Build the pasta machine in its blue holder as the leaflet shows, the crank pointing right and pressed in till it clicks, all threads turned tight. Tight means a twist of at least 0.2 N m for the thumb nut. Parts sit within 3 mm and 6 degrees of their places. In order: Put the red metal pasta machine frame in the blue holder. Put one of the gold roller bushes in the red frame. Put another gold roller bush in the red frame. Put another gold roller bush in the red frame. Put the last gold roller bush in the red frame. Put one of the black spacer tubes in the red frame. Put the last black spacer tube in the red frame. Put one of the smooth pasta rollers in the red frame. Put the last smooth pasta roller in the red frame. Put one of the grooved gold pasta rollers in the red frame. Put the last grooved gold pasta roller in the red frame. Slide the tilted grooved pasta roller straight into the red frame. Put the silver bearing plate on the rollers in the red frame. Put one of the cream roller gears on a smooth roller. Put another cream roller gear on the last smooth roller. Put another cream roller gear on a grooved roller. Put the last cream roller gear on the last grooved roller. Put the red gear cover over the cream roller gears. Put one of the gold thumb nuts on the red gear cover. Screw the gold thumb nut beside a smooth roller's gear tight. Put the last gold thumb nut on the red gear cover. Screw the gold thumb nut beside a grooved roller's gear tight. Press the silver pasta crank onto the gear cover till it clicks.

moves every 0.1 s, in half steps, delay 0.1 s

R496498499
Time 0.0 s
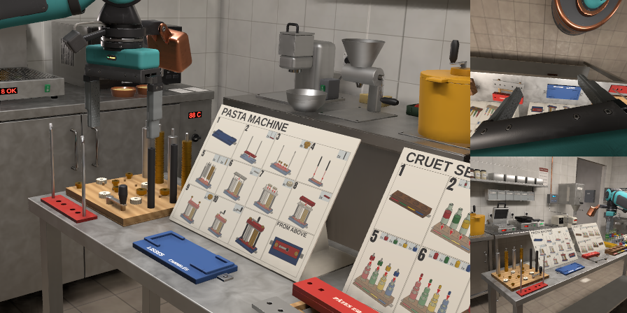C514 R455559505500600500414500551110

R494498509
R487498526500502500500
R477500558500506500500
R464502592500508500500
R451504624500512500500
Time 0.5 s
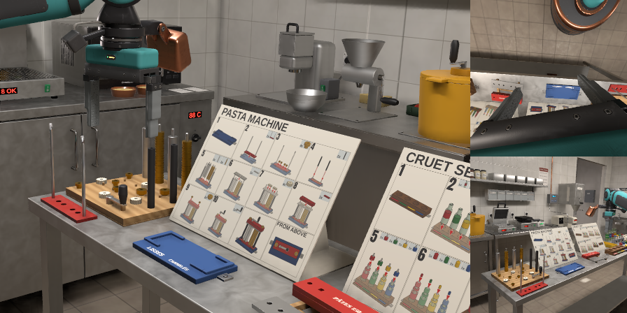C514 R454559508500600500414500552110

R443504648500514500500
R437504663501514498500
R435504673502514499500
R432506675502516499500
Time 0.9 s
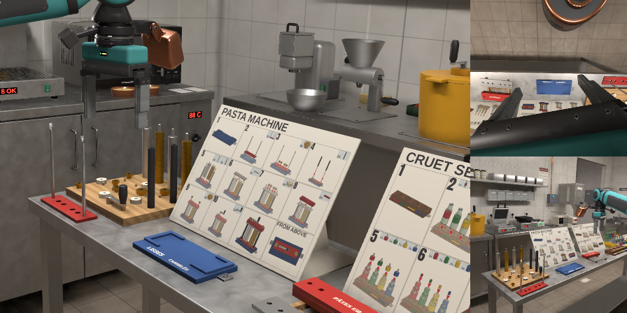C514 R447561529500600499418500558110

R432506675502516501500
R432506675502516501500
R432506675502516501500
R432506677502516501500
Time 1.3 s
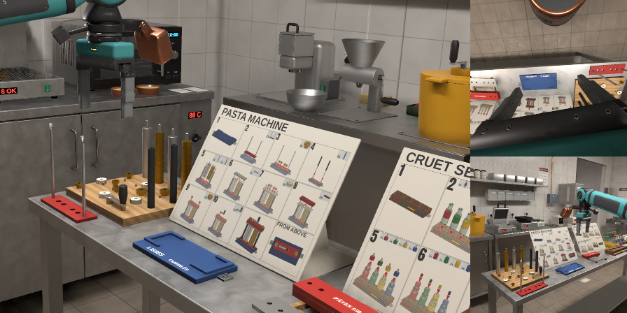C514 R437562556500600499423501564110

R434506677502516501500
R434504677502516501500
R434506677502514501500
R436506669502514501500
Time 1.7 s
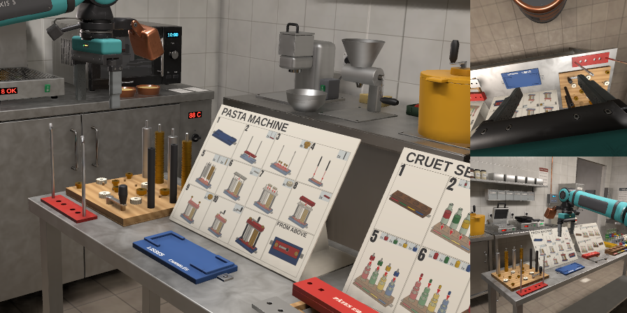C514 R428563584500600499429501571110

R441506658502514501500
R449504632502512501500
R461502602502510501500
R473500565
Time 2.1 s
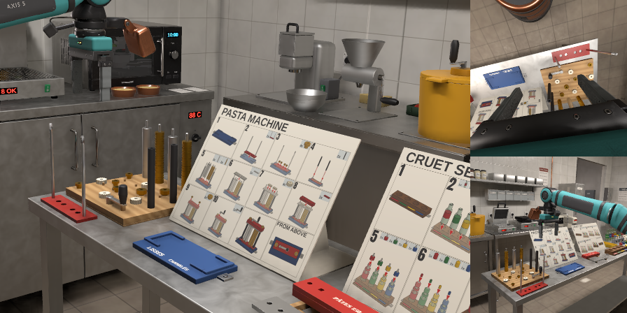C514 R419564609500600499435501576110

R485498533
hold
hold
hold
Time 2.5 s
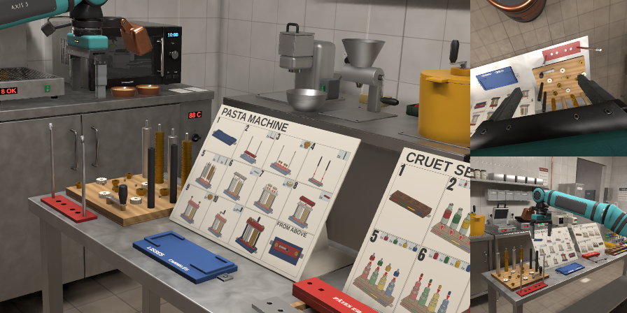C514 R416564618500600499437501577110

hold
hold
R499496498
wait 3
R497500497500500500460
R496514491500498500460
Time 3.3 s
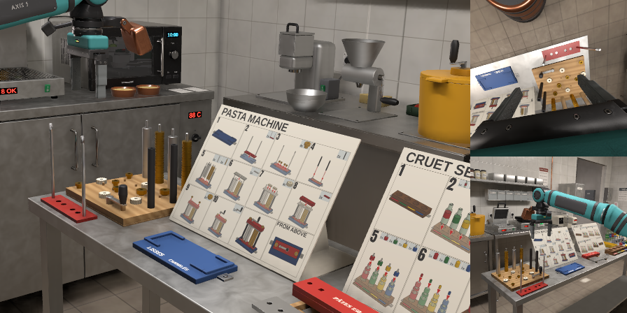C514 R416564618500600500437500577110

R494536484500498500460
R492568475500496500460
R489590470500494500470
R489592472
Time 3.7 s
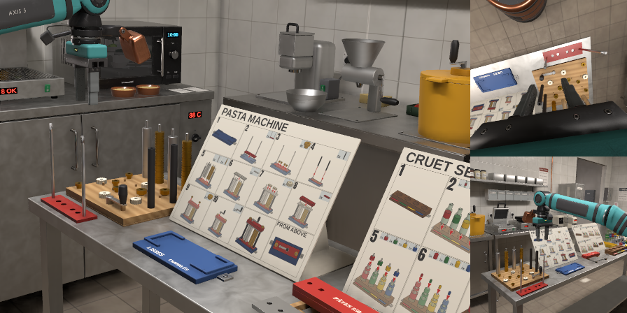C514 R415571615500600499436500576040

R491578479
R495550488501498498500
hold
hold
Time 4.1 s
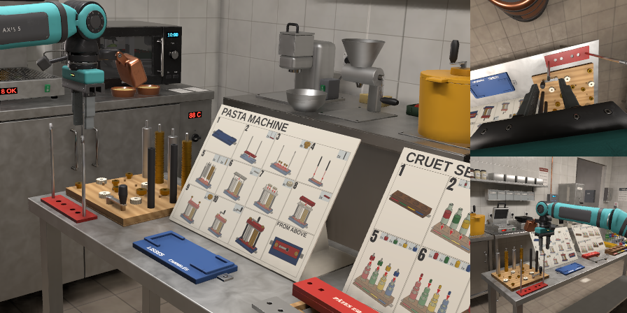C514 R414583612500600499434500575040

hold
hold
R498516499
R498534499
R498558499
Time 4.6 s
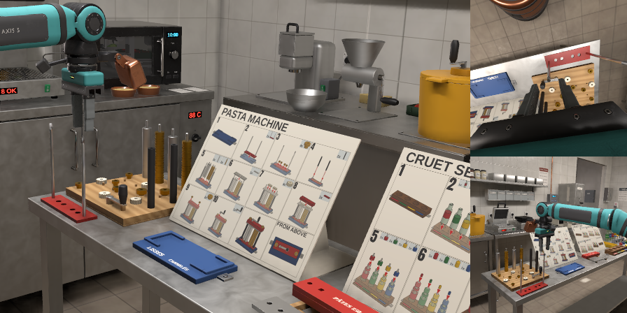C514 R414584612500600500434501575040

R499572498
R497580497
R497582497
R499572498502500501500
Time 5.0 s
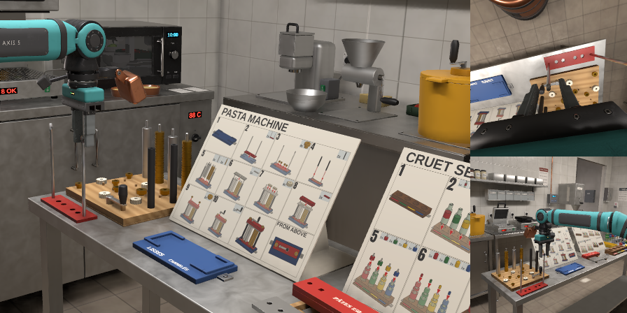C514 R414594612500600499434501575040

R498556499
R499534498
hold
hold
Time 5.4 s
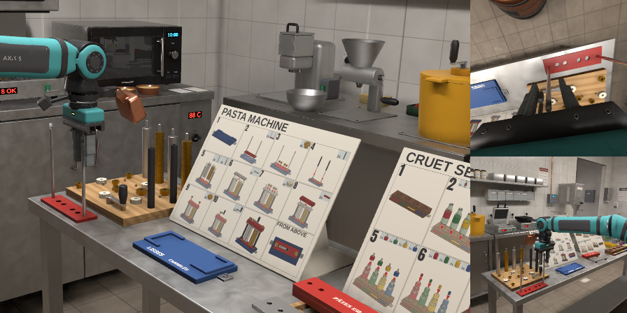C514 R414604612500600500434500575040

hold
hold
R498498499500500500460
hold
hold
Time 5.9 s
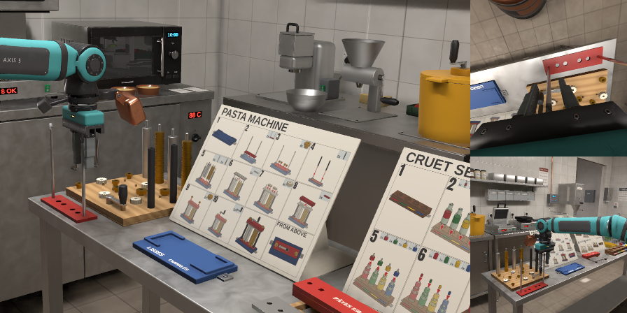C514 R414605612500600500434500575032

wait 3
R499492498
R499482498
R499470498
R498452499
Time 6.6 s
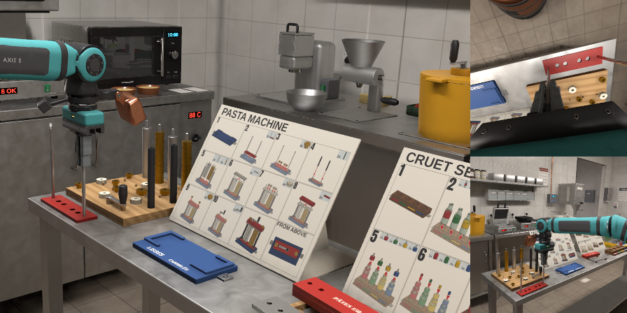C514 R414605612500600500434500575008

R498436499
R502412499
R511404488
R527400476
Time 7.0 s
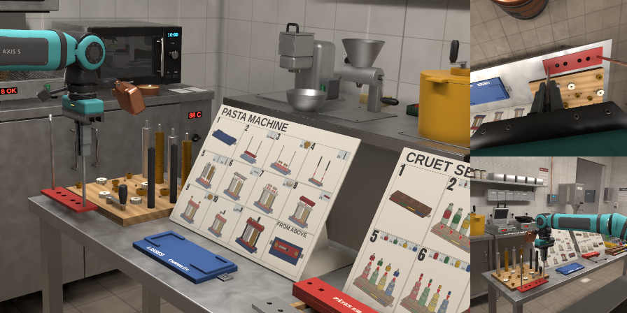C514 R414597612501600498434502575008

R548410459
R568422443
R584434431502500499500
R592444423
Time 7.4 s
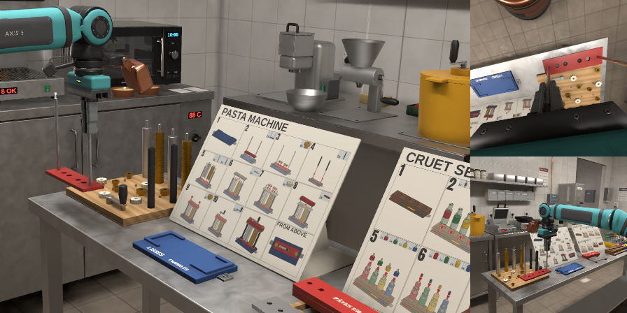C514 R420583607501600499434501575008

R598454418
R600468416
R601478414
R601486414502502499500
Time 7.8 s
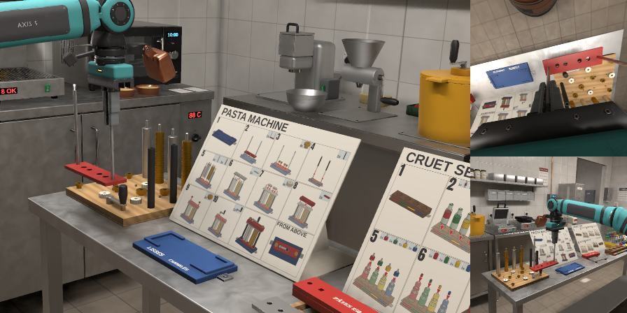C514 R435577595502600499434502575008

R601488413
R603492415
R603496415504500499500
R603502415
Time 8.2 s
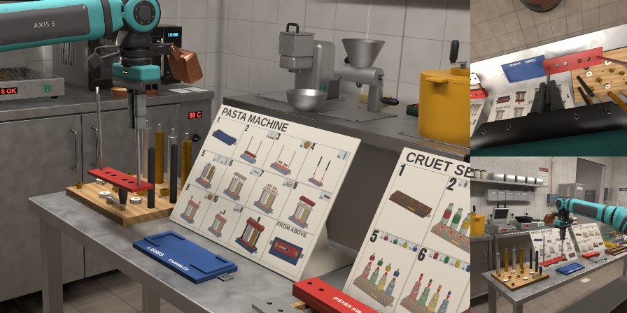C514 R451575581503600498434504575008

R601508414
R599516414502500501500
R600522416502500501500
R600526418502500499500
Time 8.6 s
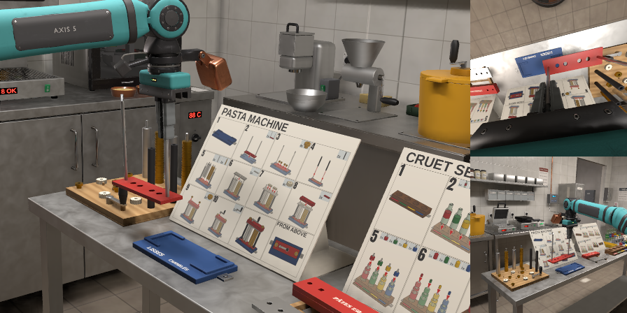C514 R467577568504600499434504575008

R595528419
R590532424
R575538435
R556550452
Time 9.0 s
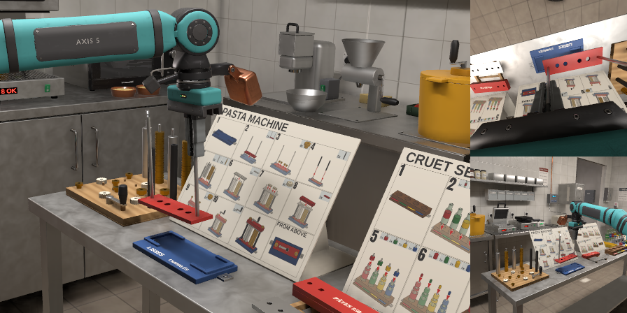C514 R483582555506600499434505575008

R533554469
R517550484
R504542493
R501534498
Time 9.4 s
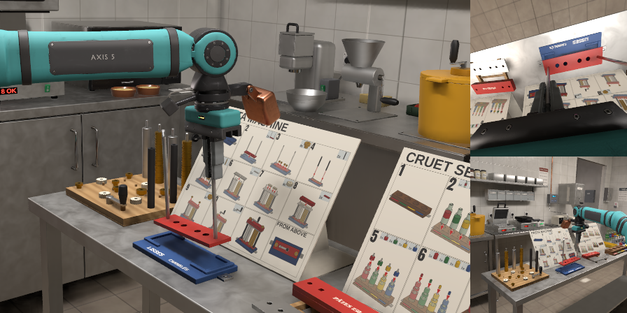C514 R491591548506600499434505575008

R496522501
R496510501
hold
hold
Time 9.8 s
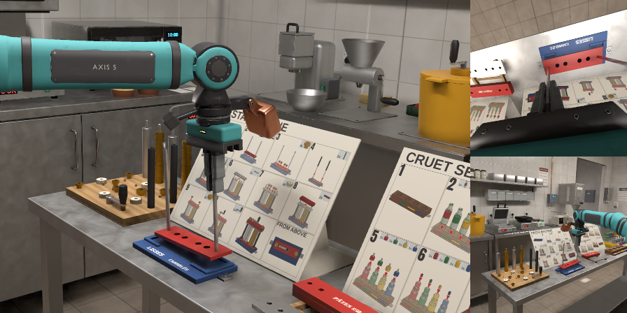C514 R491596548506600499434505575008

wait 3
R496492501505500503500
hold
R494492500
hold
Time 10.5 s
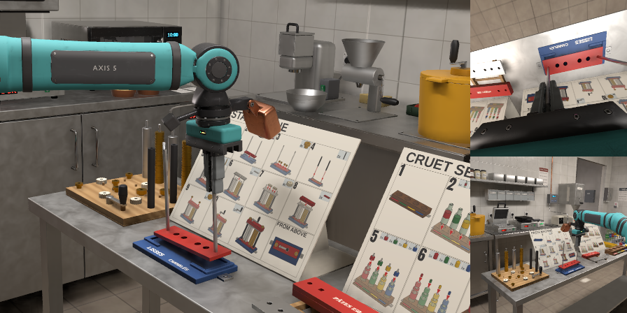C514 R491597548505600500434504575008

hold
R496492501501500502500
R495490503499500502500
R495490505498502501500
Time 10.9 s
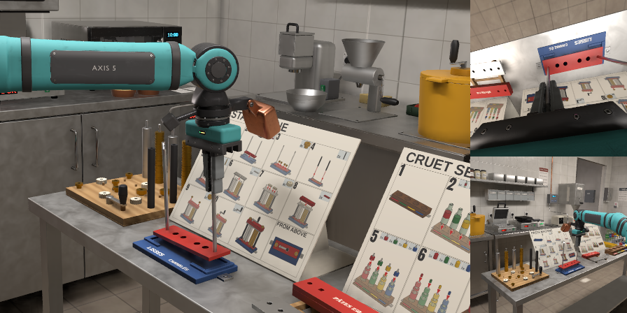C514 R491597548505600500434504575008

R493490504498502501500
hold
R494494498
R492496498501500502500
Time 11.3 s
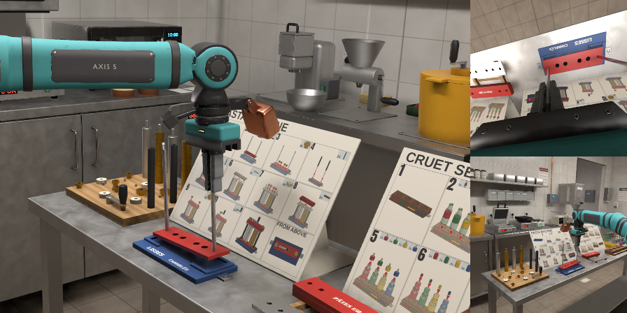C514 R490596549506600497435506575008

R493498496
R492498498
R492498500503498503500
R493498502
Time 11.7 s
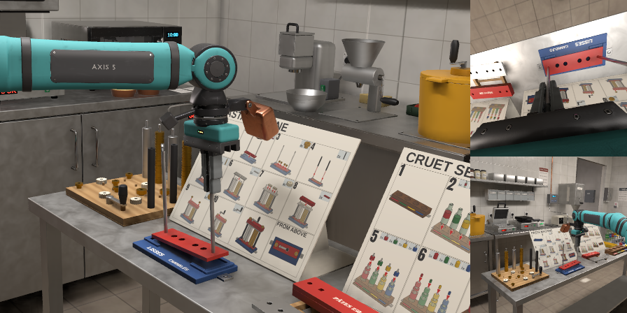C514 R490597549505600496435507575008

R493496504503496503500
R494494507
R496494509503496503500
R497496505
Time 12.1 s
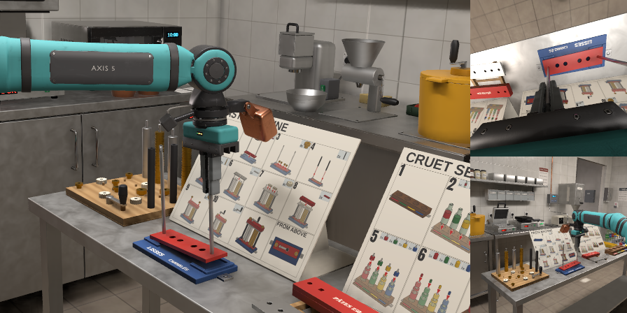C514 R489598549505600496433506574008

R498498499505500503500
R498500493505502505500
R496500491507504506500
R496498491505504505500
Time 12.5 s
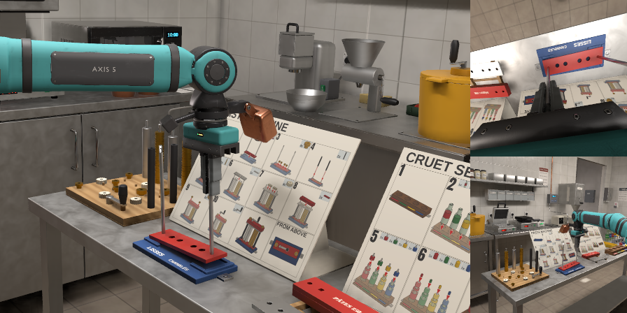C514 R489598550504600497433505574008

R496498491505504505500
R499496496
R502498501500502506500
R507498506498500506500
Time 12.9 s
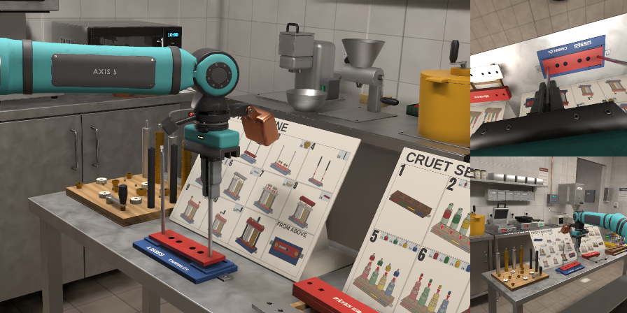C514 R489599548502600498434503575008

R507500506498500508500
hold
R501496502
hold
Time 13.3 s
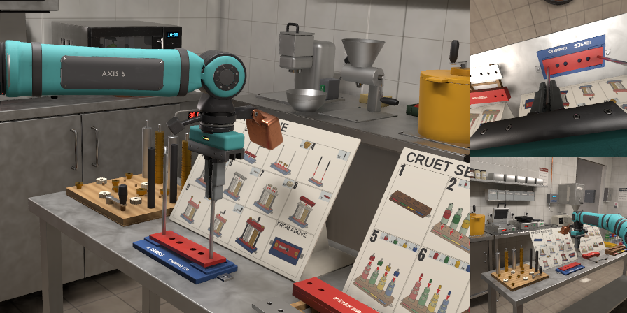C514 R491600549499600497434502575008

hold
hold
hold
R496488499
R496484499
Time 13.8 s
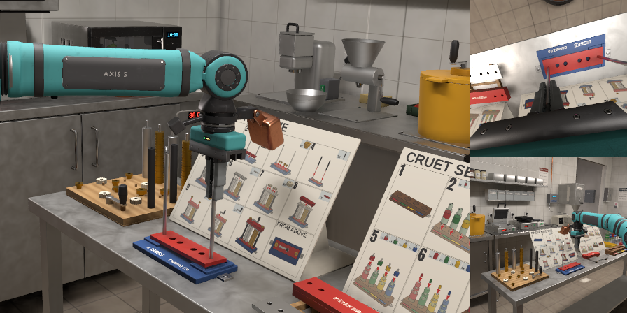C514 R491600549499600497434502575008

R496478499
R496474501
R496472501
R496476499
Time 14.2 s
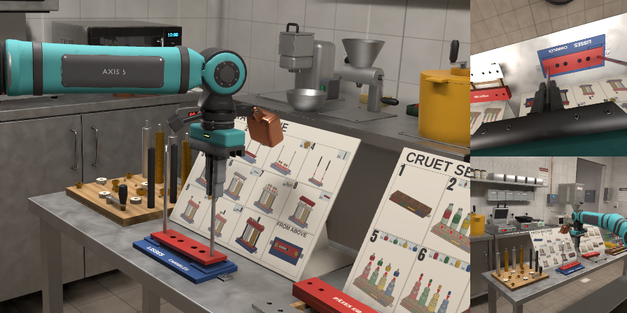C514 R491598549500600496434503575008

hold
hold
hold
hold
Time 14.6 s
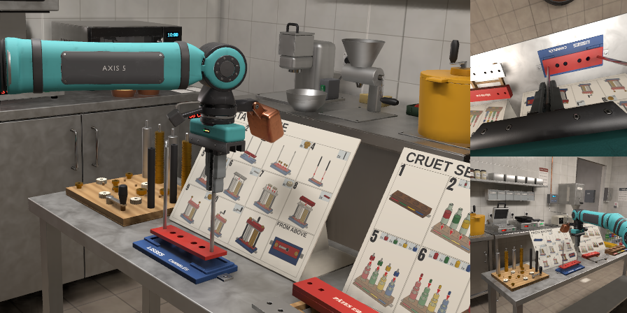C514 R491596549500600496434503575008

R496490501504500499500
R496490501505500497500
R496488501505500495500
R494490500505498495500
R494496498
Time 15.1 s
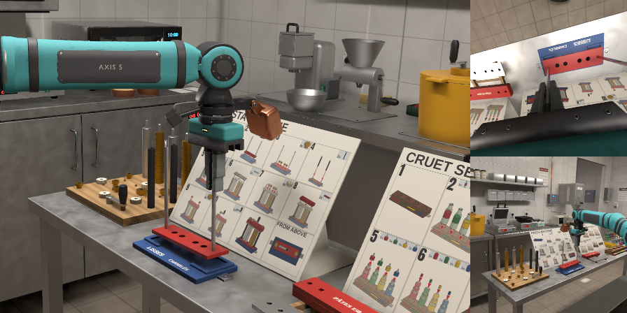C514 R491596549503600497435504575008

R494502498
R494504498504500501500
R494504498
R492500498
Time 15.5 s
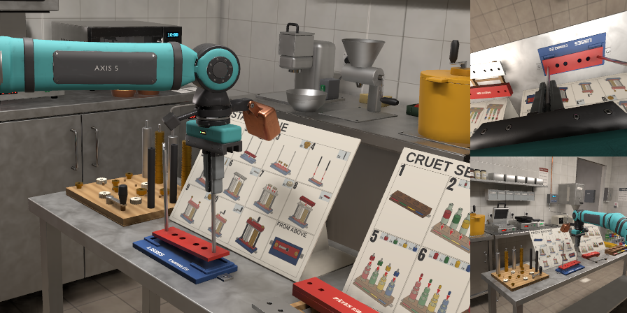C514 R490597549505600498434505575008

R492498498
R492498498
R494498500
R493496502501498502500
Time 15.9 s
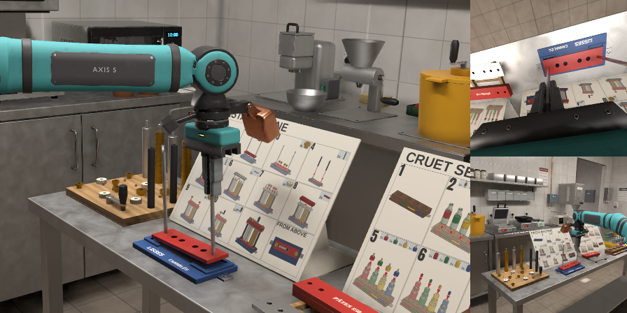C514 R490598549505600498434505575008

R493496504503496503500
R494496507
R494496507503496503500
R497496503503498503500
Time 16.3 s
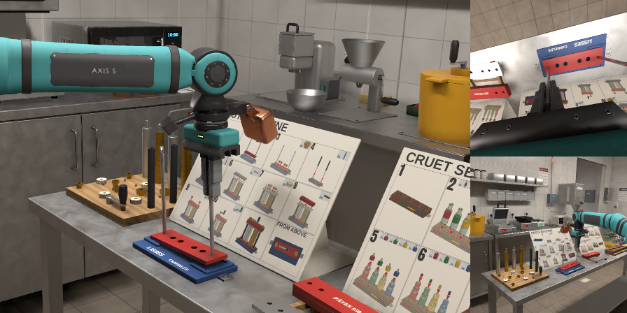C514 R489599549505600498433504574008

R498496499505500503500
R497498495507502506500
R496500491
R496500491507504506500
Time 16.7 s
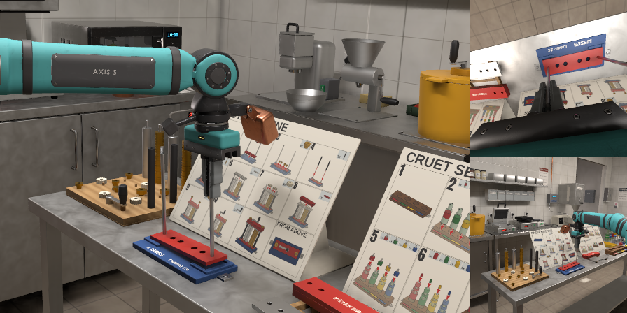C514 R490599549504600499433503574008

R496498491
R499498496502502507500
R502498501
R505498503498500508500
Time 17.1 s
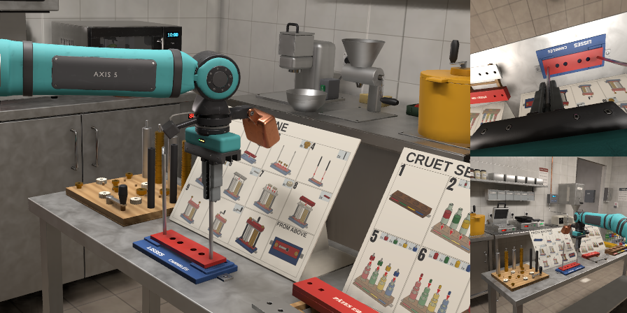C514 R490600548502600500434501575008

R507498506
hold
R501498502501500502500
hold
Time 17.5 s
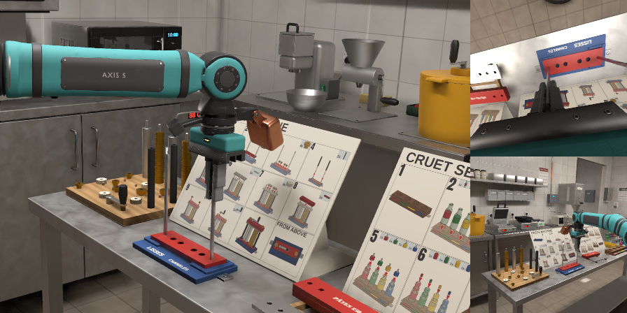C514 R491601549499600498434501575008

R498498501
hold
hold
R498494501
R498488499
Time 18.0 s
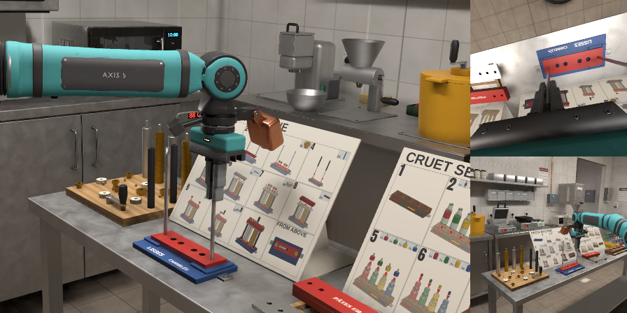C514 R491601549499600498434501575008

R498482499
R496476499
R494472500
R494474500
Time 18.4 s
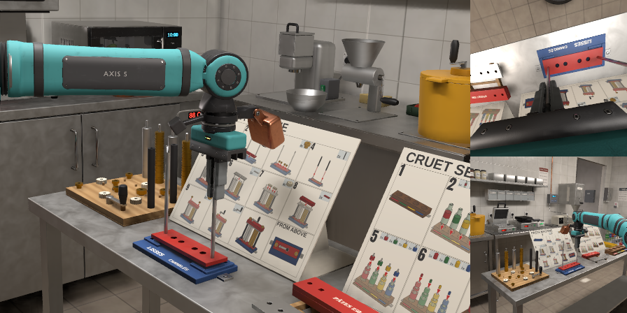C514 R491599549499600498434501575008

hold
hold
R498490499
hold
hold
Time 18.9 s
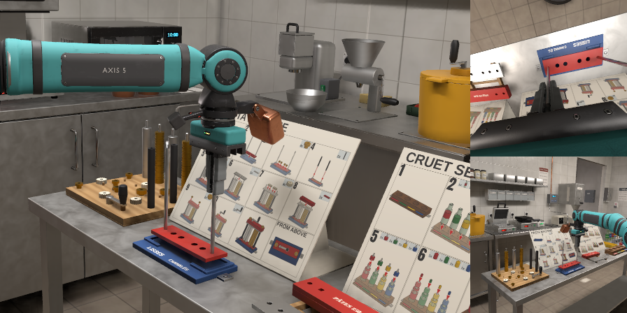C514 R491597549499600498434501575008

hold
R494490500502500499500
R493486502501500496500
R491482502502498494500
R491482502502498494500
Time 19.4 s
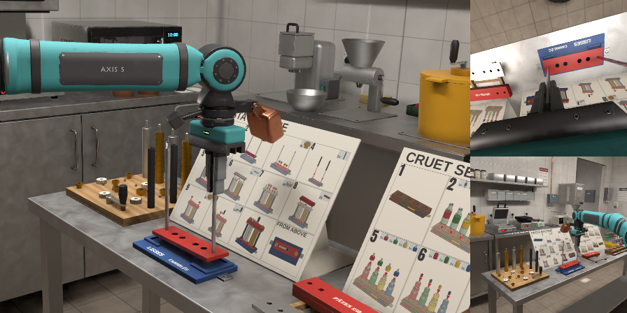C514 R491597549502600497434503575008

R491490502
R494498500502500499500
R492502500502500501500
R494502498
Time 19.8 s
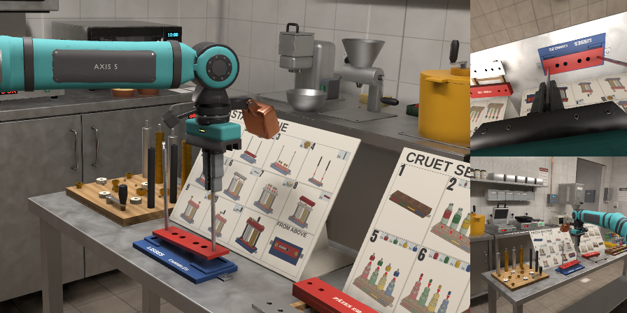C514 R490596549505600497434506575008

R493500496
R493498496
R493498496
R492498500
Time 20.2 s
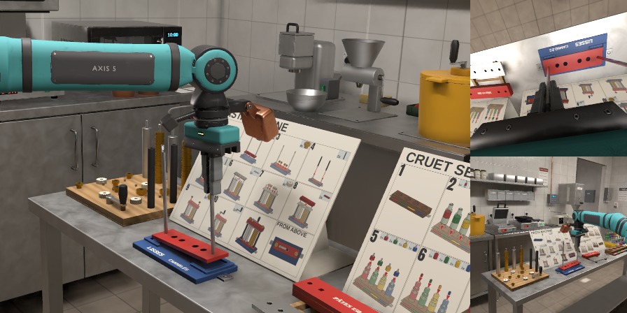C514 R490598549505600497434506575008

R493496502502498501500
R494496507502496501500
R496496507502494501500
R496496507
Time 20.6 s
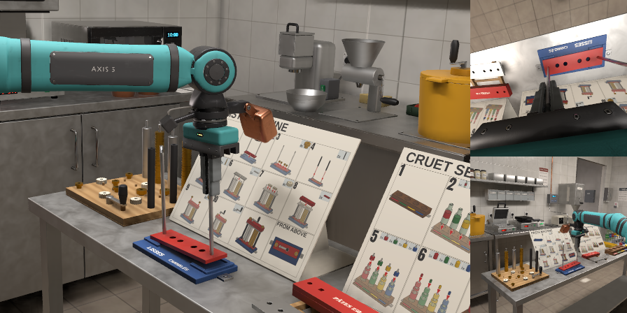C514 R489598549505600497433506574008

R497498503503498503500
R496500499
R497502495505502503500
R498502491505504503500
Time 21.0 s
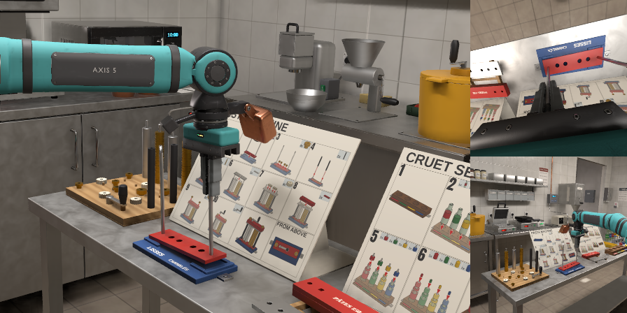C514 R489599550504600498432504573008

R499500489
R498498491503504503500
R499498496501504504500
R502498499499502504500
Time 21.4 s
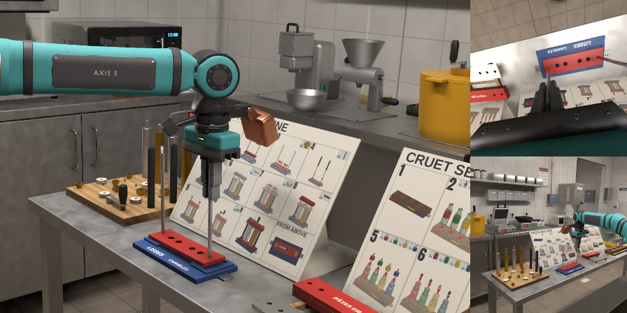C514 R489600548502600500433502574008

R505500503497500505500
R507500506
R503498505497500503500
R501498502
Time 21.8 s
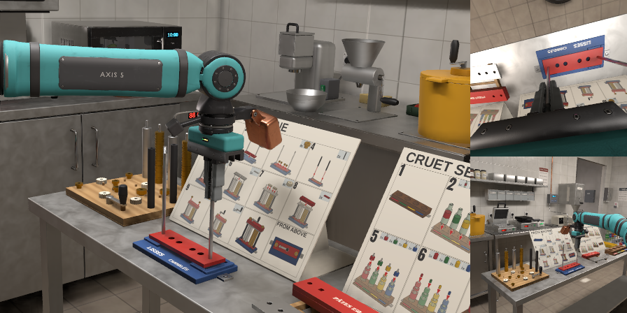C514 R490600549499600499433500575008

hold
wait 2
R498492499
R496486499
R496480499
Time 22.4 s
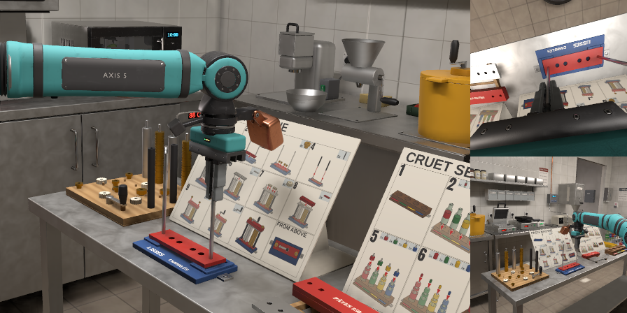C514 R491600549499600499434500575008

R496474499
R496474499
R496474501
hold
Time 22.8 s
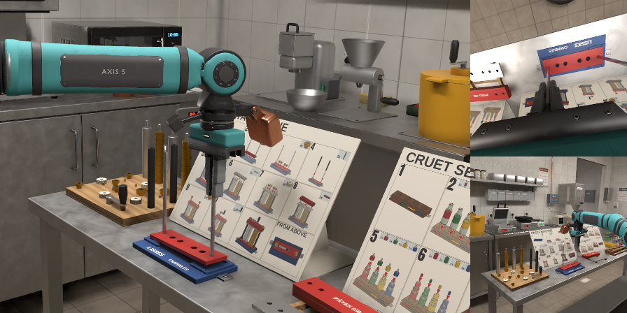C514 R491598549500600496433503575008

hold
hold
hold
R496490501502500501500
R494486500503500497500
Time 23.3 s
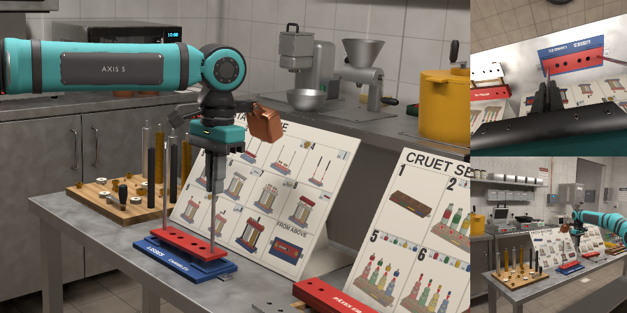C514 R491597549500600497434503575008

R494484500503502495500
R492484500503502495500
R494490500
R496498501502500499500
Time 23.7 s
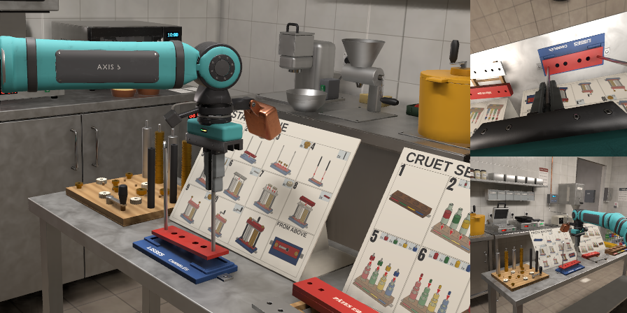C514 R490596549504600497434505575008

R496502499
R494502498
R493500496
R493500496
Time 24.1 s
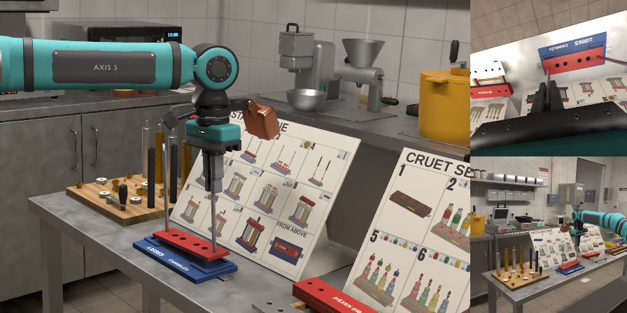C514 R490597549505600496434506575008

R492498498
R492498500503498503500
R491496502
R493496504503496503500
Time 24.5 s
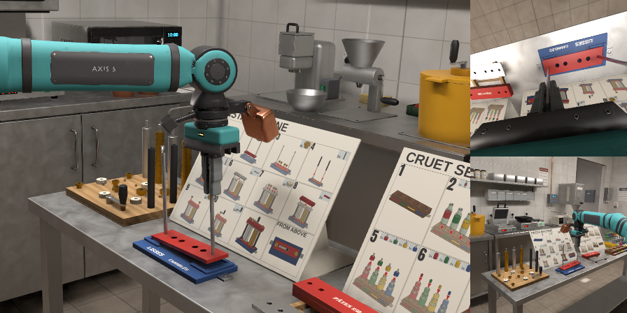C514 R490598549505600497434506575008

R494496507
R496496509502496501500
R497496505504498501500
R498498499503500503500
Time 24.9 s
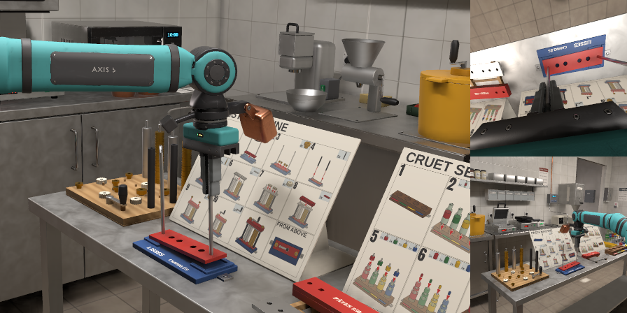C514 R489598550504600497433505574008

R500500494505502503500
R498502491505504503500
R499500489505504503500
R497500489503504503500
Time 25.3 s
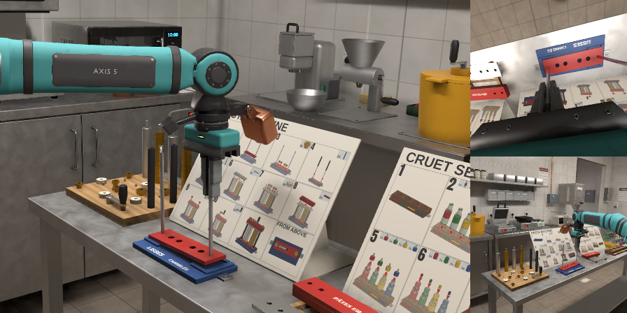C514 R489599549503600499433503574008

R500498494501504504500
R502498501499502504500
R505498505497500505500
R507500506
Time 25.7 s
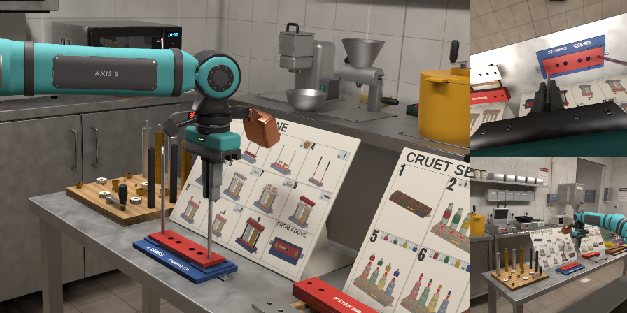C514 R489600548501600499435501576008

hold
R501498502
hold
R498496501498500499500
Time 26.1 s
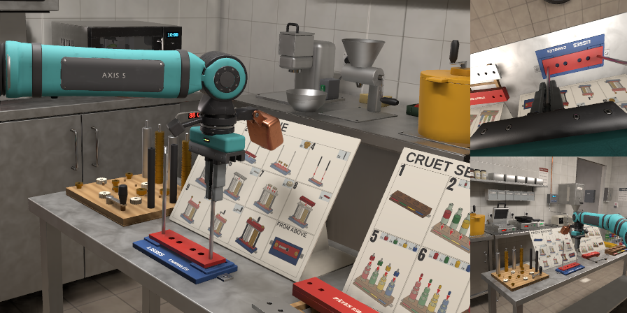C514 R491600549499600499434500575008

R498496499
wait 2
R498492499
R496486499
R498480499
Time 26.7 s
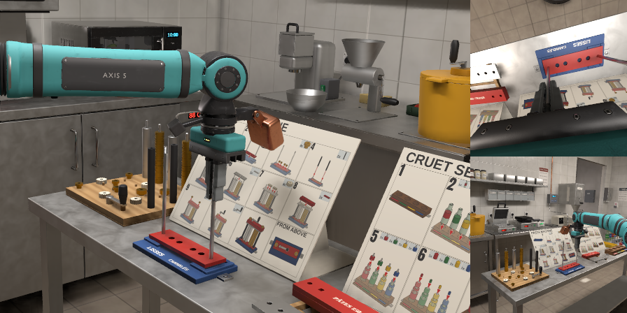C514 R491600549499600499434500575008

R496474499
R496474499
R496474501
hold
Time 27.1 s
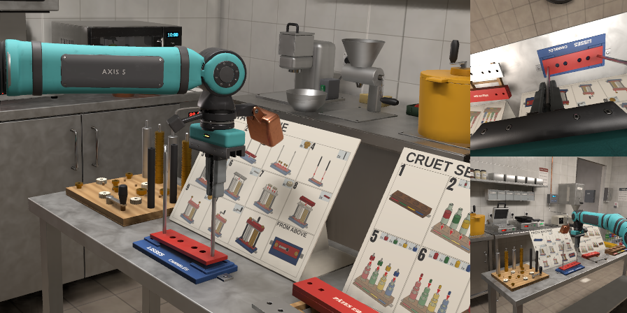C514 R491598549500600497434503575008

hold
hold
hold
R494492498504500501500
R494490498505502497500
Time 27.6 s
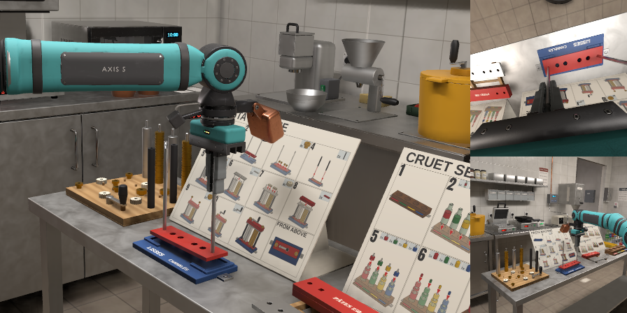C514 R491597549500600497434502575008

R495490497507502496500
R493490496507502496500
R494496498507500498500
R494502498504500499500
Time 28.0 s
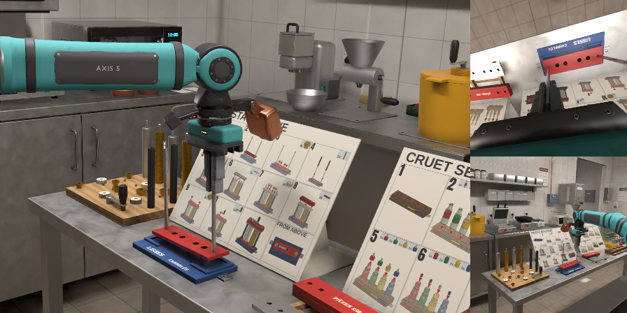C514 R491597549504600499435503576008

R496504499
R494502498
R493500496
R493498496
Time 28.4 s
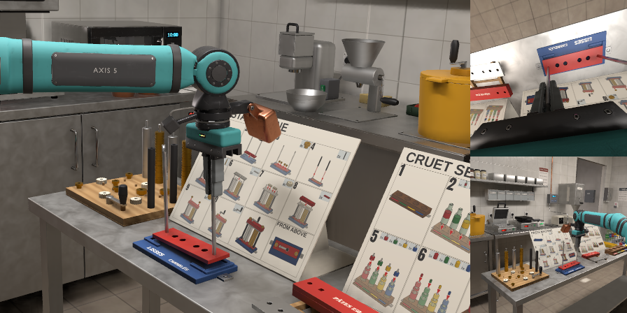C514 R490598549505600499435504576008

R492498498
R492498500504498501500
R493496502
R493496504504496501500
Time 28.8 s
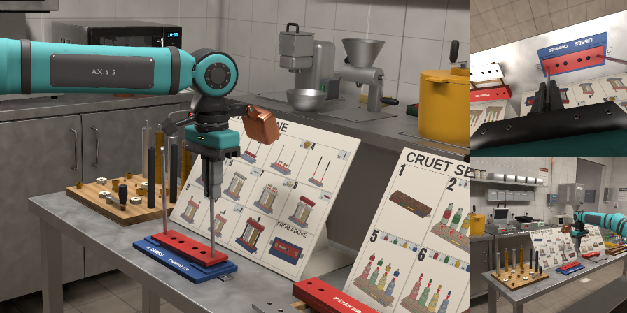C514 R490599548505600500435504576008

R494494507503496503500
R496496509
R497496505503498505500
R496498499505500505500
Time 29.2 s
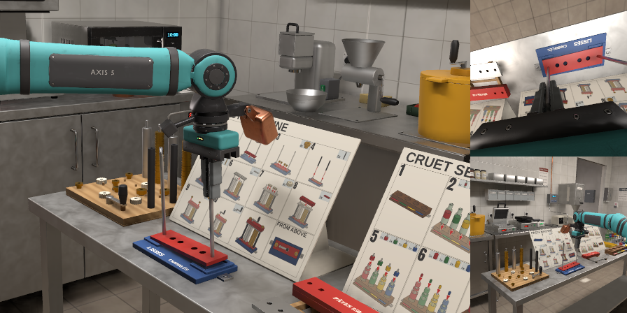C514 R490600549505600500433504575008

R495500495507502506500
R496500493509502506500
R496498491507504506500
R496498491
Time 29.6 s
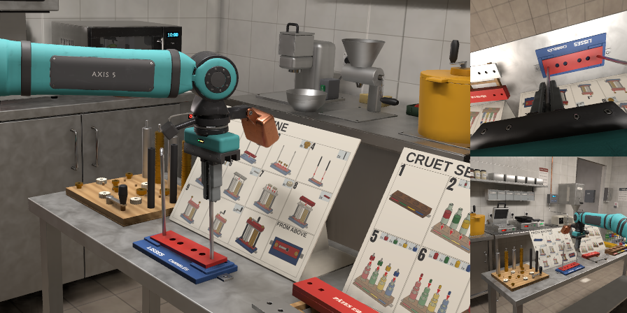C514 R490601549504600501434501575008

R499498496502502507500
R501498498500502508500
R503498503
R505500505498500508500
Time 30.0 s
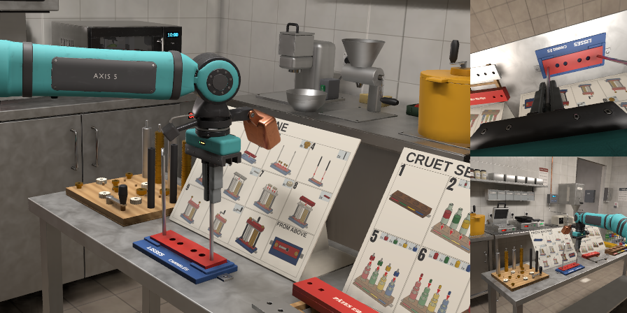C514 R490601548502600502435500576008

hold
R501494502501500504500
hold
hold
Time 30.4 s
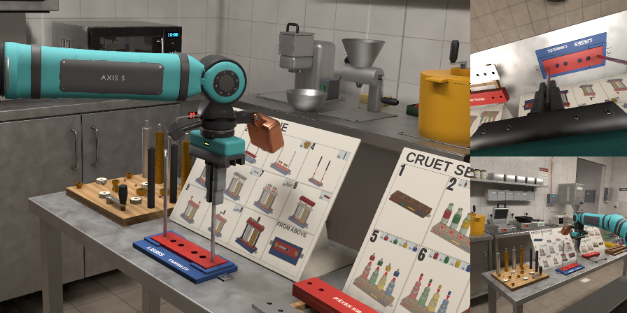C514 R491602549500600500435500576008

hold
R496498499500500500532
hold
hold
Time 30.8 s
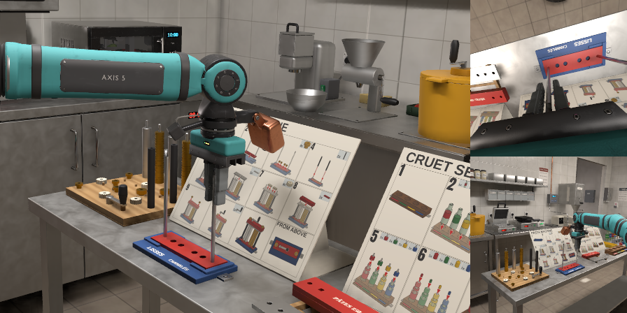C514 R491602549500600500435500576029

R498500501
R498496501
R496484499
R496466499
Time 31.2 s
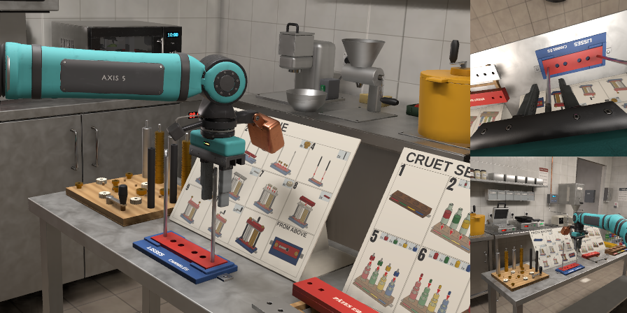C514 R491602549499600500435500576040

R496438499
R498412499
R495390503501498498500
R492382508500496500500
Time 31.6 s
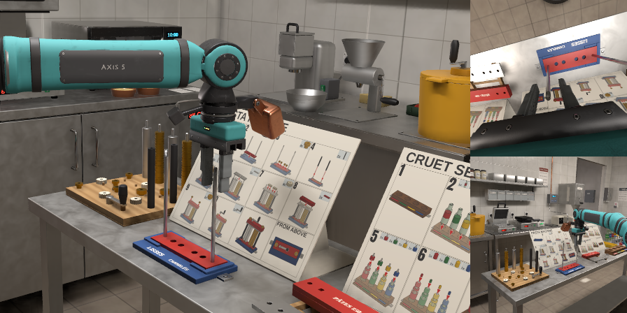C514 R491593549499600500435500576040

R481396524500490500500
R468422545498482501500
R447454577498468501500
R425476605495454503500
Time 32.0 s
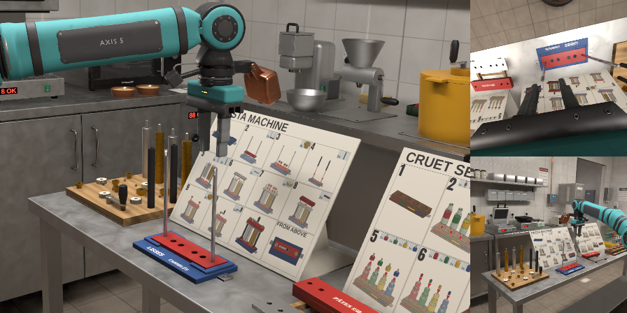C514 R488578553499600500431500572040

R410488625495446503500
R403496636495440505500
R401502642495438503500
R401510644495438503500
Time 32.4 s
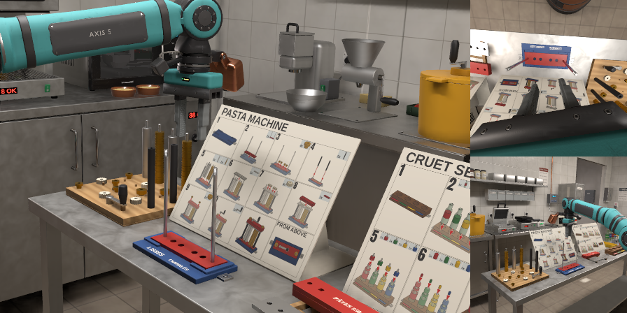C514 R476576572499600496413501549040

R401518644495438503500
R401524644495438503500
R401530644495438503500
R401532644495440503500
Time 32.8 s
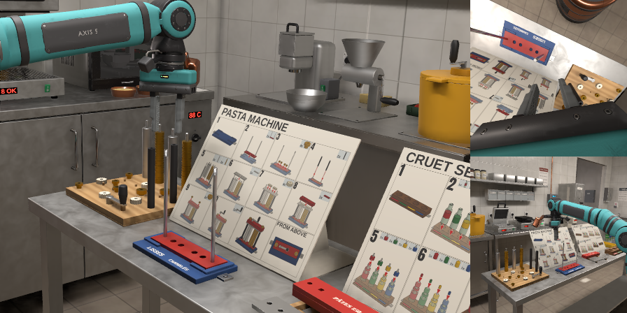C514 R461579595499600492402501517040

R401534644496440501500
R403536642496440501500
R407546637496442499500
R413560628496444499500
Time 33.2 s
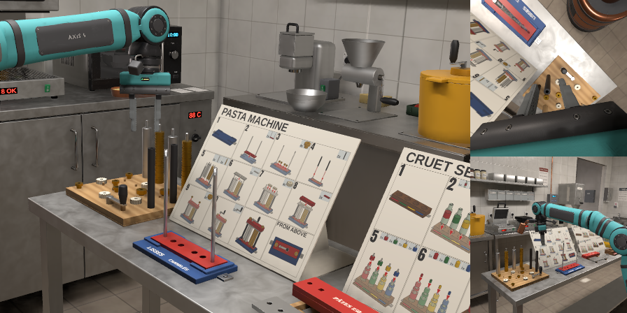C514 R447585617502599489401500485040

R420584616496450499500
R427606607496454499500
R433622600496458499500
R437628593496460499500
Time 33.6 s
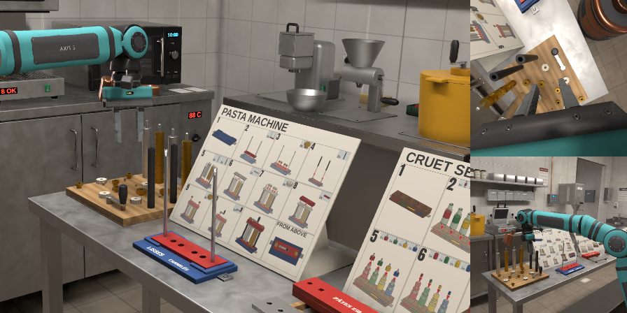C514 R435598636506599487409500458040

R444626581498466499500
R454620565498472499500
R471598542500482500500
R481574524500488500500
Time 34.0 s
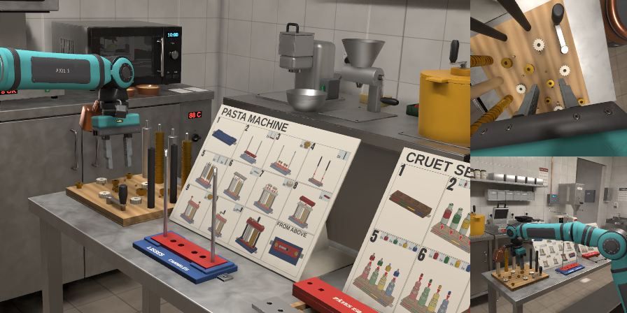C514 R427618649509599486418499442040

R492544508
R495522503502498501500
R498506499
hold
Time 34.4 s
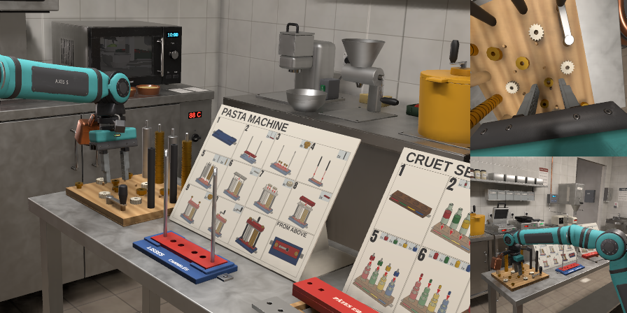C514 R425625651509599487420499439040

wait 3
R501498498
hold
hold
R503506497501500498492
R503516497
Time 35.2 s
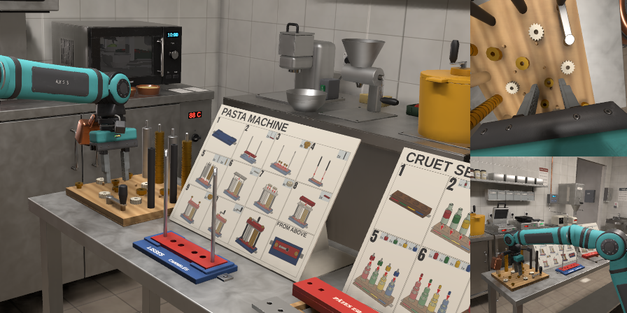C514 R425626651509599487420500440040

R503524497
R501524496
R501518498
R499508498
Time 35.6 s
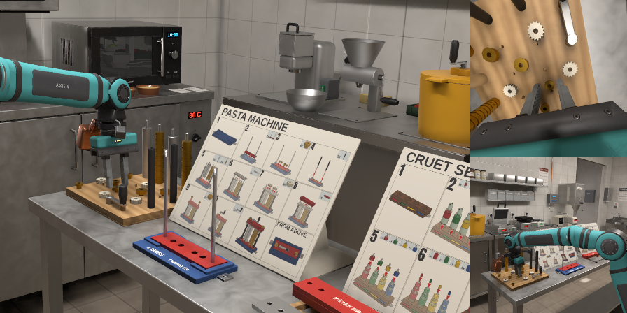C514 R426629650510599487420500440032

hold
hold
hold
R498498499500500500468
hold
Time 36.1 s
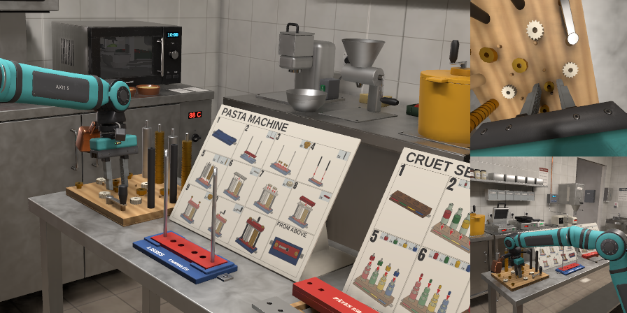C514 R426630650510599488420500440032

hold
hold
R501496498
R501484498
R501470498
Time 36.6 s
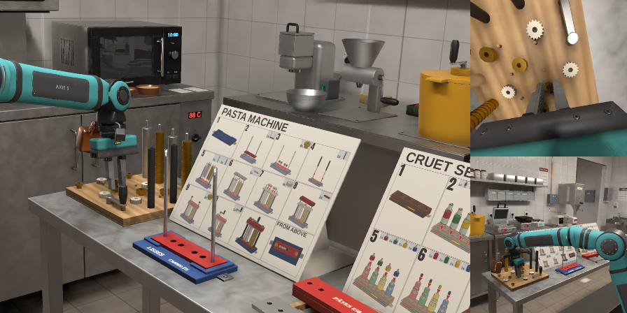C514 R426630650510599487420500440019

R499446496
R502426492
R509408480500502500500
R520398464500504500500
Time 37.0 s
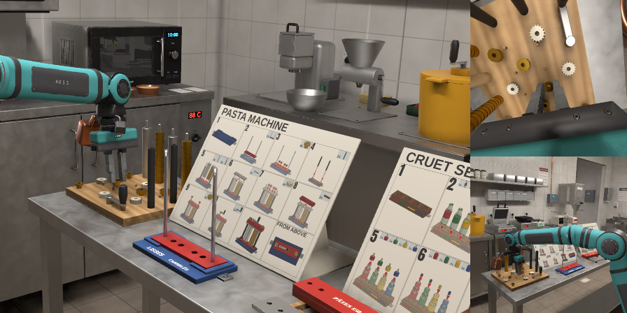C514 R426624650510599487420500440019

R532394448500506500500
R539394436500506500500
R549390424500508500500
R554384413500508500500
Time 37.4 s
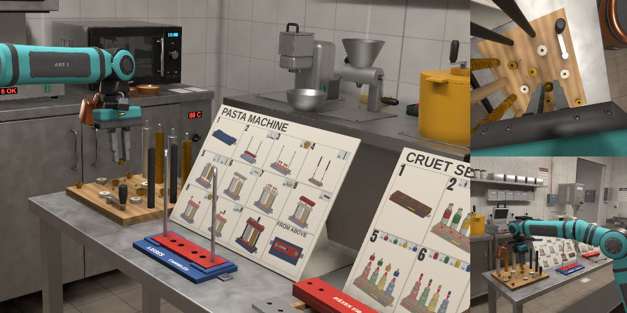C514 R430608644509599488419500441019

R561380400498510499500
R568382389498512499500
R576402375498514499500
R585422363498514499500
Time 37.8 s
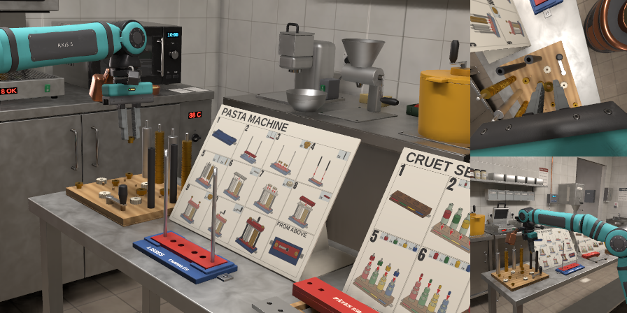C514 R439591630509599487416500445019

R589440354498516499500
R593448348501516498500
R593454346498516499500
R595458347498516499500
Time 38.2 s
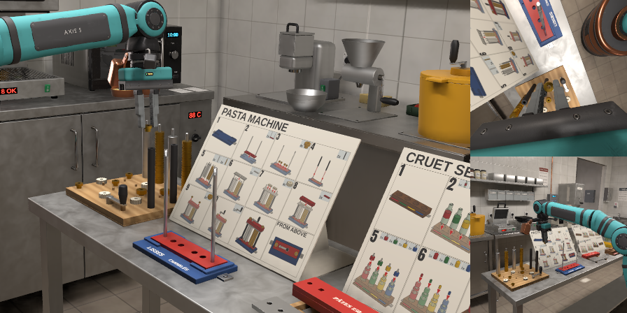C514 R452580608507599487412500453019

R596466345498516499500
R596476345499516498500
R596486343499516498500
R593494346499516498500
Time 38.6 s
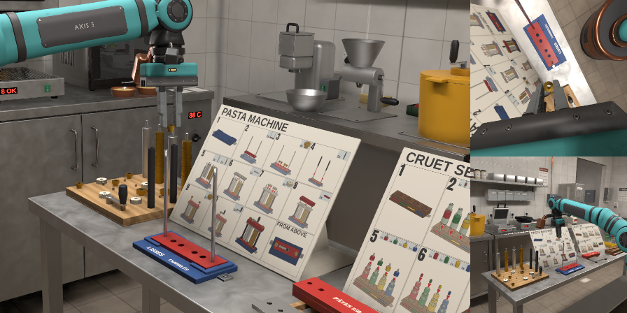C514 R467574584506599486408500460019

R586502359498514499500
R575512377498512499500
R555536409498510499500
R536562439
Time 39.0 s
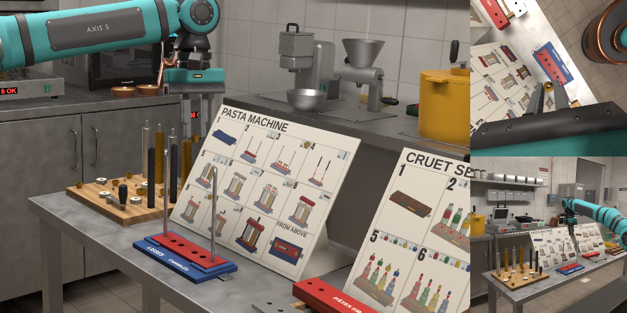C514 R481574561505599485405500468019

R519592468
R508610486
R502620494
R499624498
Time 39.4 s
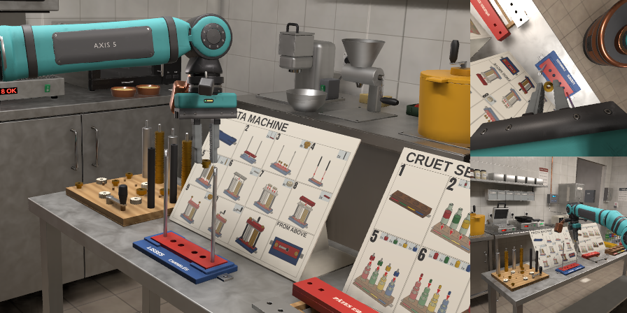C514 R486586554504599484404500470019

R496624499
R496624499
R496622499502500499500
R498618499
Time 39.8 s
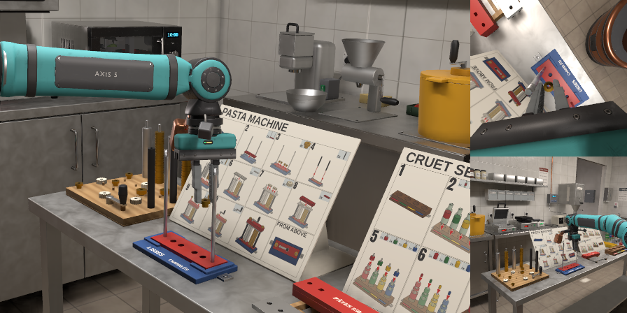C514 R486606553504599484404500471019

R498600499
R498576499
R496546499
hold
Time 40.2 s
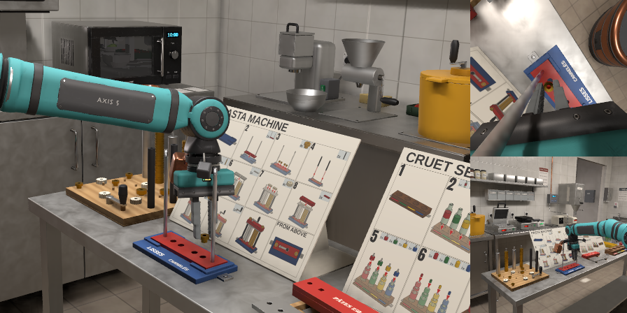C514 R486624553505599485404500470019

hold
hold
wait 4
R496496501
hold
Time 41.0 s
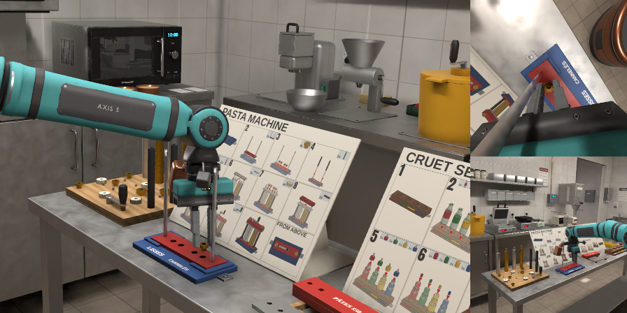C514 R486627553505599485404500470019

hold
R498508501
R498518501
R498522501
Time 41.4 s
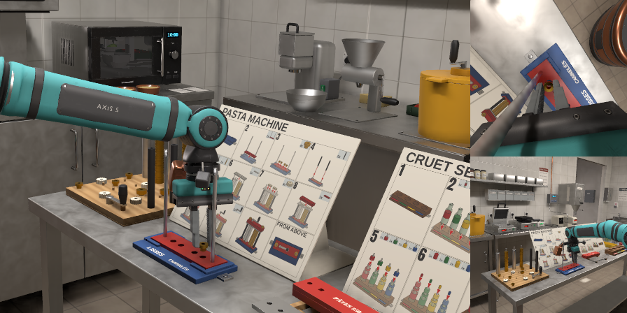C514 R486627554505599485404500470019

R496518501
R496510499
R496506499
hold
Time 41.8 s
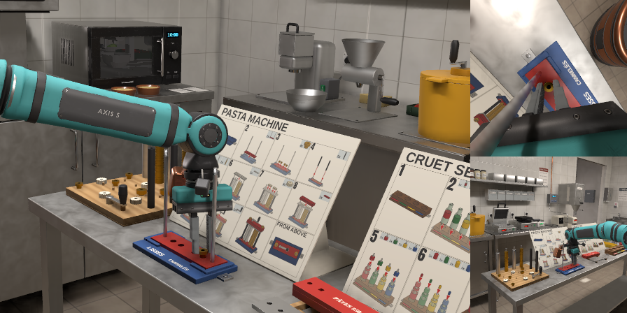C514 R486630554505599485404500470019

hold
R499500498
R497498497
R499498496
R501498498
hold
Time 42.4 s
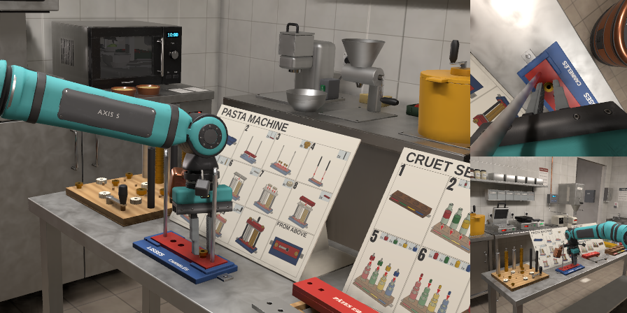C514 R486630554505599485404500470019

R499496502
hold
R497496503
R496496501
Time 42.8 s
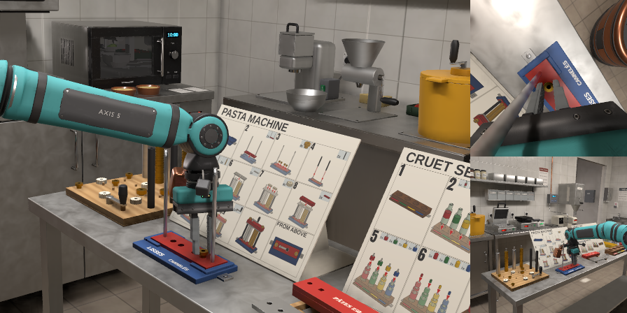C514 R486630554505599485404500471019

R494496498
hold
R497498497
hold
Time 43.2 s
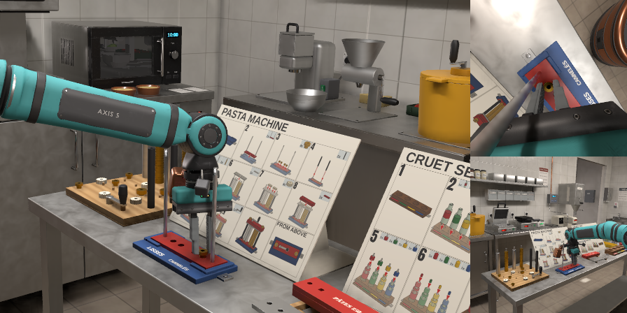C514 R486630554505599485404501470019

R498500499
hold
hold
R498498499
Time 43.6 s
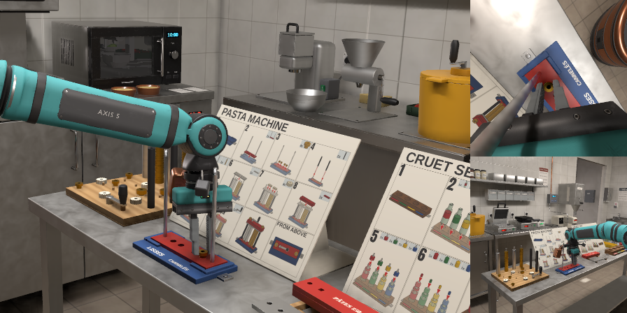C514 R486631554505599485404500470019

hold
hold
R498500499
R498504499
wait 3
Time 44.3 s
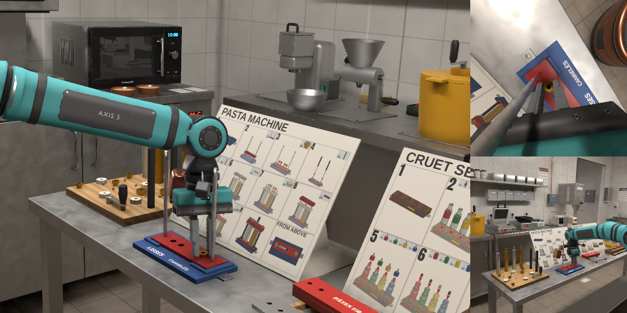C514 R486632554505599485404500470019

hold
R496496499500500500513
hold
hold
hold
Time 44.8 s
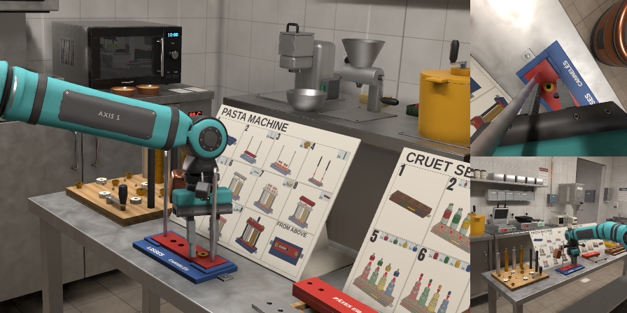C514 R486632554505599485404500470032

R498490499
R498478499
R498456499
R498432499
R498408499
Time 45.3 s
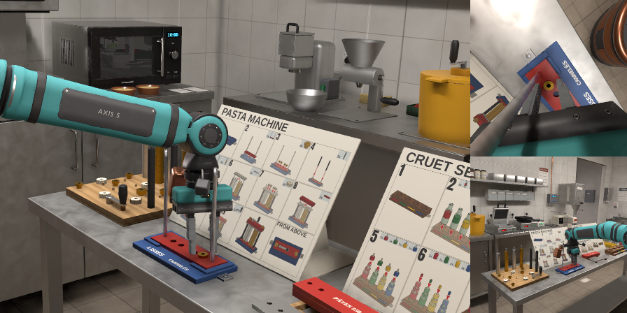C514 R486629554505599485404500470032

R498388499
R496378499
R496372499
R496372499
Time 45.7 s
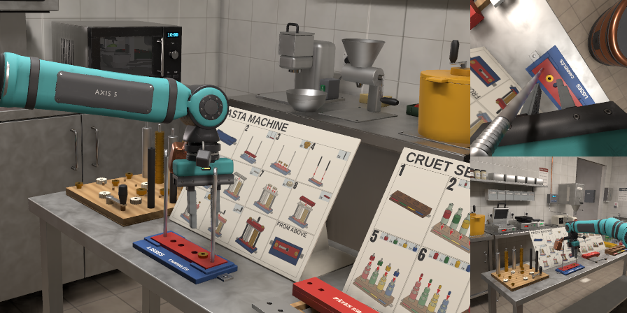C514 R486614554505599485404500470032

R498370499
R498370499
R496368501
R490380514500502500500
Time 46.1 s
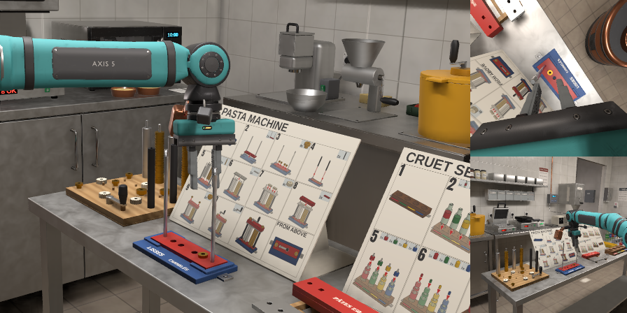C514 R486594554505599485405500470032

R479402532502504501500
R465432563504506501500
R447460600506510502500
R433480631508512502500
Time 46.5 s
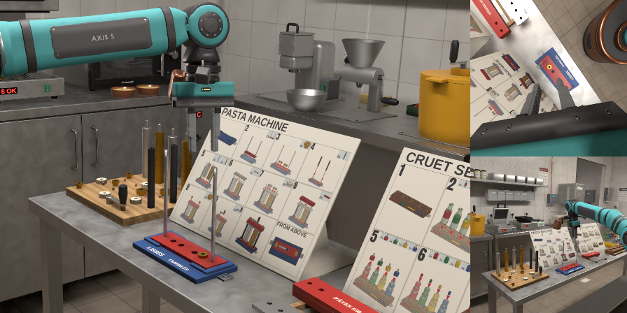C514 R484578558504599486404500472032

R424492652508514502500
R419502663510516503500
R418510667510516503500
R417516669512516503500
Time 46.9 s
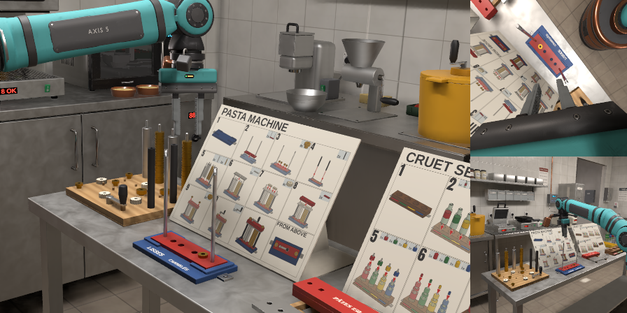C514 R474576580503599490402501479032

R415520668512516503500
R415522668512516503500
R415522668512516501500
R417524669512516501500
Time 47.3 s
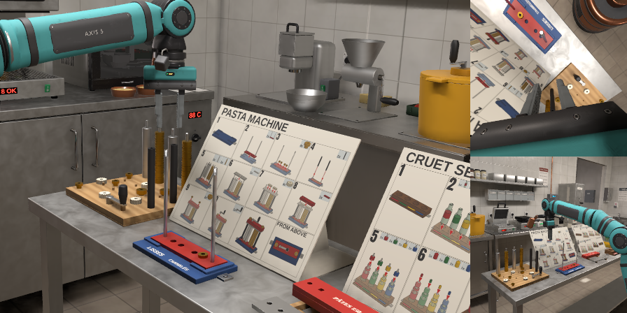C514 R462579606501600495401500487032

R417522669512516501500
R415522668512516501500
R417524671512516501500
R417522671512516501500
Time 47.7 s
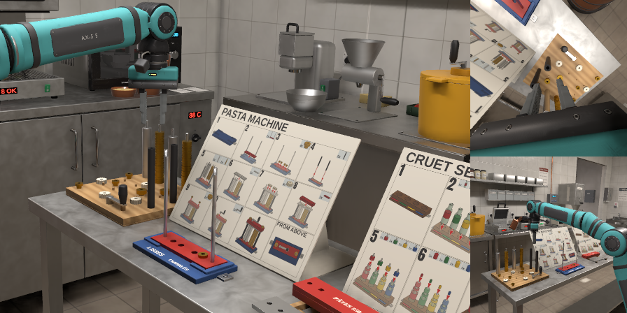C514 R450583632500600500400500496032

R417524671512516501500
R421524663513516499500
R425526654511516499500
R435536630511514499500
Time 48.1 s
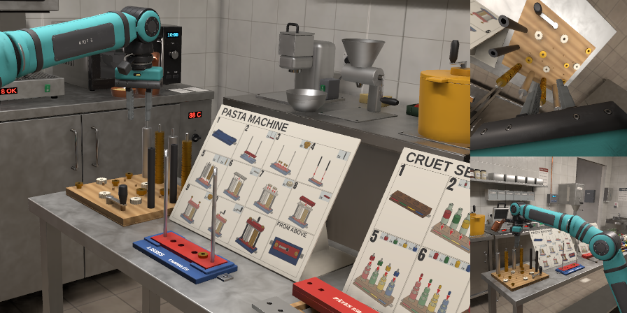C514 R437586658500600505400500505032

R450554599
R469584562506506500500
R484618531
R493644513
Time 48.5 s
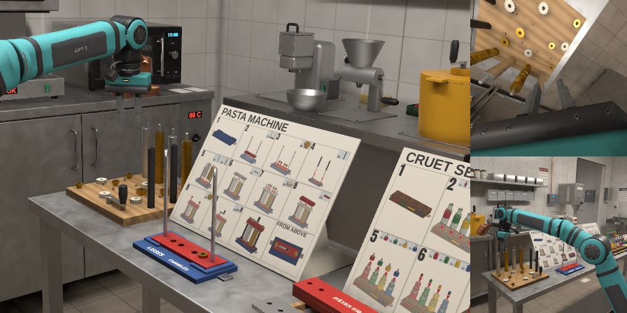C514 R429594676502600509401501511032

R497652503
R498636499
R499604498
R499568498
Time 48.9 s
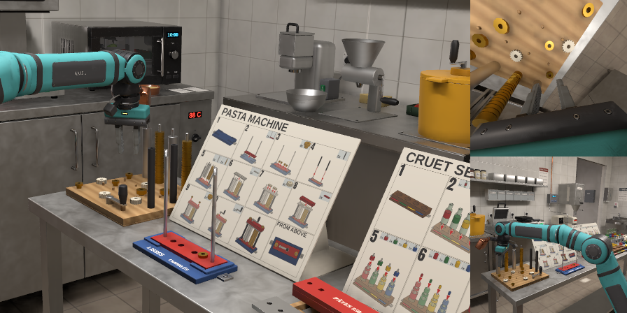C514 R428617678502599510401500512032

R499534498
hold
hold
hold
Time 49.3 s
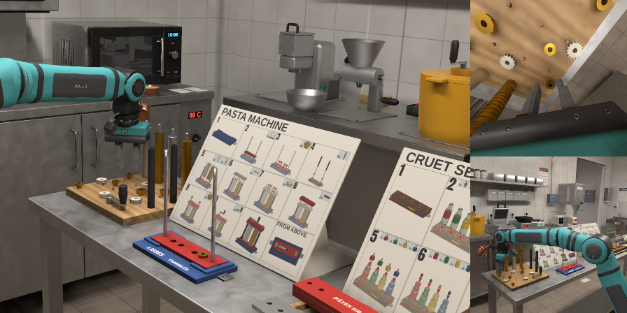C514 R428626678502599510401500512032

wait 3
R501498498
hold
hold
R499504504506516500500
R497510510511528499500
R497520510511528499500
R497526505506518500500
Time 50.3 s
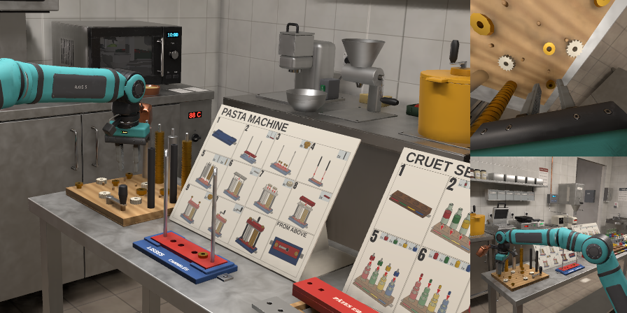C514 R428627679503599512402500518032

R498522501
hold
hold
hold
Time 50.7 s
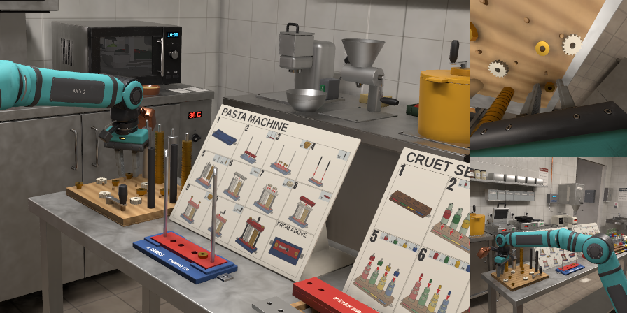C514 R428630680504599515403500525032

hold
R500498500500500500468
hold
hold
hold
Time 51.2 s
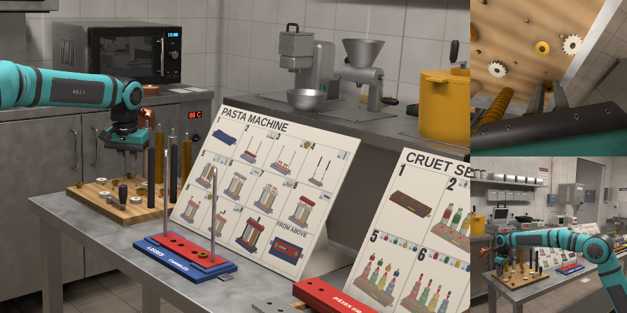C514 R428630680504599515403500525018

R499490498
R499478498
R499456498
R499434498
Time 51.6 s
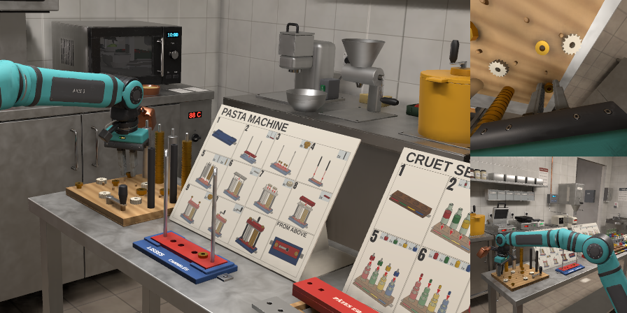C514 R428629680504599515403500525018

R501412498
R501392498
R500378500
R498372499
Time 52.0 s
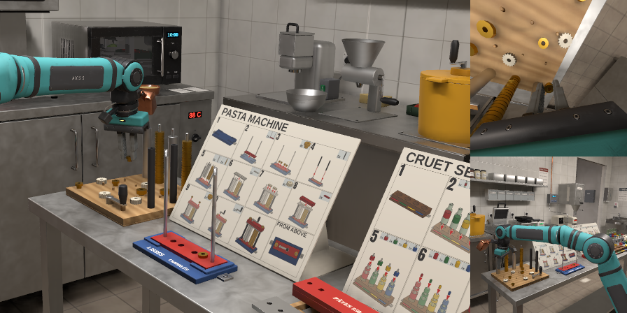C514 R428616680504599515403500525018

R500372494500502500500
R504376486500504500500
R513392464500512500500
R528416433500524500500
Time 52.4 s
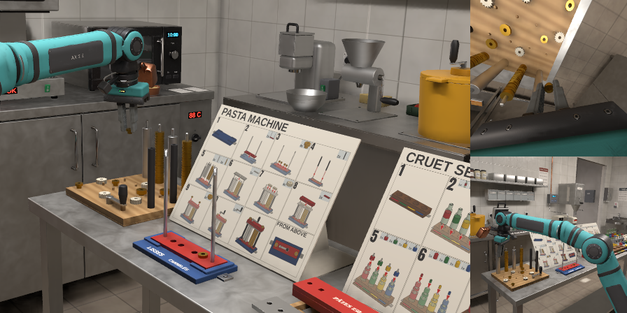C514 R429597679504599515404500526018

R545440396500536500500
R560456363501548498500
R570464342501554498500
R574468333501558498500
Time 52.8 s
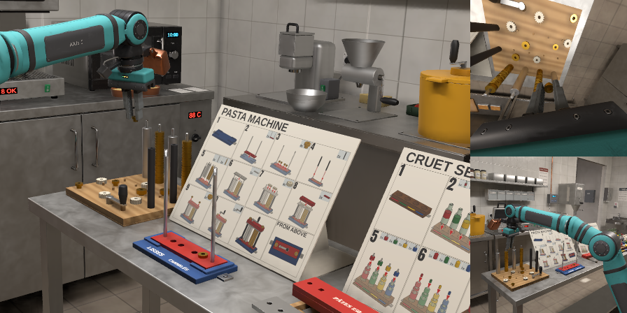C514 R436587664507599514410500545018

R575470329500560500500
R576470327498560499500
R576470327498560499500
R574470327498560499500
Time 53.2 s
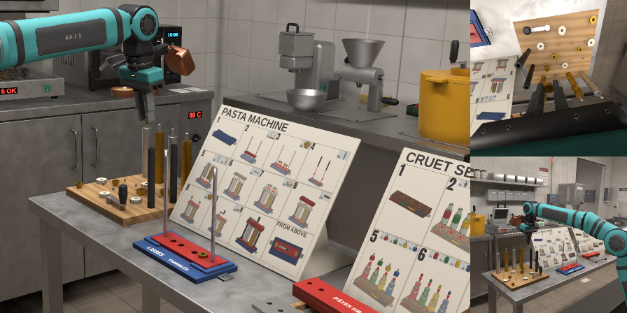C514 R447583637510599512429499571018

R574470327499560498500
R574470327499562498500
R574470327499562498500
R574470327498560499500
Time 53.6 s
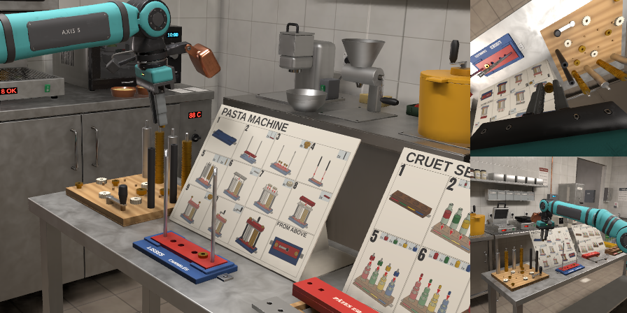C514 R458578610514599508456499590018

R572478333498558499500
R568490342498554499500
R559520358498550499500
R551556375498544499500
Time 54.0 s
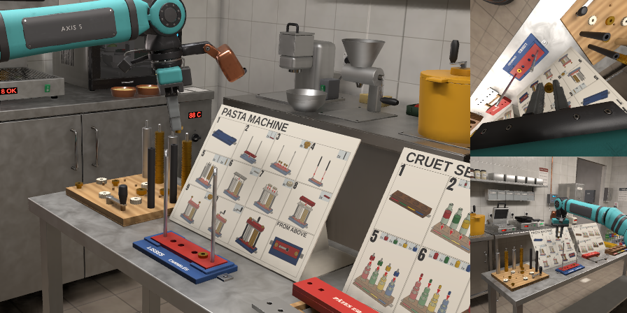C514 R470576585515599503486499599018

R545586392498538499500
R539600407498532499500
R533606422498528499500
R528608433499524498500
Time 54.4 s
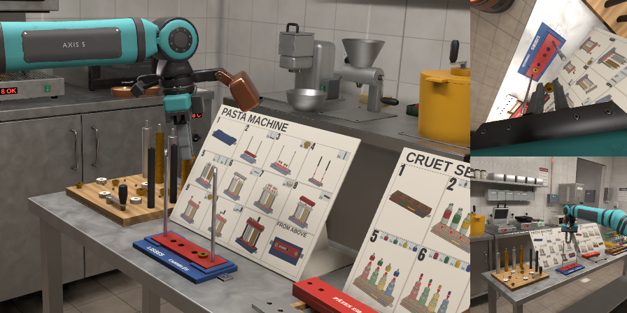C514 R477588568515599500506499600018

R520612447499518498500
R511616464499512498500
R506620479
R500622492
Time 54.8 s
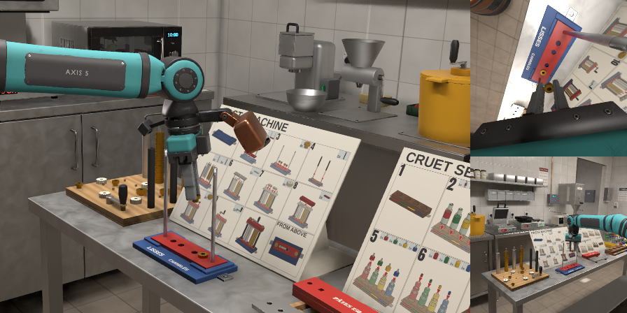C514 R480606560515599497516500599018

R499612498
R496592499
R496562499
R496534499
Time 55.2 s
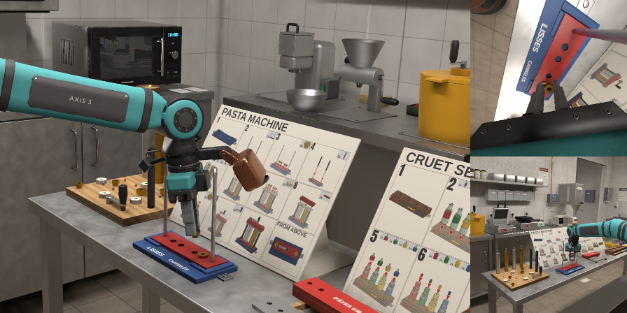C514 R480624559516599497517500599018

hold
hold
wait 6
R496508501
R496518501
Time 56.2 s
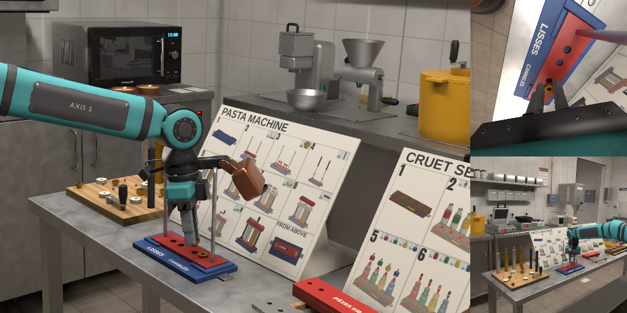C514 R480627559516599497517500599018

R498522501
R498518501
R498512501
hold
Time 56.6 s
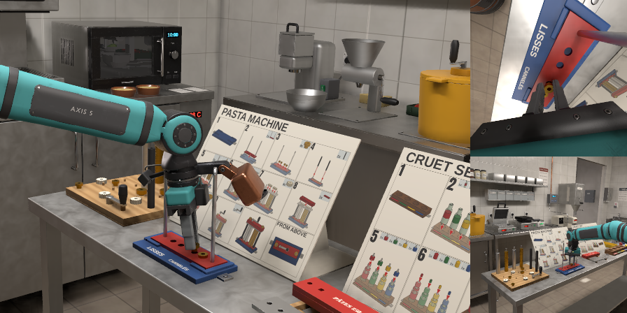C514 R480630559516599497517500599018

R498502499
hold
hold
R499500498
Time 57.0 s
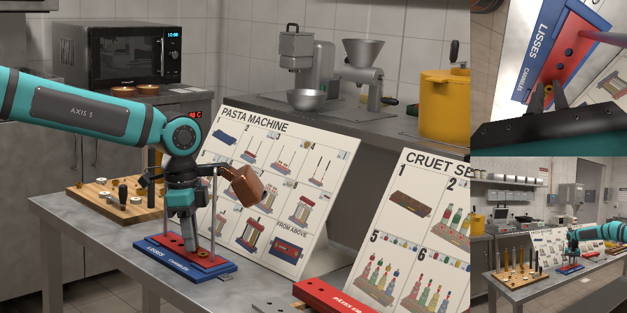C514 R480631559516599497517500599018

hold
R501498498
R500498500
R498498501
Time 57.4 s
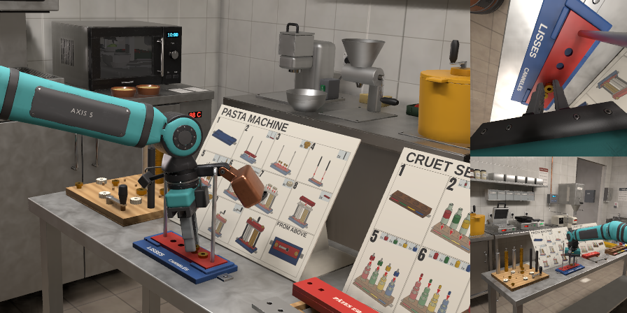C514 R480631559516599497517500599018

hold
R494498500
R494498498
hold
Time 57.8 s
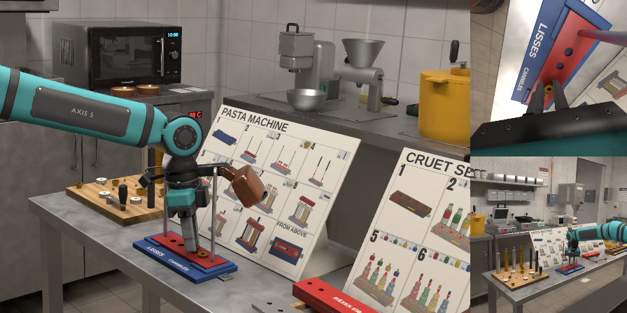C514 R480631560516599497517500599018

R497498495
R501498496
hold
R501500498
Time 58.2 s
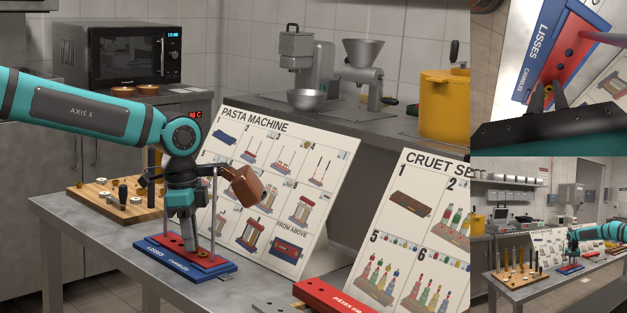C514 R480631559516599497517500599018

R498502501
hold
hold
hold
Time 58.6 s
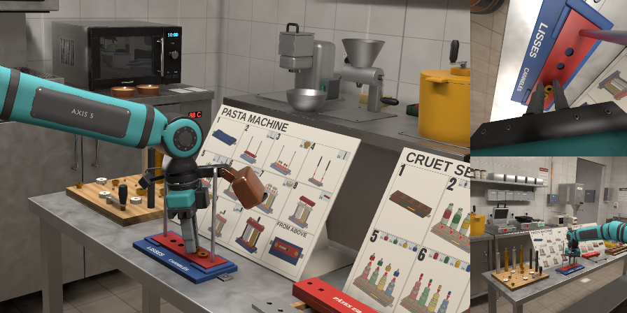C514 R480631559516599497517500599018

hold
R498500499
R498504499
hold
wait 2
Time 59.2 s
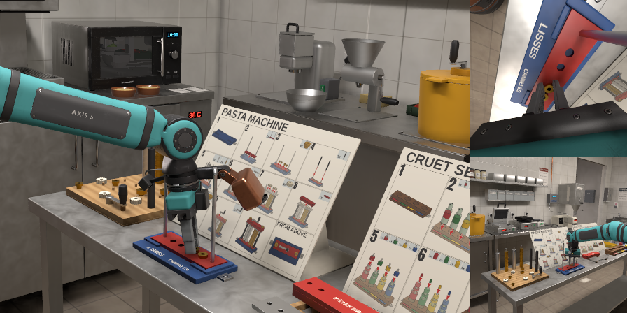C514 R480632559516599497517500599018

R498498499500500500514
hold
hold
hold
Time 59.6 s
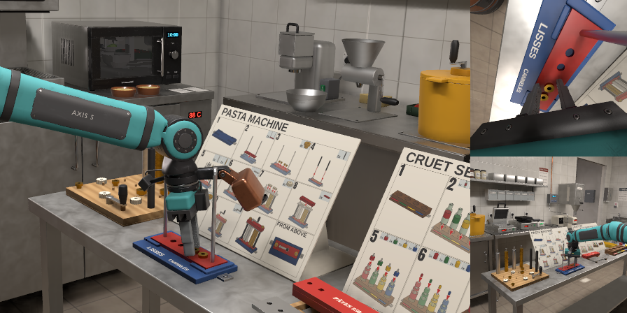C514 R480632559516599497517500599032

R498496499
R498484499
R498470499
R496444499
R496422499
R496400499
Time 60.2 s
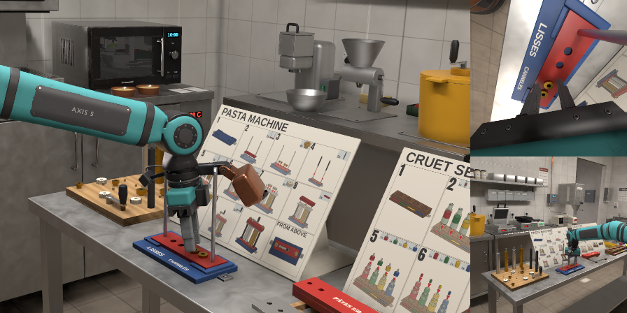C514 R480629559516599497517500599032

R498384499
R497376503
R495374511500502500500
R491384533501504502500
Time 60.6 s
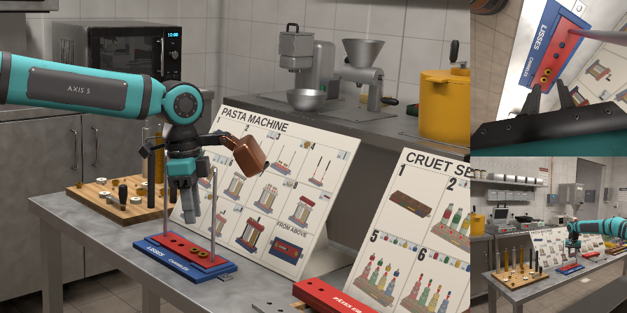C514 R480613559516599497517500599032

R487396559501506504500
R484406587501510504500
R478412608501512504500
R469422628500514506500
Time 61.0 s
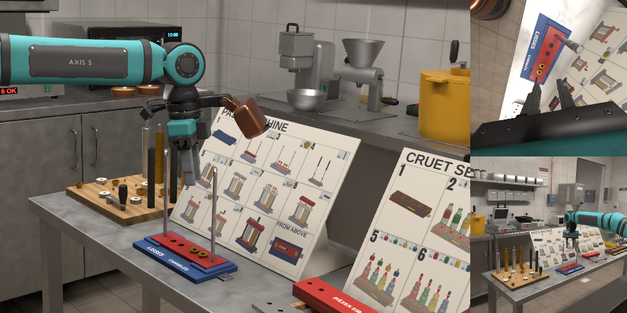C514 R479596567514599497520500598032

R459436642502516507500
R449462656502518509500
R439482664504520509500
R430500668504520509500
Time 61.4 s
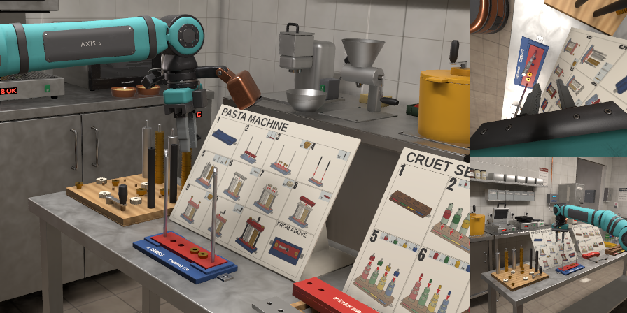C514 R475585588511599497528500596032

R422506666504520509500
R413510661504520509500
R405512659504520509500
R396518653506520510500
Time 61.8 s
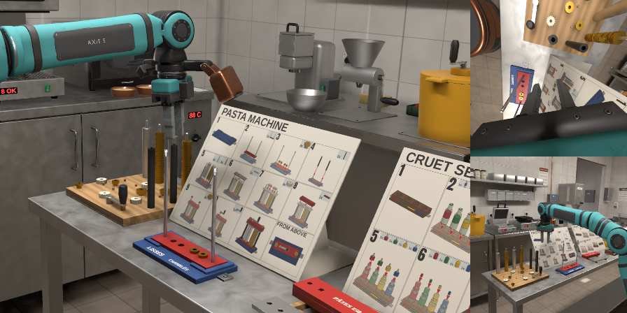C514 R464586614506600497538500592032

R392530646506520510500
R391550635506520508500
R389570626504518507500
R387586617504518507500
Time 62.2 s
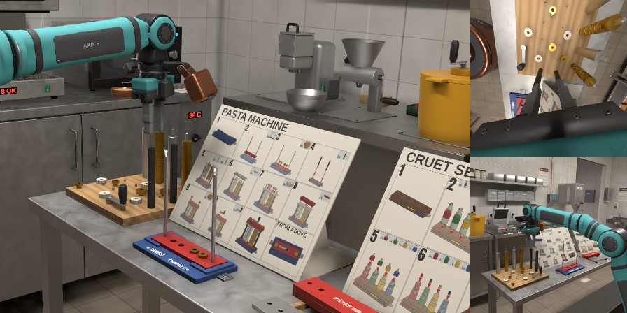C514 R449590637501600499548500588032

R385590611504518507500
R390592598504516507500
R402592584505514505500
R427602560
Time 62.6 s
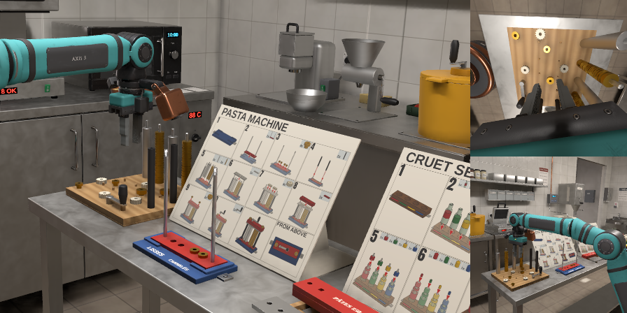C514 R432603655498600501556500583032

R454608536503506503500
R476598514
R491578504
R496546499
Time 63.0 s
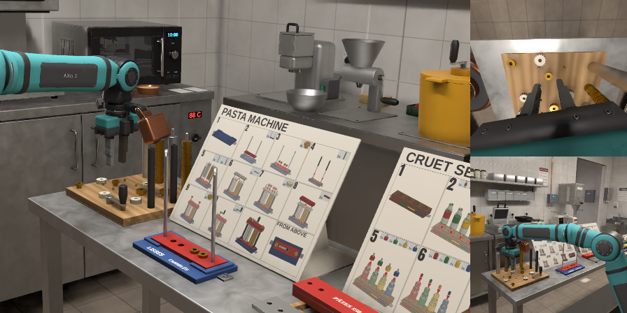C514 R422620663496600502560500580032

hold
hold
hold
hold
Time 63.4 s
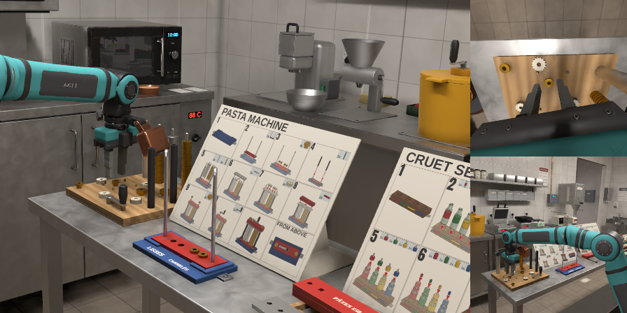C514 R422626663496600503560500580032

hold
R501498498
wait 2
R502508499
R503518497
R503526497
R501526498
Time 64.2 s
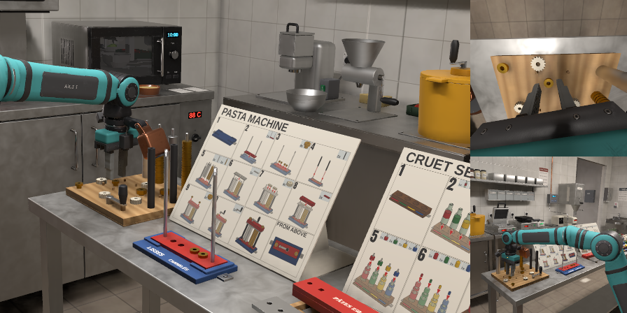C514 R422628663496600503560500580032

hold
R498508499
R499502498
hold
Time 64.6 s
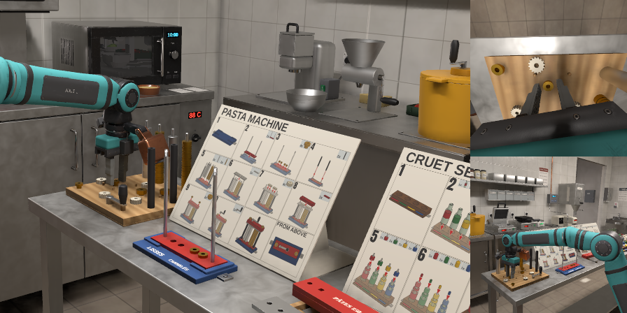C514 R423631663496600503560500580032

hold
hold
R498496499500500500468
hold
hold
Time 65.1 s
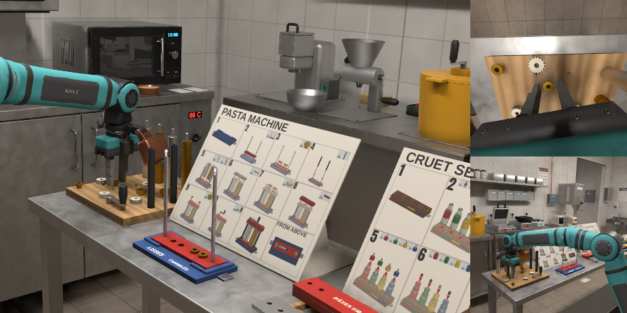C514 R423631663496600503560500580026

hold
R501496498
R501484498
R501470498
R499446498
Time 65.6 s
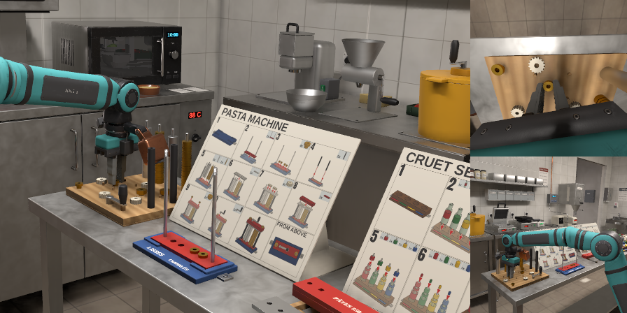C514 R423630663496600503560500580019

R499426498
R503404490500502500500
R509392480500504500500
R521394458500508500500
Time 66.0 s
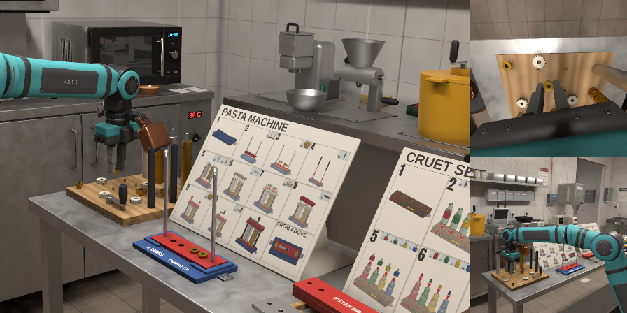C514 R423621663496600503560500580019

R535404435500512500500
R548412409500518500500
R560412389500522500500
R568410373500526500500
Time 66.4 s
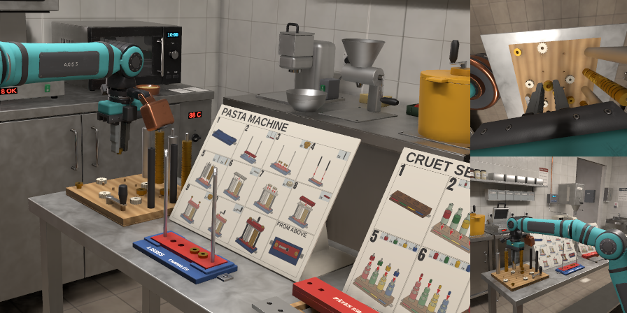C514 R427606655496600503564500577019

R572410364500528500500
R576412357500528500500
R577416353500530500500
R580426349498530499500
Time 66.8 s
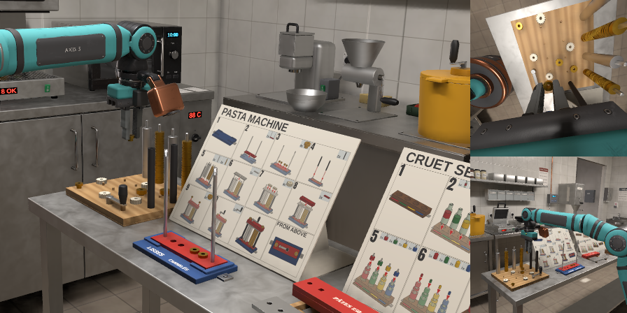C514 R438592635496600504575500566019

R581438345498532499500
R584446344498532499500
R584450342498532499500
R585454340498532499500
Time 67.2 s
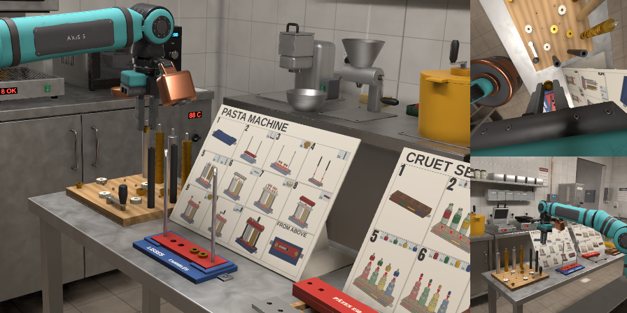C514 R451582611497600505585500553019

R584460342498532499500
R580476351498530499500
R570494363499528498500
R555528392499522498500
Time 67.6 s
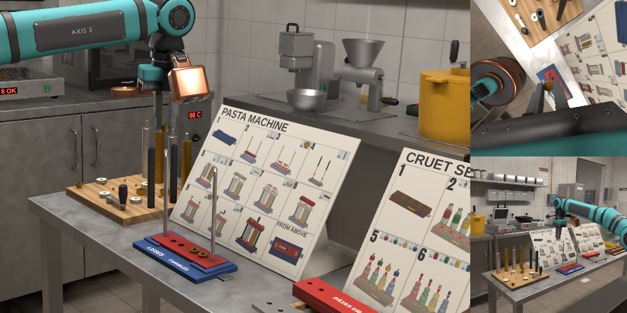C514 R464576587497600505593501538019

R541560420499516498500
R526592449498510499500
R517612465500506500500
R511620474500504500500
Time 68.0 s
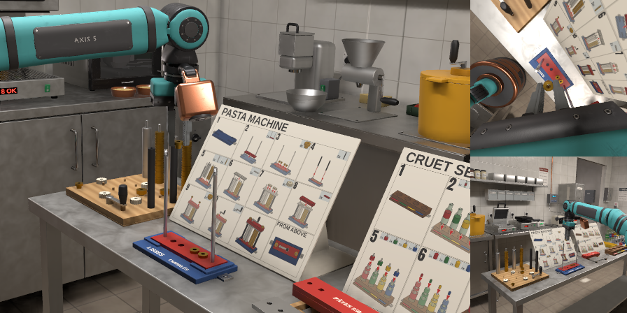C514 R472583572498600505596500528019

R507622479501504498500
R506622483
R504622486
R503622490500502500500
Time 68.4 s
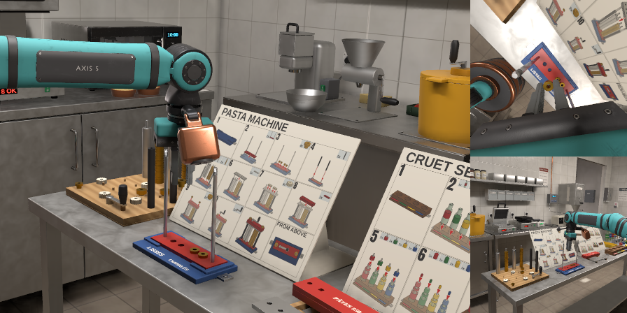C514 R474602568498600505597500526019

R499618496
R499602498
R496578499
R496546499
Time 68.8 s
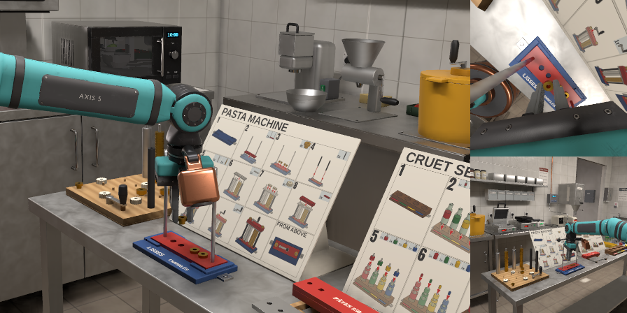C514 R474621567498600505597501525019

R496522499
hold
hold
hold
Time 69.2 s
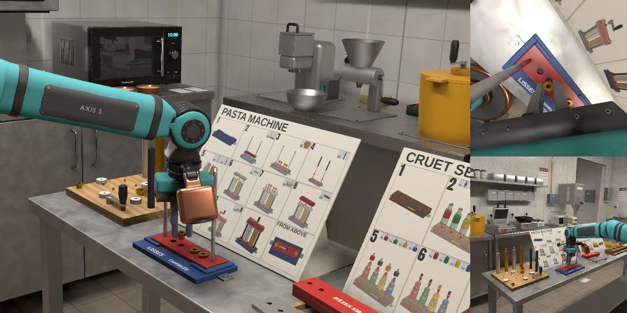C514 R474627567498600505597500525019

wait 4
R496496501
hold
hold
R498508499
R498518499
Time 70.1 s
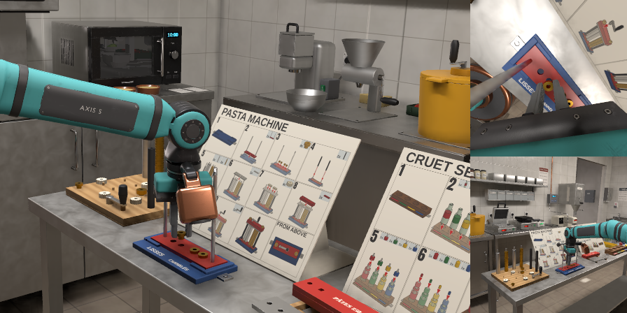C514 R474627568498600505597500525019

R498522499
R498518499
R498510499
hold
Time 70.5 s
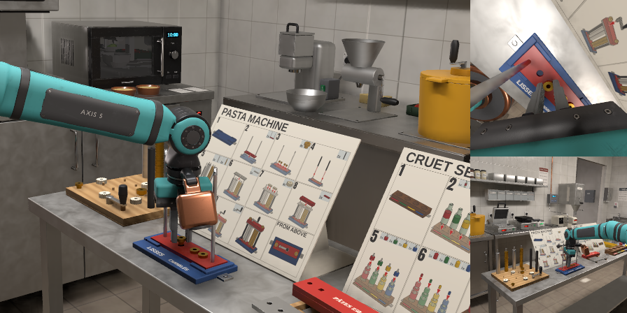C514 R474630568498600505597500525019

R498502499
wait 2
R499500498
R499500496
hold
R501500498
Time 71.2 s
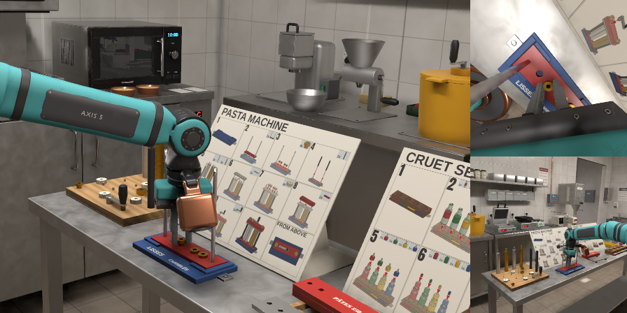C514 R474631567498600505597500525019

R498496501
hold
R496496501
R494496500
R494496498
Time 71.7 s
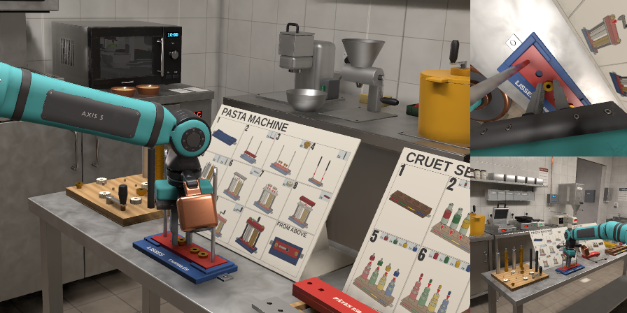C514 R474631567498600505597500525019

R497496497
hold
R499498496
R499498498
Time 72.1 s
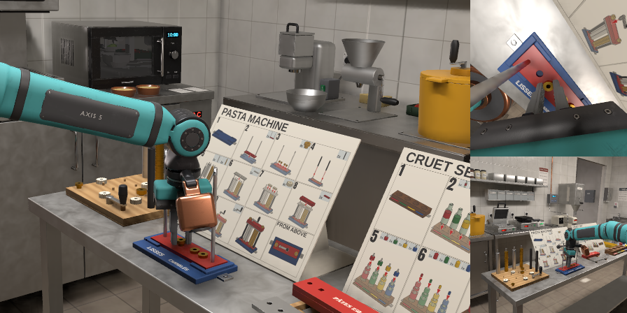C514 R474631567498600505597500525019

R498500499
hold
hold
hold
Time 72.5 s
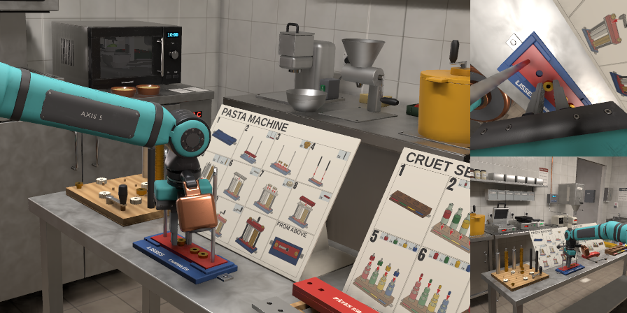C514 R474631567498600505597500525019

hold
R498502499
R498504499
hold
hold
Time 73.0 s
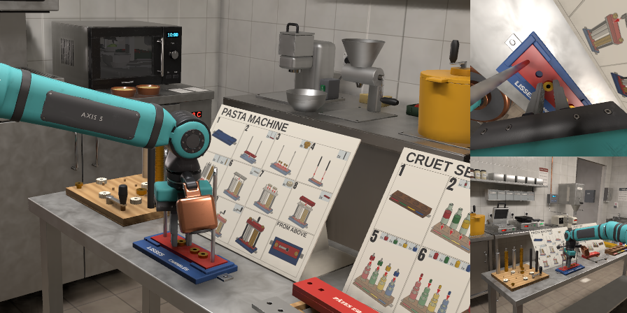C514 R474632567498600505597500525019

hold
R496498499500500500513
hold
hold
hold
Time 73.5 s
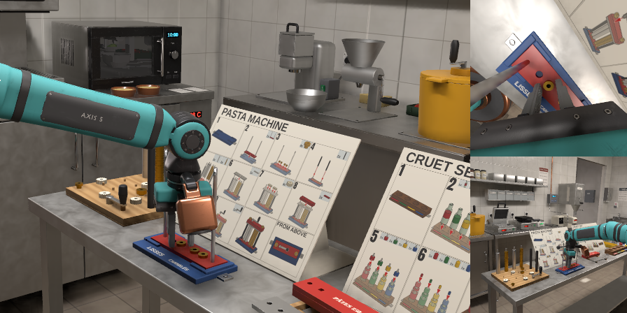C514 R474632567498600505597500525032

R498496499
R498486499
R498470499
R499442498
R498418499
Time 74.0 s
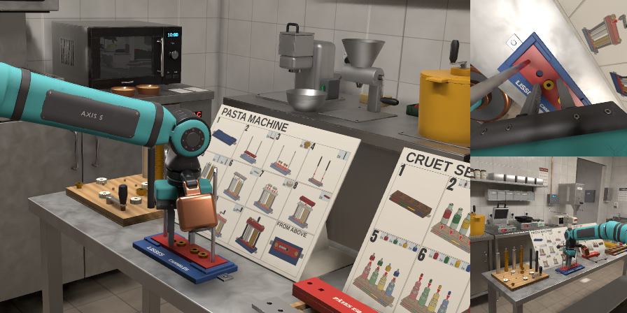C514 R474630567498600505597501525032

R498396499
R496382501
R493372502
R490370506
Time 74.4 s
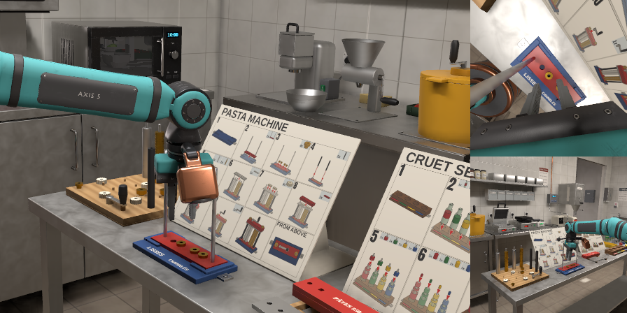C514 R474615567498600505597500525032

R487370511
R486370515
R483366518
R478368523
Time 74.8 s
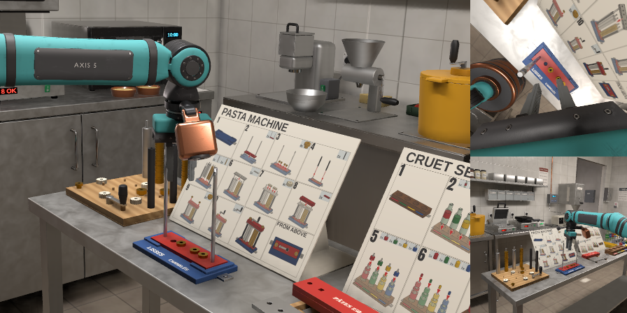C514 R472595569498600505597500525032

R464386536502498501500
R449414555
R425452582504496501500
R407486606504496501500
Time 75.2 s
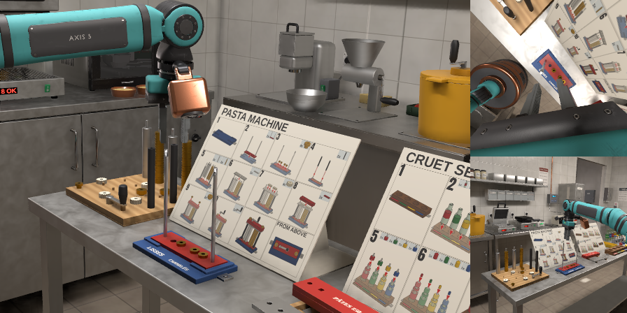C514 R467578575498600506597500525032

R392522621506494502500
R386548628506494502500
R386566630506494502500
R386574630506494502500
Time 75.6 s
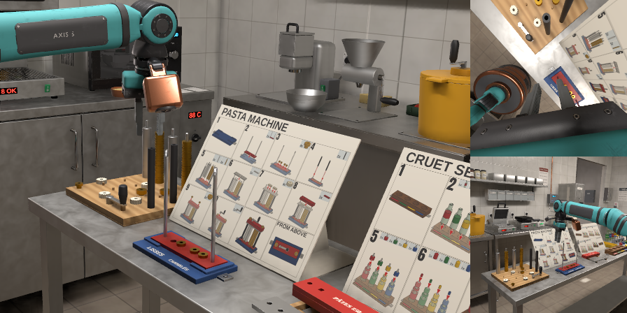C514 R452581594498600508596500528032

R386576630
R385578627506494502500
R385578627
R385578627506494502500
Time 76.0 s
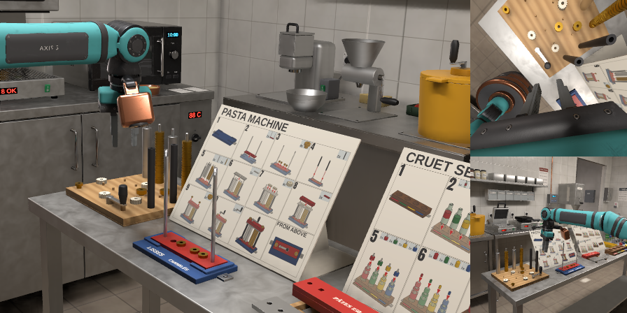C514 R435593614497599510595500531032

R386578628505494503500
R386580630505494503500
R386580630505494503500
R389580626506494502500
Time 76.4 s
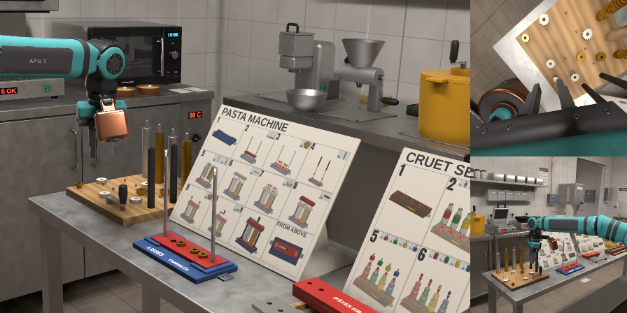C514 R418606634496599512594500533032

R401580611506496502500
R418580592
R443576562504498501500
R466566537
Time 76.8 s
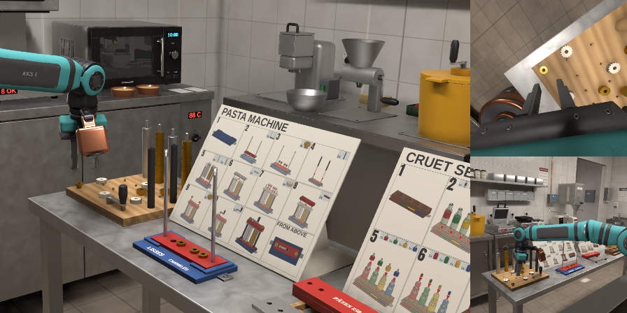C514 R403618652495599513594500535032

R483542516
hold
hold
hold
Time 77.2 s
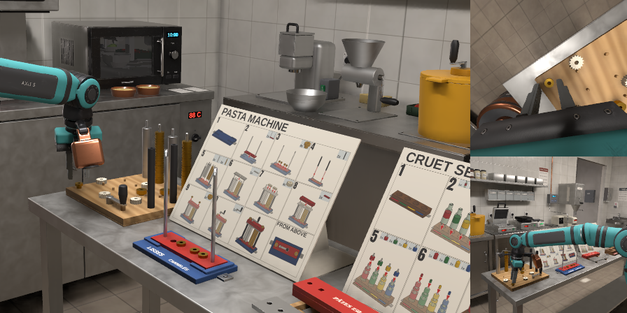C514 R400626655495599514593500536032

hold
hold
hold
R501498498
R503498497
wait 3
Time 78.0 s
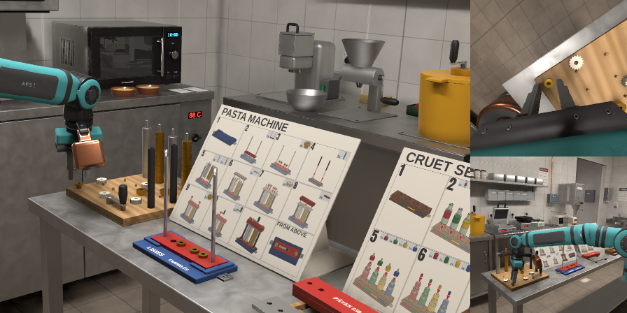C514 R400626655495599515593500536032

hold
R498508499
R498518499
R498524499
R499524498
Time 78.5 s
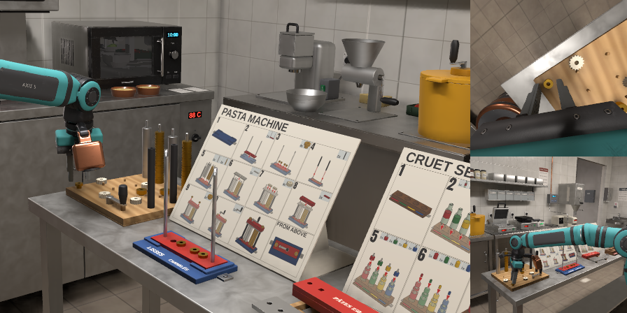C514 R400627655495599515593500536032

R499516498
hold
hold
hold
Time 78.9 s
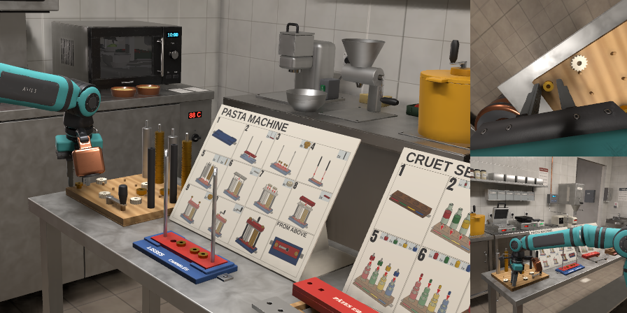C514 R400630655495599515593500536032

hold
R499498498500500500468
hold
hold
hold
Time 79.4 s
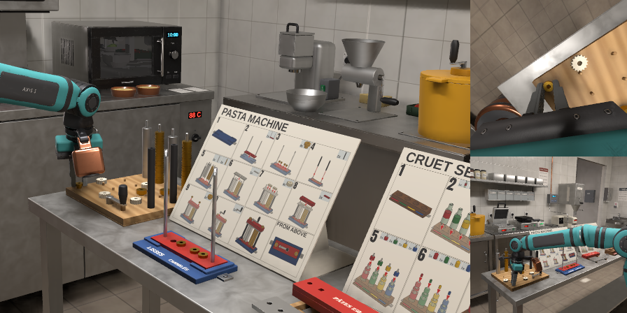C514 R400630655495599514593500536018

R501490498
R501478498
R501458498
R502436494
R513422483
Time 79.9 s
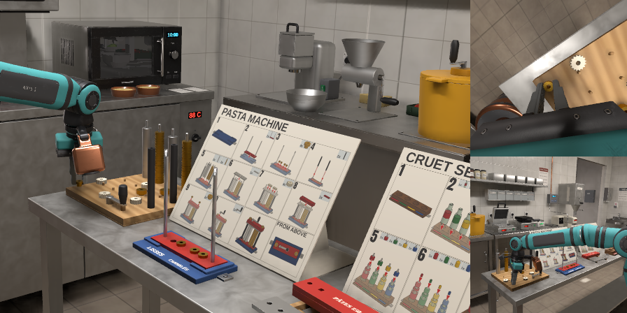C514 R400628655495599514593500536018

R528416464
R546420444
R560428429500502500500
R574432414
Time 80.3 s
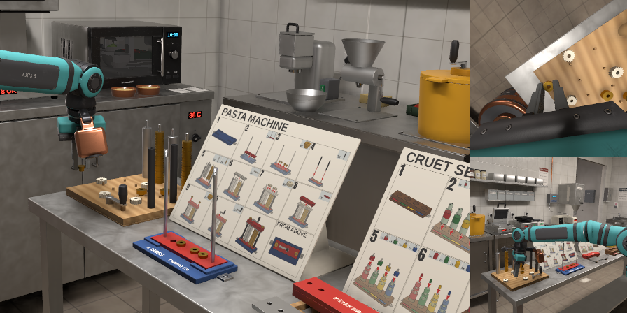C514 R404616651495599514593500536018

R584434400
R595430388500502500500
R601424380500504500500
R605422374
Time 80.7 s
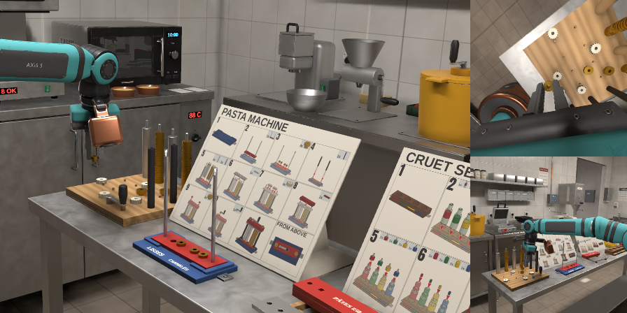C514 R416606637494599515594500535018

R608422371
R608420369498504499500
R608418369
R608420371498504499500
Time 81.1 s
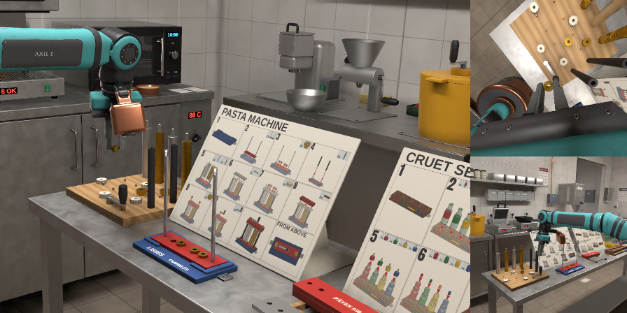C514 R432594617494599515594500534018

R610420371
R610424371
R610426369499504498500
R605442372
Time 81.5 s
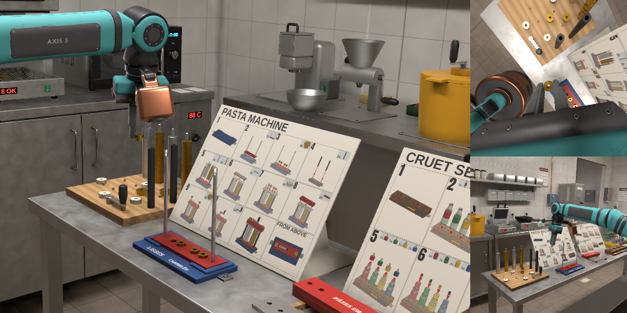C514 R449582597494599515595501532018

R597464382
R579502403500502500500
R557540430500502500500
R534574457
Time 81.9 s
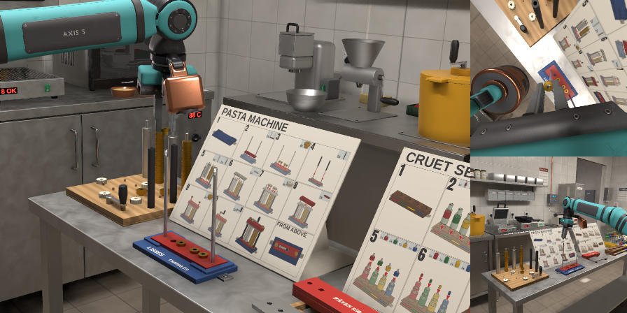C514 R465575578495599515595500531018

R516600479
R504614491
R501622496
R499624498
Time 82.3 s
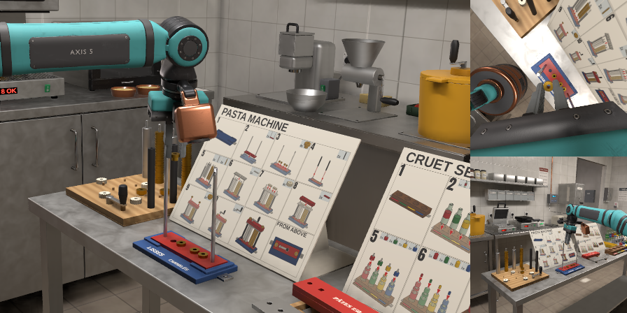C514 R469589573495599515595500530018

R499626498
R496624499
R496624499
R496610499
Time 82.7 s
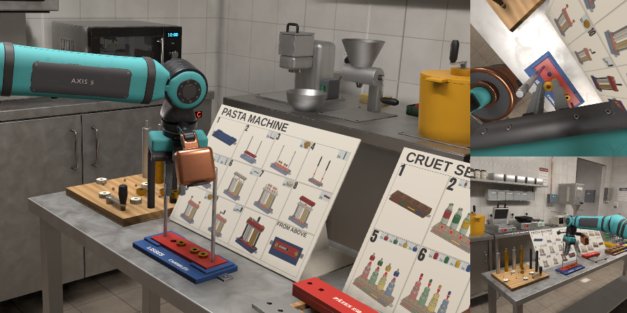C514 R470609573495599515595500530018

R498590499
R498562499
hold
R496512499
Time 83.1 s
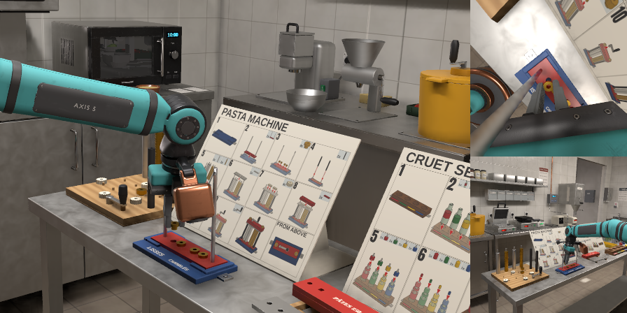C514 R470625573495599515595500530018

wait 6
R496496499
hold
hold
R496508501
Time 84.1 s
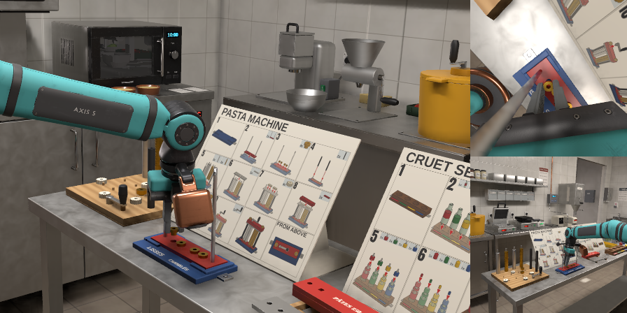C514 R469627573495599515595500530018

R496518501
R496522501
R498518499
R498510499
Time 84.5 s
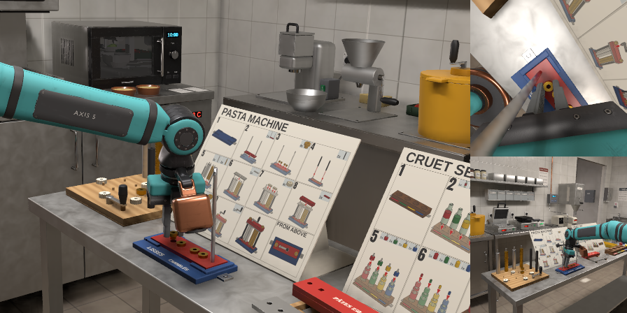C514 R469630573495599515595500530018

R498506499
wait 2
R497500497
hold
R497500495
R499500496
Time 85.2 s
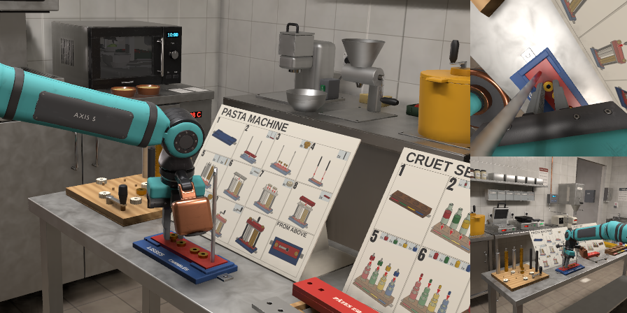C514 R469630573495599515595500530018

R501500498
R500500500
hold
R497498503
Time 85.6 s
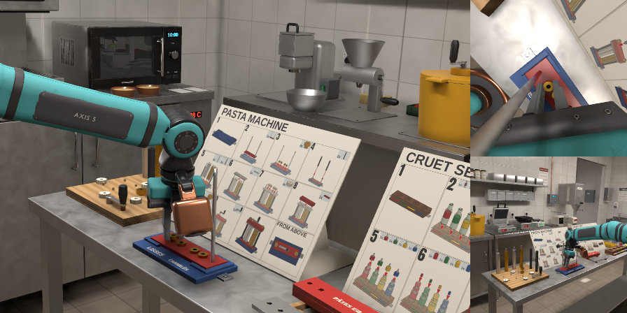C514 R469631573495599515595500530018

R496496501
R494496498
hold
hold
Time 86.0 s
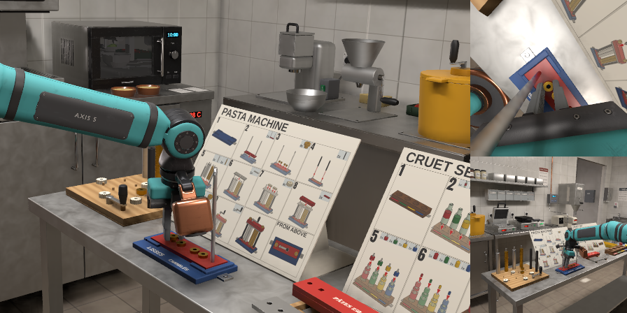C514 R469631573495599515595500530018

R497498497
R498500499
hold
hold
R498498499
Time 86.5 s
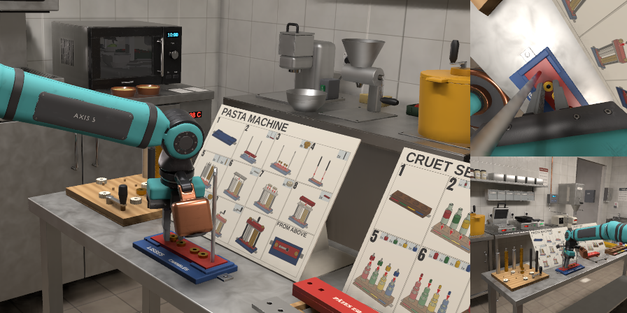C514 R469631573495599515595500530018

hold
hold
R498500499
R498504499
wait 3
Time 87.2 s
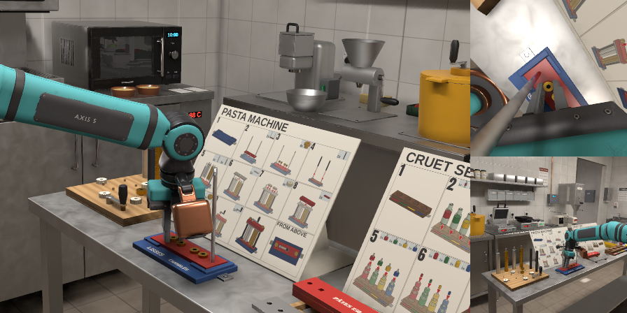C514 R469632573495599515595500530018

hold
R496498499500500500514
hold
hold
hold
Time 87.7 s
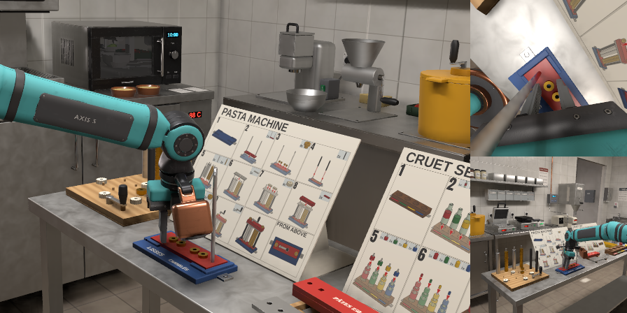C514 R469632573495599515595500530032

R498492499
R498478499
R498458499
R498432499
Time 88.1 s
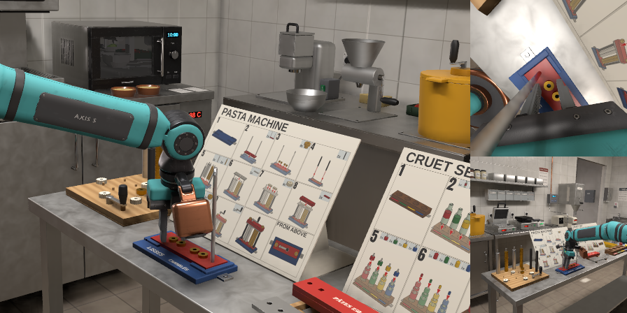C514 R469631573495599515595500530032

R498410499
R498392499
R498380499
R496374499
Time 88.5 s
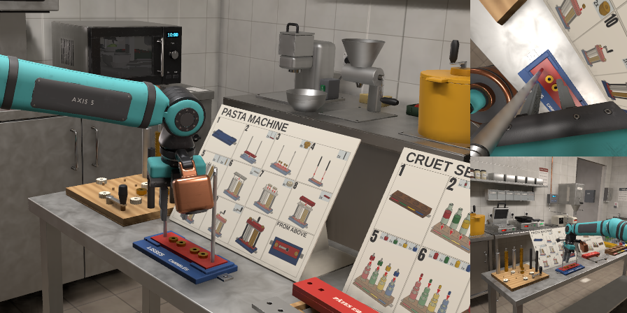C514 R469618573495599515595500530032

R496372499
R496372499
R498372499
R498370501
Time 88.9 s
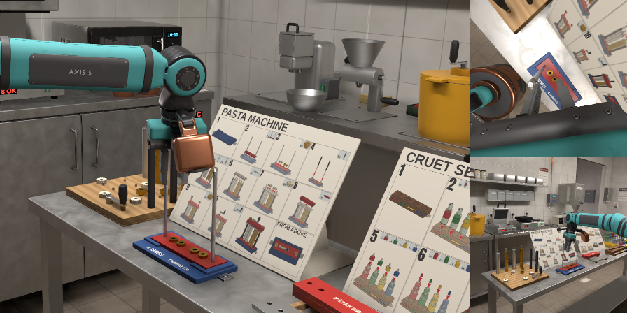C514 R469598573495599515595500530032

R493378511498500499500
R487396528
R475426556494500498500
R462458591492500498500
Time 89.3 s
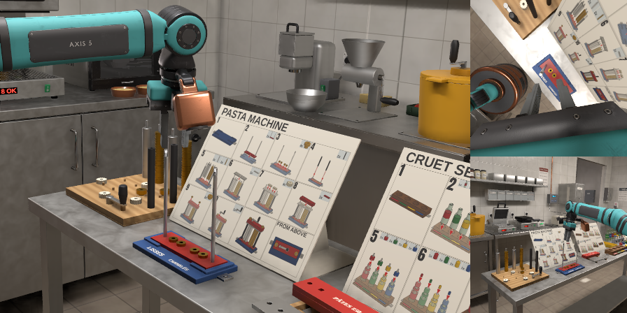C514 R469580575496599514595500530032

R451488624490500497500
R442514644488500497500
R440532654489500495500
R437542657487500495500
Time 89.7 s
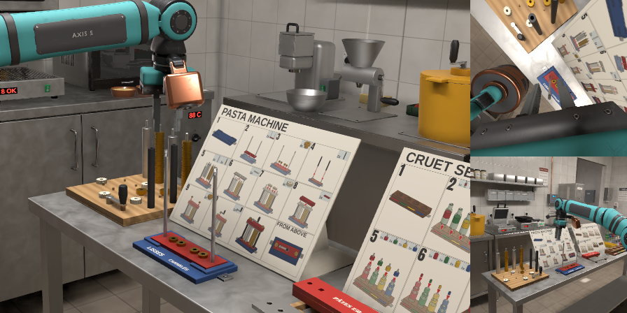C514 R462578593497600508596500530032

R441548650489500495500
R447552635490500497500
R458554605492500498500
R469552571
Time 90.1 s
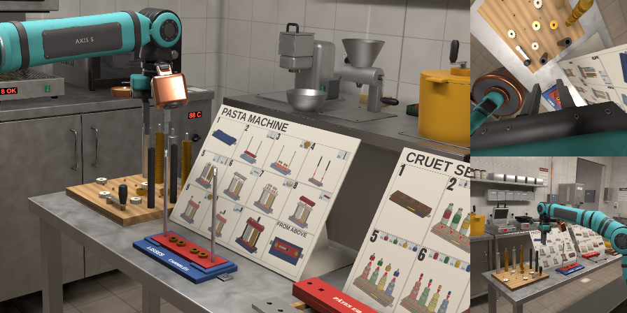C514 R454586616499600502596500529032

R481542541
hold
hold
hold
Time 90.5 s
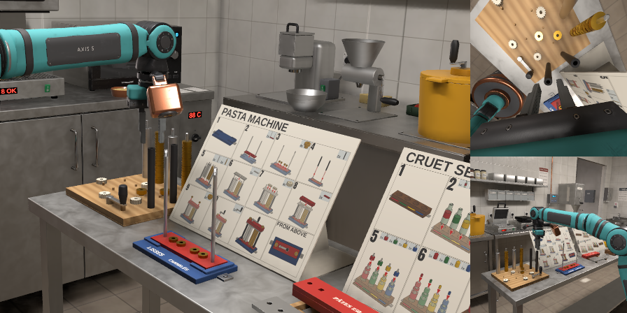C514 R451593624500600500596500529032

hold
R496510499
R496524499
R496542499
R496552499
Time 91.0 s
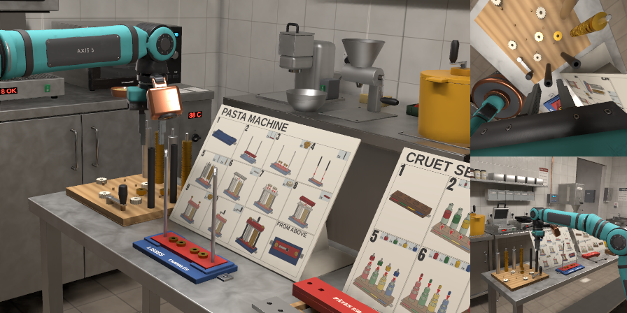C514 R451594624500600500596500529032

R496550499
R496542499
hold
R499512498
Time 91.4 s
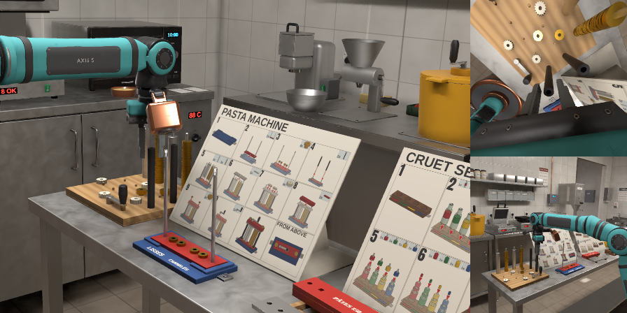C514 R451602624500600500596500529032

hold
hold
hold
hold
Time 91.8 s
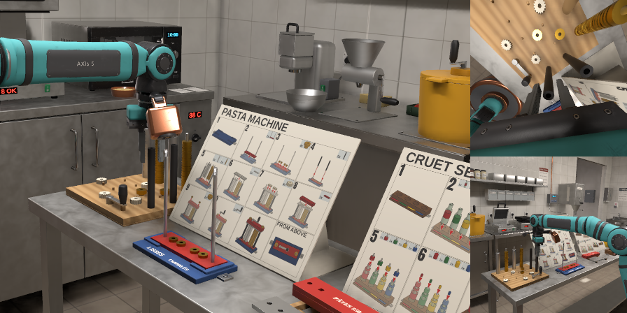C514 R451604624500600500596500529032

R496496499500500500468
hold
hold
hold
R498490499
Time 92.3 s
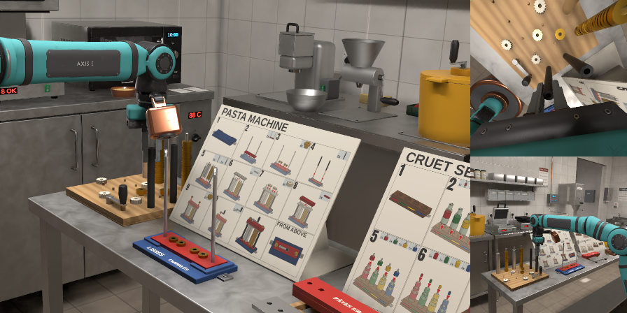C514 R451604624500600500596500529016

R498478499
R498460499
R499440498
R502416484
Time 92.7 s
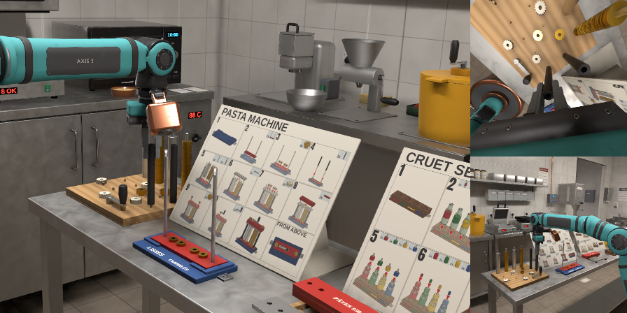C514 R451601624500600500596500529016

R509394465
R516376438
R524368413
R528370400
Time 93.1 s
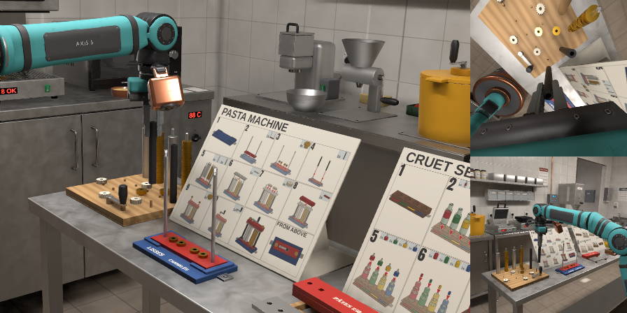C514 R452585618500600500596500530016

R528378398
R527386404
R526392408
R525396409
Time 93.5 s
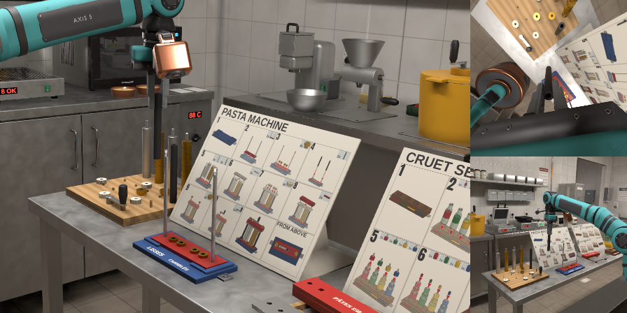C514 R457566603500600501596500529016

R526400408
R524416407
R524442409
R521474421
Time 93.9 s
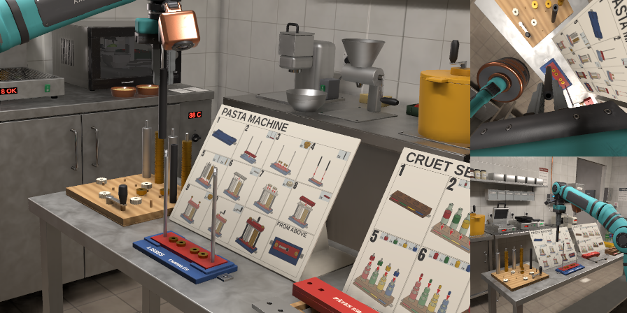C514 R461552588500600500596500530016

R516504438
R511518459
hold
hold
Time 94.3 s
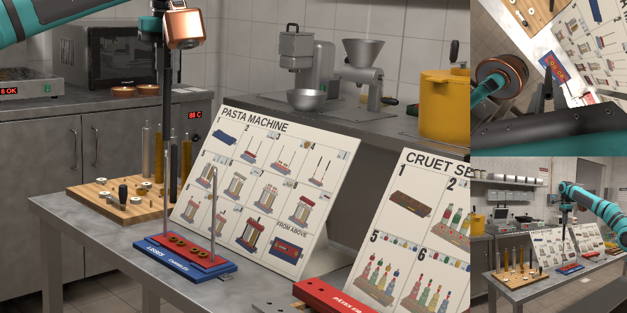C514 R464552579499600500596500530016

R497500497
hold
hold
R496508499
R497518497
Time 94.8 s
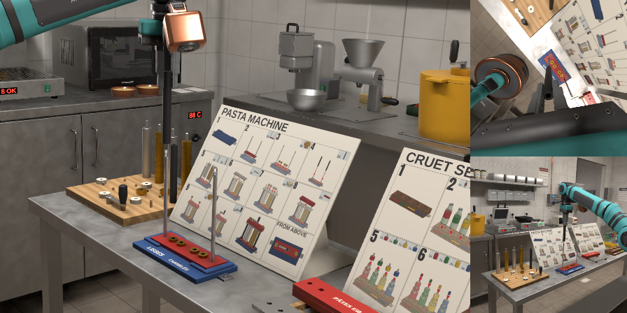C514 R464553578500600500596500529016

R497522497
R497516497
R496512499
R498508499
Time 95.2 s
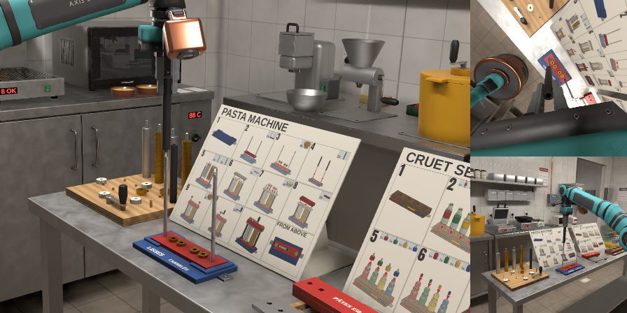C514 R464556578500600500596500530016

hold
R498502499
hold
hold
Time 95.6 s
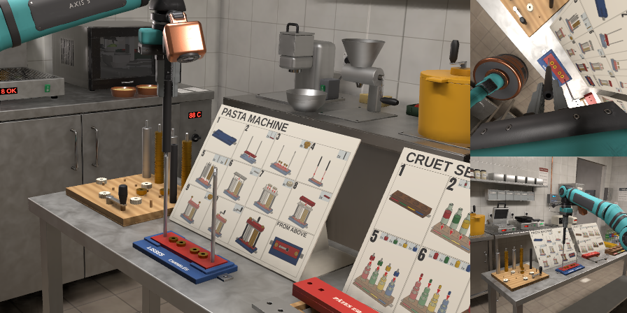C514 R465557578500600500596500529016

hold
R496504499
R496512499
R496516499
R496512499
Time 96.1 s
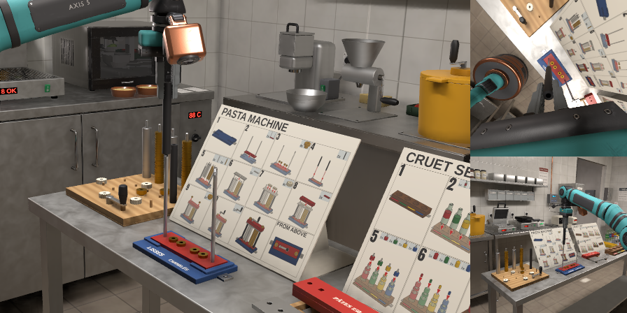C514 R464558578500600500596500529016

R496510499
R496508499
hold
hold
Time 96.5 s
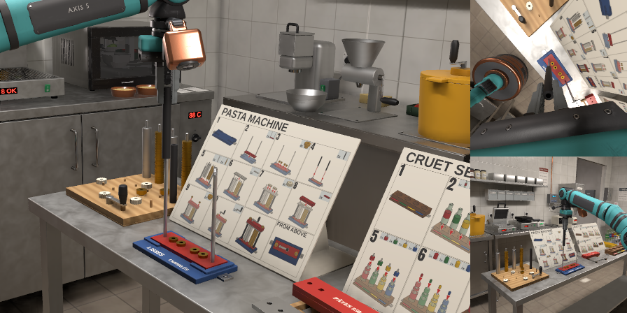C514 R464561578500600500596500529016

hold
hold
R498512499
R498528499
R498554499
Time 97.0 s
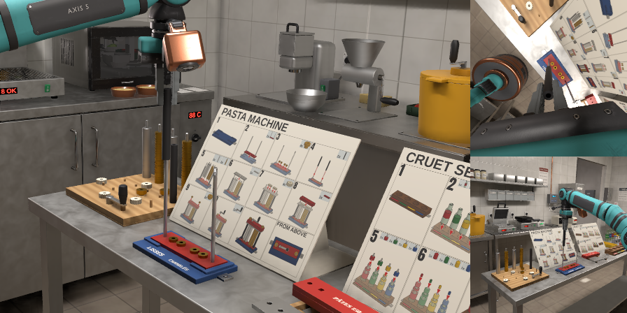C514 R464562578500600500596500529016

R496574499
R496588499
R496594499
R496596499
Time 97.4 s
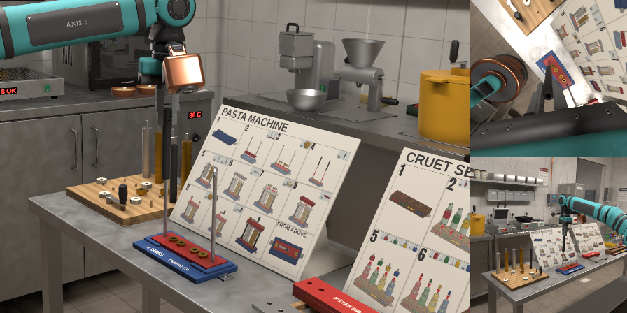C514 R464573578499600500596500530016

R496596499
R496596499
R496594499
R498590499
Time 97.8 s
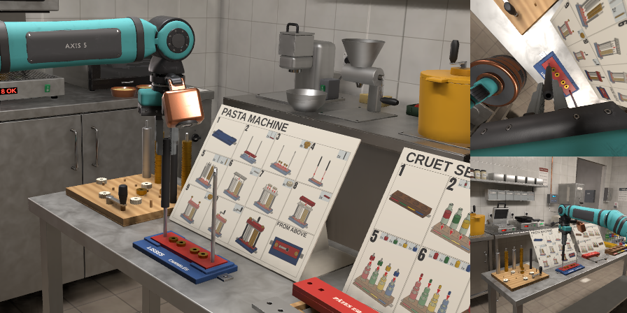C514 R464589578500600500596500530016

R498580499
R498562499
R496542499
R496522499
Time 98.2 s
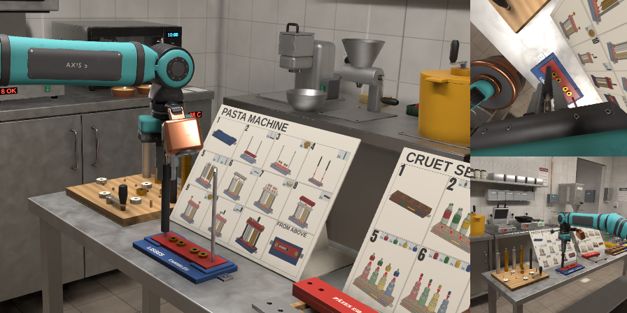C514 R464602578499600500596500530016

hold
hold
hold
hold
R498498499500500500516
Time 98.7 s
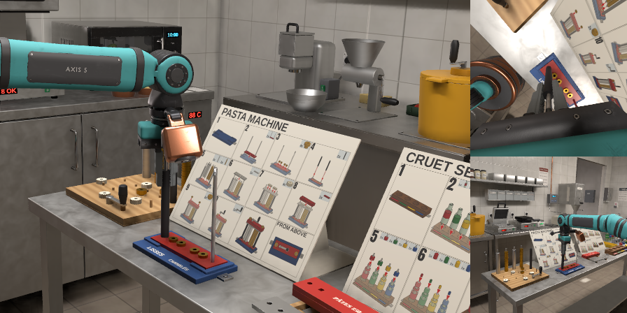C514 R464604578500600500596500529016

hold
hold
hold
R496490499
R496476499
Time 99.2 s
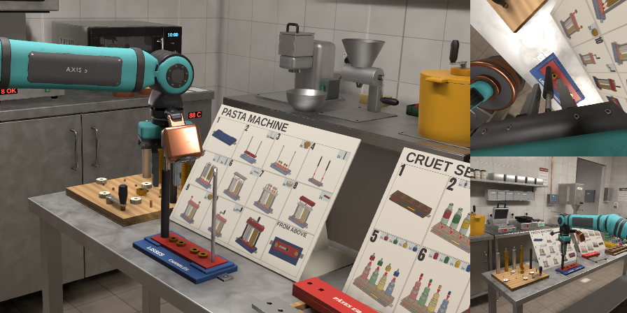C514 R464604578499600500596500529032

R496452499
R498422499
R498396499
R498378501
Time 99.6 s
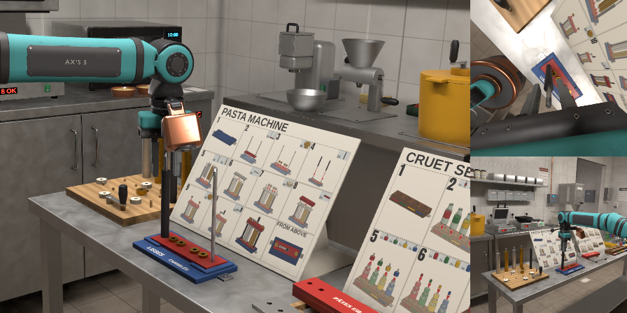C514 R464597578500600500596500529032

R496382514
R495402534502504501500
R495438567504506501500
R494474604506510502500
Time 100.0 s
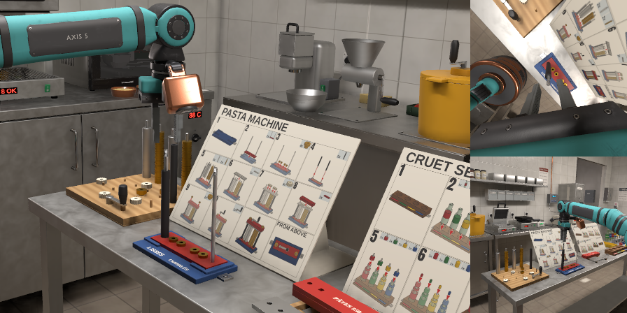C514 R464580581500600500596500529032

R494504637508514502500
R492522659510518503500
R491532669512518503500
R490536675512518501500
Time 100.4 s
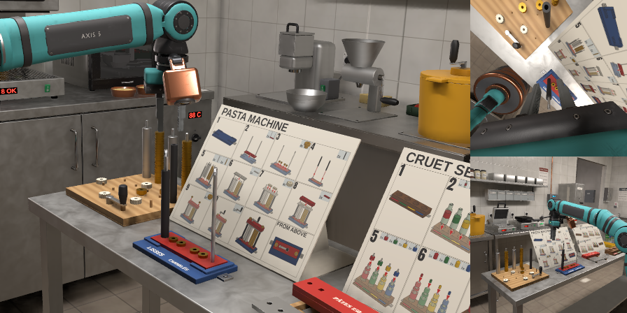C514 R464580602499600504598500521032

R490540665512518501500
R491544646510516501500
R493546614510512503500
R495546577508508502500
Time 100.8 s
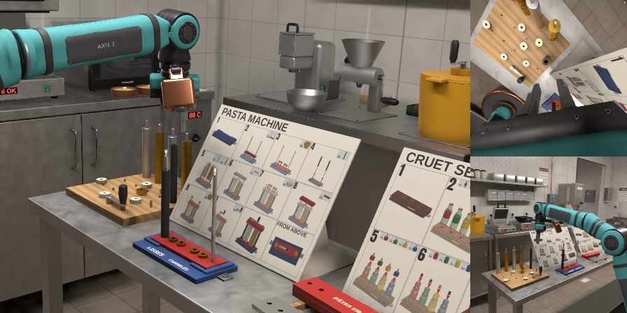C514 R464586627499600509599500512032

R495538544
hold
R496510507
hold
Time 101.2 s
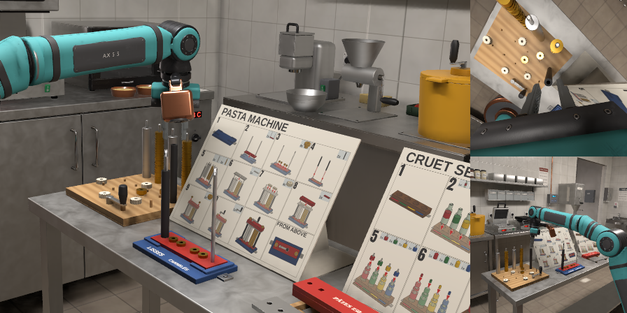C514 R463592634498599512600501509032

hold
hold
hold
R496508499
R494522498
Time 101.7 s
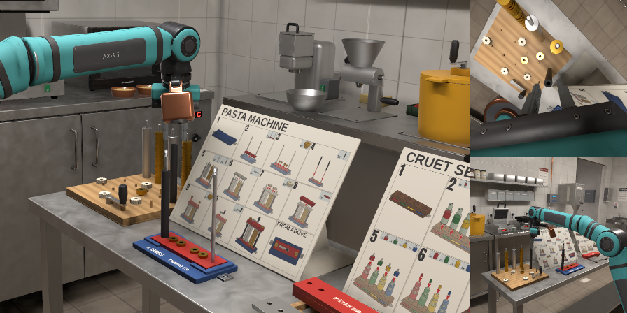C514 R463593634498599512600501509032

R494540500
R496552499
R498550499
R496540499
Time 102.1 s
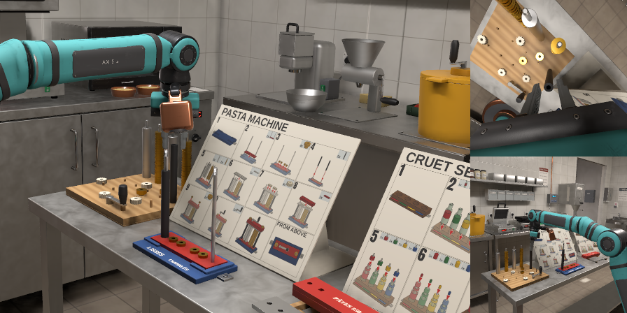C514 R463599635498599512600501509032

R496524499
R496510499
hold
hold
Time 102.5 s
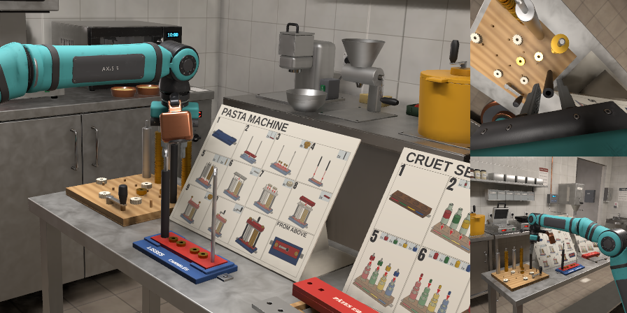C514 R463603635498599512600501509032

hold
R498496499501500498468
hold
hold
hold
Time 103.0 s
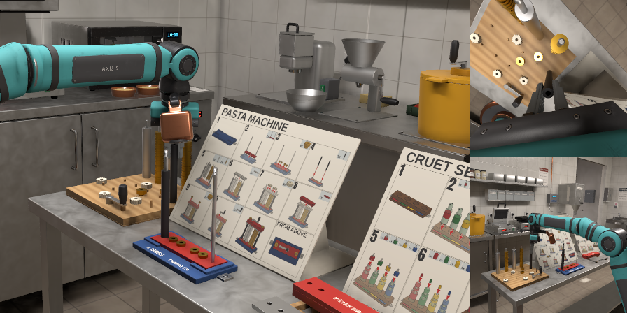C514 R463603635499599512600500509017

R496490499
R496480499
R496460499
R499442498
R500414492
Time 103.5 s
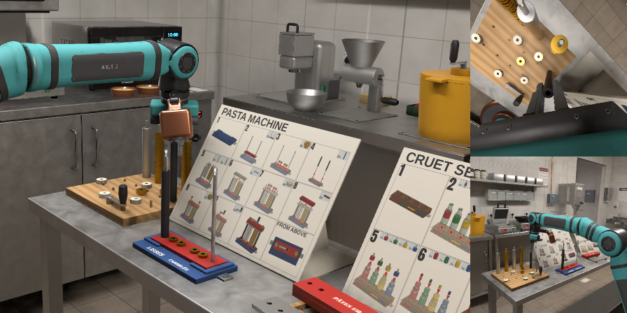C514 R463601635499599512600500509017

R503388480
R511374459
R519376433
R529392404
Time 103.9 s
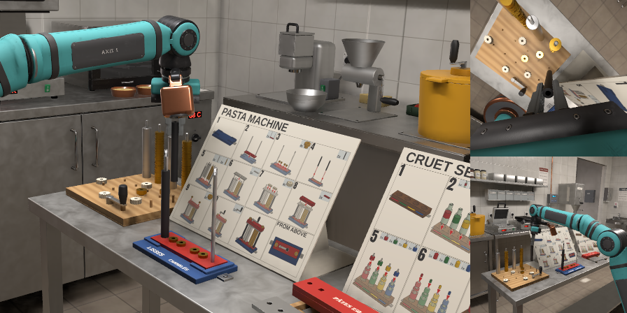C514 R464587632499599512600500509017

R538410378
R545422359
R548430347
R549432343
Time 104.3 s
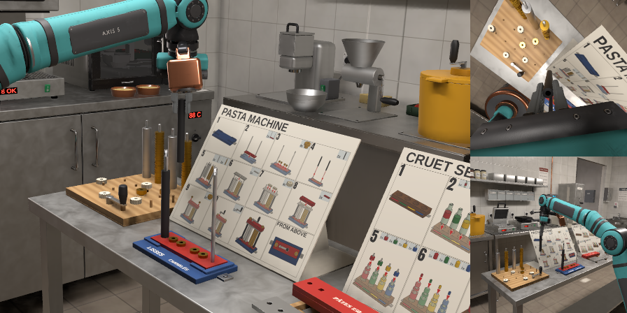C514 R469571616499599513600500510017

R549434343
R547436349
R543440358498500499500
R540444368
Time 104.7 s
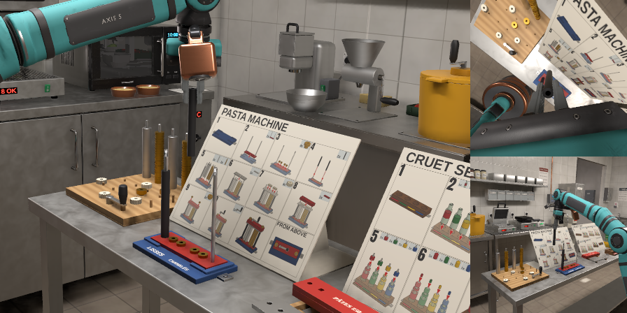C514 R477561591499599513600500510017

R538448376
R537450380
R537452380
R536460383
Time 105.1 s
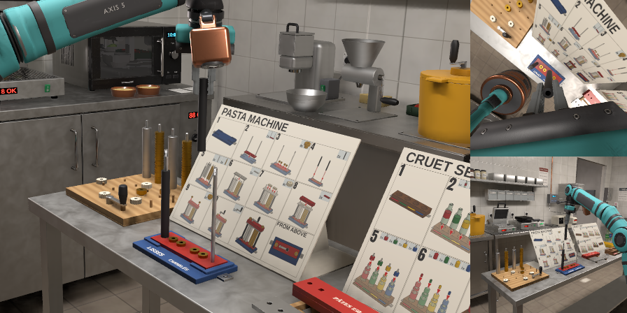C514 R483553571499599512600500510017

R535474389
R528494408
R520514431
R509522457
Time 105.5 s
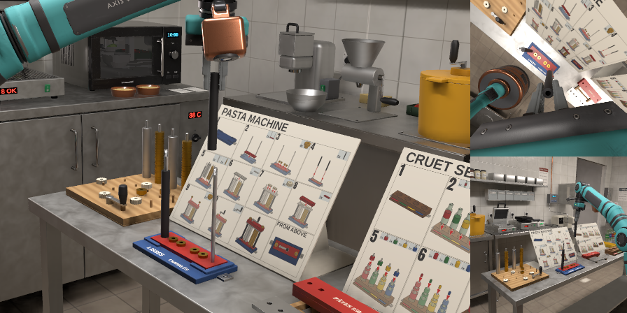C514 R489549554499599512600500510017

hold
hold
hold
hold
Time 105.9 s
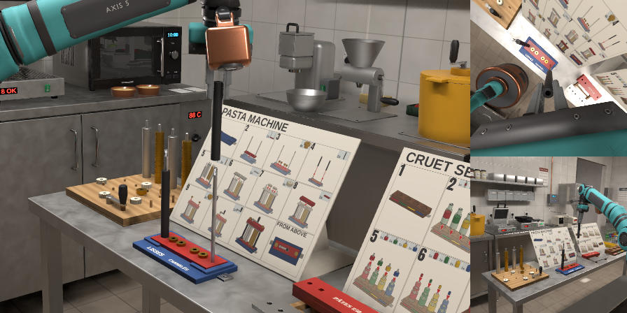C514 R491552549499599512600500510017

R499510498
R499518498
R499522498
R498516499
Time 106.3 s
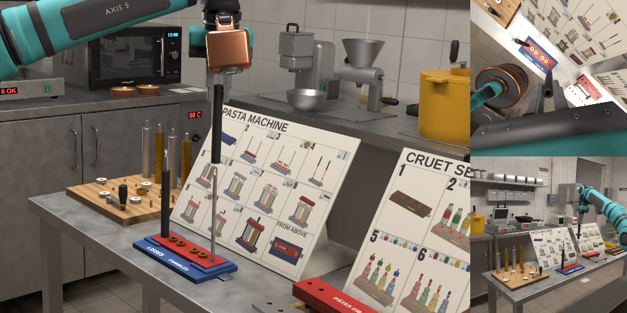C514 R491554548499599512600500510017

R498512499
R498508499
hold
R496500499
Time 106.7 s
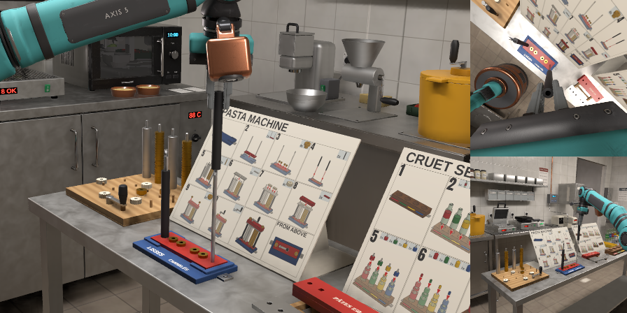C514 R491556549499599512600500510017

R496498499
hold
hold
R496504499
R496512499
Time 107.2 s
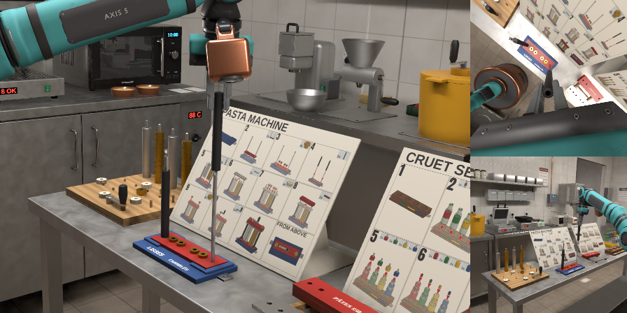C514 R491557549499599512600500510017

R496516499
R496514499
R496510499
R498506499
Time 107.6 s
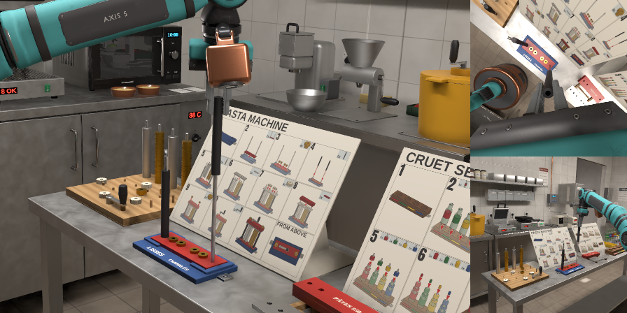C514 R491559549499599512600500510017

R498504499
hold
hold
hold
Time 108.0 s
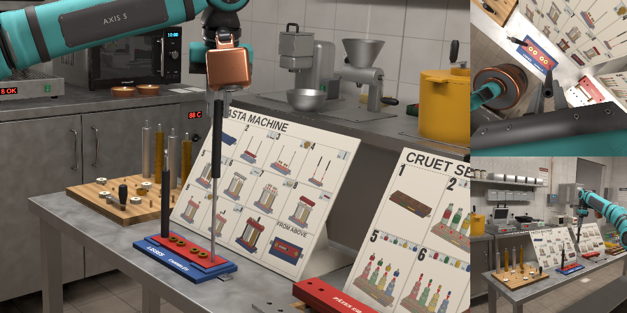C514 R491560549499599512600500510017

hold
R496512499
R496528499
R496554499
R496572499
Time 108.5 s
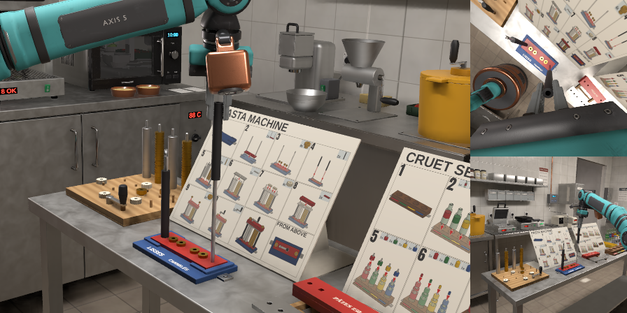C514 R491562549499599512600500510017

R498588499
R498594499
R496594499
R496596499
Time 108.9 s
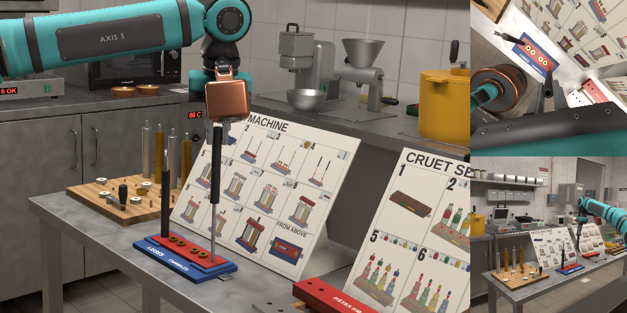C514 R491575549498599512600500510017

R496596499
R499596498
R499588498
R499580498
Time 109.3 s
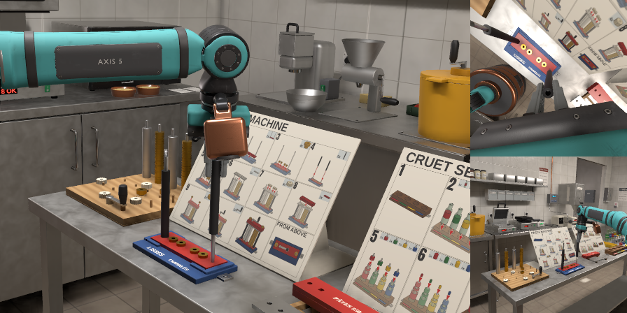C514 R491590549499599512600500510017

R496562499
R496544499
hold
R498508499
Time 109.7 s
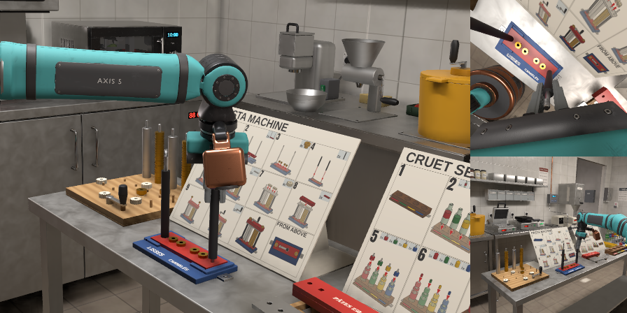C514 R491602548499599512600500510017

hold
hold
hold
R498496499500500500523
hold
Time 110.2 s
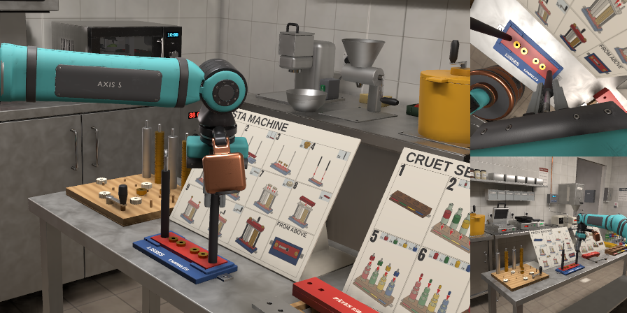C514 R491603548499599512600500510017

hold
hold
R496494499
R496482499
R496464499
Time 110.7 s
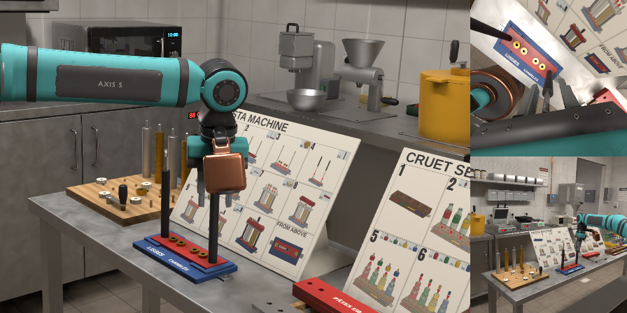C514 R491603549499599512600500510040

R498432499
R498404499
R497380503
R493374511
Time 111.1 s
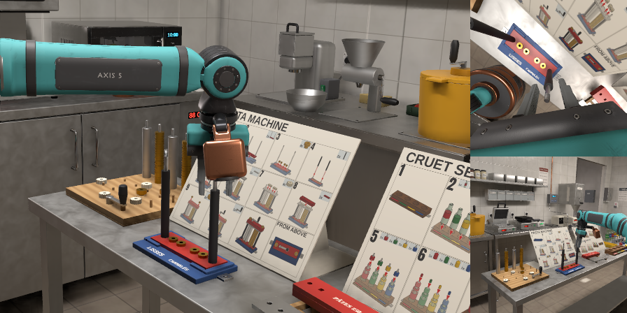C514 R491595549499599512600500509040

R488394532
R479422557498500499500
R469458597
R460484632496500499500
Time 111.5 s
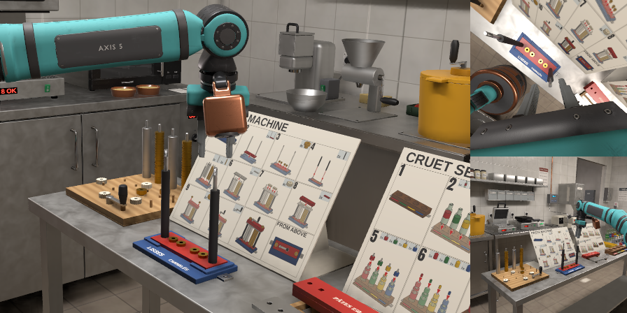C514 R490579552499599512600500509040

R453500657496500499500
R450506671496500499500
R447508674496500501500
R446510676496500501500
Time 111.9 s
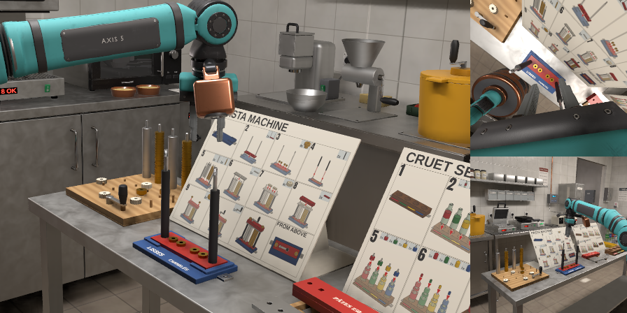C514 R484577574499600509600500509040

R446510676496500501500
R446510678496500499500
R446510678496500499500
R448510679496500499500
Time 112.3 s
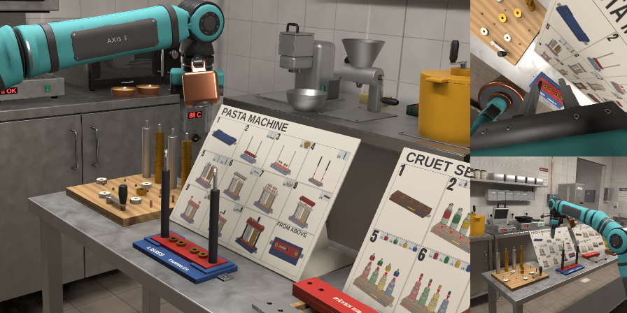C514 R477579602499600506600500509040

R448512679496500499500
R448512679496500501500
R446512676
R447512672496500499500
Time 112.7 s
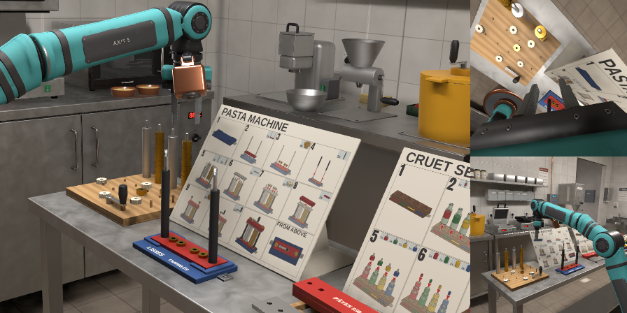C514 R469581630500600503600500509040

R451518657
R457524634496500499500
R469532597
R480536561
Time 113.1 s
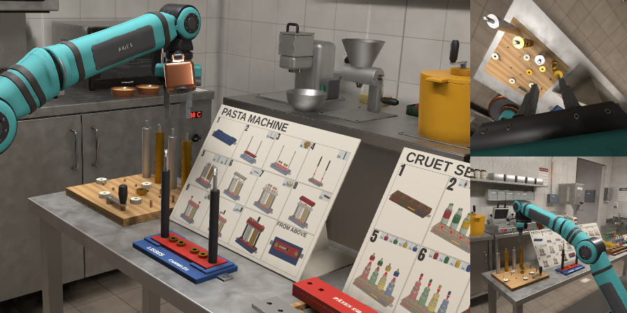C514 R462584655501600500600499509040

R488528530
hold
R495504503
hold
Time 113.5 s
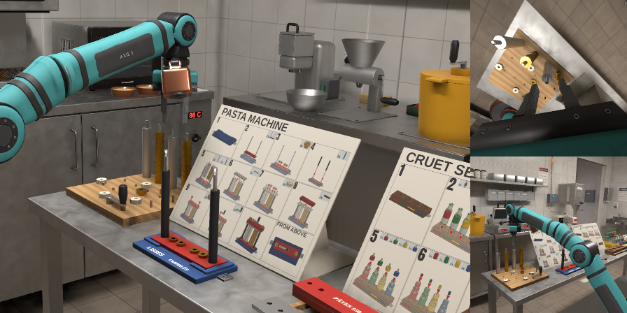C514 R460589663500600500600500509040

hold
hold
R497512497
R493530494
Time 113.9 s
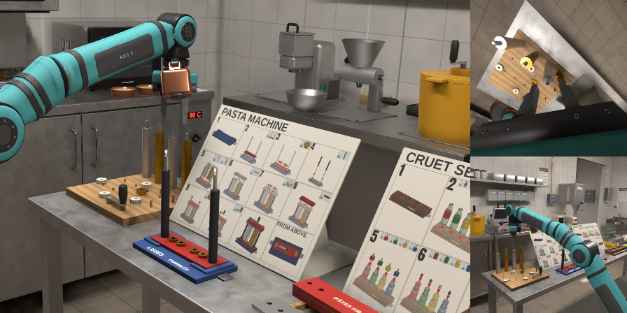C514 R460589664500600500600500509040

R493554494
R495568495
R497570497
R498558499
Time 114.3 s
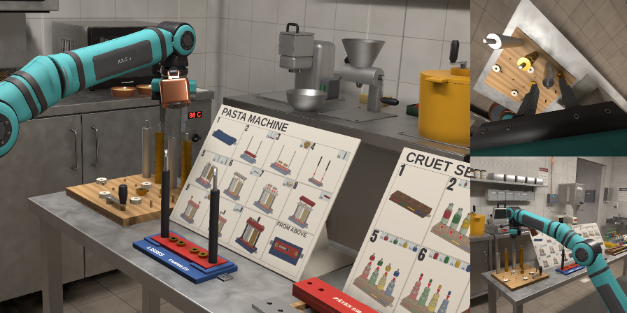C514 R460596663500600500600500509040

R496536499
hold
hold
hold
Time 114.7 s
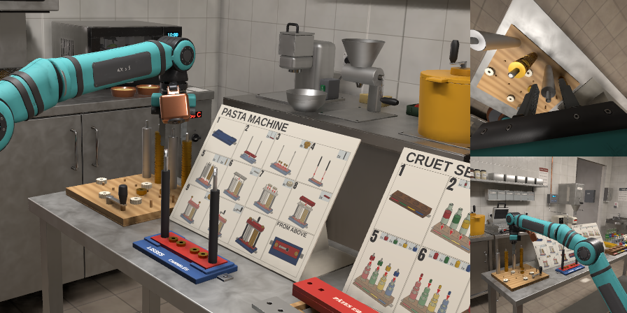C514 R459604663500600500600500509040

hold
R499496498500500500460
hold
hold
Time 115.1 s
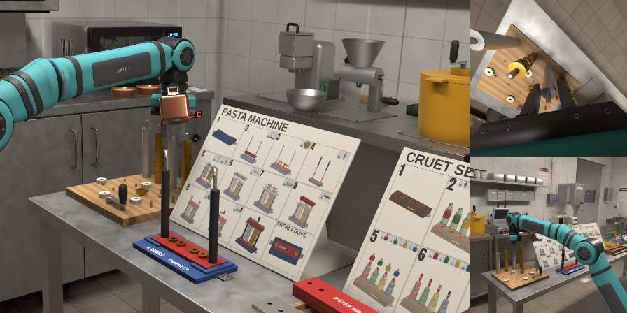C514 R459604663500600500600500509024

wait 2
R498484499
R498470499
R498446499
R495428495
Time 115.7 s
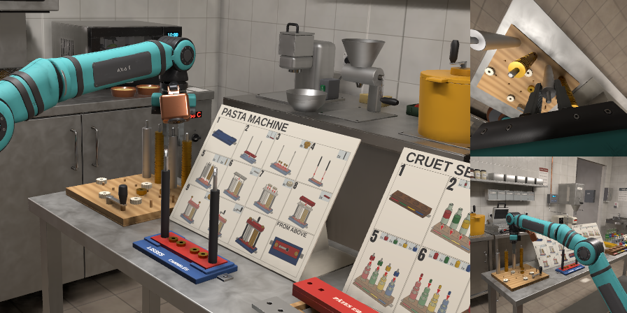C514 R460603663500600500600500509024

R490410481500496500500
R483400461500492500500
R474400425500486500500
R464404392500480500500
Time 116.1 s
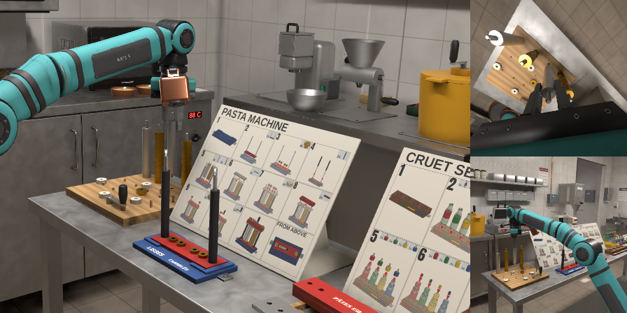C514 R459591661500600500599500510024

R463410364500474500500
R464410350500472500500
R474412345500470500500
R485412343500470500500
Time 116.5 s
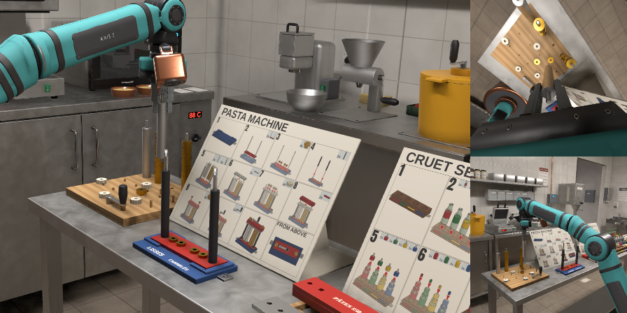C514 R454577643500600500597500522024

R495412342500468500500
R506410342500468500500
R518410343501468498500
R530410345501470498500
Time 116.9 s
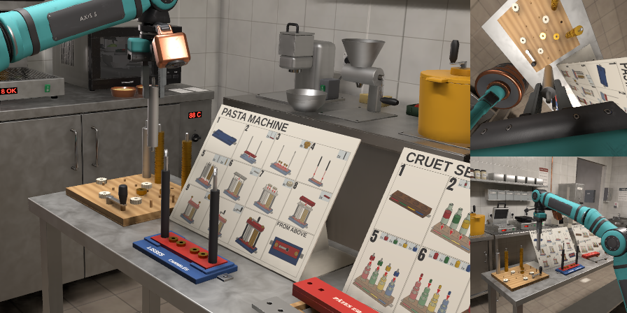C514 R452564618499600500592501539024

R541410348499470498500
R551416350498470499500
R560434356498470499500
R564456366500472500500
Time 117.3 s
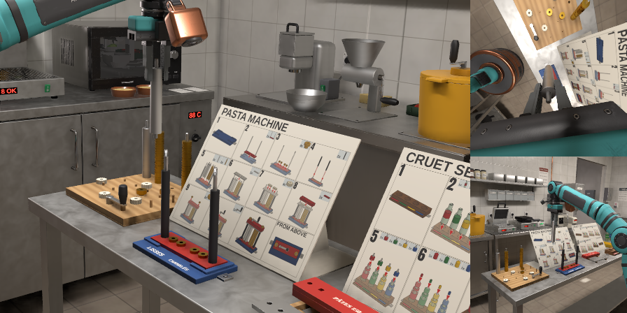C514 R458551595500600500584500553024

R558492389500478500500
R546524419501484498500
R529566452499490498500
R515598475
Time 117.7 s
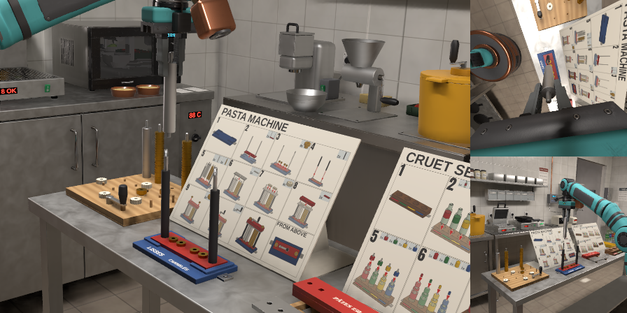C514 R467547576499600501577500564024

R505620489
R501630496
R497632497500500500500
R498632499
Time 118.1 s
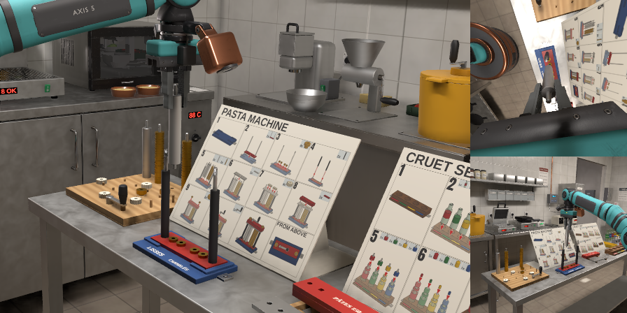C514 R469564573500600500575500566024

R496630499
R496622499
R496602499
R496576499
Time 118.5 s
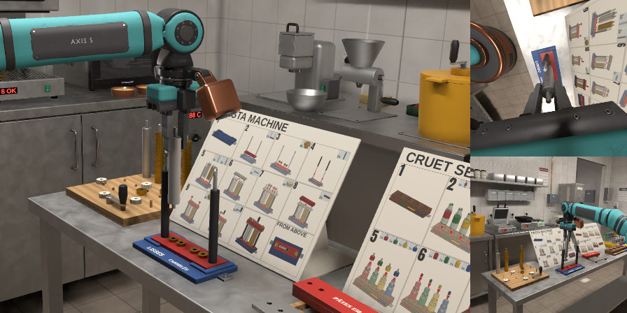C514 R469585573500600500575500566024

R496544499
hold
hold
hold
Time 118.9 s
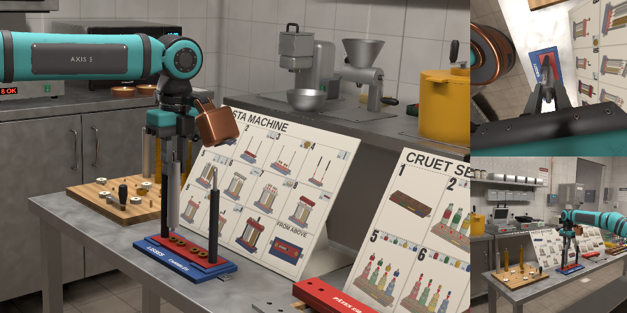C514 R469596573500600500575500566024

hold
R498506499
R498516499
R498520499
R498516499
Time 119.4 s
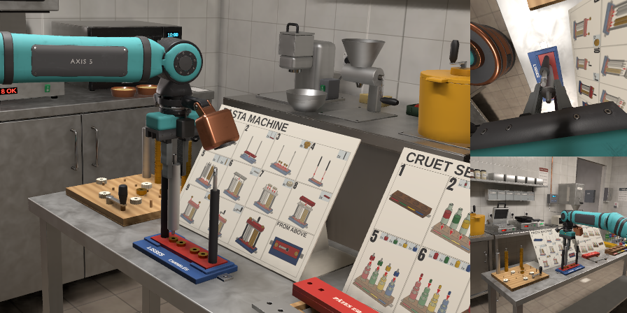C514 R469598573500600500575500566024

R498510499
R498506499
R498504499
hold
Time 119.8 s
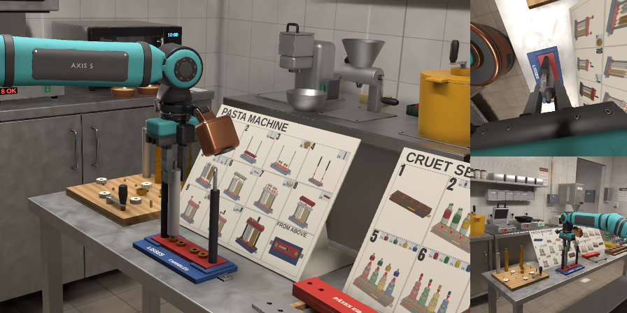C514 R469600573500600500575500566024

hold
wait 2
R496502499
R496508499
R496510499
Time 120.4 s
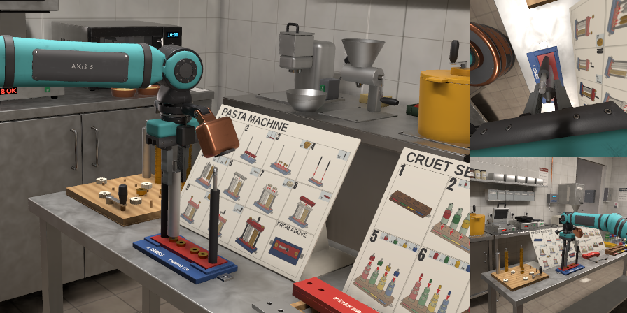C514 R469601573500600500575500566024

hold
hold
hold
hold
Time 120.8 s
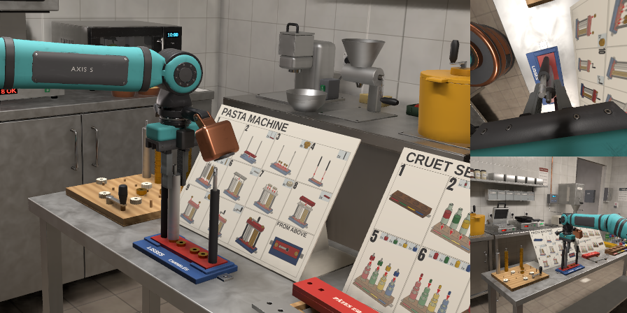C514 R469602573500600500575500566024

R498496499500500500516
hold
hold
hold
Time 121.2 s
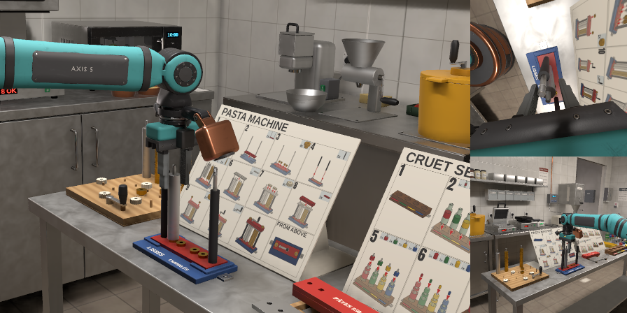C514 R469602573500600500575500566040

R496490499
R496478499
R496452499
R498424499
R497398505
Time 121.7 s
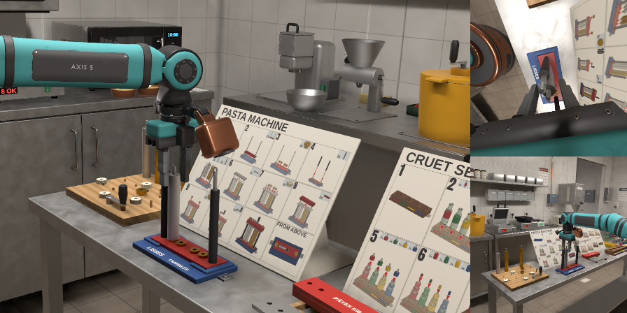C514 R469600573500600500575500566040

R495382513
R488388532
R482408555502500501500
R473440588501500502500
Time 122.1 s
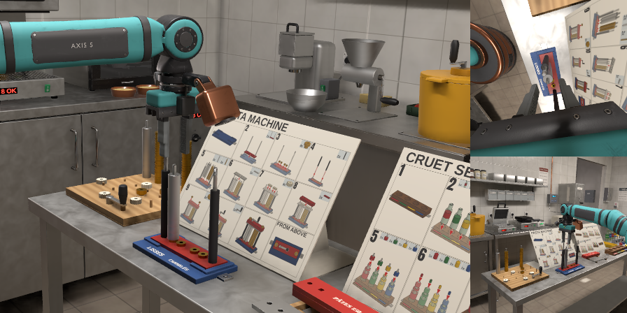C514 R469584575500600500575500566040

R464468623503500503500
R457490650503500505500
R454502664505500503500
R452508669505500503500
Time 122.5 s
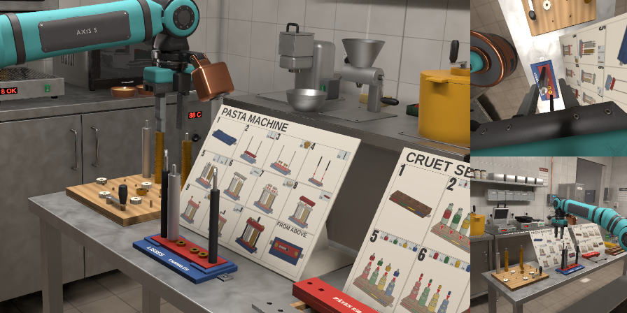C514 R465576591499600501575500566040

R450510671505500503500
R449512673505500503500
R449512673505500505500
R449512673505500505500
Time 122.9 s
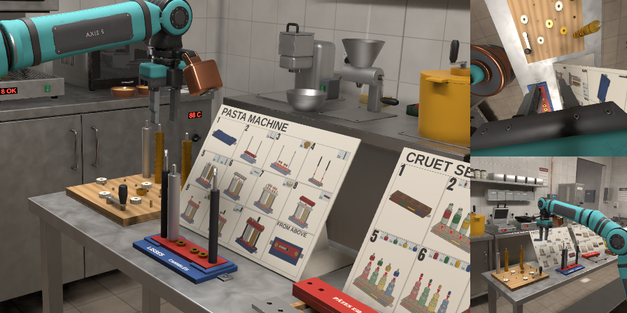C514 R458578617497600503575500566040

R450512671505500505500
R449512673505500503500
R450512671505500503500
R450512671507500504500
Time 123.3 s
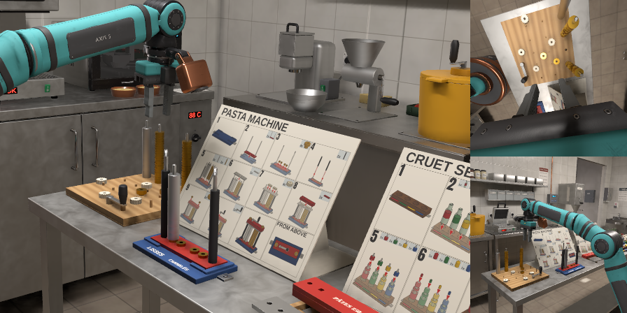C514 R451580644495600505575501566040

R452512669
R455516658505500503500
R460522640505500503500
R468530607
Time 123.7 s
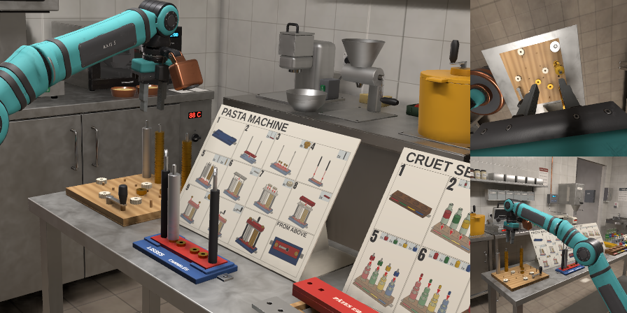C514 R444582671494600507575500566040

R478534571503500503500
R486530540
R494520517
hold
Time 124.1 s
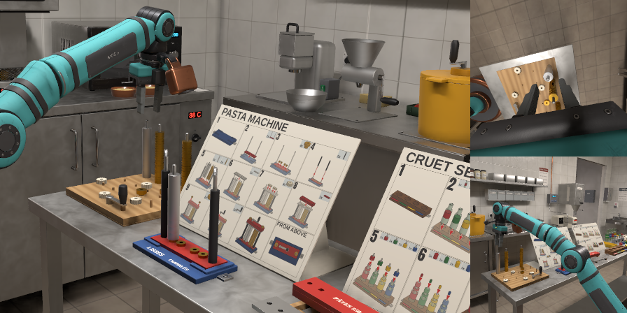C514 R440587685492599509575500566040

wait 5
R499498498
hold
hold
R496512493
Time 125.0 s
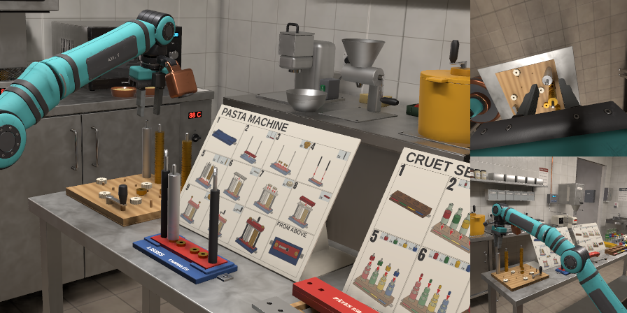C514 R440589686492599509575500566040

R494528490
R492552490
R494568492
R497572497
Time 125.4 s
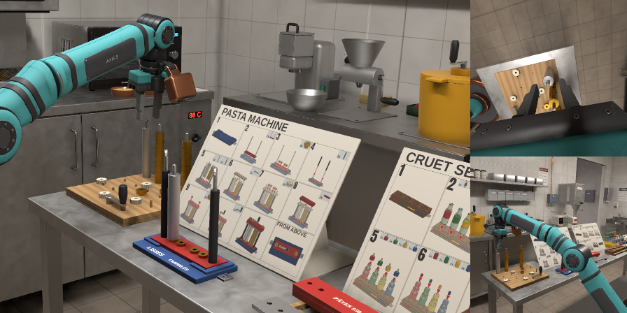C514 R440592685492599509575500566040

R499560498
R499538498
hold
hold
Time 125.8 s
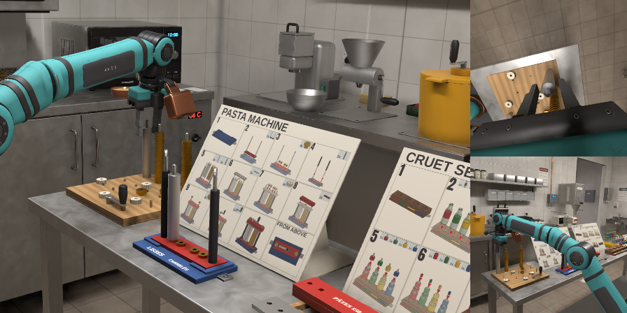C514 R440603685492599509575500566040

hold
hold
R498498499500500500460
hold
hold
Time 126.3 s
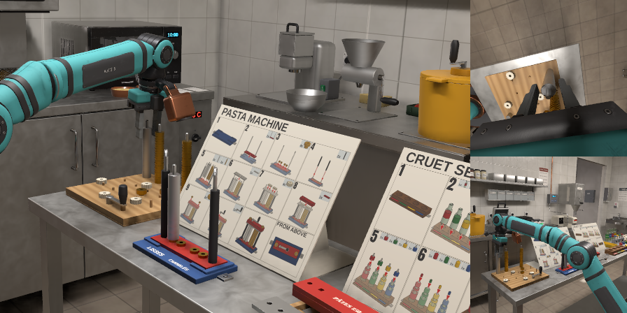C514 R440604685492599509575500566040

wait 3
R499490498
R499478498
R499458498
R499436498
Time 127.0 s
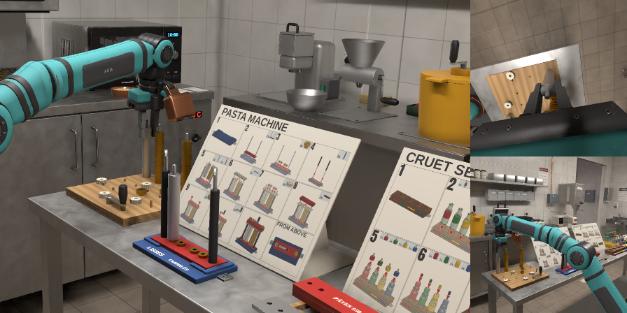C514 R440603685492599509575500566024

R495418488
R489410472
R480412441
R467420405
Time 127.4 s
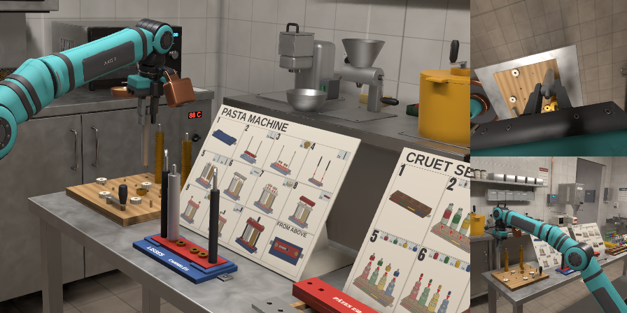C514 R439593684492599509575500566024

R461428372
R459432349
R463434338
R473436332
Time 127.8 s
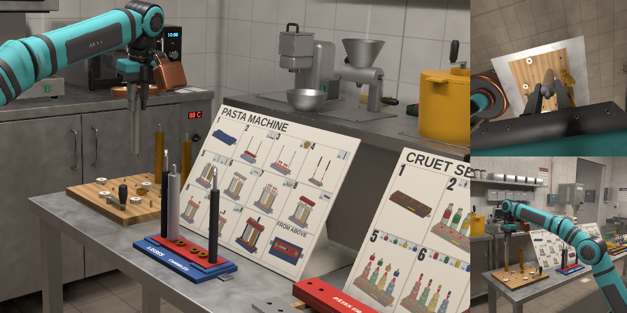C514 R434581668492599509575500566024

R484434331
R494432331
R506430332
R518430333
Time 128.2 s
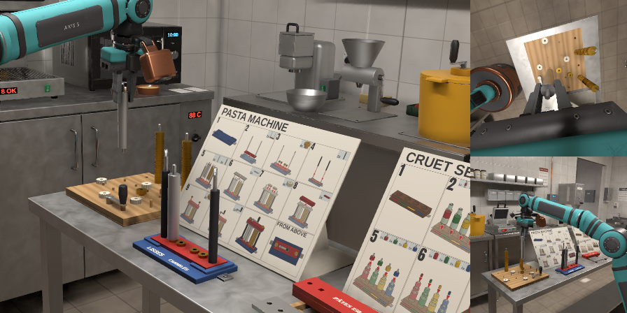C514 R431572642492599509575500566024

R534430335
R548430339
R561430344
R574430350
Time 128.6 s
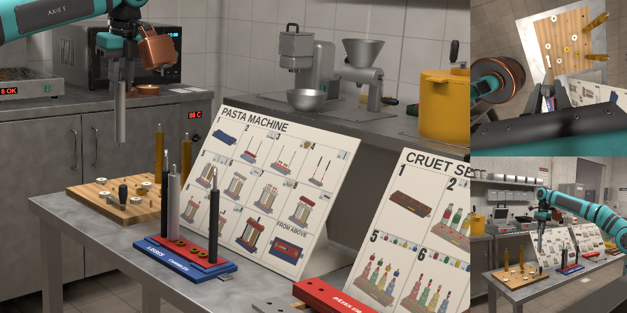C514 R434562616492599510575500566024

R585430355
R596432362
R606440368
R615450373
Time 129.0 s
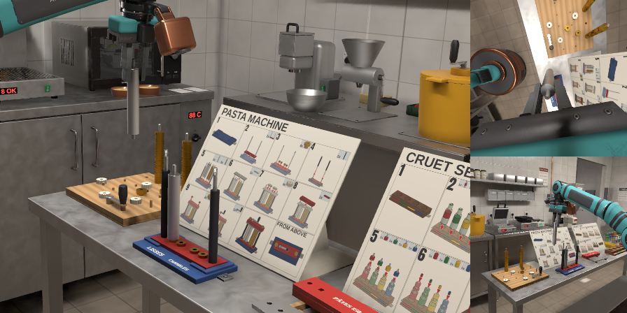C514 R447551593492599510575500566024

R619474384
R613508397
R598548418
R576584439
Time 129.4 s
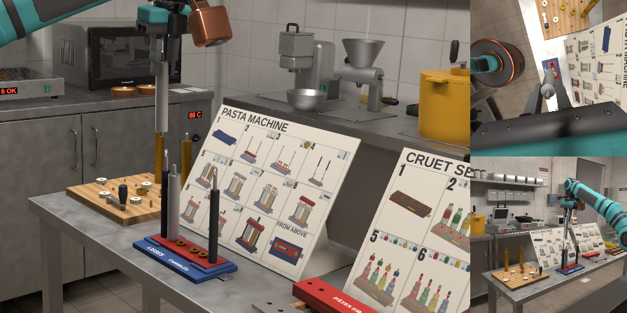C514 R464546574492599509575500566024

R551610462
R528624478
R511630490
R503634497
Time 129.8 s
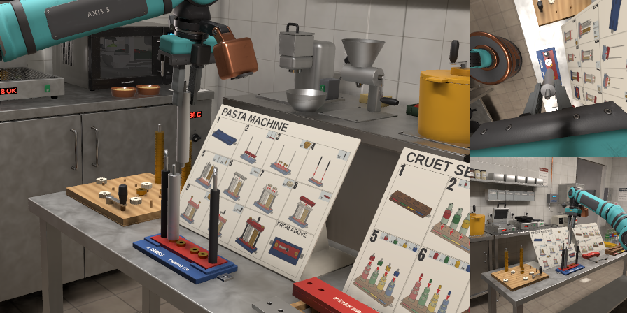C514 R474561566491599509575500566024

R499632498
R498628499
R498614499
R498590499
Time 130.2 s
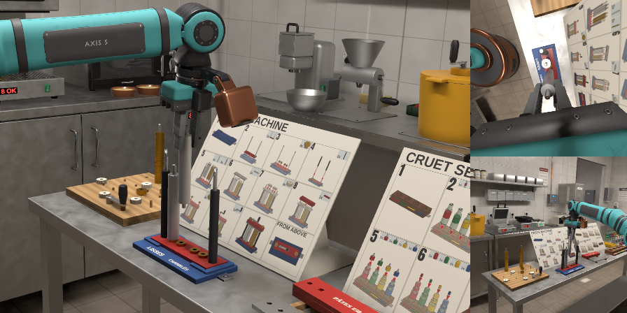C514 R475583566492599509575500566024

R496560499
hold
R496510499
R496500499500498500500
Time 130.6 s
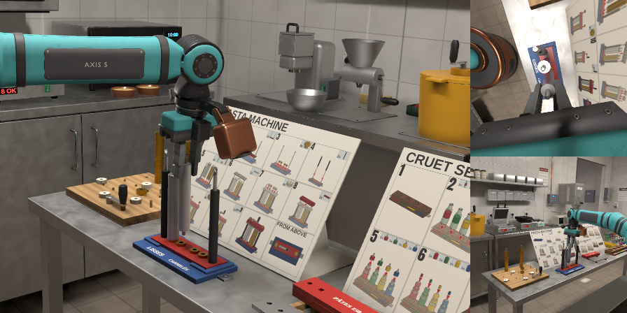C514 R475595566492599509575500566024

hold
hold
hold
R496502501
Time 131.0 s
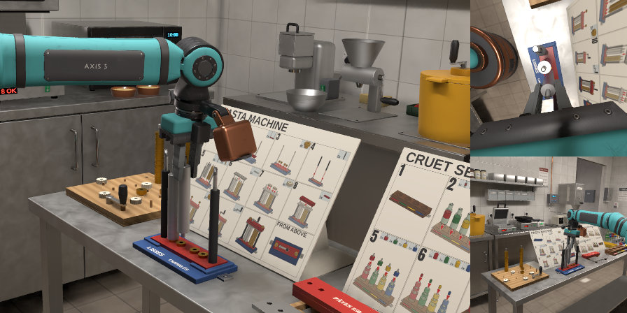C514 R475596566492599509575500566024

R493506504
R490512508
R490512508
R492512506
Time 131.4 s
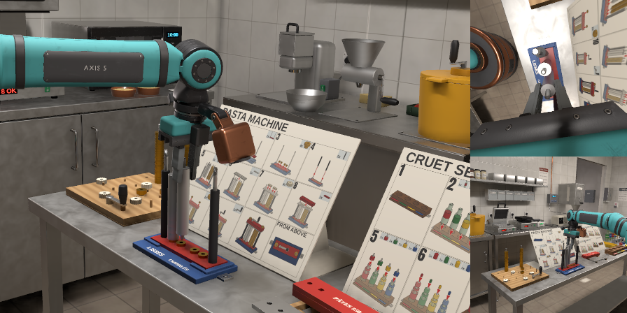C514 R474597567492599509575500567024

R495510503
R496508501
R496506499
R496504499
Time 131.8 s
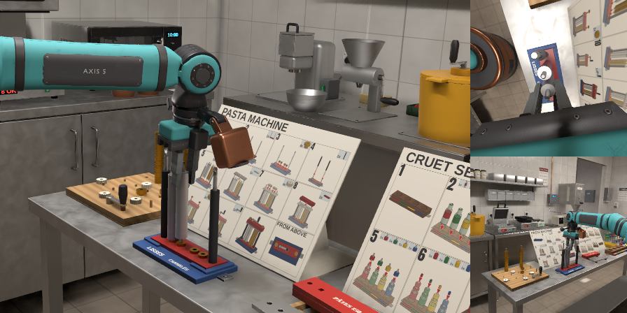C514 R474600568492599509575500566024

hold
hold
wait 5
R496494501
hold
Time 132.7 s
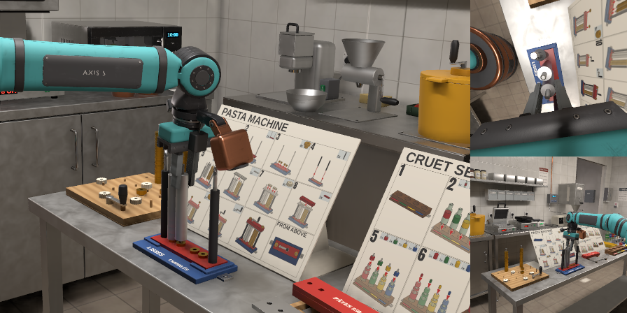C514 R474600568492599509575500567024

hold
R496496499
hold
hold
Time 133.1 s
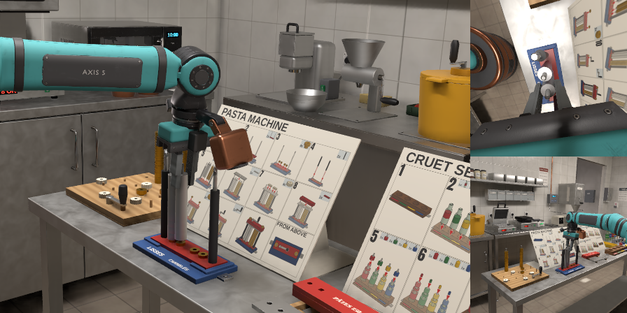C514 R474600568492599509575500567024

R498504499
R498508499
R498510499
hold
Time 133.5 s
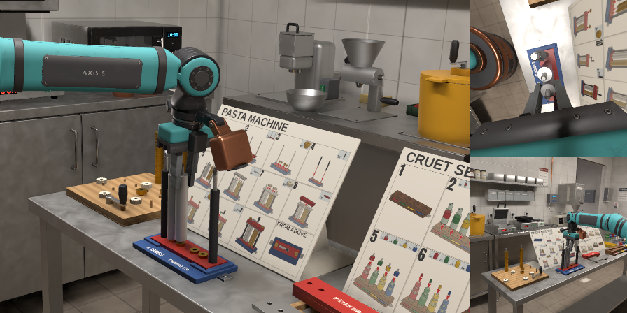C514 R474601568492599509575500566024

hold
R496496499
hold
hold
R496496499500500500516
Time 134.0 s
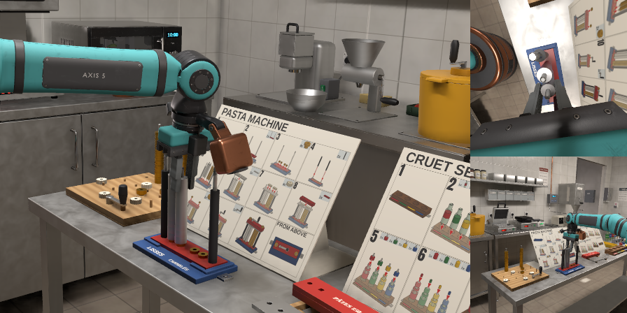C514 R474602568492599509575500566024

hold
hold
hold
R498490499
R498476499
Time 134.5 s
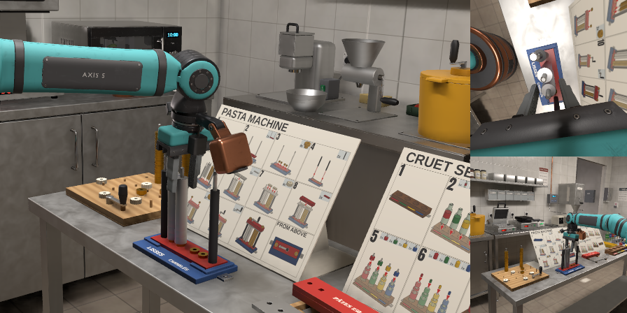C514 R474602568492599509575500566040

R498452499
R498422499
R496398507
R493384521
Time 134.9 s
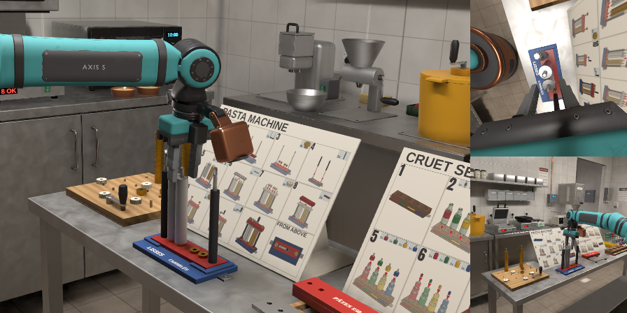C514 R474595568492599509575500566040

R485392550499500498500
R476410587
R468440624497500497500
R461468651497500497500
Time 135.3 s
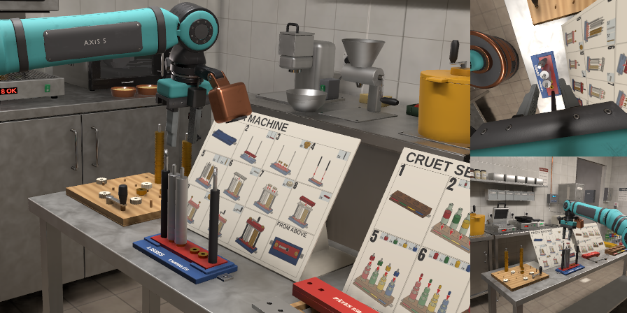C514 R472579576493599508575500566040

R459492667497500497500
R455504672497500497500
R455510674497500497500
R455512674497500497500
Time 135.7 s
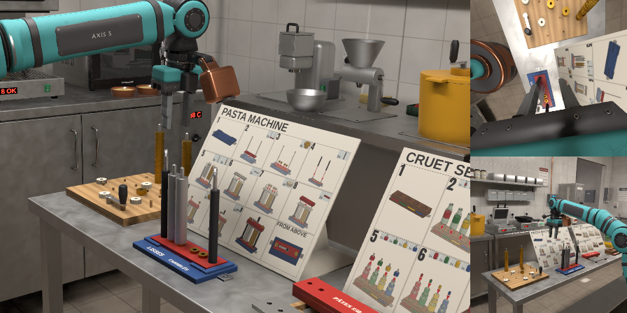C514 R467577601495600506575500566040

R456514677497500495500
R456514677
R457514675499500496500
R455514674497500497500
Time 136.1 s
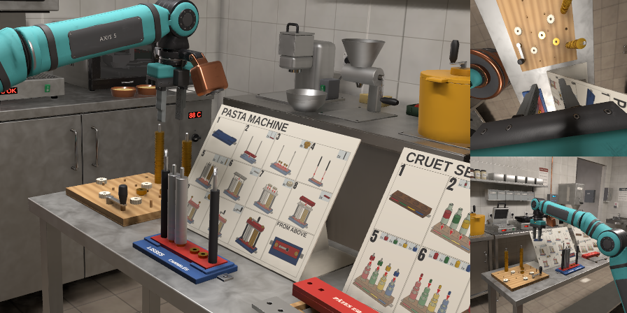C514 R461579629497600503575500566040

R455516672497502497500
R455516674497502497500
R458518663
R463522643499500498500
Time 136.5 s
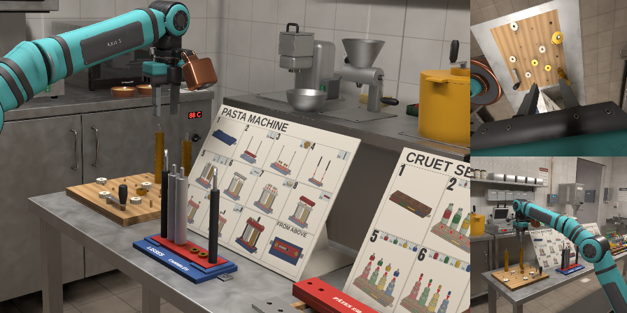C514 R455582656499600501575500566040

R471530610499500498500
R479536573
R487532542
R493520519
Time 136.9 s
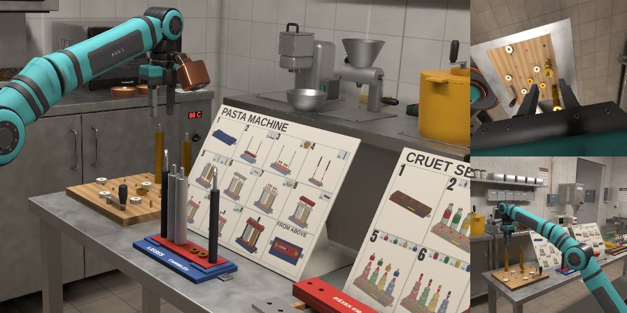C514 R451587674500600500575500566040

hold
hold
hold
hold
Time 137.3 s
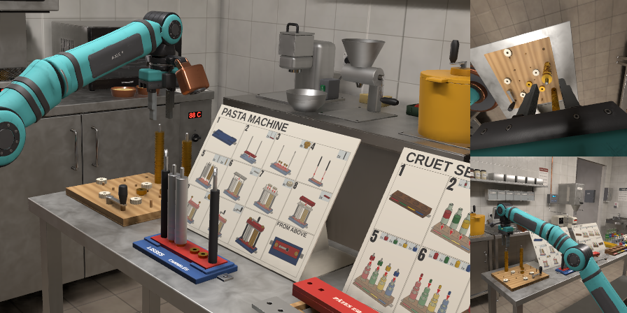C514 R450589675500600500575500566040

R499498498
hold
R499498498
R499498496
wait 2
R499498498
hold
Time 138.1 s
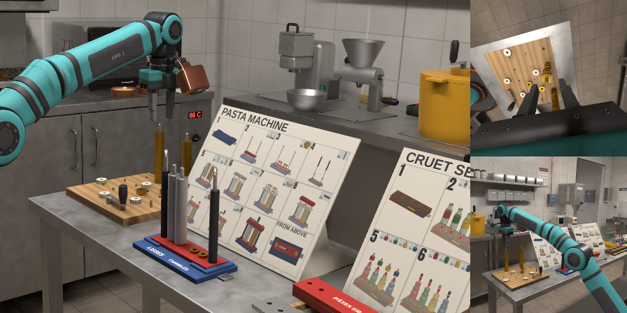C514 R450589675500600500575500566040

hold
R495512497
R491528494
R491552494
R493568494
R497570497
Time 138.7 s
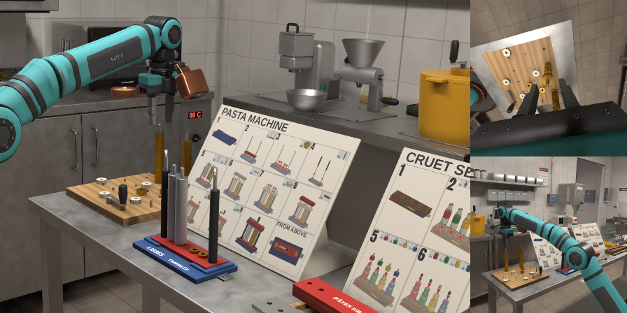C514 R450593674500600500575500566040

R499560498
R499534498
R499516498
hold
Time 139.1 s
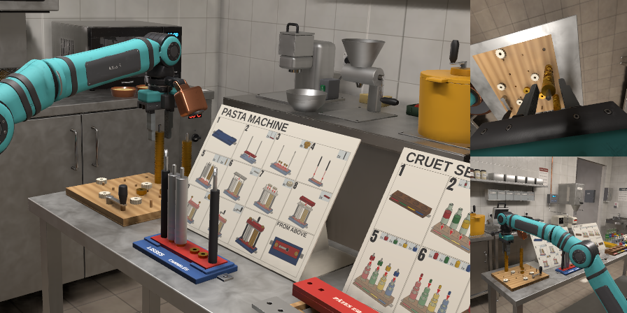C514 R450603674500600500575500566040

hold
R498498499
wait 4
R498496499
hold
hold
hold
R498498499500500500460
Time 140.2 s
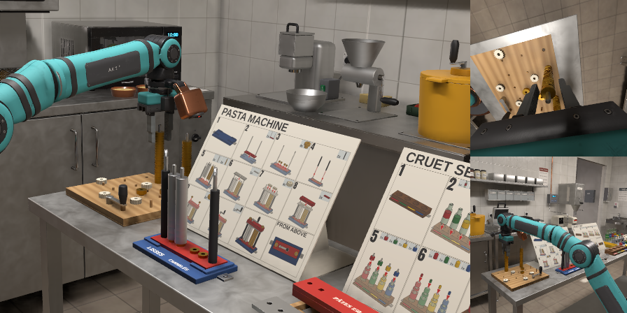C514 R450604674500600500575500566040

hold
hold
hold
R499490498
R499478498
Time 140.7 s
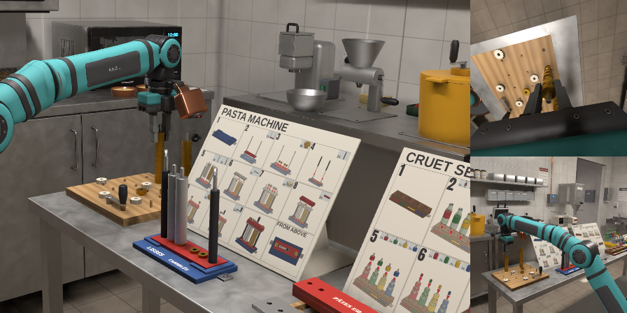C514 R450604675500600500575500566025

R499458498
R497436497
R501418488
R505406472
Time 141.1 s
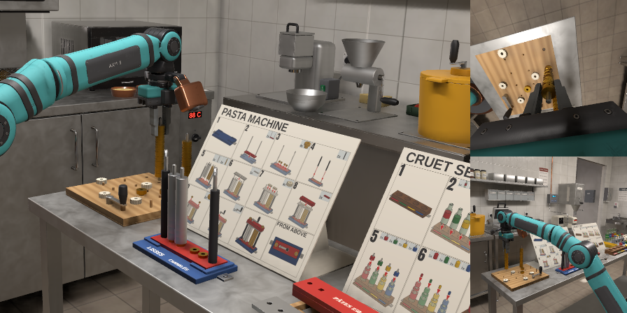C514 R450598674500600500575500566025

R515406442
R527416404
R537426371
R545432350
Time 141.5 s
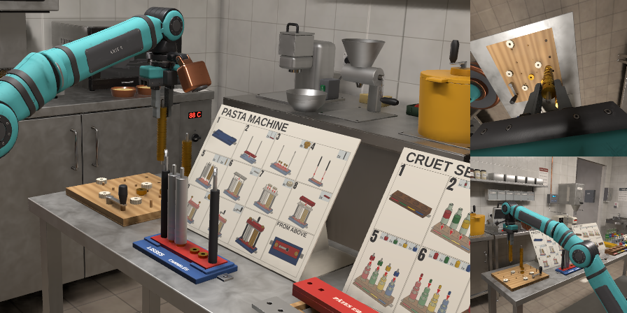C514 R452585665500600500575500566025

R548436339
R548438337
R549438335
R549438335
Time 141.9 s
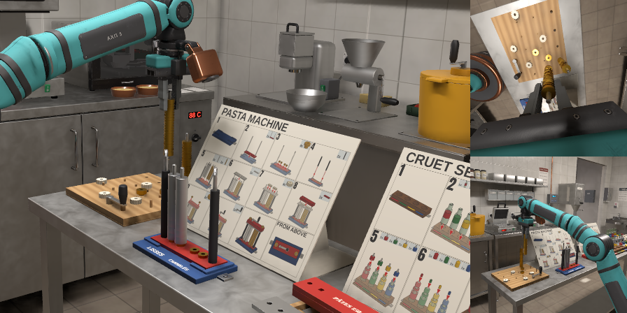C514 R460575641500600500575500566025

R549438335
R549438335
R547438333
R547438333498498499500
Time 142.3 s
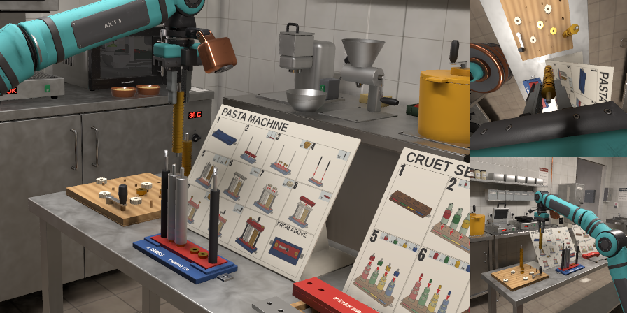C514 R468566615500600501575500566025

R547438333
R549438335
R549438335
R549438335
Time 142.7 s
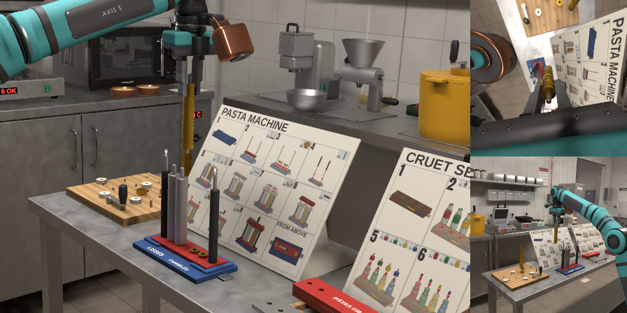C514 R475557589499600500575500566025

R547442343
R542448354
R534466377
R527490404
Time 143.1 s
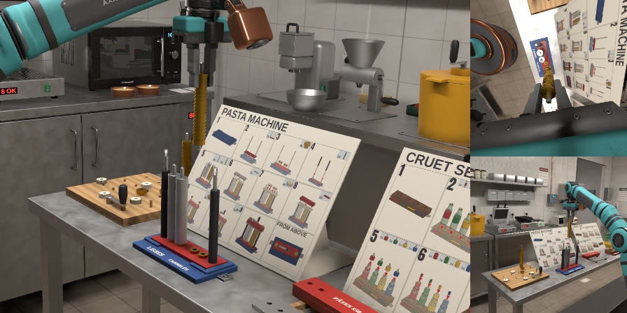C514 R483549565500600500575500566025

R517530436
R510570463
R503602482
R498620493
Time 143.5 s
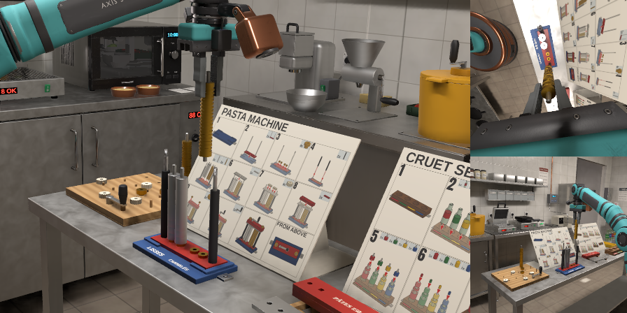C514 R486554555499600500575501566025

R497628497
R496632499
R496632499
R496628499
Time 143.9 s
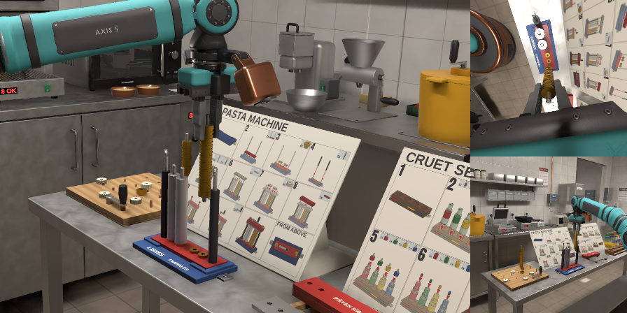C514 R486575554500600500575501566025

R496614499
R496590499
R496560499
R496532499
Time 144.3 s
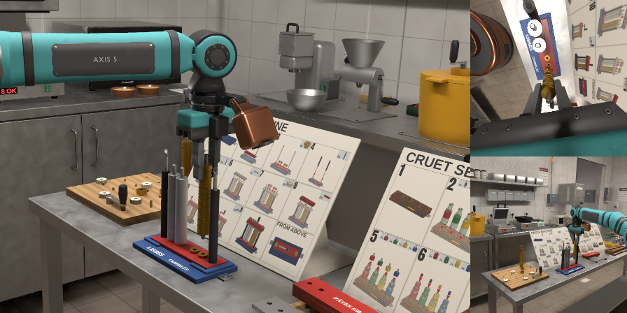C514 R486593554500600500575500566025

hold
hold
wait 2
R498506499
R499516502
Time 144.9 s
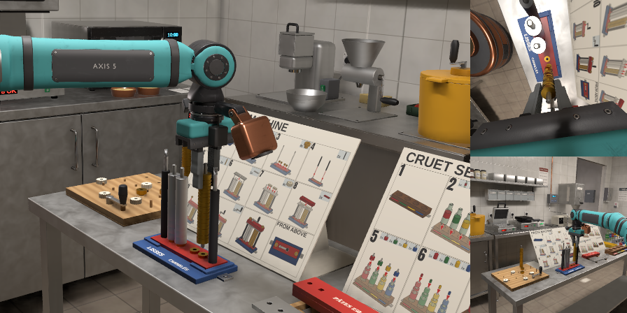C514 R486596554500600500575500566025

R499520502
R498516501
R498512499
R496508499
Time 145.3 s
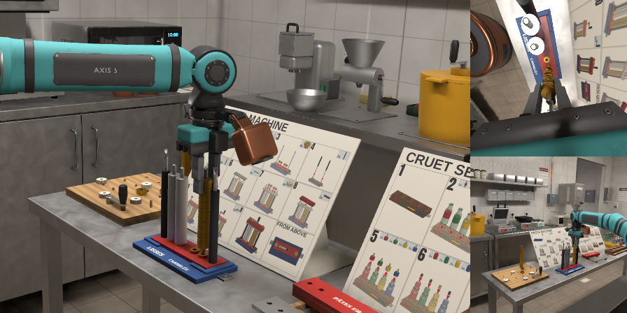C514 R486599554500600500575501566025

hold
hold
hold
hold
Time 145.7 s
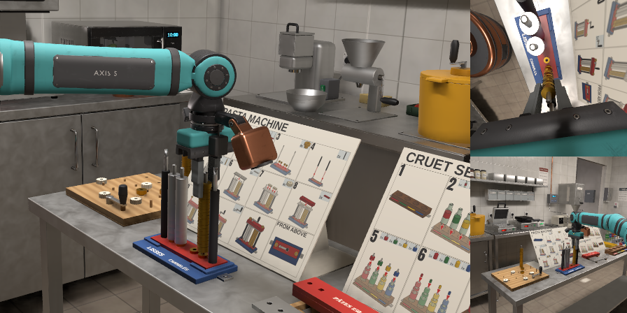C514 R486601554500600500575500566025

hold
R498502499
R498508499
R498510499
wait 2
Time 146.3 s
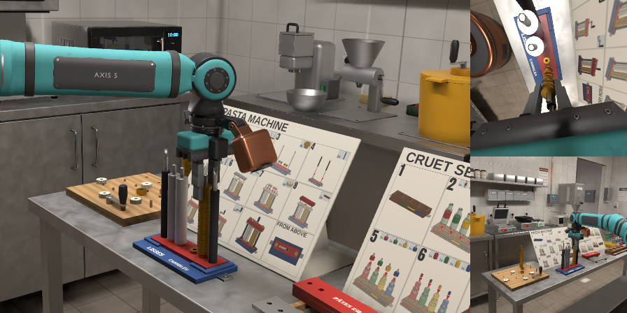C514 R486602554500600500575500566025

hold
hold
R496498499500500500516
hold
hold
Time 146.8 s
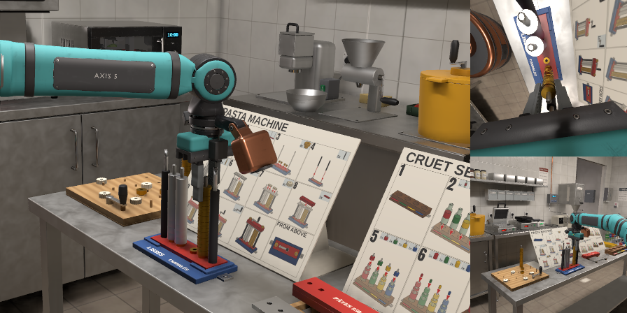C514 R486602554500600500575500566035

hold
R498488499
R498474499
R498448499
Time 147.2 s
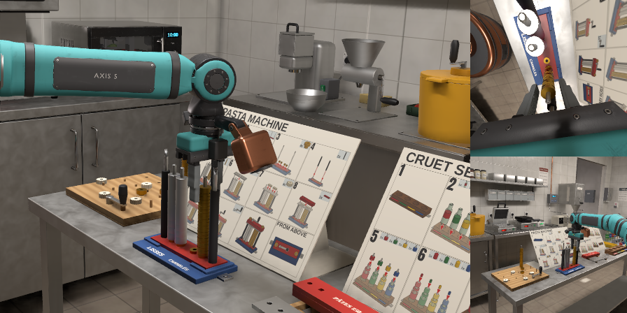C514 R486602554500600500575501566041

R498420499
R496394501
R493380504
R483388516501504498500
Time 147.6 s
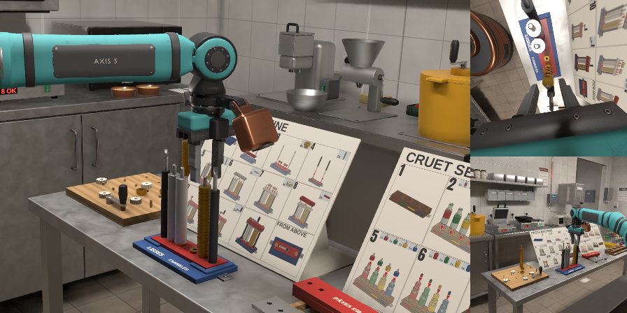C514 R486590555500600500575500566041

R470412538501508498500
R451442568499514498500
R434468603497520497500
R423486631497526497500
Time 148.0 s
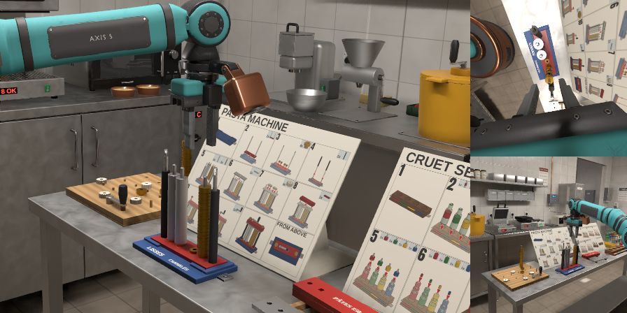C514 R482577561501600499578500563041

R422494651495530497500
R427500661495532497500
R436504667494532498500
R449510673496532499500
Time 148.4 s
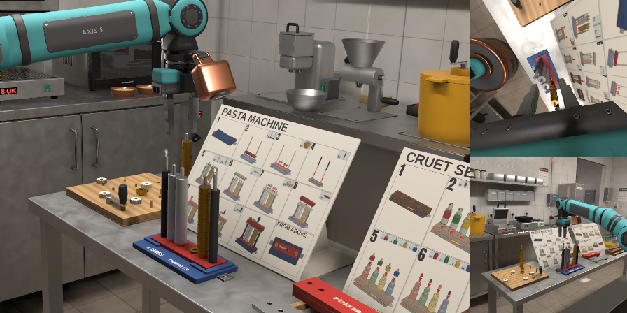C514 R471576584502600496587500550041

R459516675496532499500
R472520679496532499500
R484520680497532497500
R497520679496532499500
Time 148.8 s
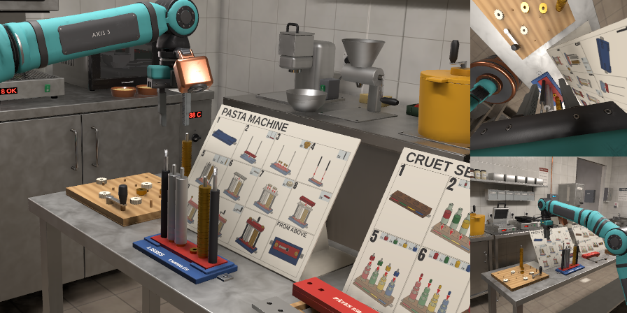C514 R465579612502600492594500534041

R510520678496532499500
R517522667496530499500
R522528648496526499500
R520534615496520499500
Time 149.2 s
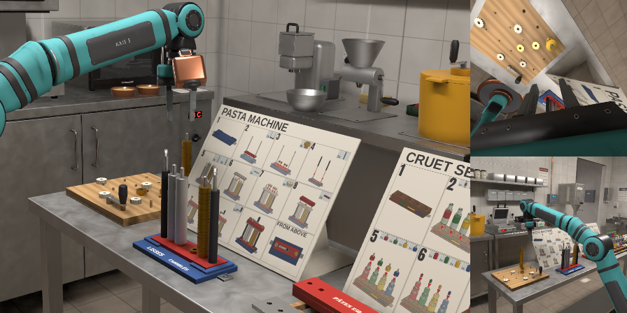C514 R467582639502599489599500517041

R515538576498514501500
R509534544
hold
R500510508
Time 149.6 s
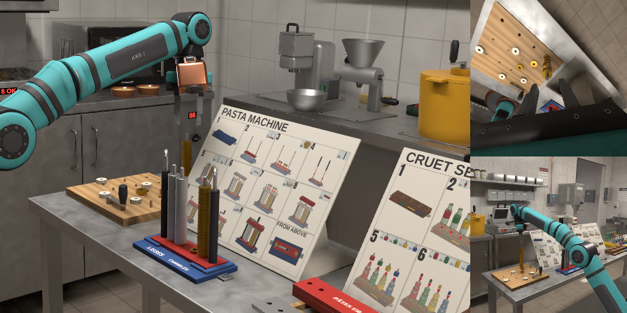C514 R470588652501599488600500509041

hold
R498500499
hold
hold
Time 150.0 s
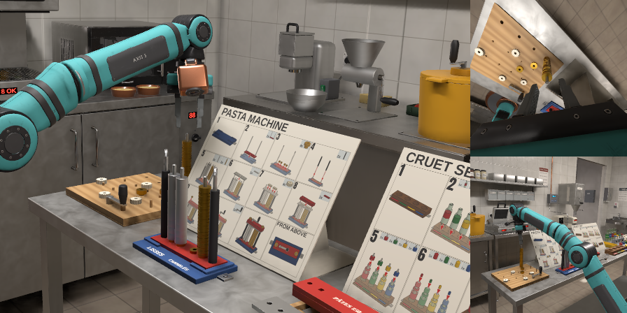C514 R470589652501599488600501509041

R495512497
R491528496
R491552496
R493566496
R496568499
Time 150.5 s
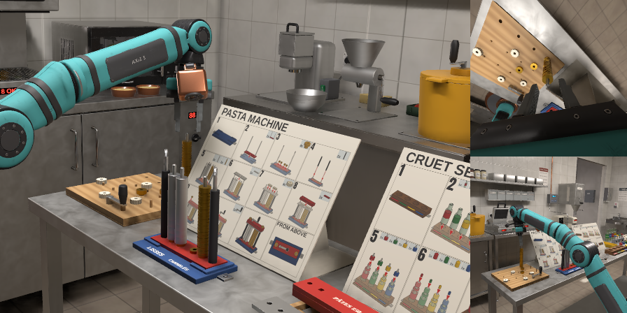C514 R470593652501599488600501509041

R498558499
R496536499501500498500
hold
hold
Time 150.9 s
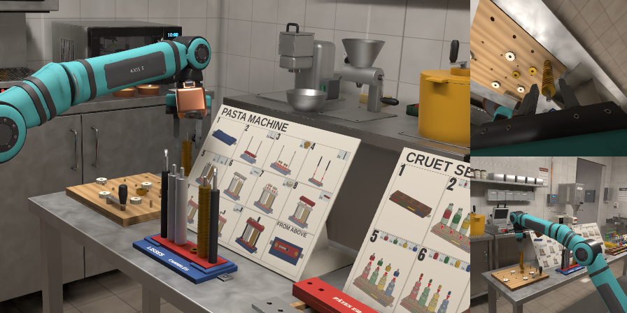C514 R469603652501599488600501509041

hold
hold
R498496499500500500460
hold
hold
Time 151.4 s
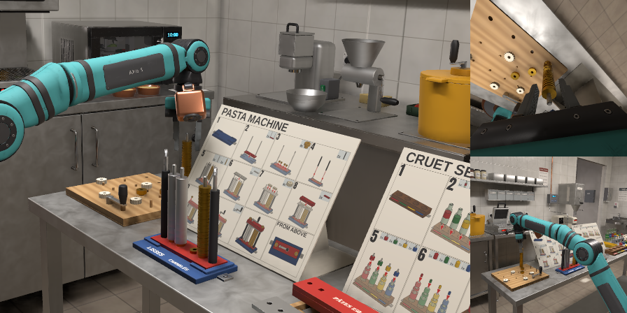C514 R469604652501599488600500509041

hold
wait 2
R499490498
R499478498
R497458497
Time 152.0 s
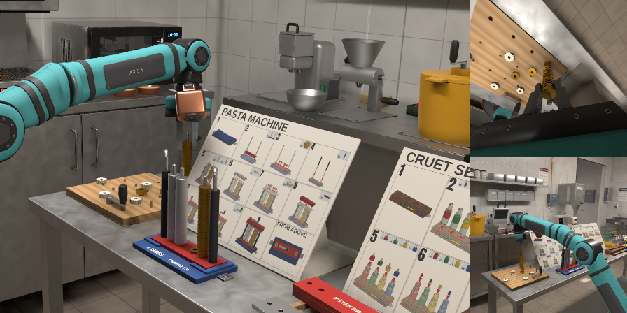C514 R469603652501599488600500509024

R497434497
R493412488500498500500
R487394472500494500500
R478384443500490500500
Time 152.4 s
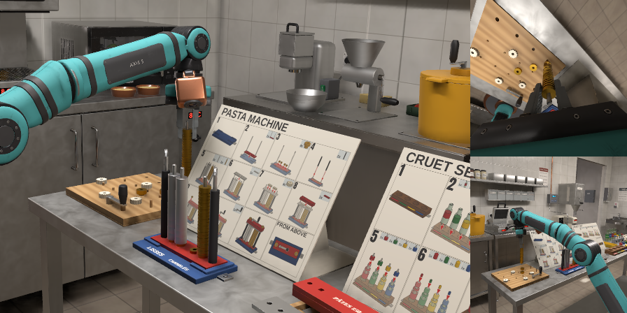C514 R469594651501599488600500510024

R468380409500484500500
R465382379501478498500
R466388361500474500500
R473394350501472498500
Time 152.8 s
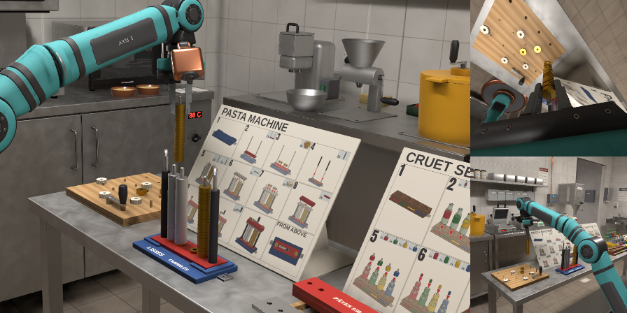C514 R465576638502599488598500519024

R480400344500470500500
R492404341500470500500
R500406339500470500500
R512406340499470498500
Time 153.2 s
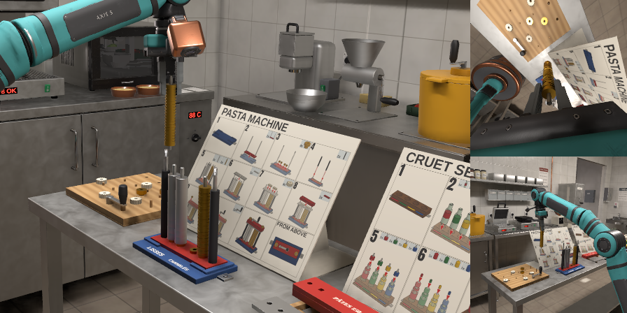C514 R462561614504599489594500534024

R522408343499468498500
R536420344499468498500
R549442343500468500500
R561476344500468500500
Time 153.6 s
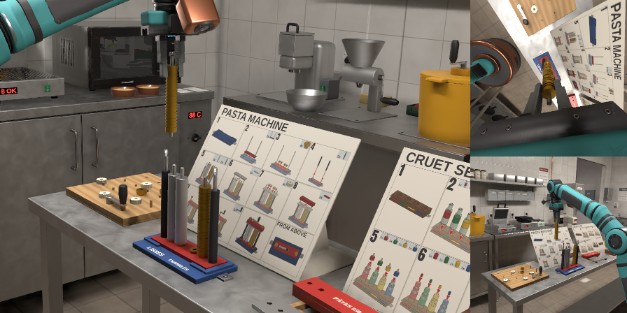C514 R466548589506599490587500550024

R568512350500470500500
R566548372498474499500
R554576402499480498500
R537600437499486498500
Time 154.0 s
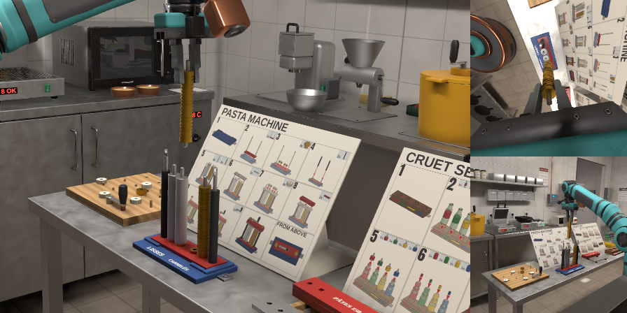C514 R476550566507599491578500563024

R519618466
R506628485
R501636496
R499634498
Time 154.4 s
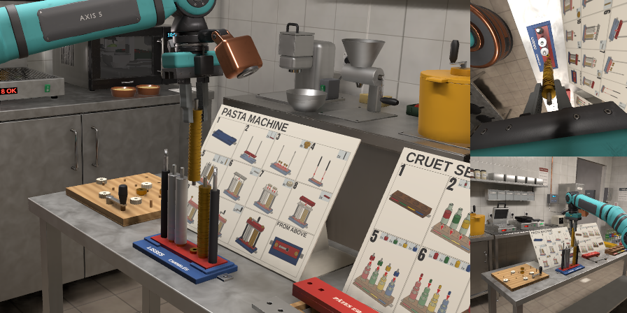C514 R480568561508599491575500567024

R498632499
R496616499
R496594499
R496562499
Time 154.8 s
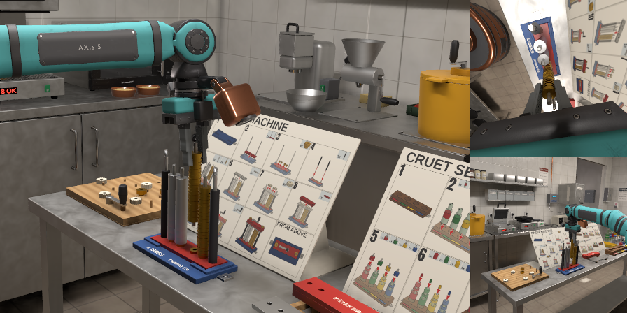C514 R480589560508599491575500566024

R496534499
R496512499
hold
hold
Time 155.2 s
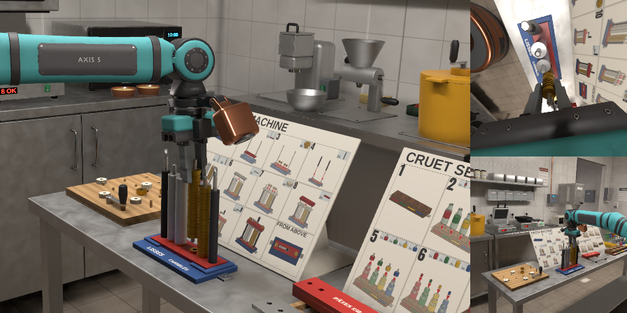C514 R480596560508599491575500566024

hold
R501500490497500497500
R505506481495500495500
R505514481493500494500
R502520484
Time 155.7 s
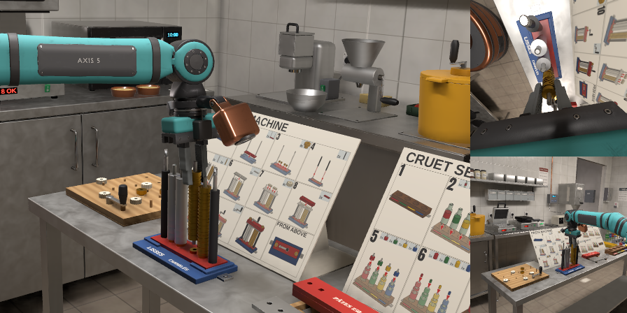C514 R481596559510599489575500566024

R500518492
R500516494
R499510496
R499512498
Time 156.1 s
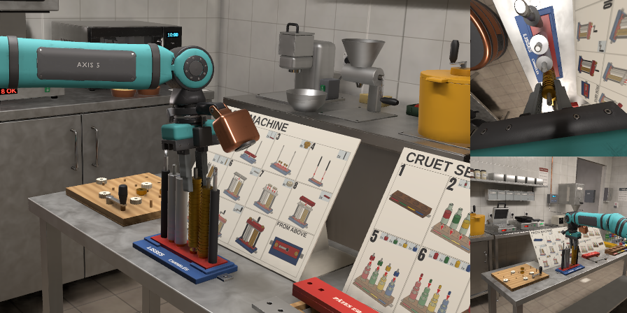C514 R481599558510599489575500567024

hold
hold
hold
R498506499
R496500499
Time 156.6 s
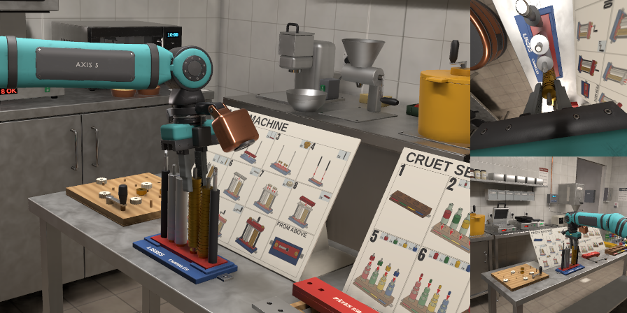C514 R481599558511599488575500567024

R497498495
R498498493
R502498492
R503498495
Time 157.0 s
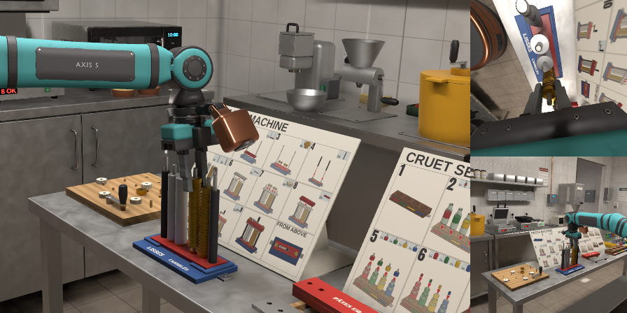C514 R481599558510599489575500567024

R504498499
R503498505
R498498506
R495498505
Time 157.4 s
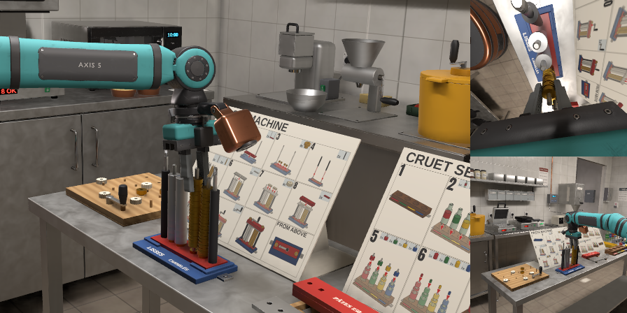C514 R482599557509599488575501566024

R491498502
R490498497
R495502497
R499504498
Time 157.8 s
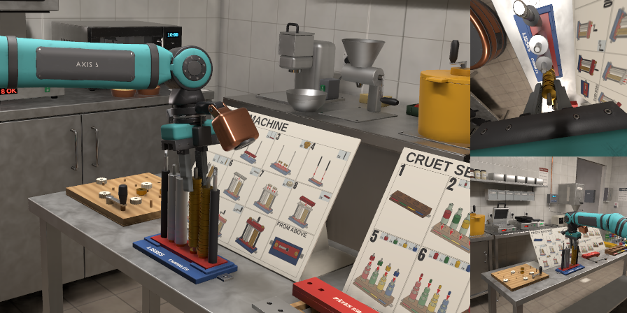C514 R481599558511599487575500566024

hold
R501504498
hold
hold
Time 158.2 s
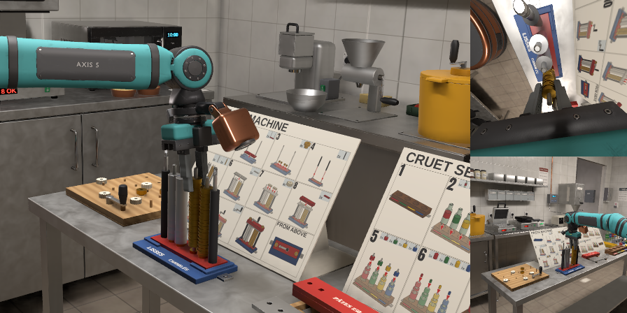C514 R481599558511599488575500567024

R496502501
R495498505
R493498504
R490498499
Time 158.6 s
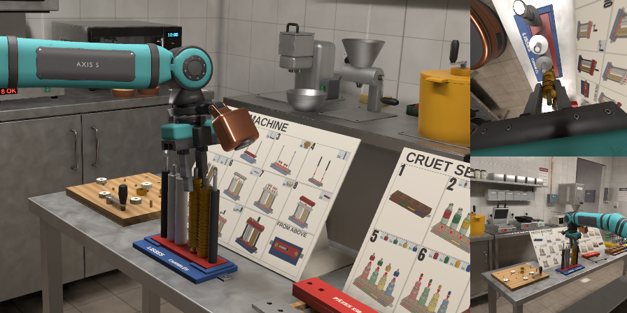C514 R481599558511599487575500566024

R491498494
R494498490
R499498489
R504498491
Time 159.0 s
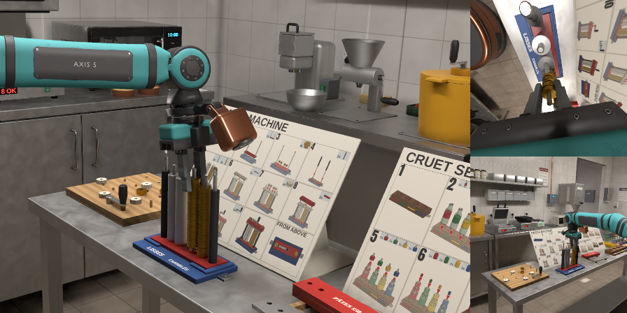C514 R480599557511599488575500567024

R506498493
R509498498
R508498502
R506498508
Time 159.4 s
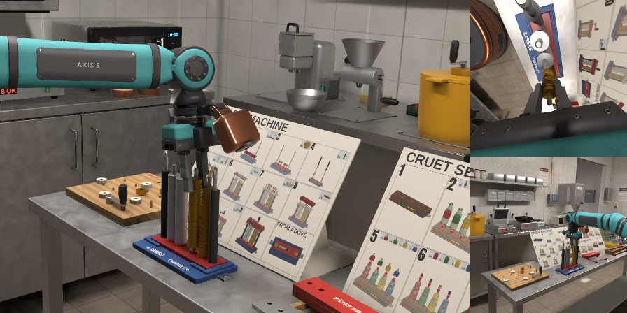C514 R481599557509599488575501566024

R501498511
R497498510
R490498508
R489498503
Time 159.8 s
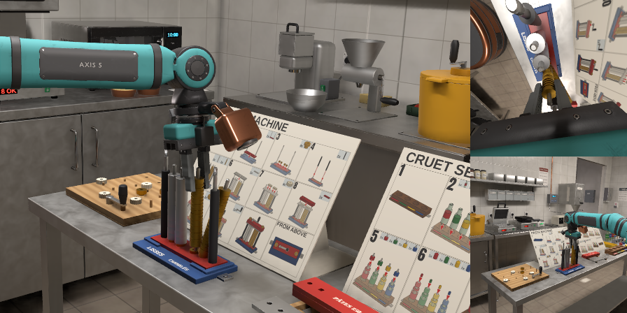C514 R482599558511599487575501566024

R490502497
R496504493
hold
hold
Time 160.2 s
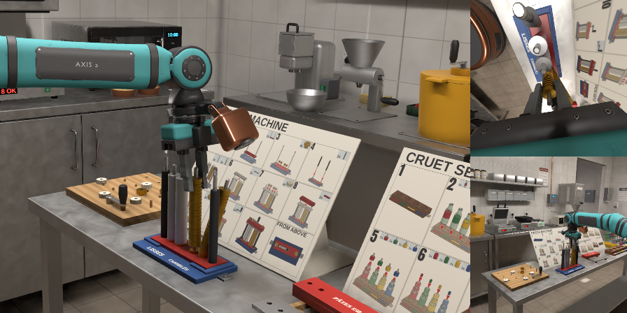C514 R481599558512599488575499567024

hold
hold
R497492495
R497482495
R497480497
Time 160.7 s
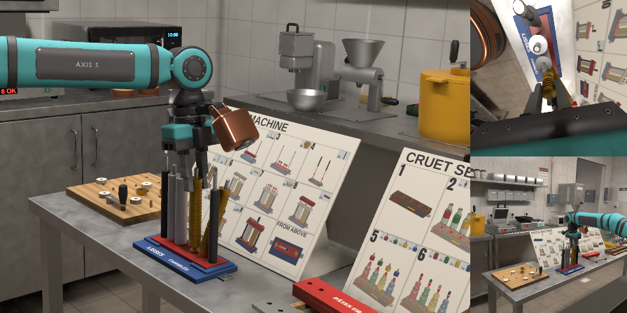C514 R481599558511599489575499567024

R496480499
hold
hold
hold
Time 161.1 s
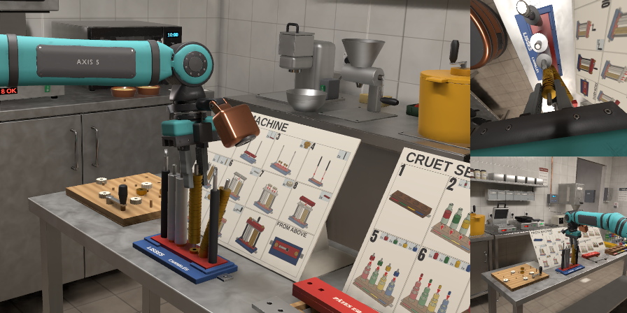C514 R481597558511599488575500566024

hold
R499502504
R500508506
R500510506
R499510504
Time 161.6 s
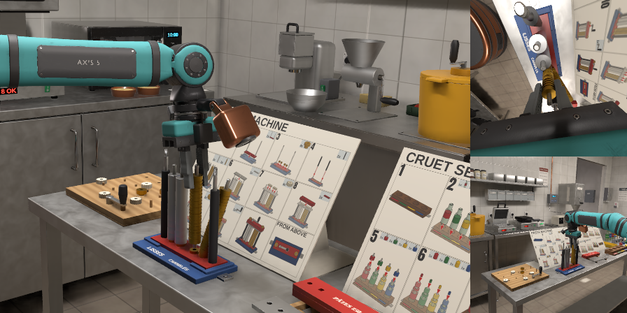C514 R482598558511599488575500566024

R498508501
R496508499
hold
hold
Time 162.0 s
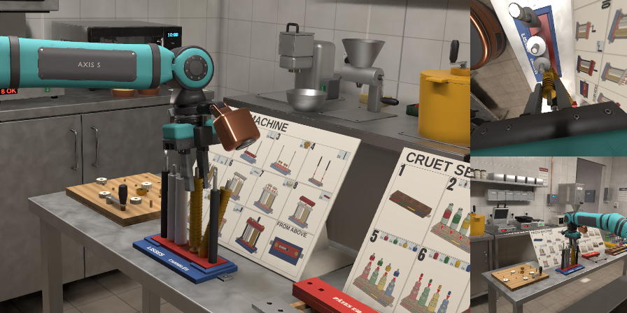C514 R482599558511599488575500566024

hold
R496502499
R495498497
R495498495
R499498496
R501498496
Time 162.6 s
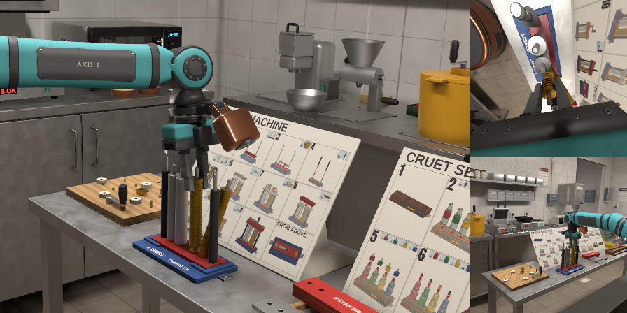C514 R482599558511599488575499567024

R504498501
R501498504
R498498506
R494498507
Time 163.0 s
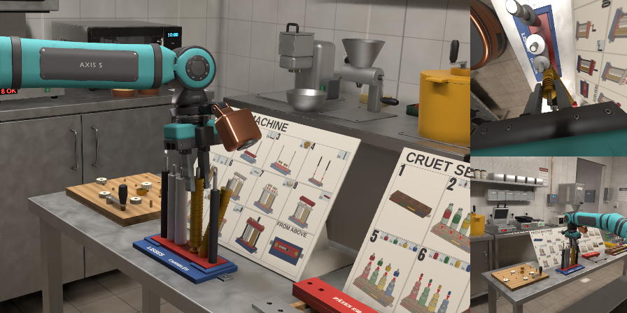C514 R482599558510599487575501566024

R491498504
R490498497
R491498494
R497500495
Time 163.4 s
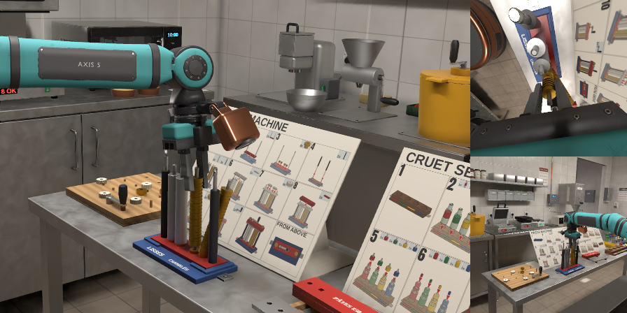C514 R481599559511599487575500566024

R501502496
hold
hold
hold
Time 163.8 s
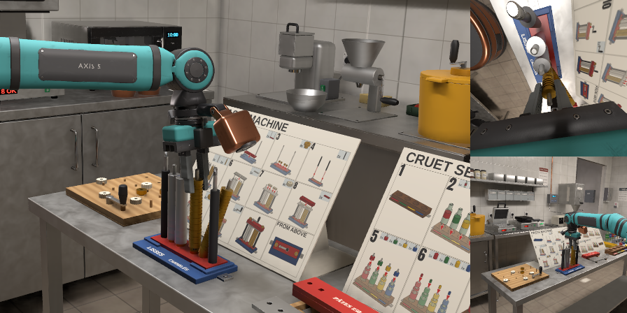C514 R482600559510599488575500566024

hold
hold
hold
R498504499
R498510499
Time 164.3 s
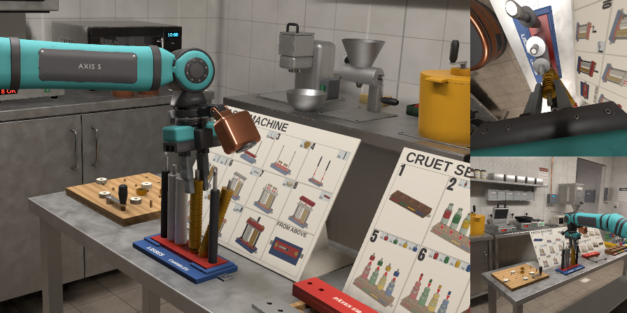C514 R482600559510599488575500566024

hold
R497506497
hold
hold
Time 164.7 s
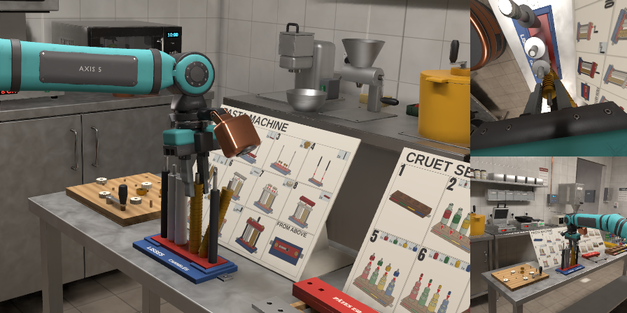C514 R482602559510599488575500566024

hold
R498496499
R498498499498500499516
hold
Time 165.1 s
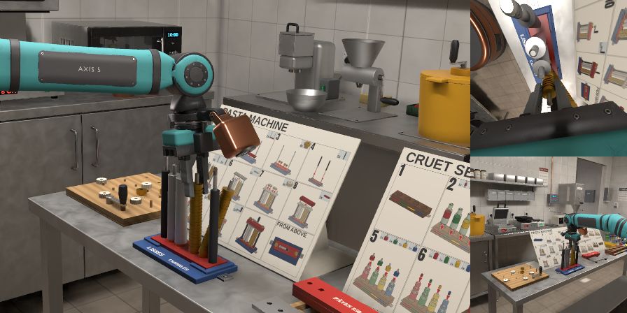C514 R482602559511599488575500566024

hold
hold
R498494499
R498482499
R498466499
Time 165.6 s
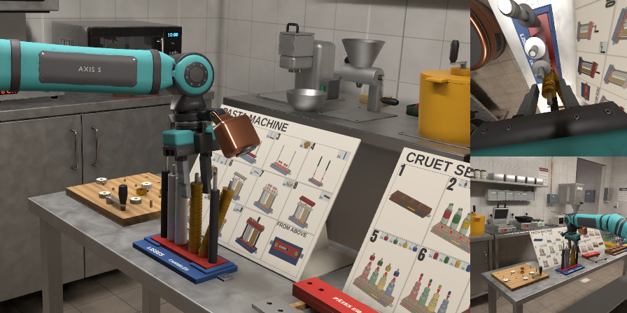C514 R482602559511599488575500566040

R496436499
R499412498500504500500
R505396495499514504500
R516394494500530506500
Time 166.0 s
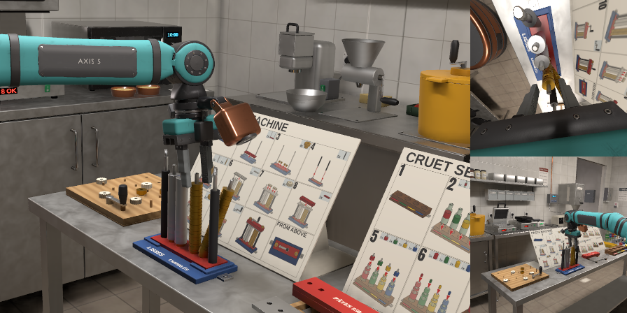C514 R482595559511599488575500566040

R532412490501552513500
R543432486502572515500
R553456485503588519500
R559472486505596522500
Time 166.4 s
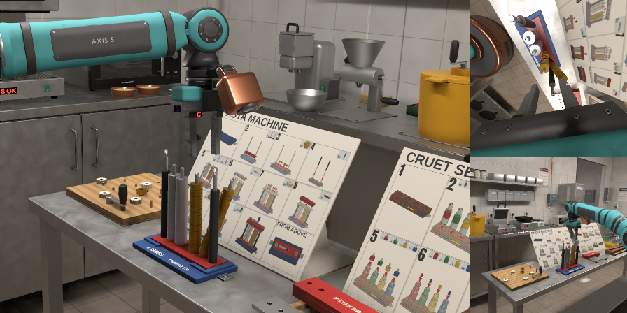C514 R486580557503599487588503548040

R559490486507596520500
R554506489508588518500
R542530490507572514500
R531548493505554512500
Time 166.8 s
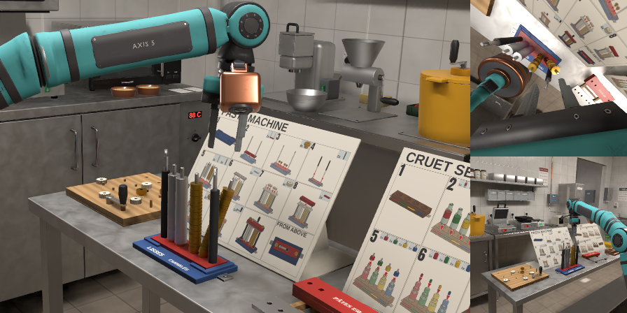C514 R495578555488599493599512500040

R517558496504532507500
R509556498
R502538499
R499520498500502500500
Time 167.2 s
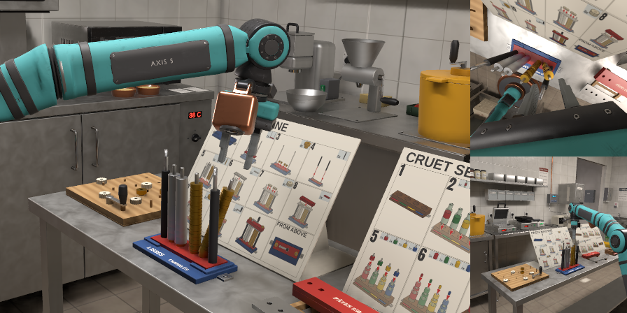C514 R500586555482598499596518477040

hold
hold
hold
hold
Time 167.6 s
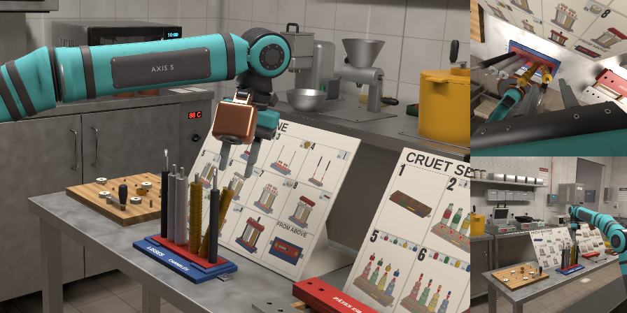C514 R500589554482598499595518476040

R494510500500500506500
R490524499499500512500
R485538500499500518500
R484544500499500520500
R480546499498500516500
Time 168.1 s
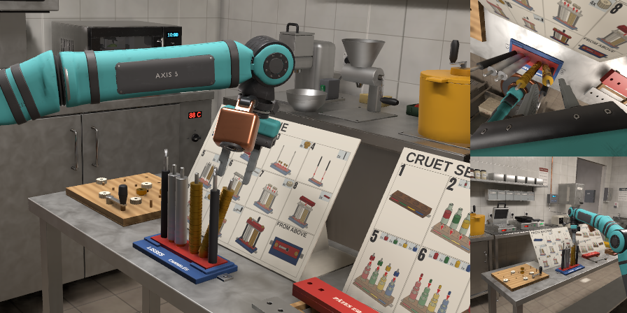C514 R499593555475597499594524476040

R480546497
R482540497
R484532498
R490520499
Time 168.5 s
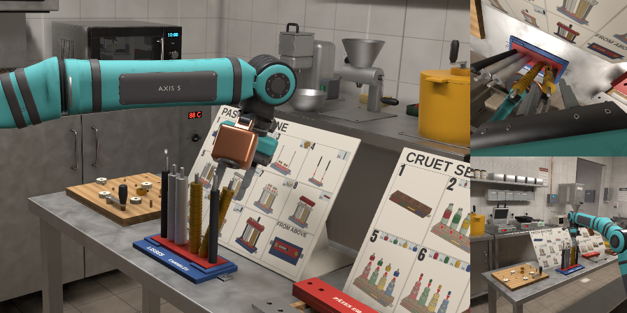C514 R496600554470595498593529476040

hold
R496502499
hold
hold
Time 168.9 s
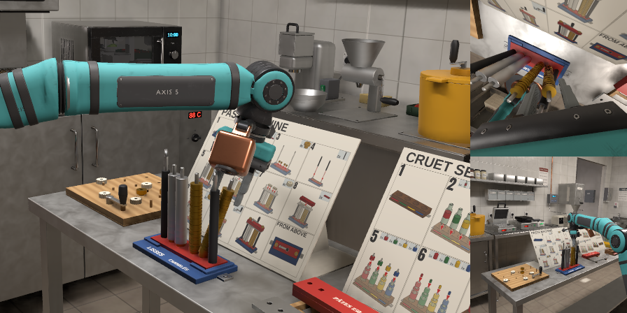C514 R495603554470595498593529476040

R498498499500500500460
hold
hold
hold
R498496499500498500500
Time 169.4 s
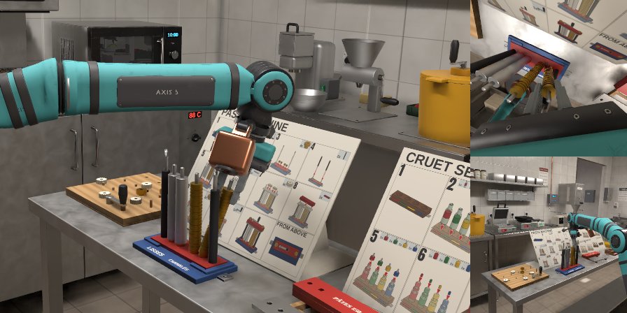C514 R495603554470595498593529476024

R492496498503492495500
R486494498505486489500
R482492497508476486500
R480492499508468484500
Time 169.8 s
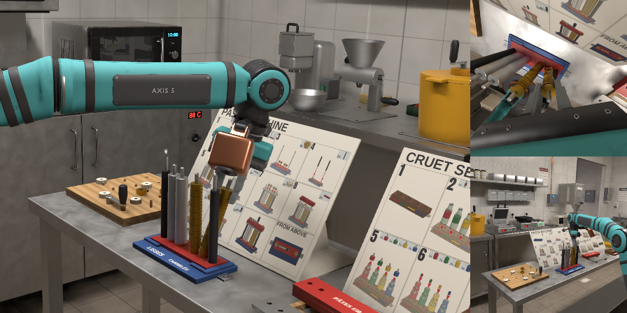C514 R494602554473596499594526480024

R480492499510462484500
R480494499510460484500
R480492499508458486500
R482494499508458486500
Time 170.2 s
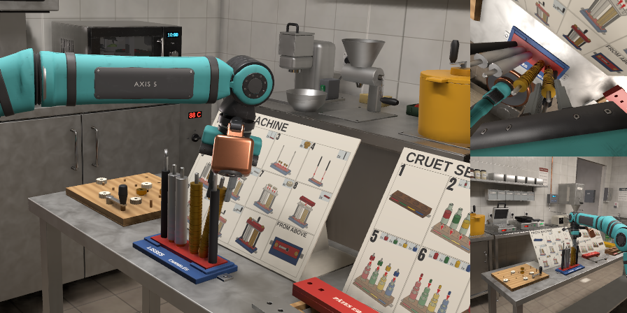C514 R492602554482598499598518501024

R482494499507458487500
R482494497507458487500
R484494498505458489500
R484494498505458489500
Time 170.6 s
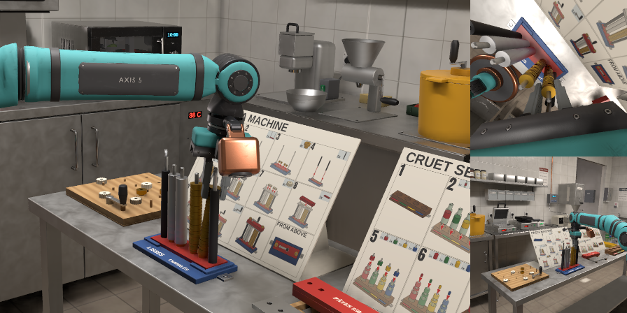C514 R490602554489599500596511524024

R486494498505458489500
R486494498505458489500
R486494498503456490500
R486496498503458490500
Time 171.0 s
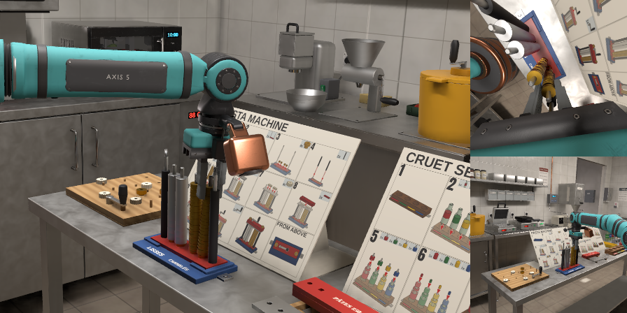C514 R488601554494600500589505546024

R488496499500460492500
R488496499502466492500
R490496499502476494500
R494498498
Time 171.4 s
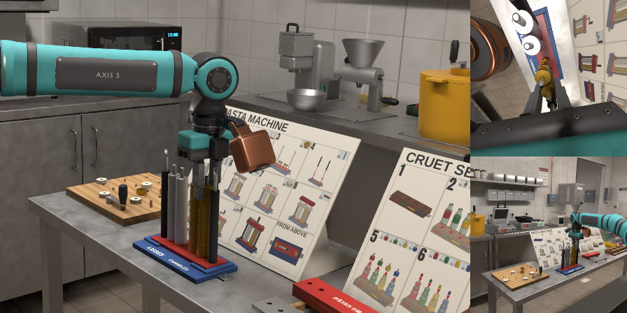C514 R486601554499600500577501563024

R496500499
hold
hold
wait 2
R498498499500500500540
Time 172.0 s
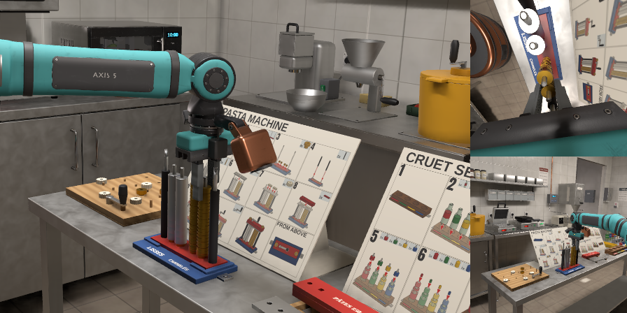C514 R486602554500600500575500566024

R498498499500500500540
R498498499500500500536
hold
hold
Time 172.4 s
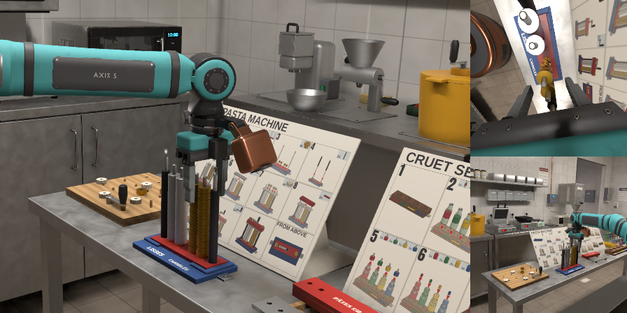C514 R486602554500600500575500566068

hold
R496494499
R496484499
R496466499
R499442496
R504424491
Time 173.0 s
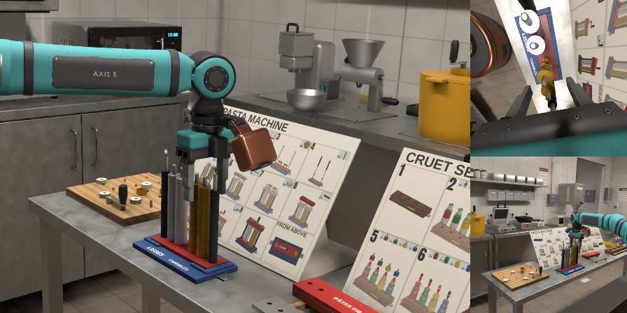C514 R486600554500600500575500566068

R517426473500502500500
R531442452
R551478422500504500500
R570510398500504500500
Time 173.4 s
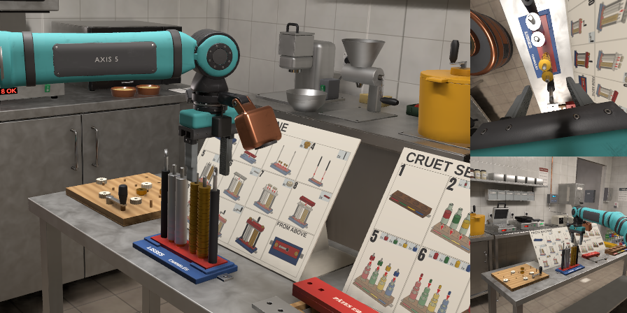C514 R488590551500600500575500566068

R581542380500506500500
R589562372500506500500
R590572368498506499500
R590574368499506498500
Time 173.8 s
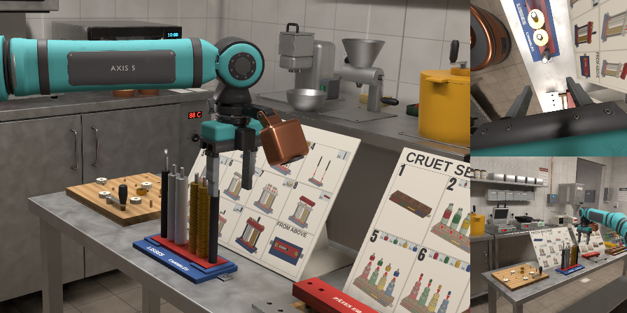C514 R500594534499600501577500564068

R590576368499506498500
R590576368499506498500
R588576368498506499500
R584576373498506499500
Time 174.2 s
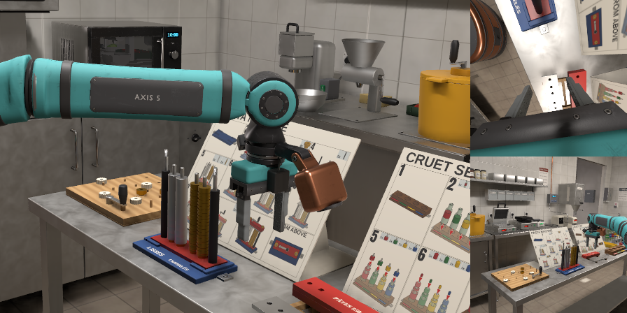C514 R514606514500600500579500561068

R571578392
R556580418501504498500
R534574447
R518562472
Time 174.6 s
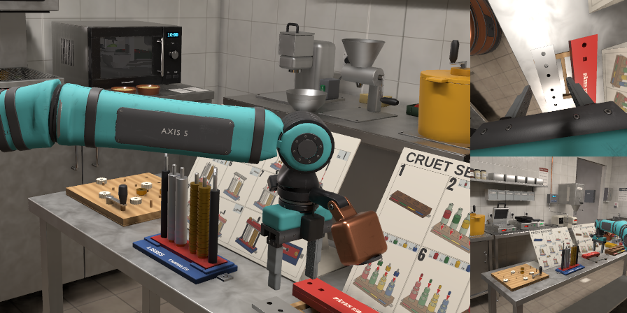C514 R526619496499600500581501559068

R505540487
hold
hold
hold
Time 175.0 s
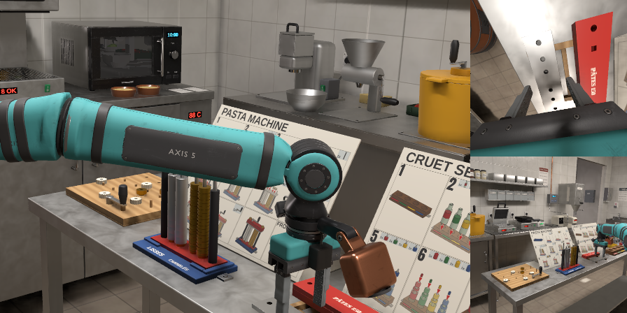C514 R529627492500600500581500559068

hold
R498512499
R497526497
R497536497
R497536497
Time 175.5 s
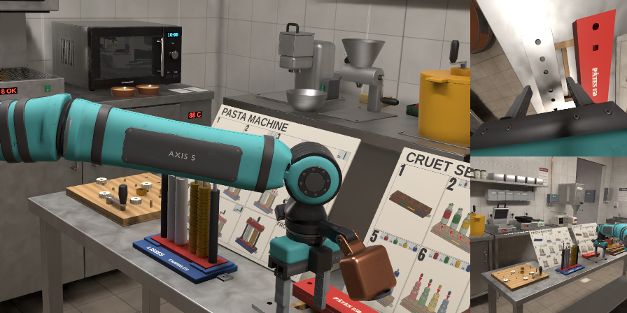C514 R529629492500600500581500559068

R498524499
R498512499
hold
hold
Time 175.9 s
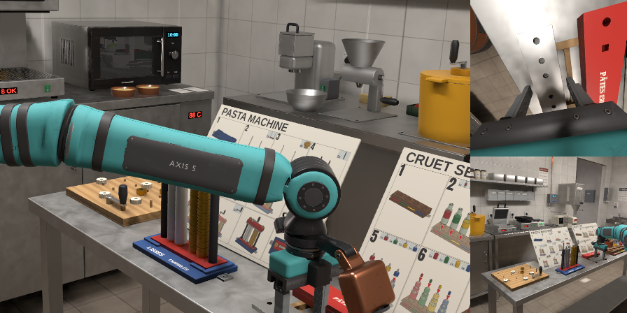C514 R529634492500600500581500559068

hold
R498496499500500500460
R498496499500500500460
R498496499500500500460
R498496499500500500490
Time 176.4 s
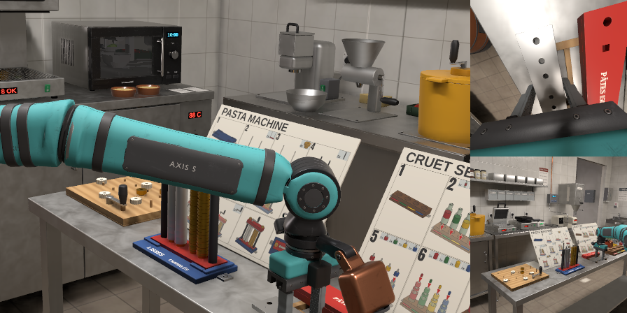C514 R529634492500600500581500559054

R498494499500500500490
R498484499500500500490
R498468499
R496442499
R493416504
R483386518
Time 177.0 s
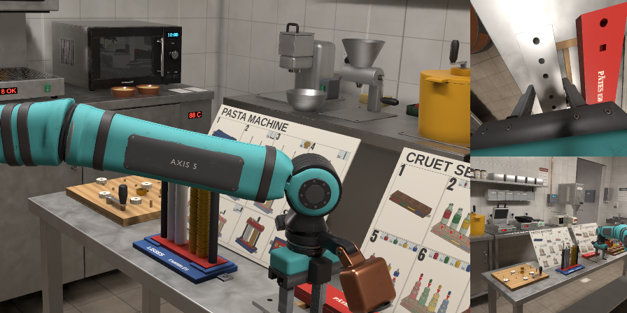C514 R529632492500600500581500559054

R470368538500498500500
R451358562
R435354582500496500500
R426356594500496500500
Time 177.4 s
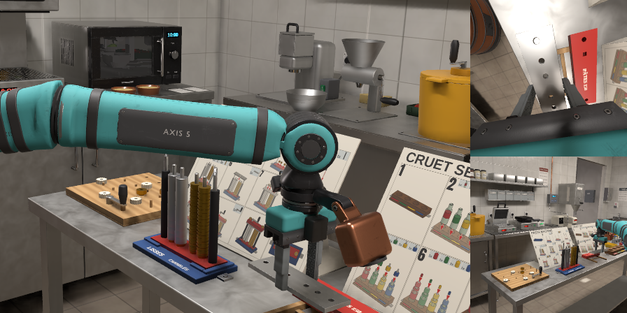C514 R526614496500600500581500559054

R424356600500496500500
R422358602500496500500
R422362604500496500500
R419380605500496500500
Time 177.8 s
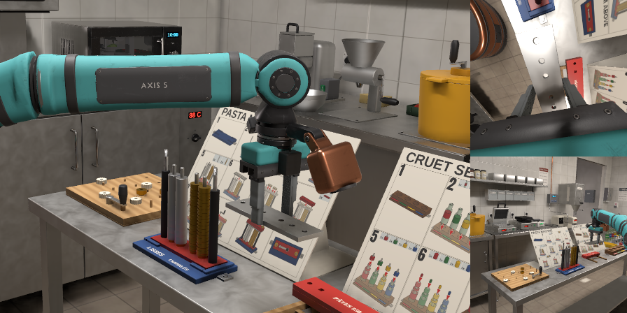C514 R515593512500600500580500561054

R416406610500494500500
R406440622
R397466635502494501500
R390484645502494501500
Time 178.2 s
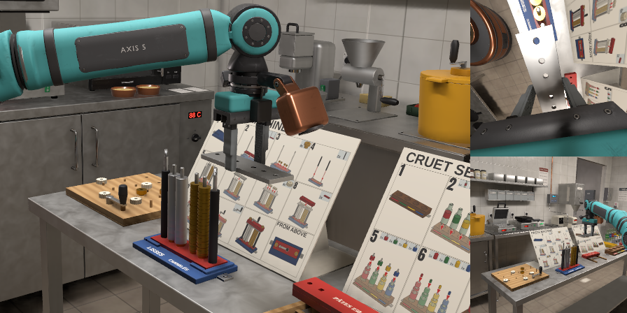C514 R502577529500600499578500563054

R390492647502494501500
R397500636500494500500
R410506617
R432518586
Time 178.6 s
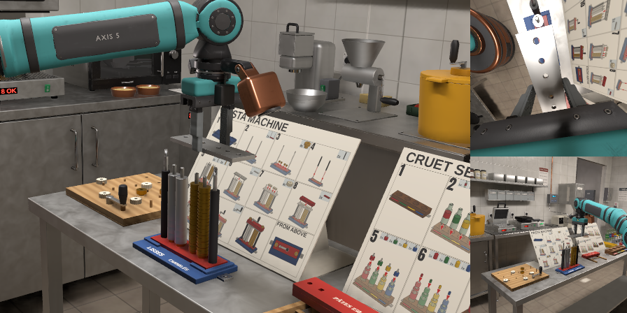C514 R486576551500600500576500565054

R454526556502498501500
R475524531
hold
hold
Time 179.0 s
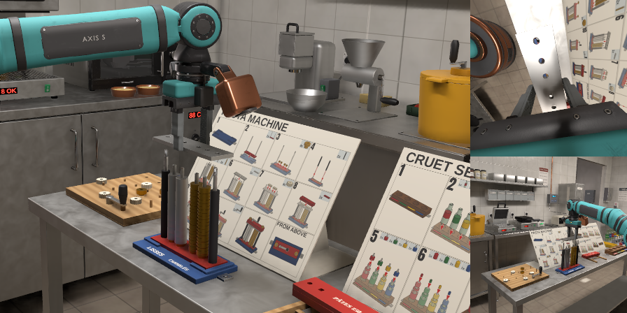C514 R478580563500600500575500566054

hold
hold
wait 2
R496504499
R496514499500498500500
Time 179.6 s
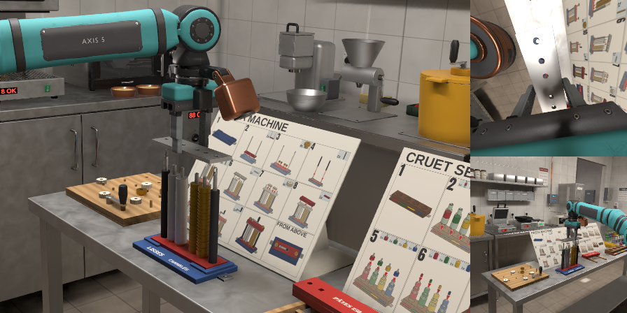C514 R478581563500600500575500566054

R496518499
R496514499
R496508499
R496504499
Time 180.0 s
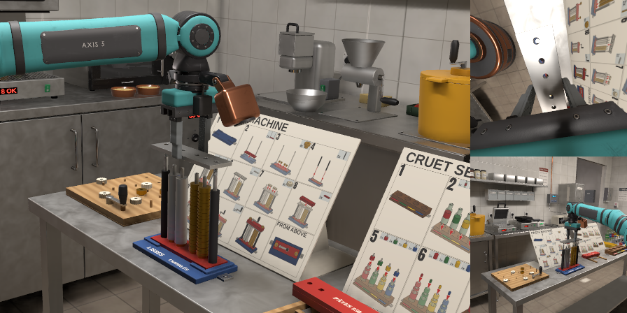C514 R478584563499600500575500567054

hold
hold
hold
hold
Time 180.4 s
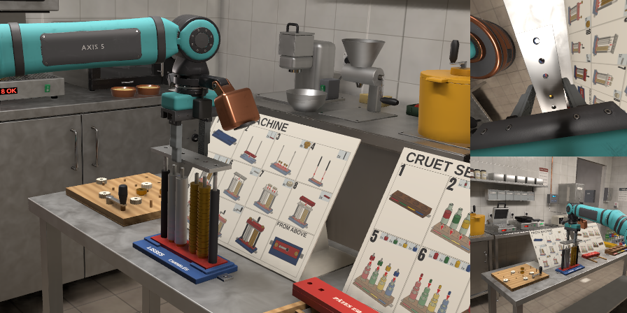C514 R478585563500600500575500567054

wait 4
R496502499
R496510499
R496512499
R496510499
R496504499
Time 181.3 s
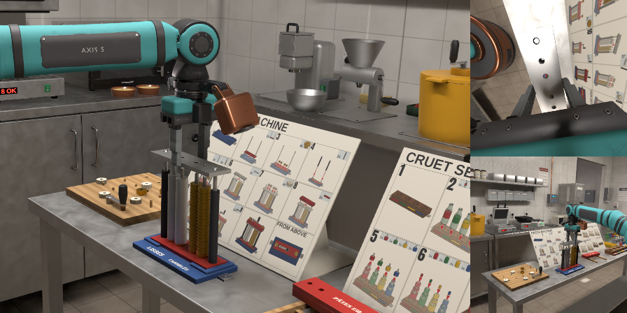C514 R477587563500600500575500567054

R496502499
hold
hold
hold
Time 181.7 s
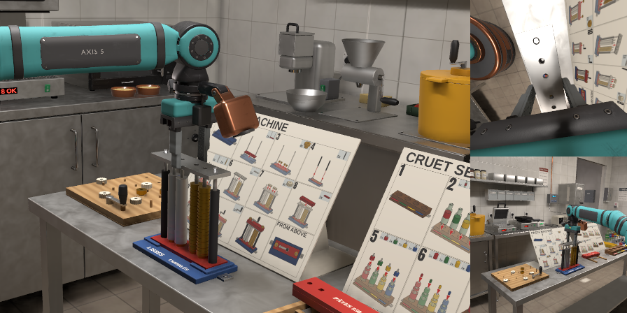C514 R477588563499600501575500567054

R496496499
hold
R497494497
hold
R499494498
R500494500
R498494501
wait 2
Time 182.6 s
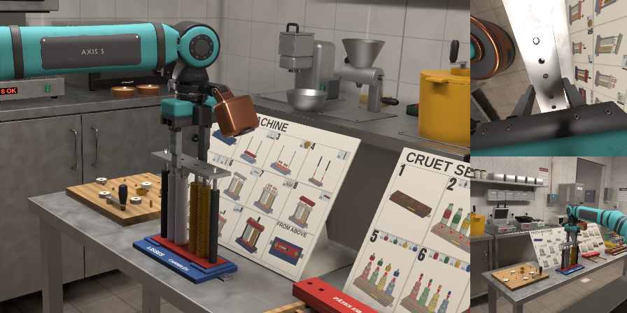C514 R478588563499600500574500567054

R494494500
R494494498
hold
R495496497
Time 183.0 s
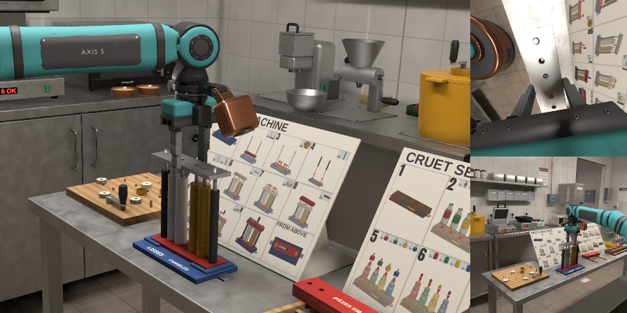C514 R477588564500600500575500566054

R496498499
hold
hold
hold
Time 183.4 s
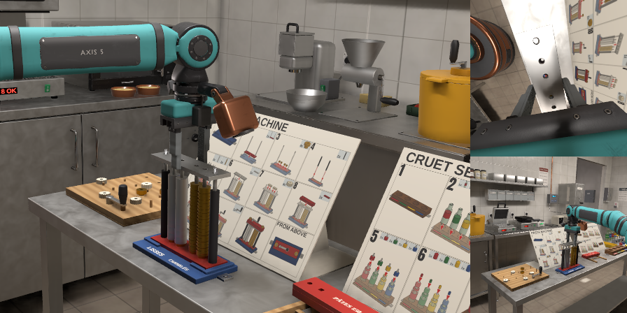C514 R477589563500600500575500566054

hold
R496496499
R496500499
R496502499
R496504499
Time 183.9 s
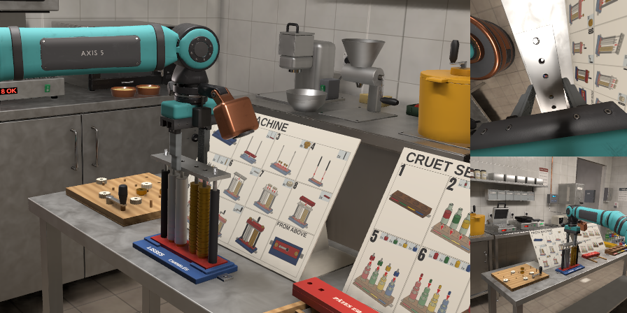C514 R477589563500600500575500566054

R496502499
R496502499
R496500499
hold
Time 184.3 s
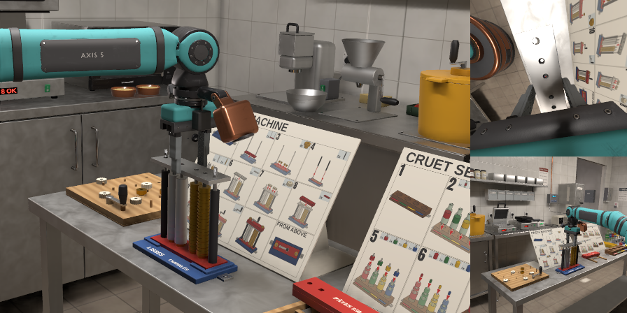C514 R477591563500600500575500566054

hold
hold
R496502499
R496512499
R496518499
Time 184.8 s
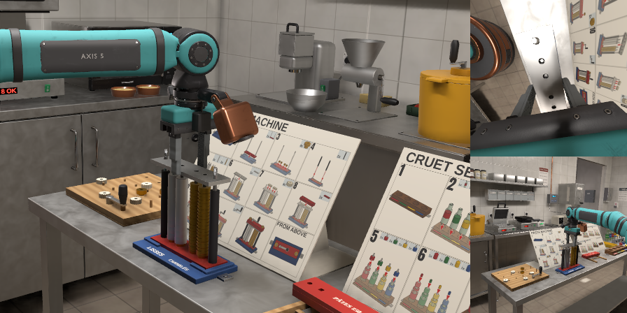C514 R477592563500600500575500566054

R496518499
hold
hold
hold
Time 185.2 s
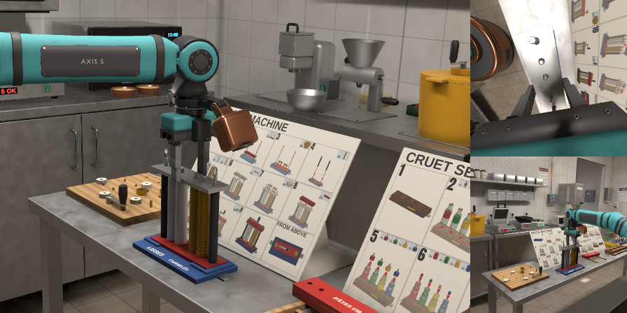C514 R477595563500600500575500566054

hold
R496498501500500500512
hold
hold
hold
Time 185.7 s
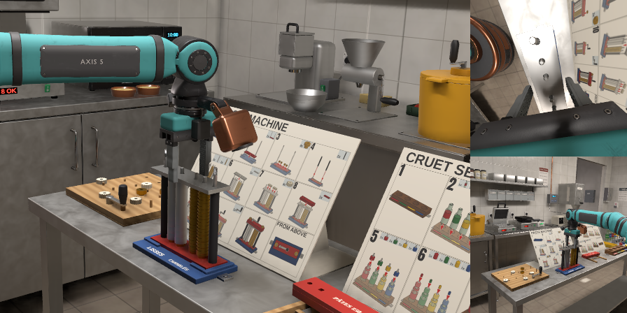C514 R477595564500600500575500566066

R498490499
R498476499
R494452507
R487428519
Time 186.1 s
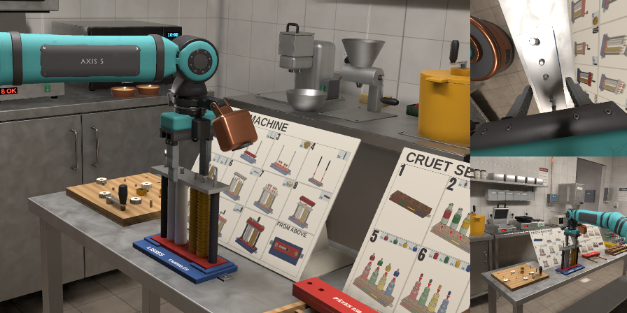C514 R477594564500600500575500566066

R472412544500504500500
R451406578500508500500
R434424611500512500500
R419456636500512500500
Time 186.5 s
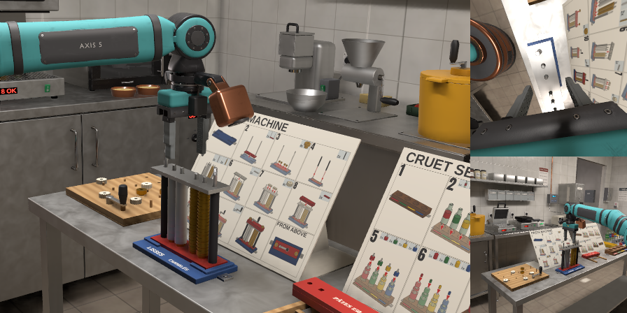C514 R474583569500600500576500565066

R415498645500514500500
R415540645500512500500
R416572641502512501500
R419592638502512501500
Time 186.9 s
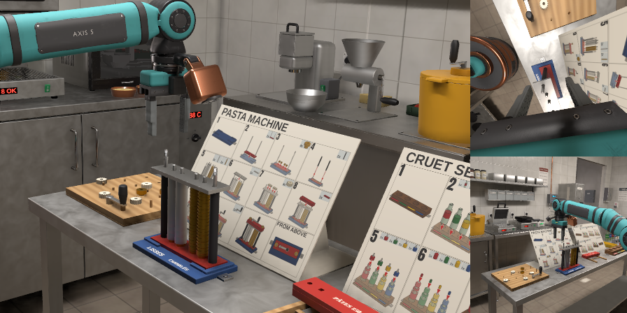C514 R463579591500600499580500560066

R419600636502514501500
R422602635502514501500
R423604629502512501500
R430604618502510501500
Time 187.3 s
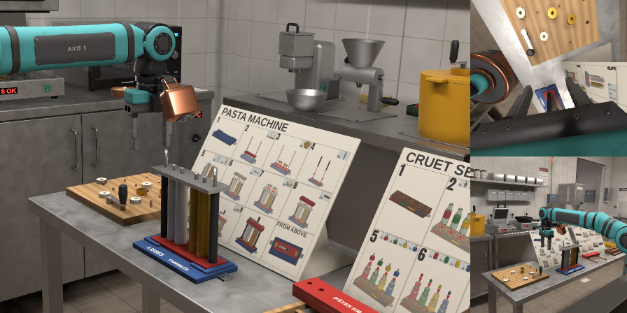C514 R451594612500600499584500554066

R442610595500508500500
R461618564
R476614535
R488596513502502501500
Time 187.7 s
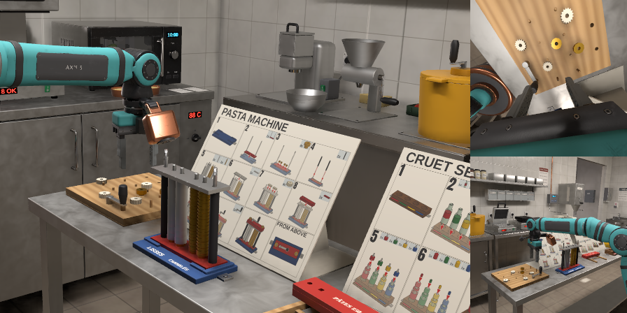C514 R442611629500600499587500550066

R495564503
R498534499
hold
hold
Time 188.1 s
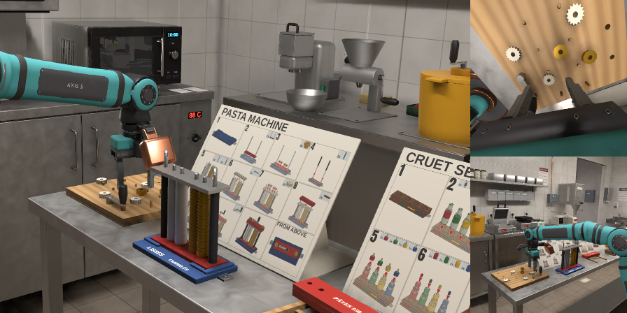C514 R440624631500600500587500549066

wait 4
R501498498
hold
hold
R498498499
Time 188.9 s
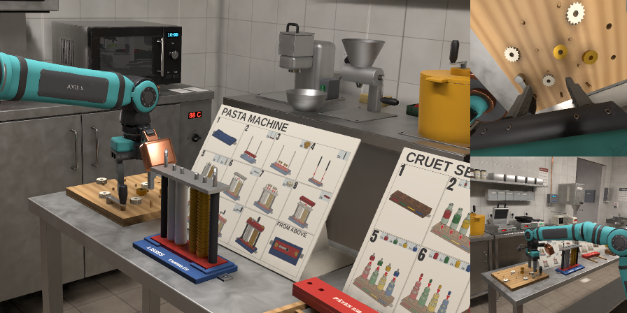C514 R441625631500600500587500549066

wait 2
R498512499500500500473
R497526497
R497538497
R497536497
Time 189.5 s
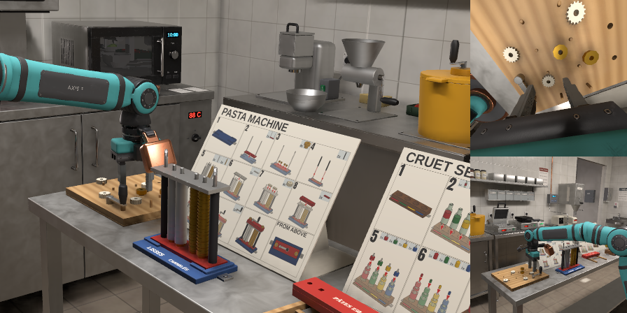C514 R441626631500600500587500549045

R498524499
R498512499
hold
hold
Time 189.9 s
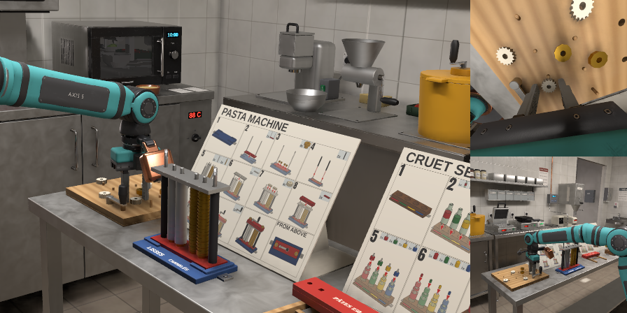C514 R441631631500600500587500549039

hold
R498498499500500500461
hold
hold
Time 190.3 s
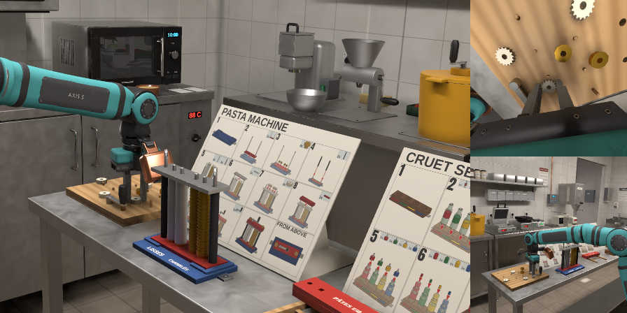C514 R441631631500600500587500549025

hold
R499496498
R499484498
R499470498
R499446498
R501424496
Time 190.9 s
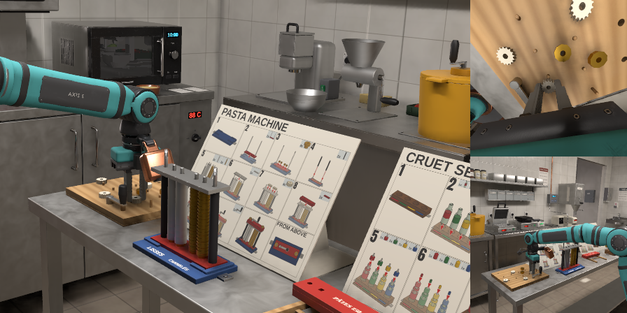C514 R441630631500600500587500549024

R505394487500498500500
R514372471500496500500
R528362441500494500500
R541364412500490500500
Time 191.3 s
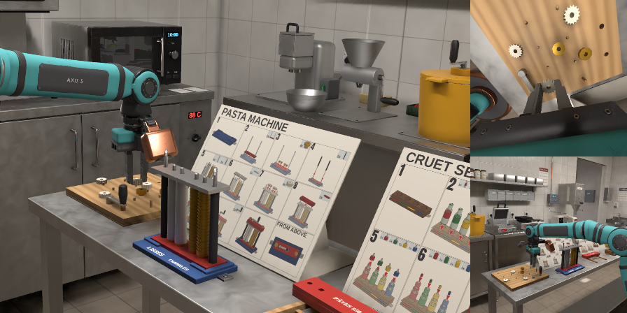C514 R441616629500600500587500549024

R554374388500488500500
R561382375500486500500
R563386368500488500500
R566390366499486498500
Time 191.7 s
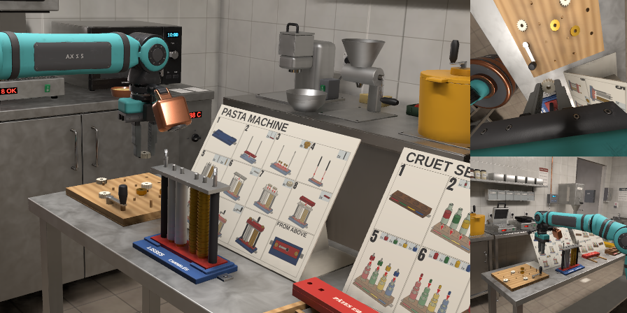C514 R449596614499600500584500554024

R566398364499486498500
R567408362499486498500
R566434364498486499500
R560466371498488499500
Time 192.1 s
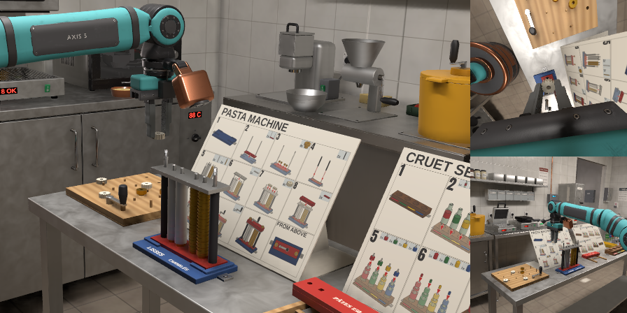C514 R459580593500600500579500561024

R550508395498490499500
R534538424498492499500
R520556456
R507556479
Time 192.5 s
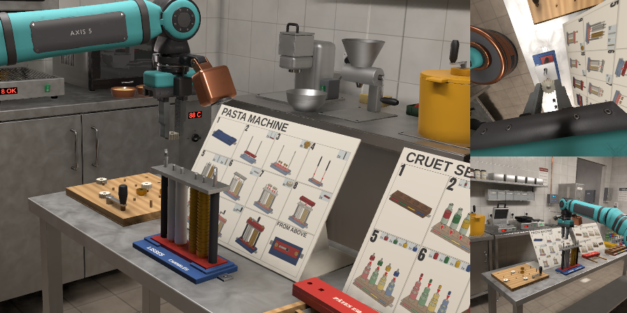C514 R468578576500600500576500565024

R503540490
hold
hold
hold
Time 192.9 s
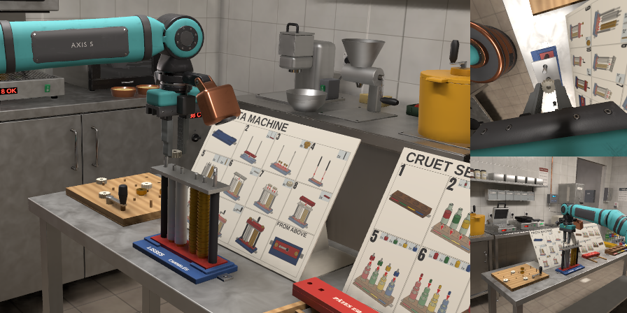C514 R469586573500600499575501566024

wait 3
R496498501
hold
hold
R496508499
R496518499
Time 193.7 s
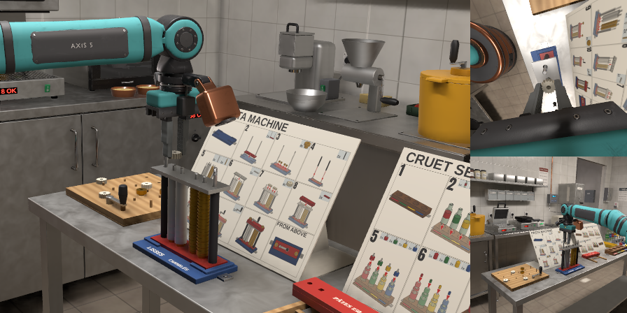C514 R469586573500600499575500566024

R496520499
R496516501
R498510501
R498508499
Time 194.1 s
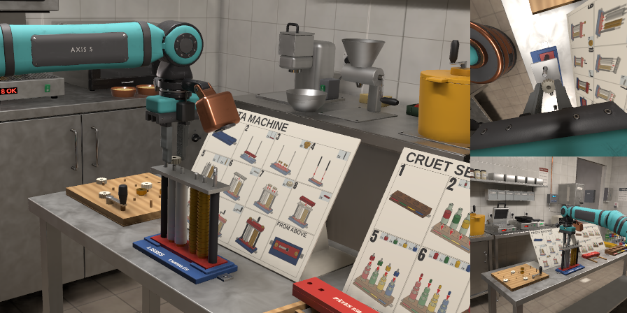C514 R469589573500600499575501566024

hold
hold
R496498499
hold
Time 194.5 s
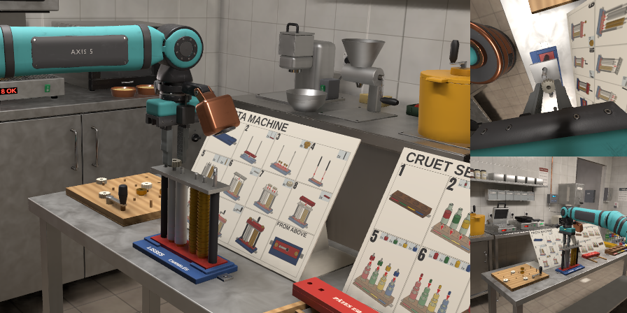C514 R469590573500600499575500566024

hold
R496504499
R498512499
R498512499
R498508499
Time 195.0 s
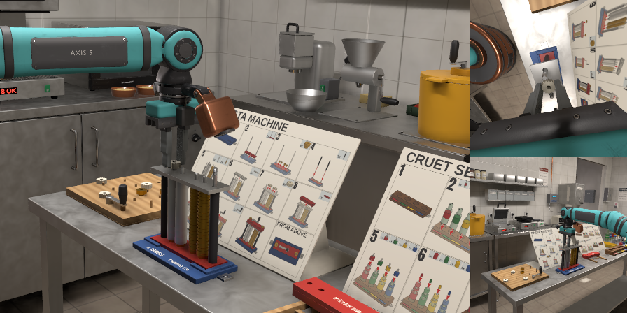C514 R469592573500600499575501566024

hold
hold
hold
R496496499500500500514
hold
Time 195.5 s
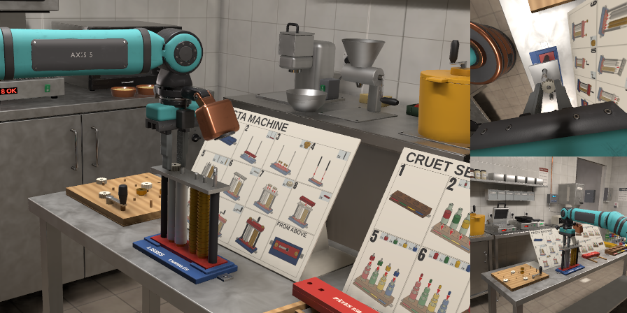C514 R469593573500600499575500566024

hold
hold
R498496499
R498484499
R498468501
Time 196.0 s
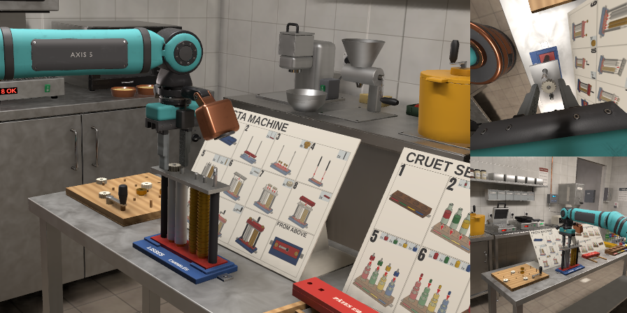C514 R469592573500600499575501566038

R493442504
R489422510
R477418525
R462428544500502500500
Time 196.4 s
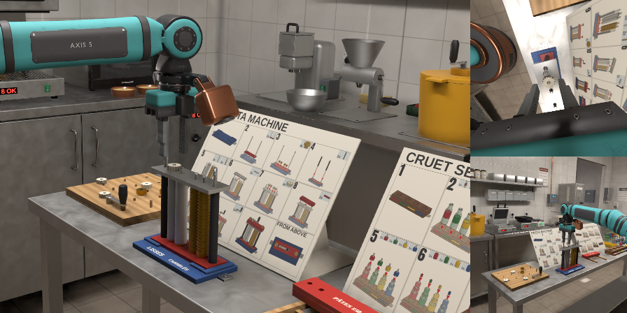C514 R468584574500600499575500566038

R442462572500504500500
R424498594
R414536608502506501500
R408562615502506501500
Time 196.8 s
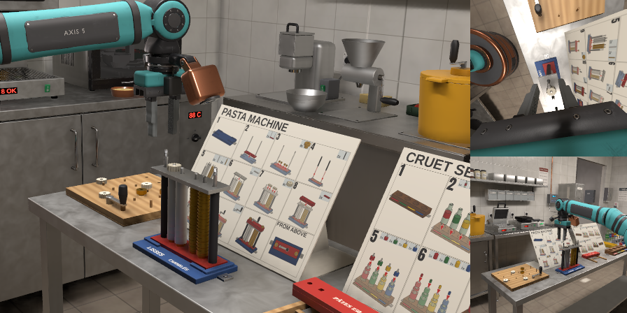C514 R460579585500600499576501565038

R408578617502506501500
R406586616500506500500
R406590616
R408590617502506501500
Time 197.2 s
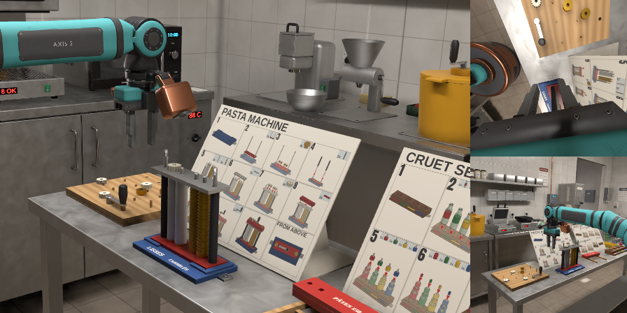C514 R447591603500600499578500562038

R408590617
R408590617502506501500
R408592615
R411592611500506500500
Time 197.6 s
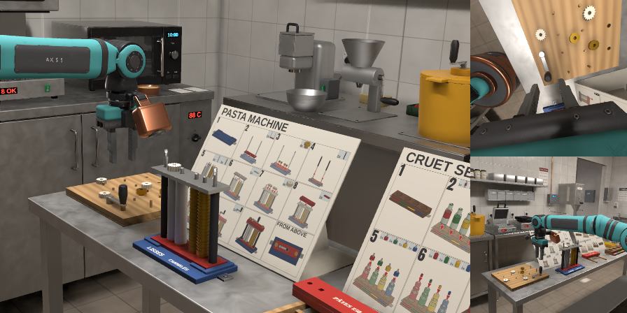C514 R433605622500600499580500560038

R424592596
R439590577502504501500
R458578549
R476564527
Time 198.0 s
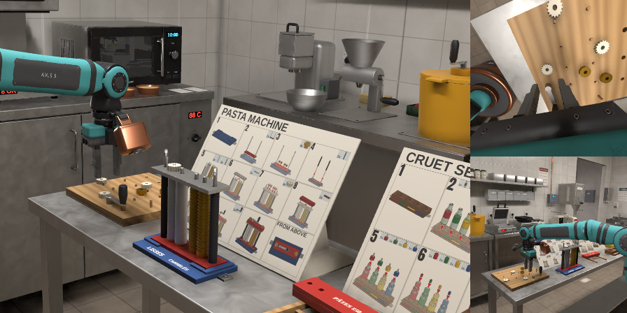C514 R421620637500600499581500558038

R489540512
hold
hold
hold
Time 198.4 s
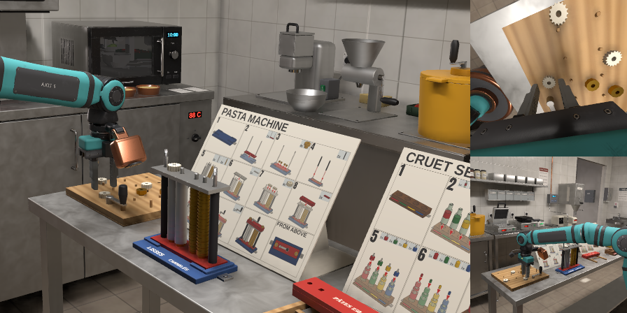C514 R420627639500600500581500558038

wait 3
R501498498
hold
hold
R501508496
R501516496
R501524496
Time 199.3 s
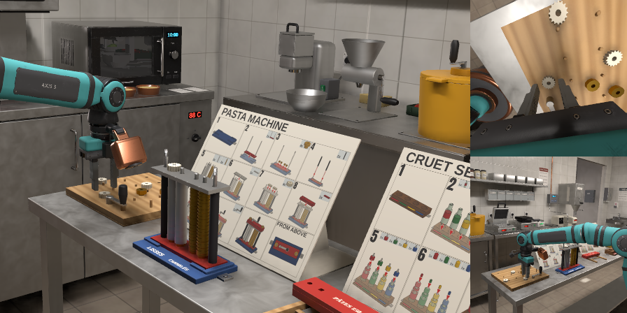C514 R420627639500600500581500558038

R501524498
R501516498
hold
hold
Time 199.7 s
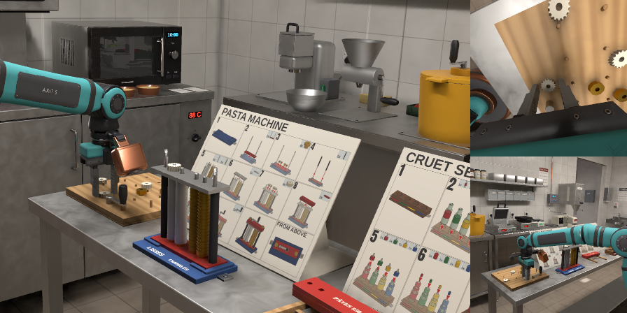C514 R420631639500600500582500558038

hold
R498498499
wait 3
R499498498500500500462
hold
hold
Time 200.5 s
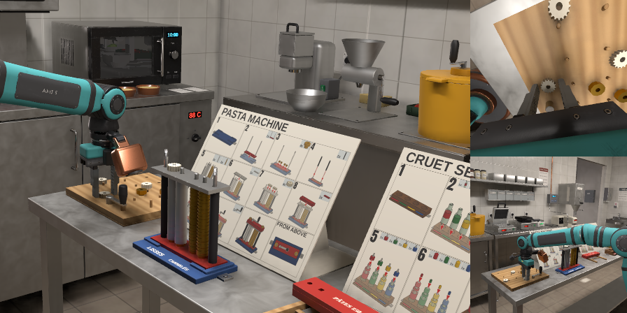C514 R420631639500600500581500558035

hold
R498490499
R498478499
R501458498
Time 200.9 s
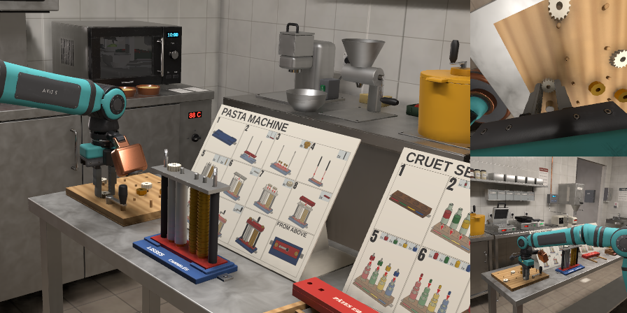C514 R420631639500600500581500558025

R501438496
R513418483
R527406461
R548398436500498500500
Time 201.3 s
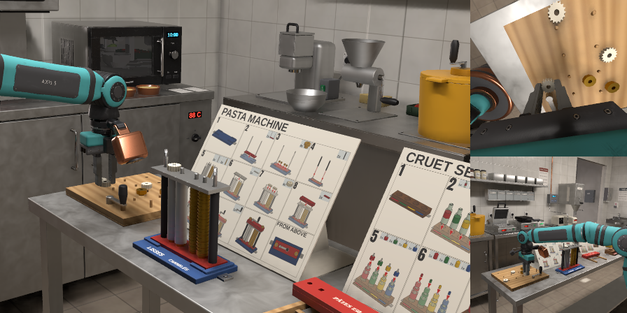C514 R421622638500600500581500558025

R567396408500496500500
R582398391
R589398380500494500500
R592398377
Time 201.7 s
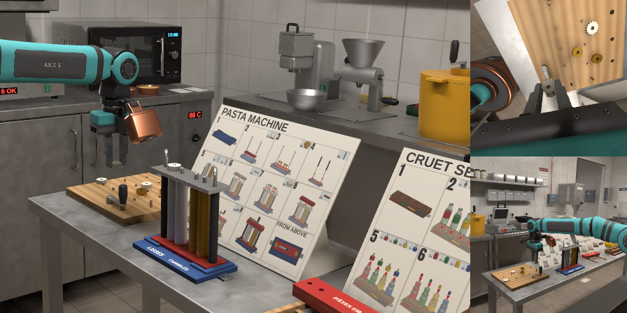C514 R431606625499600500580500559025

R594398376499494498500
R594398376499494498500
R592398375
R592402375498494499500
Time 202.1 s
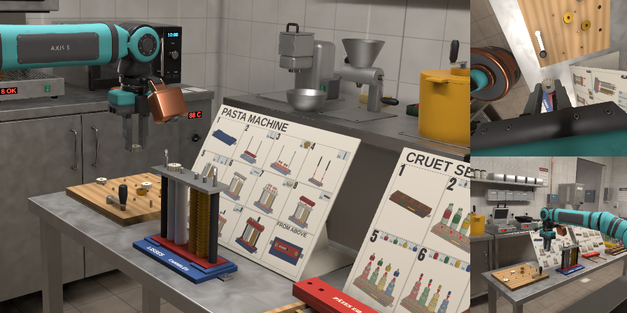C514 R446591605500600500578500562025

R593408373
R595426372498494499500
R598454368
R592490377499494498500
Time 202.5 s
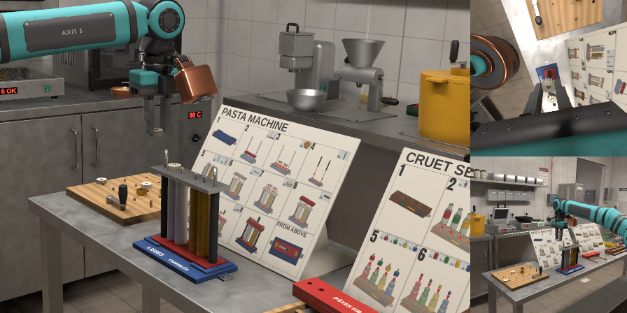C514 R460577586500600500577500564025

R579526394
R557550422
R535558451500498500500
R517548473
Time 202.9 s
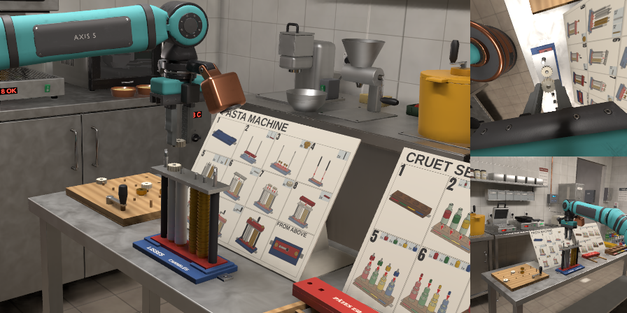C514 R472581570500600500575500566025

R507530487
hold
R499502498
hold
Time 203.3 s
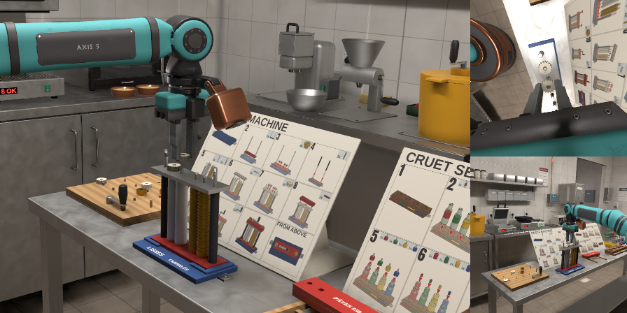C514 R474586567500600500575500566025

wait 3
R496496501
hold
hold
R496508501
R496518501
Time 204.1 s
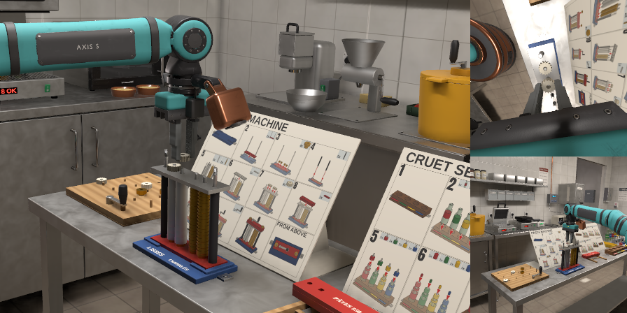C514 R474586568500600500575500566025

R496522501
R496518501
R496512499
R496506499
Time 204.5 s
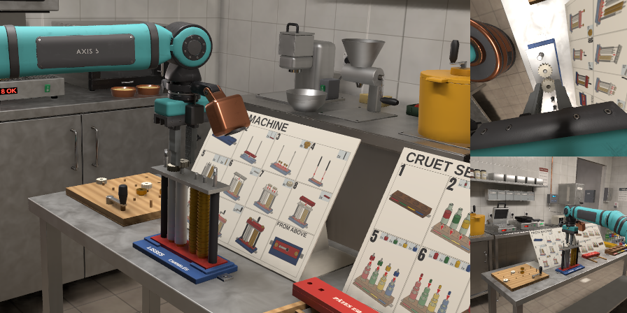C514 R474589568500600500575500566025

R496502499
hold
hold
R498508499
R498514499
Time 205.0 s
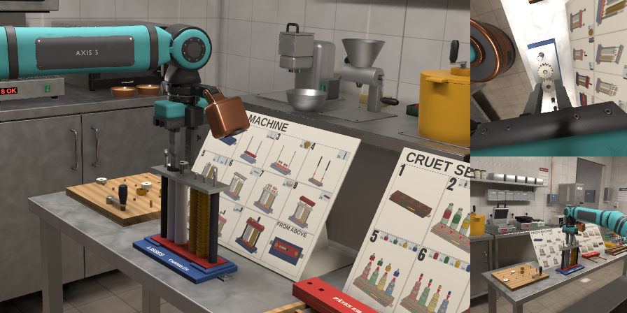C514 R474590568500600500575500566025

R496514499
hold
hold
hold
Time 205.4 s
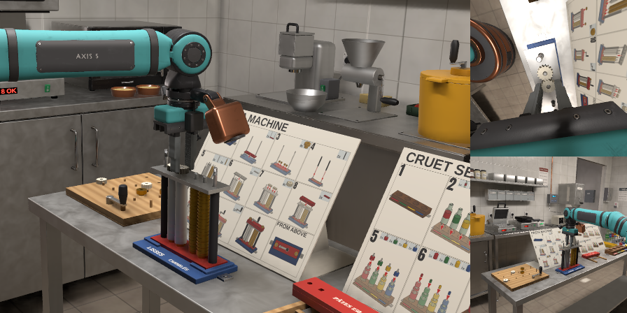C514 R474592568500600500575500566025

hold
R498498499500500500514
hold
hold
hold
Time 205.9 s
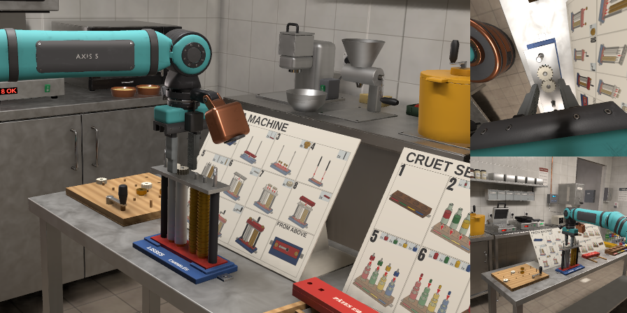C514 R474593568500600500575500566039

R496488499
R496474501
R492450506
R485426517
R471416542500502500500
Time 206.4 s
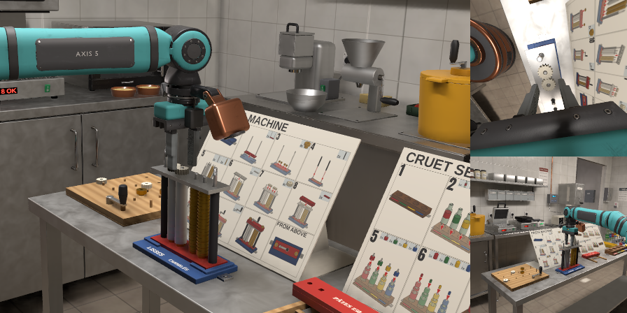C514 R473590568500600500575500566039

R450422574
R431448606500504500500
R415482631500504500500
R405516643500504500500
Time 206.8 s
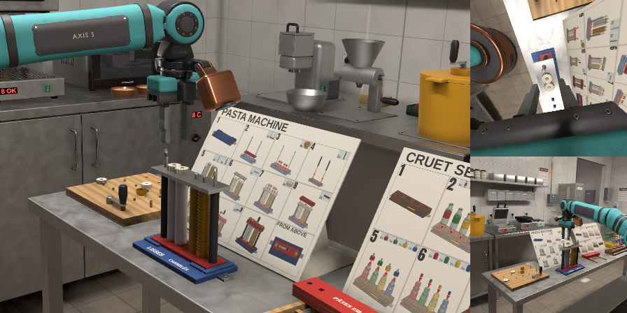C514 R468578577500600500576500565039

R402544646500504500500
R402562646500504500500
R405572645502504501500
R405576645502504501500
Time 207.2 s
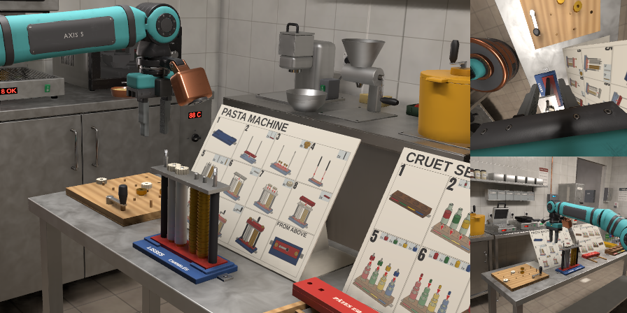C514 R454583600500600499577500564039

R405576643502504501500
R405576645502504501500
R405578645502504501500
R405578645502504501500
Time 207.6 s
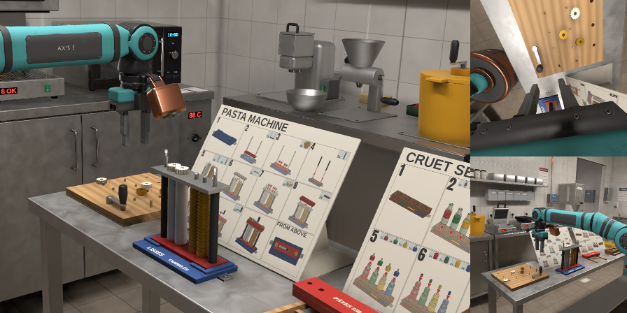C514 R440595622500600499579500562039

R405578643502506501500
R405576643
R407576643502504501500
R412578632500504500500
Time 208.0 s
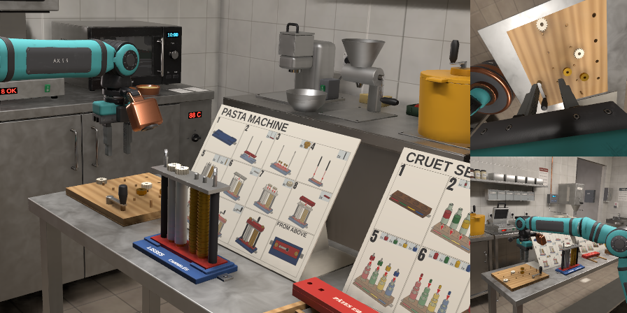C514 R426607645500600500580500560039

R425582613
R445580583
R466572551502502501500
R483554527
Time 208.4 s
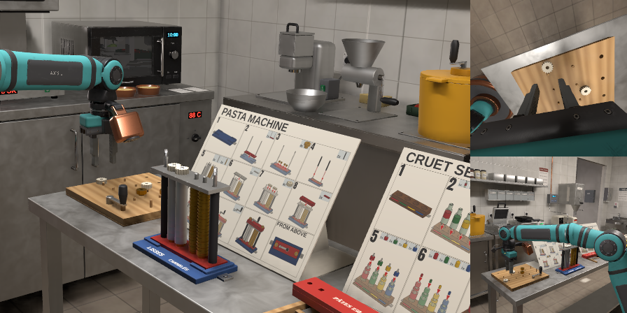C514 R414620664501600499581500558039

hold
hold
hold
hold
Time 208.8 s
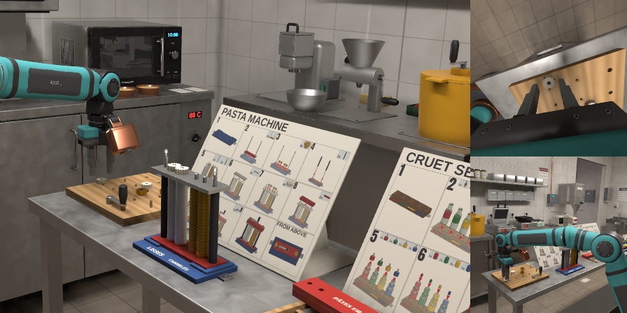C514 R412626668500600500582500558039

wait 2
R501498496
hold
R503498497
hold
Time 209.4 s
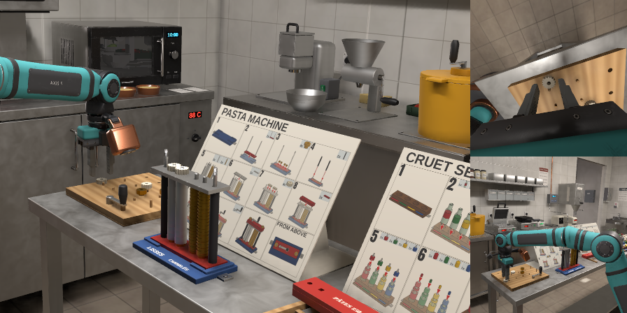C514 R412627668500600500582500558039

R501498498
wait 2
R499508498
R499516498
R499524498
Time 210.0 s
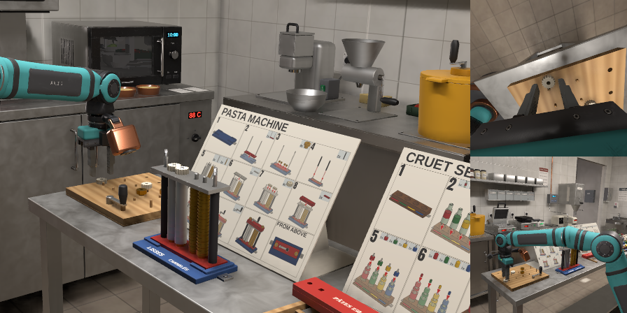C514 R412627668500600500582500558039

R499524498
hold
R501508498
hold
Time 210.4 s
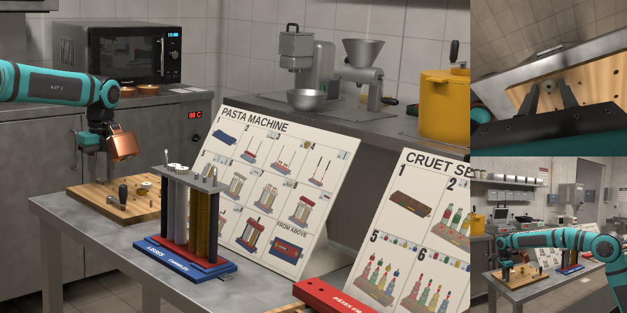C514 R412631668500600500582500558039

hold
hold
hold
R499496498500500500461
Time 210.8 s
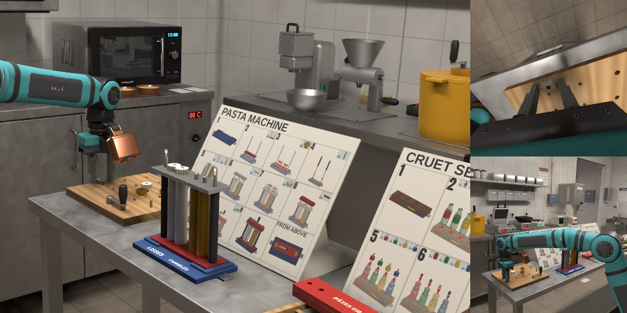C514 R412631668500600500582500558039

hold
hold
hold
R501492498
R501478498
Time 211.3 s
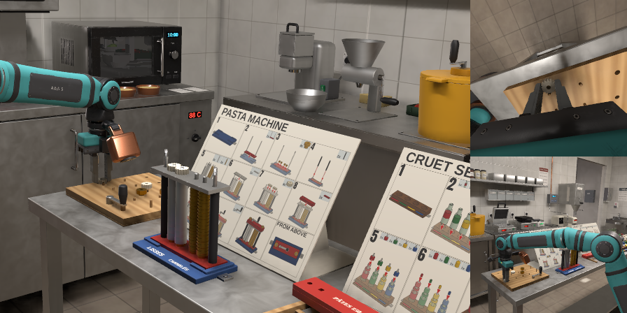C514 R412631668500600500582500558025

R501458496
R502436494
R512420478
R526414455500498500500
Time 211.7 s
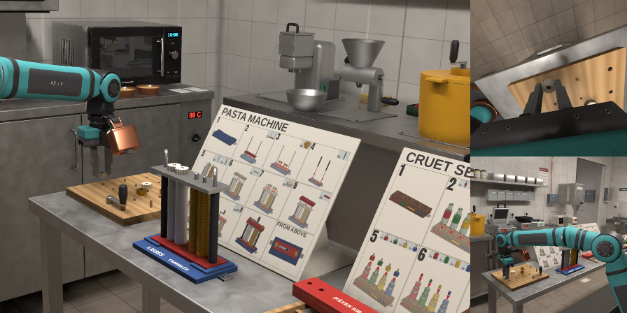C514 R412625667500600500582500558025

R549412424
R567414393
R582416375500496500500
R589418362500496500500
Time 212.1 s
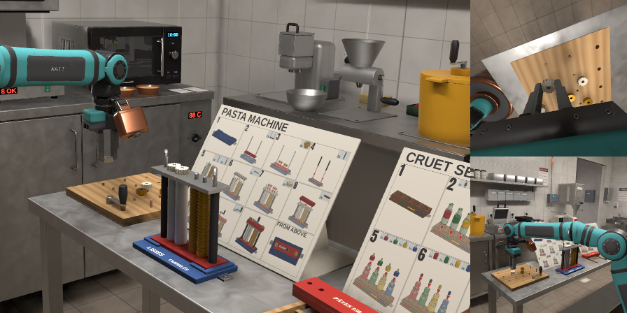C514 R420612656500600500581500559025

R590420358500496500500
R591420356500496500500
R591420356498496499500
R591420356498496499500
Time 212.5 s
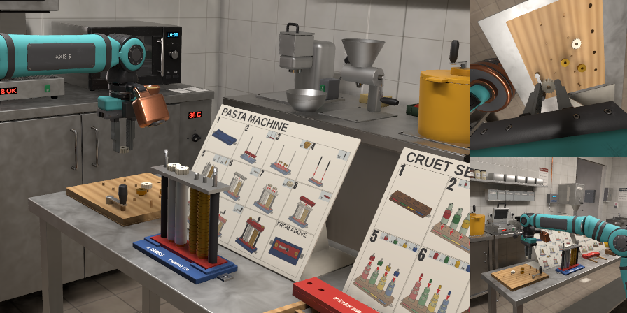C514 R434600634500600501580500560025

R593420357498496499500
R591420356
R591420354499496498500
R591422356499496498500
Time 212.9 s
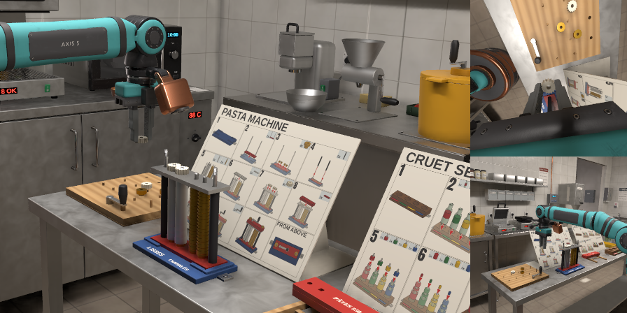C514 R448588612499600500578500562025

R593428355
R594440353498496499500
R597460349498496499500
R598486346498494499500
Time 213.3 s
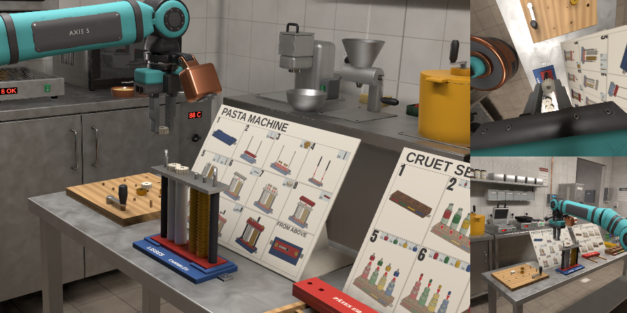C514 R462577589500600500577500564025

R594512353
R585536365
R567548391499498498500
R546552425
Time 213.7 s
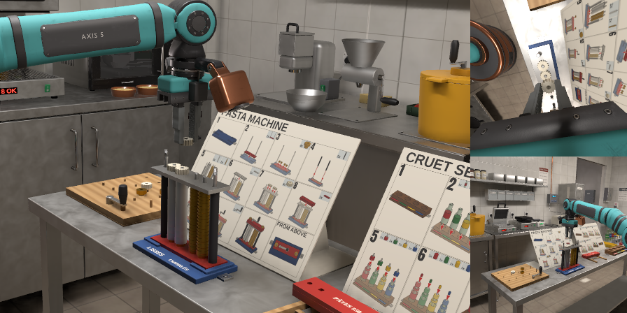C514 R477579567499600500575500566025

R526544455
hold
hold
R499502498
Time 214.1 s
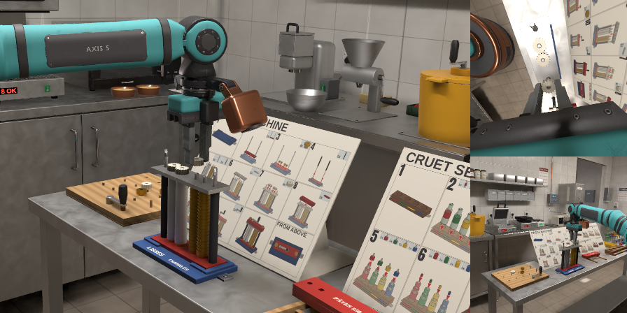C514 R481586559500600500575500566025

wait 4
R496496501
hold
hold
R494508498
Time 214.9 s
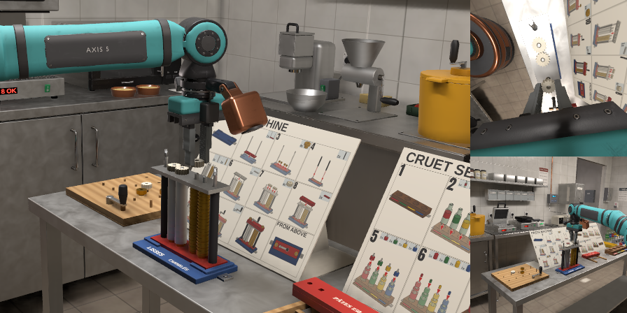C514 R481586559500600500575500566025

R494518498
R494522498
R496518499
R498510499
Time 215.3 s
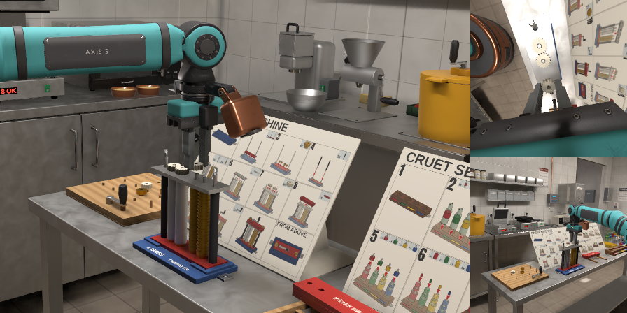C514 R481588559500600500575500566025

R498506499
hold
hold
hold
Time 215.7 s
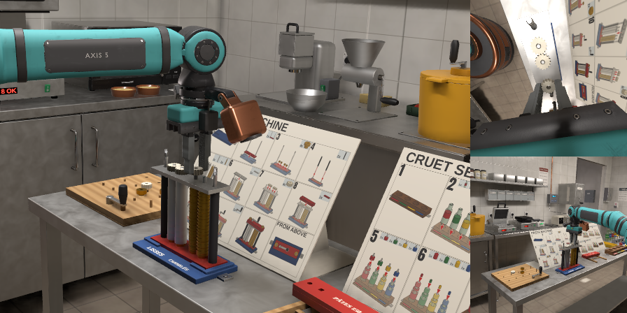C514 R481590559500600500575500566025

hold
R496506499
R496512499
R496512499
hold
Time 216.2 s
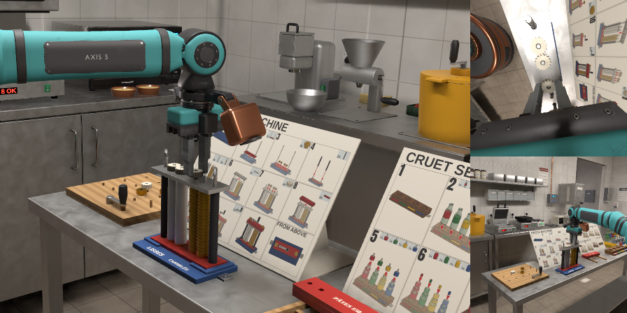C514 R481592559500600500575500566025

R498500499
hold
hold
R498498499500500500514
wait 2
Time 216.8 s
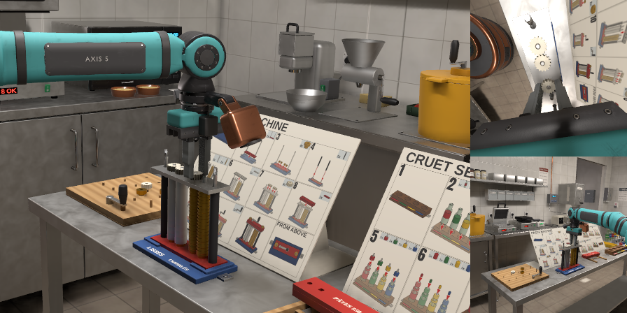C514 R481592559500600500575500566028

hold
R496488499
R496476501
R494456507
R489436518
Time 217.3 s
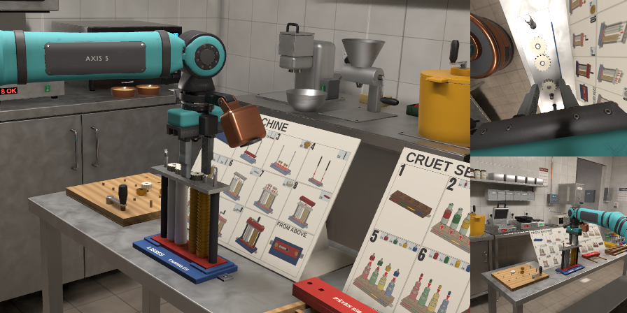C514 R481592559500600500575500566039

R480428544
R467428578
R454442614
R443456642
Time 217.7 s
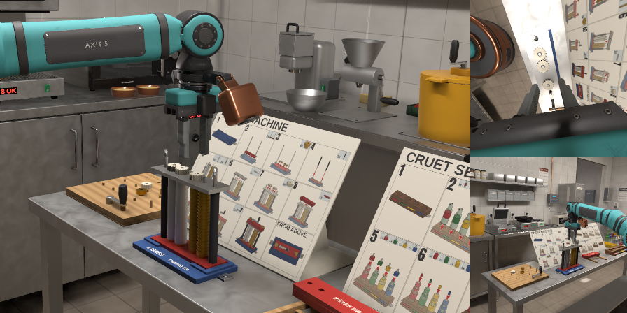C514 R479582565500600499575500566039

R437478657
R433500662
R433522662
R434540661
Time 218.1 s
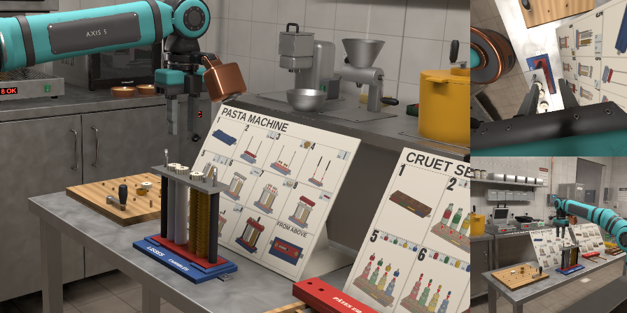C514 R471577588501600499575500566039

R436552659
R434556659
R436560659
R436560659
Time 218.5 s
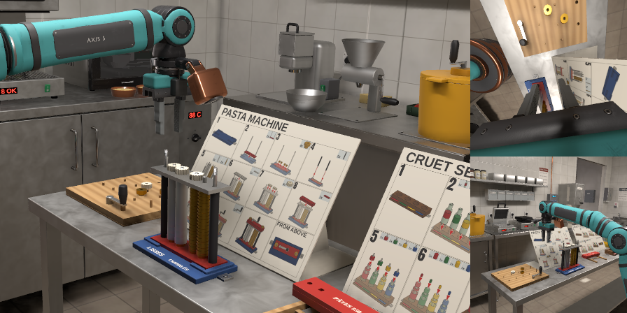C514 R461584613500600499575500566039

R436562659
R436562659
R438562653
R440560646
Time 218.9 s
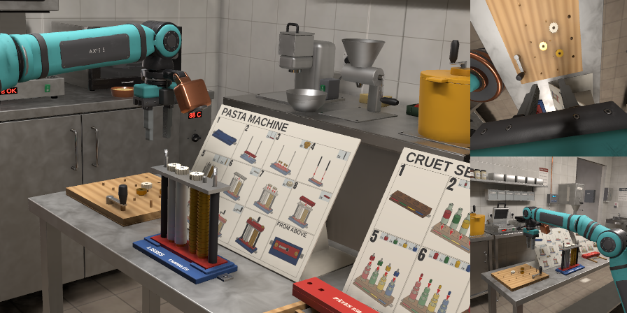C514 R452594638500600499575501566039

R450568623
R461580593
R475598558
R487616528
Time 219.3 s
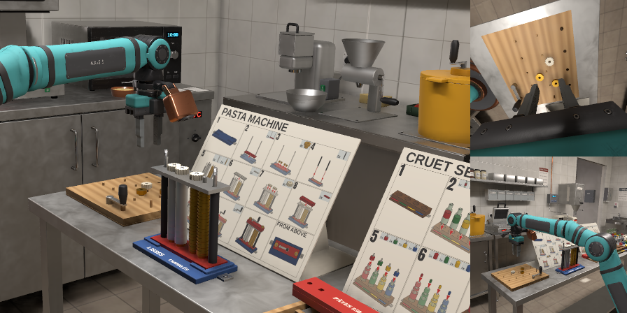C514 R444605659500600499575500566039

R493612511
R498594501502500501500
R498564499
R499534498
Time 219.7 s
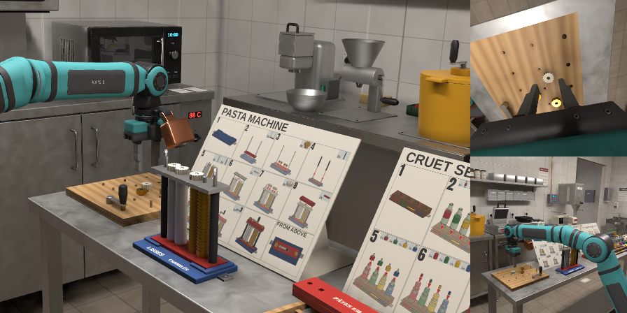C514 R443622662500600499575501566039

hold
hold
hold
hold
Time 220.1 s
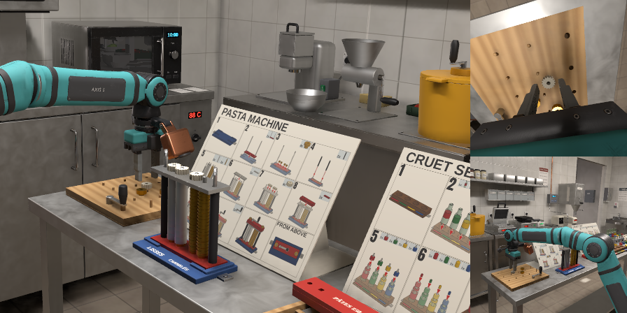C514 R443627662500600500575500566039

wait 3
R501496498
hold
hold
R499508498
R499516498
R499524498
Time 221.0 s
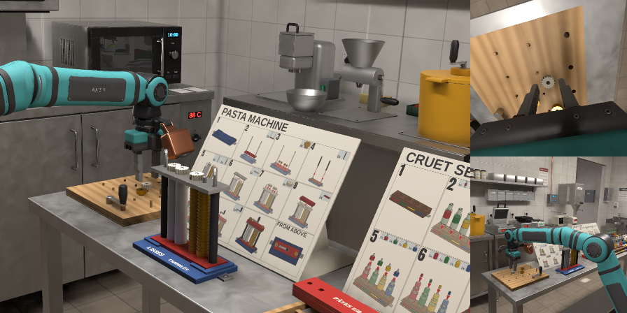C514 R443627662500600500575500566039

R499524498
R499518498
hold
hold
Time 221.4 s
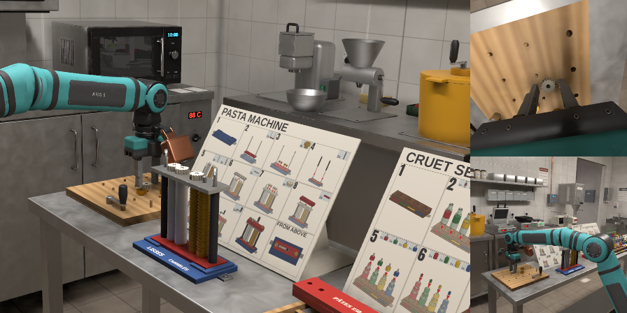C514 R443631662500600500575500566039

hold
hold
R498496499500500500461
hold
hold
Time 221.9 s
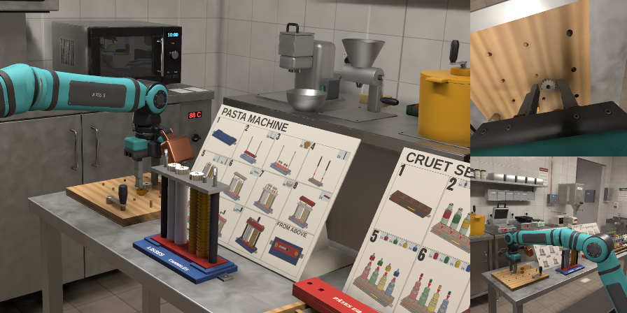C514 R443631662500600500575500566027

hold
R499490498
R499478498
R499458498
R498436499
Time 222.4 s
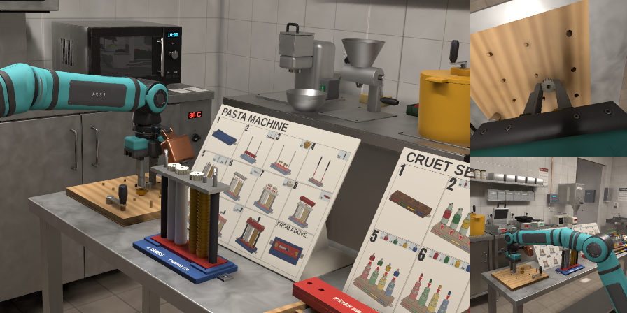C514 R443630662500600500575500566025

R498410499
R499382498
R504372485
R511380466
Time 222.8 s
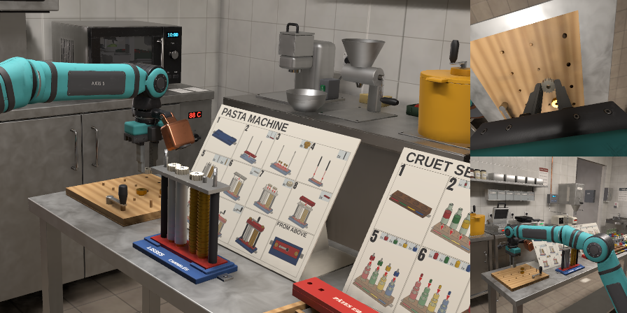C514 R443619662500600500575500566025

R523400434
R539418398
R552428369
R562436349
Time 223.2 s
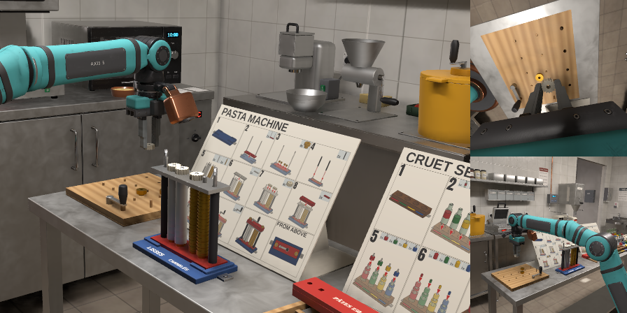C514 R446602654500600500575500566025

R564436341
R562440338
R563438337
R563438337
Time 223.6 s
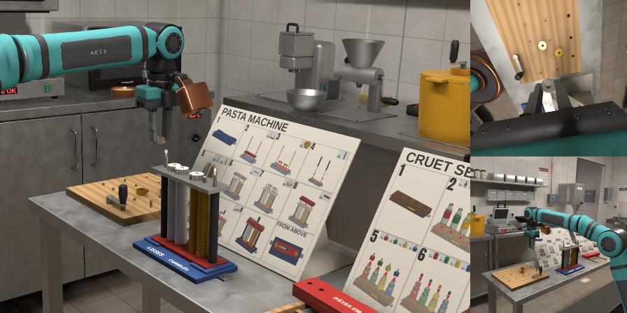C514 R456592631500600500575500566025

R565438337
R563438337
R563442337
R563446335
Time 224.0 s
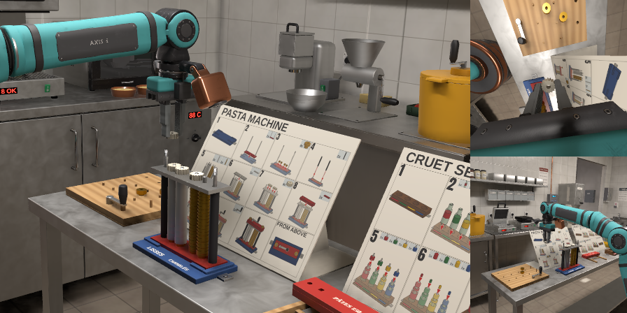C514 R466583605499600500575500566025

R566458333
R566470331
R565484337
R560494346
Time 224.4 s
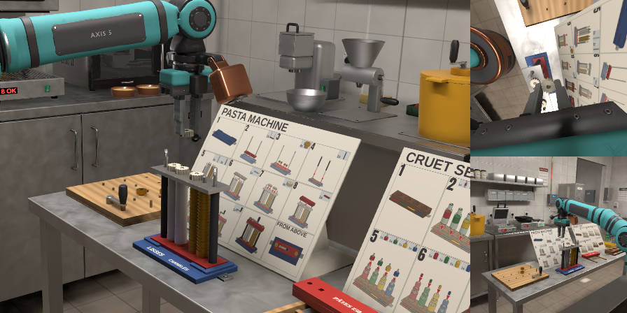C514 R476576580500600501575500566025

R550510372
R538532402
R522550438
R511558466
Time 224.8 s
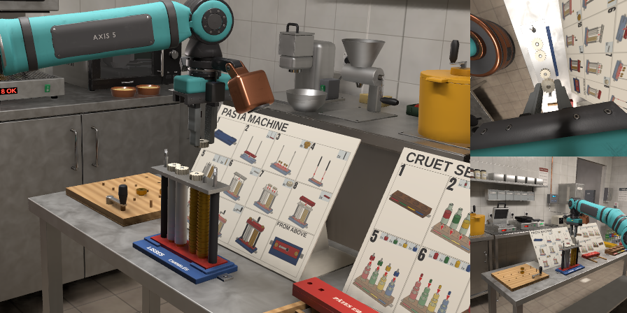C514 R484577558499600500575500566025

R502548484
hold
hold
hold
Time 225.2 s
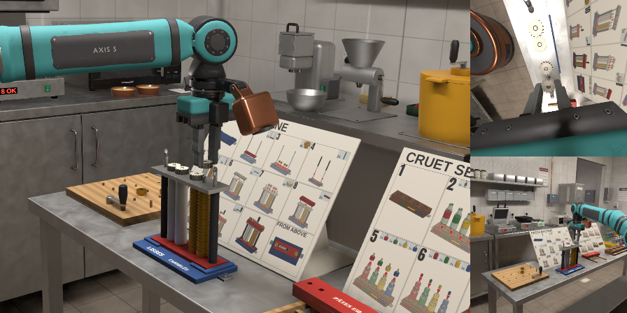C514 R486585554500600500575500566025

hold
hold
hold
R498498501
R496498501
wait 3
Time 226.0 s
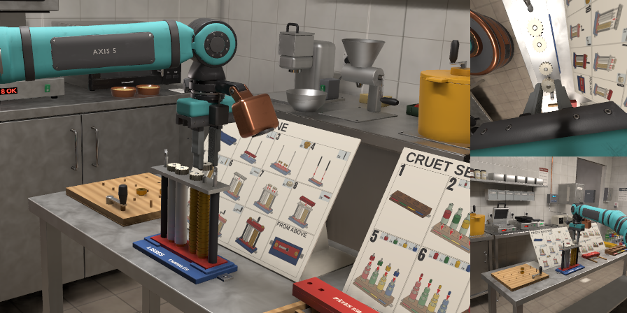C514 R486586554500600500575500566025

hold
R498508499
R498518499
R498522499
R498518499
R498510499
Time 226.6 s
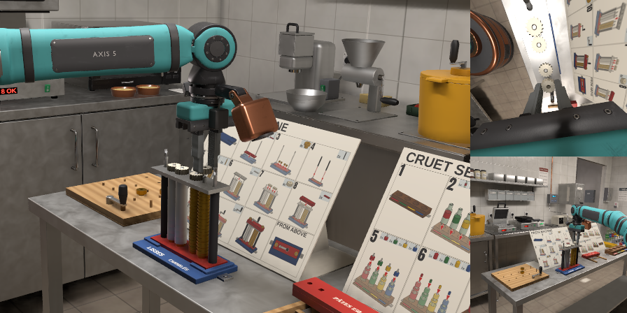C514 R486588554500600500575500566025

R498506499
hold
hold
hold
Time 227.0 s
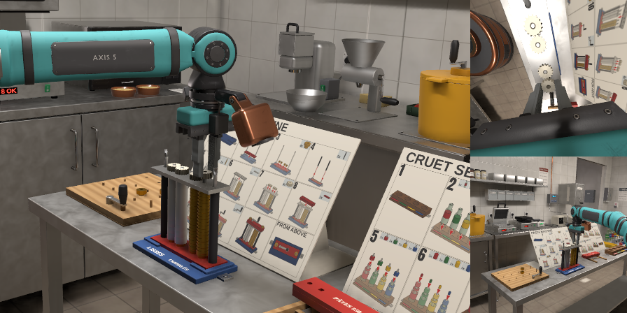C514 R486590554500600500575500566025

R496498499
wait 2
R498506499
R498512499
R498512499
hold
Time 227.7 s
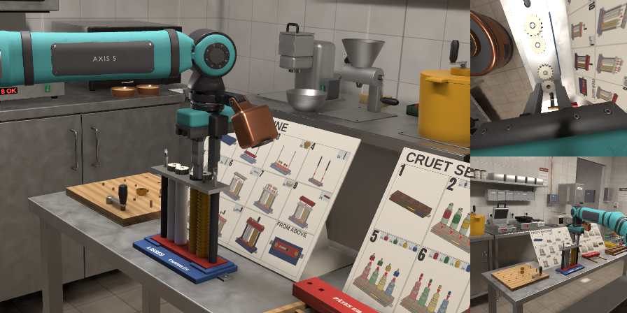C514 R486591554500600500575500566025

R496500499
hold
hold
R498498499500500500540
R498496499500500500540
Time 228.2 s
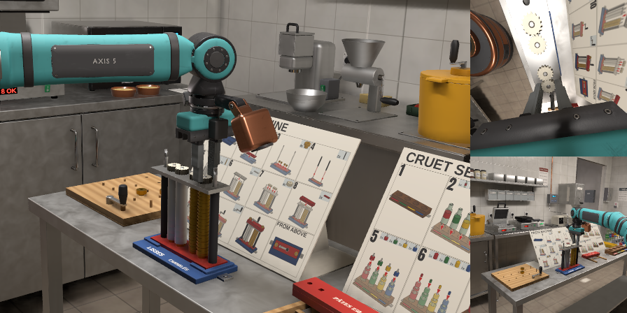C514 R486593554500600500575500566025

R498496499500500500538
R496496499
hold
hold
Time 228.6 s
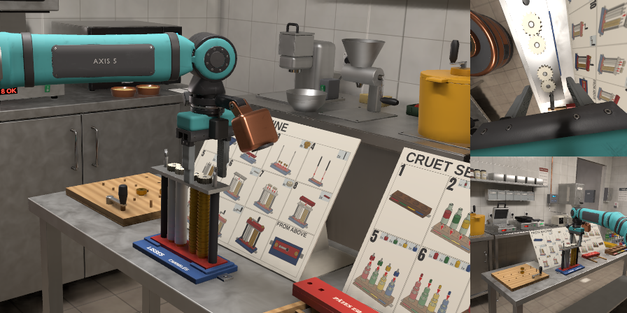C514 R486592554500600500575500566068

R498490499
R498476499
R503454495
R511430488
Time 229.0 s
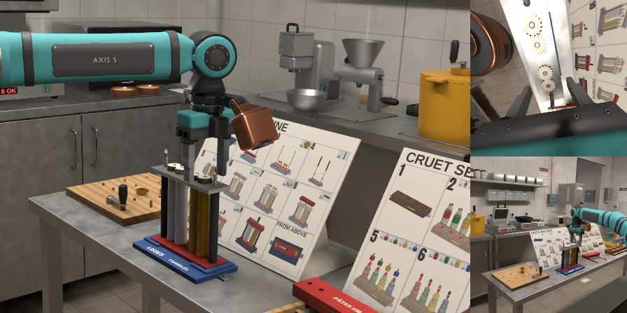C514 R486591554500600500575500566068

R527422476
R547428461500502500500
R568458443
R586498431500504500500
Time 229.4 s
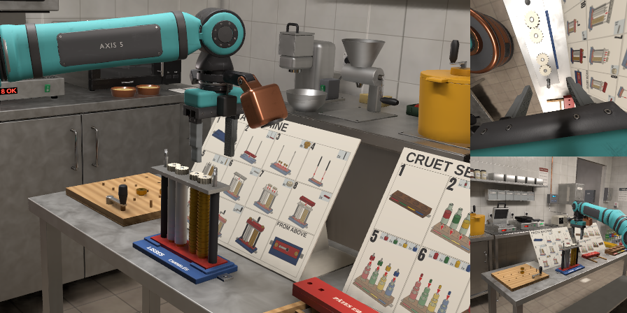C514 R491580550500600500575500566068

R599538420500504500500
R607566414500506500500
R612582409501506498500
R615592408501506498500
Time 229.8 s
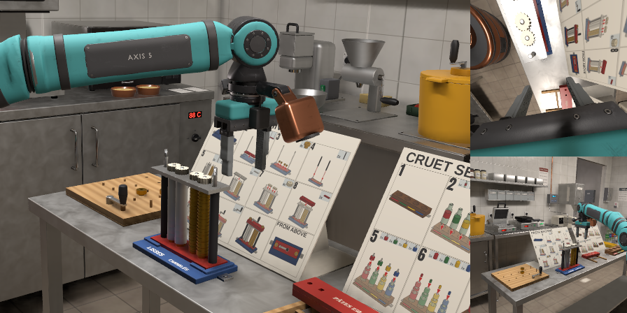C514 R506585538499600500577500564068

R615594408501506498500
R615594406498506499500
R615594406498506499500
R615594406498506499500
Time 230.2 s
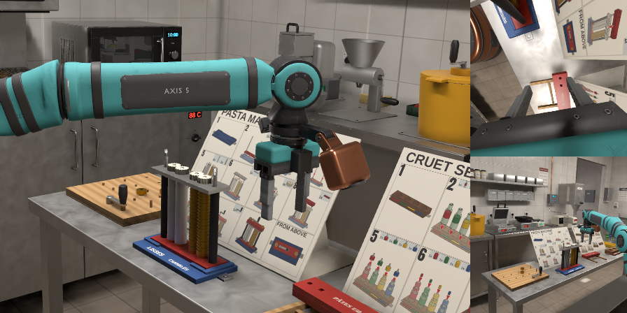C514 R524600524499600500579500561068

R610592411
R599590420501506498500
R578582438
R552568458
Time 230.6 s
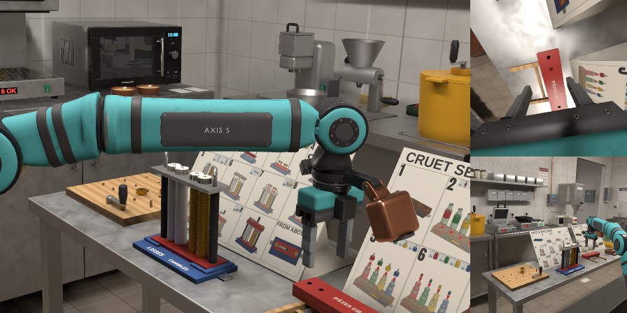C514 R542615510499600500581500559068

R529548476
R511526488
hold
hold
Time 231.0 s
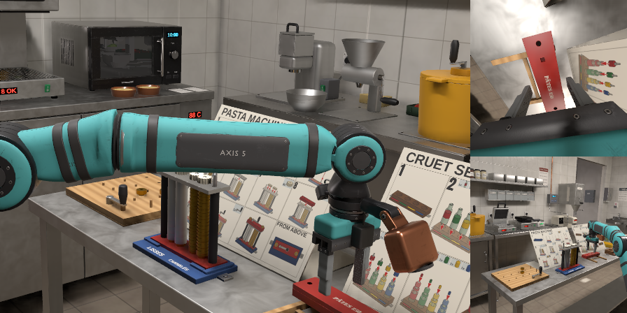C514 R547623506500600500581500558068

hold
hold
R497508497
R497518495
R497534495
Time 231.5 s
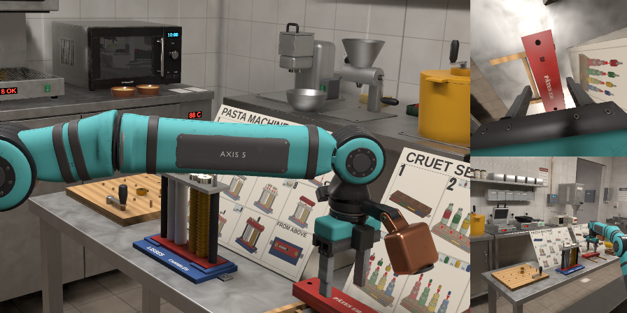C514 R547624506500600500581500558068

R499544498
R498544499
R498536499
R496520499
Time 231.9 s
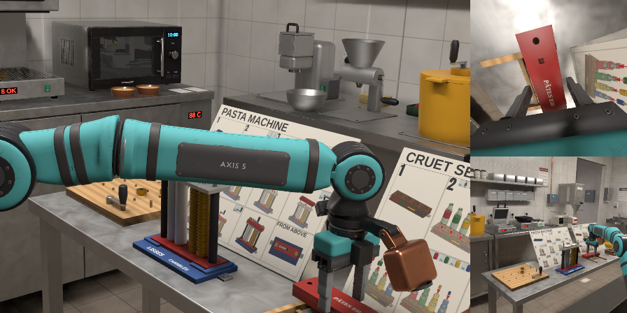C514 R547631505500600500581500558068

hold
hold
hold
R498496499500500500460
R498496499500500500460
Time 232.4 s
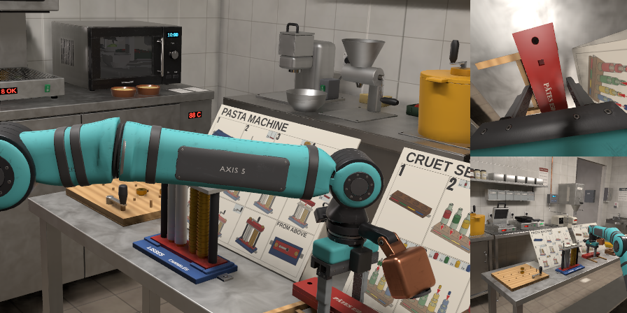C514 R547633505500600500581500558068

R498496499500500500460
R498498499500500500490
R498494499500500500490
R498484499500500500490
R498468499
R496444501
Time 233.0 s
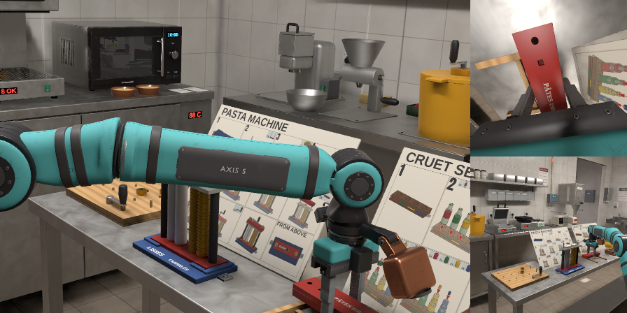C514 R547633505500600500581500558054

R495422505
R486404523
R476392545500498500500
R459390580500496500500
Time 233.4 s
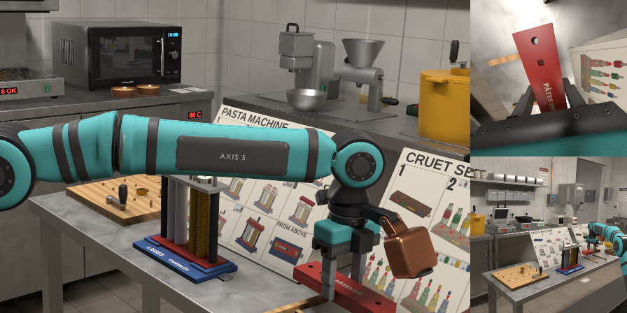C514 R547623506500600500581500558054

R441390607
R424392625500496500500
R414392626500496500500
R404390622500494500500
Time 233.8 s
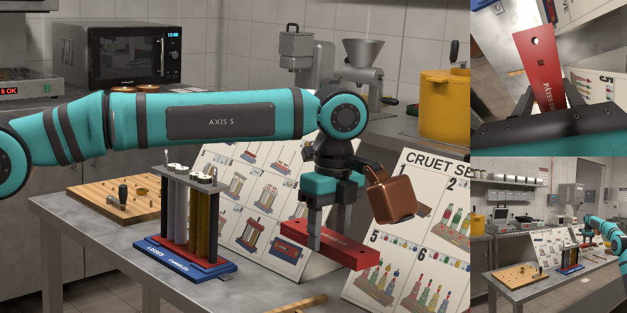C514 R540607520500600500580500560054

R398390616
R389392610502494501500
R380396603
R368402594502494501500
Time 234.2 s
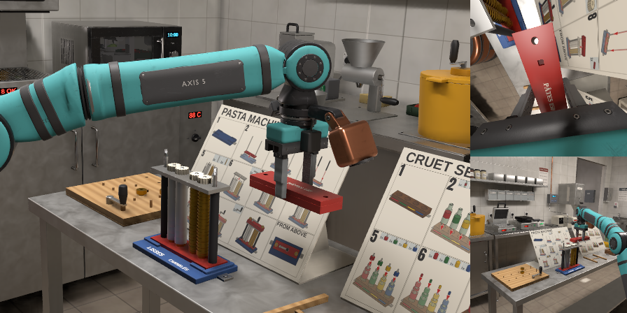C514 R525591539500600499579500562054

R358414587
R345436580500494500500
R337460571500494500500
R343484556
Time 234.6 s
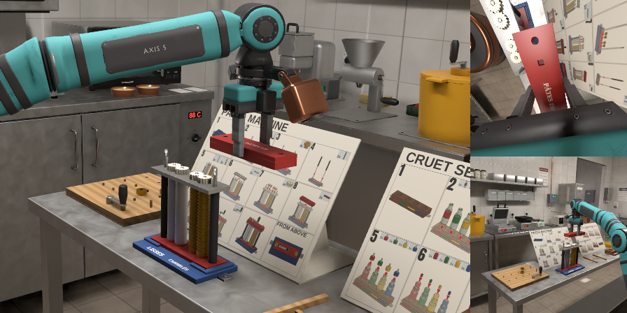C514 R504577554500600500577500564054

R359500542500496500500
R394516526
R428526516
R461524508501498502500
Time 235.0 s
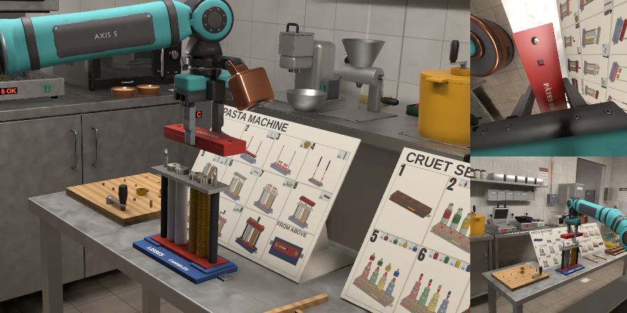C514 R482576562501600499575500566054

R481514503
hold
hold
hold
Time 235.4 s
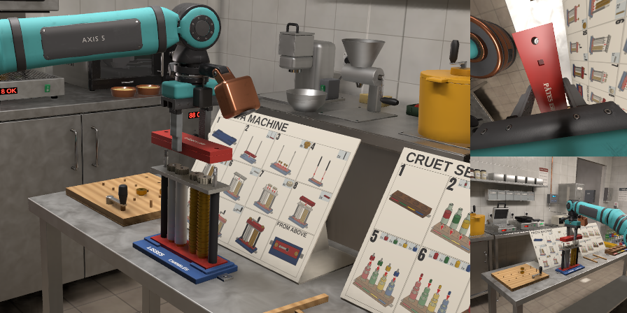C514 R478580563499600500575500566054

hold
R496496499
R496502499
R496512499
R496518499
R498518499
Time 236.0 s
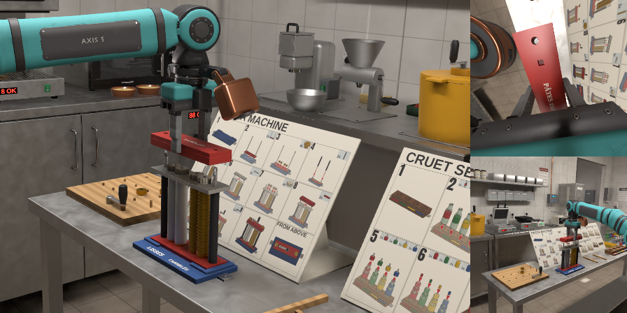C514 R477581563499600500575500566054

R498514499
R496510499
R496506499
hold
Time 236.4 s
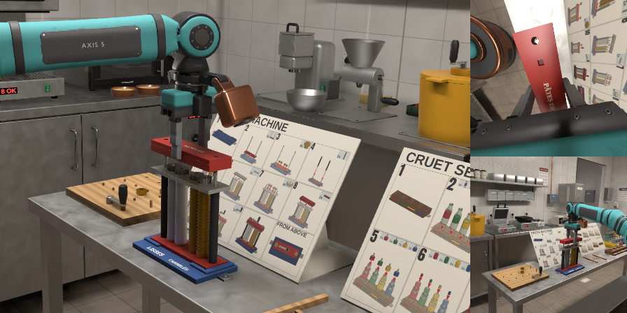C514 R477584563499600500575500566054

hold
hold
R499506498
R497512497
R496516499
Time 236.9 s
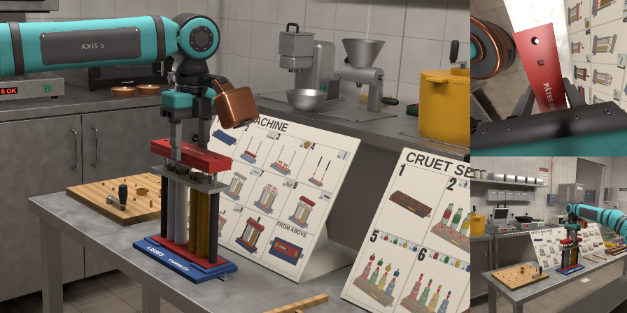C514 R477585563499600500575500566054

R496512499
R496508499
R498506499
hold
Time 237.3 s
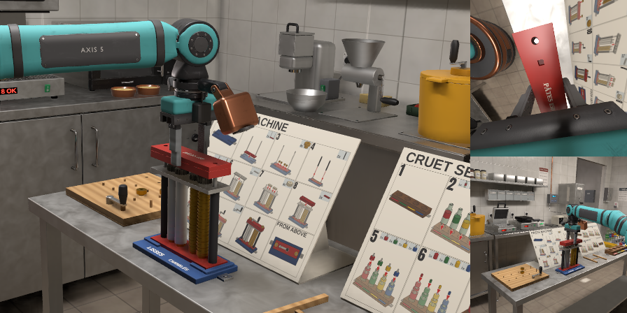C514 R477587563500600500575500566054

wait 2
R496502499
R496500499
R496498499
hold
R497498497
R499498498
hold
R500498500
R498498501
hold
R496498501
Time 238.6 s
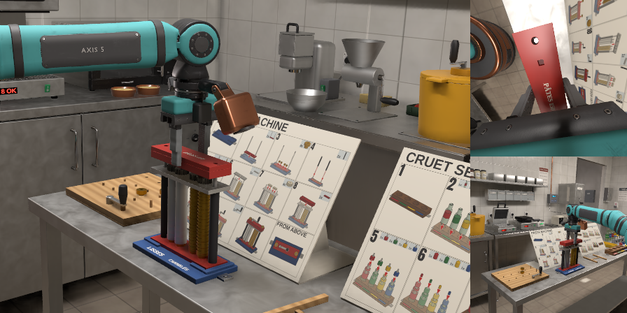C514 R478587563499600500575500566054

R494496498
R494498498
R497502497
hold
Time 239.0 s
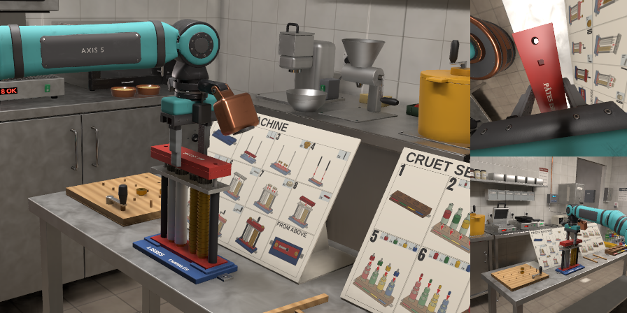C514 R477587563500600500575500566054

hold
hold
hold
R496508499
R496516499
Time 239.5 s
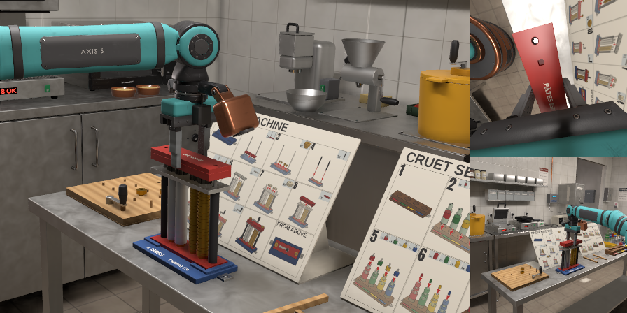C514 R477588563499600500575500566054

R496524499
R496522499
R496514499
R496506499
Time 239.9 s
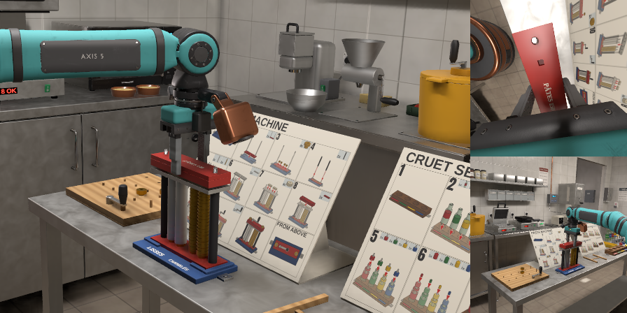C514 R477592563500600500575500566054

hold
hold
hold
R496498499500500500512
hold
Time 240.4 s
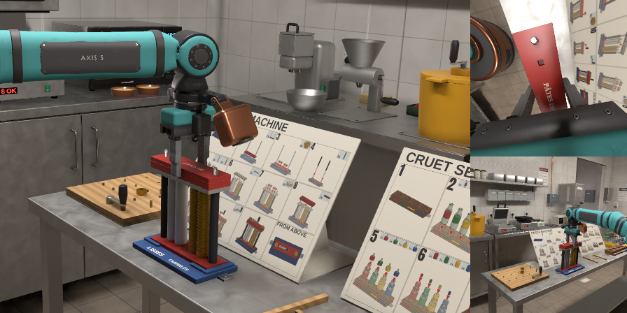C514 R477593563500600500575500566054

hold
hold
R498490499
R498476499
R497454503500498500500
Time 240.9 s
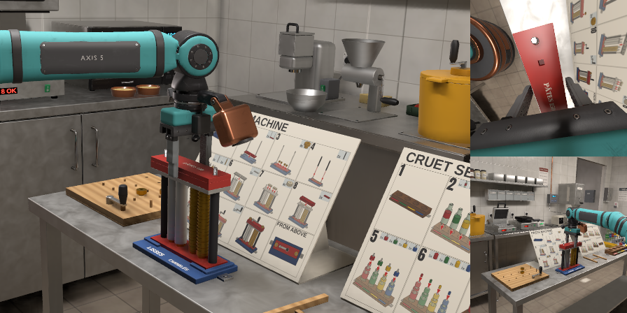C514 R477592563500600500575500566066

R496432509500494500500
R488422530500482500500
R481426559501464498500
R471442596501442498500
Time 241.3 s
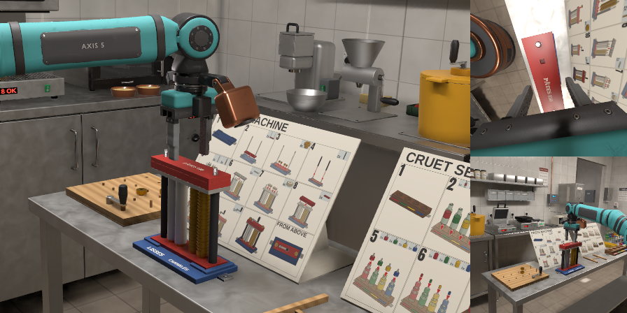C514 R477583566500600500572500570066

R463458629500422500500
R458476654500408500500
R455492668500400500500
R452504671500396500500
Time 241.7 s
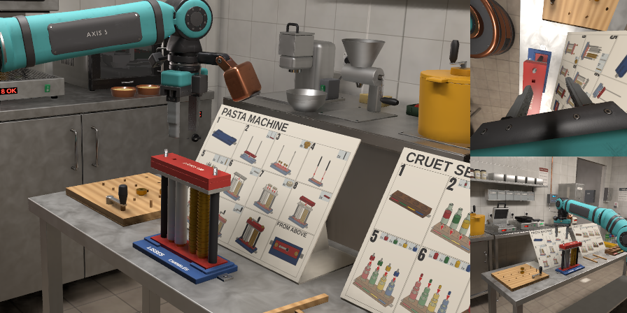C514 R472577585500600499538500593066

R451514673502396501500
R451518673502396501500
R451522673502396501500
R454526664502402501500
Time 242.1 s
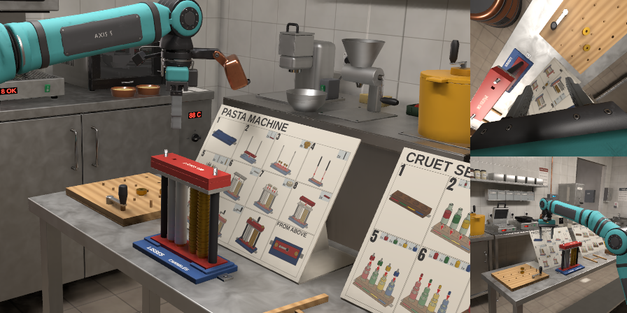C514 R465579612500600499482501598066

R458534646502412501500
R467554621502428501500
R474586594502444501500
R479618573502456501500
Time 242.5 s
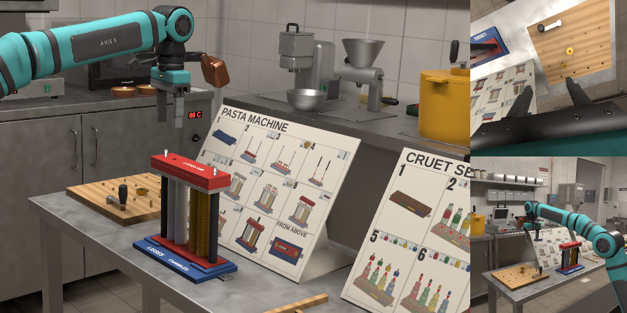C514 R460585635500600499439501580066

R483646560502464501500
R483654549502470501500
R488650540502474501500
R488628530500480500500
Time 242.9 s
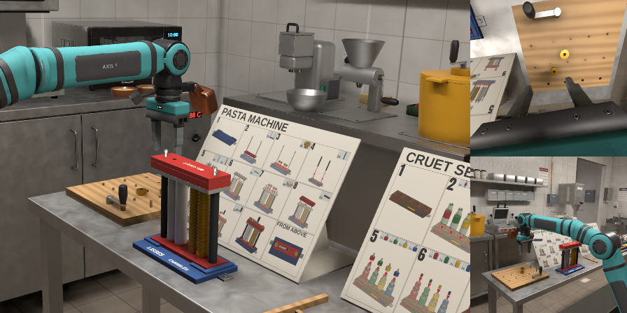C514 R457607645500600500425500566066

R491600520
R493564511500494500500
R497534503
hold
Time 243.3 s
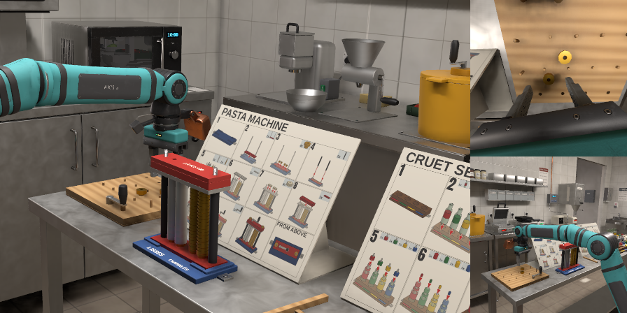C514 R456623648500600499420500560066

hold
hold
hold
R498512499500500500473
R498526499
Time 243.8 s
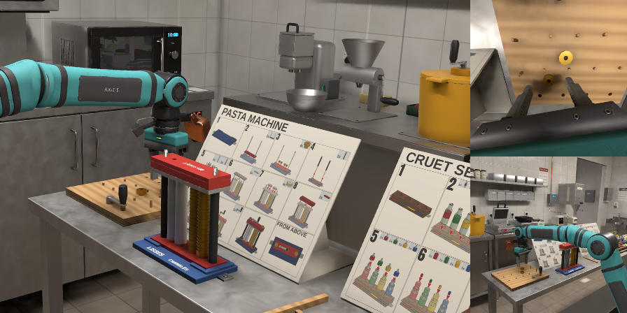C514 R456624648500600500420500560066

R498538499
R498538499
R496524499
hold
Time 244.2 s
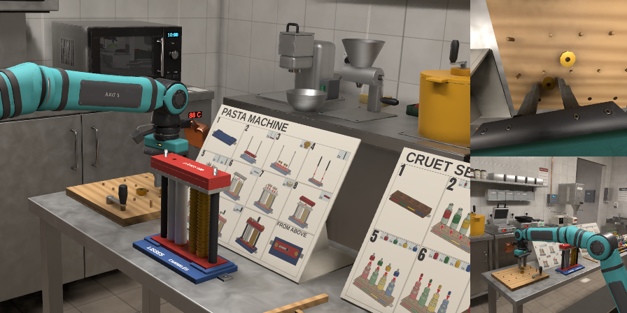C514 R456629648500600499420500560039

R496502499
hold
hold
R498498499501500498461
hold
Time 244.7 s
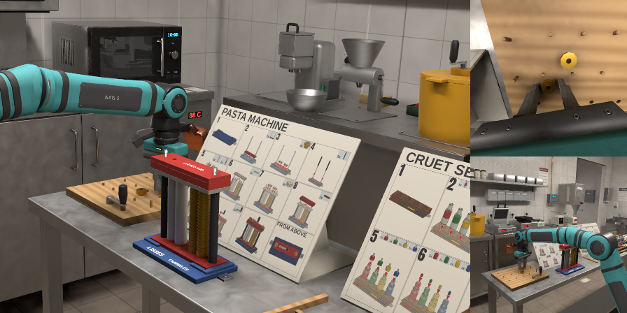C514 R456631649500600500420500560039

hold
hold
R498490499
R498478499
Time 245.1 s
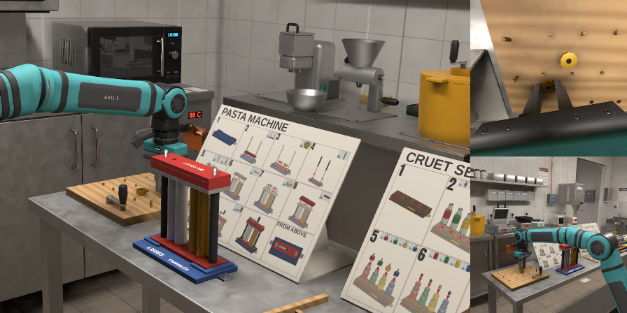C514 R456631649500600500420500560026

R499460498500498500500
R499440496500496500500
R500424484500486500500
R502410468500468500500
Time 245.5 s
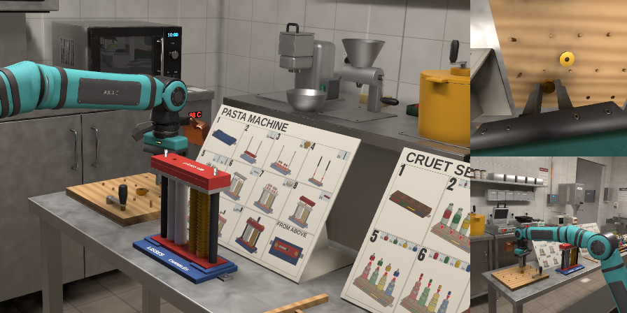C514 R456625648500600500419500559026

R504408443500444500500
R508412421500424500500
R509416407500410500500
R510422399499402502500
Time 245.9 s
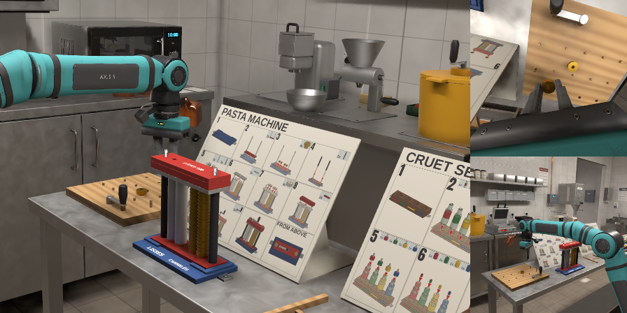C514 R457612640501600500406501533026

R510422397499398502500
R511424395499396502500
R511424395500396500500
R511426395498396499500
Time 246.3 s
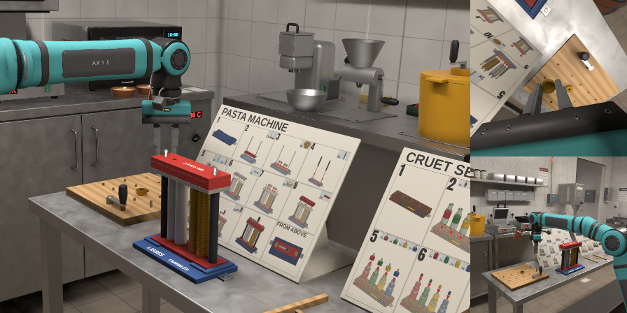C514 R459600624500600500402500478026

R509424395498396499500
R511424395498396499500
R511424395498396499500
R511424395498396499500
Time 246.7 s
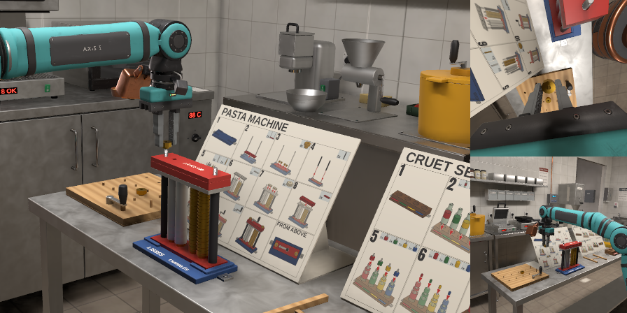C514 R461589608500600500429500429026

R509428395498396499500
R511434395498398499500
R509450401498402499500
R509470409498410499500
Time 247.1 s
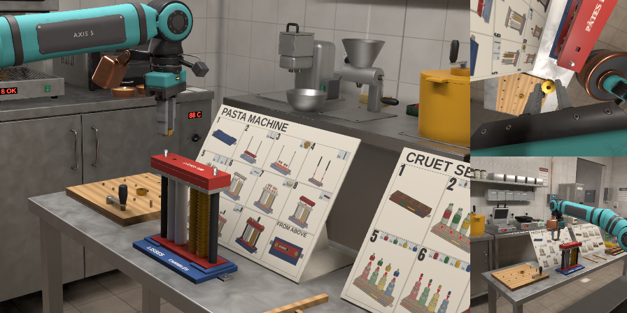C514 R463578591500600501478501402026

R507496425498426499500
R502514443498444499500
R501522463498464499500
R499516481
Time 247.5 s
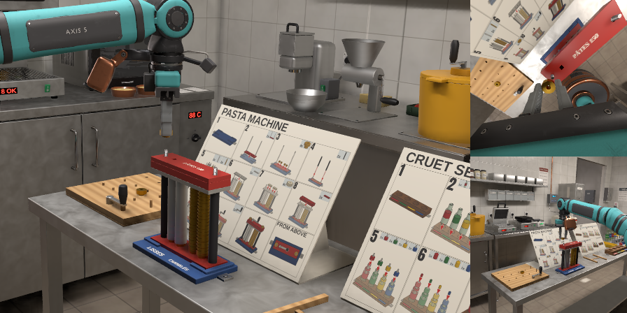C514 R464578580500600500518500402026

hold
R497500497500498500500
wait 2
R499508498
R499518498
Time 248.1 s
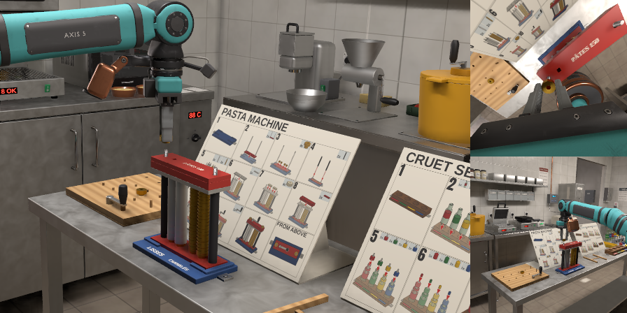C514 R464579578500600500523500403026

R499520498
R498516499
R498510499
R498506499
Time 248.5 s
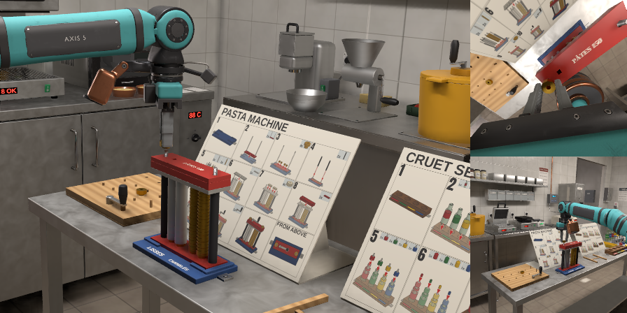C514 R464582578500600500523500403026

R498504499
hold
hold
hold
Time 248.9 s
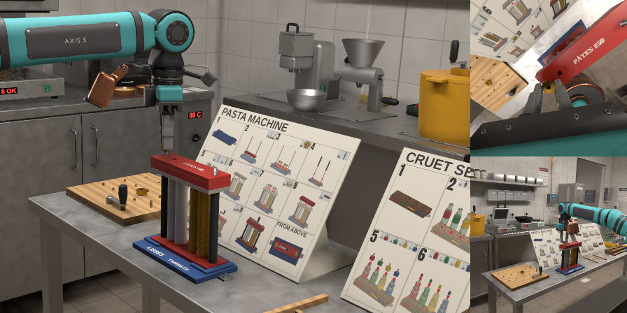C514 R464584578500600500523500403026

R496504499
R496510499
hold
hold
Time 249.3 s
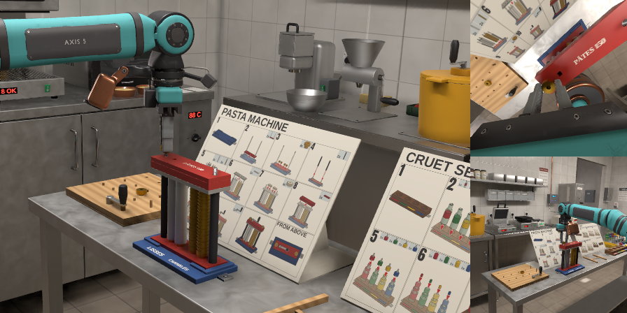C514 R464585578500600500523500403026

hold
hold
R499498498500530500500
R499498498500564500500
R499498498500602500500
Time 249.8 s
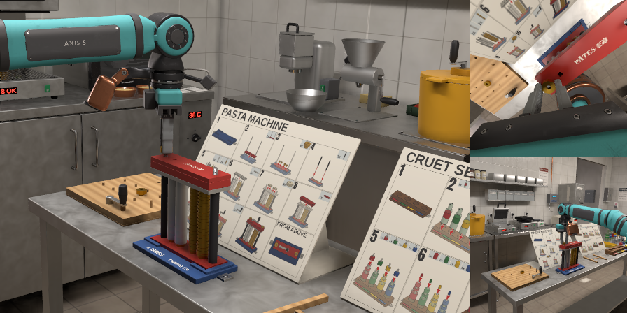C514 R464585578500600500521500402026

R497498497500626500500
R497498497500642500500
R497498497500648500500
R497498497500650500500
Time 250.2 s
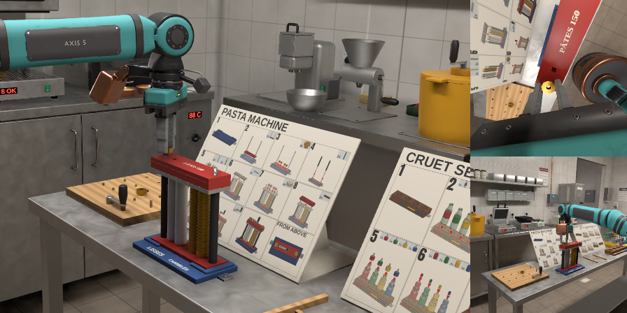C514 R464585578500600500462500407026

R495498497500650500500
R495498497500650500500
R495498497500650500500
R495498497500650500500
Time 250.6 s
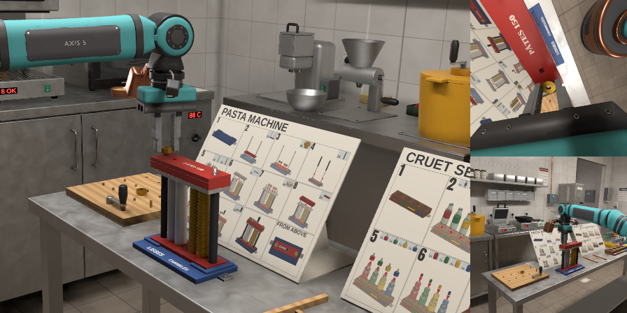C514 R464585578500600500407500463026

R494498498500650500500
R494498498500650500500
R494498498500650500500
R496498499500650500500
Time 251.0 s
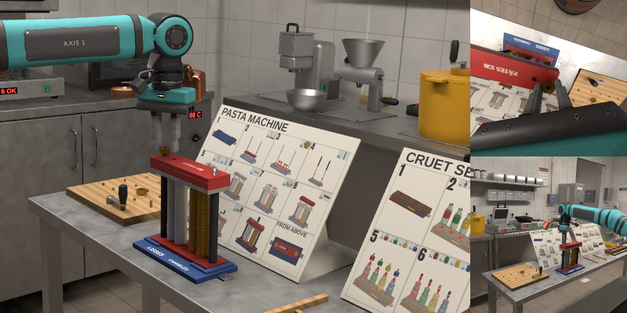C514 R464585578500600500409500542026

R496498501499650502500
R496498501499650502500
R496498501499650502500
R496498501498650499500
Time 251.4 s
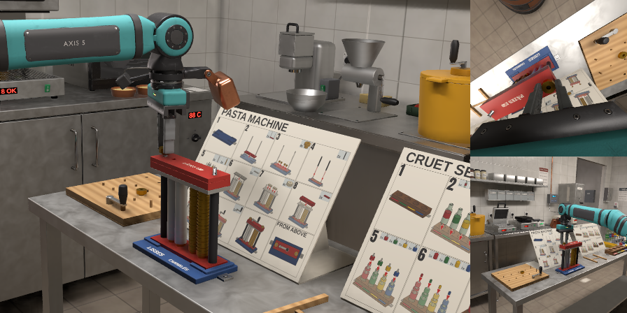C514 R464585578500600500468500595026

R496498501498650499500
R496498501500650500500
R496498501500650500500
R496498501500650500500
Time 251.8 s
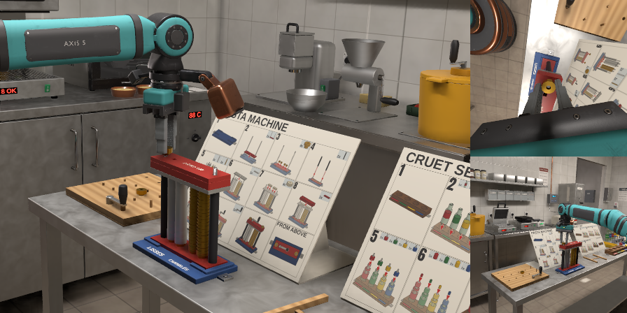C514 R464586578500600500546500589026

R496498501500652500500
R496498501500652500500
R498498501500650500500
R498498501500648500500
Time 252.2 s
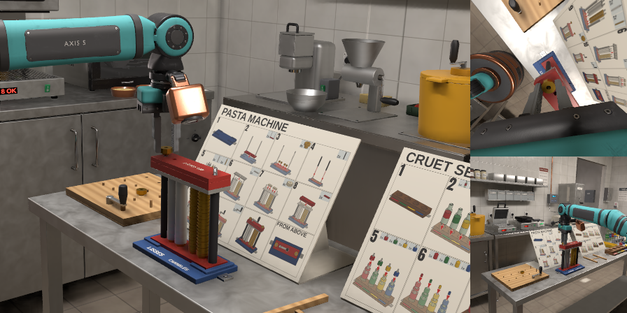C514 R464586578500600500596500527026

R498498501500638500500
R498498499500624500500
R498498499500588500500
hold
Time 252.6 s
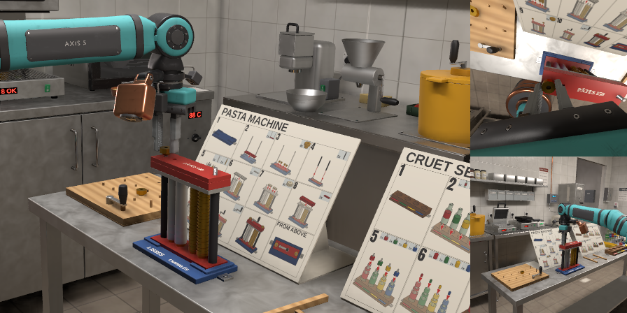C514 R464586578500600499588500453026

R498498499500522500500
hold
hold
hold
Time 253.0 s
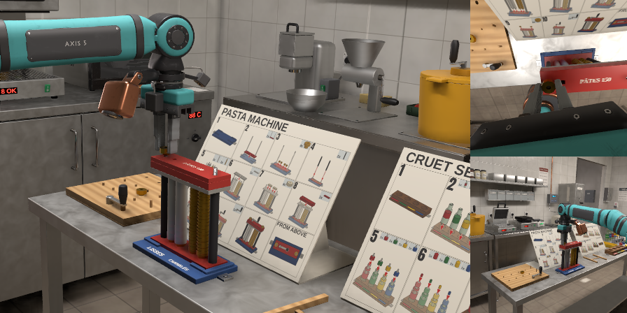C514 R464586578500600500576500435026

R498498501500500500510
R498498501501500498508
hold
hold
R498498499
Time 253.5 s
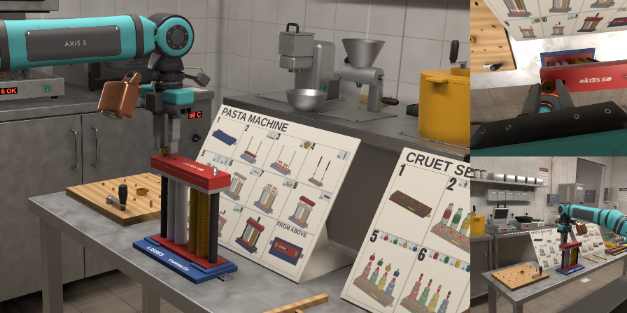C514 R464586578500600500576500435034

hold
R497496497500498500500
R496496499500474500500
R496498499500444500500
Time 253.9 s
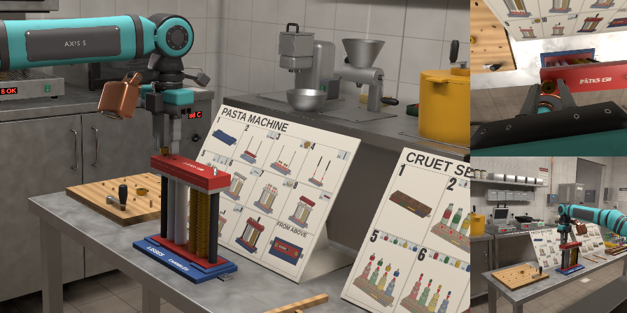C514 R464586578500600500576500435034

R496498499500406500500
R496498499500378500500
R496498499500362500500
R496500499500354500500
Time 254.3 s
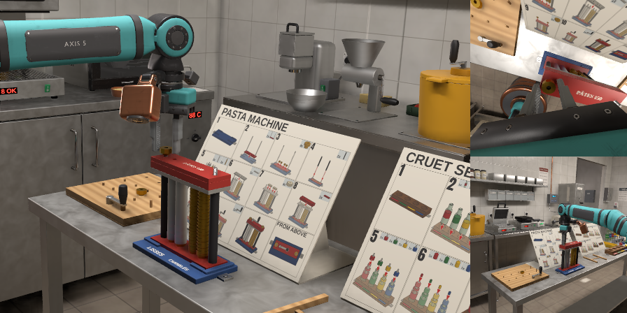C514 R464586578500600500598500479034

R496500499500352500500
R496500499500352500500
R496498499500352500500
R496498499501352498500
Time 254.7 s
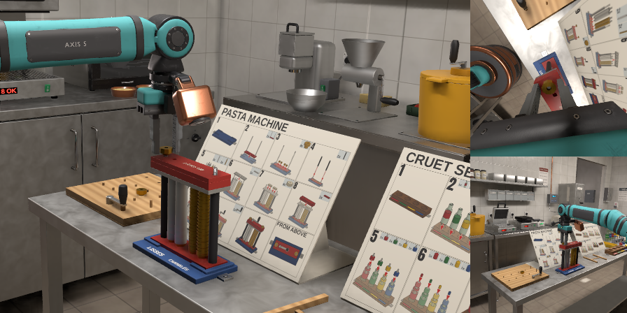C514 R464586578499600500583501555034

R496496499501350498500
R496496499501350498500
R498496499500350500500
R498498499500352500500
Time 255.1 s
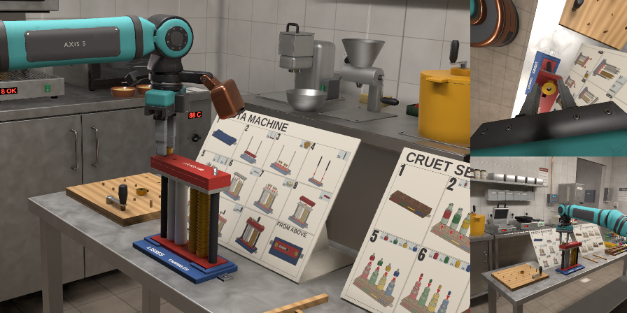C514 R464586578500600499517501598034

R498498499502352501500
R496498499502352501500
R497496497502350501500
R498496499500350500500
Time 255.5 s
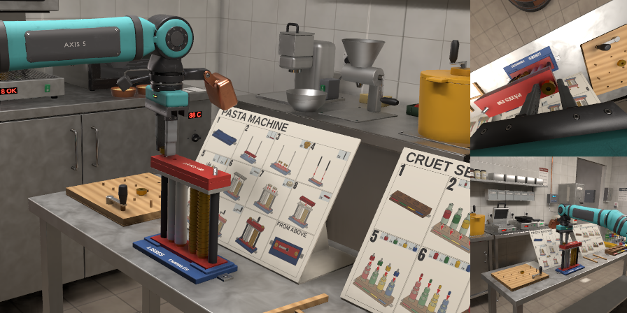C514 R464586578500600500441500581034

R498496499500350500500
R498498499500352500500
R498498499500352500500
R498498499500352500500
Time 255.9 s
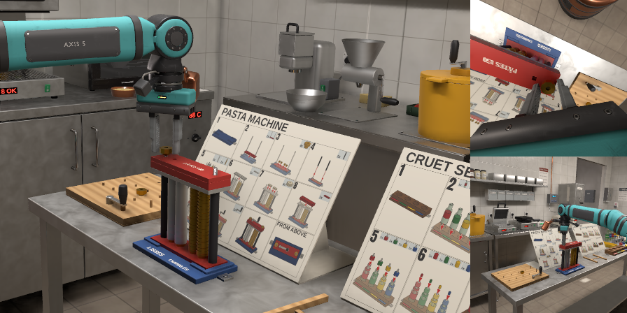C514 R464586578500600500401500512034

R498496499499352502500
R496496499499352502500
R496496499499350502500
R496498499500350500500
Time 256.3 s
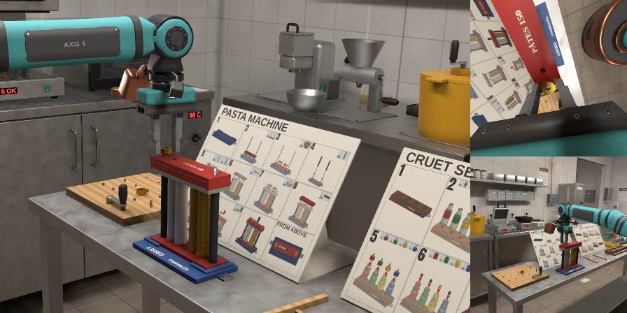C514 R464586578500600500422500437034

R498498499500350500500
R498498499500360500500
R498498499500374500500
R498496499498406499500
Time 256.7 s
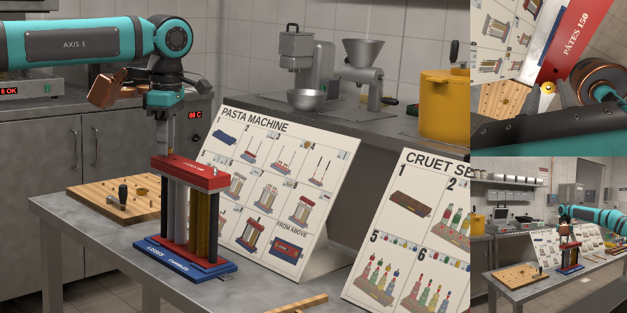C514 R464586578500600500491500400034

R496496499498444499500
hold
hold
hold
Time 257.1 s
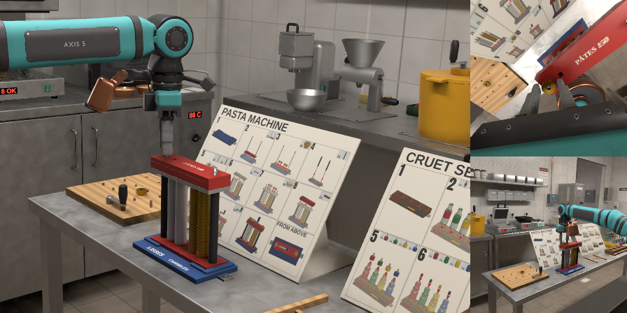C514 R464586578500600500523500403034

hold
R498498499500500500466
hold
hold
hold
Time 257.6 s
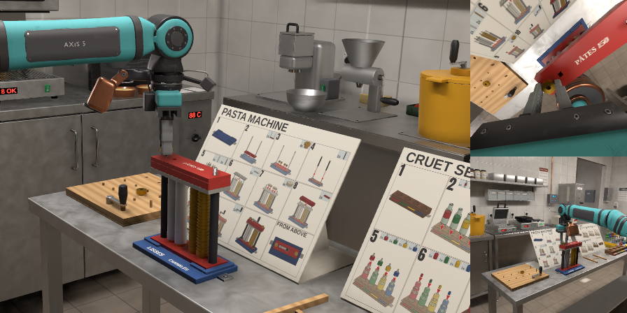C514 R464586578500600500523500403025

hold
R498498499500520500500
R498498499500550500500
R498498499500586500500
R498498499500616500500
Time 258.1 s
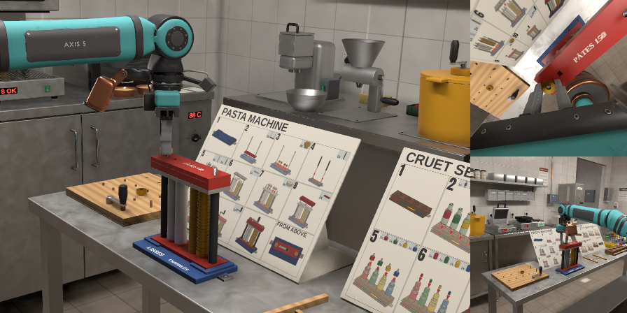C514 R464586578500600500510500401025

R498498499500636500500
R499498498500646500500
R497498497501650498500
R497498497501650498500
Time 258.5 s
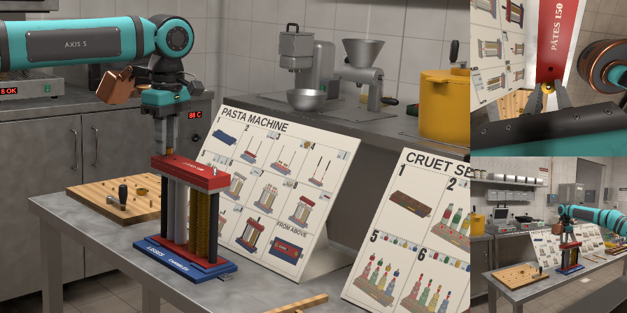C514 R464586579500600500443499418025

R497498497501650498500
R497498497500650500500
R497498497500650500500
R497498497500650500500
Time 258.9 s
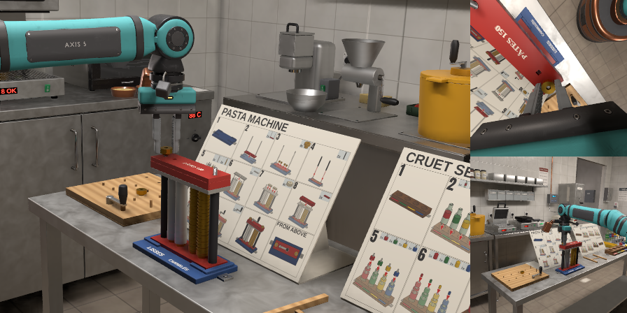C514 R464586579500600500401500485025

R497498497501650498500
R497498497501650498500
R497498497498650499500
R496498499498650499500
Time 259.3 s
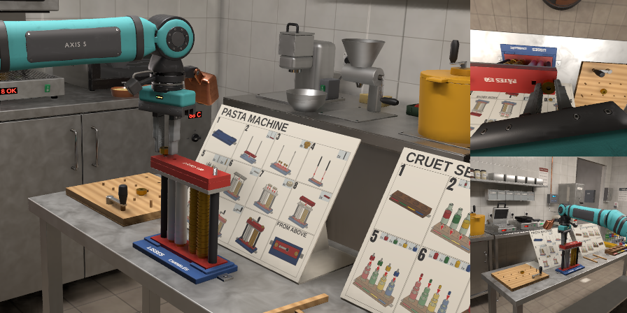C514 R464586578500600500421500561024

R496498499498650499500
R494498498498650499500
R494498498500650500500
R494498498500650500500
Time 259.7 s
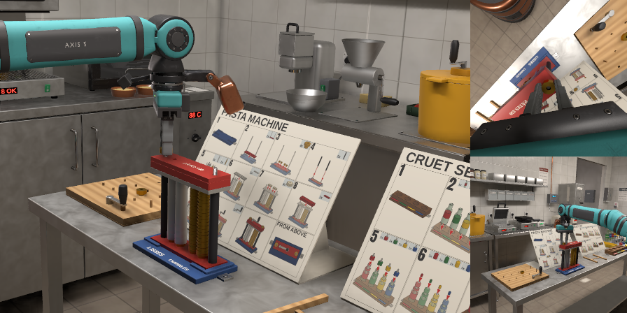C514 R464586578500600500490500599024

R494498498498650499500
R496498499498650499500
R496498499499650502500
R496498499499650502500
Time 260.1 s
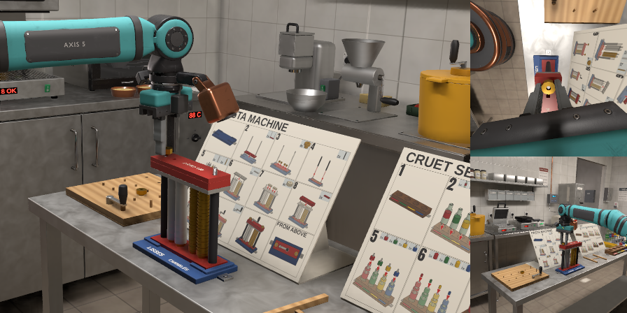C514 R464586578500600500565499576024

R496498499500650500500
R496498499500650500500
R496498499500648500500
R496498499499642502500
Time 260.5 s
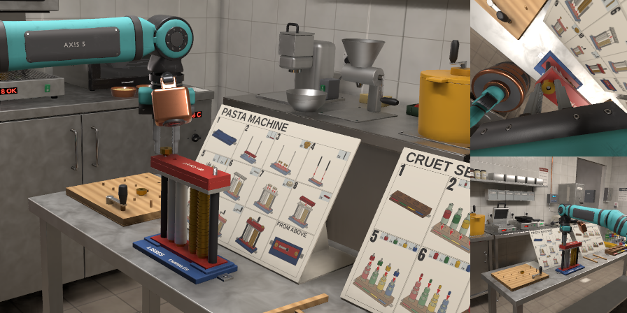C514 R464586578501600500600499505024

R496498499500628500500
R496498499500602500500
R496498499500564500500
hold
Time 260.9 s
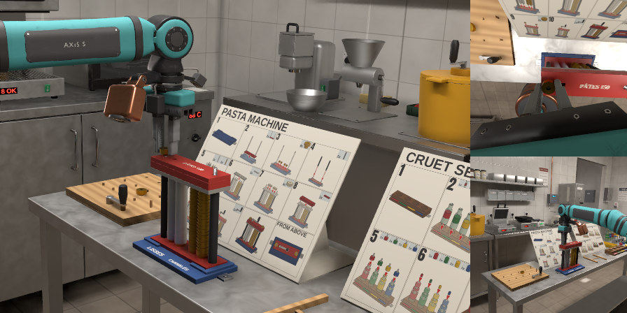C514 R464587578500600500581500442024

hold
hold
hold
hold
R496498499500500500510
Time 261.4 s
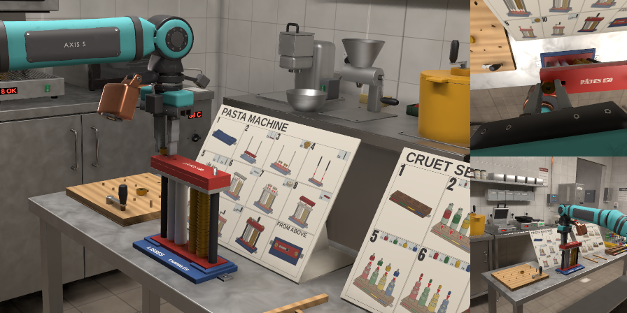C514 R464587578500600500576500435024

hold
hold
hold
R498496499500486500500
R498496499500458500500
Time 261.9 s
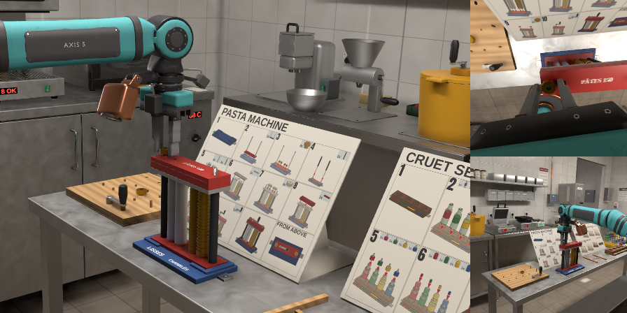C514 R464587578500600500576500435034

R496496499500422500500
R496496499500388500500
R496496499500368500500
R498498499500356500500
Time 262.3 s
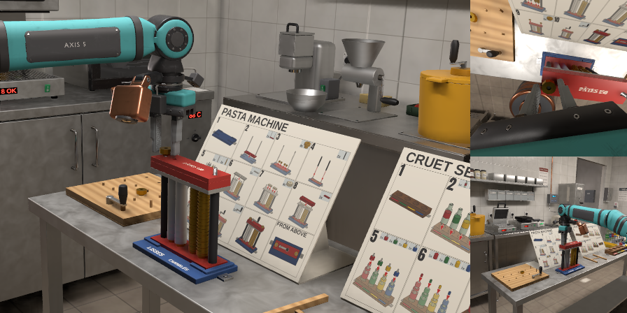C514 R464587578500600500593500463034

R498498499500352500500
R498498499500350500500
R496496499500352500500
R496496499501352498500
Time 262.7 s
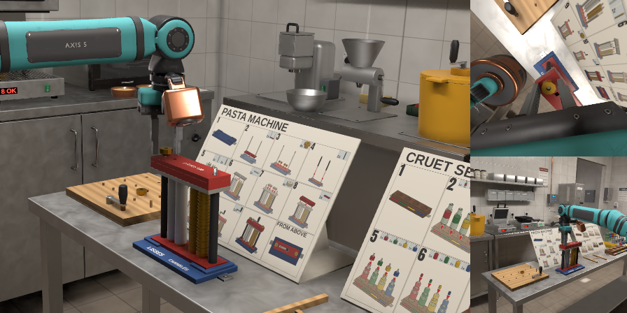C514 R464587578499600500592501539034

R496496499501352498500
R496496499501350498500
R496498499500350500500
R496498499500350500500
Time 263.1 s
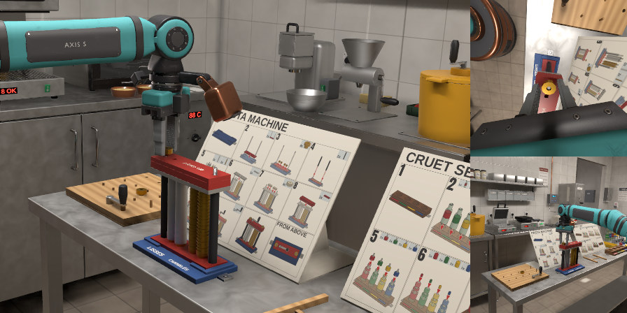C514 R464586578500600500535500594034

R498498499502352501500
R498496499502352501500
R499496498502352501500
R499496498500350500500
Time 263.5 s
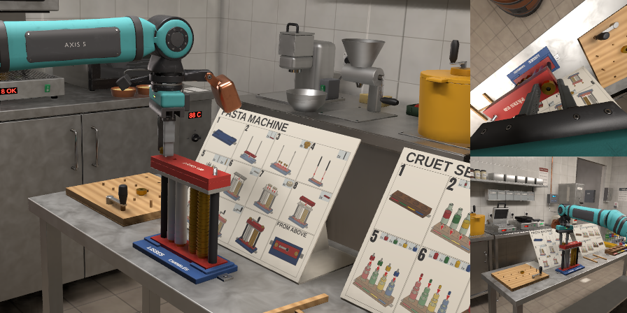C514 R464587578500600500456500590034

R496498499500350500500
R496498499500352500500
R496498499500352500500
R498496499500352500500
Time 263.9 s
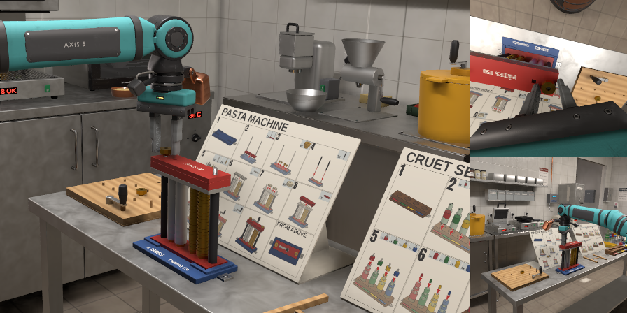C514 R464587578500600499405500530034

R498496499499350502500
R498498499499350502500
R498498499499350502500
R498498499499352502500
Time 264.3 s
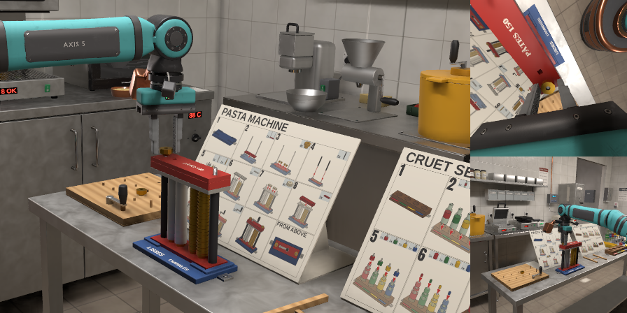C514 R464586578500600500412500452034

R496496499500352500500
R496496499500356500500
R496498499500368500500
R498498499500392500500
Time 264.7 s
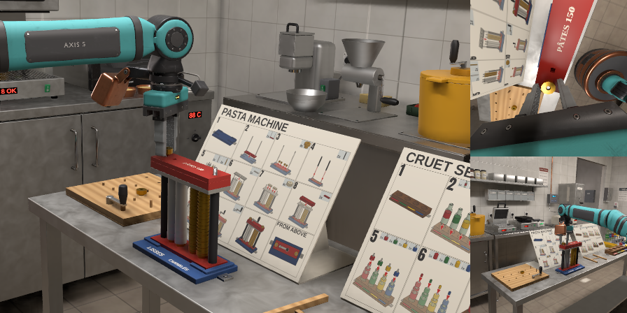C514 R464587578500600500474500403034

R498498499500430500500
R498498499498464499500
hold
hold
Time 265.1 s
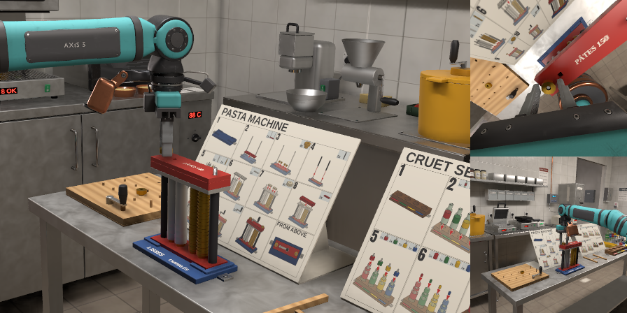C514 R464587578500600500522500402034

R496496499500500500500
hold
R496496499500500500466
hold
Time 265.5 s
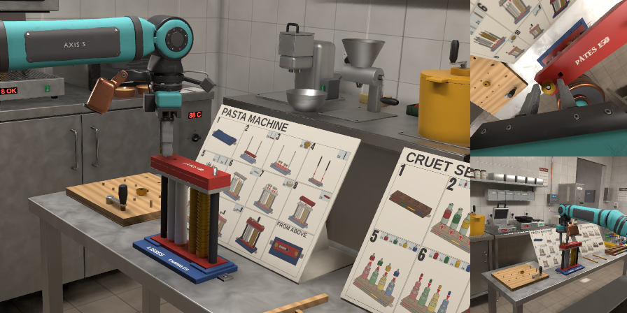C514 R464587578500600500523500403031

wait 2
R498498499500508500500
R498498499500536500500
R498498499500570500500
R498498499500606500500
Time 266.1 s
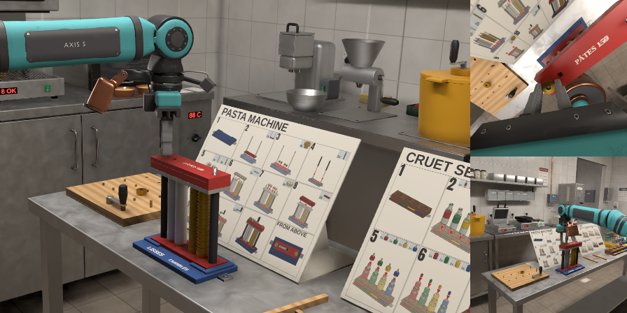C514 R464587578500600500519500402025

R498498499500628500500
R498498499500642500500
R496498499501646498500
R497498497501648498500
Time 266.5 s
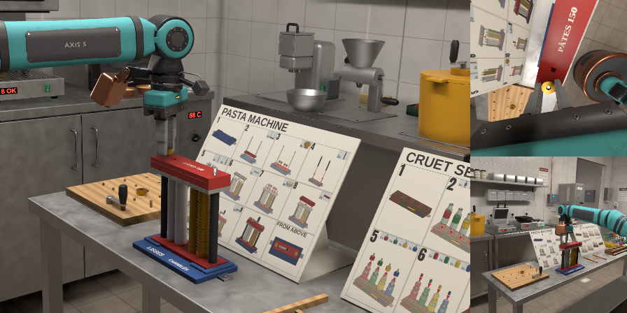C514 R464587579500600500458500409024

R497498497501650498500
R497498497500650500500
R497498497500650500500
R497498497500648500500
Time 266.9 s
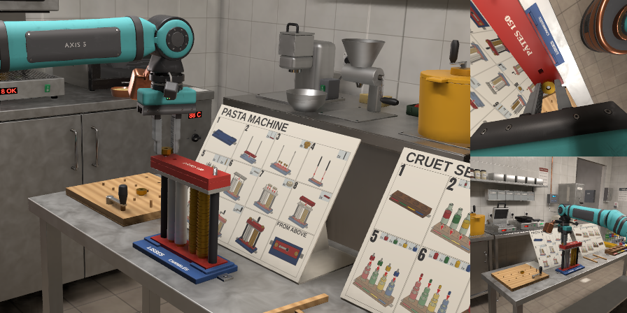C514 R464587579500600500405500468024

R497498497500648500500
R497498497500648500500
R497498497498650499500
R495498497498650499500
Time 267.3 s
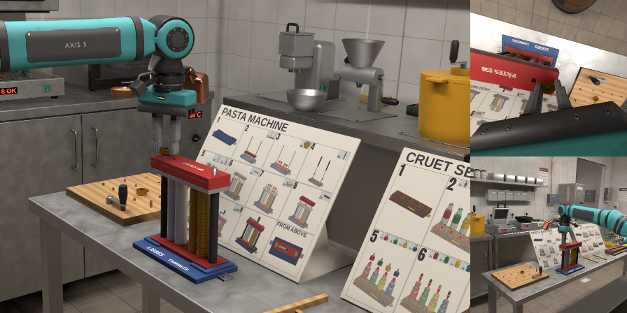C514 R464587579500600500411500546024

R494498498498650499500
R494498498498648499500
R494498498500648500500
R496498499500648500500
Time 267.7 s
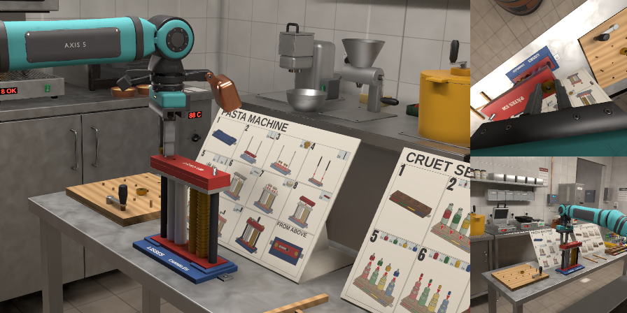C514 R464587578500600500472500596024

R496498499500650500500
R496498499499650502500
R496498499499650502500
R494498498500648500500
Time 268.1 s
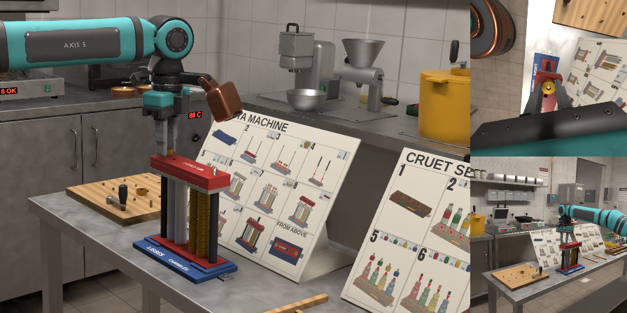C514 R464587578500600500551499586024

R494498500500648500500
R494498500500648500500
R496498501499650502500
R496498501499648502500
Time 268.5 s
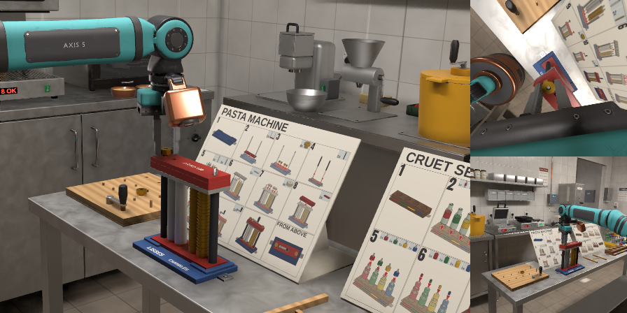C514 R464587578500600500597499523024

R496498501500636500500
R496498501500616500500
R496498501500578500500
hold
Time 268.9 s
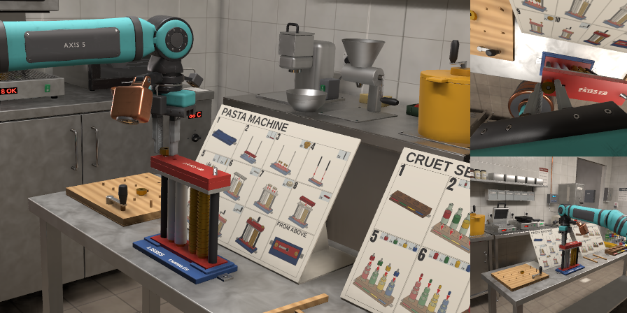C514 R464587578500600500587500450024

hold
hold
hold
hold
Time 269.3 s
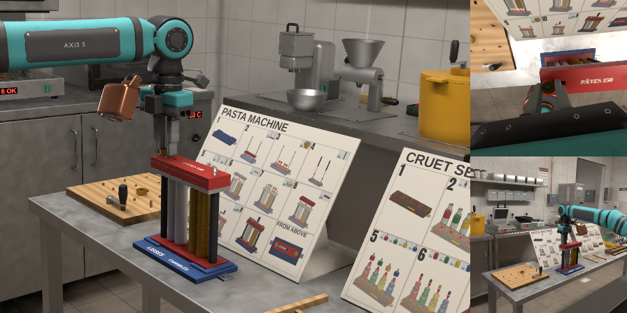C514 R464587578500600500576500435024

R498498499500500500510
hold
hold
R496496499
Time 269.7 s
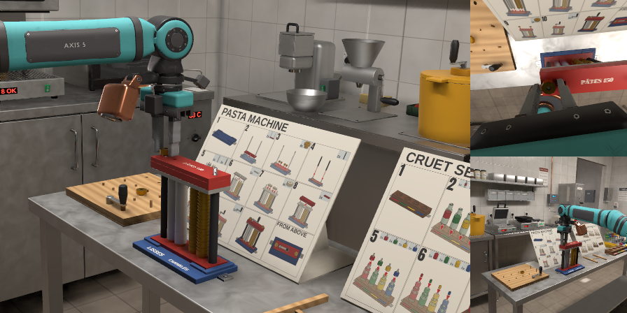C514 R464587578500600500576500435034

R496496499502482501500
R496496499500454500500
R496498499500418500500
R498498499500386500500
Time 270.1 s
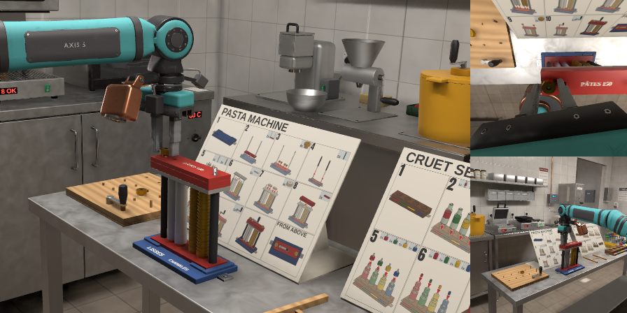C514 R464587578500600500583500445034

R498498499500366500500
R498496499500356500500
R496496499500352500500
R496496499500350500500
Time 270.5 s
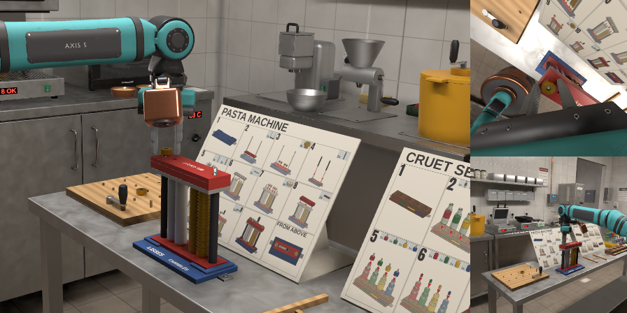C514 R464587578500600500599500512034

R496496499501350498500
R496498499501352498500
R496496499501352498500
R496496499500352500500
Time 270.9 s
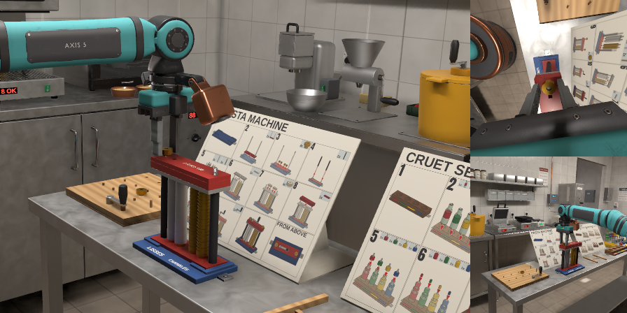C514 R464587578500600500560500580034

R498498499500350500500
R498498499502350501500
R498498499502350501500
R496496499502352501500
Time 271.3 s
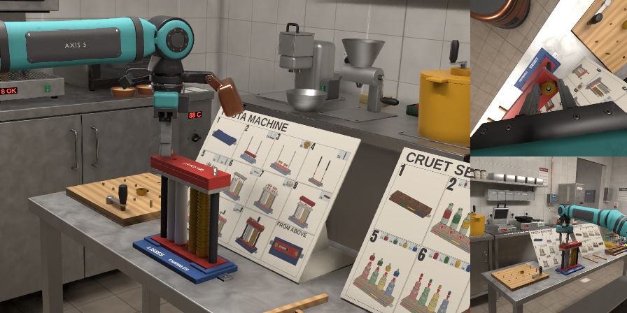C514 R464587578500600499483501599034

R496496499500352500500
R496496499500352500500
R498498499500352500500
R498498499502350501500
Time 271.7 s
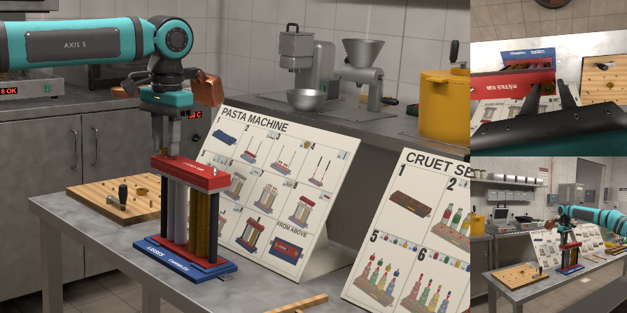C514 R464587578500600499417500556034

R498498499502350501500
R499496498502350501500
R499496498500352500500
R498498499500352500500
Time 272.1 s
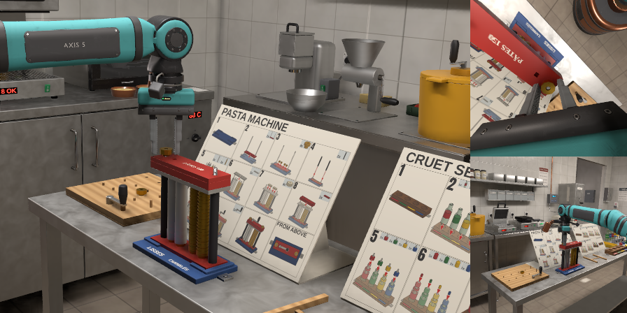C514 R464587578500600500402500478034

R496498499500352500500
R496498499499352502500
R496496499498352501500
R498496499498356499500
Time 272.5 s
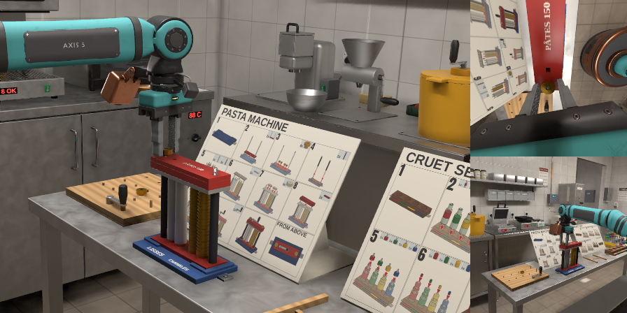C514 R464587578500600501448501415034

R498498499498368499500
R498498499500394500500
R496498499500432500500
hold
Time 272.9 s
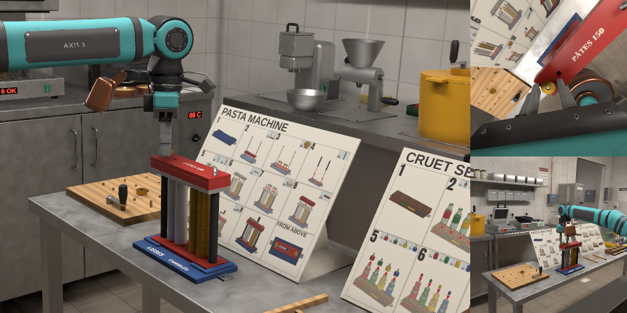C514 R464587578500600500514500401034

hold
hold
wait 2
R498496499500500500466
hold
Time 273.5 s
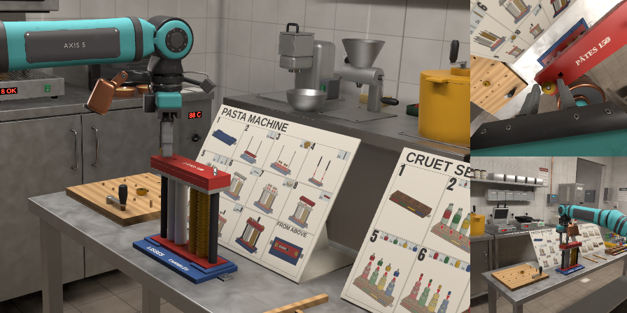C514 R464587578500600500523500403034

hold
hold
R498496499500512500500
R498496499500540500500
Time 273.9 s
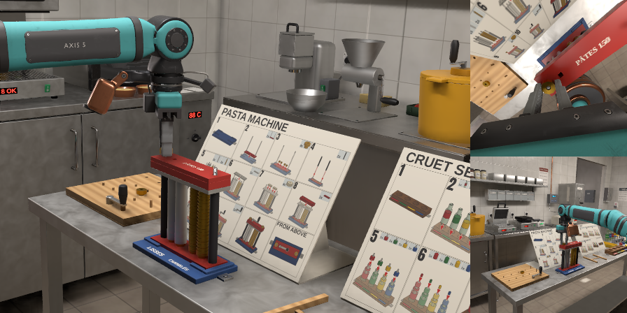C514 R464587578500600500523500403025

R498496499500574500500
R498496499500608500500
R498496499500632500500
R498496499500644500500
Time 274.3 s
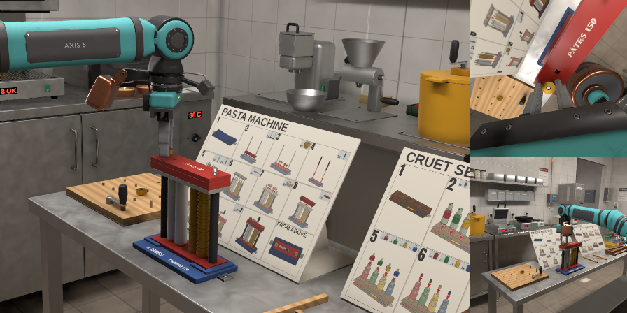C514 R464587578500600500484500401025

R499496498501648498500
R499496498501648498500
R497496497499650498500
R497496497500650500500
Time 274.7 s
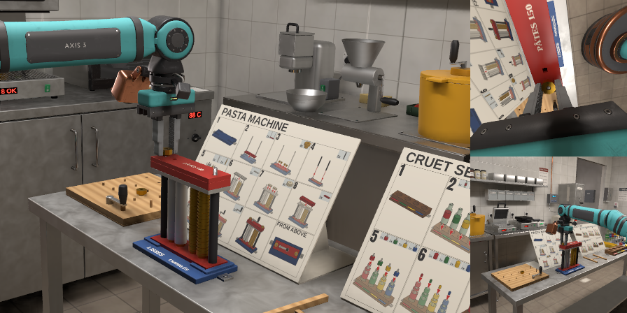C514 R464587579500600500418500442025

R497496497500650500500
R497496497500648500500
R497496497498648499500
R497496497498650499500
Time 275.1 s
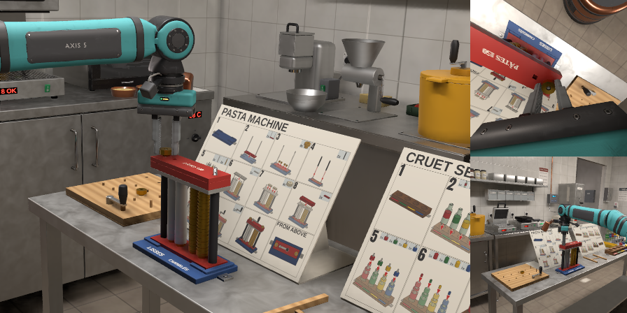C514 R464587579499600500402499519025

R496496499498650499500
R496496499499650498500
R496496499499648498500
R496496499499648498500
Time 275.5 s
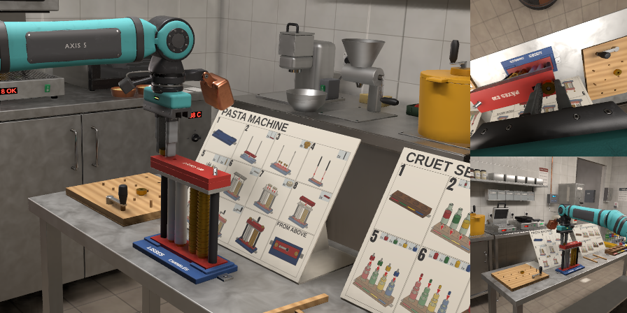C514 R464587578499600500447499585024

R496496499498648499500
R496496499498650499500
R496496499498650499500
R496496499498650499500
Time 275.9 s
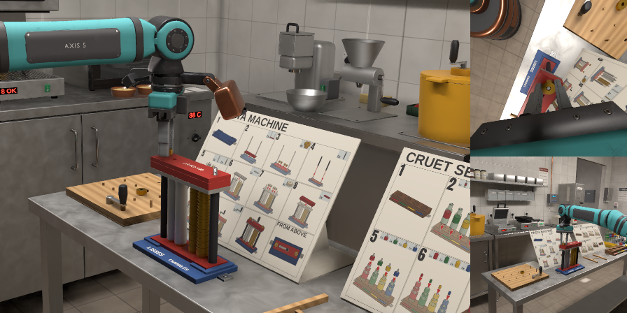C514 R464587578500600501524499597024

R496496499498648499500
R496496499498648499500
R496496499498648499500
R496496499499650502500
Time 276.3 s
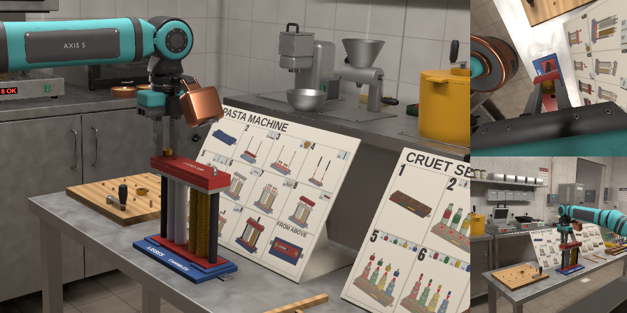C514 R464587578501600500587499549024

R496496499499650502500
R496496499499646502500
R496496499499634502500
R496496499500612500500
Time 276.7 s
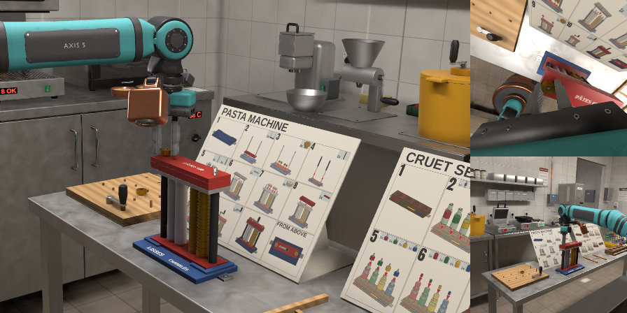C514 R464587578501600500596499472024

R496496499502574501500
R496496499502540501500
hold
hold
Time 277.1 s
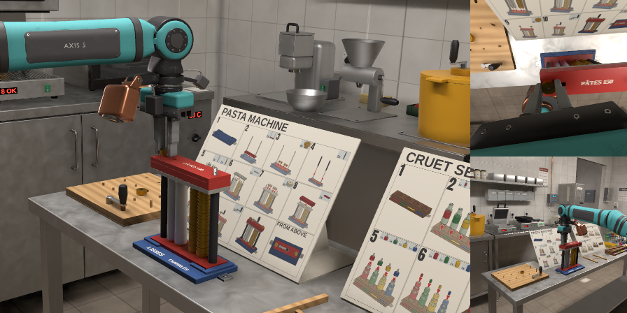C514 R464587578500600500576499436024

hold
hold
R496496499500498500510
hold
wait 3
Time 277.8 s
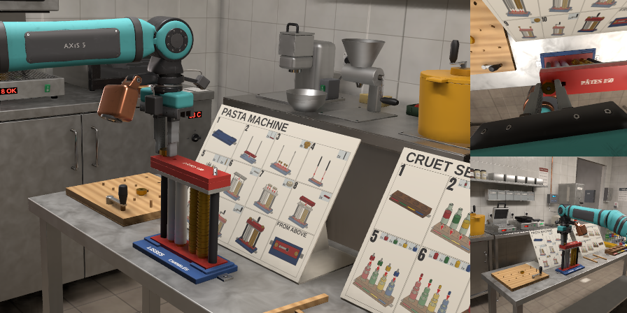C514 R464587578500600500576499435032

hold
R498498499500494500500
R498498499500466500500
R496498499500434500500
R496498499500396500500
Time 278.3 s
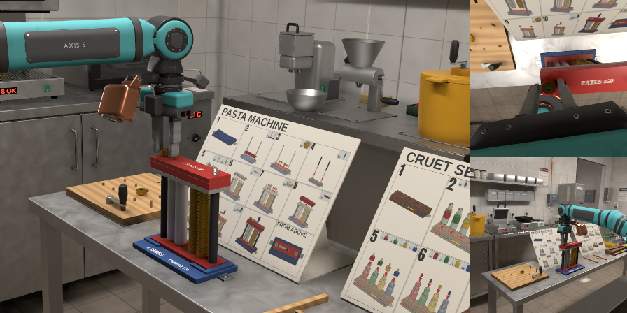C514 R464587578500600500578500438034

R496498499500374500500
R498496499500358500500
R498496499500354500500
R498496499500352500500
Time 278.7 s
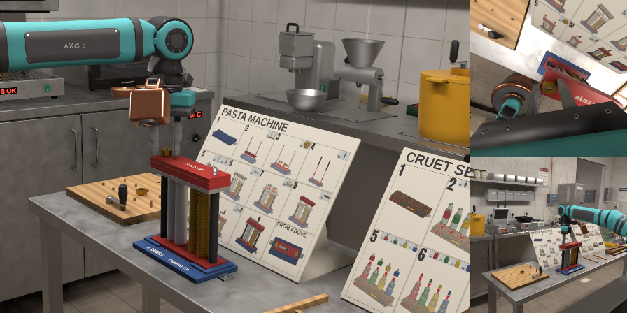C514 R464587578500600500600500494034

R496498499500352500500
R496498499501350498500
R496498499501350498500
R496496499501350498500
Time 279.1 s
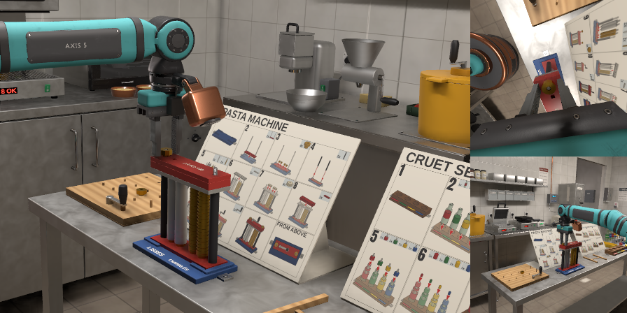C514 R464587578499600500574501568034

R496496499500352500500
R498496499500352500500
R498498499500352500500
R498498499502350501500
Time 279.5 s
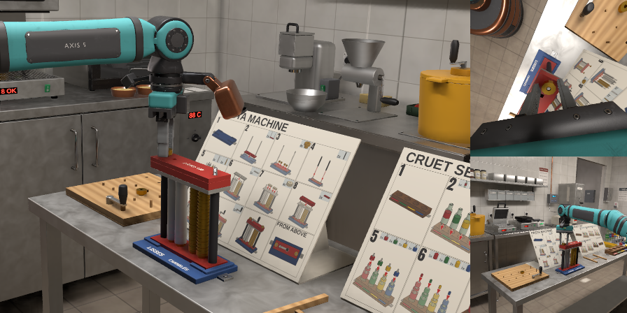C514 R464587578500600499502501600034

R497496497502350501500
R497496497502350501500
R497496497502352501500
R498498499500352500500
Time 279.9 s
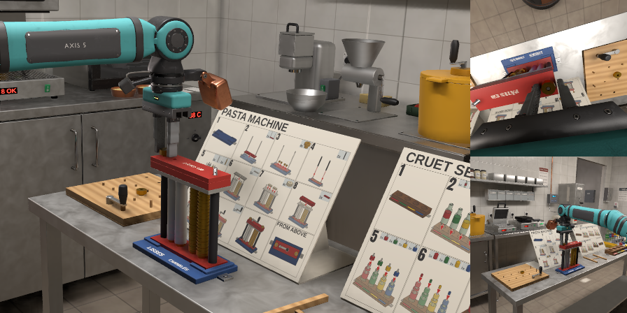C514 R464587578500600500428500570034

R498498499500352500500
R498498499500352500500
R498498499500350500500
R496496499500350500500
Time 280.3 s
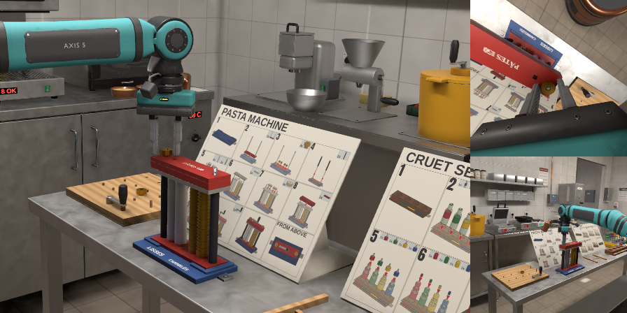C514 R464587578500600500400500497034

R498496499499350502500
R496496499499352502500
R498498499499352502500
R498498499500354500500
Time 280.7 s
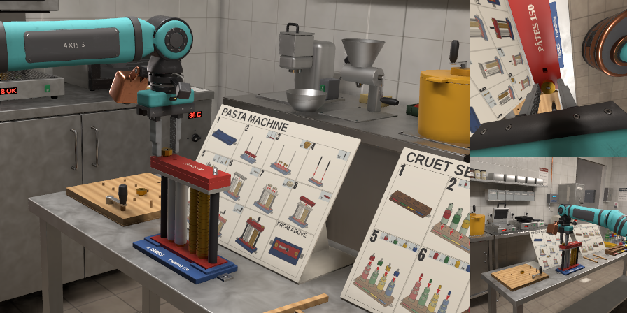C514 R464587578500600500434500425034

R498498499500364500500
R496498499500382500500
R496498499498418499500
R496496499498454499500
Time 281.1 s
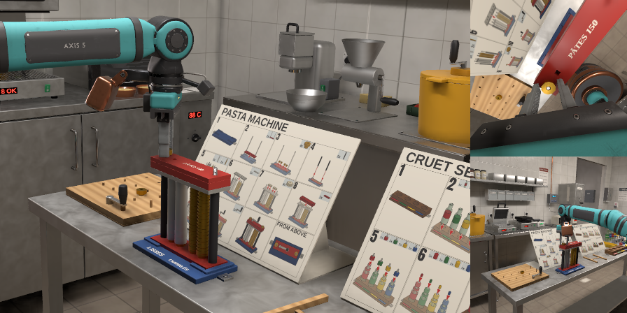C514 R464587578500600500503500400034

hold
hold
hold
R498498499
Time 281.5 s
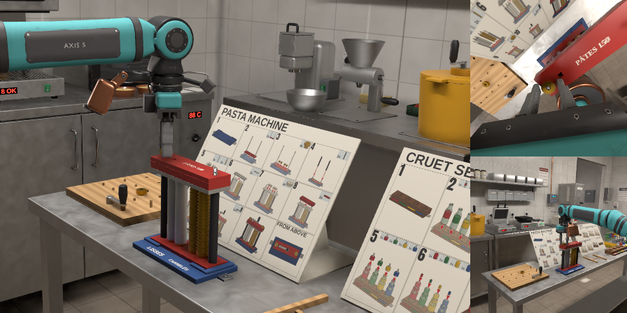C514 R464587578500600500523500403034

R498498499500500500466
hold
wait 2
R498498499500504500500
R498498499500526500500
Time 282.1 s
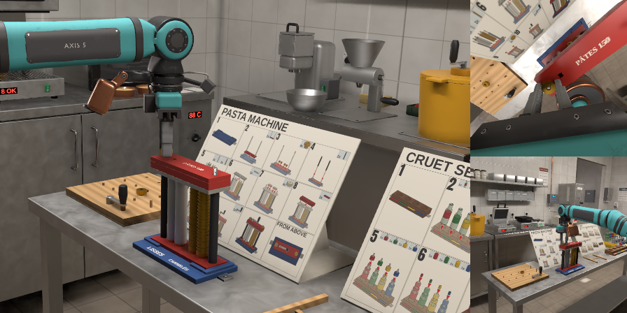C514 R464587578500600500523500403025

R498498499500558500500
R498498499500596500500
R498498499501624498500
R498498499501642498500
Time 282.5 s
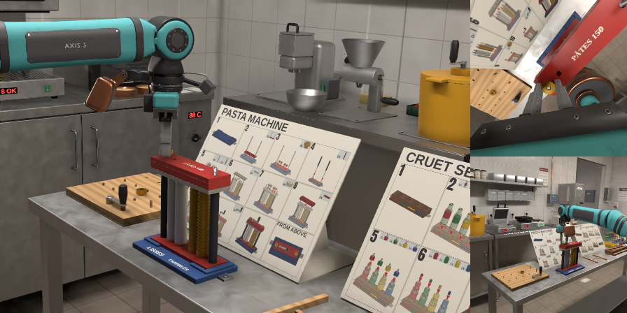C514 R464587578500600500500500400025

R496498499501648498500
R496498499501650498500
R496498499501652498500
R496498499501652498500
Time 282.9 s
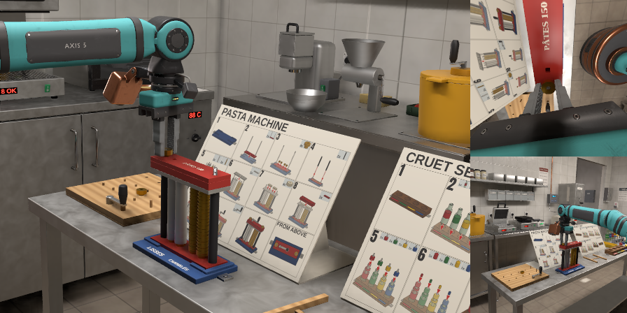C514 R464587578500600500430499429025

R497498497501652498500
R497498497501652498500
R497498497501652498500
R497498497501652498500
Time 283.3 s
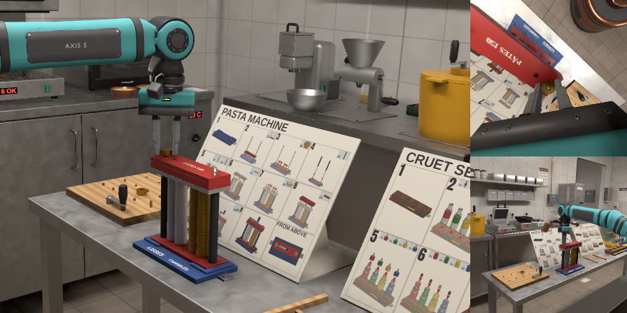C514 R464587579500600500400500504025

R496498499501652498500
R496498499501652498500
R496498499500652500500
R496498499500652500500
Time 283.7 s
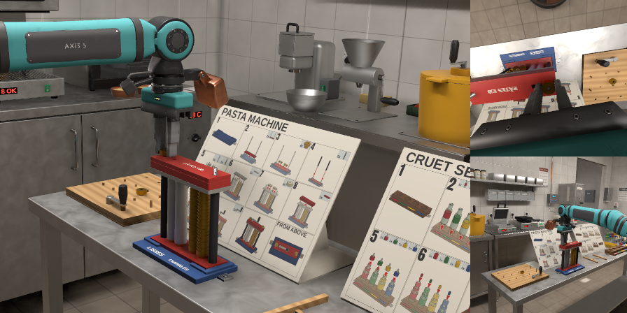C514 R464587578500600500435500576025

R496498499500654500500
R496498499500654500500
R496498499498652499500
R498498499498640499500
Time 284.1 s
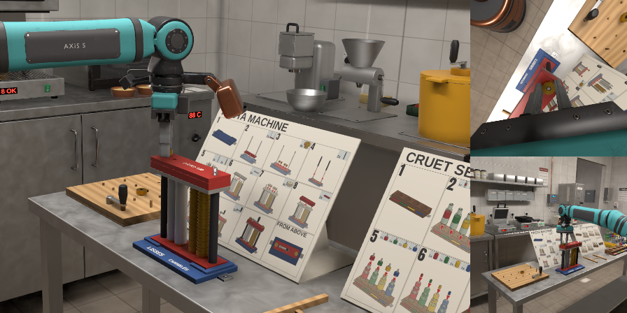C514 R464587578500600501511499599024

R499498498498622499500
R499498498500586500500
hold
hold
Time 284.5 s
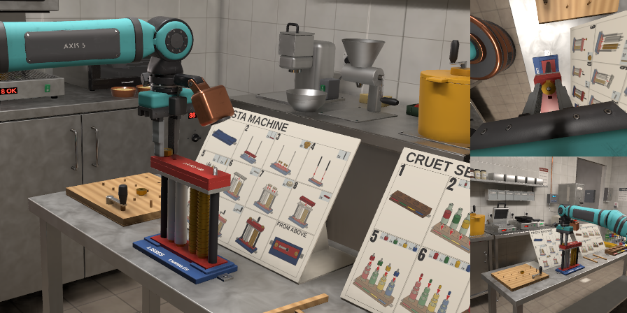C514 R464587579500600500571499570026

hold
hold
hold
R496496499500540500500
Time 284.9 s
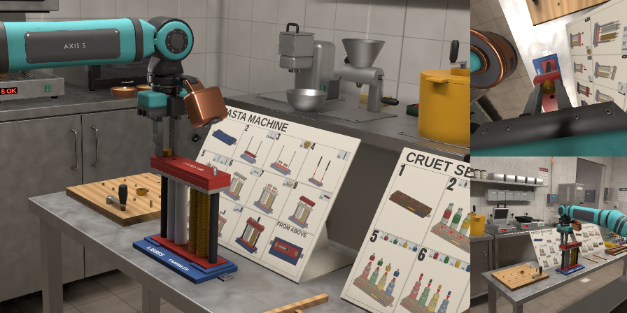C514 R464587578500600500577500563025

R496496499500574500500
R496496499500576500500
hold
hold
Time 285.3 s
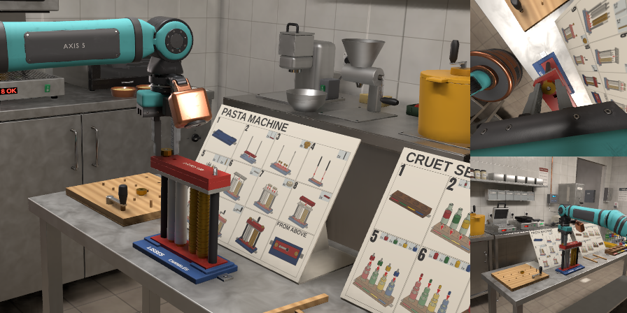C514 R464587578501600501593499538026

hold
hold
hold
R496498499500502500513
hold
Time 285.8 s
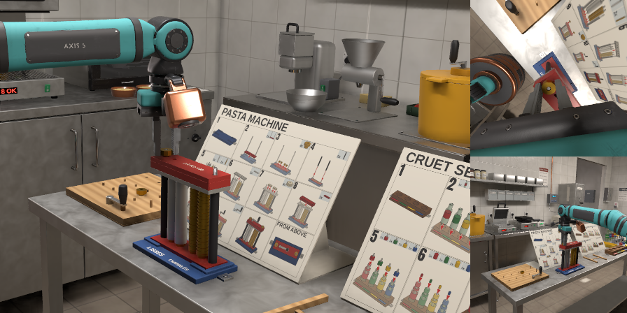C514 R464587579500600500594500533026

hold
hold
R498494499
R496482499
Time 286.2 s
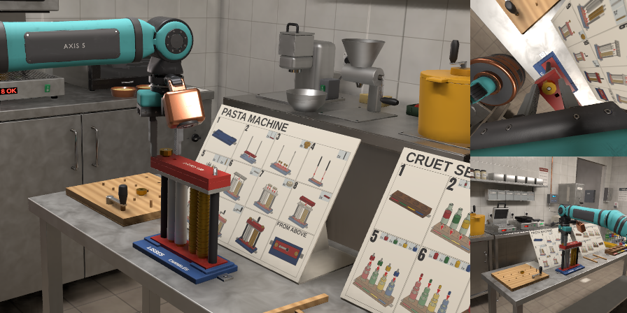C514 R464587578500600500595500532039

R496466501
R488446505500494500500
R475436516500484500500
R451446537500464500500
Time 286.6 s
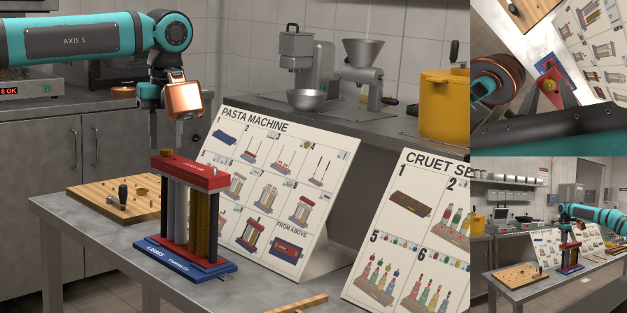C514 R464582579500600500594500533039

R428466562500444500500
R409494588500422500500
R402516609500406500500
R406532624500398500500
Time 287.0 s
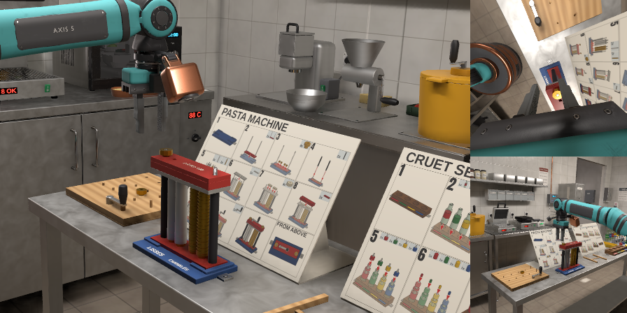C514 R453578589500600500580500560039

R416540633500394500500
R432542642500392500500
R449542648502392501500
R467542653502392501500
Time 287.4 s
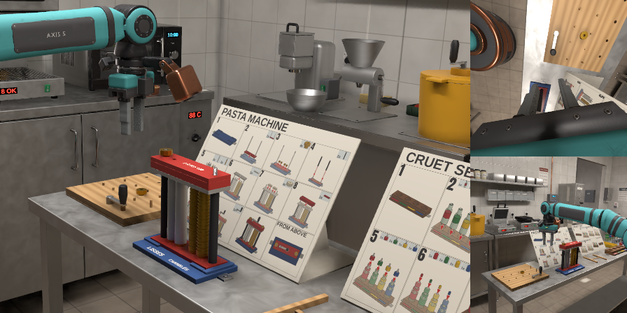C514 R441584610500600499535501594039

R483544653502394501500
R495556639502406501500
R504572619502422501500
R509602593502442501500
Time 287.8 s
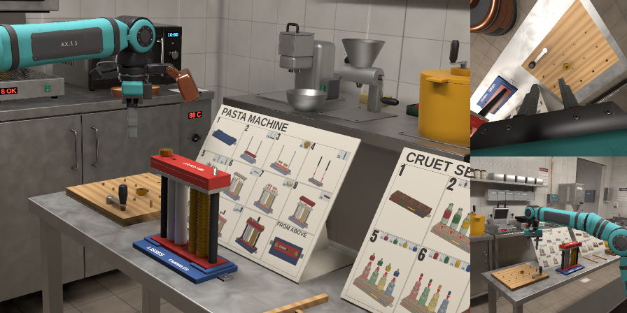C514 R439592633500600499480501598039

R511630571502456501500
R511646552502468501500
R510646540502476501500
R506618526502484501500
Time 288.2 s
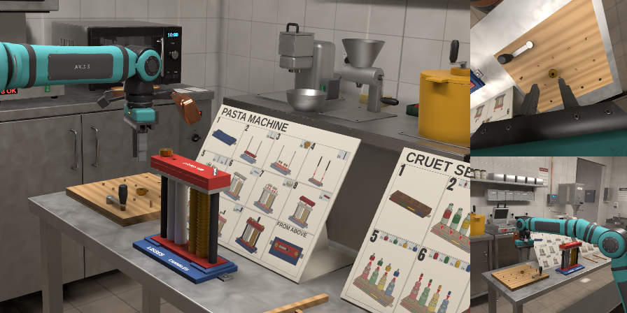C514 R441611644500600500456500590039

R502588515
R500550506
R498522499
hold
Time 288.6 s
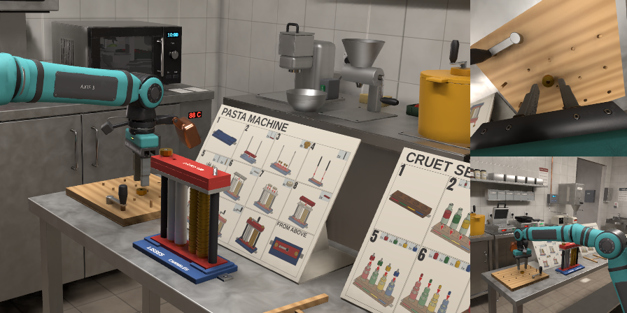C514 R442625647500600500451500587039

hold
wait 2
R500508500
R501518498
R501526498
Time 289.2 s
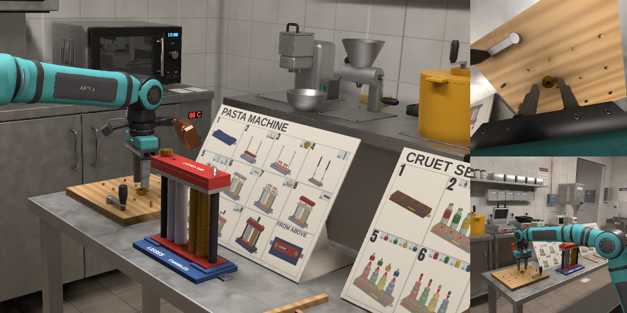C514 R441626647500600500451500587039

R501526498
R498518499
hold
R498502499
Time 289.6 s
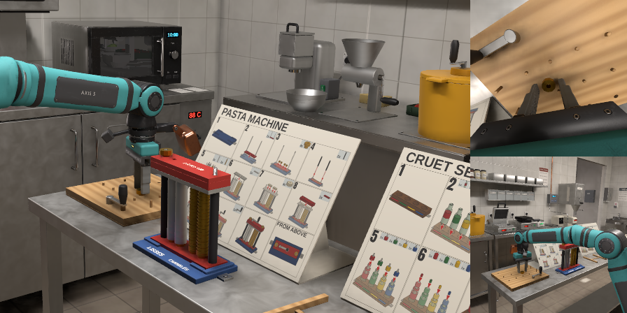C514 R442630647500600500451500587039

hold
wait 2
R499498498500500500461
hold
hold
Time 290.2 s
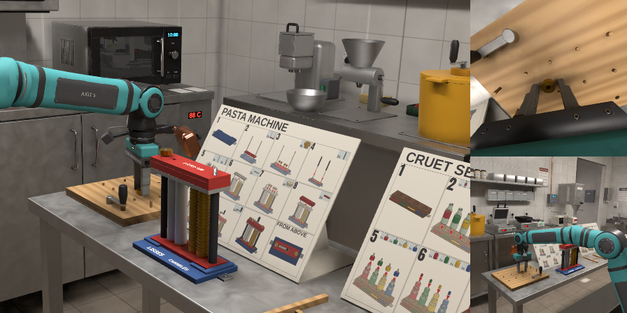C514 R442631647500600500451500587033

hold
R498496499
R498484499
R498470499
R499450498500498500500
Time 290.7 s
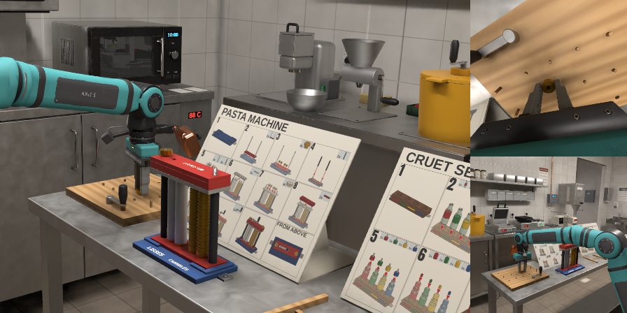C514 R442630647500600500451500587026

R502432492500494500500
R511414474500480500500
R523404450500462500500
R539398419500438500500
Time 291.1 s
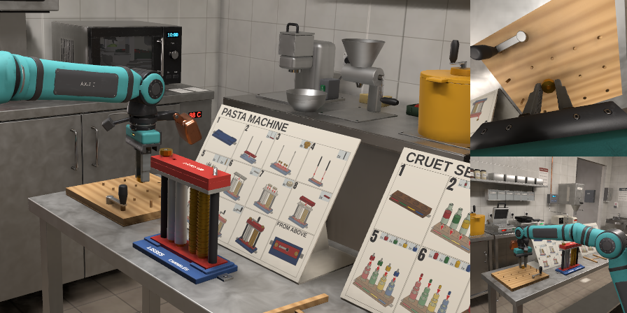C514 R443620645500600500447500585026

R552398394500420500500
R561400377500406500500
R565400368500402500500
R566400366500398500500
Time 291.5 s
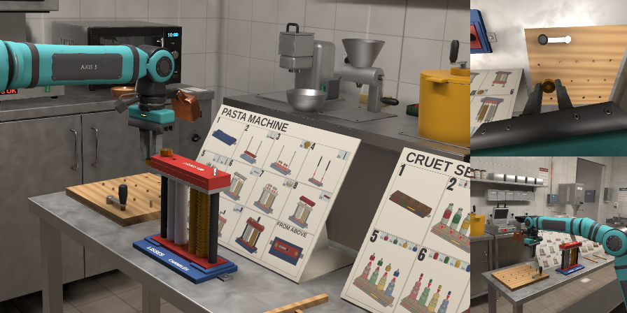C514 R451605629500600500417499555026

R566400366498398499500
R566400366499398498500
R564402366499398498500
R564404366498398499500
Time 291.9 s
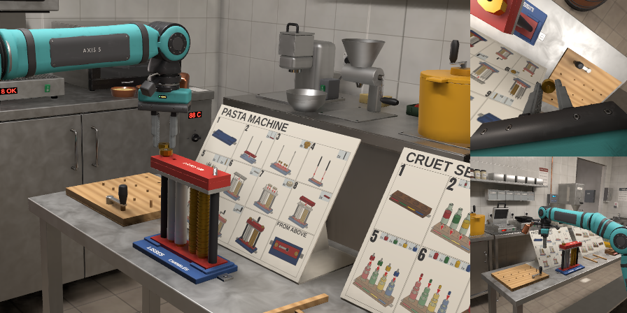C514 R461590609500600500400500503026

R564410366498396499500
R566428366498396499500
R566450366498396499500
R566472364498396501500
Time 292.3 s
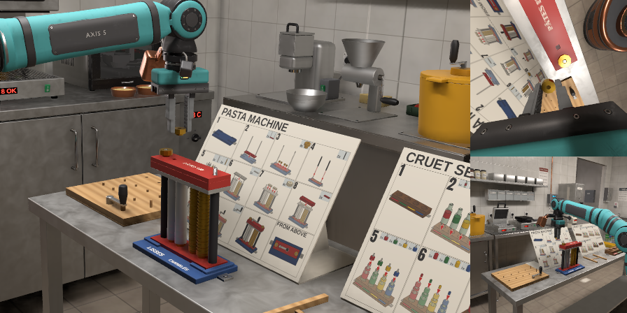C514 R471577588500600501414501449026

R566486366498396499500
R566494366498398499500
R565498368498400499500
R558504379498408499500
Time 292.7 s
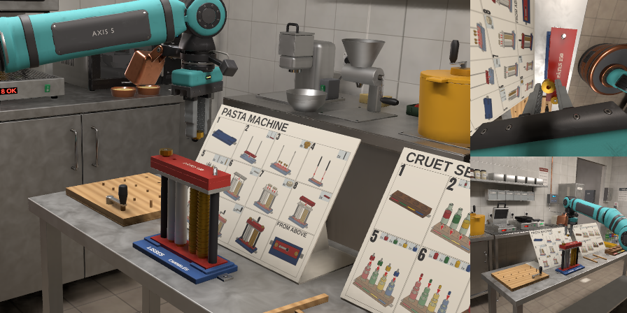C514 R481574567500600501454501411026

R552512396498420499500
R537524423498440499500
R524530448498460499500
R511524472498478499500
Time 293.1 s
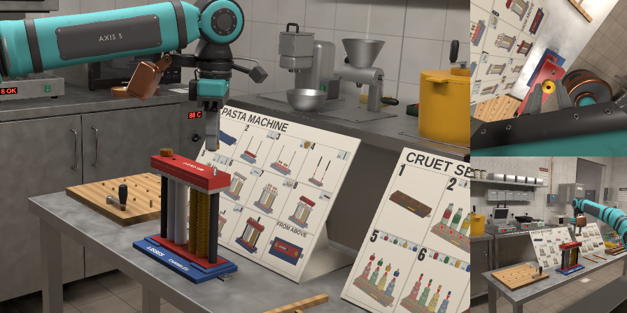C514 R489577551500600501495501400026

hold
R501504496
R499500498
hold
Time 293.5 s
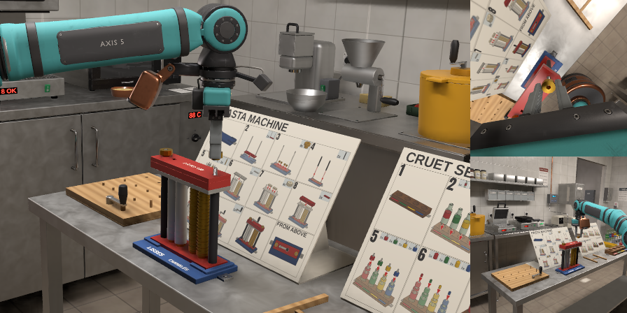C514 R491579549500600500502500400026

hold
R496508499
R498518499
R498522499
R498516499
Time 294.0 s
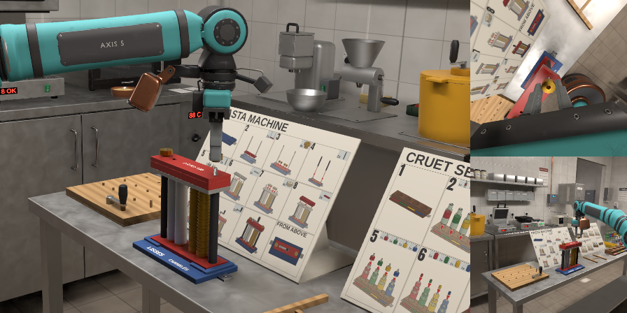C514 R491581548500600500501500400026

R498510499
R496506499
hold
hold
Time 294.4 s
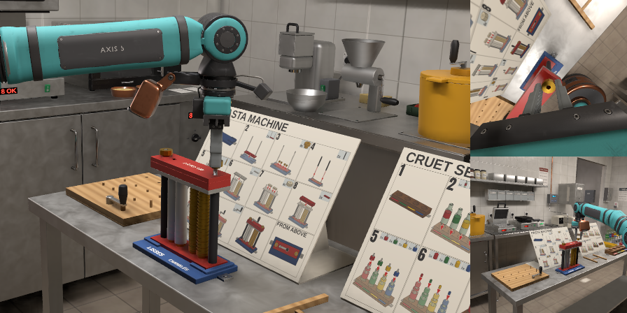C514 R491583548500600500501500400026

R498498499
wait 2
R496504499
R496510499
hold
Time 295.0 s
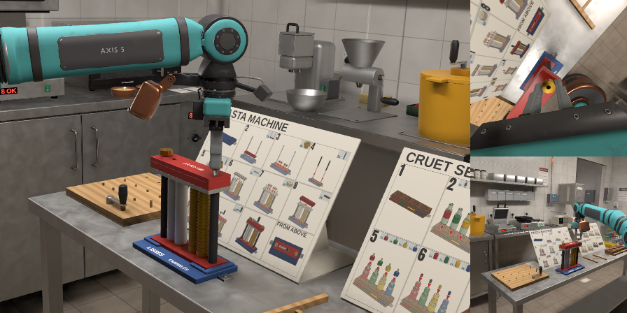C514 R491584548500600500501500400026

hold
hold
R498500499500530500500
R498500499500564500500
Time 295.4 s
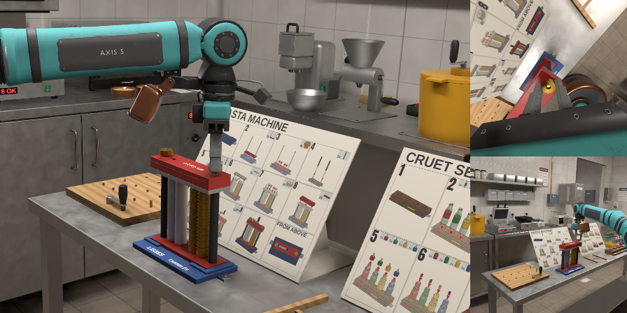C514 R491585548500600500501500400026

R498500499500602500500
R498500499500626500500
R499500498500640500500
R499500498500648500500
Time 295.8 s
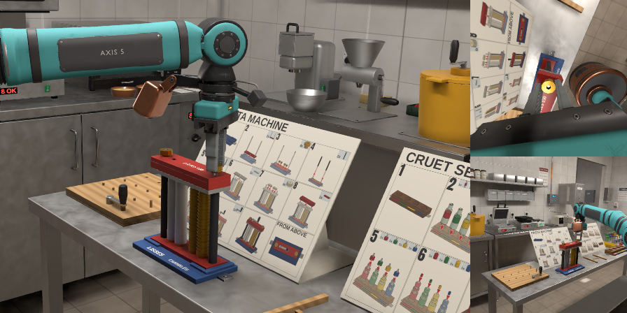C514 R491585549500600500460500408026

R497500497500650500500
R497500497500650500500
R497500497500650500500
R497500497500650500500
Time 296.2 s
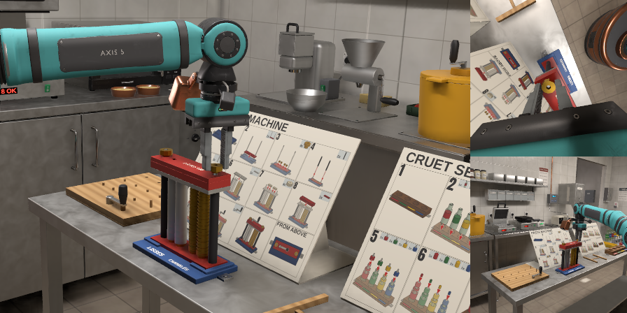C514 R491585549500600500406500465026

R497500497500650500500
R495500497500650500500
R495500497500650500500
R495500497500650500500
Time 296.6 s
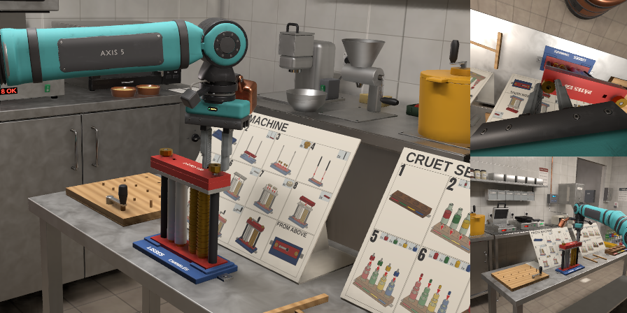C514 R491585549500600500410500543026

R496500499500650500500
R496500499499652502500
R496500499499652502500
R496500499499650502500
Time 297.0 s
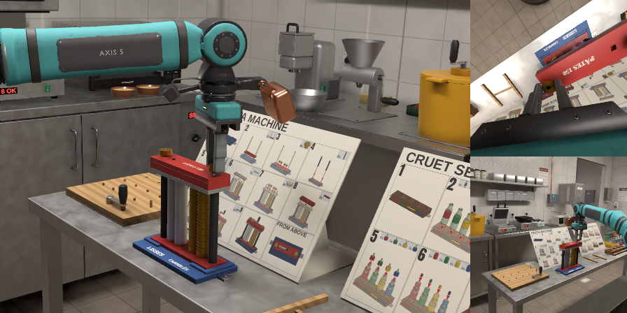C514 R491585548500600500469500595026

R494500498500650500500
R494500498500650500500
R494500498500650500500
R496500501500650500500
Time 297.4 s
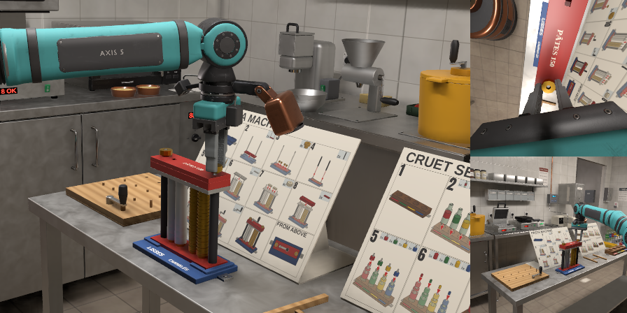C514 R491585548500600500548499588026

R496500501499650502500
R496500501499650502500
R496500501500650500500
R496500501500650500500
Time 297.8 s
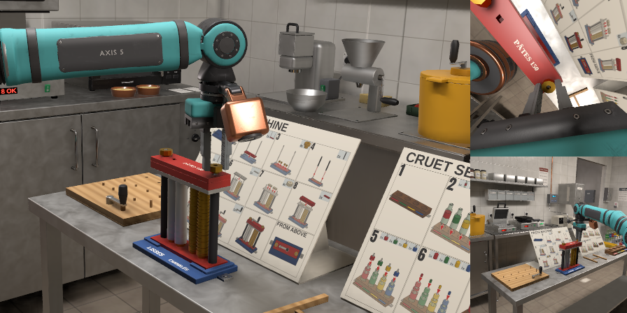C514 R491586548500600500597500526026

R496500501500650500500
R496500501500640500500
R496500501500622500500
R498498499500588500500
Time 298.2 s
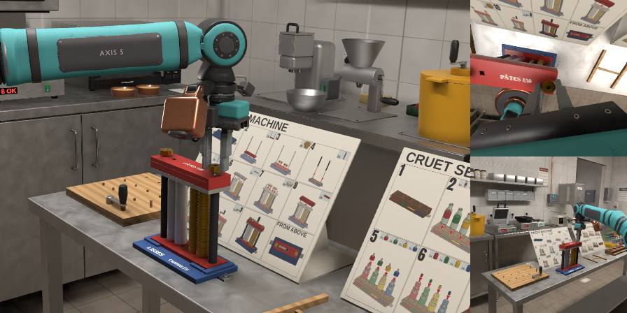C514 R491586548500600500586499449026

hold
hold
hold
hold
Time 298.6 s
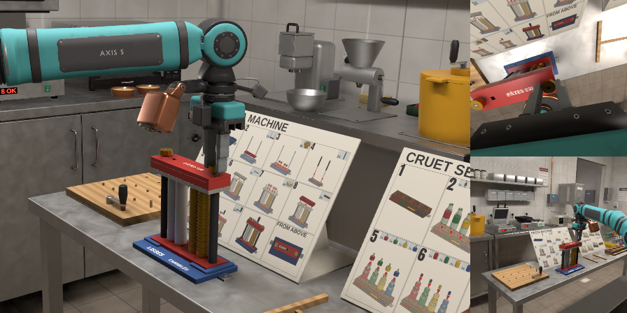C514 R491586548500600500561500421026

hold
R498500501500500500510
R498500501500500500508
hold
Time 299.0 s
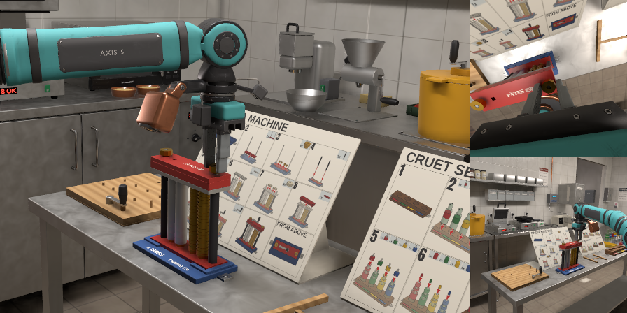C514 R491586548500600500560500420035

R496496499
R497496497500490500500
R497496497500462500500
R496498499500426500500
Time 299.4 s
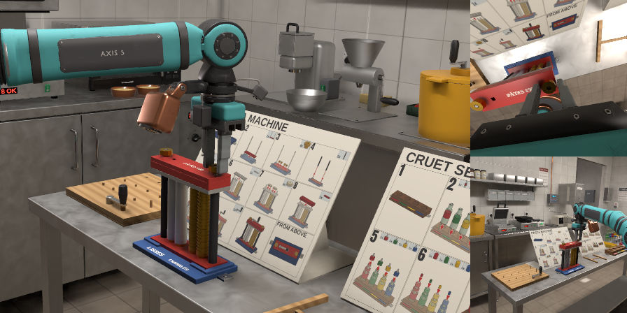C514 R491586549500600500562500422034

R496498499500392500500
R496498499500368500500
R496498499500358500500
R496498499500352500500
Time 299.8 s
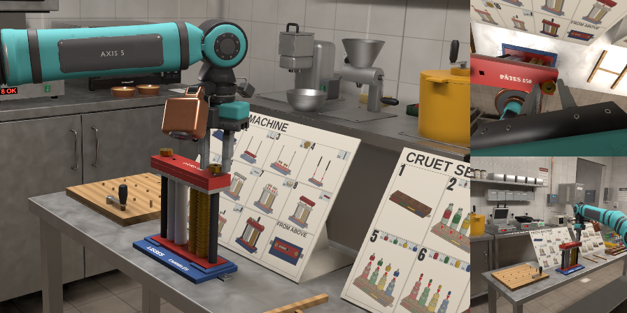C514 R491586548500600500594500467034

R496498499500352500500
R498498499500350500500
R498498499501352498500
R498498499502350499500
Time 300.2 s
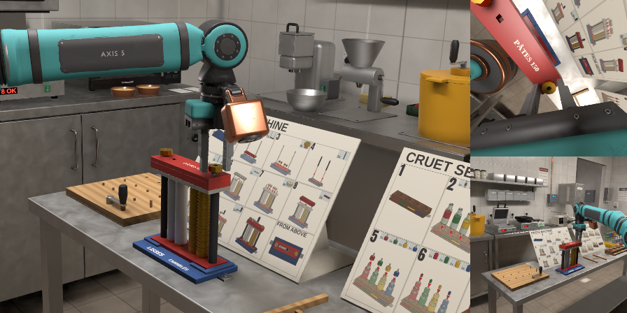C514 R491586548499600499589501545034

R496498499502352499500
R496496499500350500500
R496496499500352500500
R498496499500352500500
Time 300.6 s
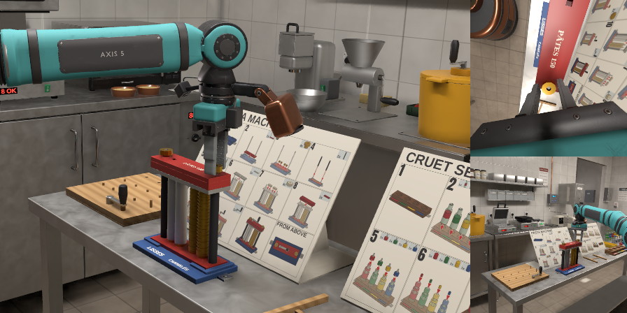C514 R491586548500600500529500596034

R498498499502352501500
R499498498502350501500
R496498499502350501500
R496496499500350500500
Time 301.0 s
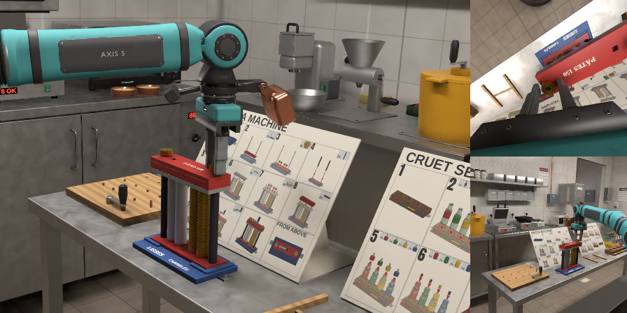C514 R491586548500600500450500587034

R496496499500352500500
R498496499500352500500
R498496499502352501500
R498496499502352501500
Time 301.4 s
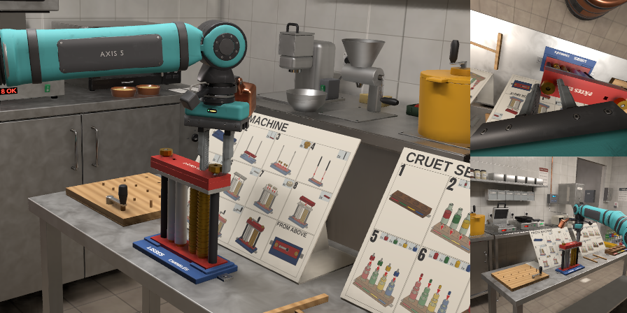C514 R491586548500600499403500524034

R496496499502350501500
R496498499500350500500
R496498499500350500500
R498498499498352499500
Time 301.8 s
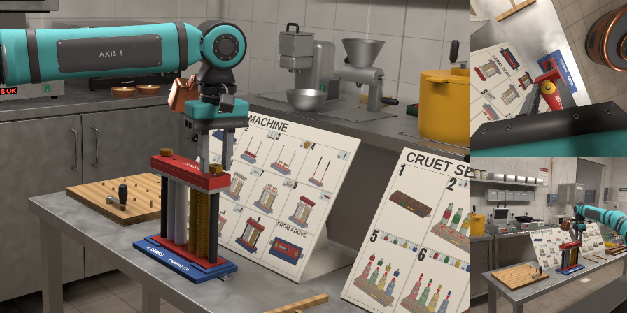C514 R491586548500600500416501446034

R498496499499356502500
R498496499498368501500
R496496499499388502500
R496498499500424500500
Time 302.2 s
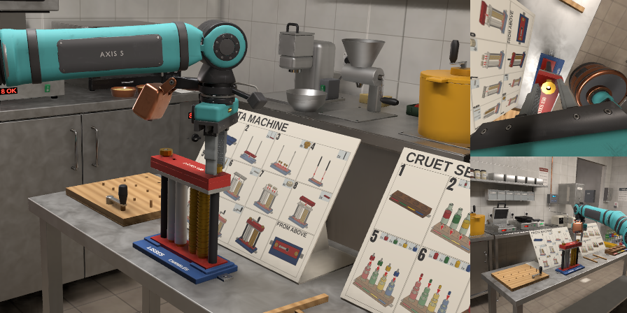C514 R491586548500600500477500403034

hold
hold
hold
R498496499
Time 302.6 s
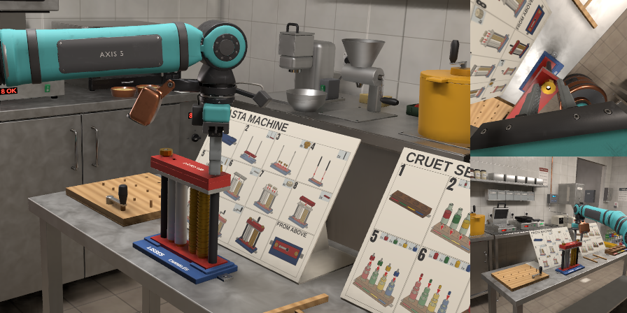C514 R491586548500600500502500400034

hold
R498496499500500500466
hold
hold
hold
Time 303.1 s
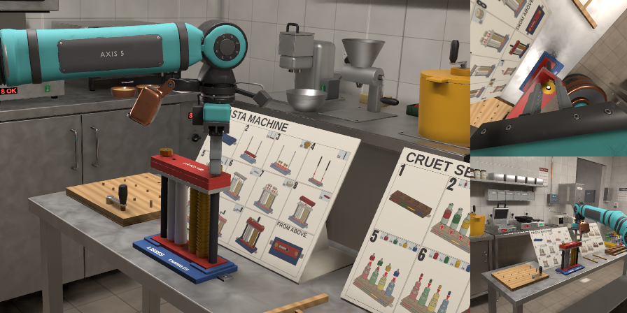C514 R491586548500600500502500400026

R496498499500508500500
R496498499500534500500
R496498499500566500500
R496498499500602500500
R496498499500626500500
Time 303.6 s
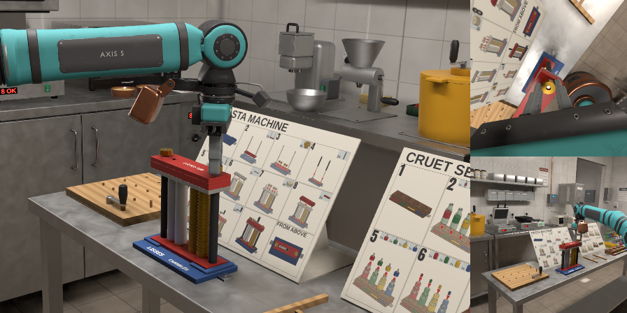C514 R491586548500600500488500401026

R496498499500642500500
R497498497500648500500
R497498497500648500500
R497498497500648500500
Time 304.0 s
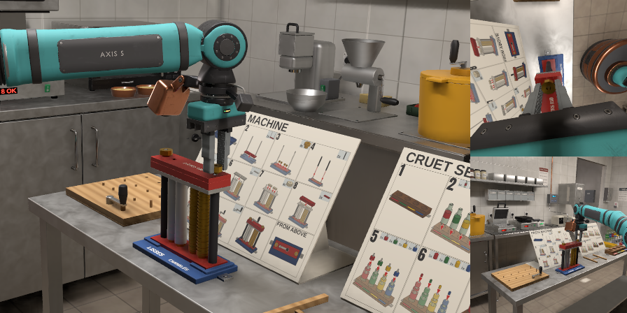C514 R491586549500600500426500433026

R497498497500648500500
R497498497500650500500
R497498497500650500500
R497498497500650500500
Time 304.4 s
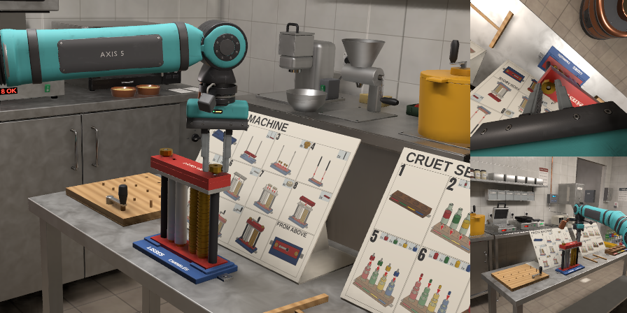C514 R491586549500600500400500507026

R497498497500650500500
R494498498500650500500
R494498498500650500500
R494498498500648500500
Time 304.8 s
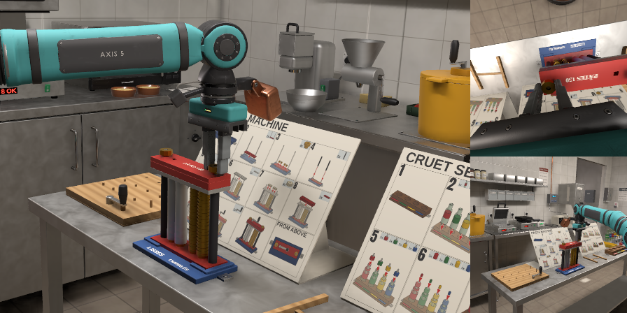C514 R491586549500600500436500577026

R496498499500648500500
R496498499500648500500
R496498499500650500500
R496498499500650500500
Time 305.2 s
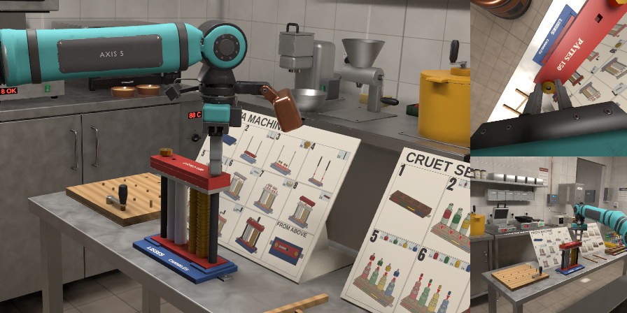C514 R491586548500600500512500599026

R496498499500650500500
R496498499500650500500
R496498499500650500500
R496498499500648500500
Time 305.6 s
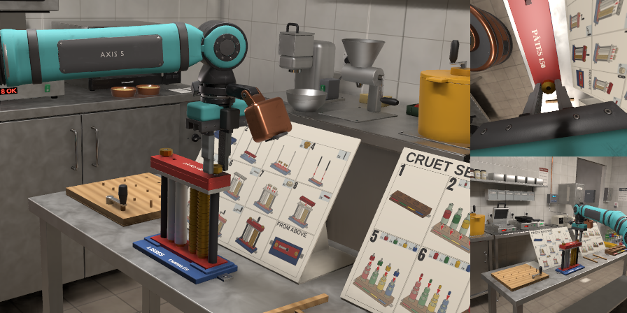C514 R491587548500600500580500560026

R496498499500648500500
R496498499500648500500
R496498499500648500500
R496498499500636500500
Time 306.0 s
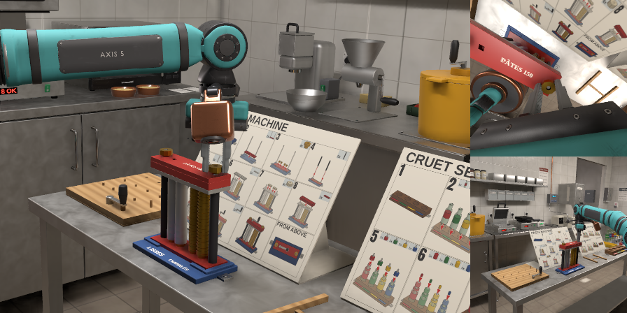C514 R491587548500600500599500483026

R496498499500620500500
R496498499500582500500
R496498499500546500500
hold
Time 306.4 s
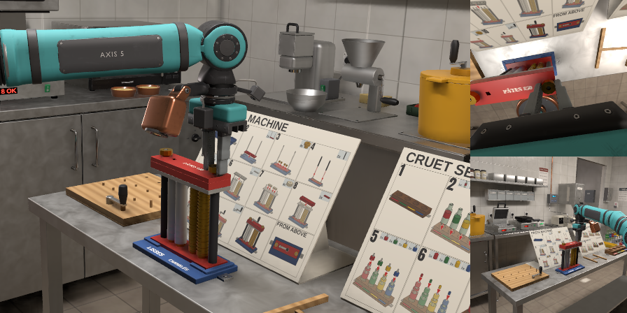C514 R491587548500600500566500425026

R496498499500506500500
hold
hold
R496498499500500500510
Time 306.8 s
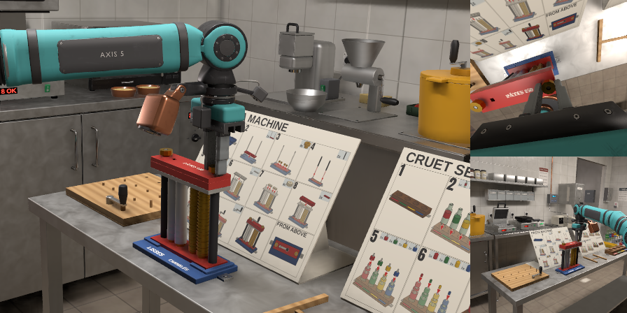C514 R491587548500600500560500420026

R496498499500500500509
hold
R498496499
R498496499500496500500
R498496499500472500500
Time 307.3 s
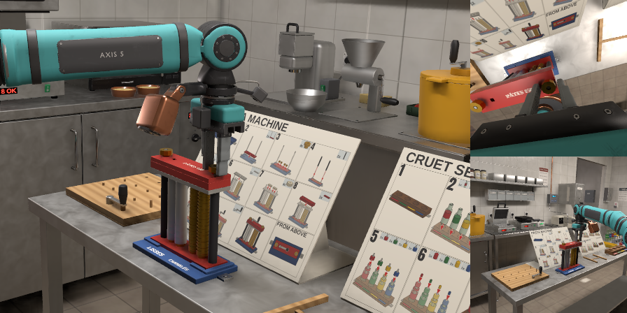C514 R491587548500600500560500420035

R498496499500440500500
R498496499500404500500
R496496499500378500500
R496498499501362498500
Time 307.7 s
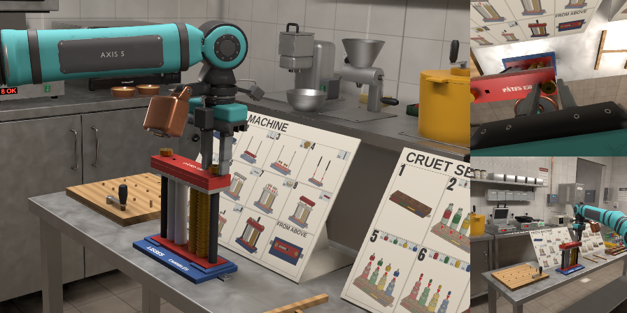C514 R491587548500600500578500437035

R496498499501354498500
R496498499501350498500
R498496499500350500500
R498496499500350500500
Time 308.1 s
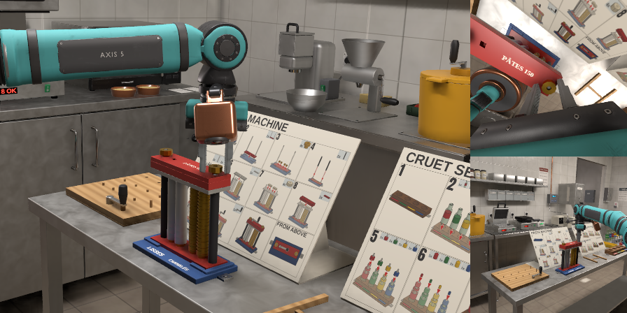C514 R491587548500600500600500508035

R498496499500352500500
R496498499501352498500
R496498499501352498500
R496498499501350498500
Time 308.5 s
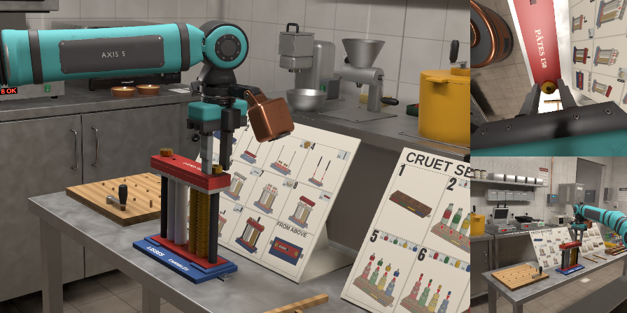C514 R491587548499600500563501578035

R498496499500350500500
R498496499500350500500
R498496499502352501500
R496496499502352501500
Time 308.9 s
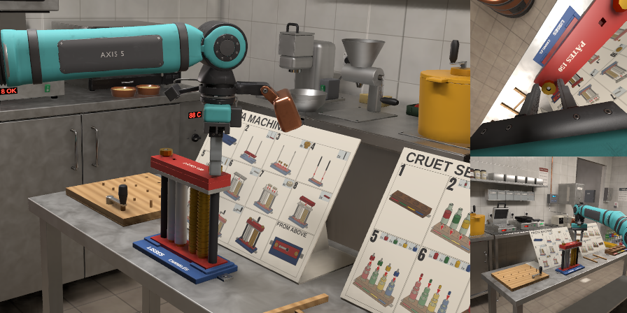C514 R491587548500600499486501599035

R496496499502352501500
R496496499500352500500
R498498499500352500500
R498498499500350500500
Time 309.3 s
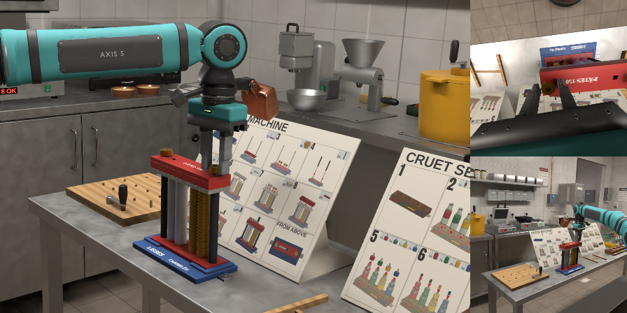C514 R491587548500600500419500559035

R498498499500350500500
R496496499500350500500
R496496499499352502500
R496496499499352502500
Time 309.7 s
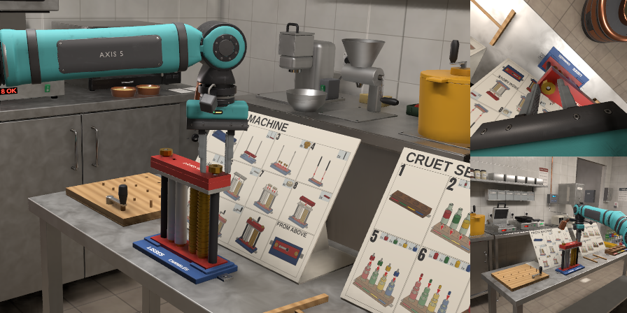C514 R491587549501600500402501482035

R498496499499352502500
R498498499499352502500
R498496499500360500500
R496498499500376500500
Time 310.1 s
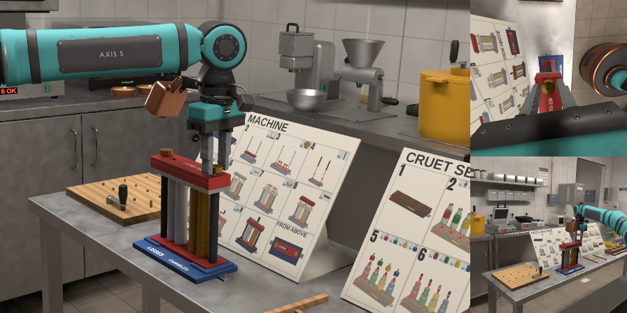C514 R491587549500600500445500416035

R496496499500410500500
R496496499500448500500
hold
hold
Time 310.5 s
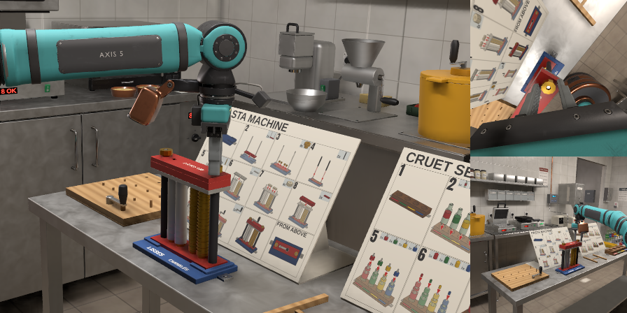C514 R491587548500600500499500400035

hold
hold
R499498498500500500465
hold
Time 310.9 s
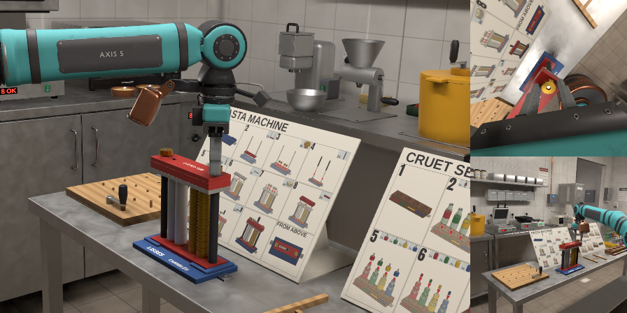C514 R491587549500600500501500400035

hold
hold
hold
R496498499498522499500
R496498499498552499500
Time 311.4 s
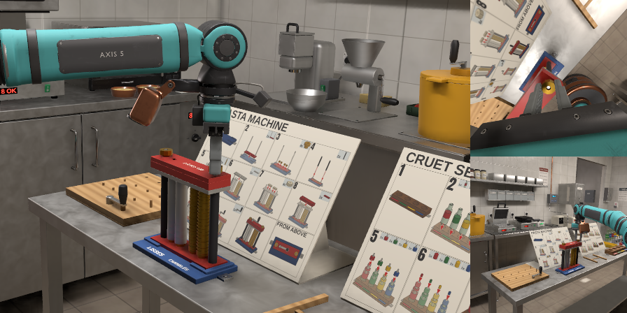C514 R491587548500600500502500400024

R496498499500590500500
R496498499500618500500
R496498499500638500500
R497498497500646500500
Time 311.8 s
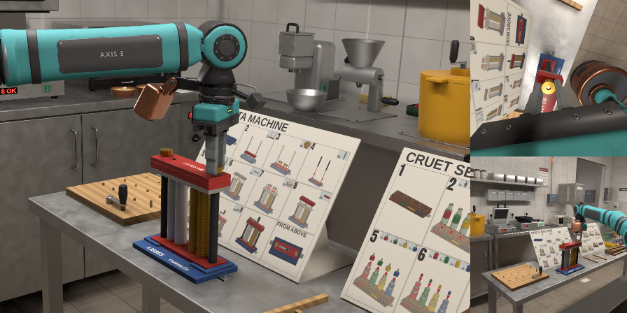C514 R491587549500600500456500410024

R497498497500648500500
R497498497500648500500
R497498497500650500500
R497498497500650500500
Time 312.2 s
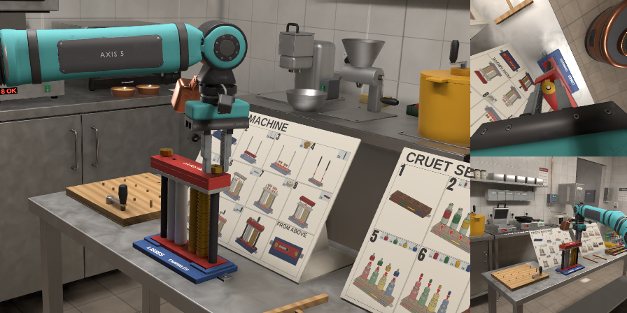C514 R491587549500600500405500469024

R497498497500650500500
R497498497500650500500
R497498497500650500500
R496498499500650500500
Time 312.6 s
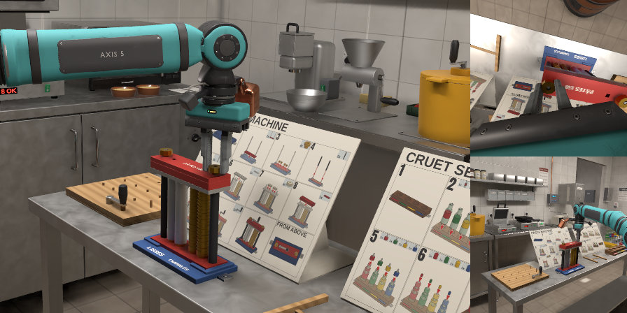C514 R491587549500600500412500547024

R496498499500650500500
R494498498500650500500
R494498498500650500500
R494498498500650500500
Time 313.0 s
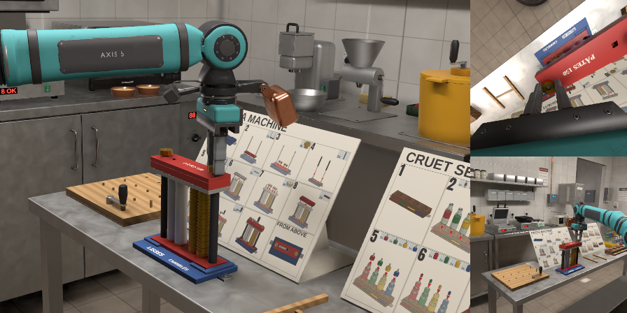C514 R491587548500600500474500596024

R496498499500650500500
R496498499500650500500
R496498499500648500500
R496498499500648500500
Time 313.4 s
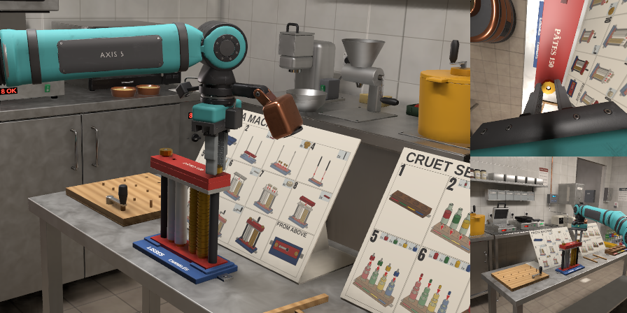C514 R491587548500600500552500585024

R496498499500648500500
R496498499500650500500
R496498499500650500500
R496498501500650500500
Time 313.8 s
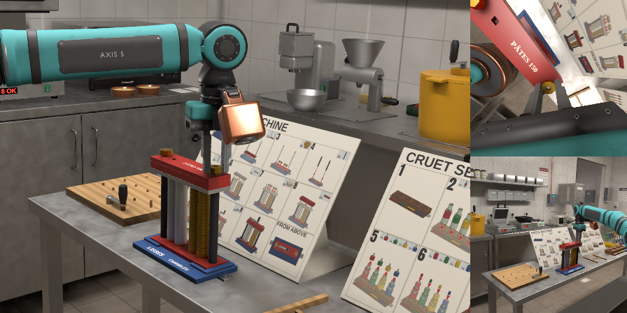C514 R491587548500600500598500521024

R496498501500648500500
R496498499500640500500
R496498499500628500500
R496498499500598500500
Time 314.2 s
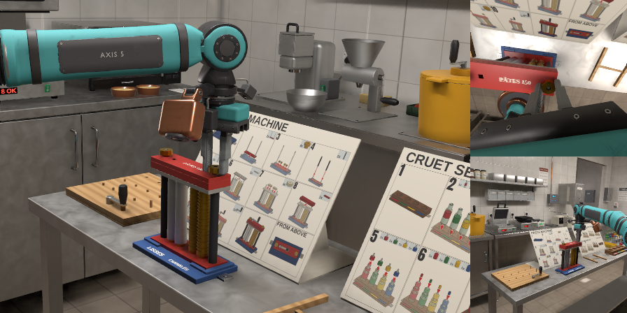C514 R491587548500600500584500446024

R496498499500560500500
R496498499500528500500
hold
hold
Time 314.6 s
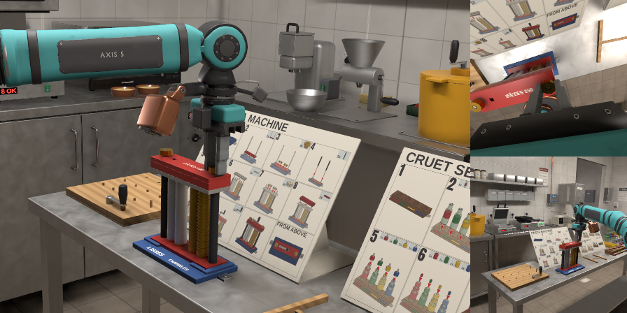C514 R491587548500600500561500420024

hold
hold
R496498499500500500510
hold
hold
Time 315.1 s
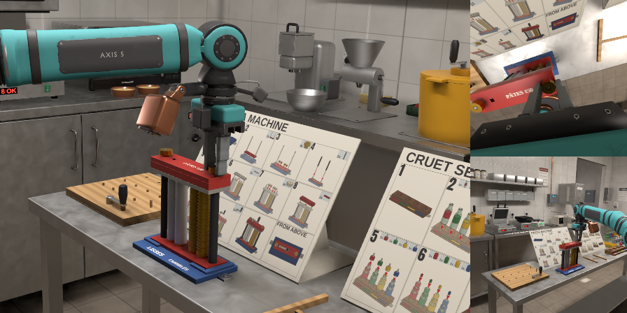C514 R491587548500600500560500420034

R498496499
R498496499500484500500
R498496499500454500500
R498496499500418500500
R498498499500386500500
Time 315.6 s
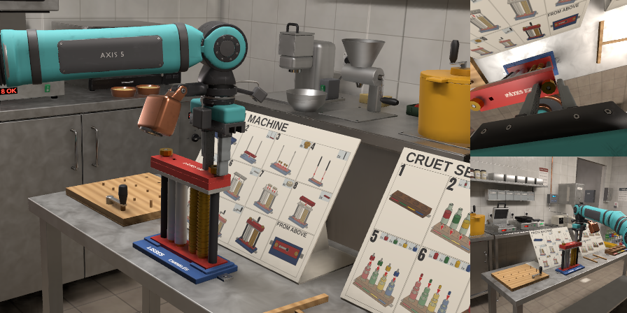C514 R491587548500600500565500424034

R496498499500366500500
R496498499501356498500
R496496499501352498500
R496496499501350498500
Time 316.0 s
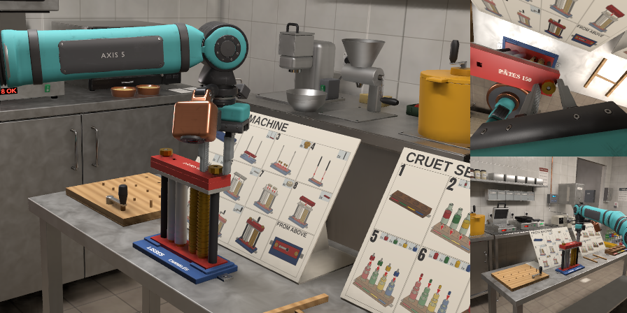C514 R491587548499600500598501480034

R498496499500350500500
R498498499500350500500
R498496499500352500500
R496498499501352498500
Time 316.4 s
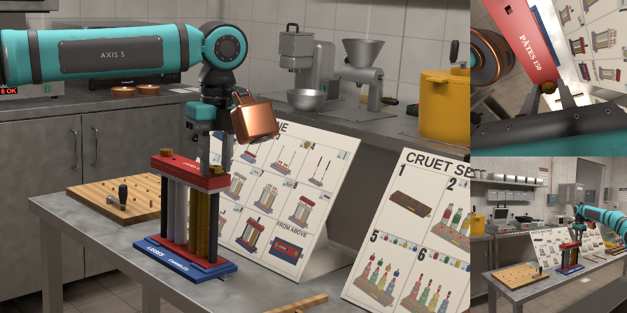C514 R491587548499600500582501558034

R496496499501352498500
R496496499501350498500
R498496499500350500500
R498496499500350500500
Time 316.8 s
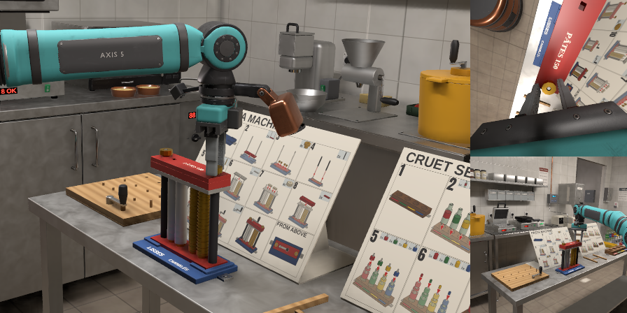C514 R491587548500600499515501599034

R496498499502352501500
R496498499502352501500
R496498499502352501500
R498496499500352500500
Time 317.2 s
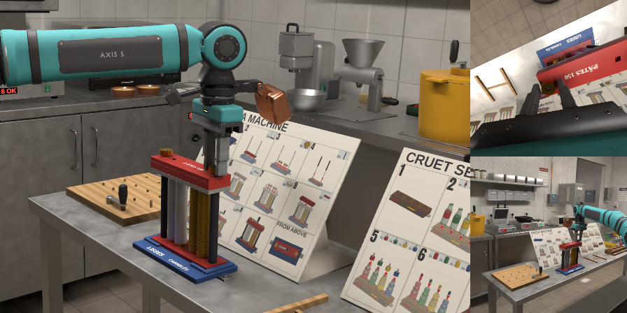C514 R491587548500600500439500579034

R498496499500352500500
R498496499500350500500
R496496499499350502500
R497496497499350502500
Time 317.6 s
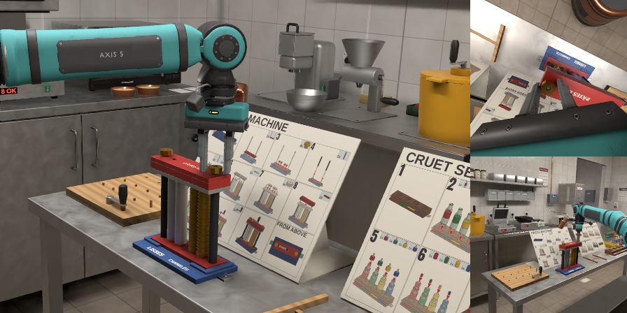C514 R491587549501600500401501510034

R496496499499352502500
R498498499500352500500
R498498499500352500500
R498498499500356500500
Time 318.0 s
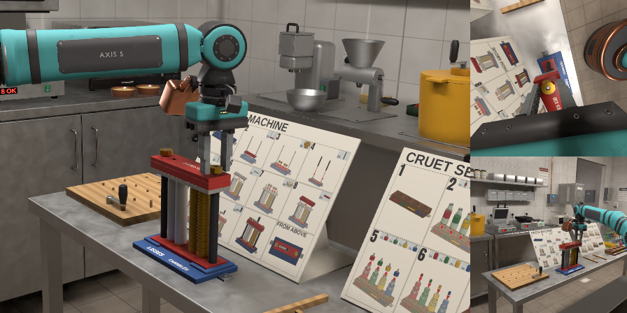C514 R491587548500600500424500435034

R496496499499370502500
R496496499499394502500
R496496499500432500500
hold
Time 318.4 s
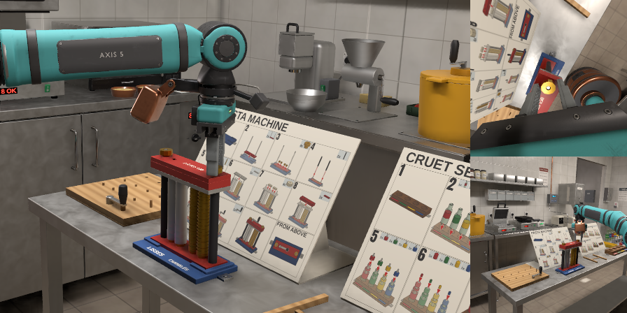C514 R491587548500600500487500401034

hold
hold
R498498499
hold
R498498499500500500466
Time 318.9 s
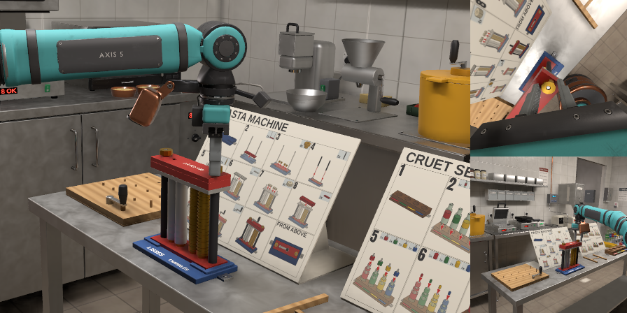C514 R491587548500600500502500400034

hold
hold
hold
R496496499500512500500
R496496499500540500500
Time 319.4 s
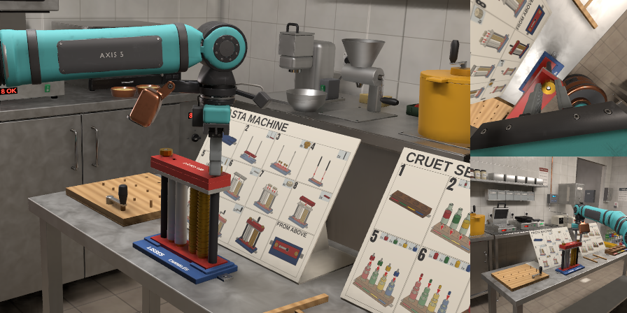C514 R491587548500600500502500400025

R496496499500574500500
R496496499500608500500
R496496499500630500500
R496496499500642500500
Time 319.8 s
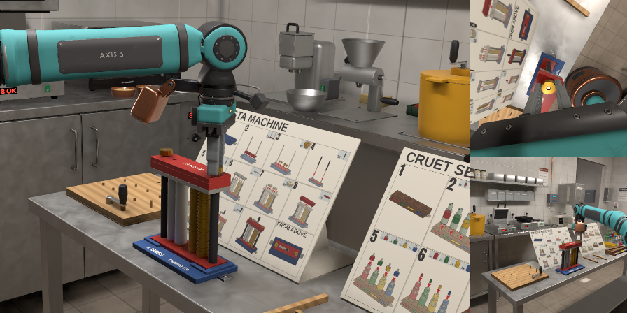C514 R491587549500600500471500404025

R497496497500648500500
R497496497500650500500
R497496497500650500500
R497496497500650500500
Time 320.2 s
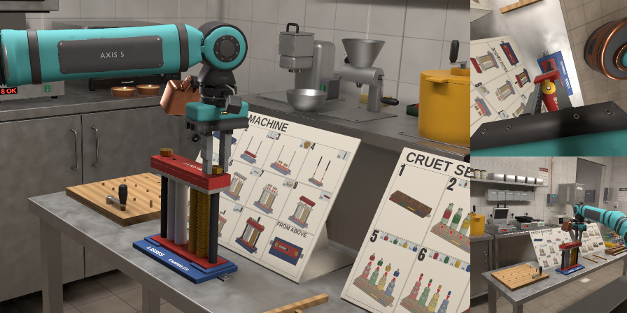C514 R491587549500600500412500452025

R497496497500648500500
R496496499500648500500
R496496499500648500500
R496496499498650499500
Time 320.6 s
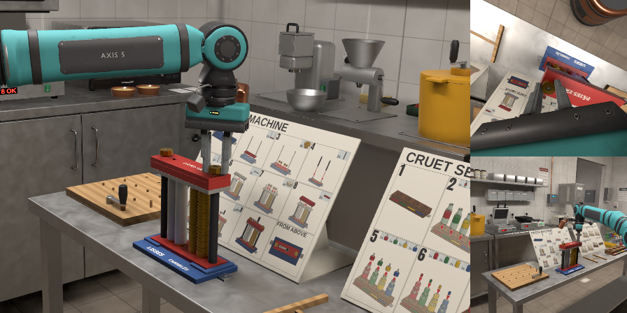C514 R491587548500600500405500531024

R496496499498650499500
R496496499498650499500
R496496499498648499500
R496496499498648499500
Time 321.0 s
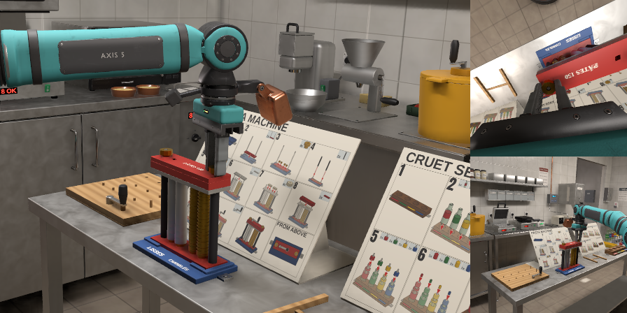C514 R491587548500600500457500590024

R496496499498648499500
R496496499498650499500
R496496499498650499500
R496496499498650499500
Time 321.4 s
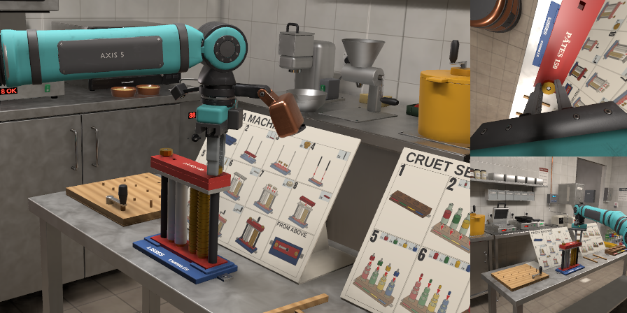C514 R491587548500600500535500594024

R496496499500648500500
R496496499500648500500
R496496499500648500500
R496496499500650500500
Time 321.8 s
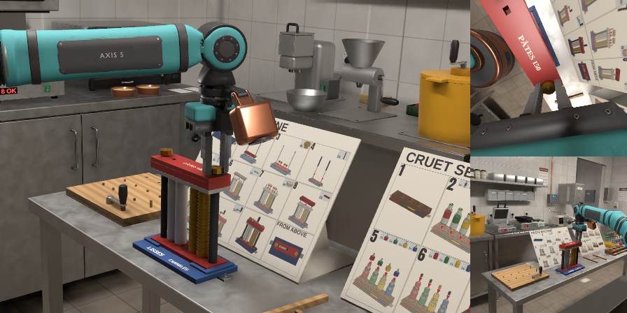C514 R491587548500600500592500539024

R496496499500650500500
R496496499500646500500
R496496499500634500500
R496496499500612500500
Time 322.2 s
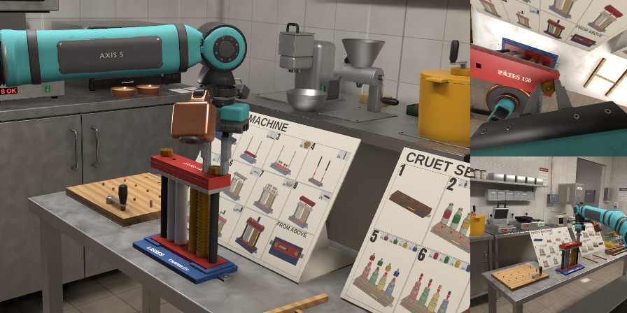C514 R491587548500600500592500460024

R496496499500574500500
R496496499500540500500
hold
hold
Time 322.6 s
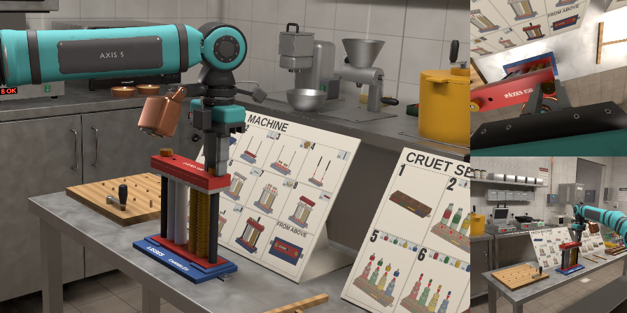C514 R491587548500600500562500421024

hold
hold
R496496499500498500510
hold
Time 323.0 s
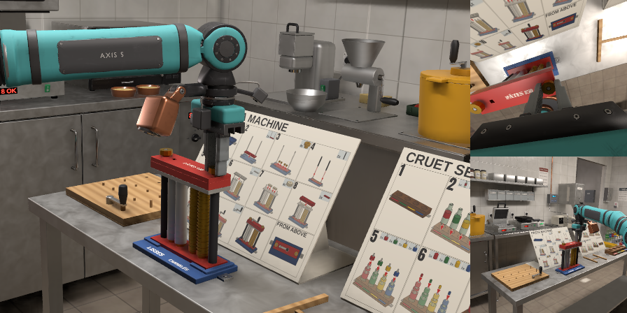C514 R491587548500600500560500420024

hold
hold
R498498499500494500500
R498498499500466500500
R496498499500434500500
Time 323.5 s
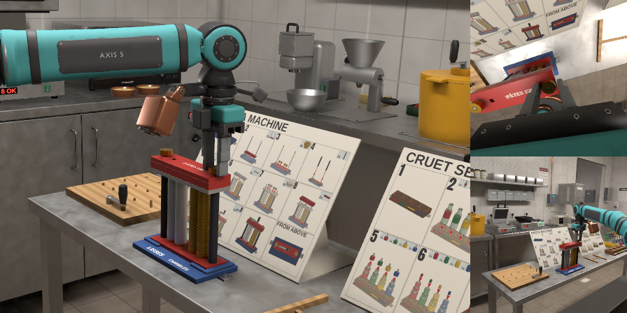C514 R491587548500600500561500420034

R496498499500398500500
R496498499500374500500
R498496499500358500500
R498496499500352500500
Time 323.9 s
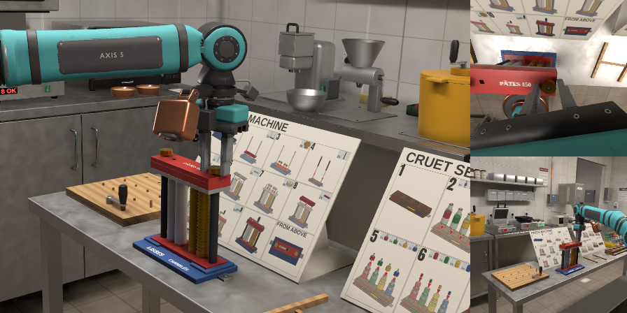C514 R491587548500600500589500454034

R498496499500350500500
R496498499500352500500
R496498499501352498500
R496498499501352498500
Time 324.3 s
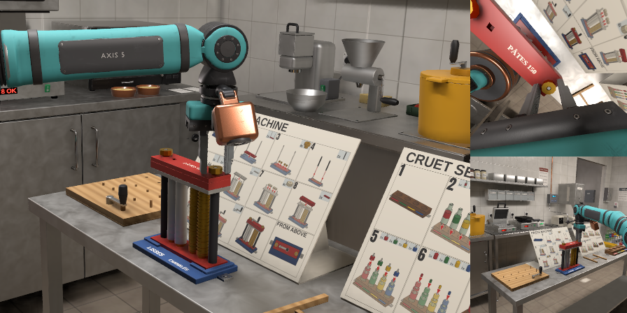C514 R491587548499600500595501532034

R496496499501350498500
R496496499500350500500
R498496499500350500500
R498496499500352500500
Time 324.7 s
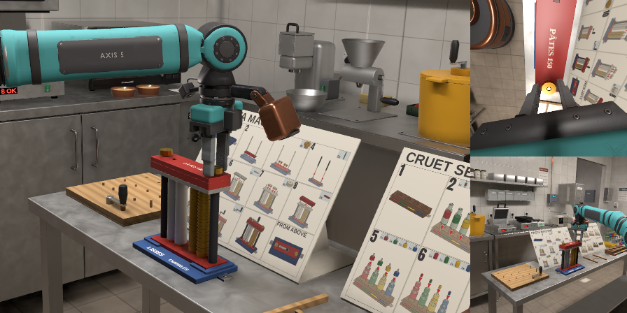C514 R491587548500600500542500591034

R498496499502352501500
R496496499502352501500
R497498497502350501500
R497498497500350500500
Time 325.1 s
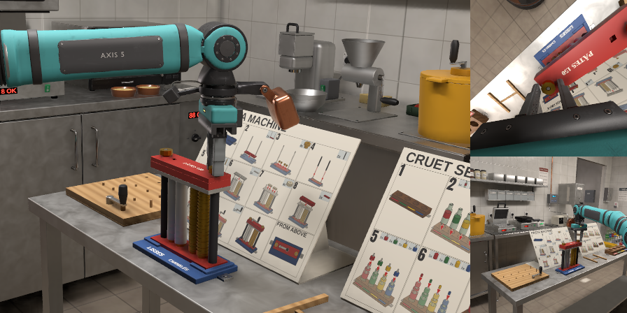C514 R491587549500600499463500593034

R498498499500352500500
R498496499500352500500
R498496499502352501500
R498496499502350501500
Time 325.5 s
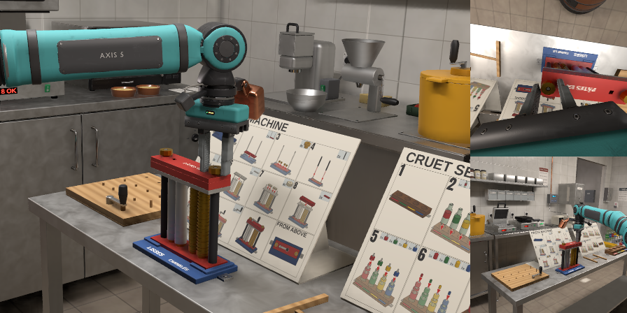C514 R491587548500600499407500538034

R496496499500350500500
R496496499500350500500
R496498499499352502500
R498498499499352502500
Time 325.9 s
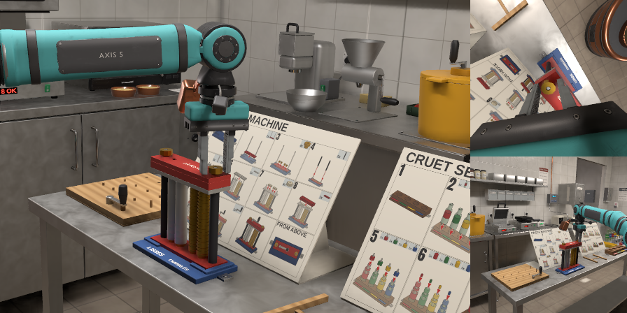C514 R491587548501600500409501458034

R498498499499354502500
R498496499500364500500
R496496499500382500500
R496496499500418500500
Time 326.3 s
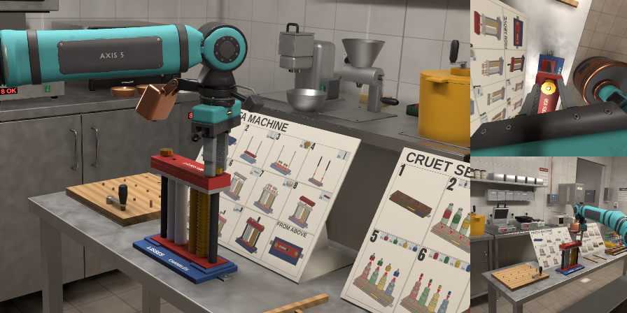C514 R491587548500600500466500406034

R496498499498454499500
hold
hold
R498496499
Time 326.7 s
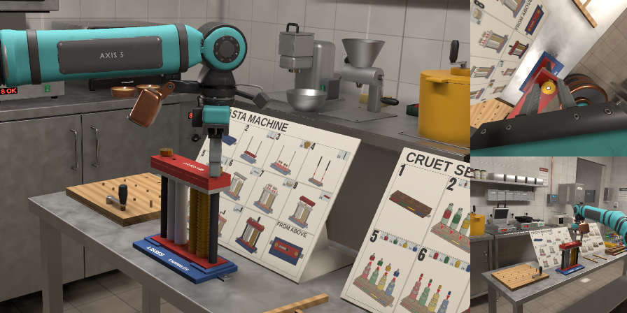C514 R491587548500600500501500400034

R498496499500500500500
hold
R498496499500500500466
hold
hold
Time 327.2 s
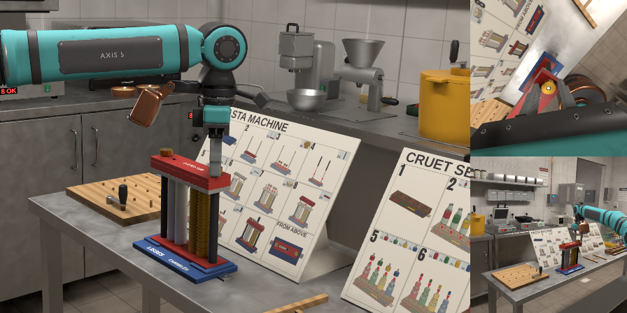C514 R491587548500600500502500400031

hold
R496498499500504500500
R496498499500528500500
R496498499500558500500
R496498499500596500500
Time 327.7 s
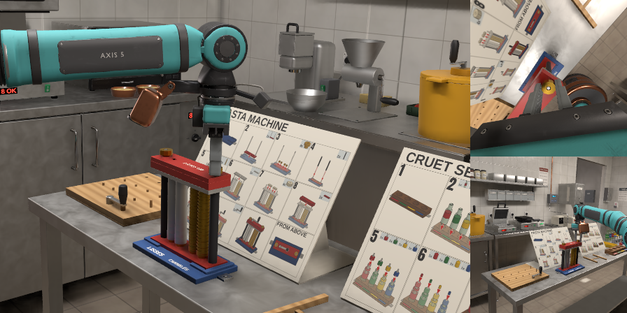C514 R491587548500600500499500400025

R496498499500622500500
R496498499501640498500
R496498499501648498500
R496498499501652498500
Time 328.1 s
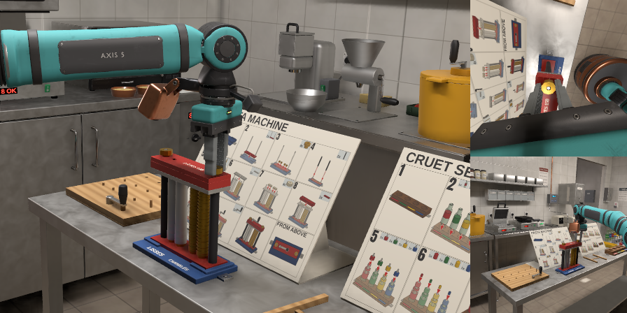C514 R491587549500600500444500417025

R496498499500652500500
R497498497500652500500
R497498497501652498500
R497498497501654498500
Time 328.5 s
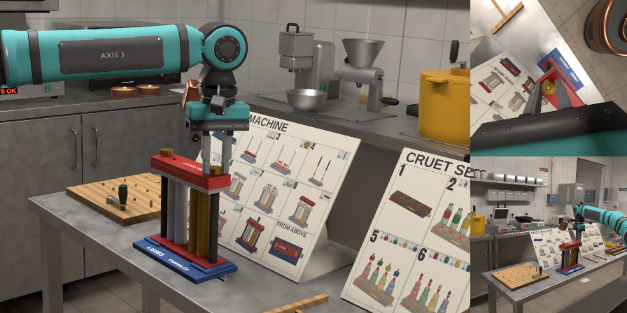C514 R491587549500600500401500484025

R497498497501654498500
R496498499501654498500
R496498499500652500500
R496498499500652500500
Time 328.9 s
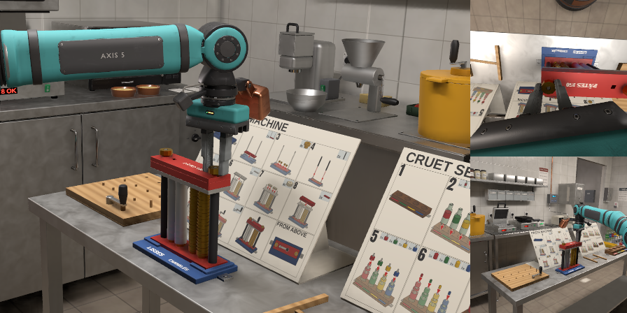C514 R491587549500600500422500562025

R496498499498652499500
R496498499498652499500
R496498499498652499500
R496498499498654499500
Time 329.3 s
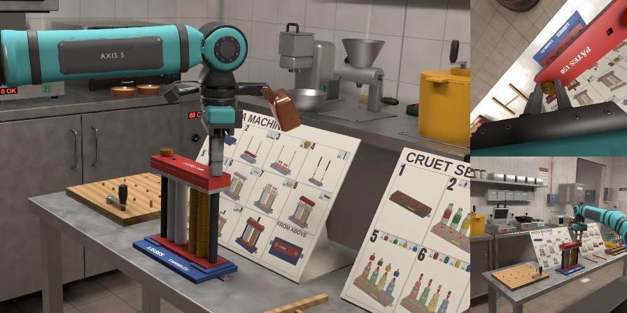C514 R491587548500600500492500600024

R496498499498652499500
R499498498498642499500
R499498498500622500500
R497496497500584500500
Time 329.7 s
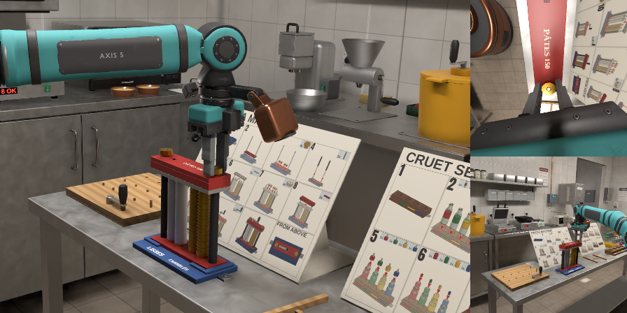C514 R491587549500600500566500575027

R496496499500548500500
hold
hold
hold
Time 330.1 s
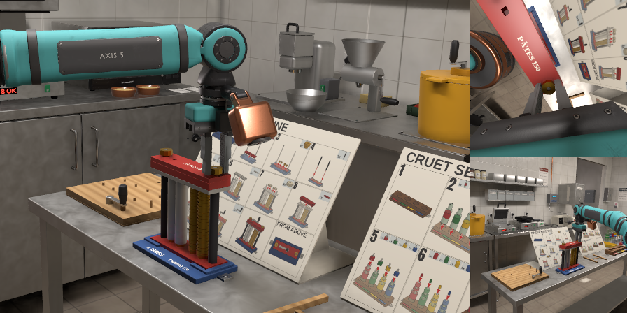C514 R491587549500600500589500546024

hold
R497496497500542500500
R497496497500576500500
R497496497500578500500
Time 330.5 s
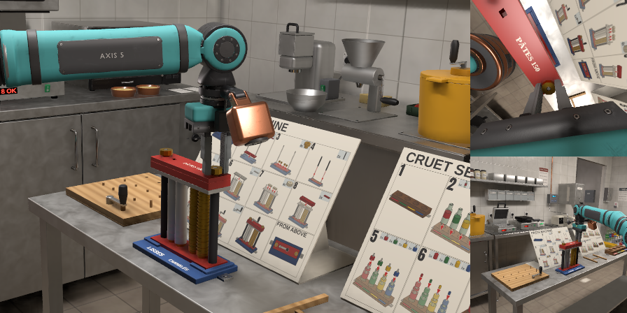C514 R491587549500600500592500539025

R496496499500552500500
hold
hold
hold
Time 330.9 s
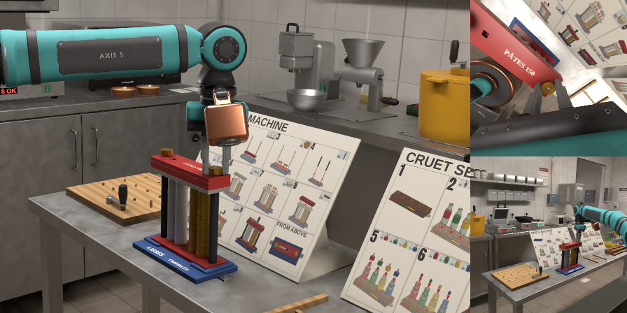C514 R491587548500600500599500512026

hold
R496498499500502500510
R496498499500502500508
R498494499
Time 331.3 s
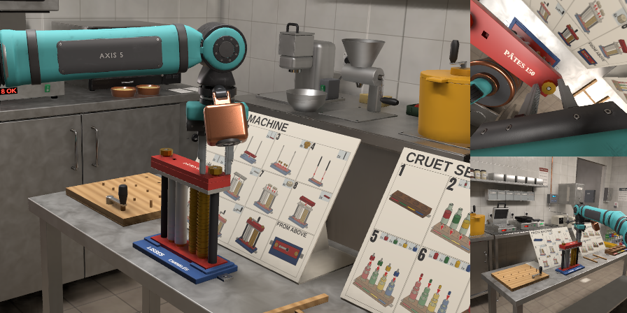C514 R491587548500600500599500511036

R498482499
R496468501
R490448508
R481436518500496500500
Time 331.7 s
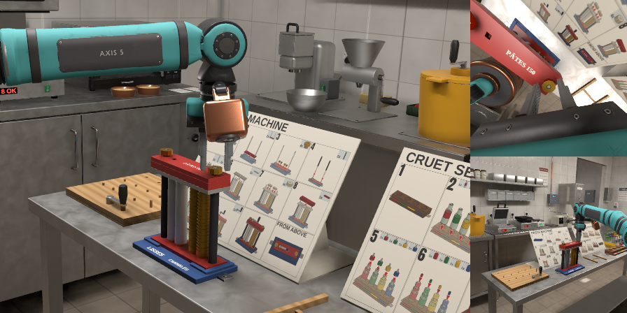C514 R491585548500600500599500511034

R462442542500490500500
R441458567500484500500
R417476596500478500500
R400488617500474500500
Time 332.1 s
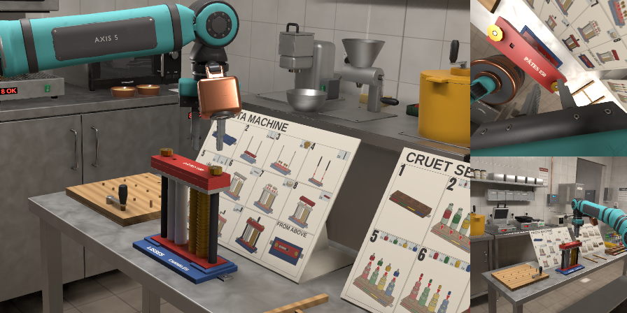C514 R485577555500600500599500516034

R388492628500472500500
R383498633500472500500
R382506635502470501500
R383516633502470501500
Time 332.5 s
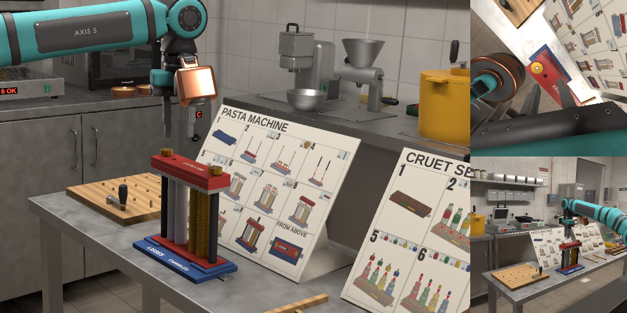C514 R469576575500600499595500530034

R388540628502472501500
R394564623502474501500
R397584618502474501500
R398592614502474501500
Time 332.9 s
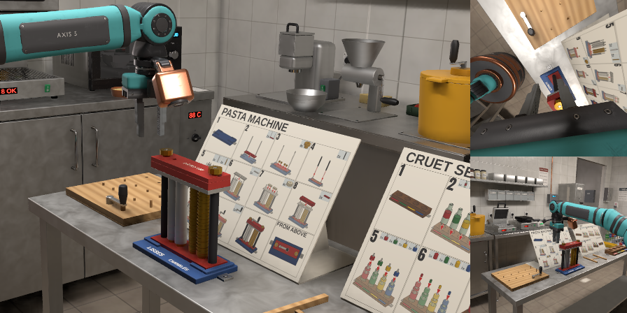C514 R452583595500600500590500544034

R401598613500474500500
R403602613500476500500
R406610608499476502500
R412616601501478502500
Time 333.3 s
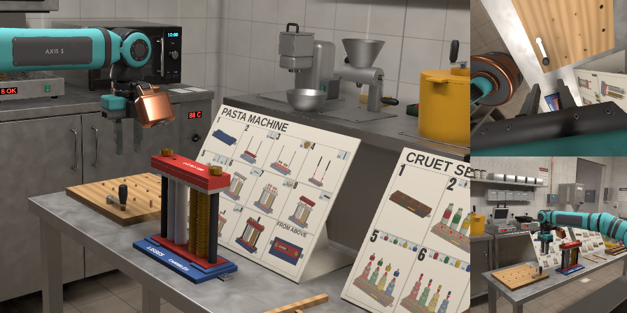C514 R438598614501600499583500556034

R428622580502482501500
R445622560502486501500
R466604537
R482580520
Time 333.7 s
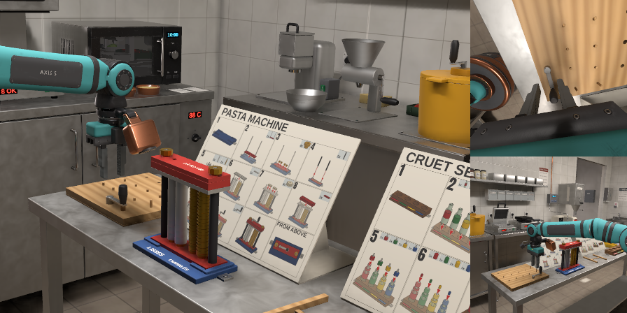C514 R427617626500600499577500564034

R492548508
hold
hold
hold
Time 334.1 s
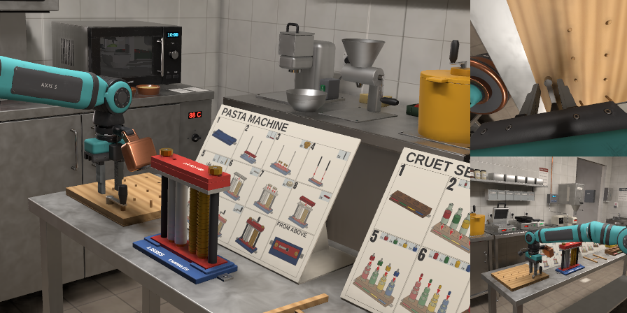C514 R425625628500600500576500565034

hold
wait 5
R499510496500496500497
R499522496500494500500
R499532496
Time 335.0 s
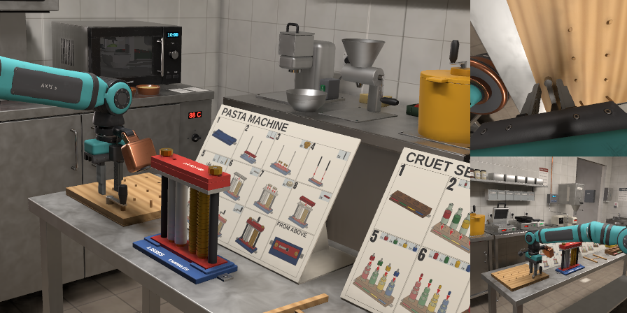C514 R425626628500600500576500565031

R499532498
R499522498
hold
hold
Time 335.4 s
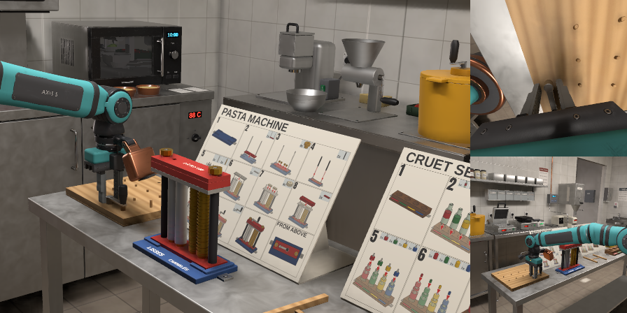C514 R425631628500600500574500567031

hold
hold
R498498499500500500469
hold
hold
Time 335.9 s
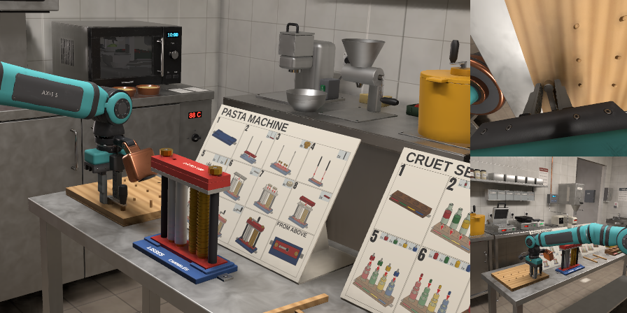C514 R425631628500600500574500567017

hold
R498490499
R498480499
R498462499
R501442498
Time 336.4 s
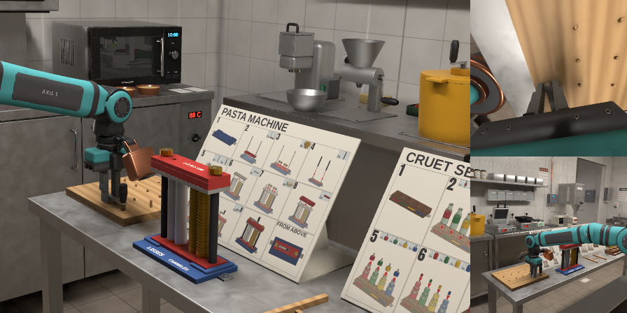C514 R425630628500600500574500567017

R504420491
R516398479
R529380460
R547372440
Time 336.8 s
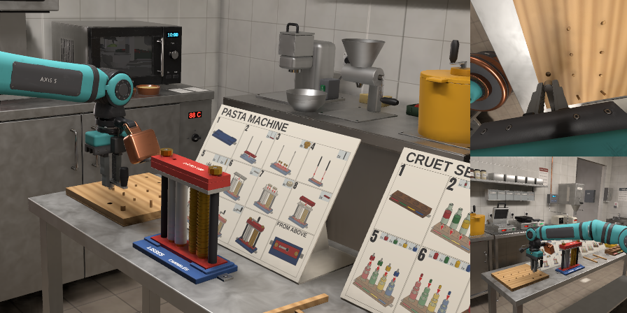C514 R427618626500600500574500567017

R559368424
R568368414
R569368410
R569368408
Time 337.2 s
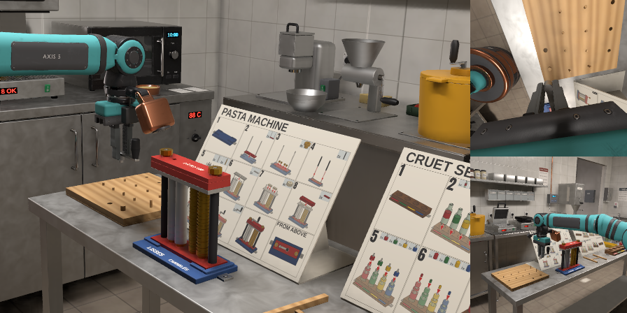C514 R436598615499600500574500567017

R571376409
R574390406
R580414399
R589440387
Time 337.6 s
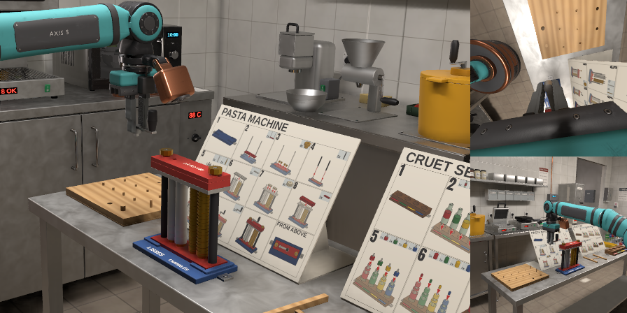C514 R447579601499600500574500567017

R594464378
R596482378
R584500392499502498500
R566520414
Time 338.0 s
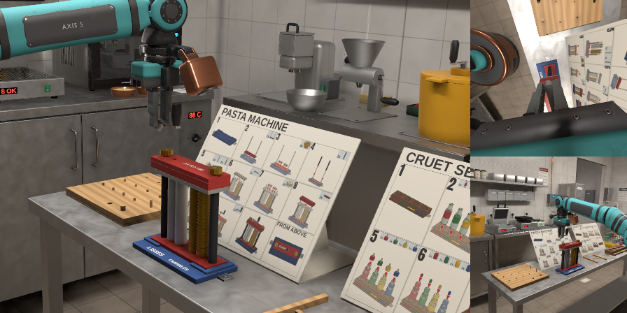C514 R462574582499600500574500567017

R544536441
R524546465
R511540482
hold
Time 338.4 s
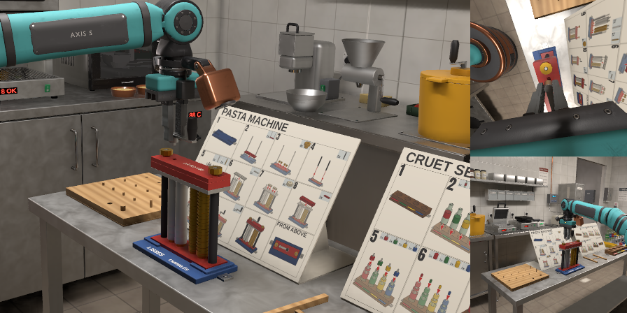C514 R469579573500600500575500566017

hold
R498500499
hold
hold
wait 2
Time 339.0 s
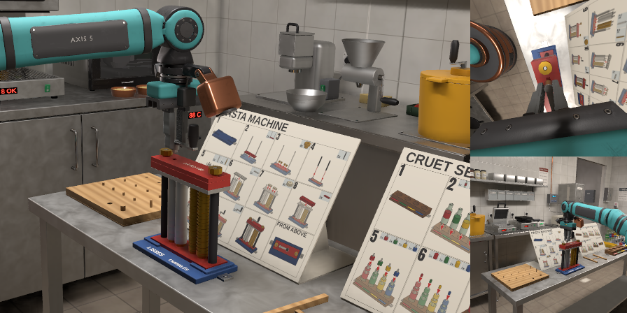C514 R469582572500600500575500566017

R496496499
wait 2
R496508501
R496518501
R496522501500498500500
R496518499
R498510499
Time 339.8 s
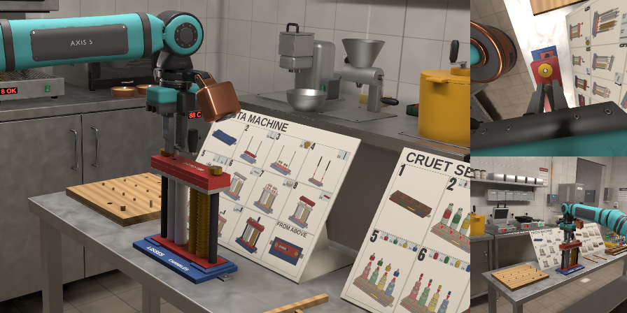C514 R469585573500600500575500567017

R498506499
hold
hold
R496498499
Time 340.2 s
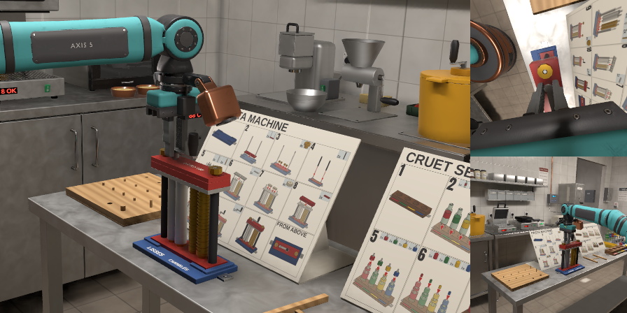C514 R469586573500600500574500567017

R496498499
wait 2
R496502499
R496508499
R496512499
R498514499
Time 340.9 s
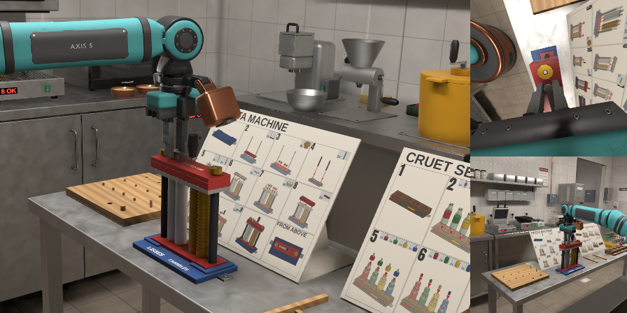C514 R469587573500600500574500567017

R498520499
R498524499
hold
hold
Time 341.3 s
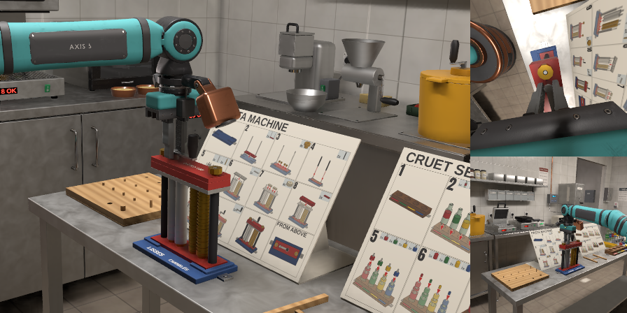C514 R469587573501600500574500567017

hold
hold
R496512499
R496504499
R496498499
R496492499
R496490499
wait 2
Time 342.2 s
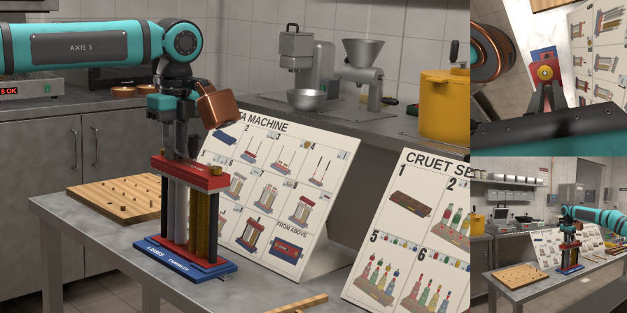C514 R469588573500600500574500567017

hold
R496490499500500500528
hold
hold
hold
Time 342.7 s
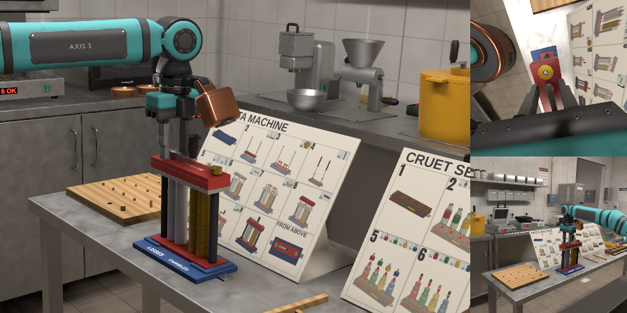C514 R469586573500600500574500567045

hold
hold
R498492499
R498480499
R498460499
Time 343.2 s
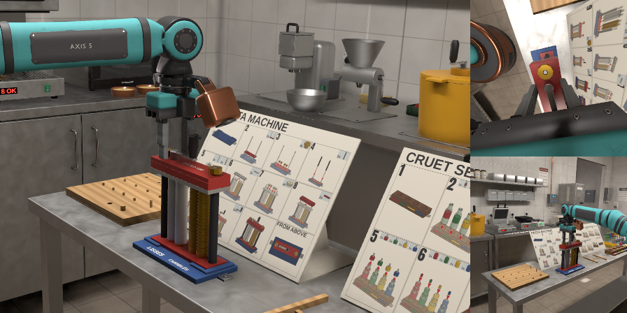C514 R469587573500600500574500567045

R496440499
R496418499
R496402499
R498402499
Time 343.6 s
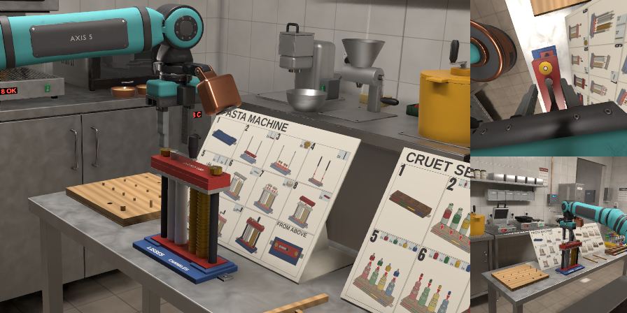C514 R469579573500600500574500567045

R498418499
R496442499
R496466499
hold
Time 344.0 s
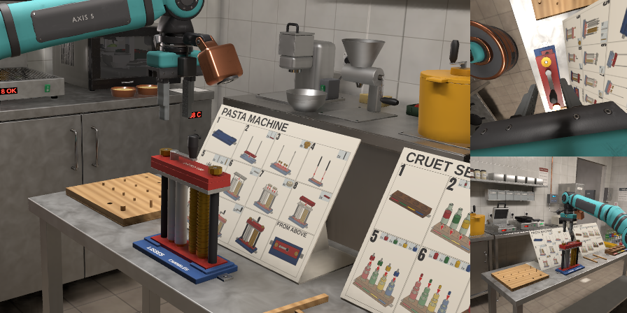C514 R469566573500600500574500567045

hold
hold
hold
hold
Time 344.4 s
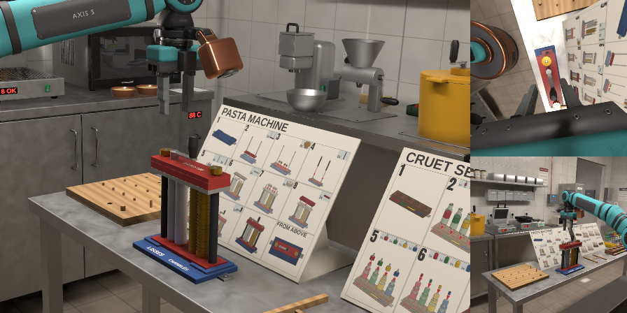C514 R469564573500600500574500567045

hold
hold
hold
hold
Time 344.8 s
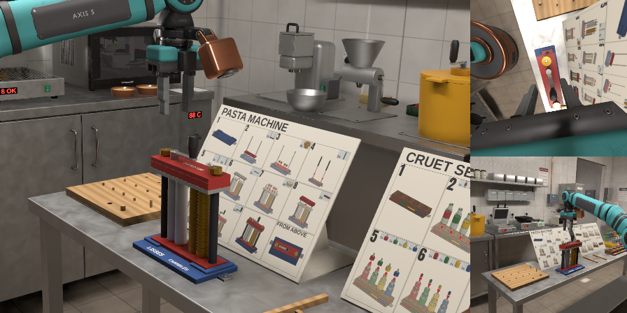C514 R469564573500600500574500567045

hold
hold
hold
hold
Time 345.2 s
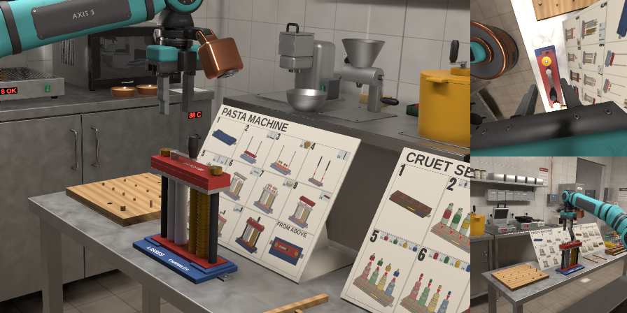C514 R469564573500600500574500567045

done
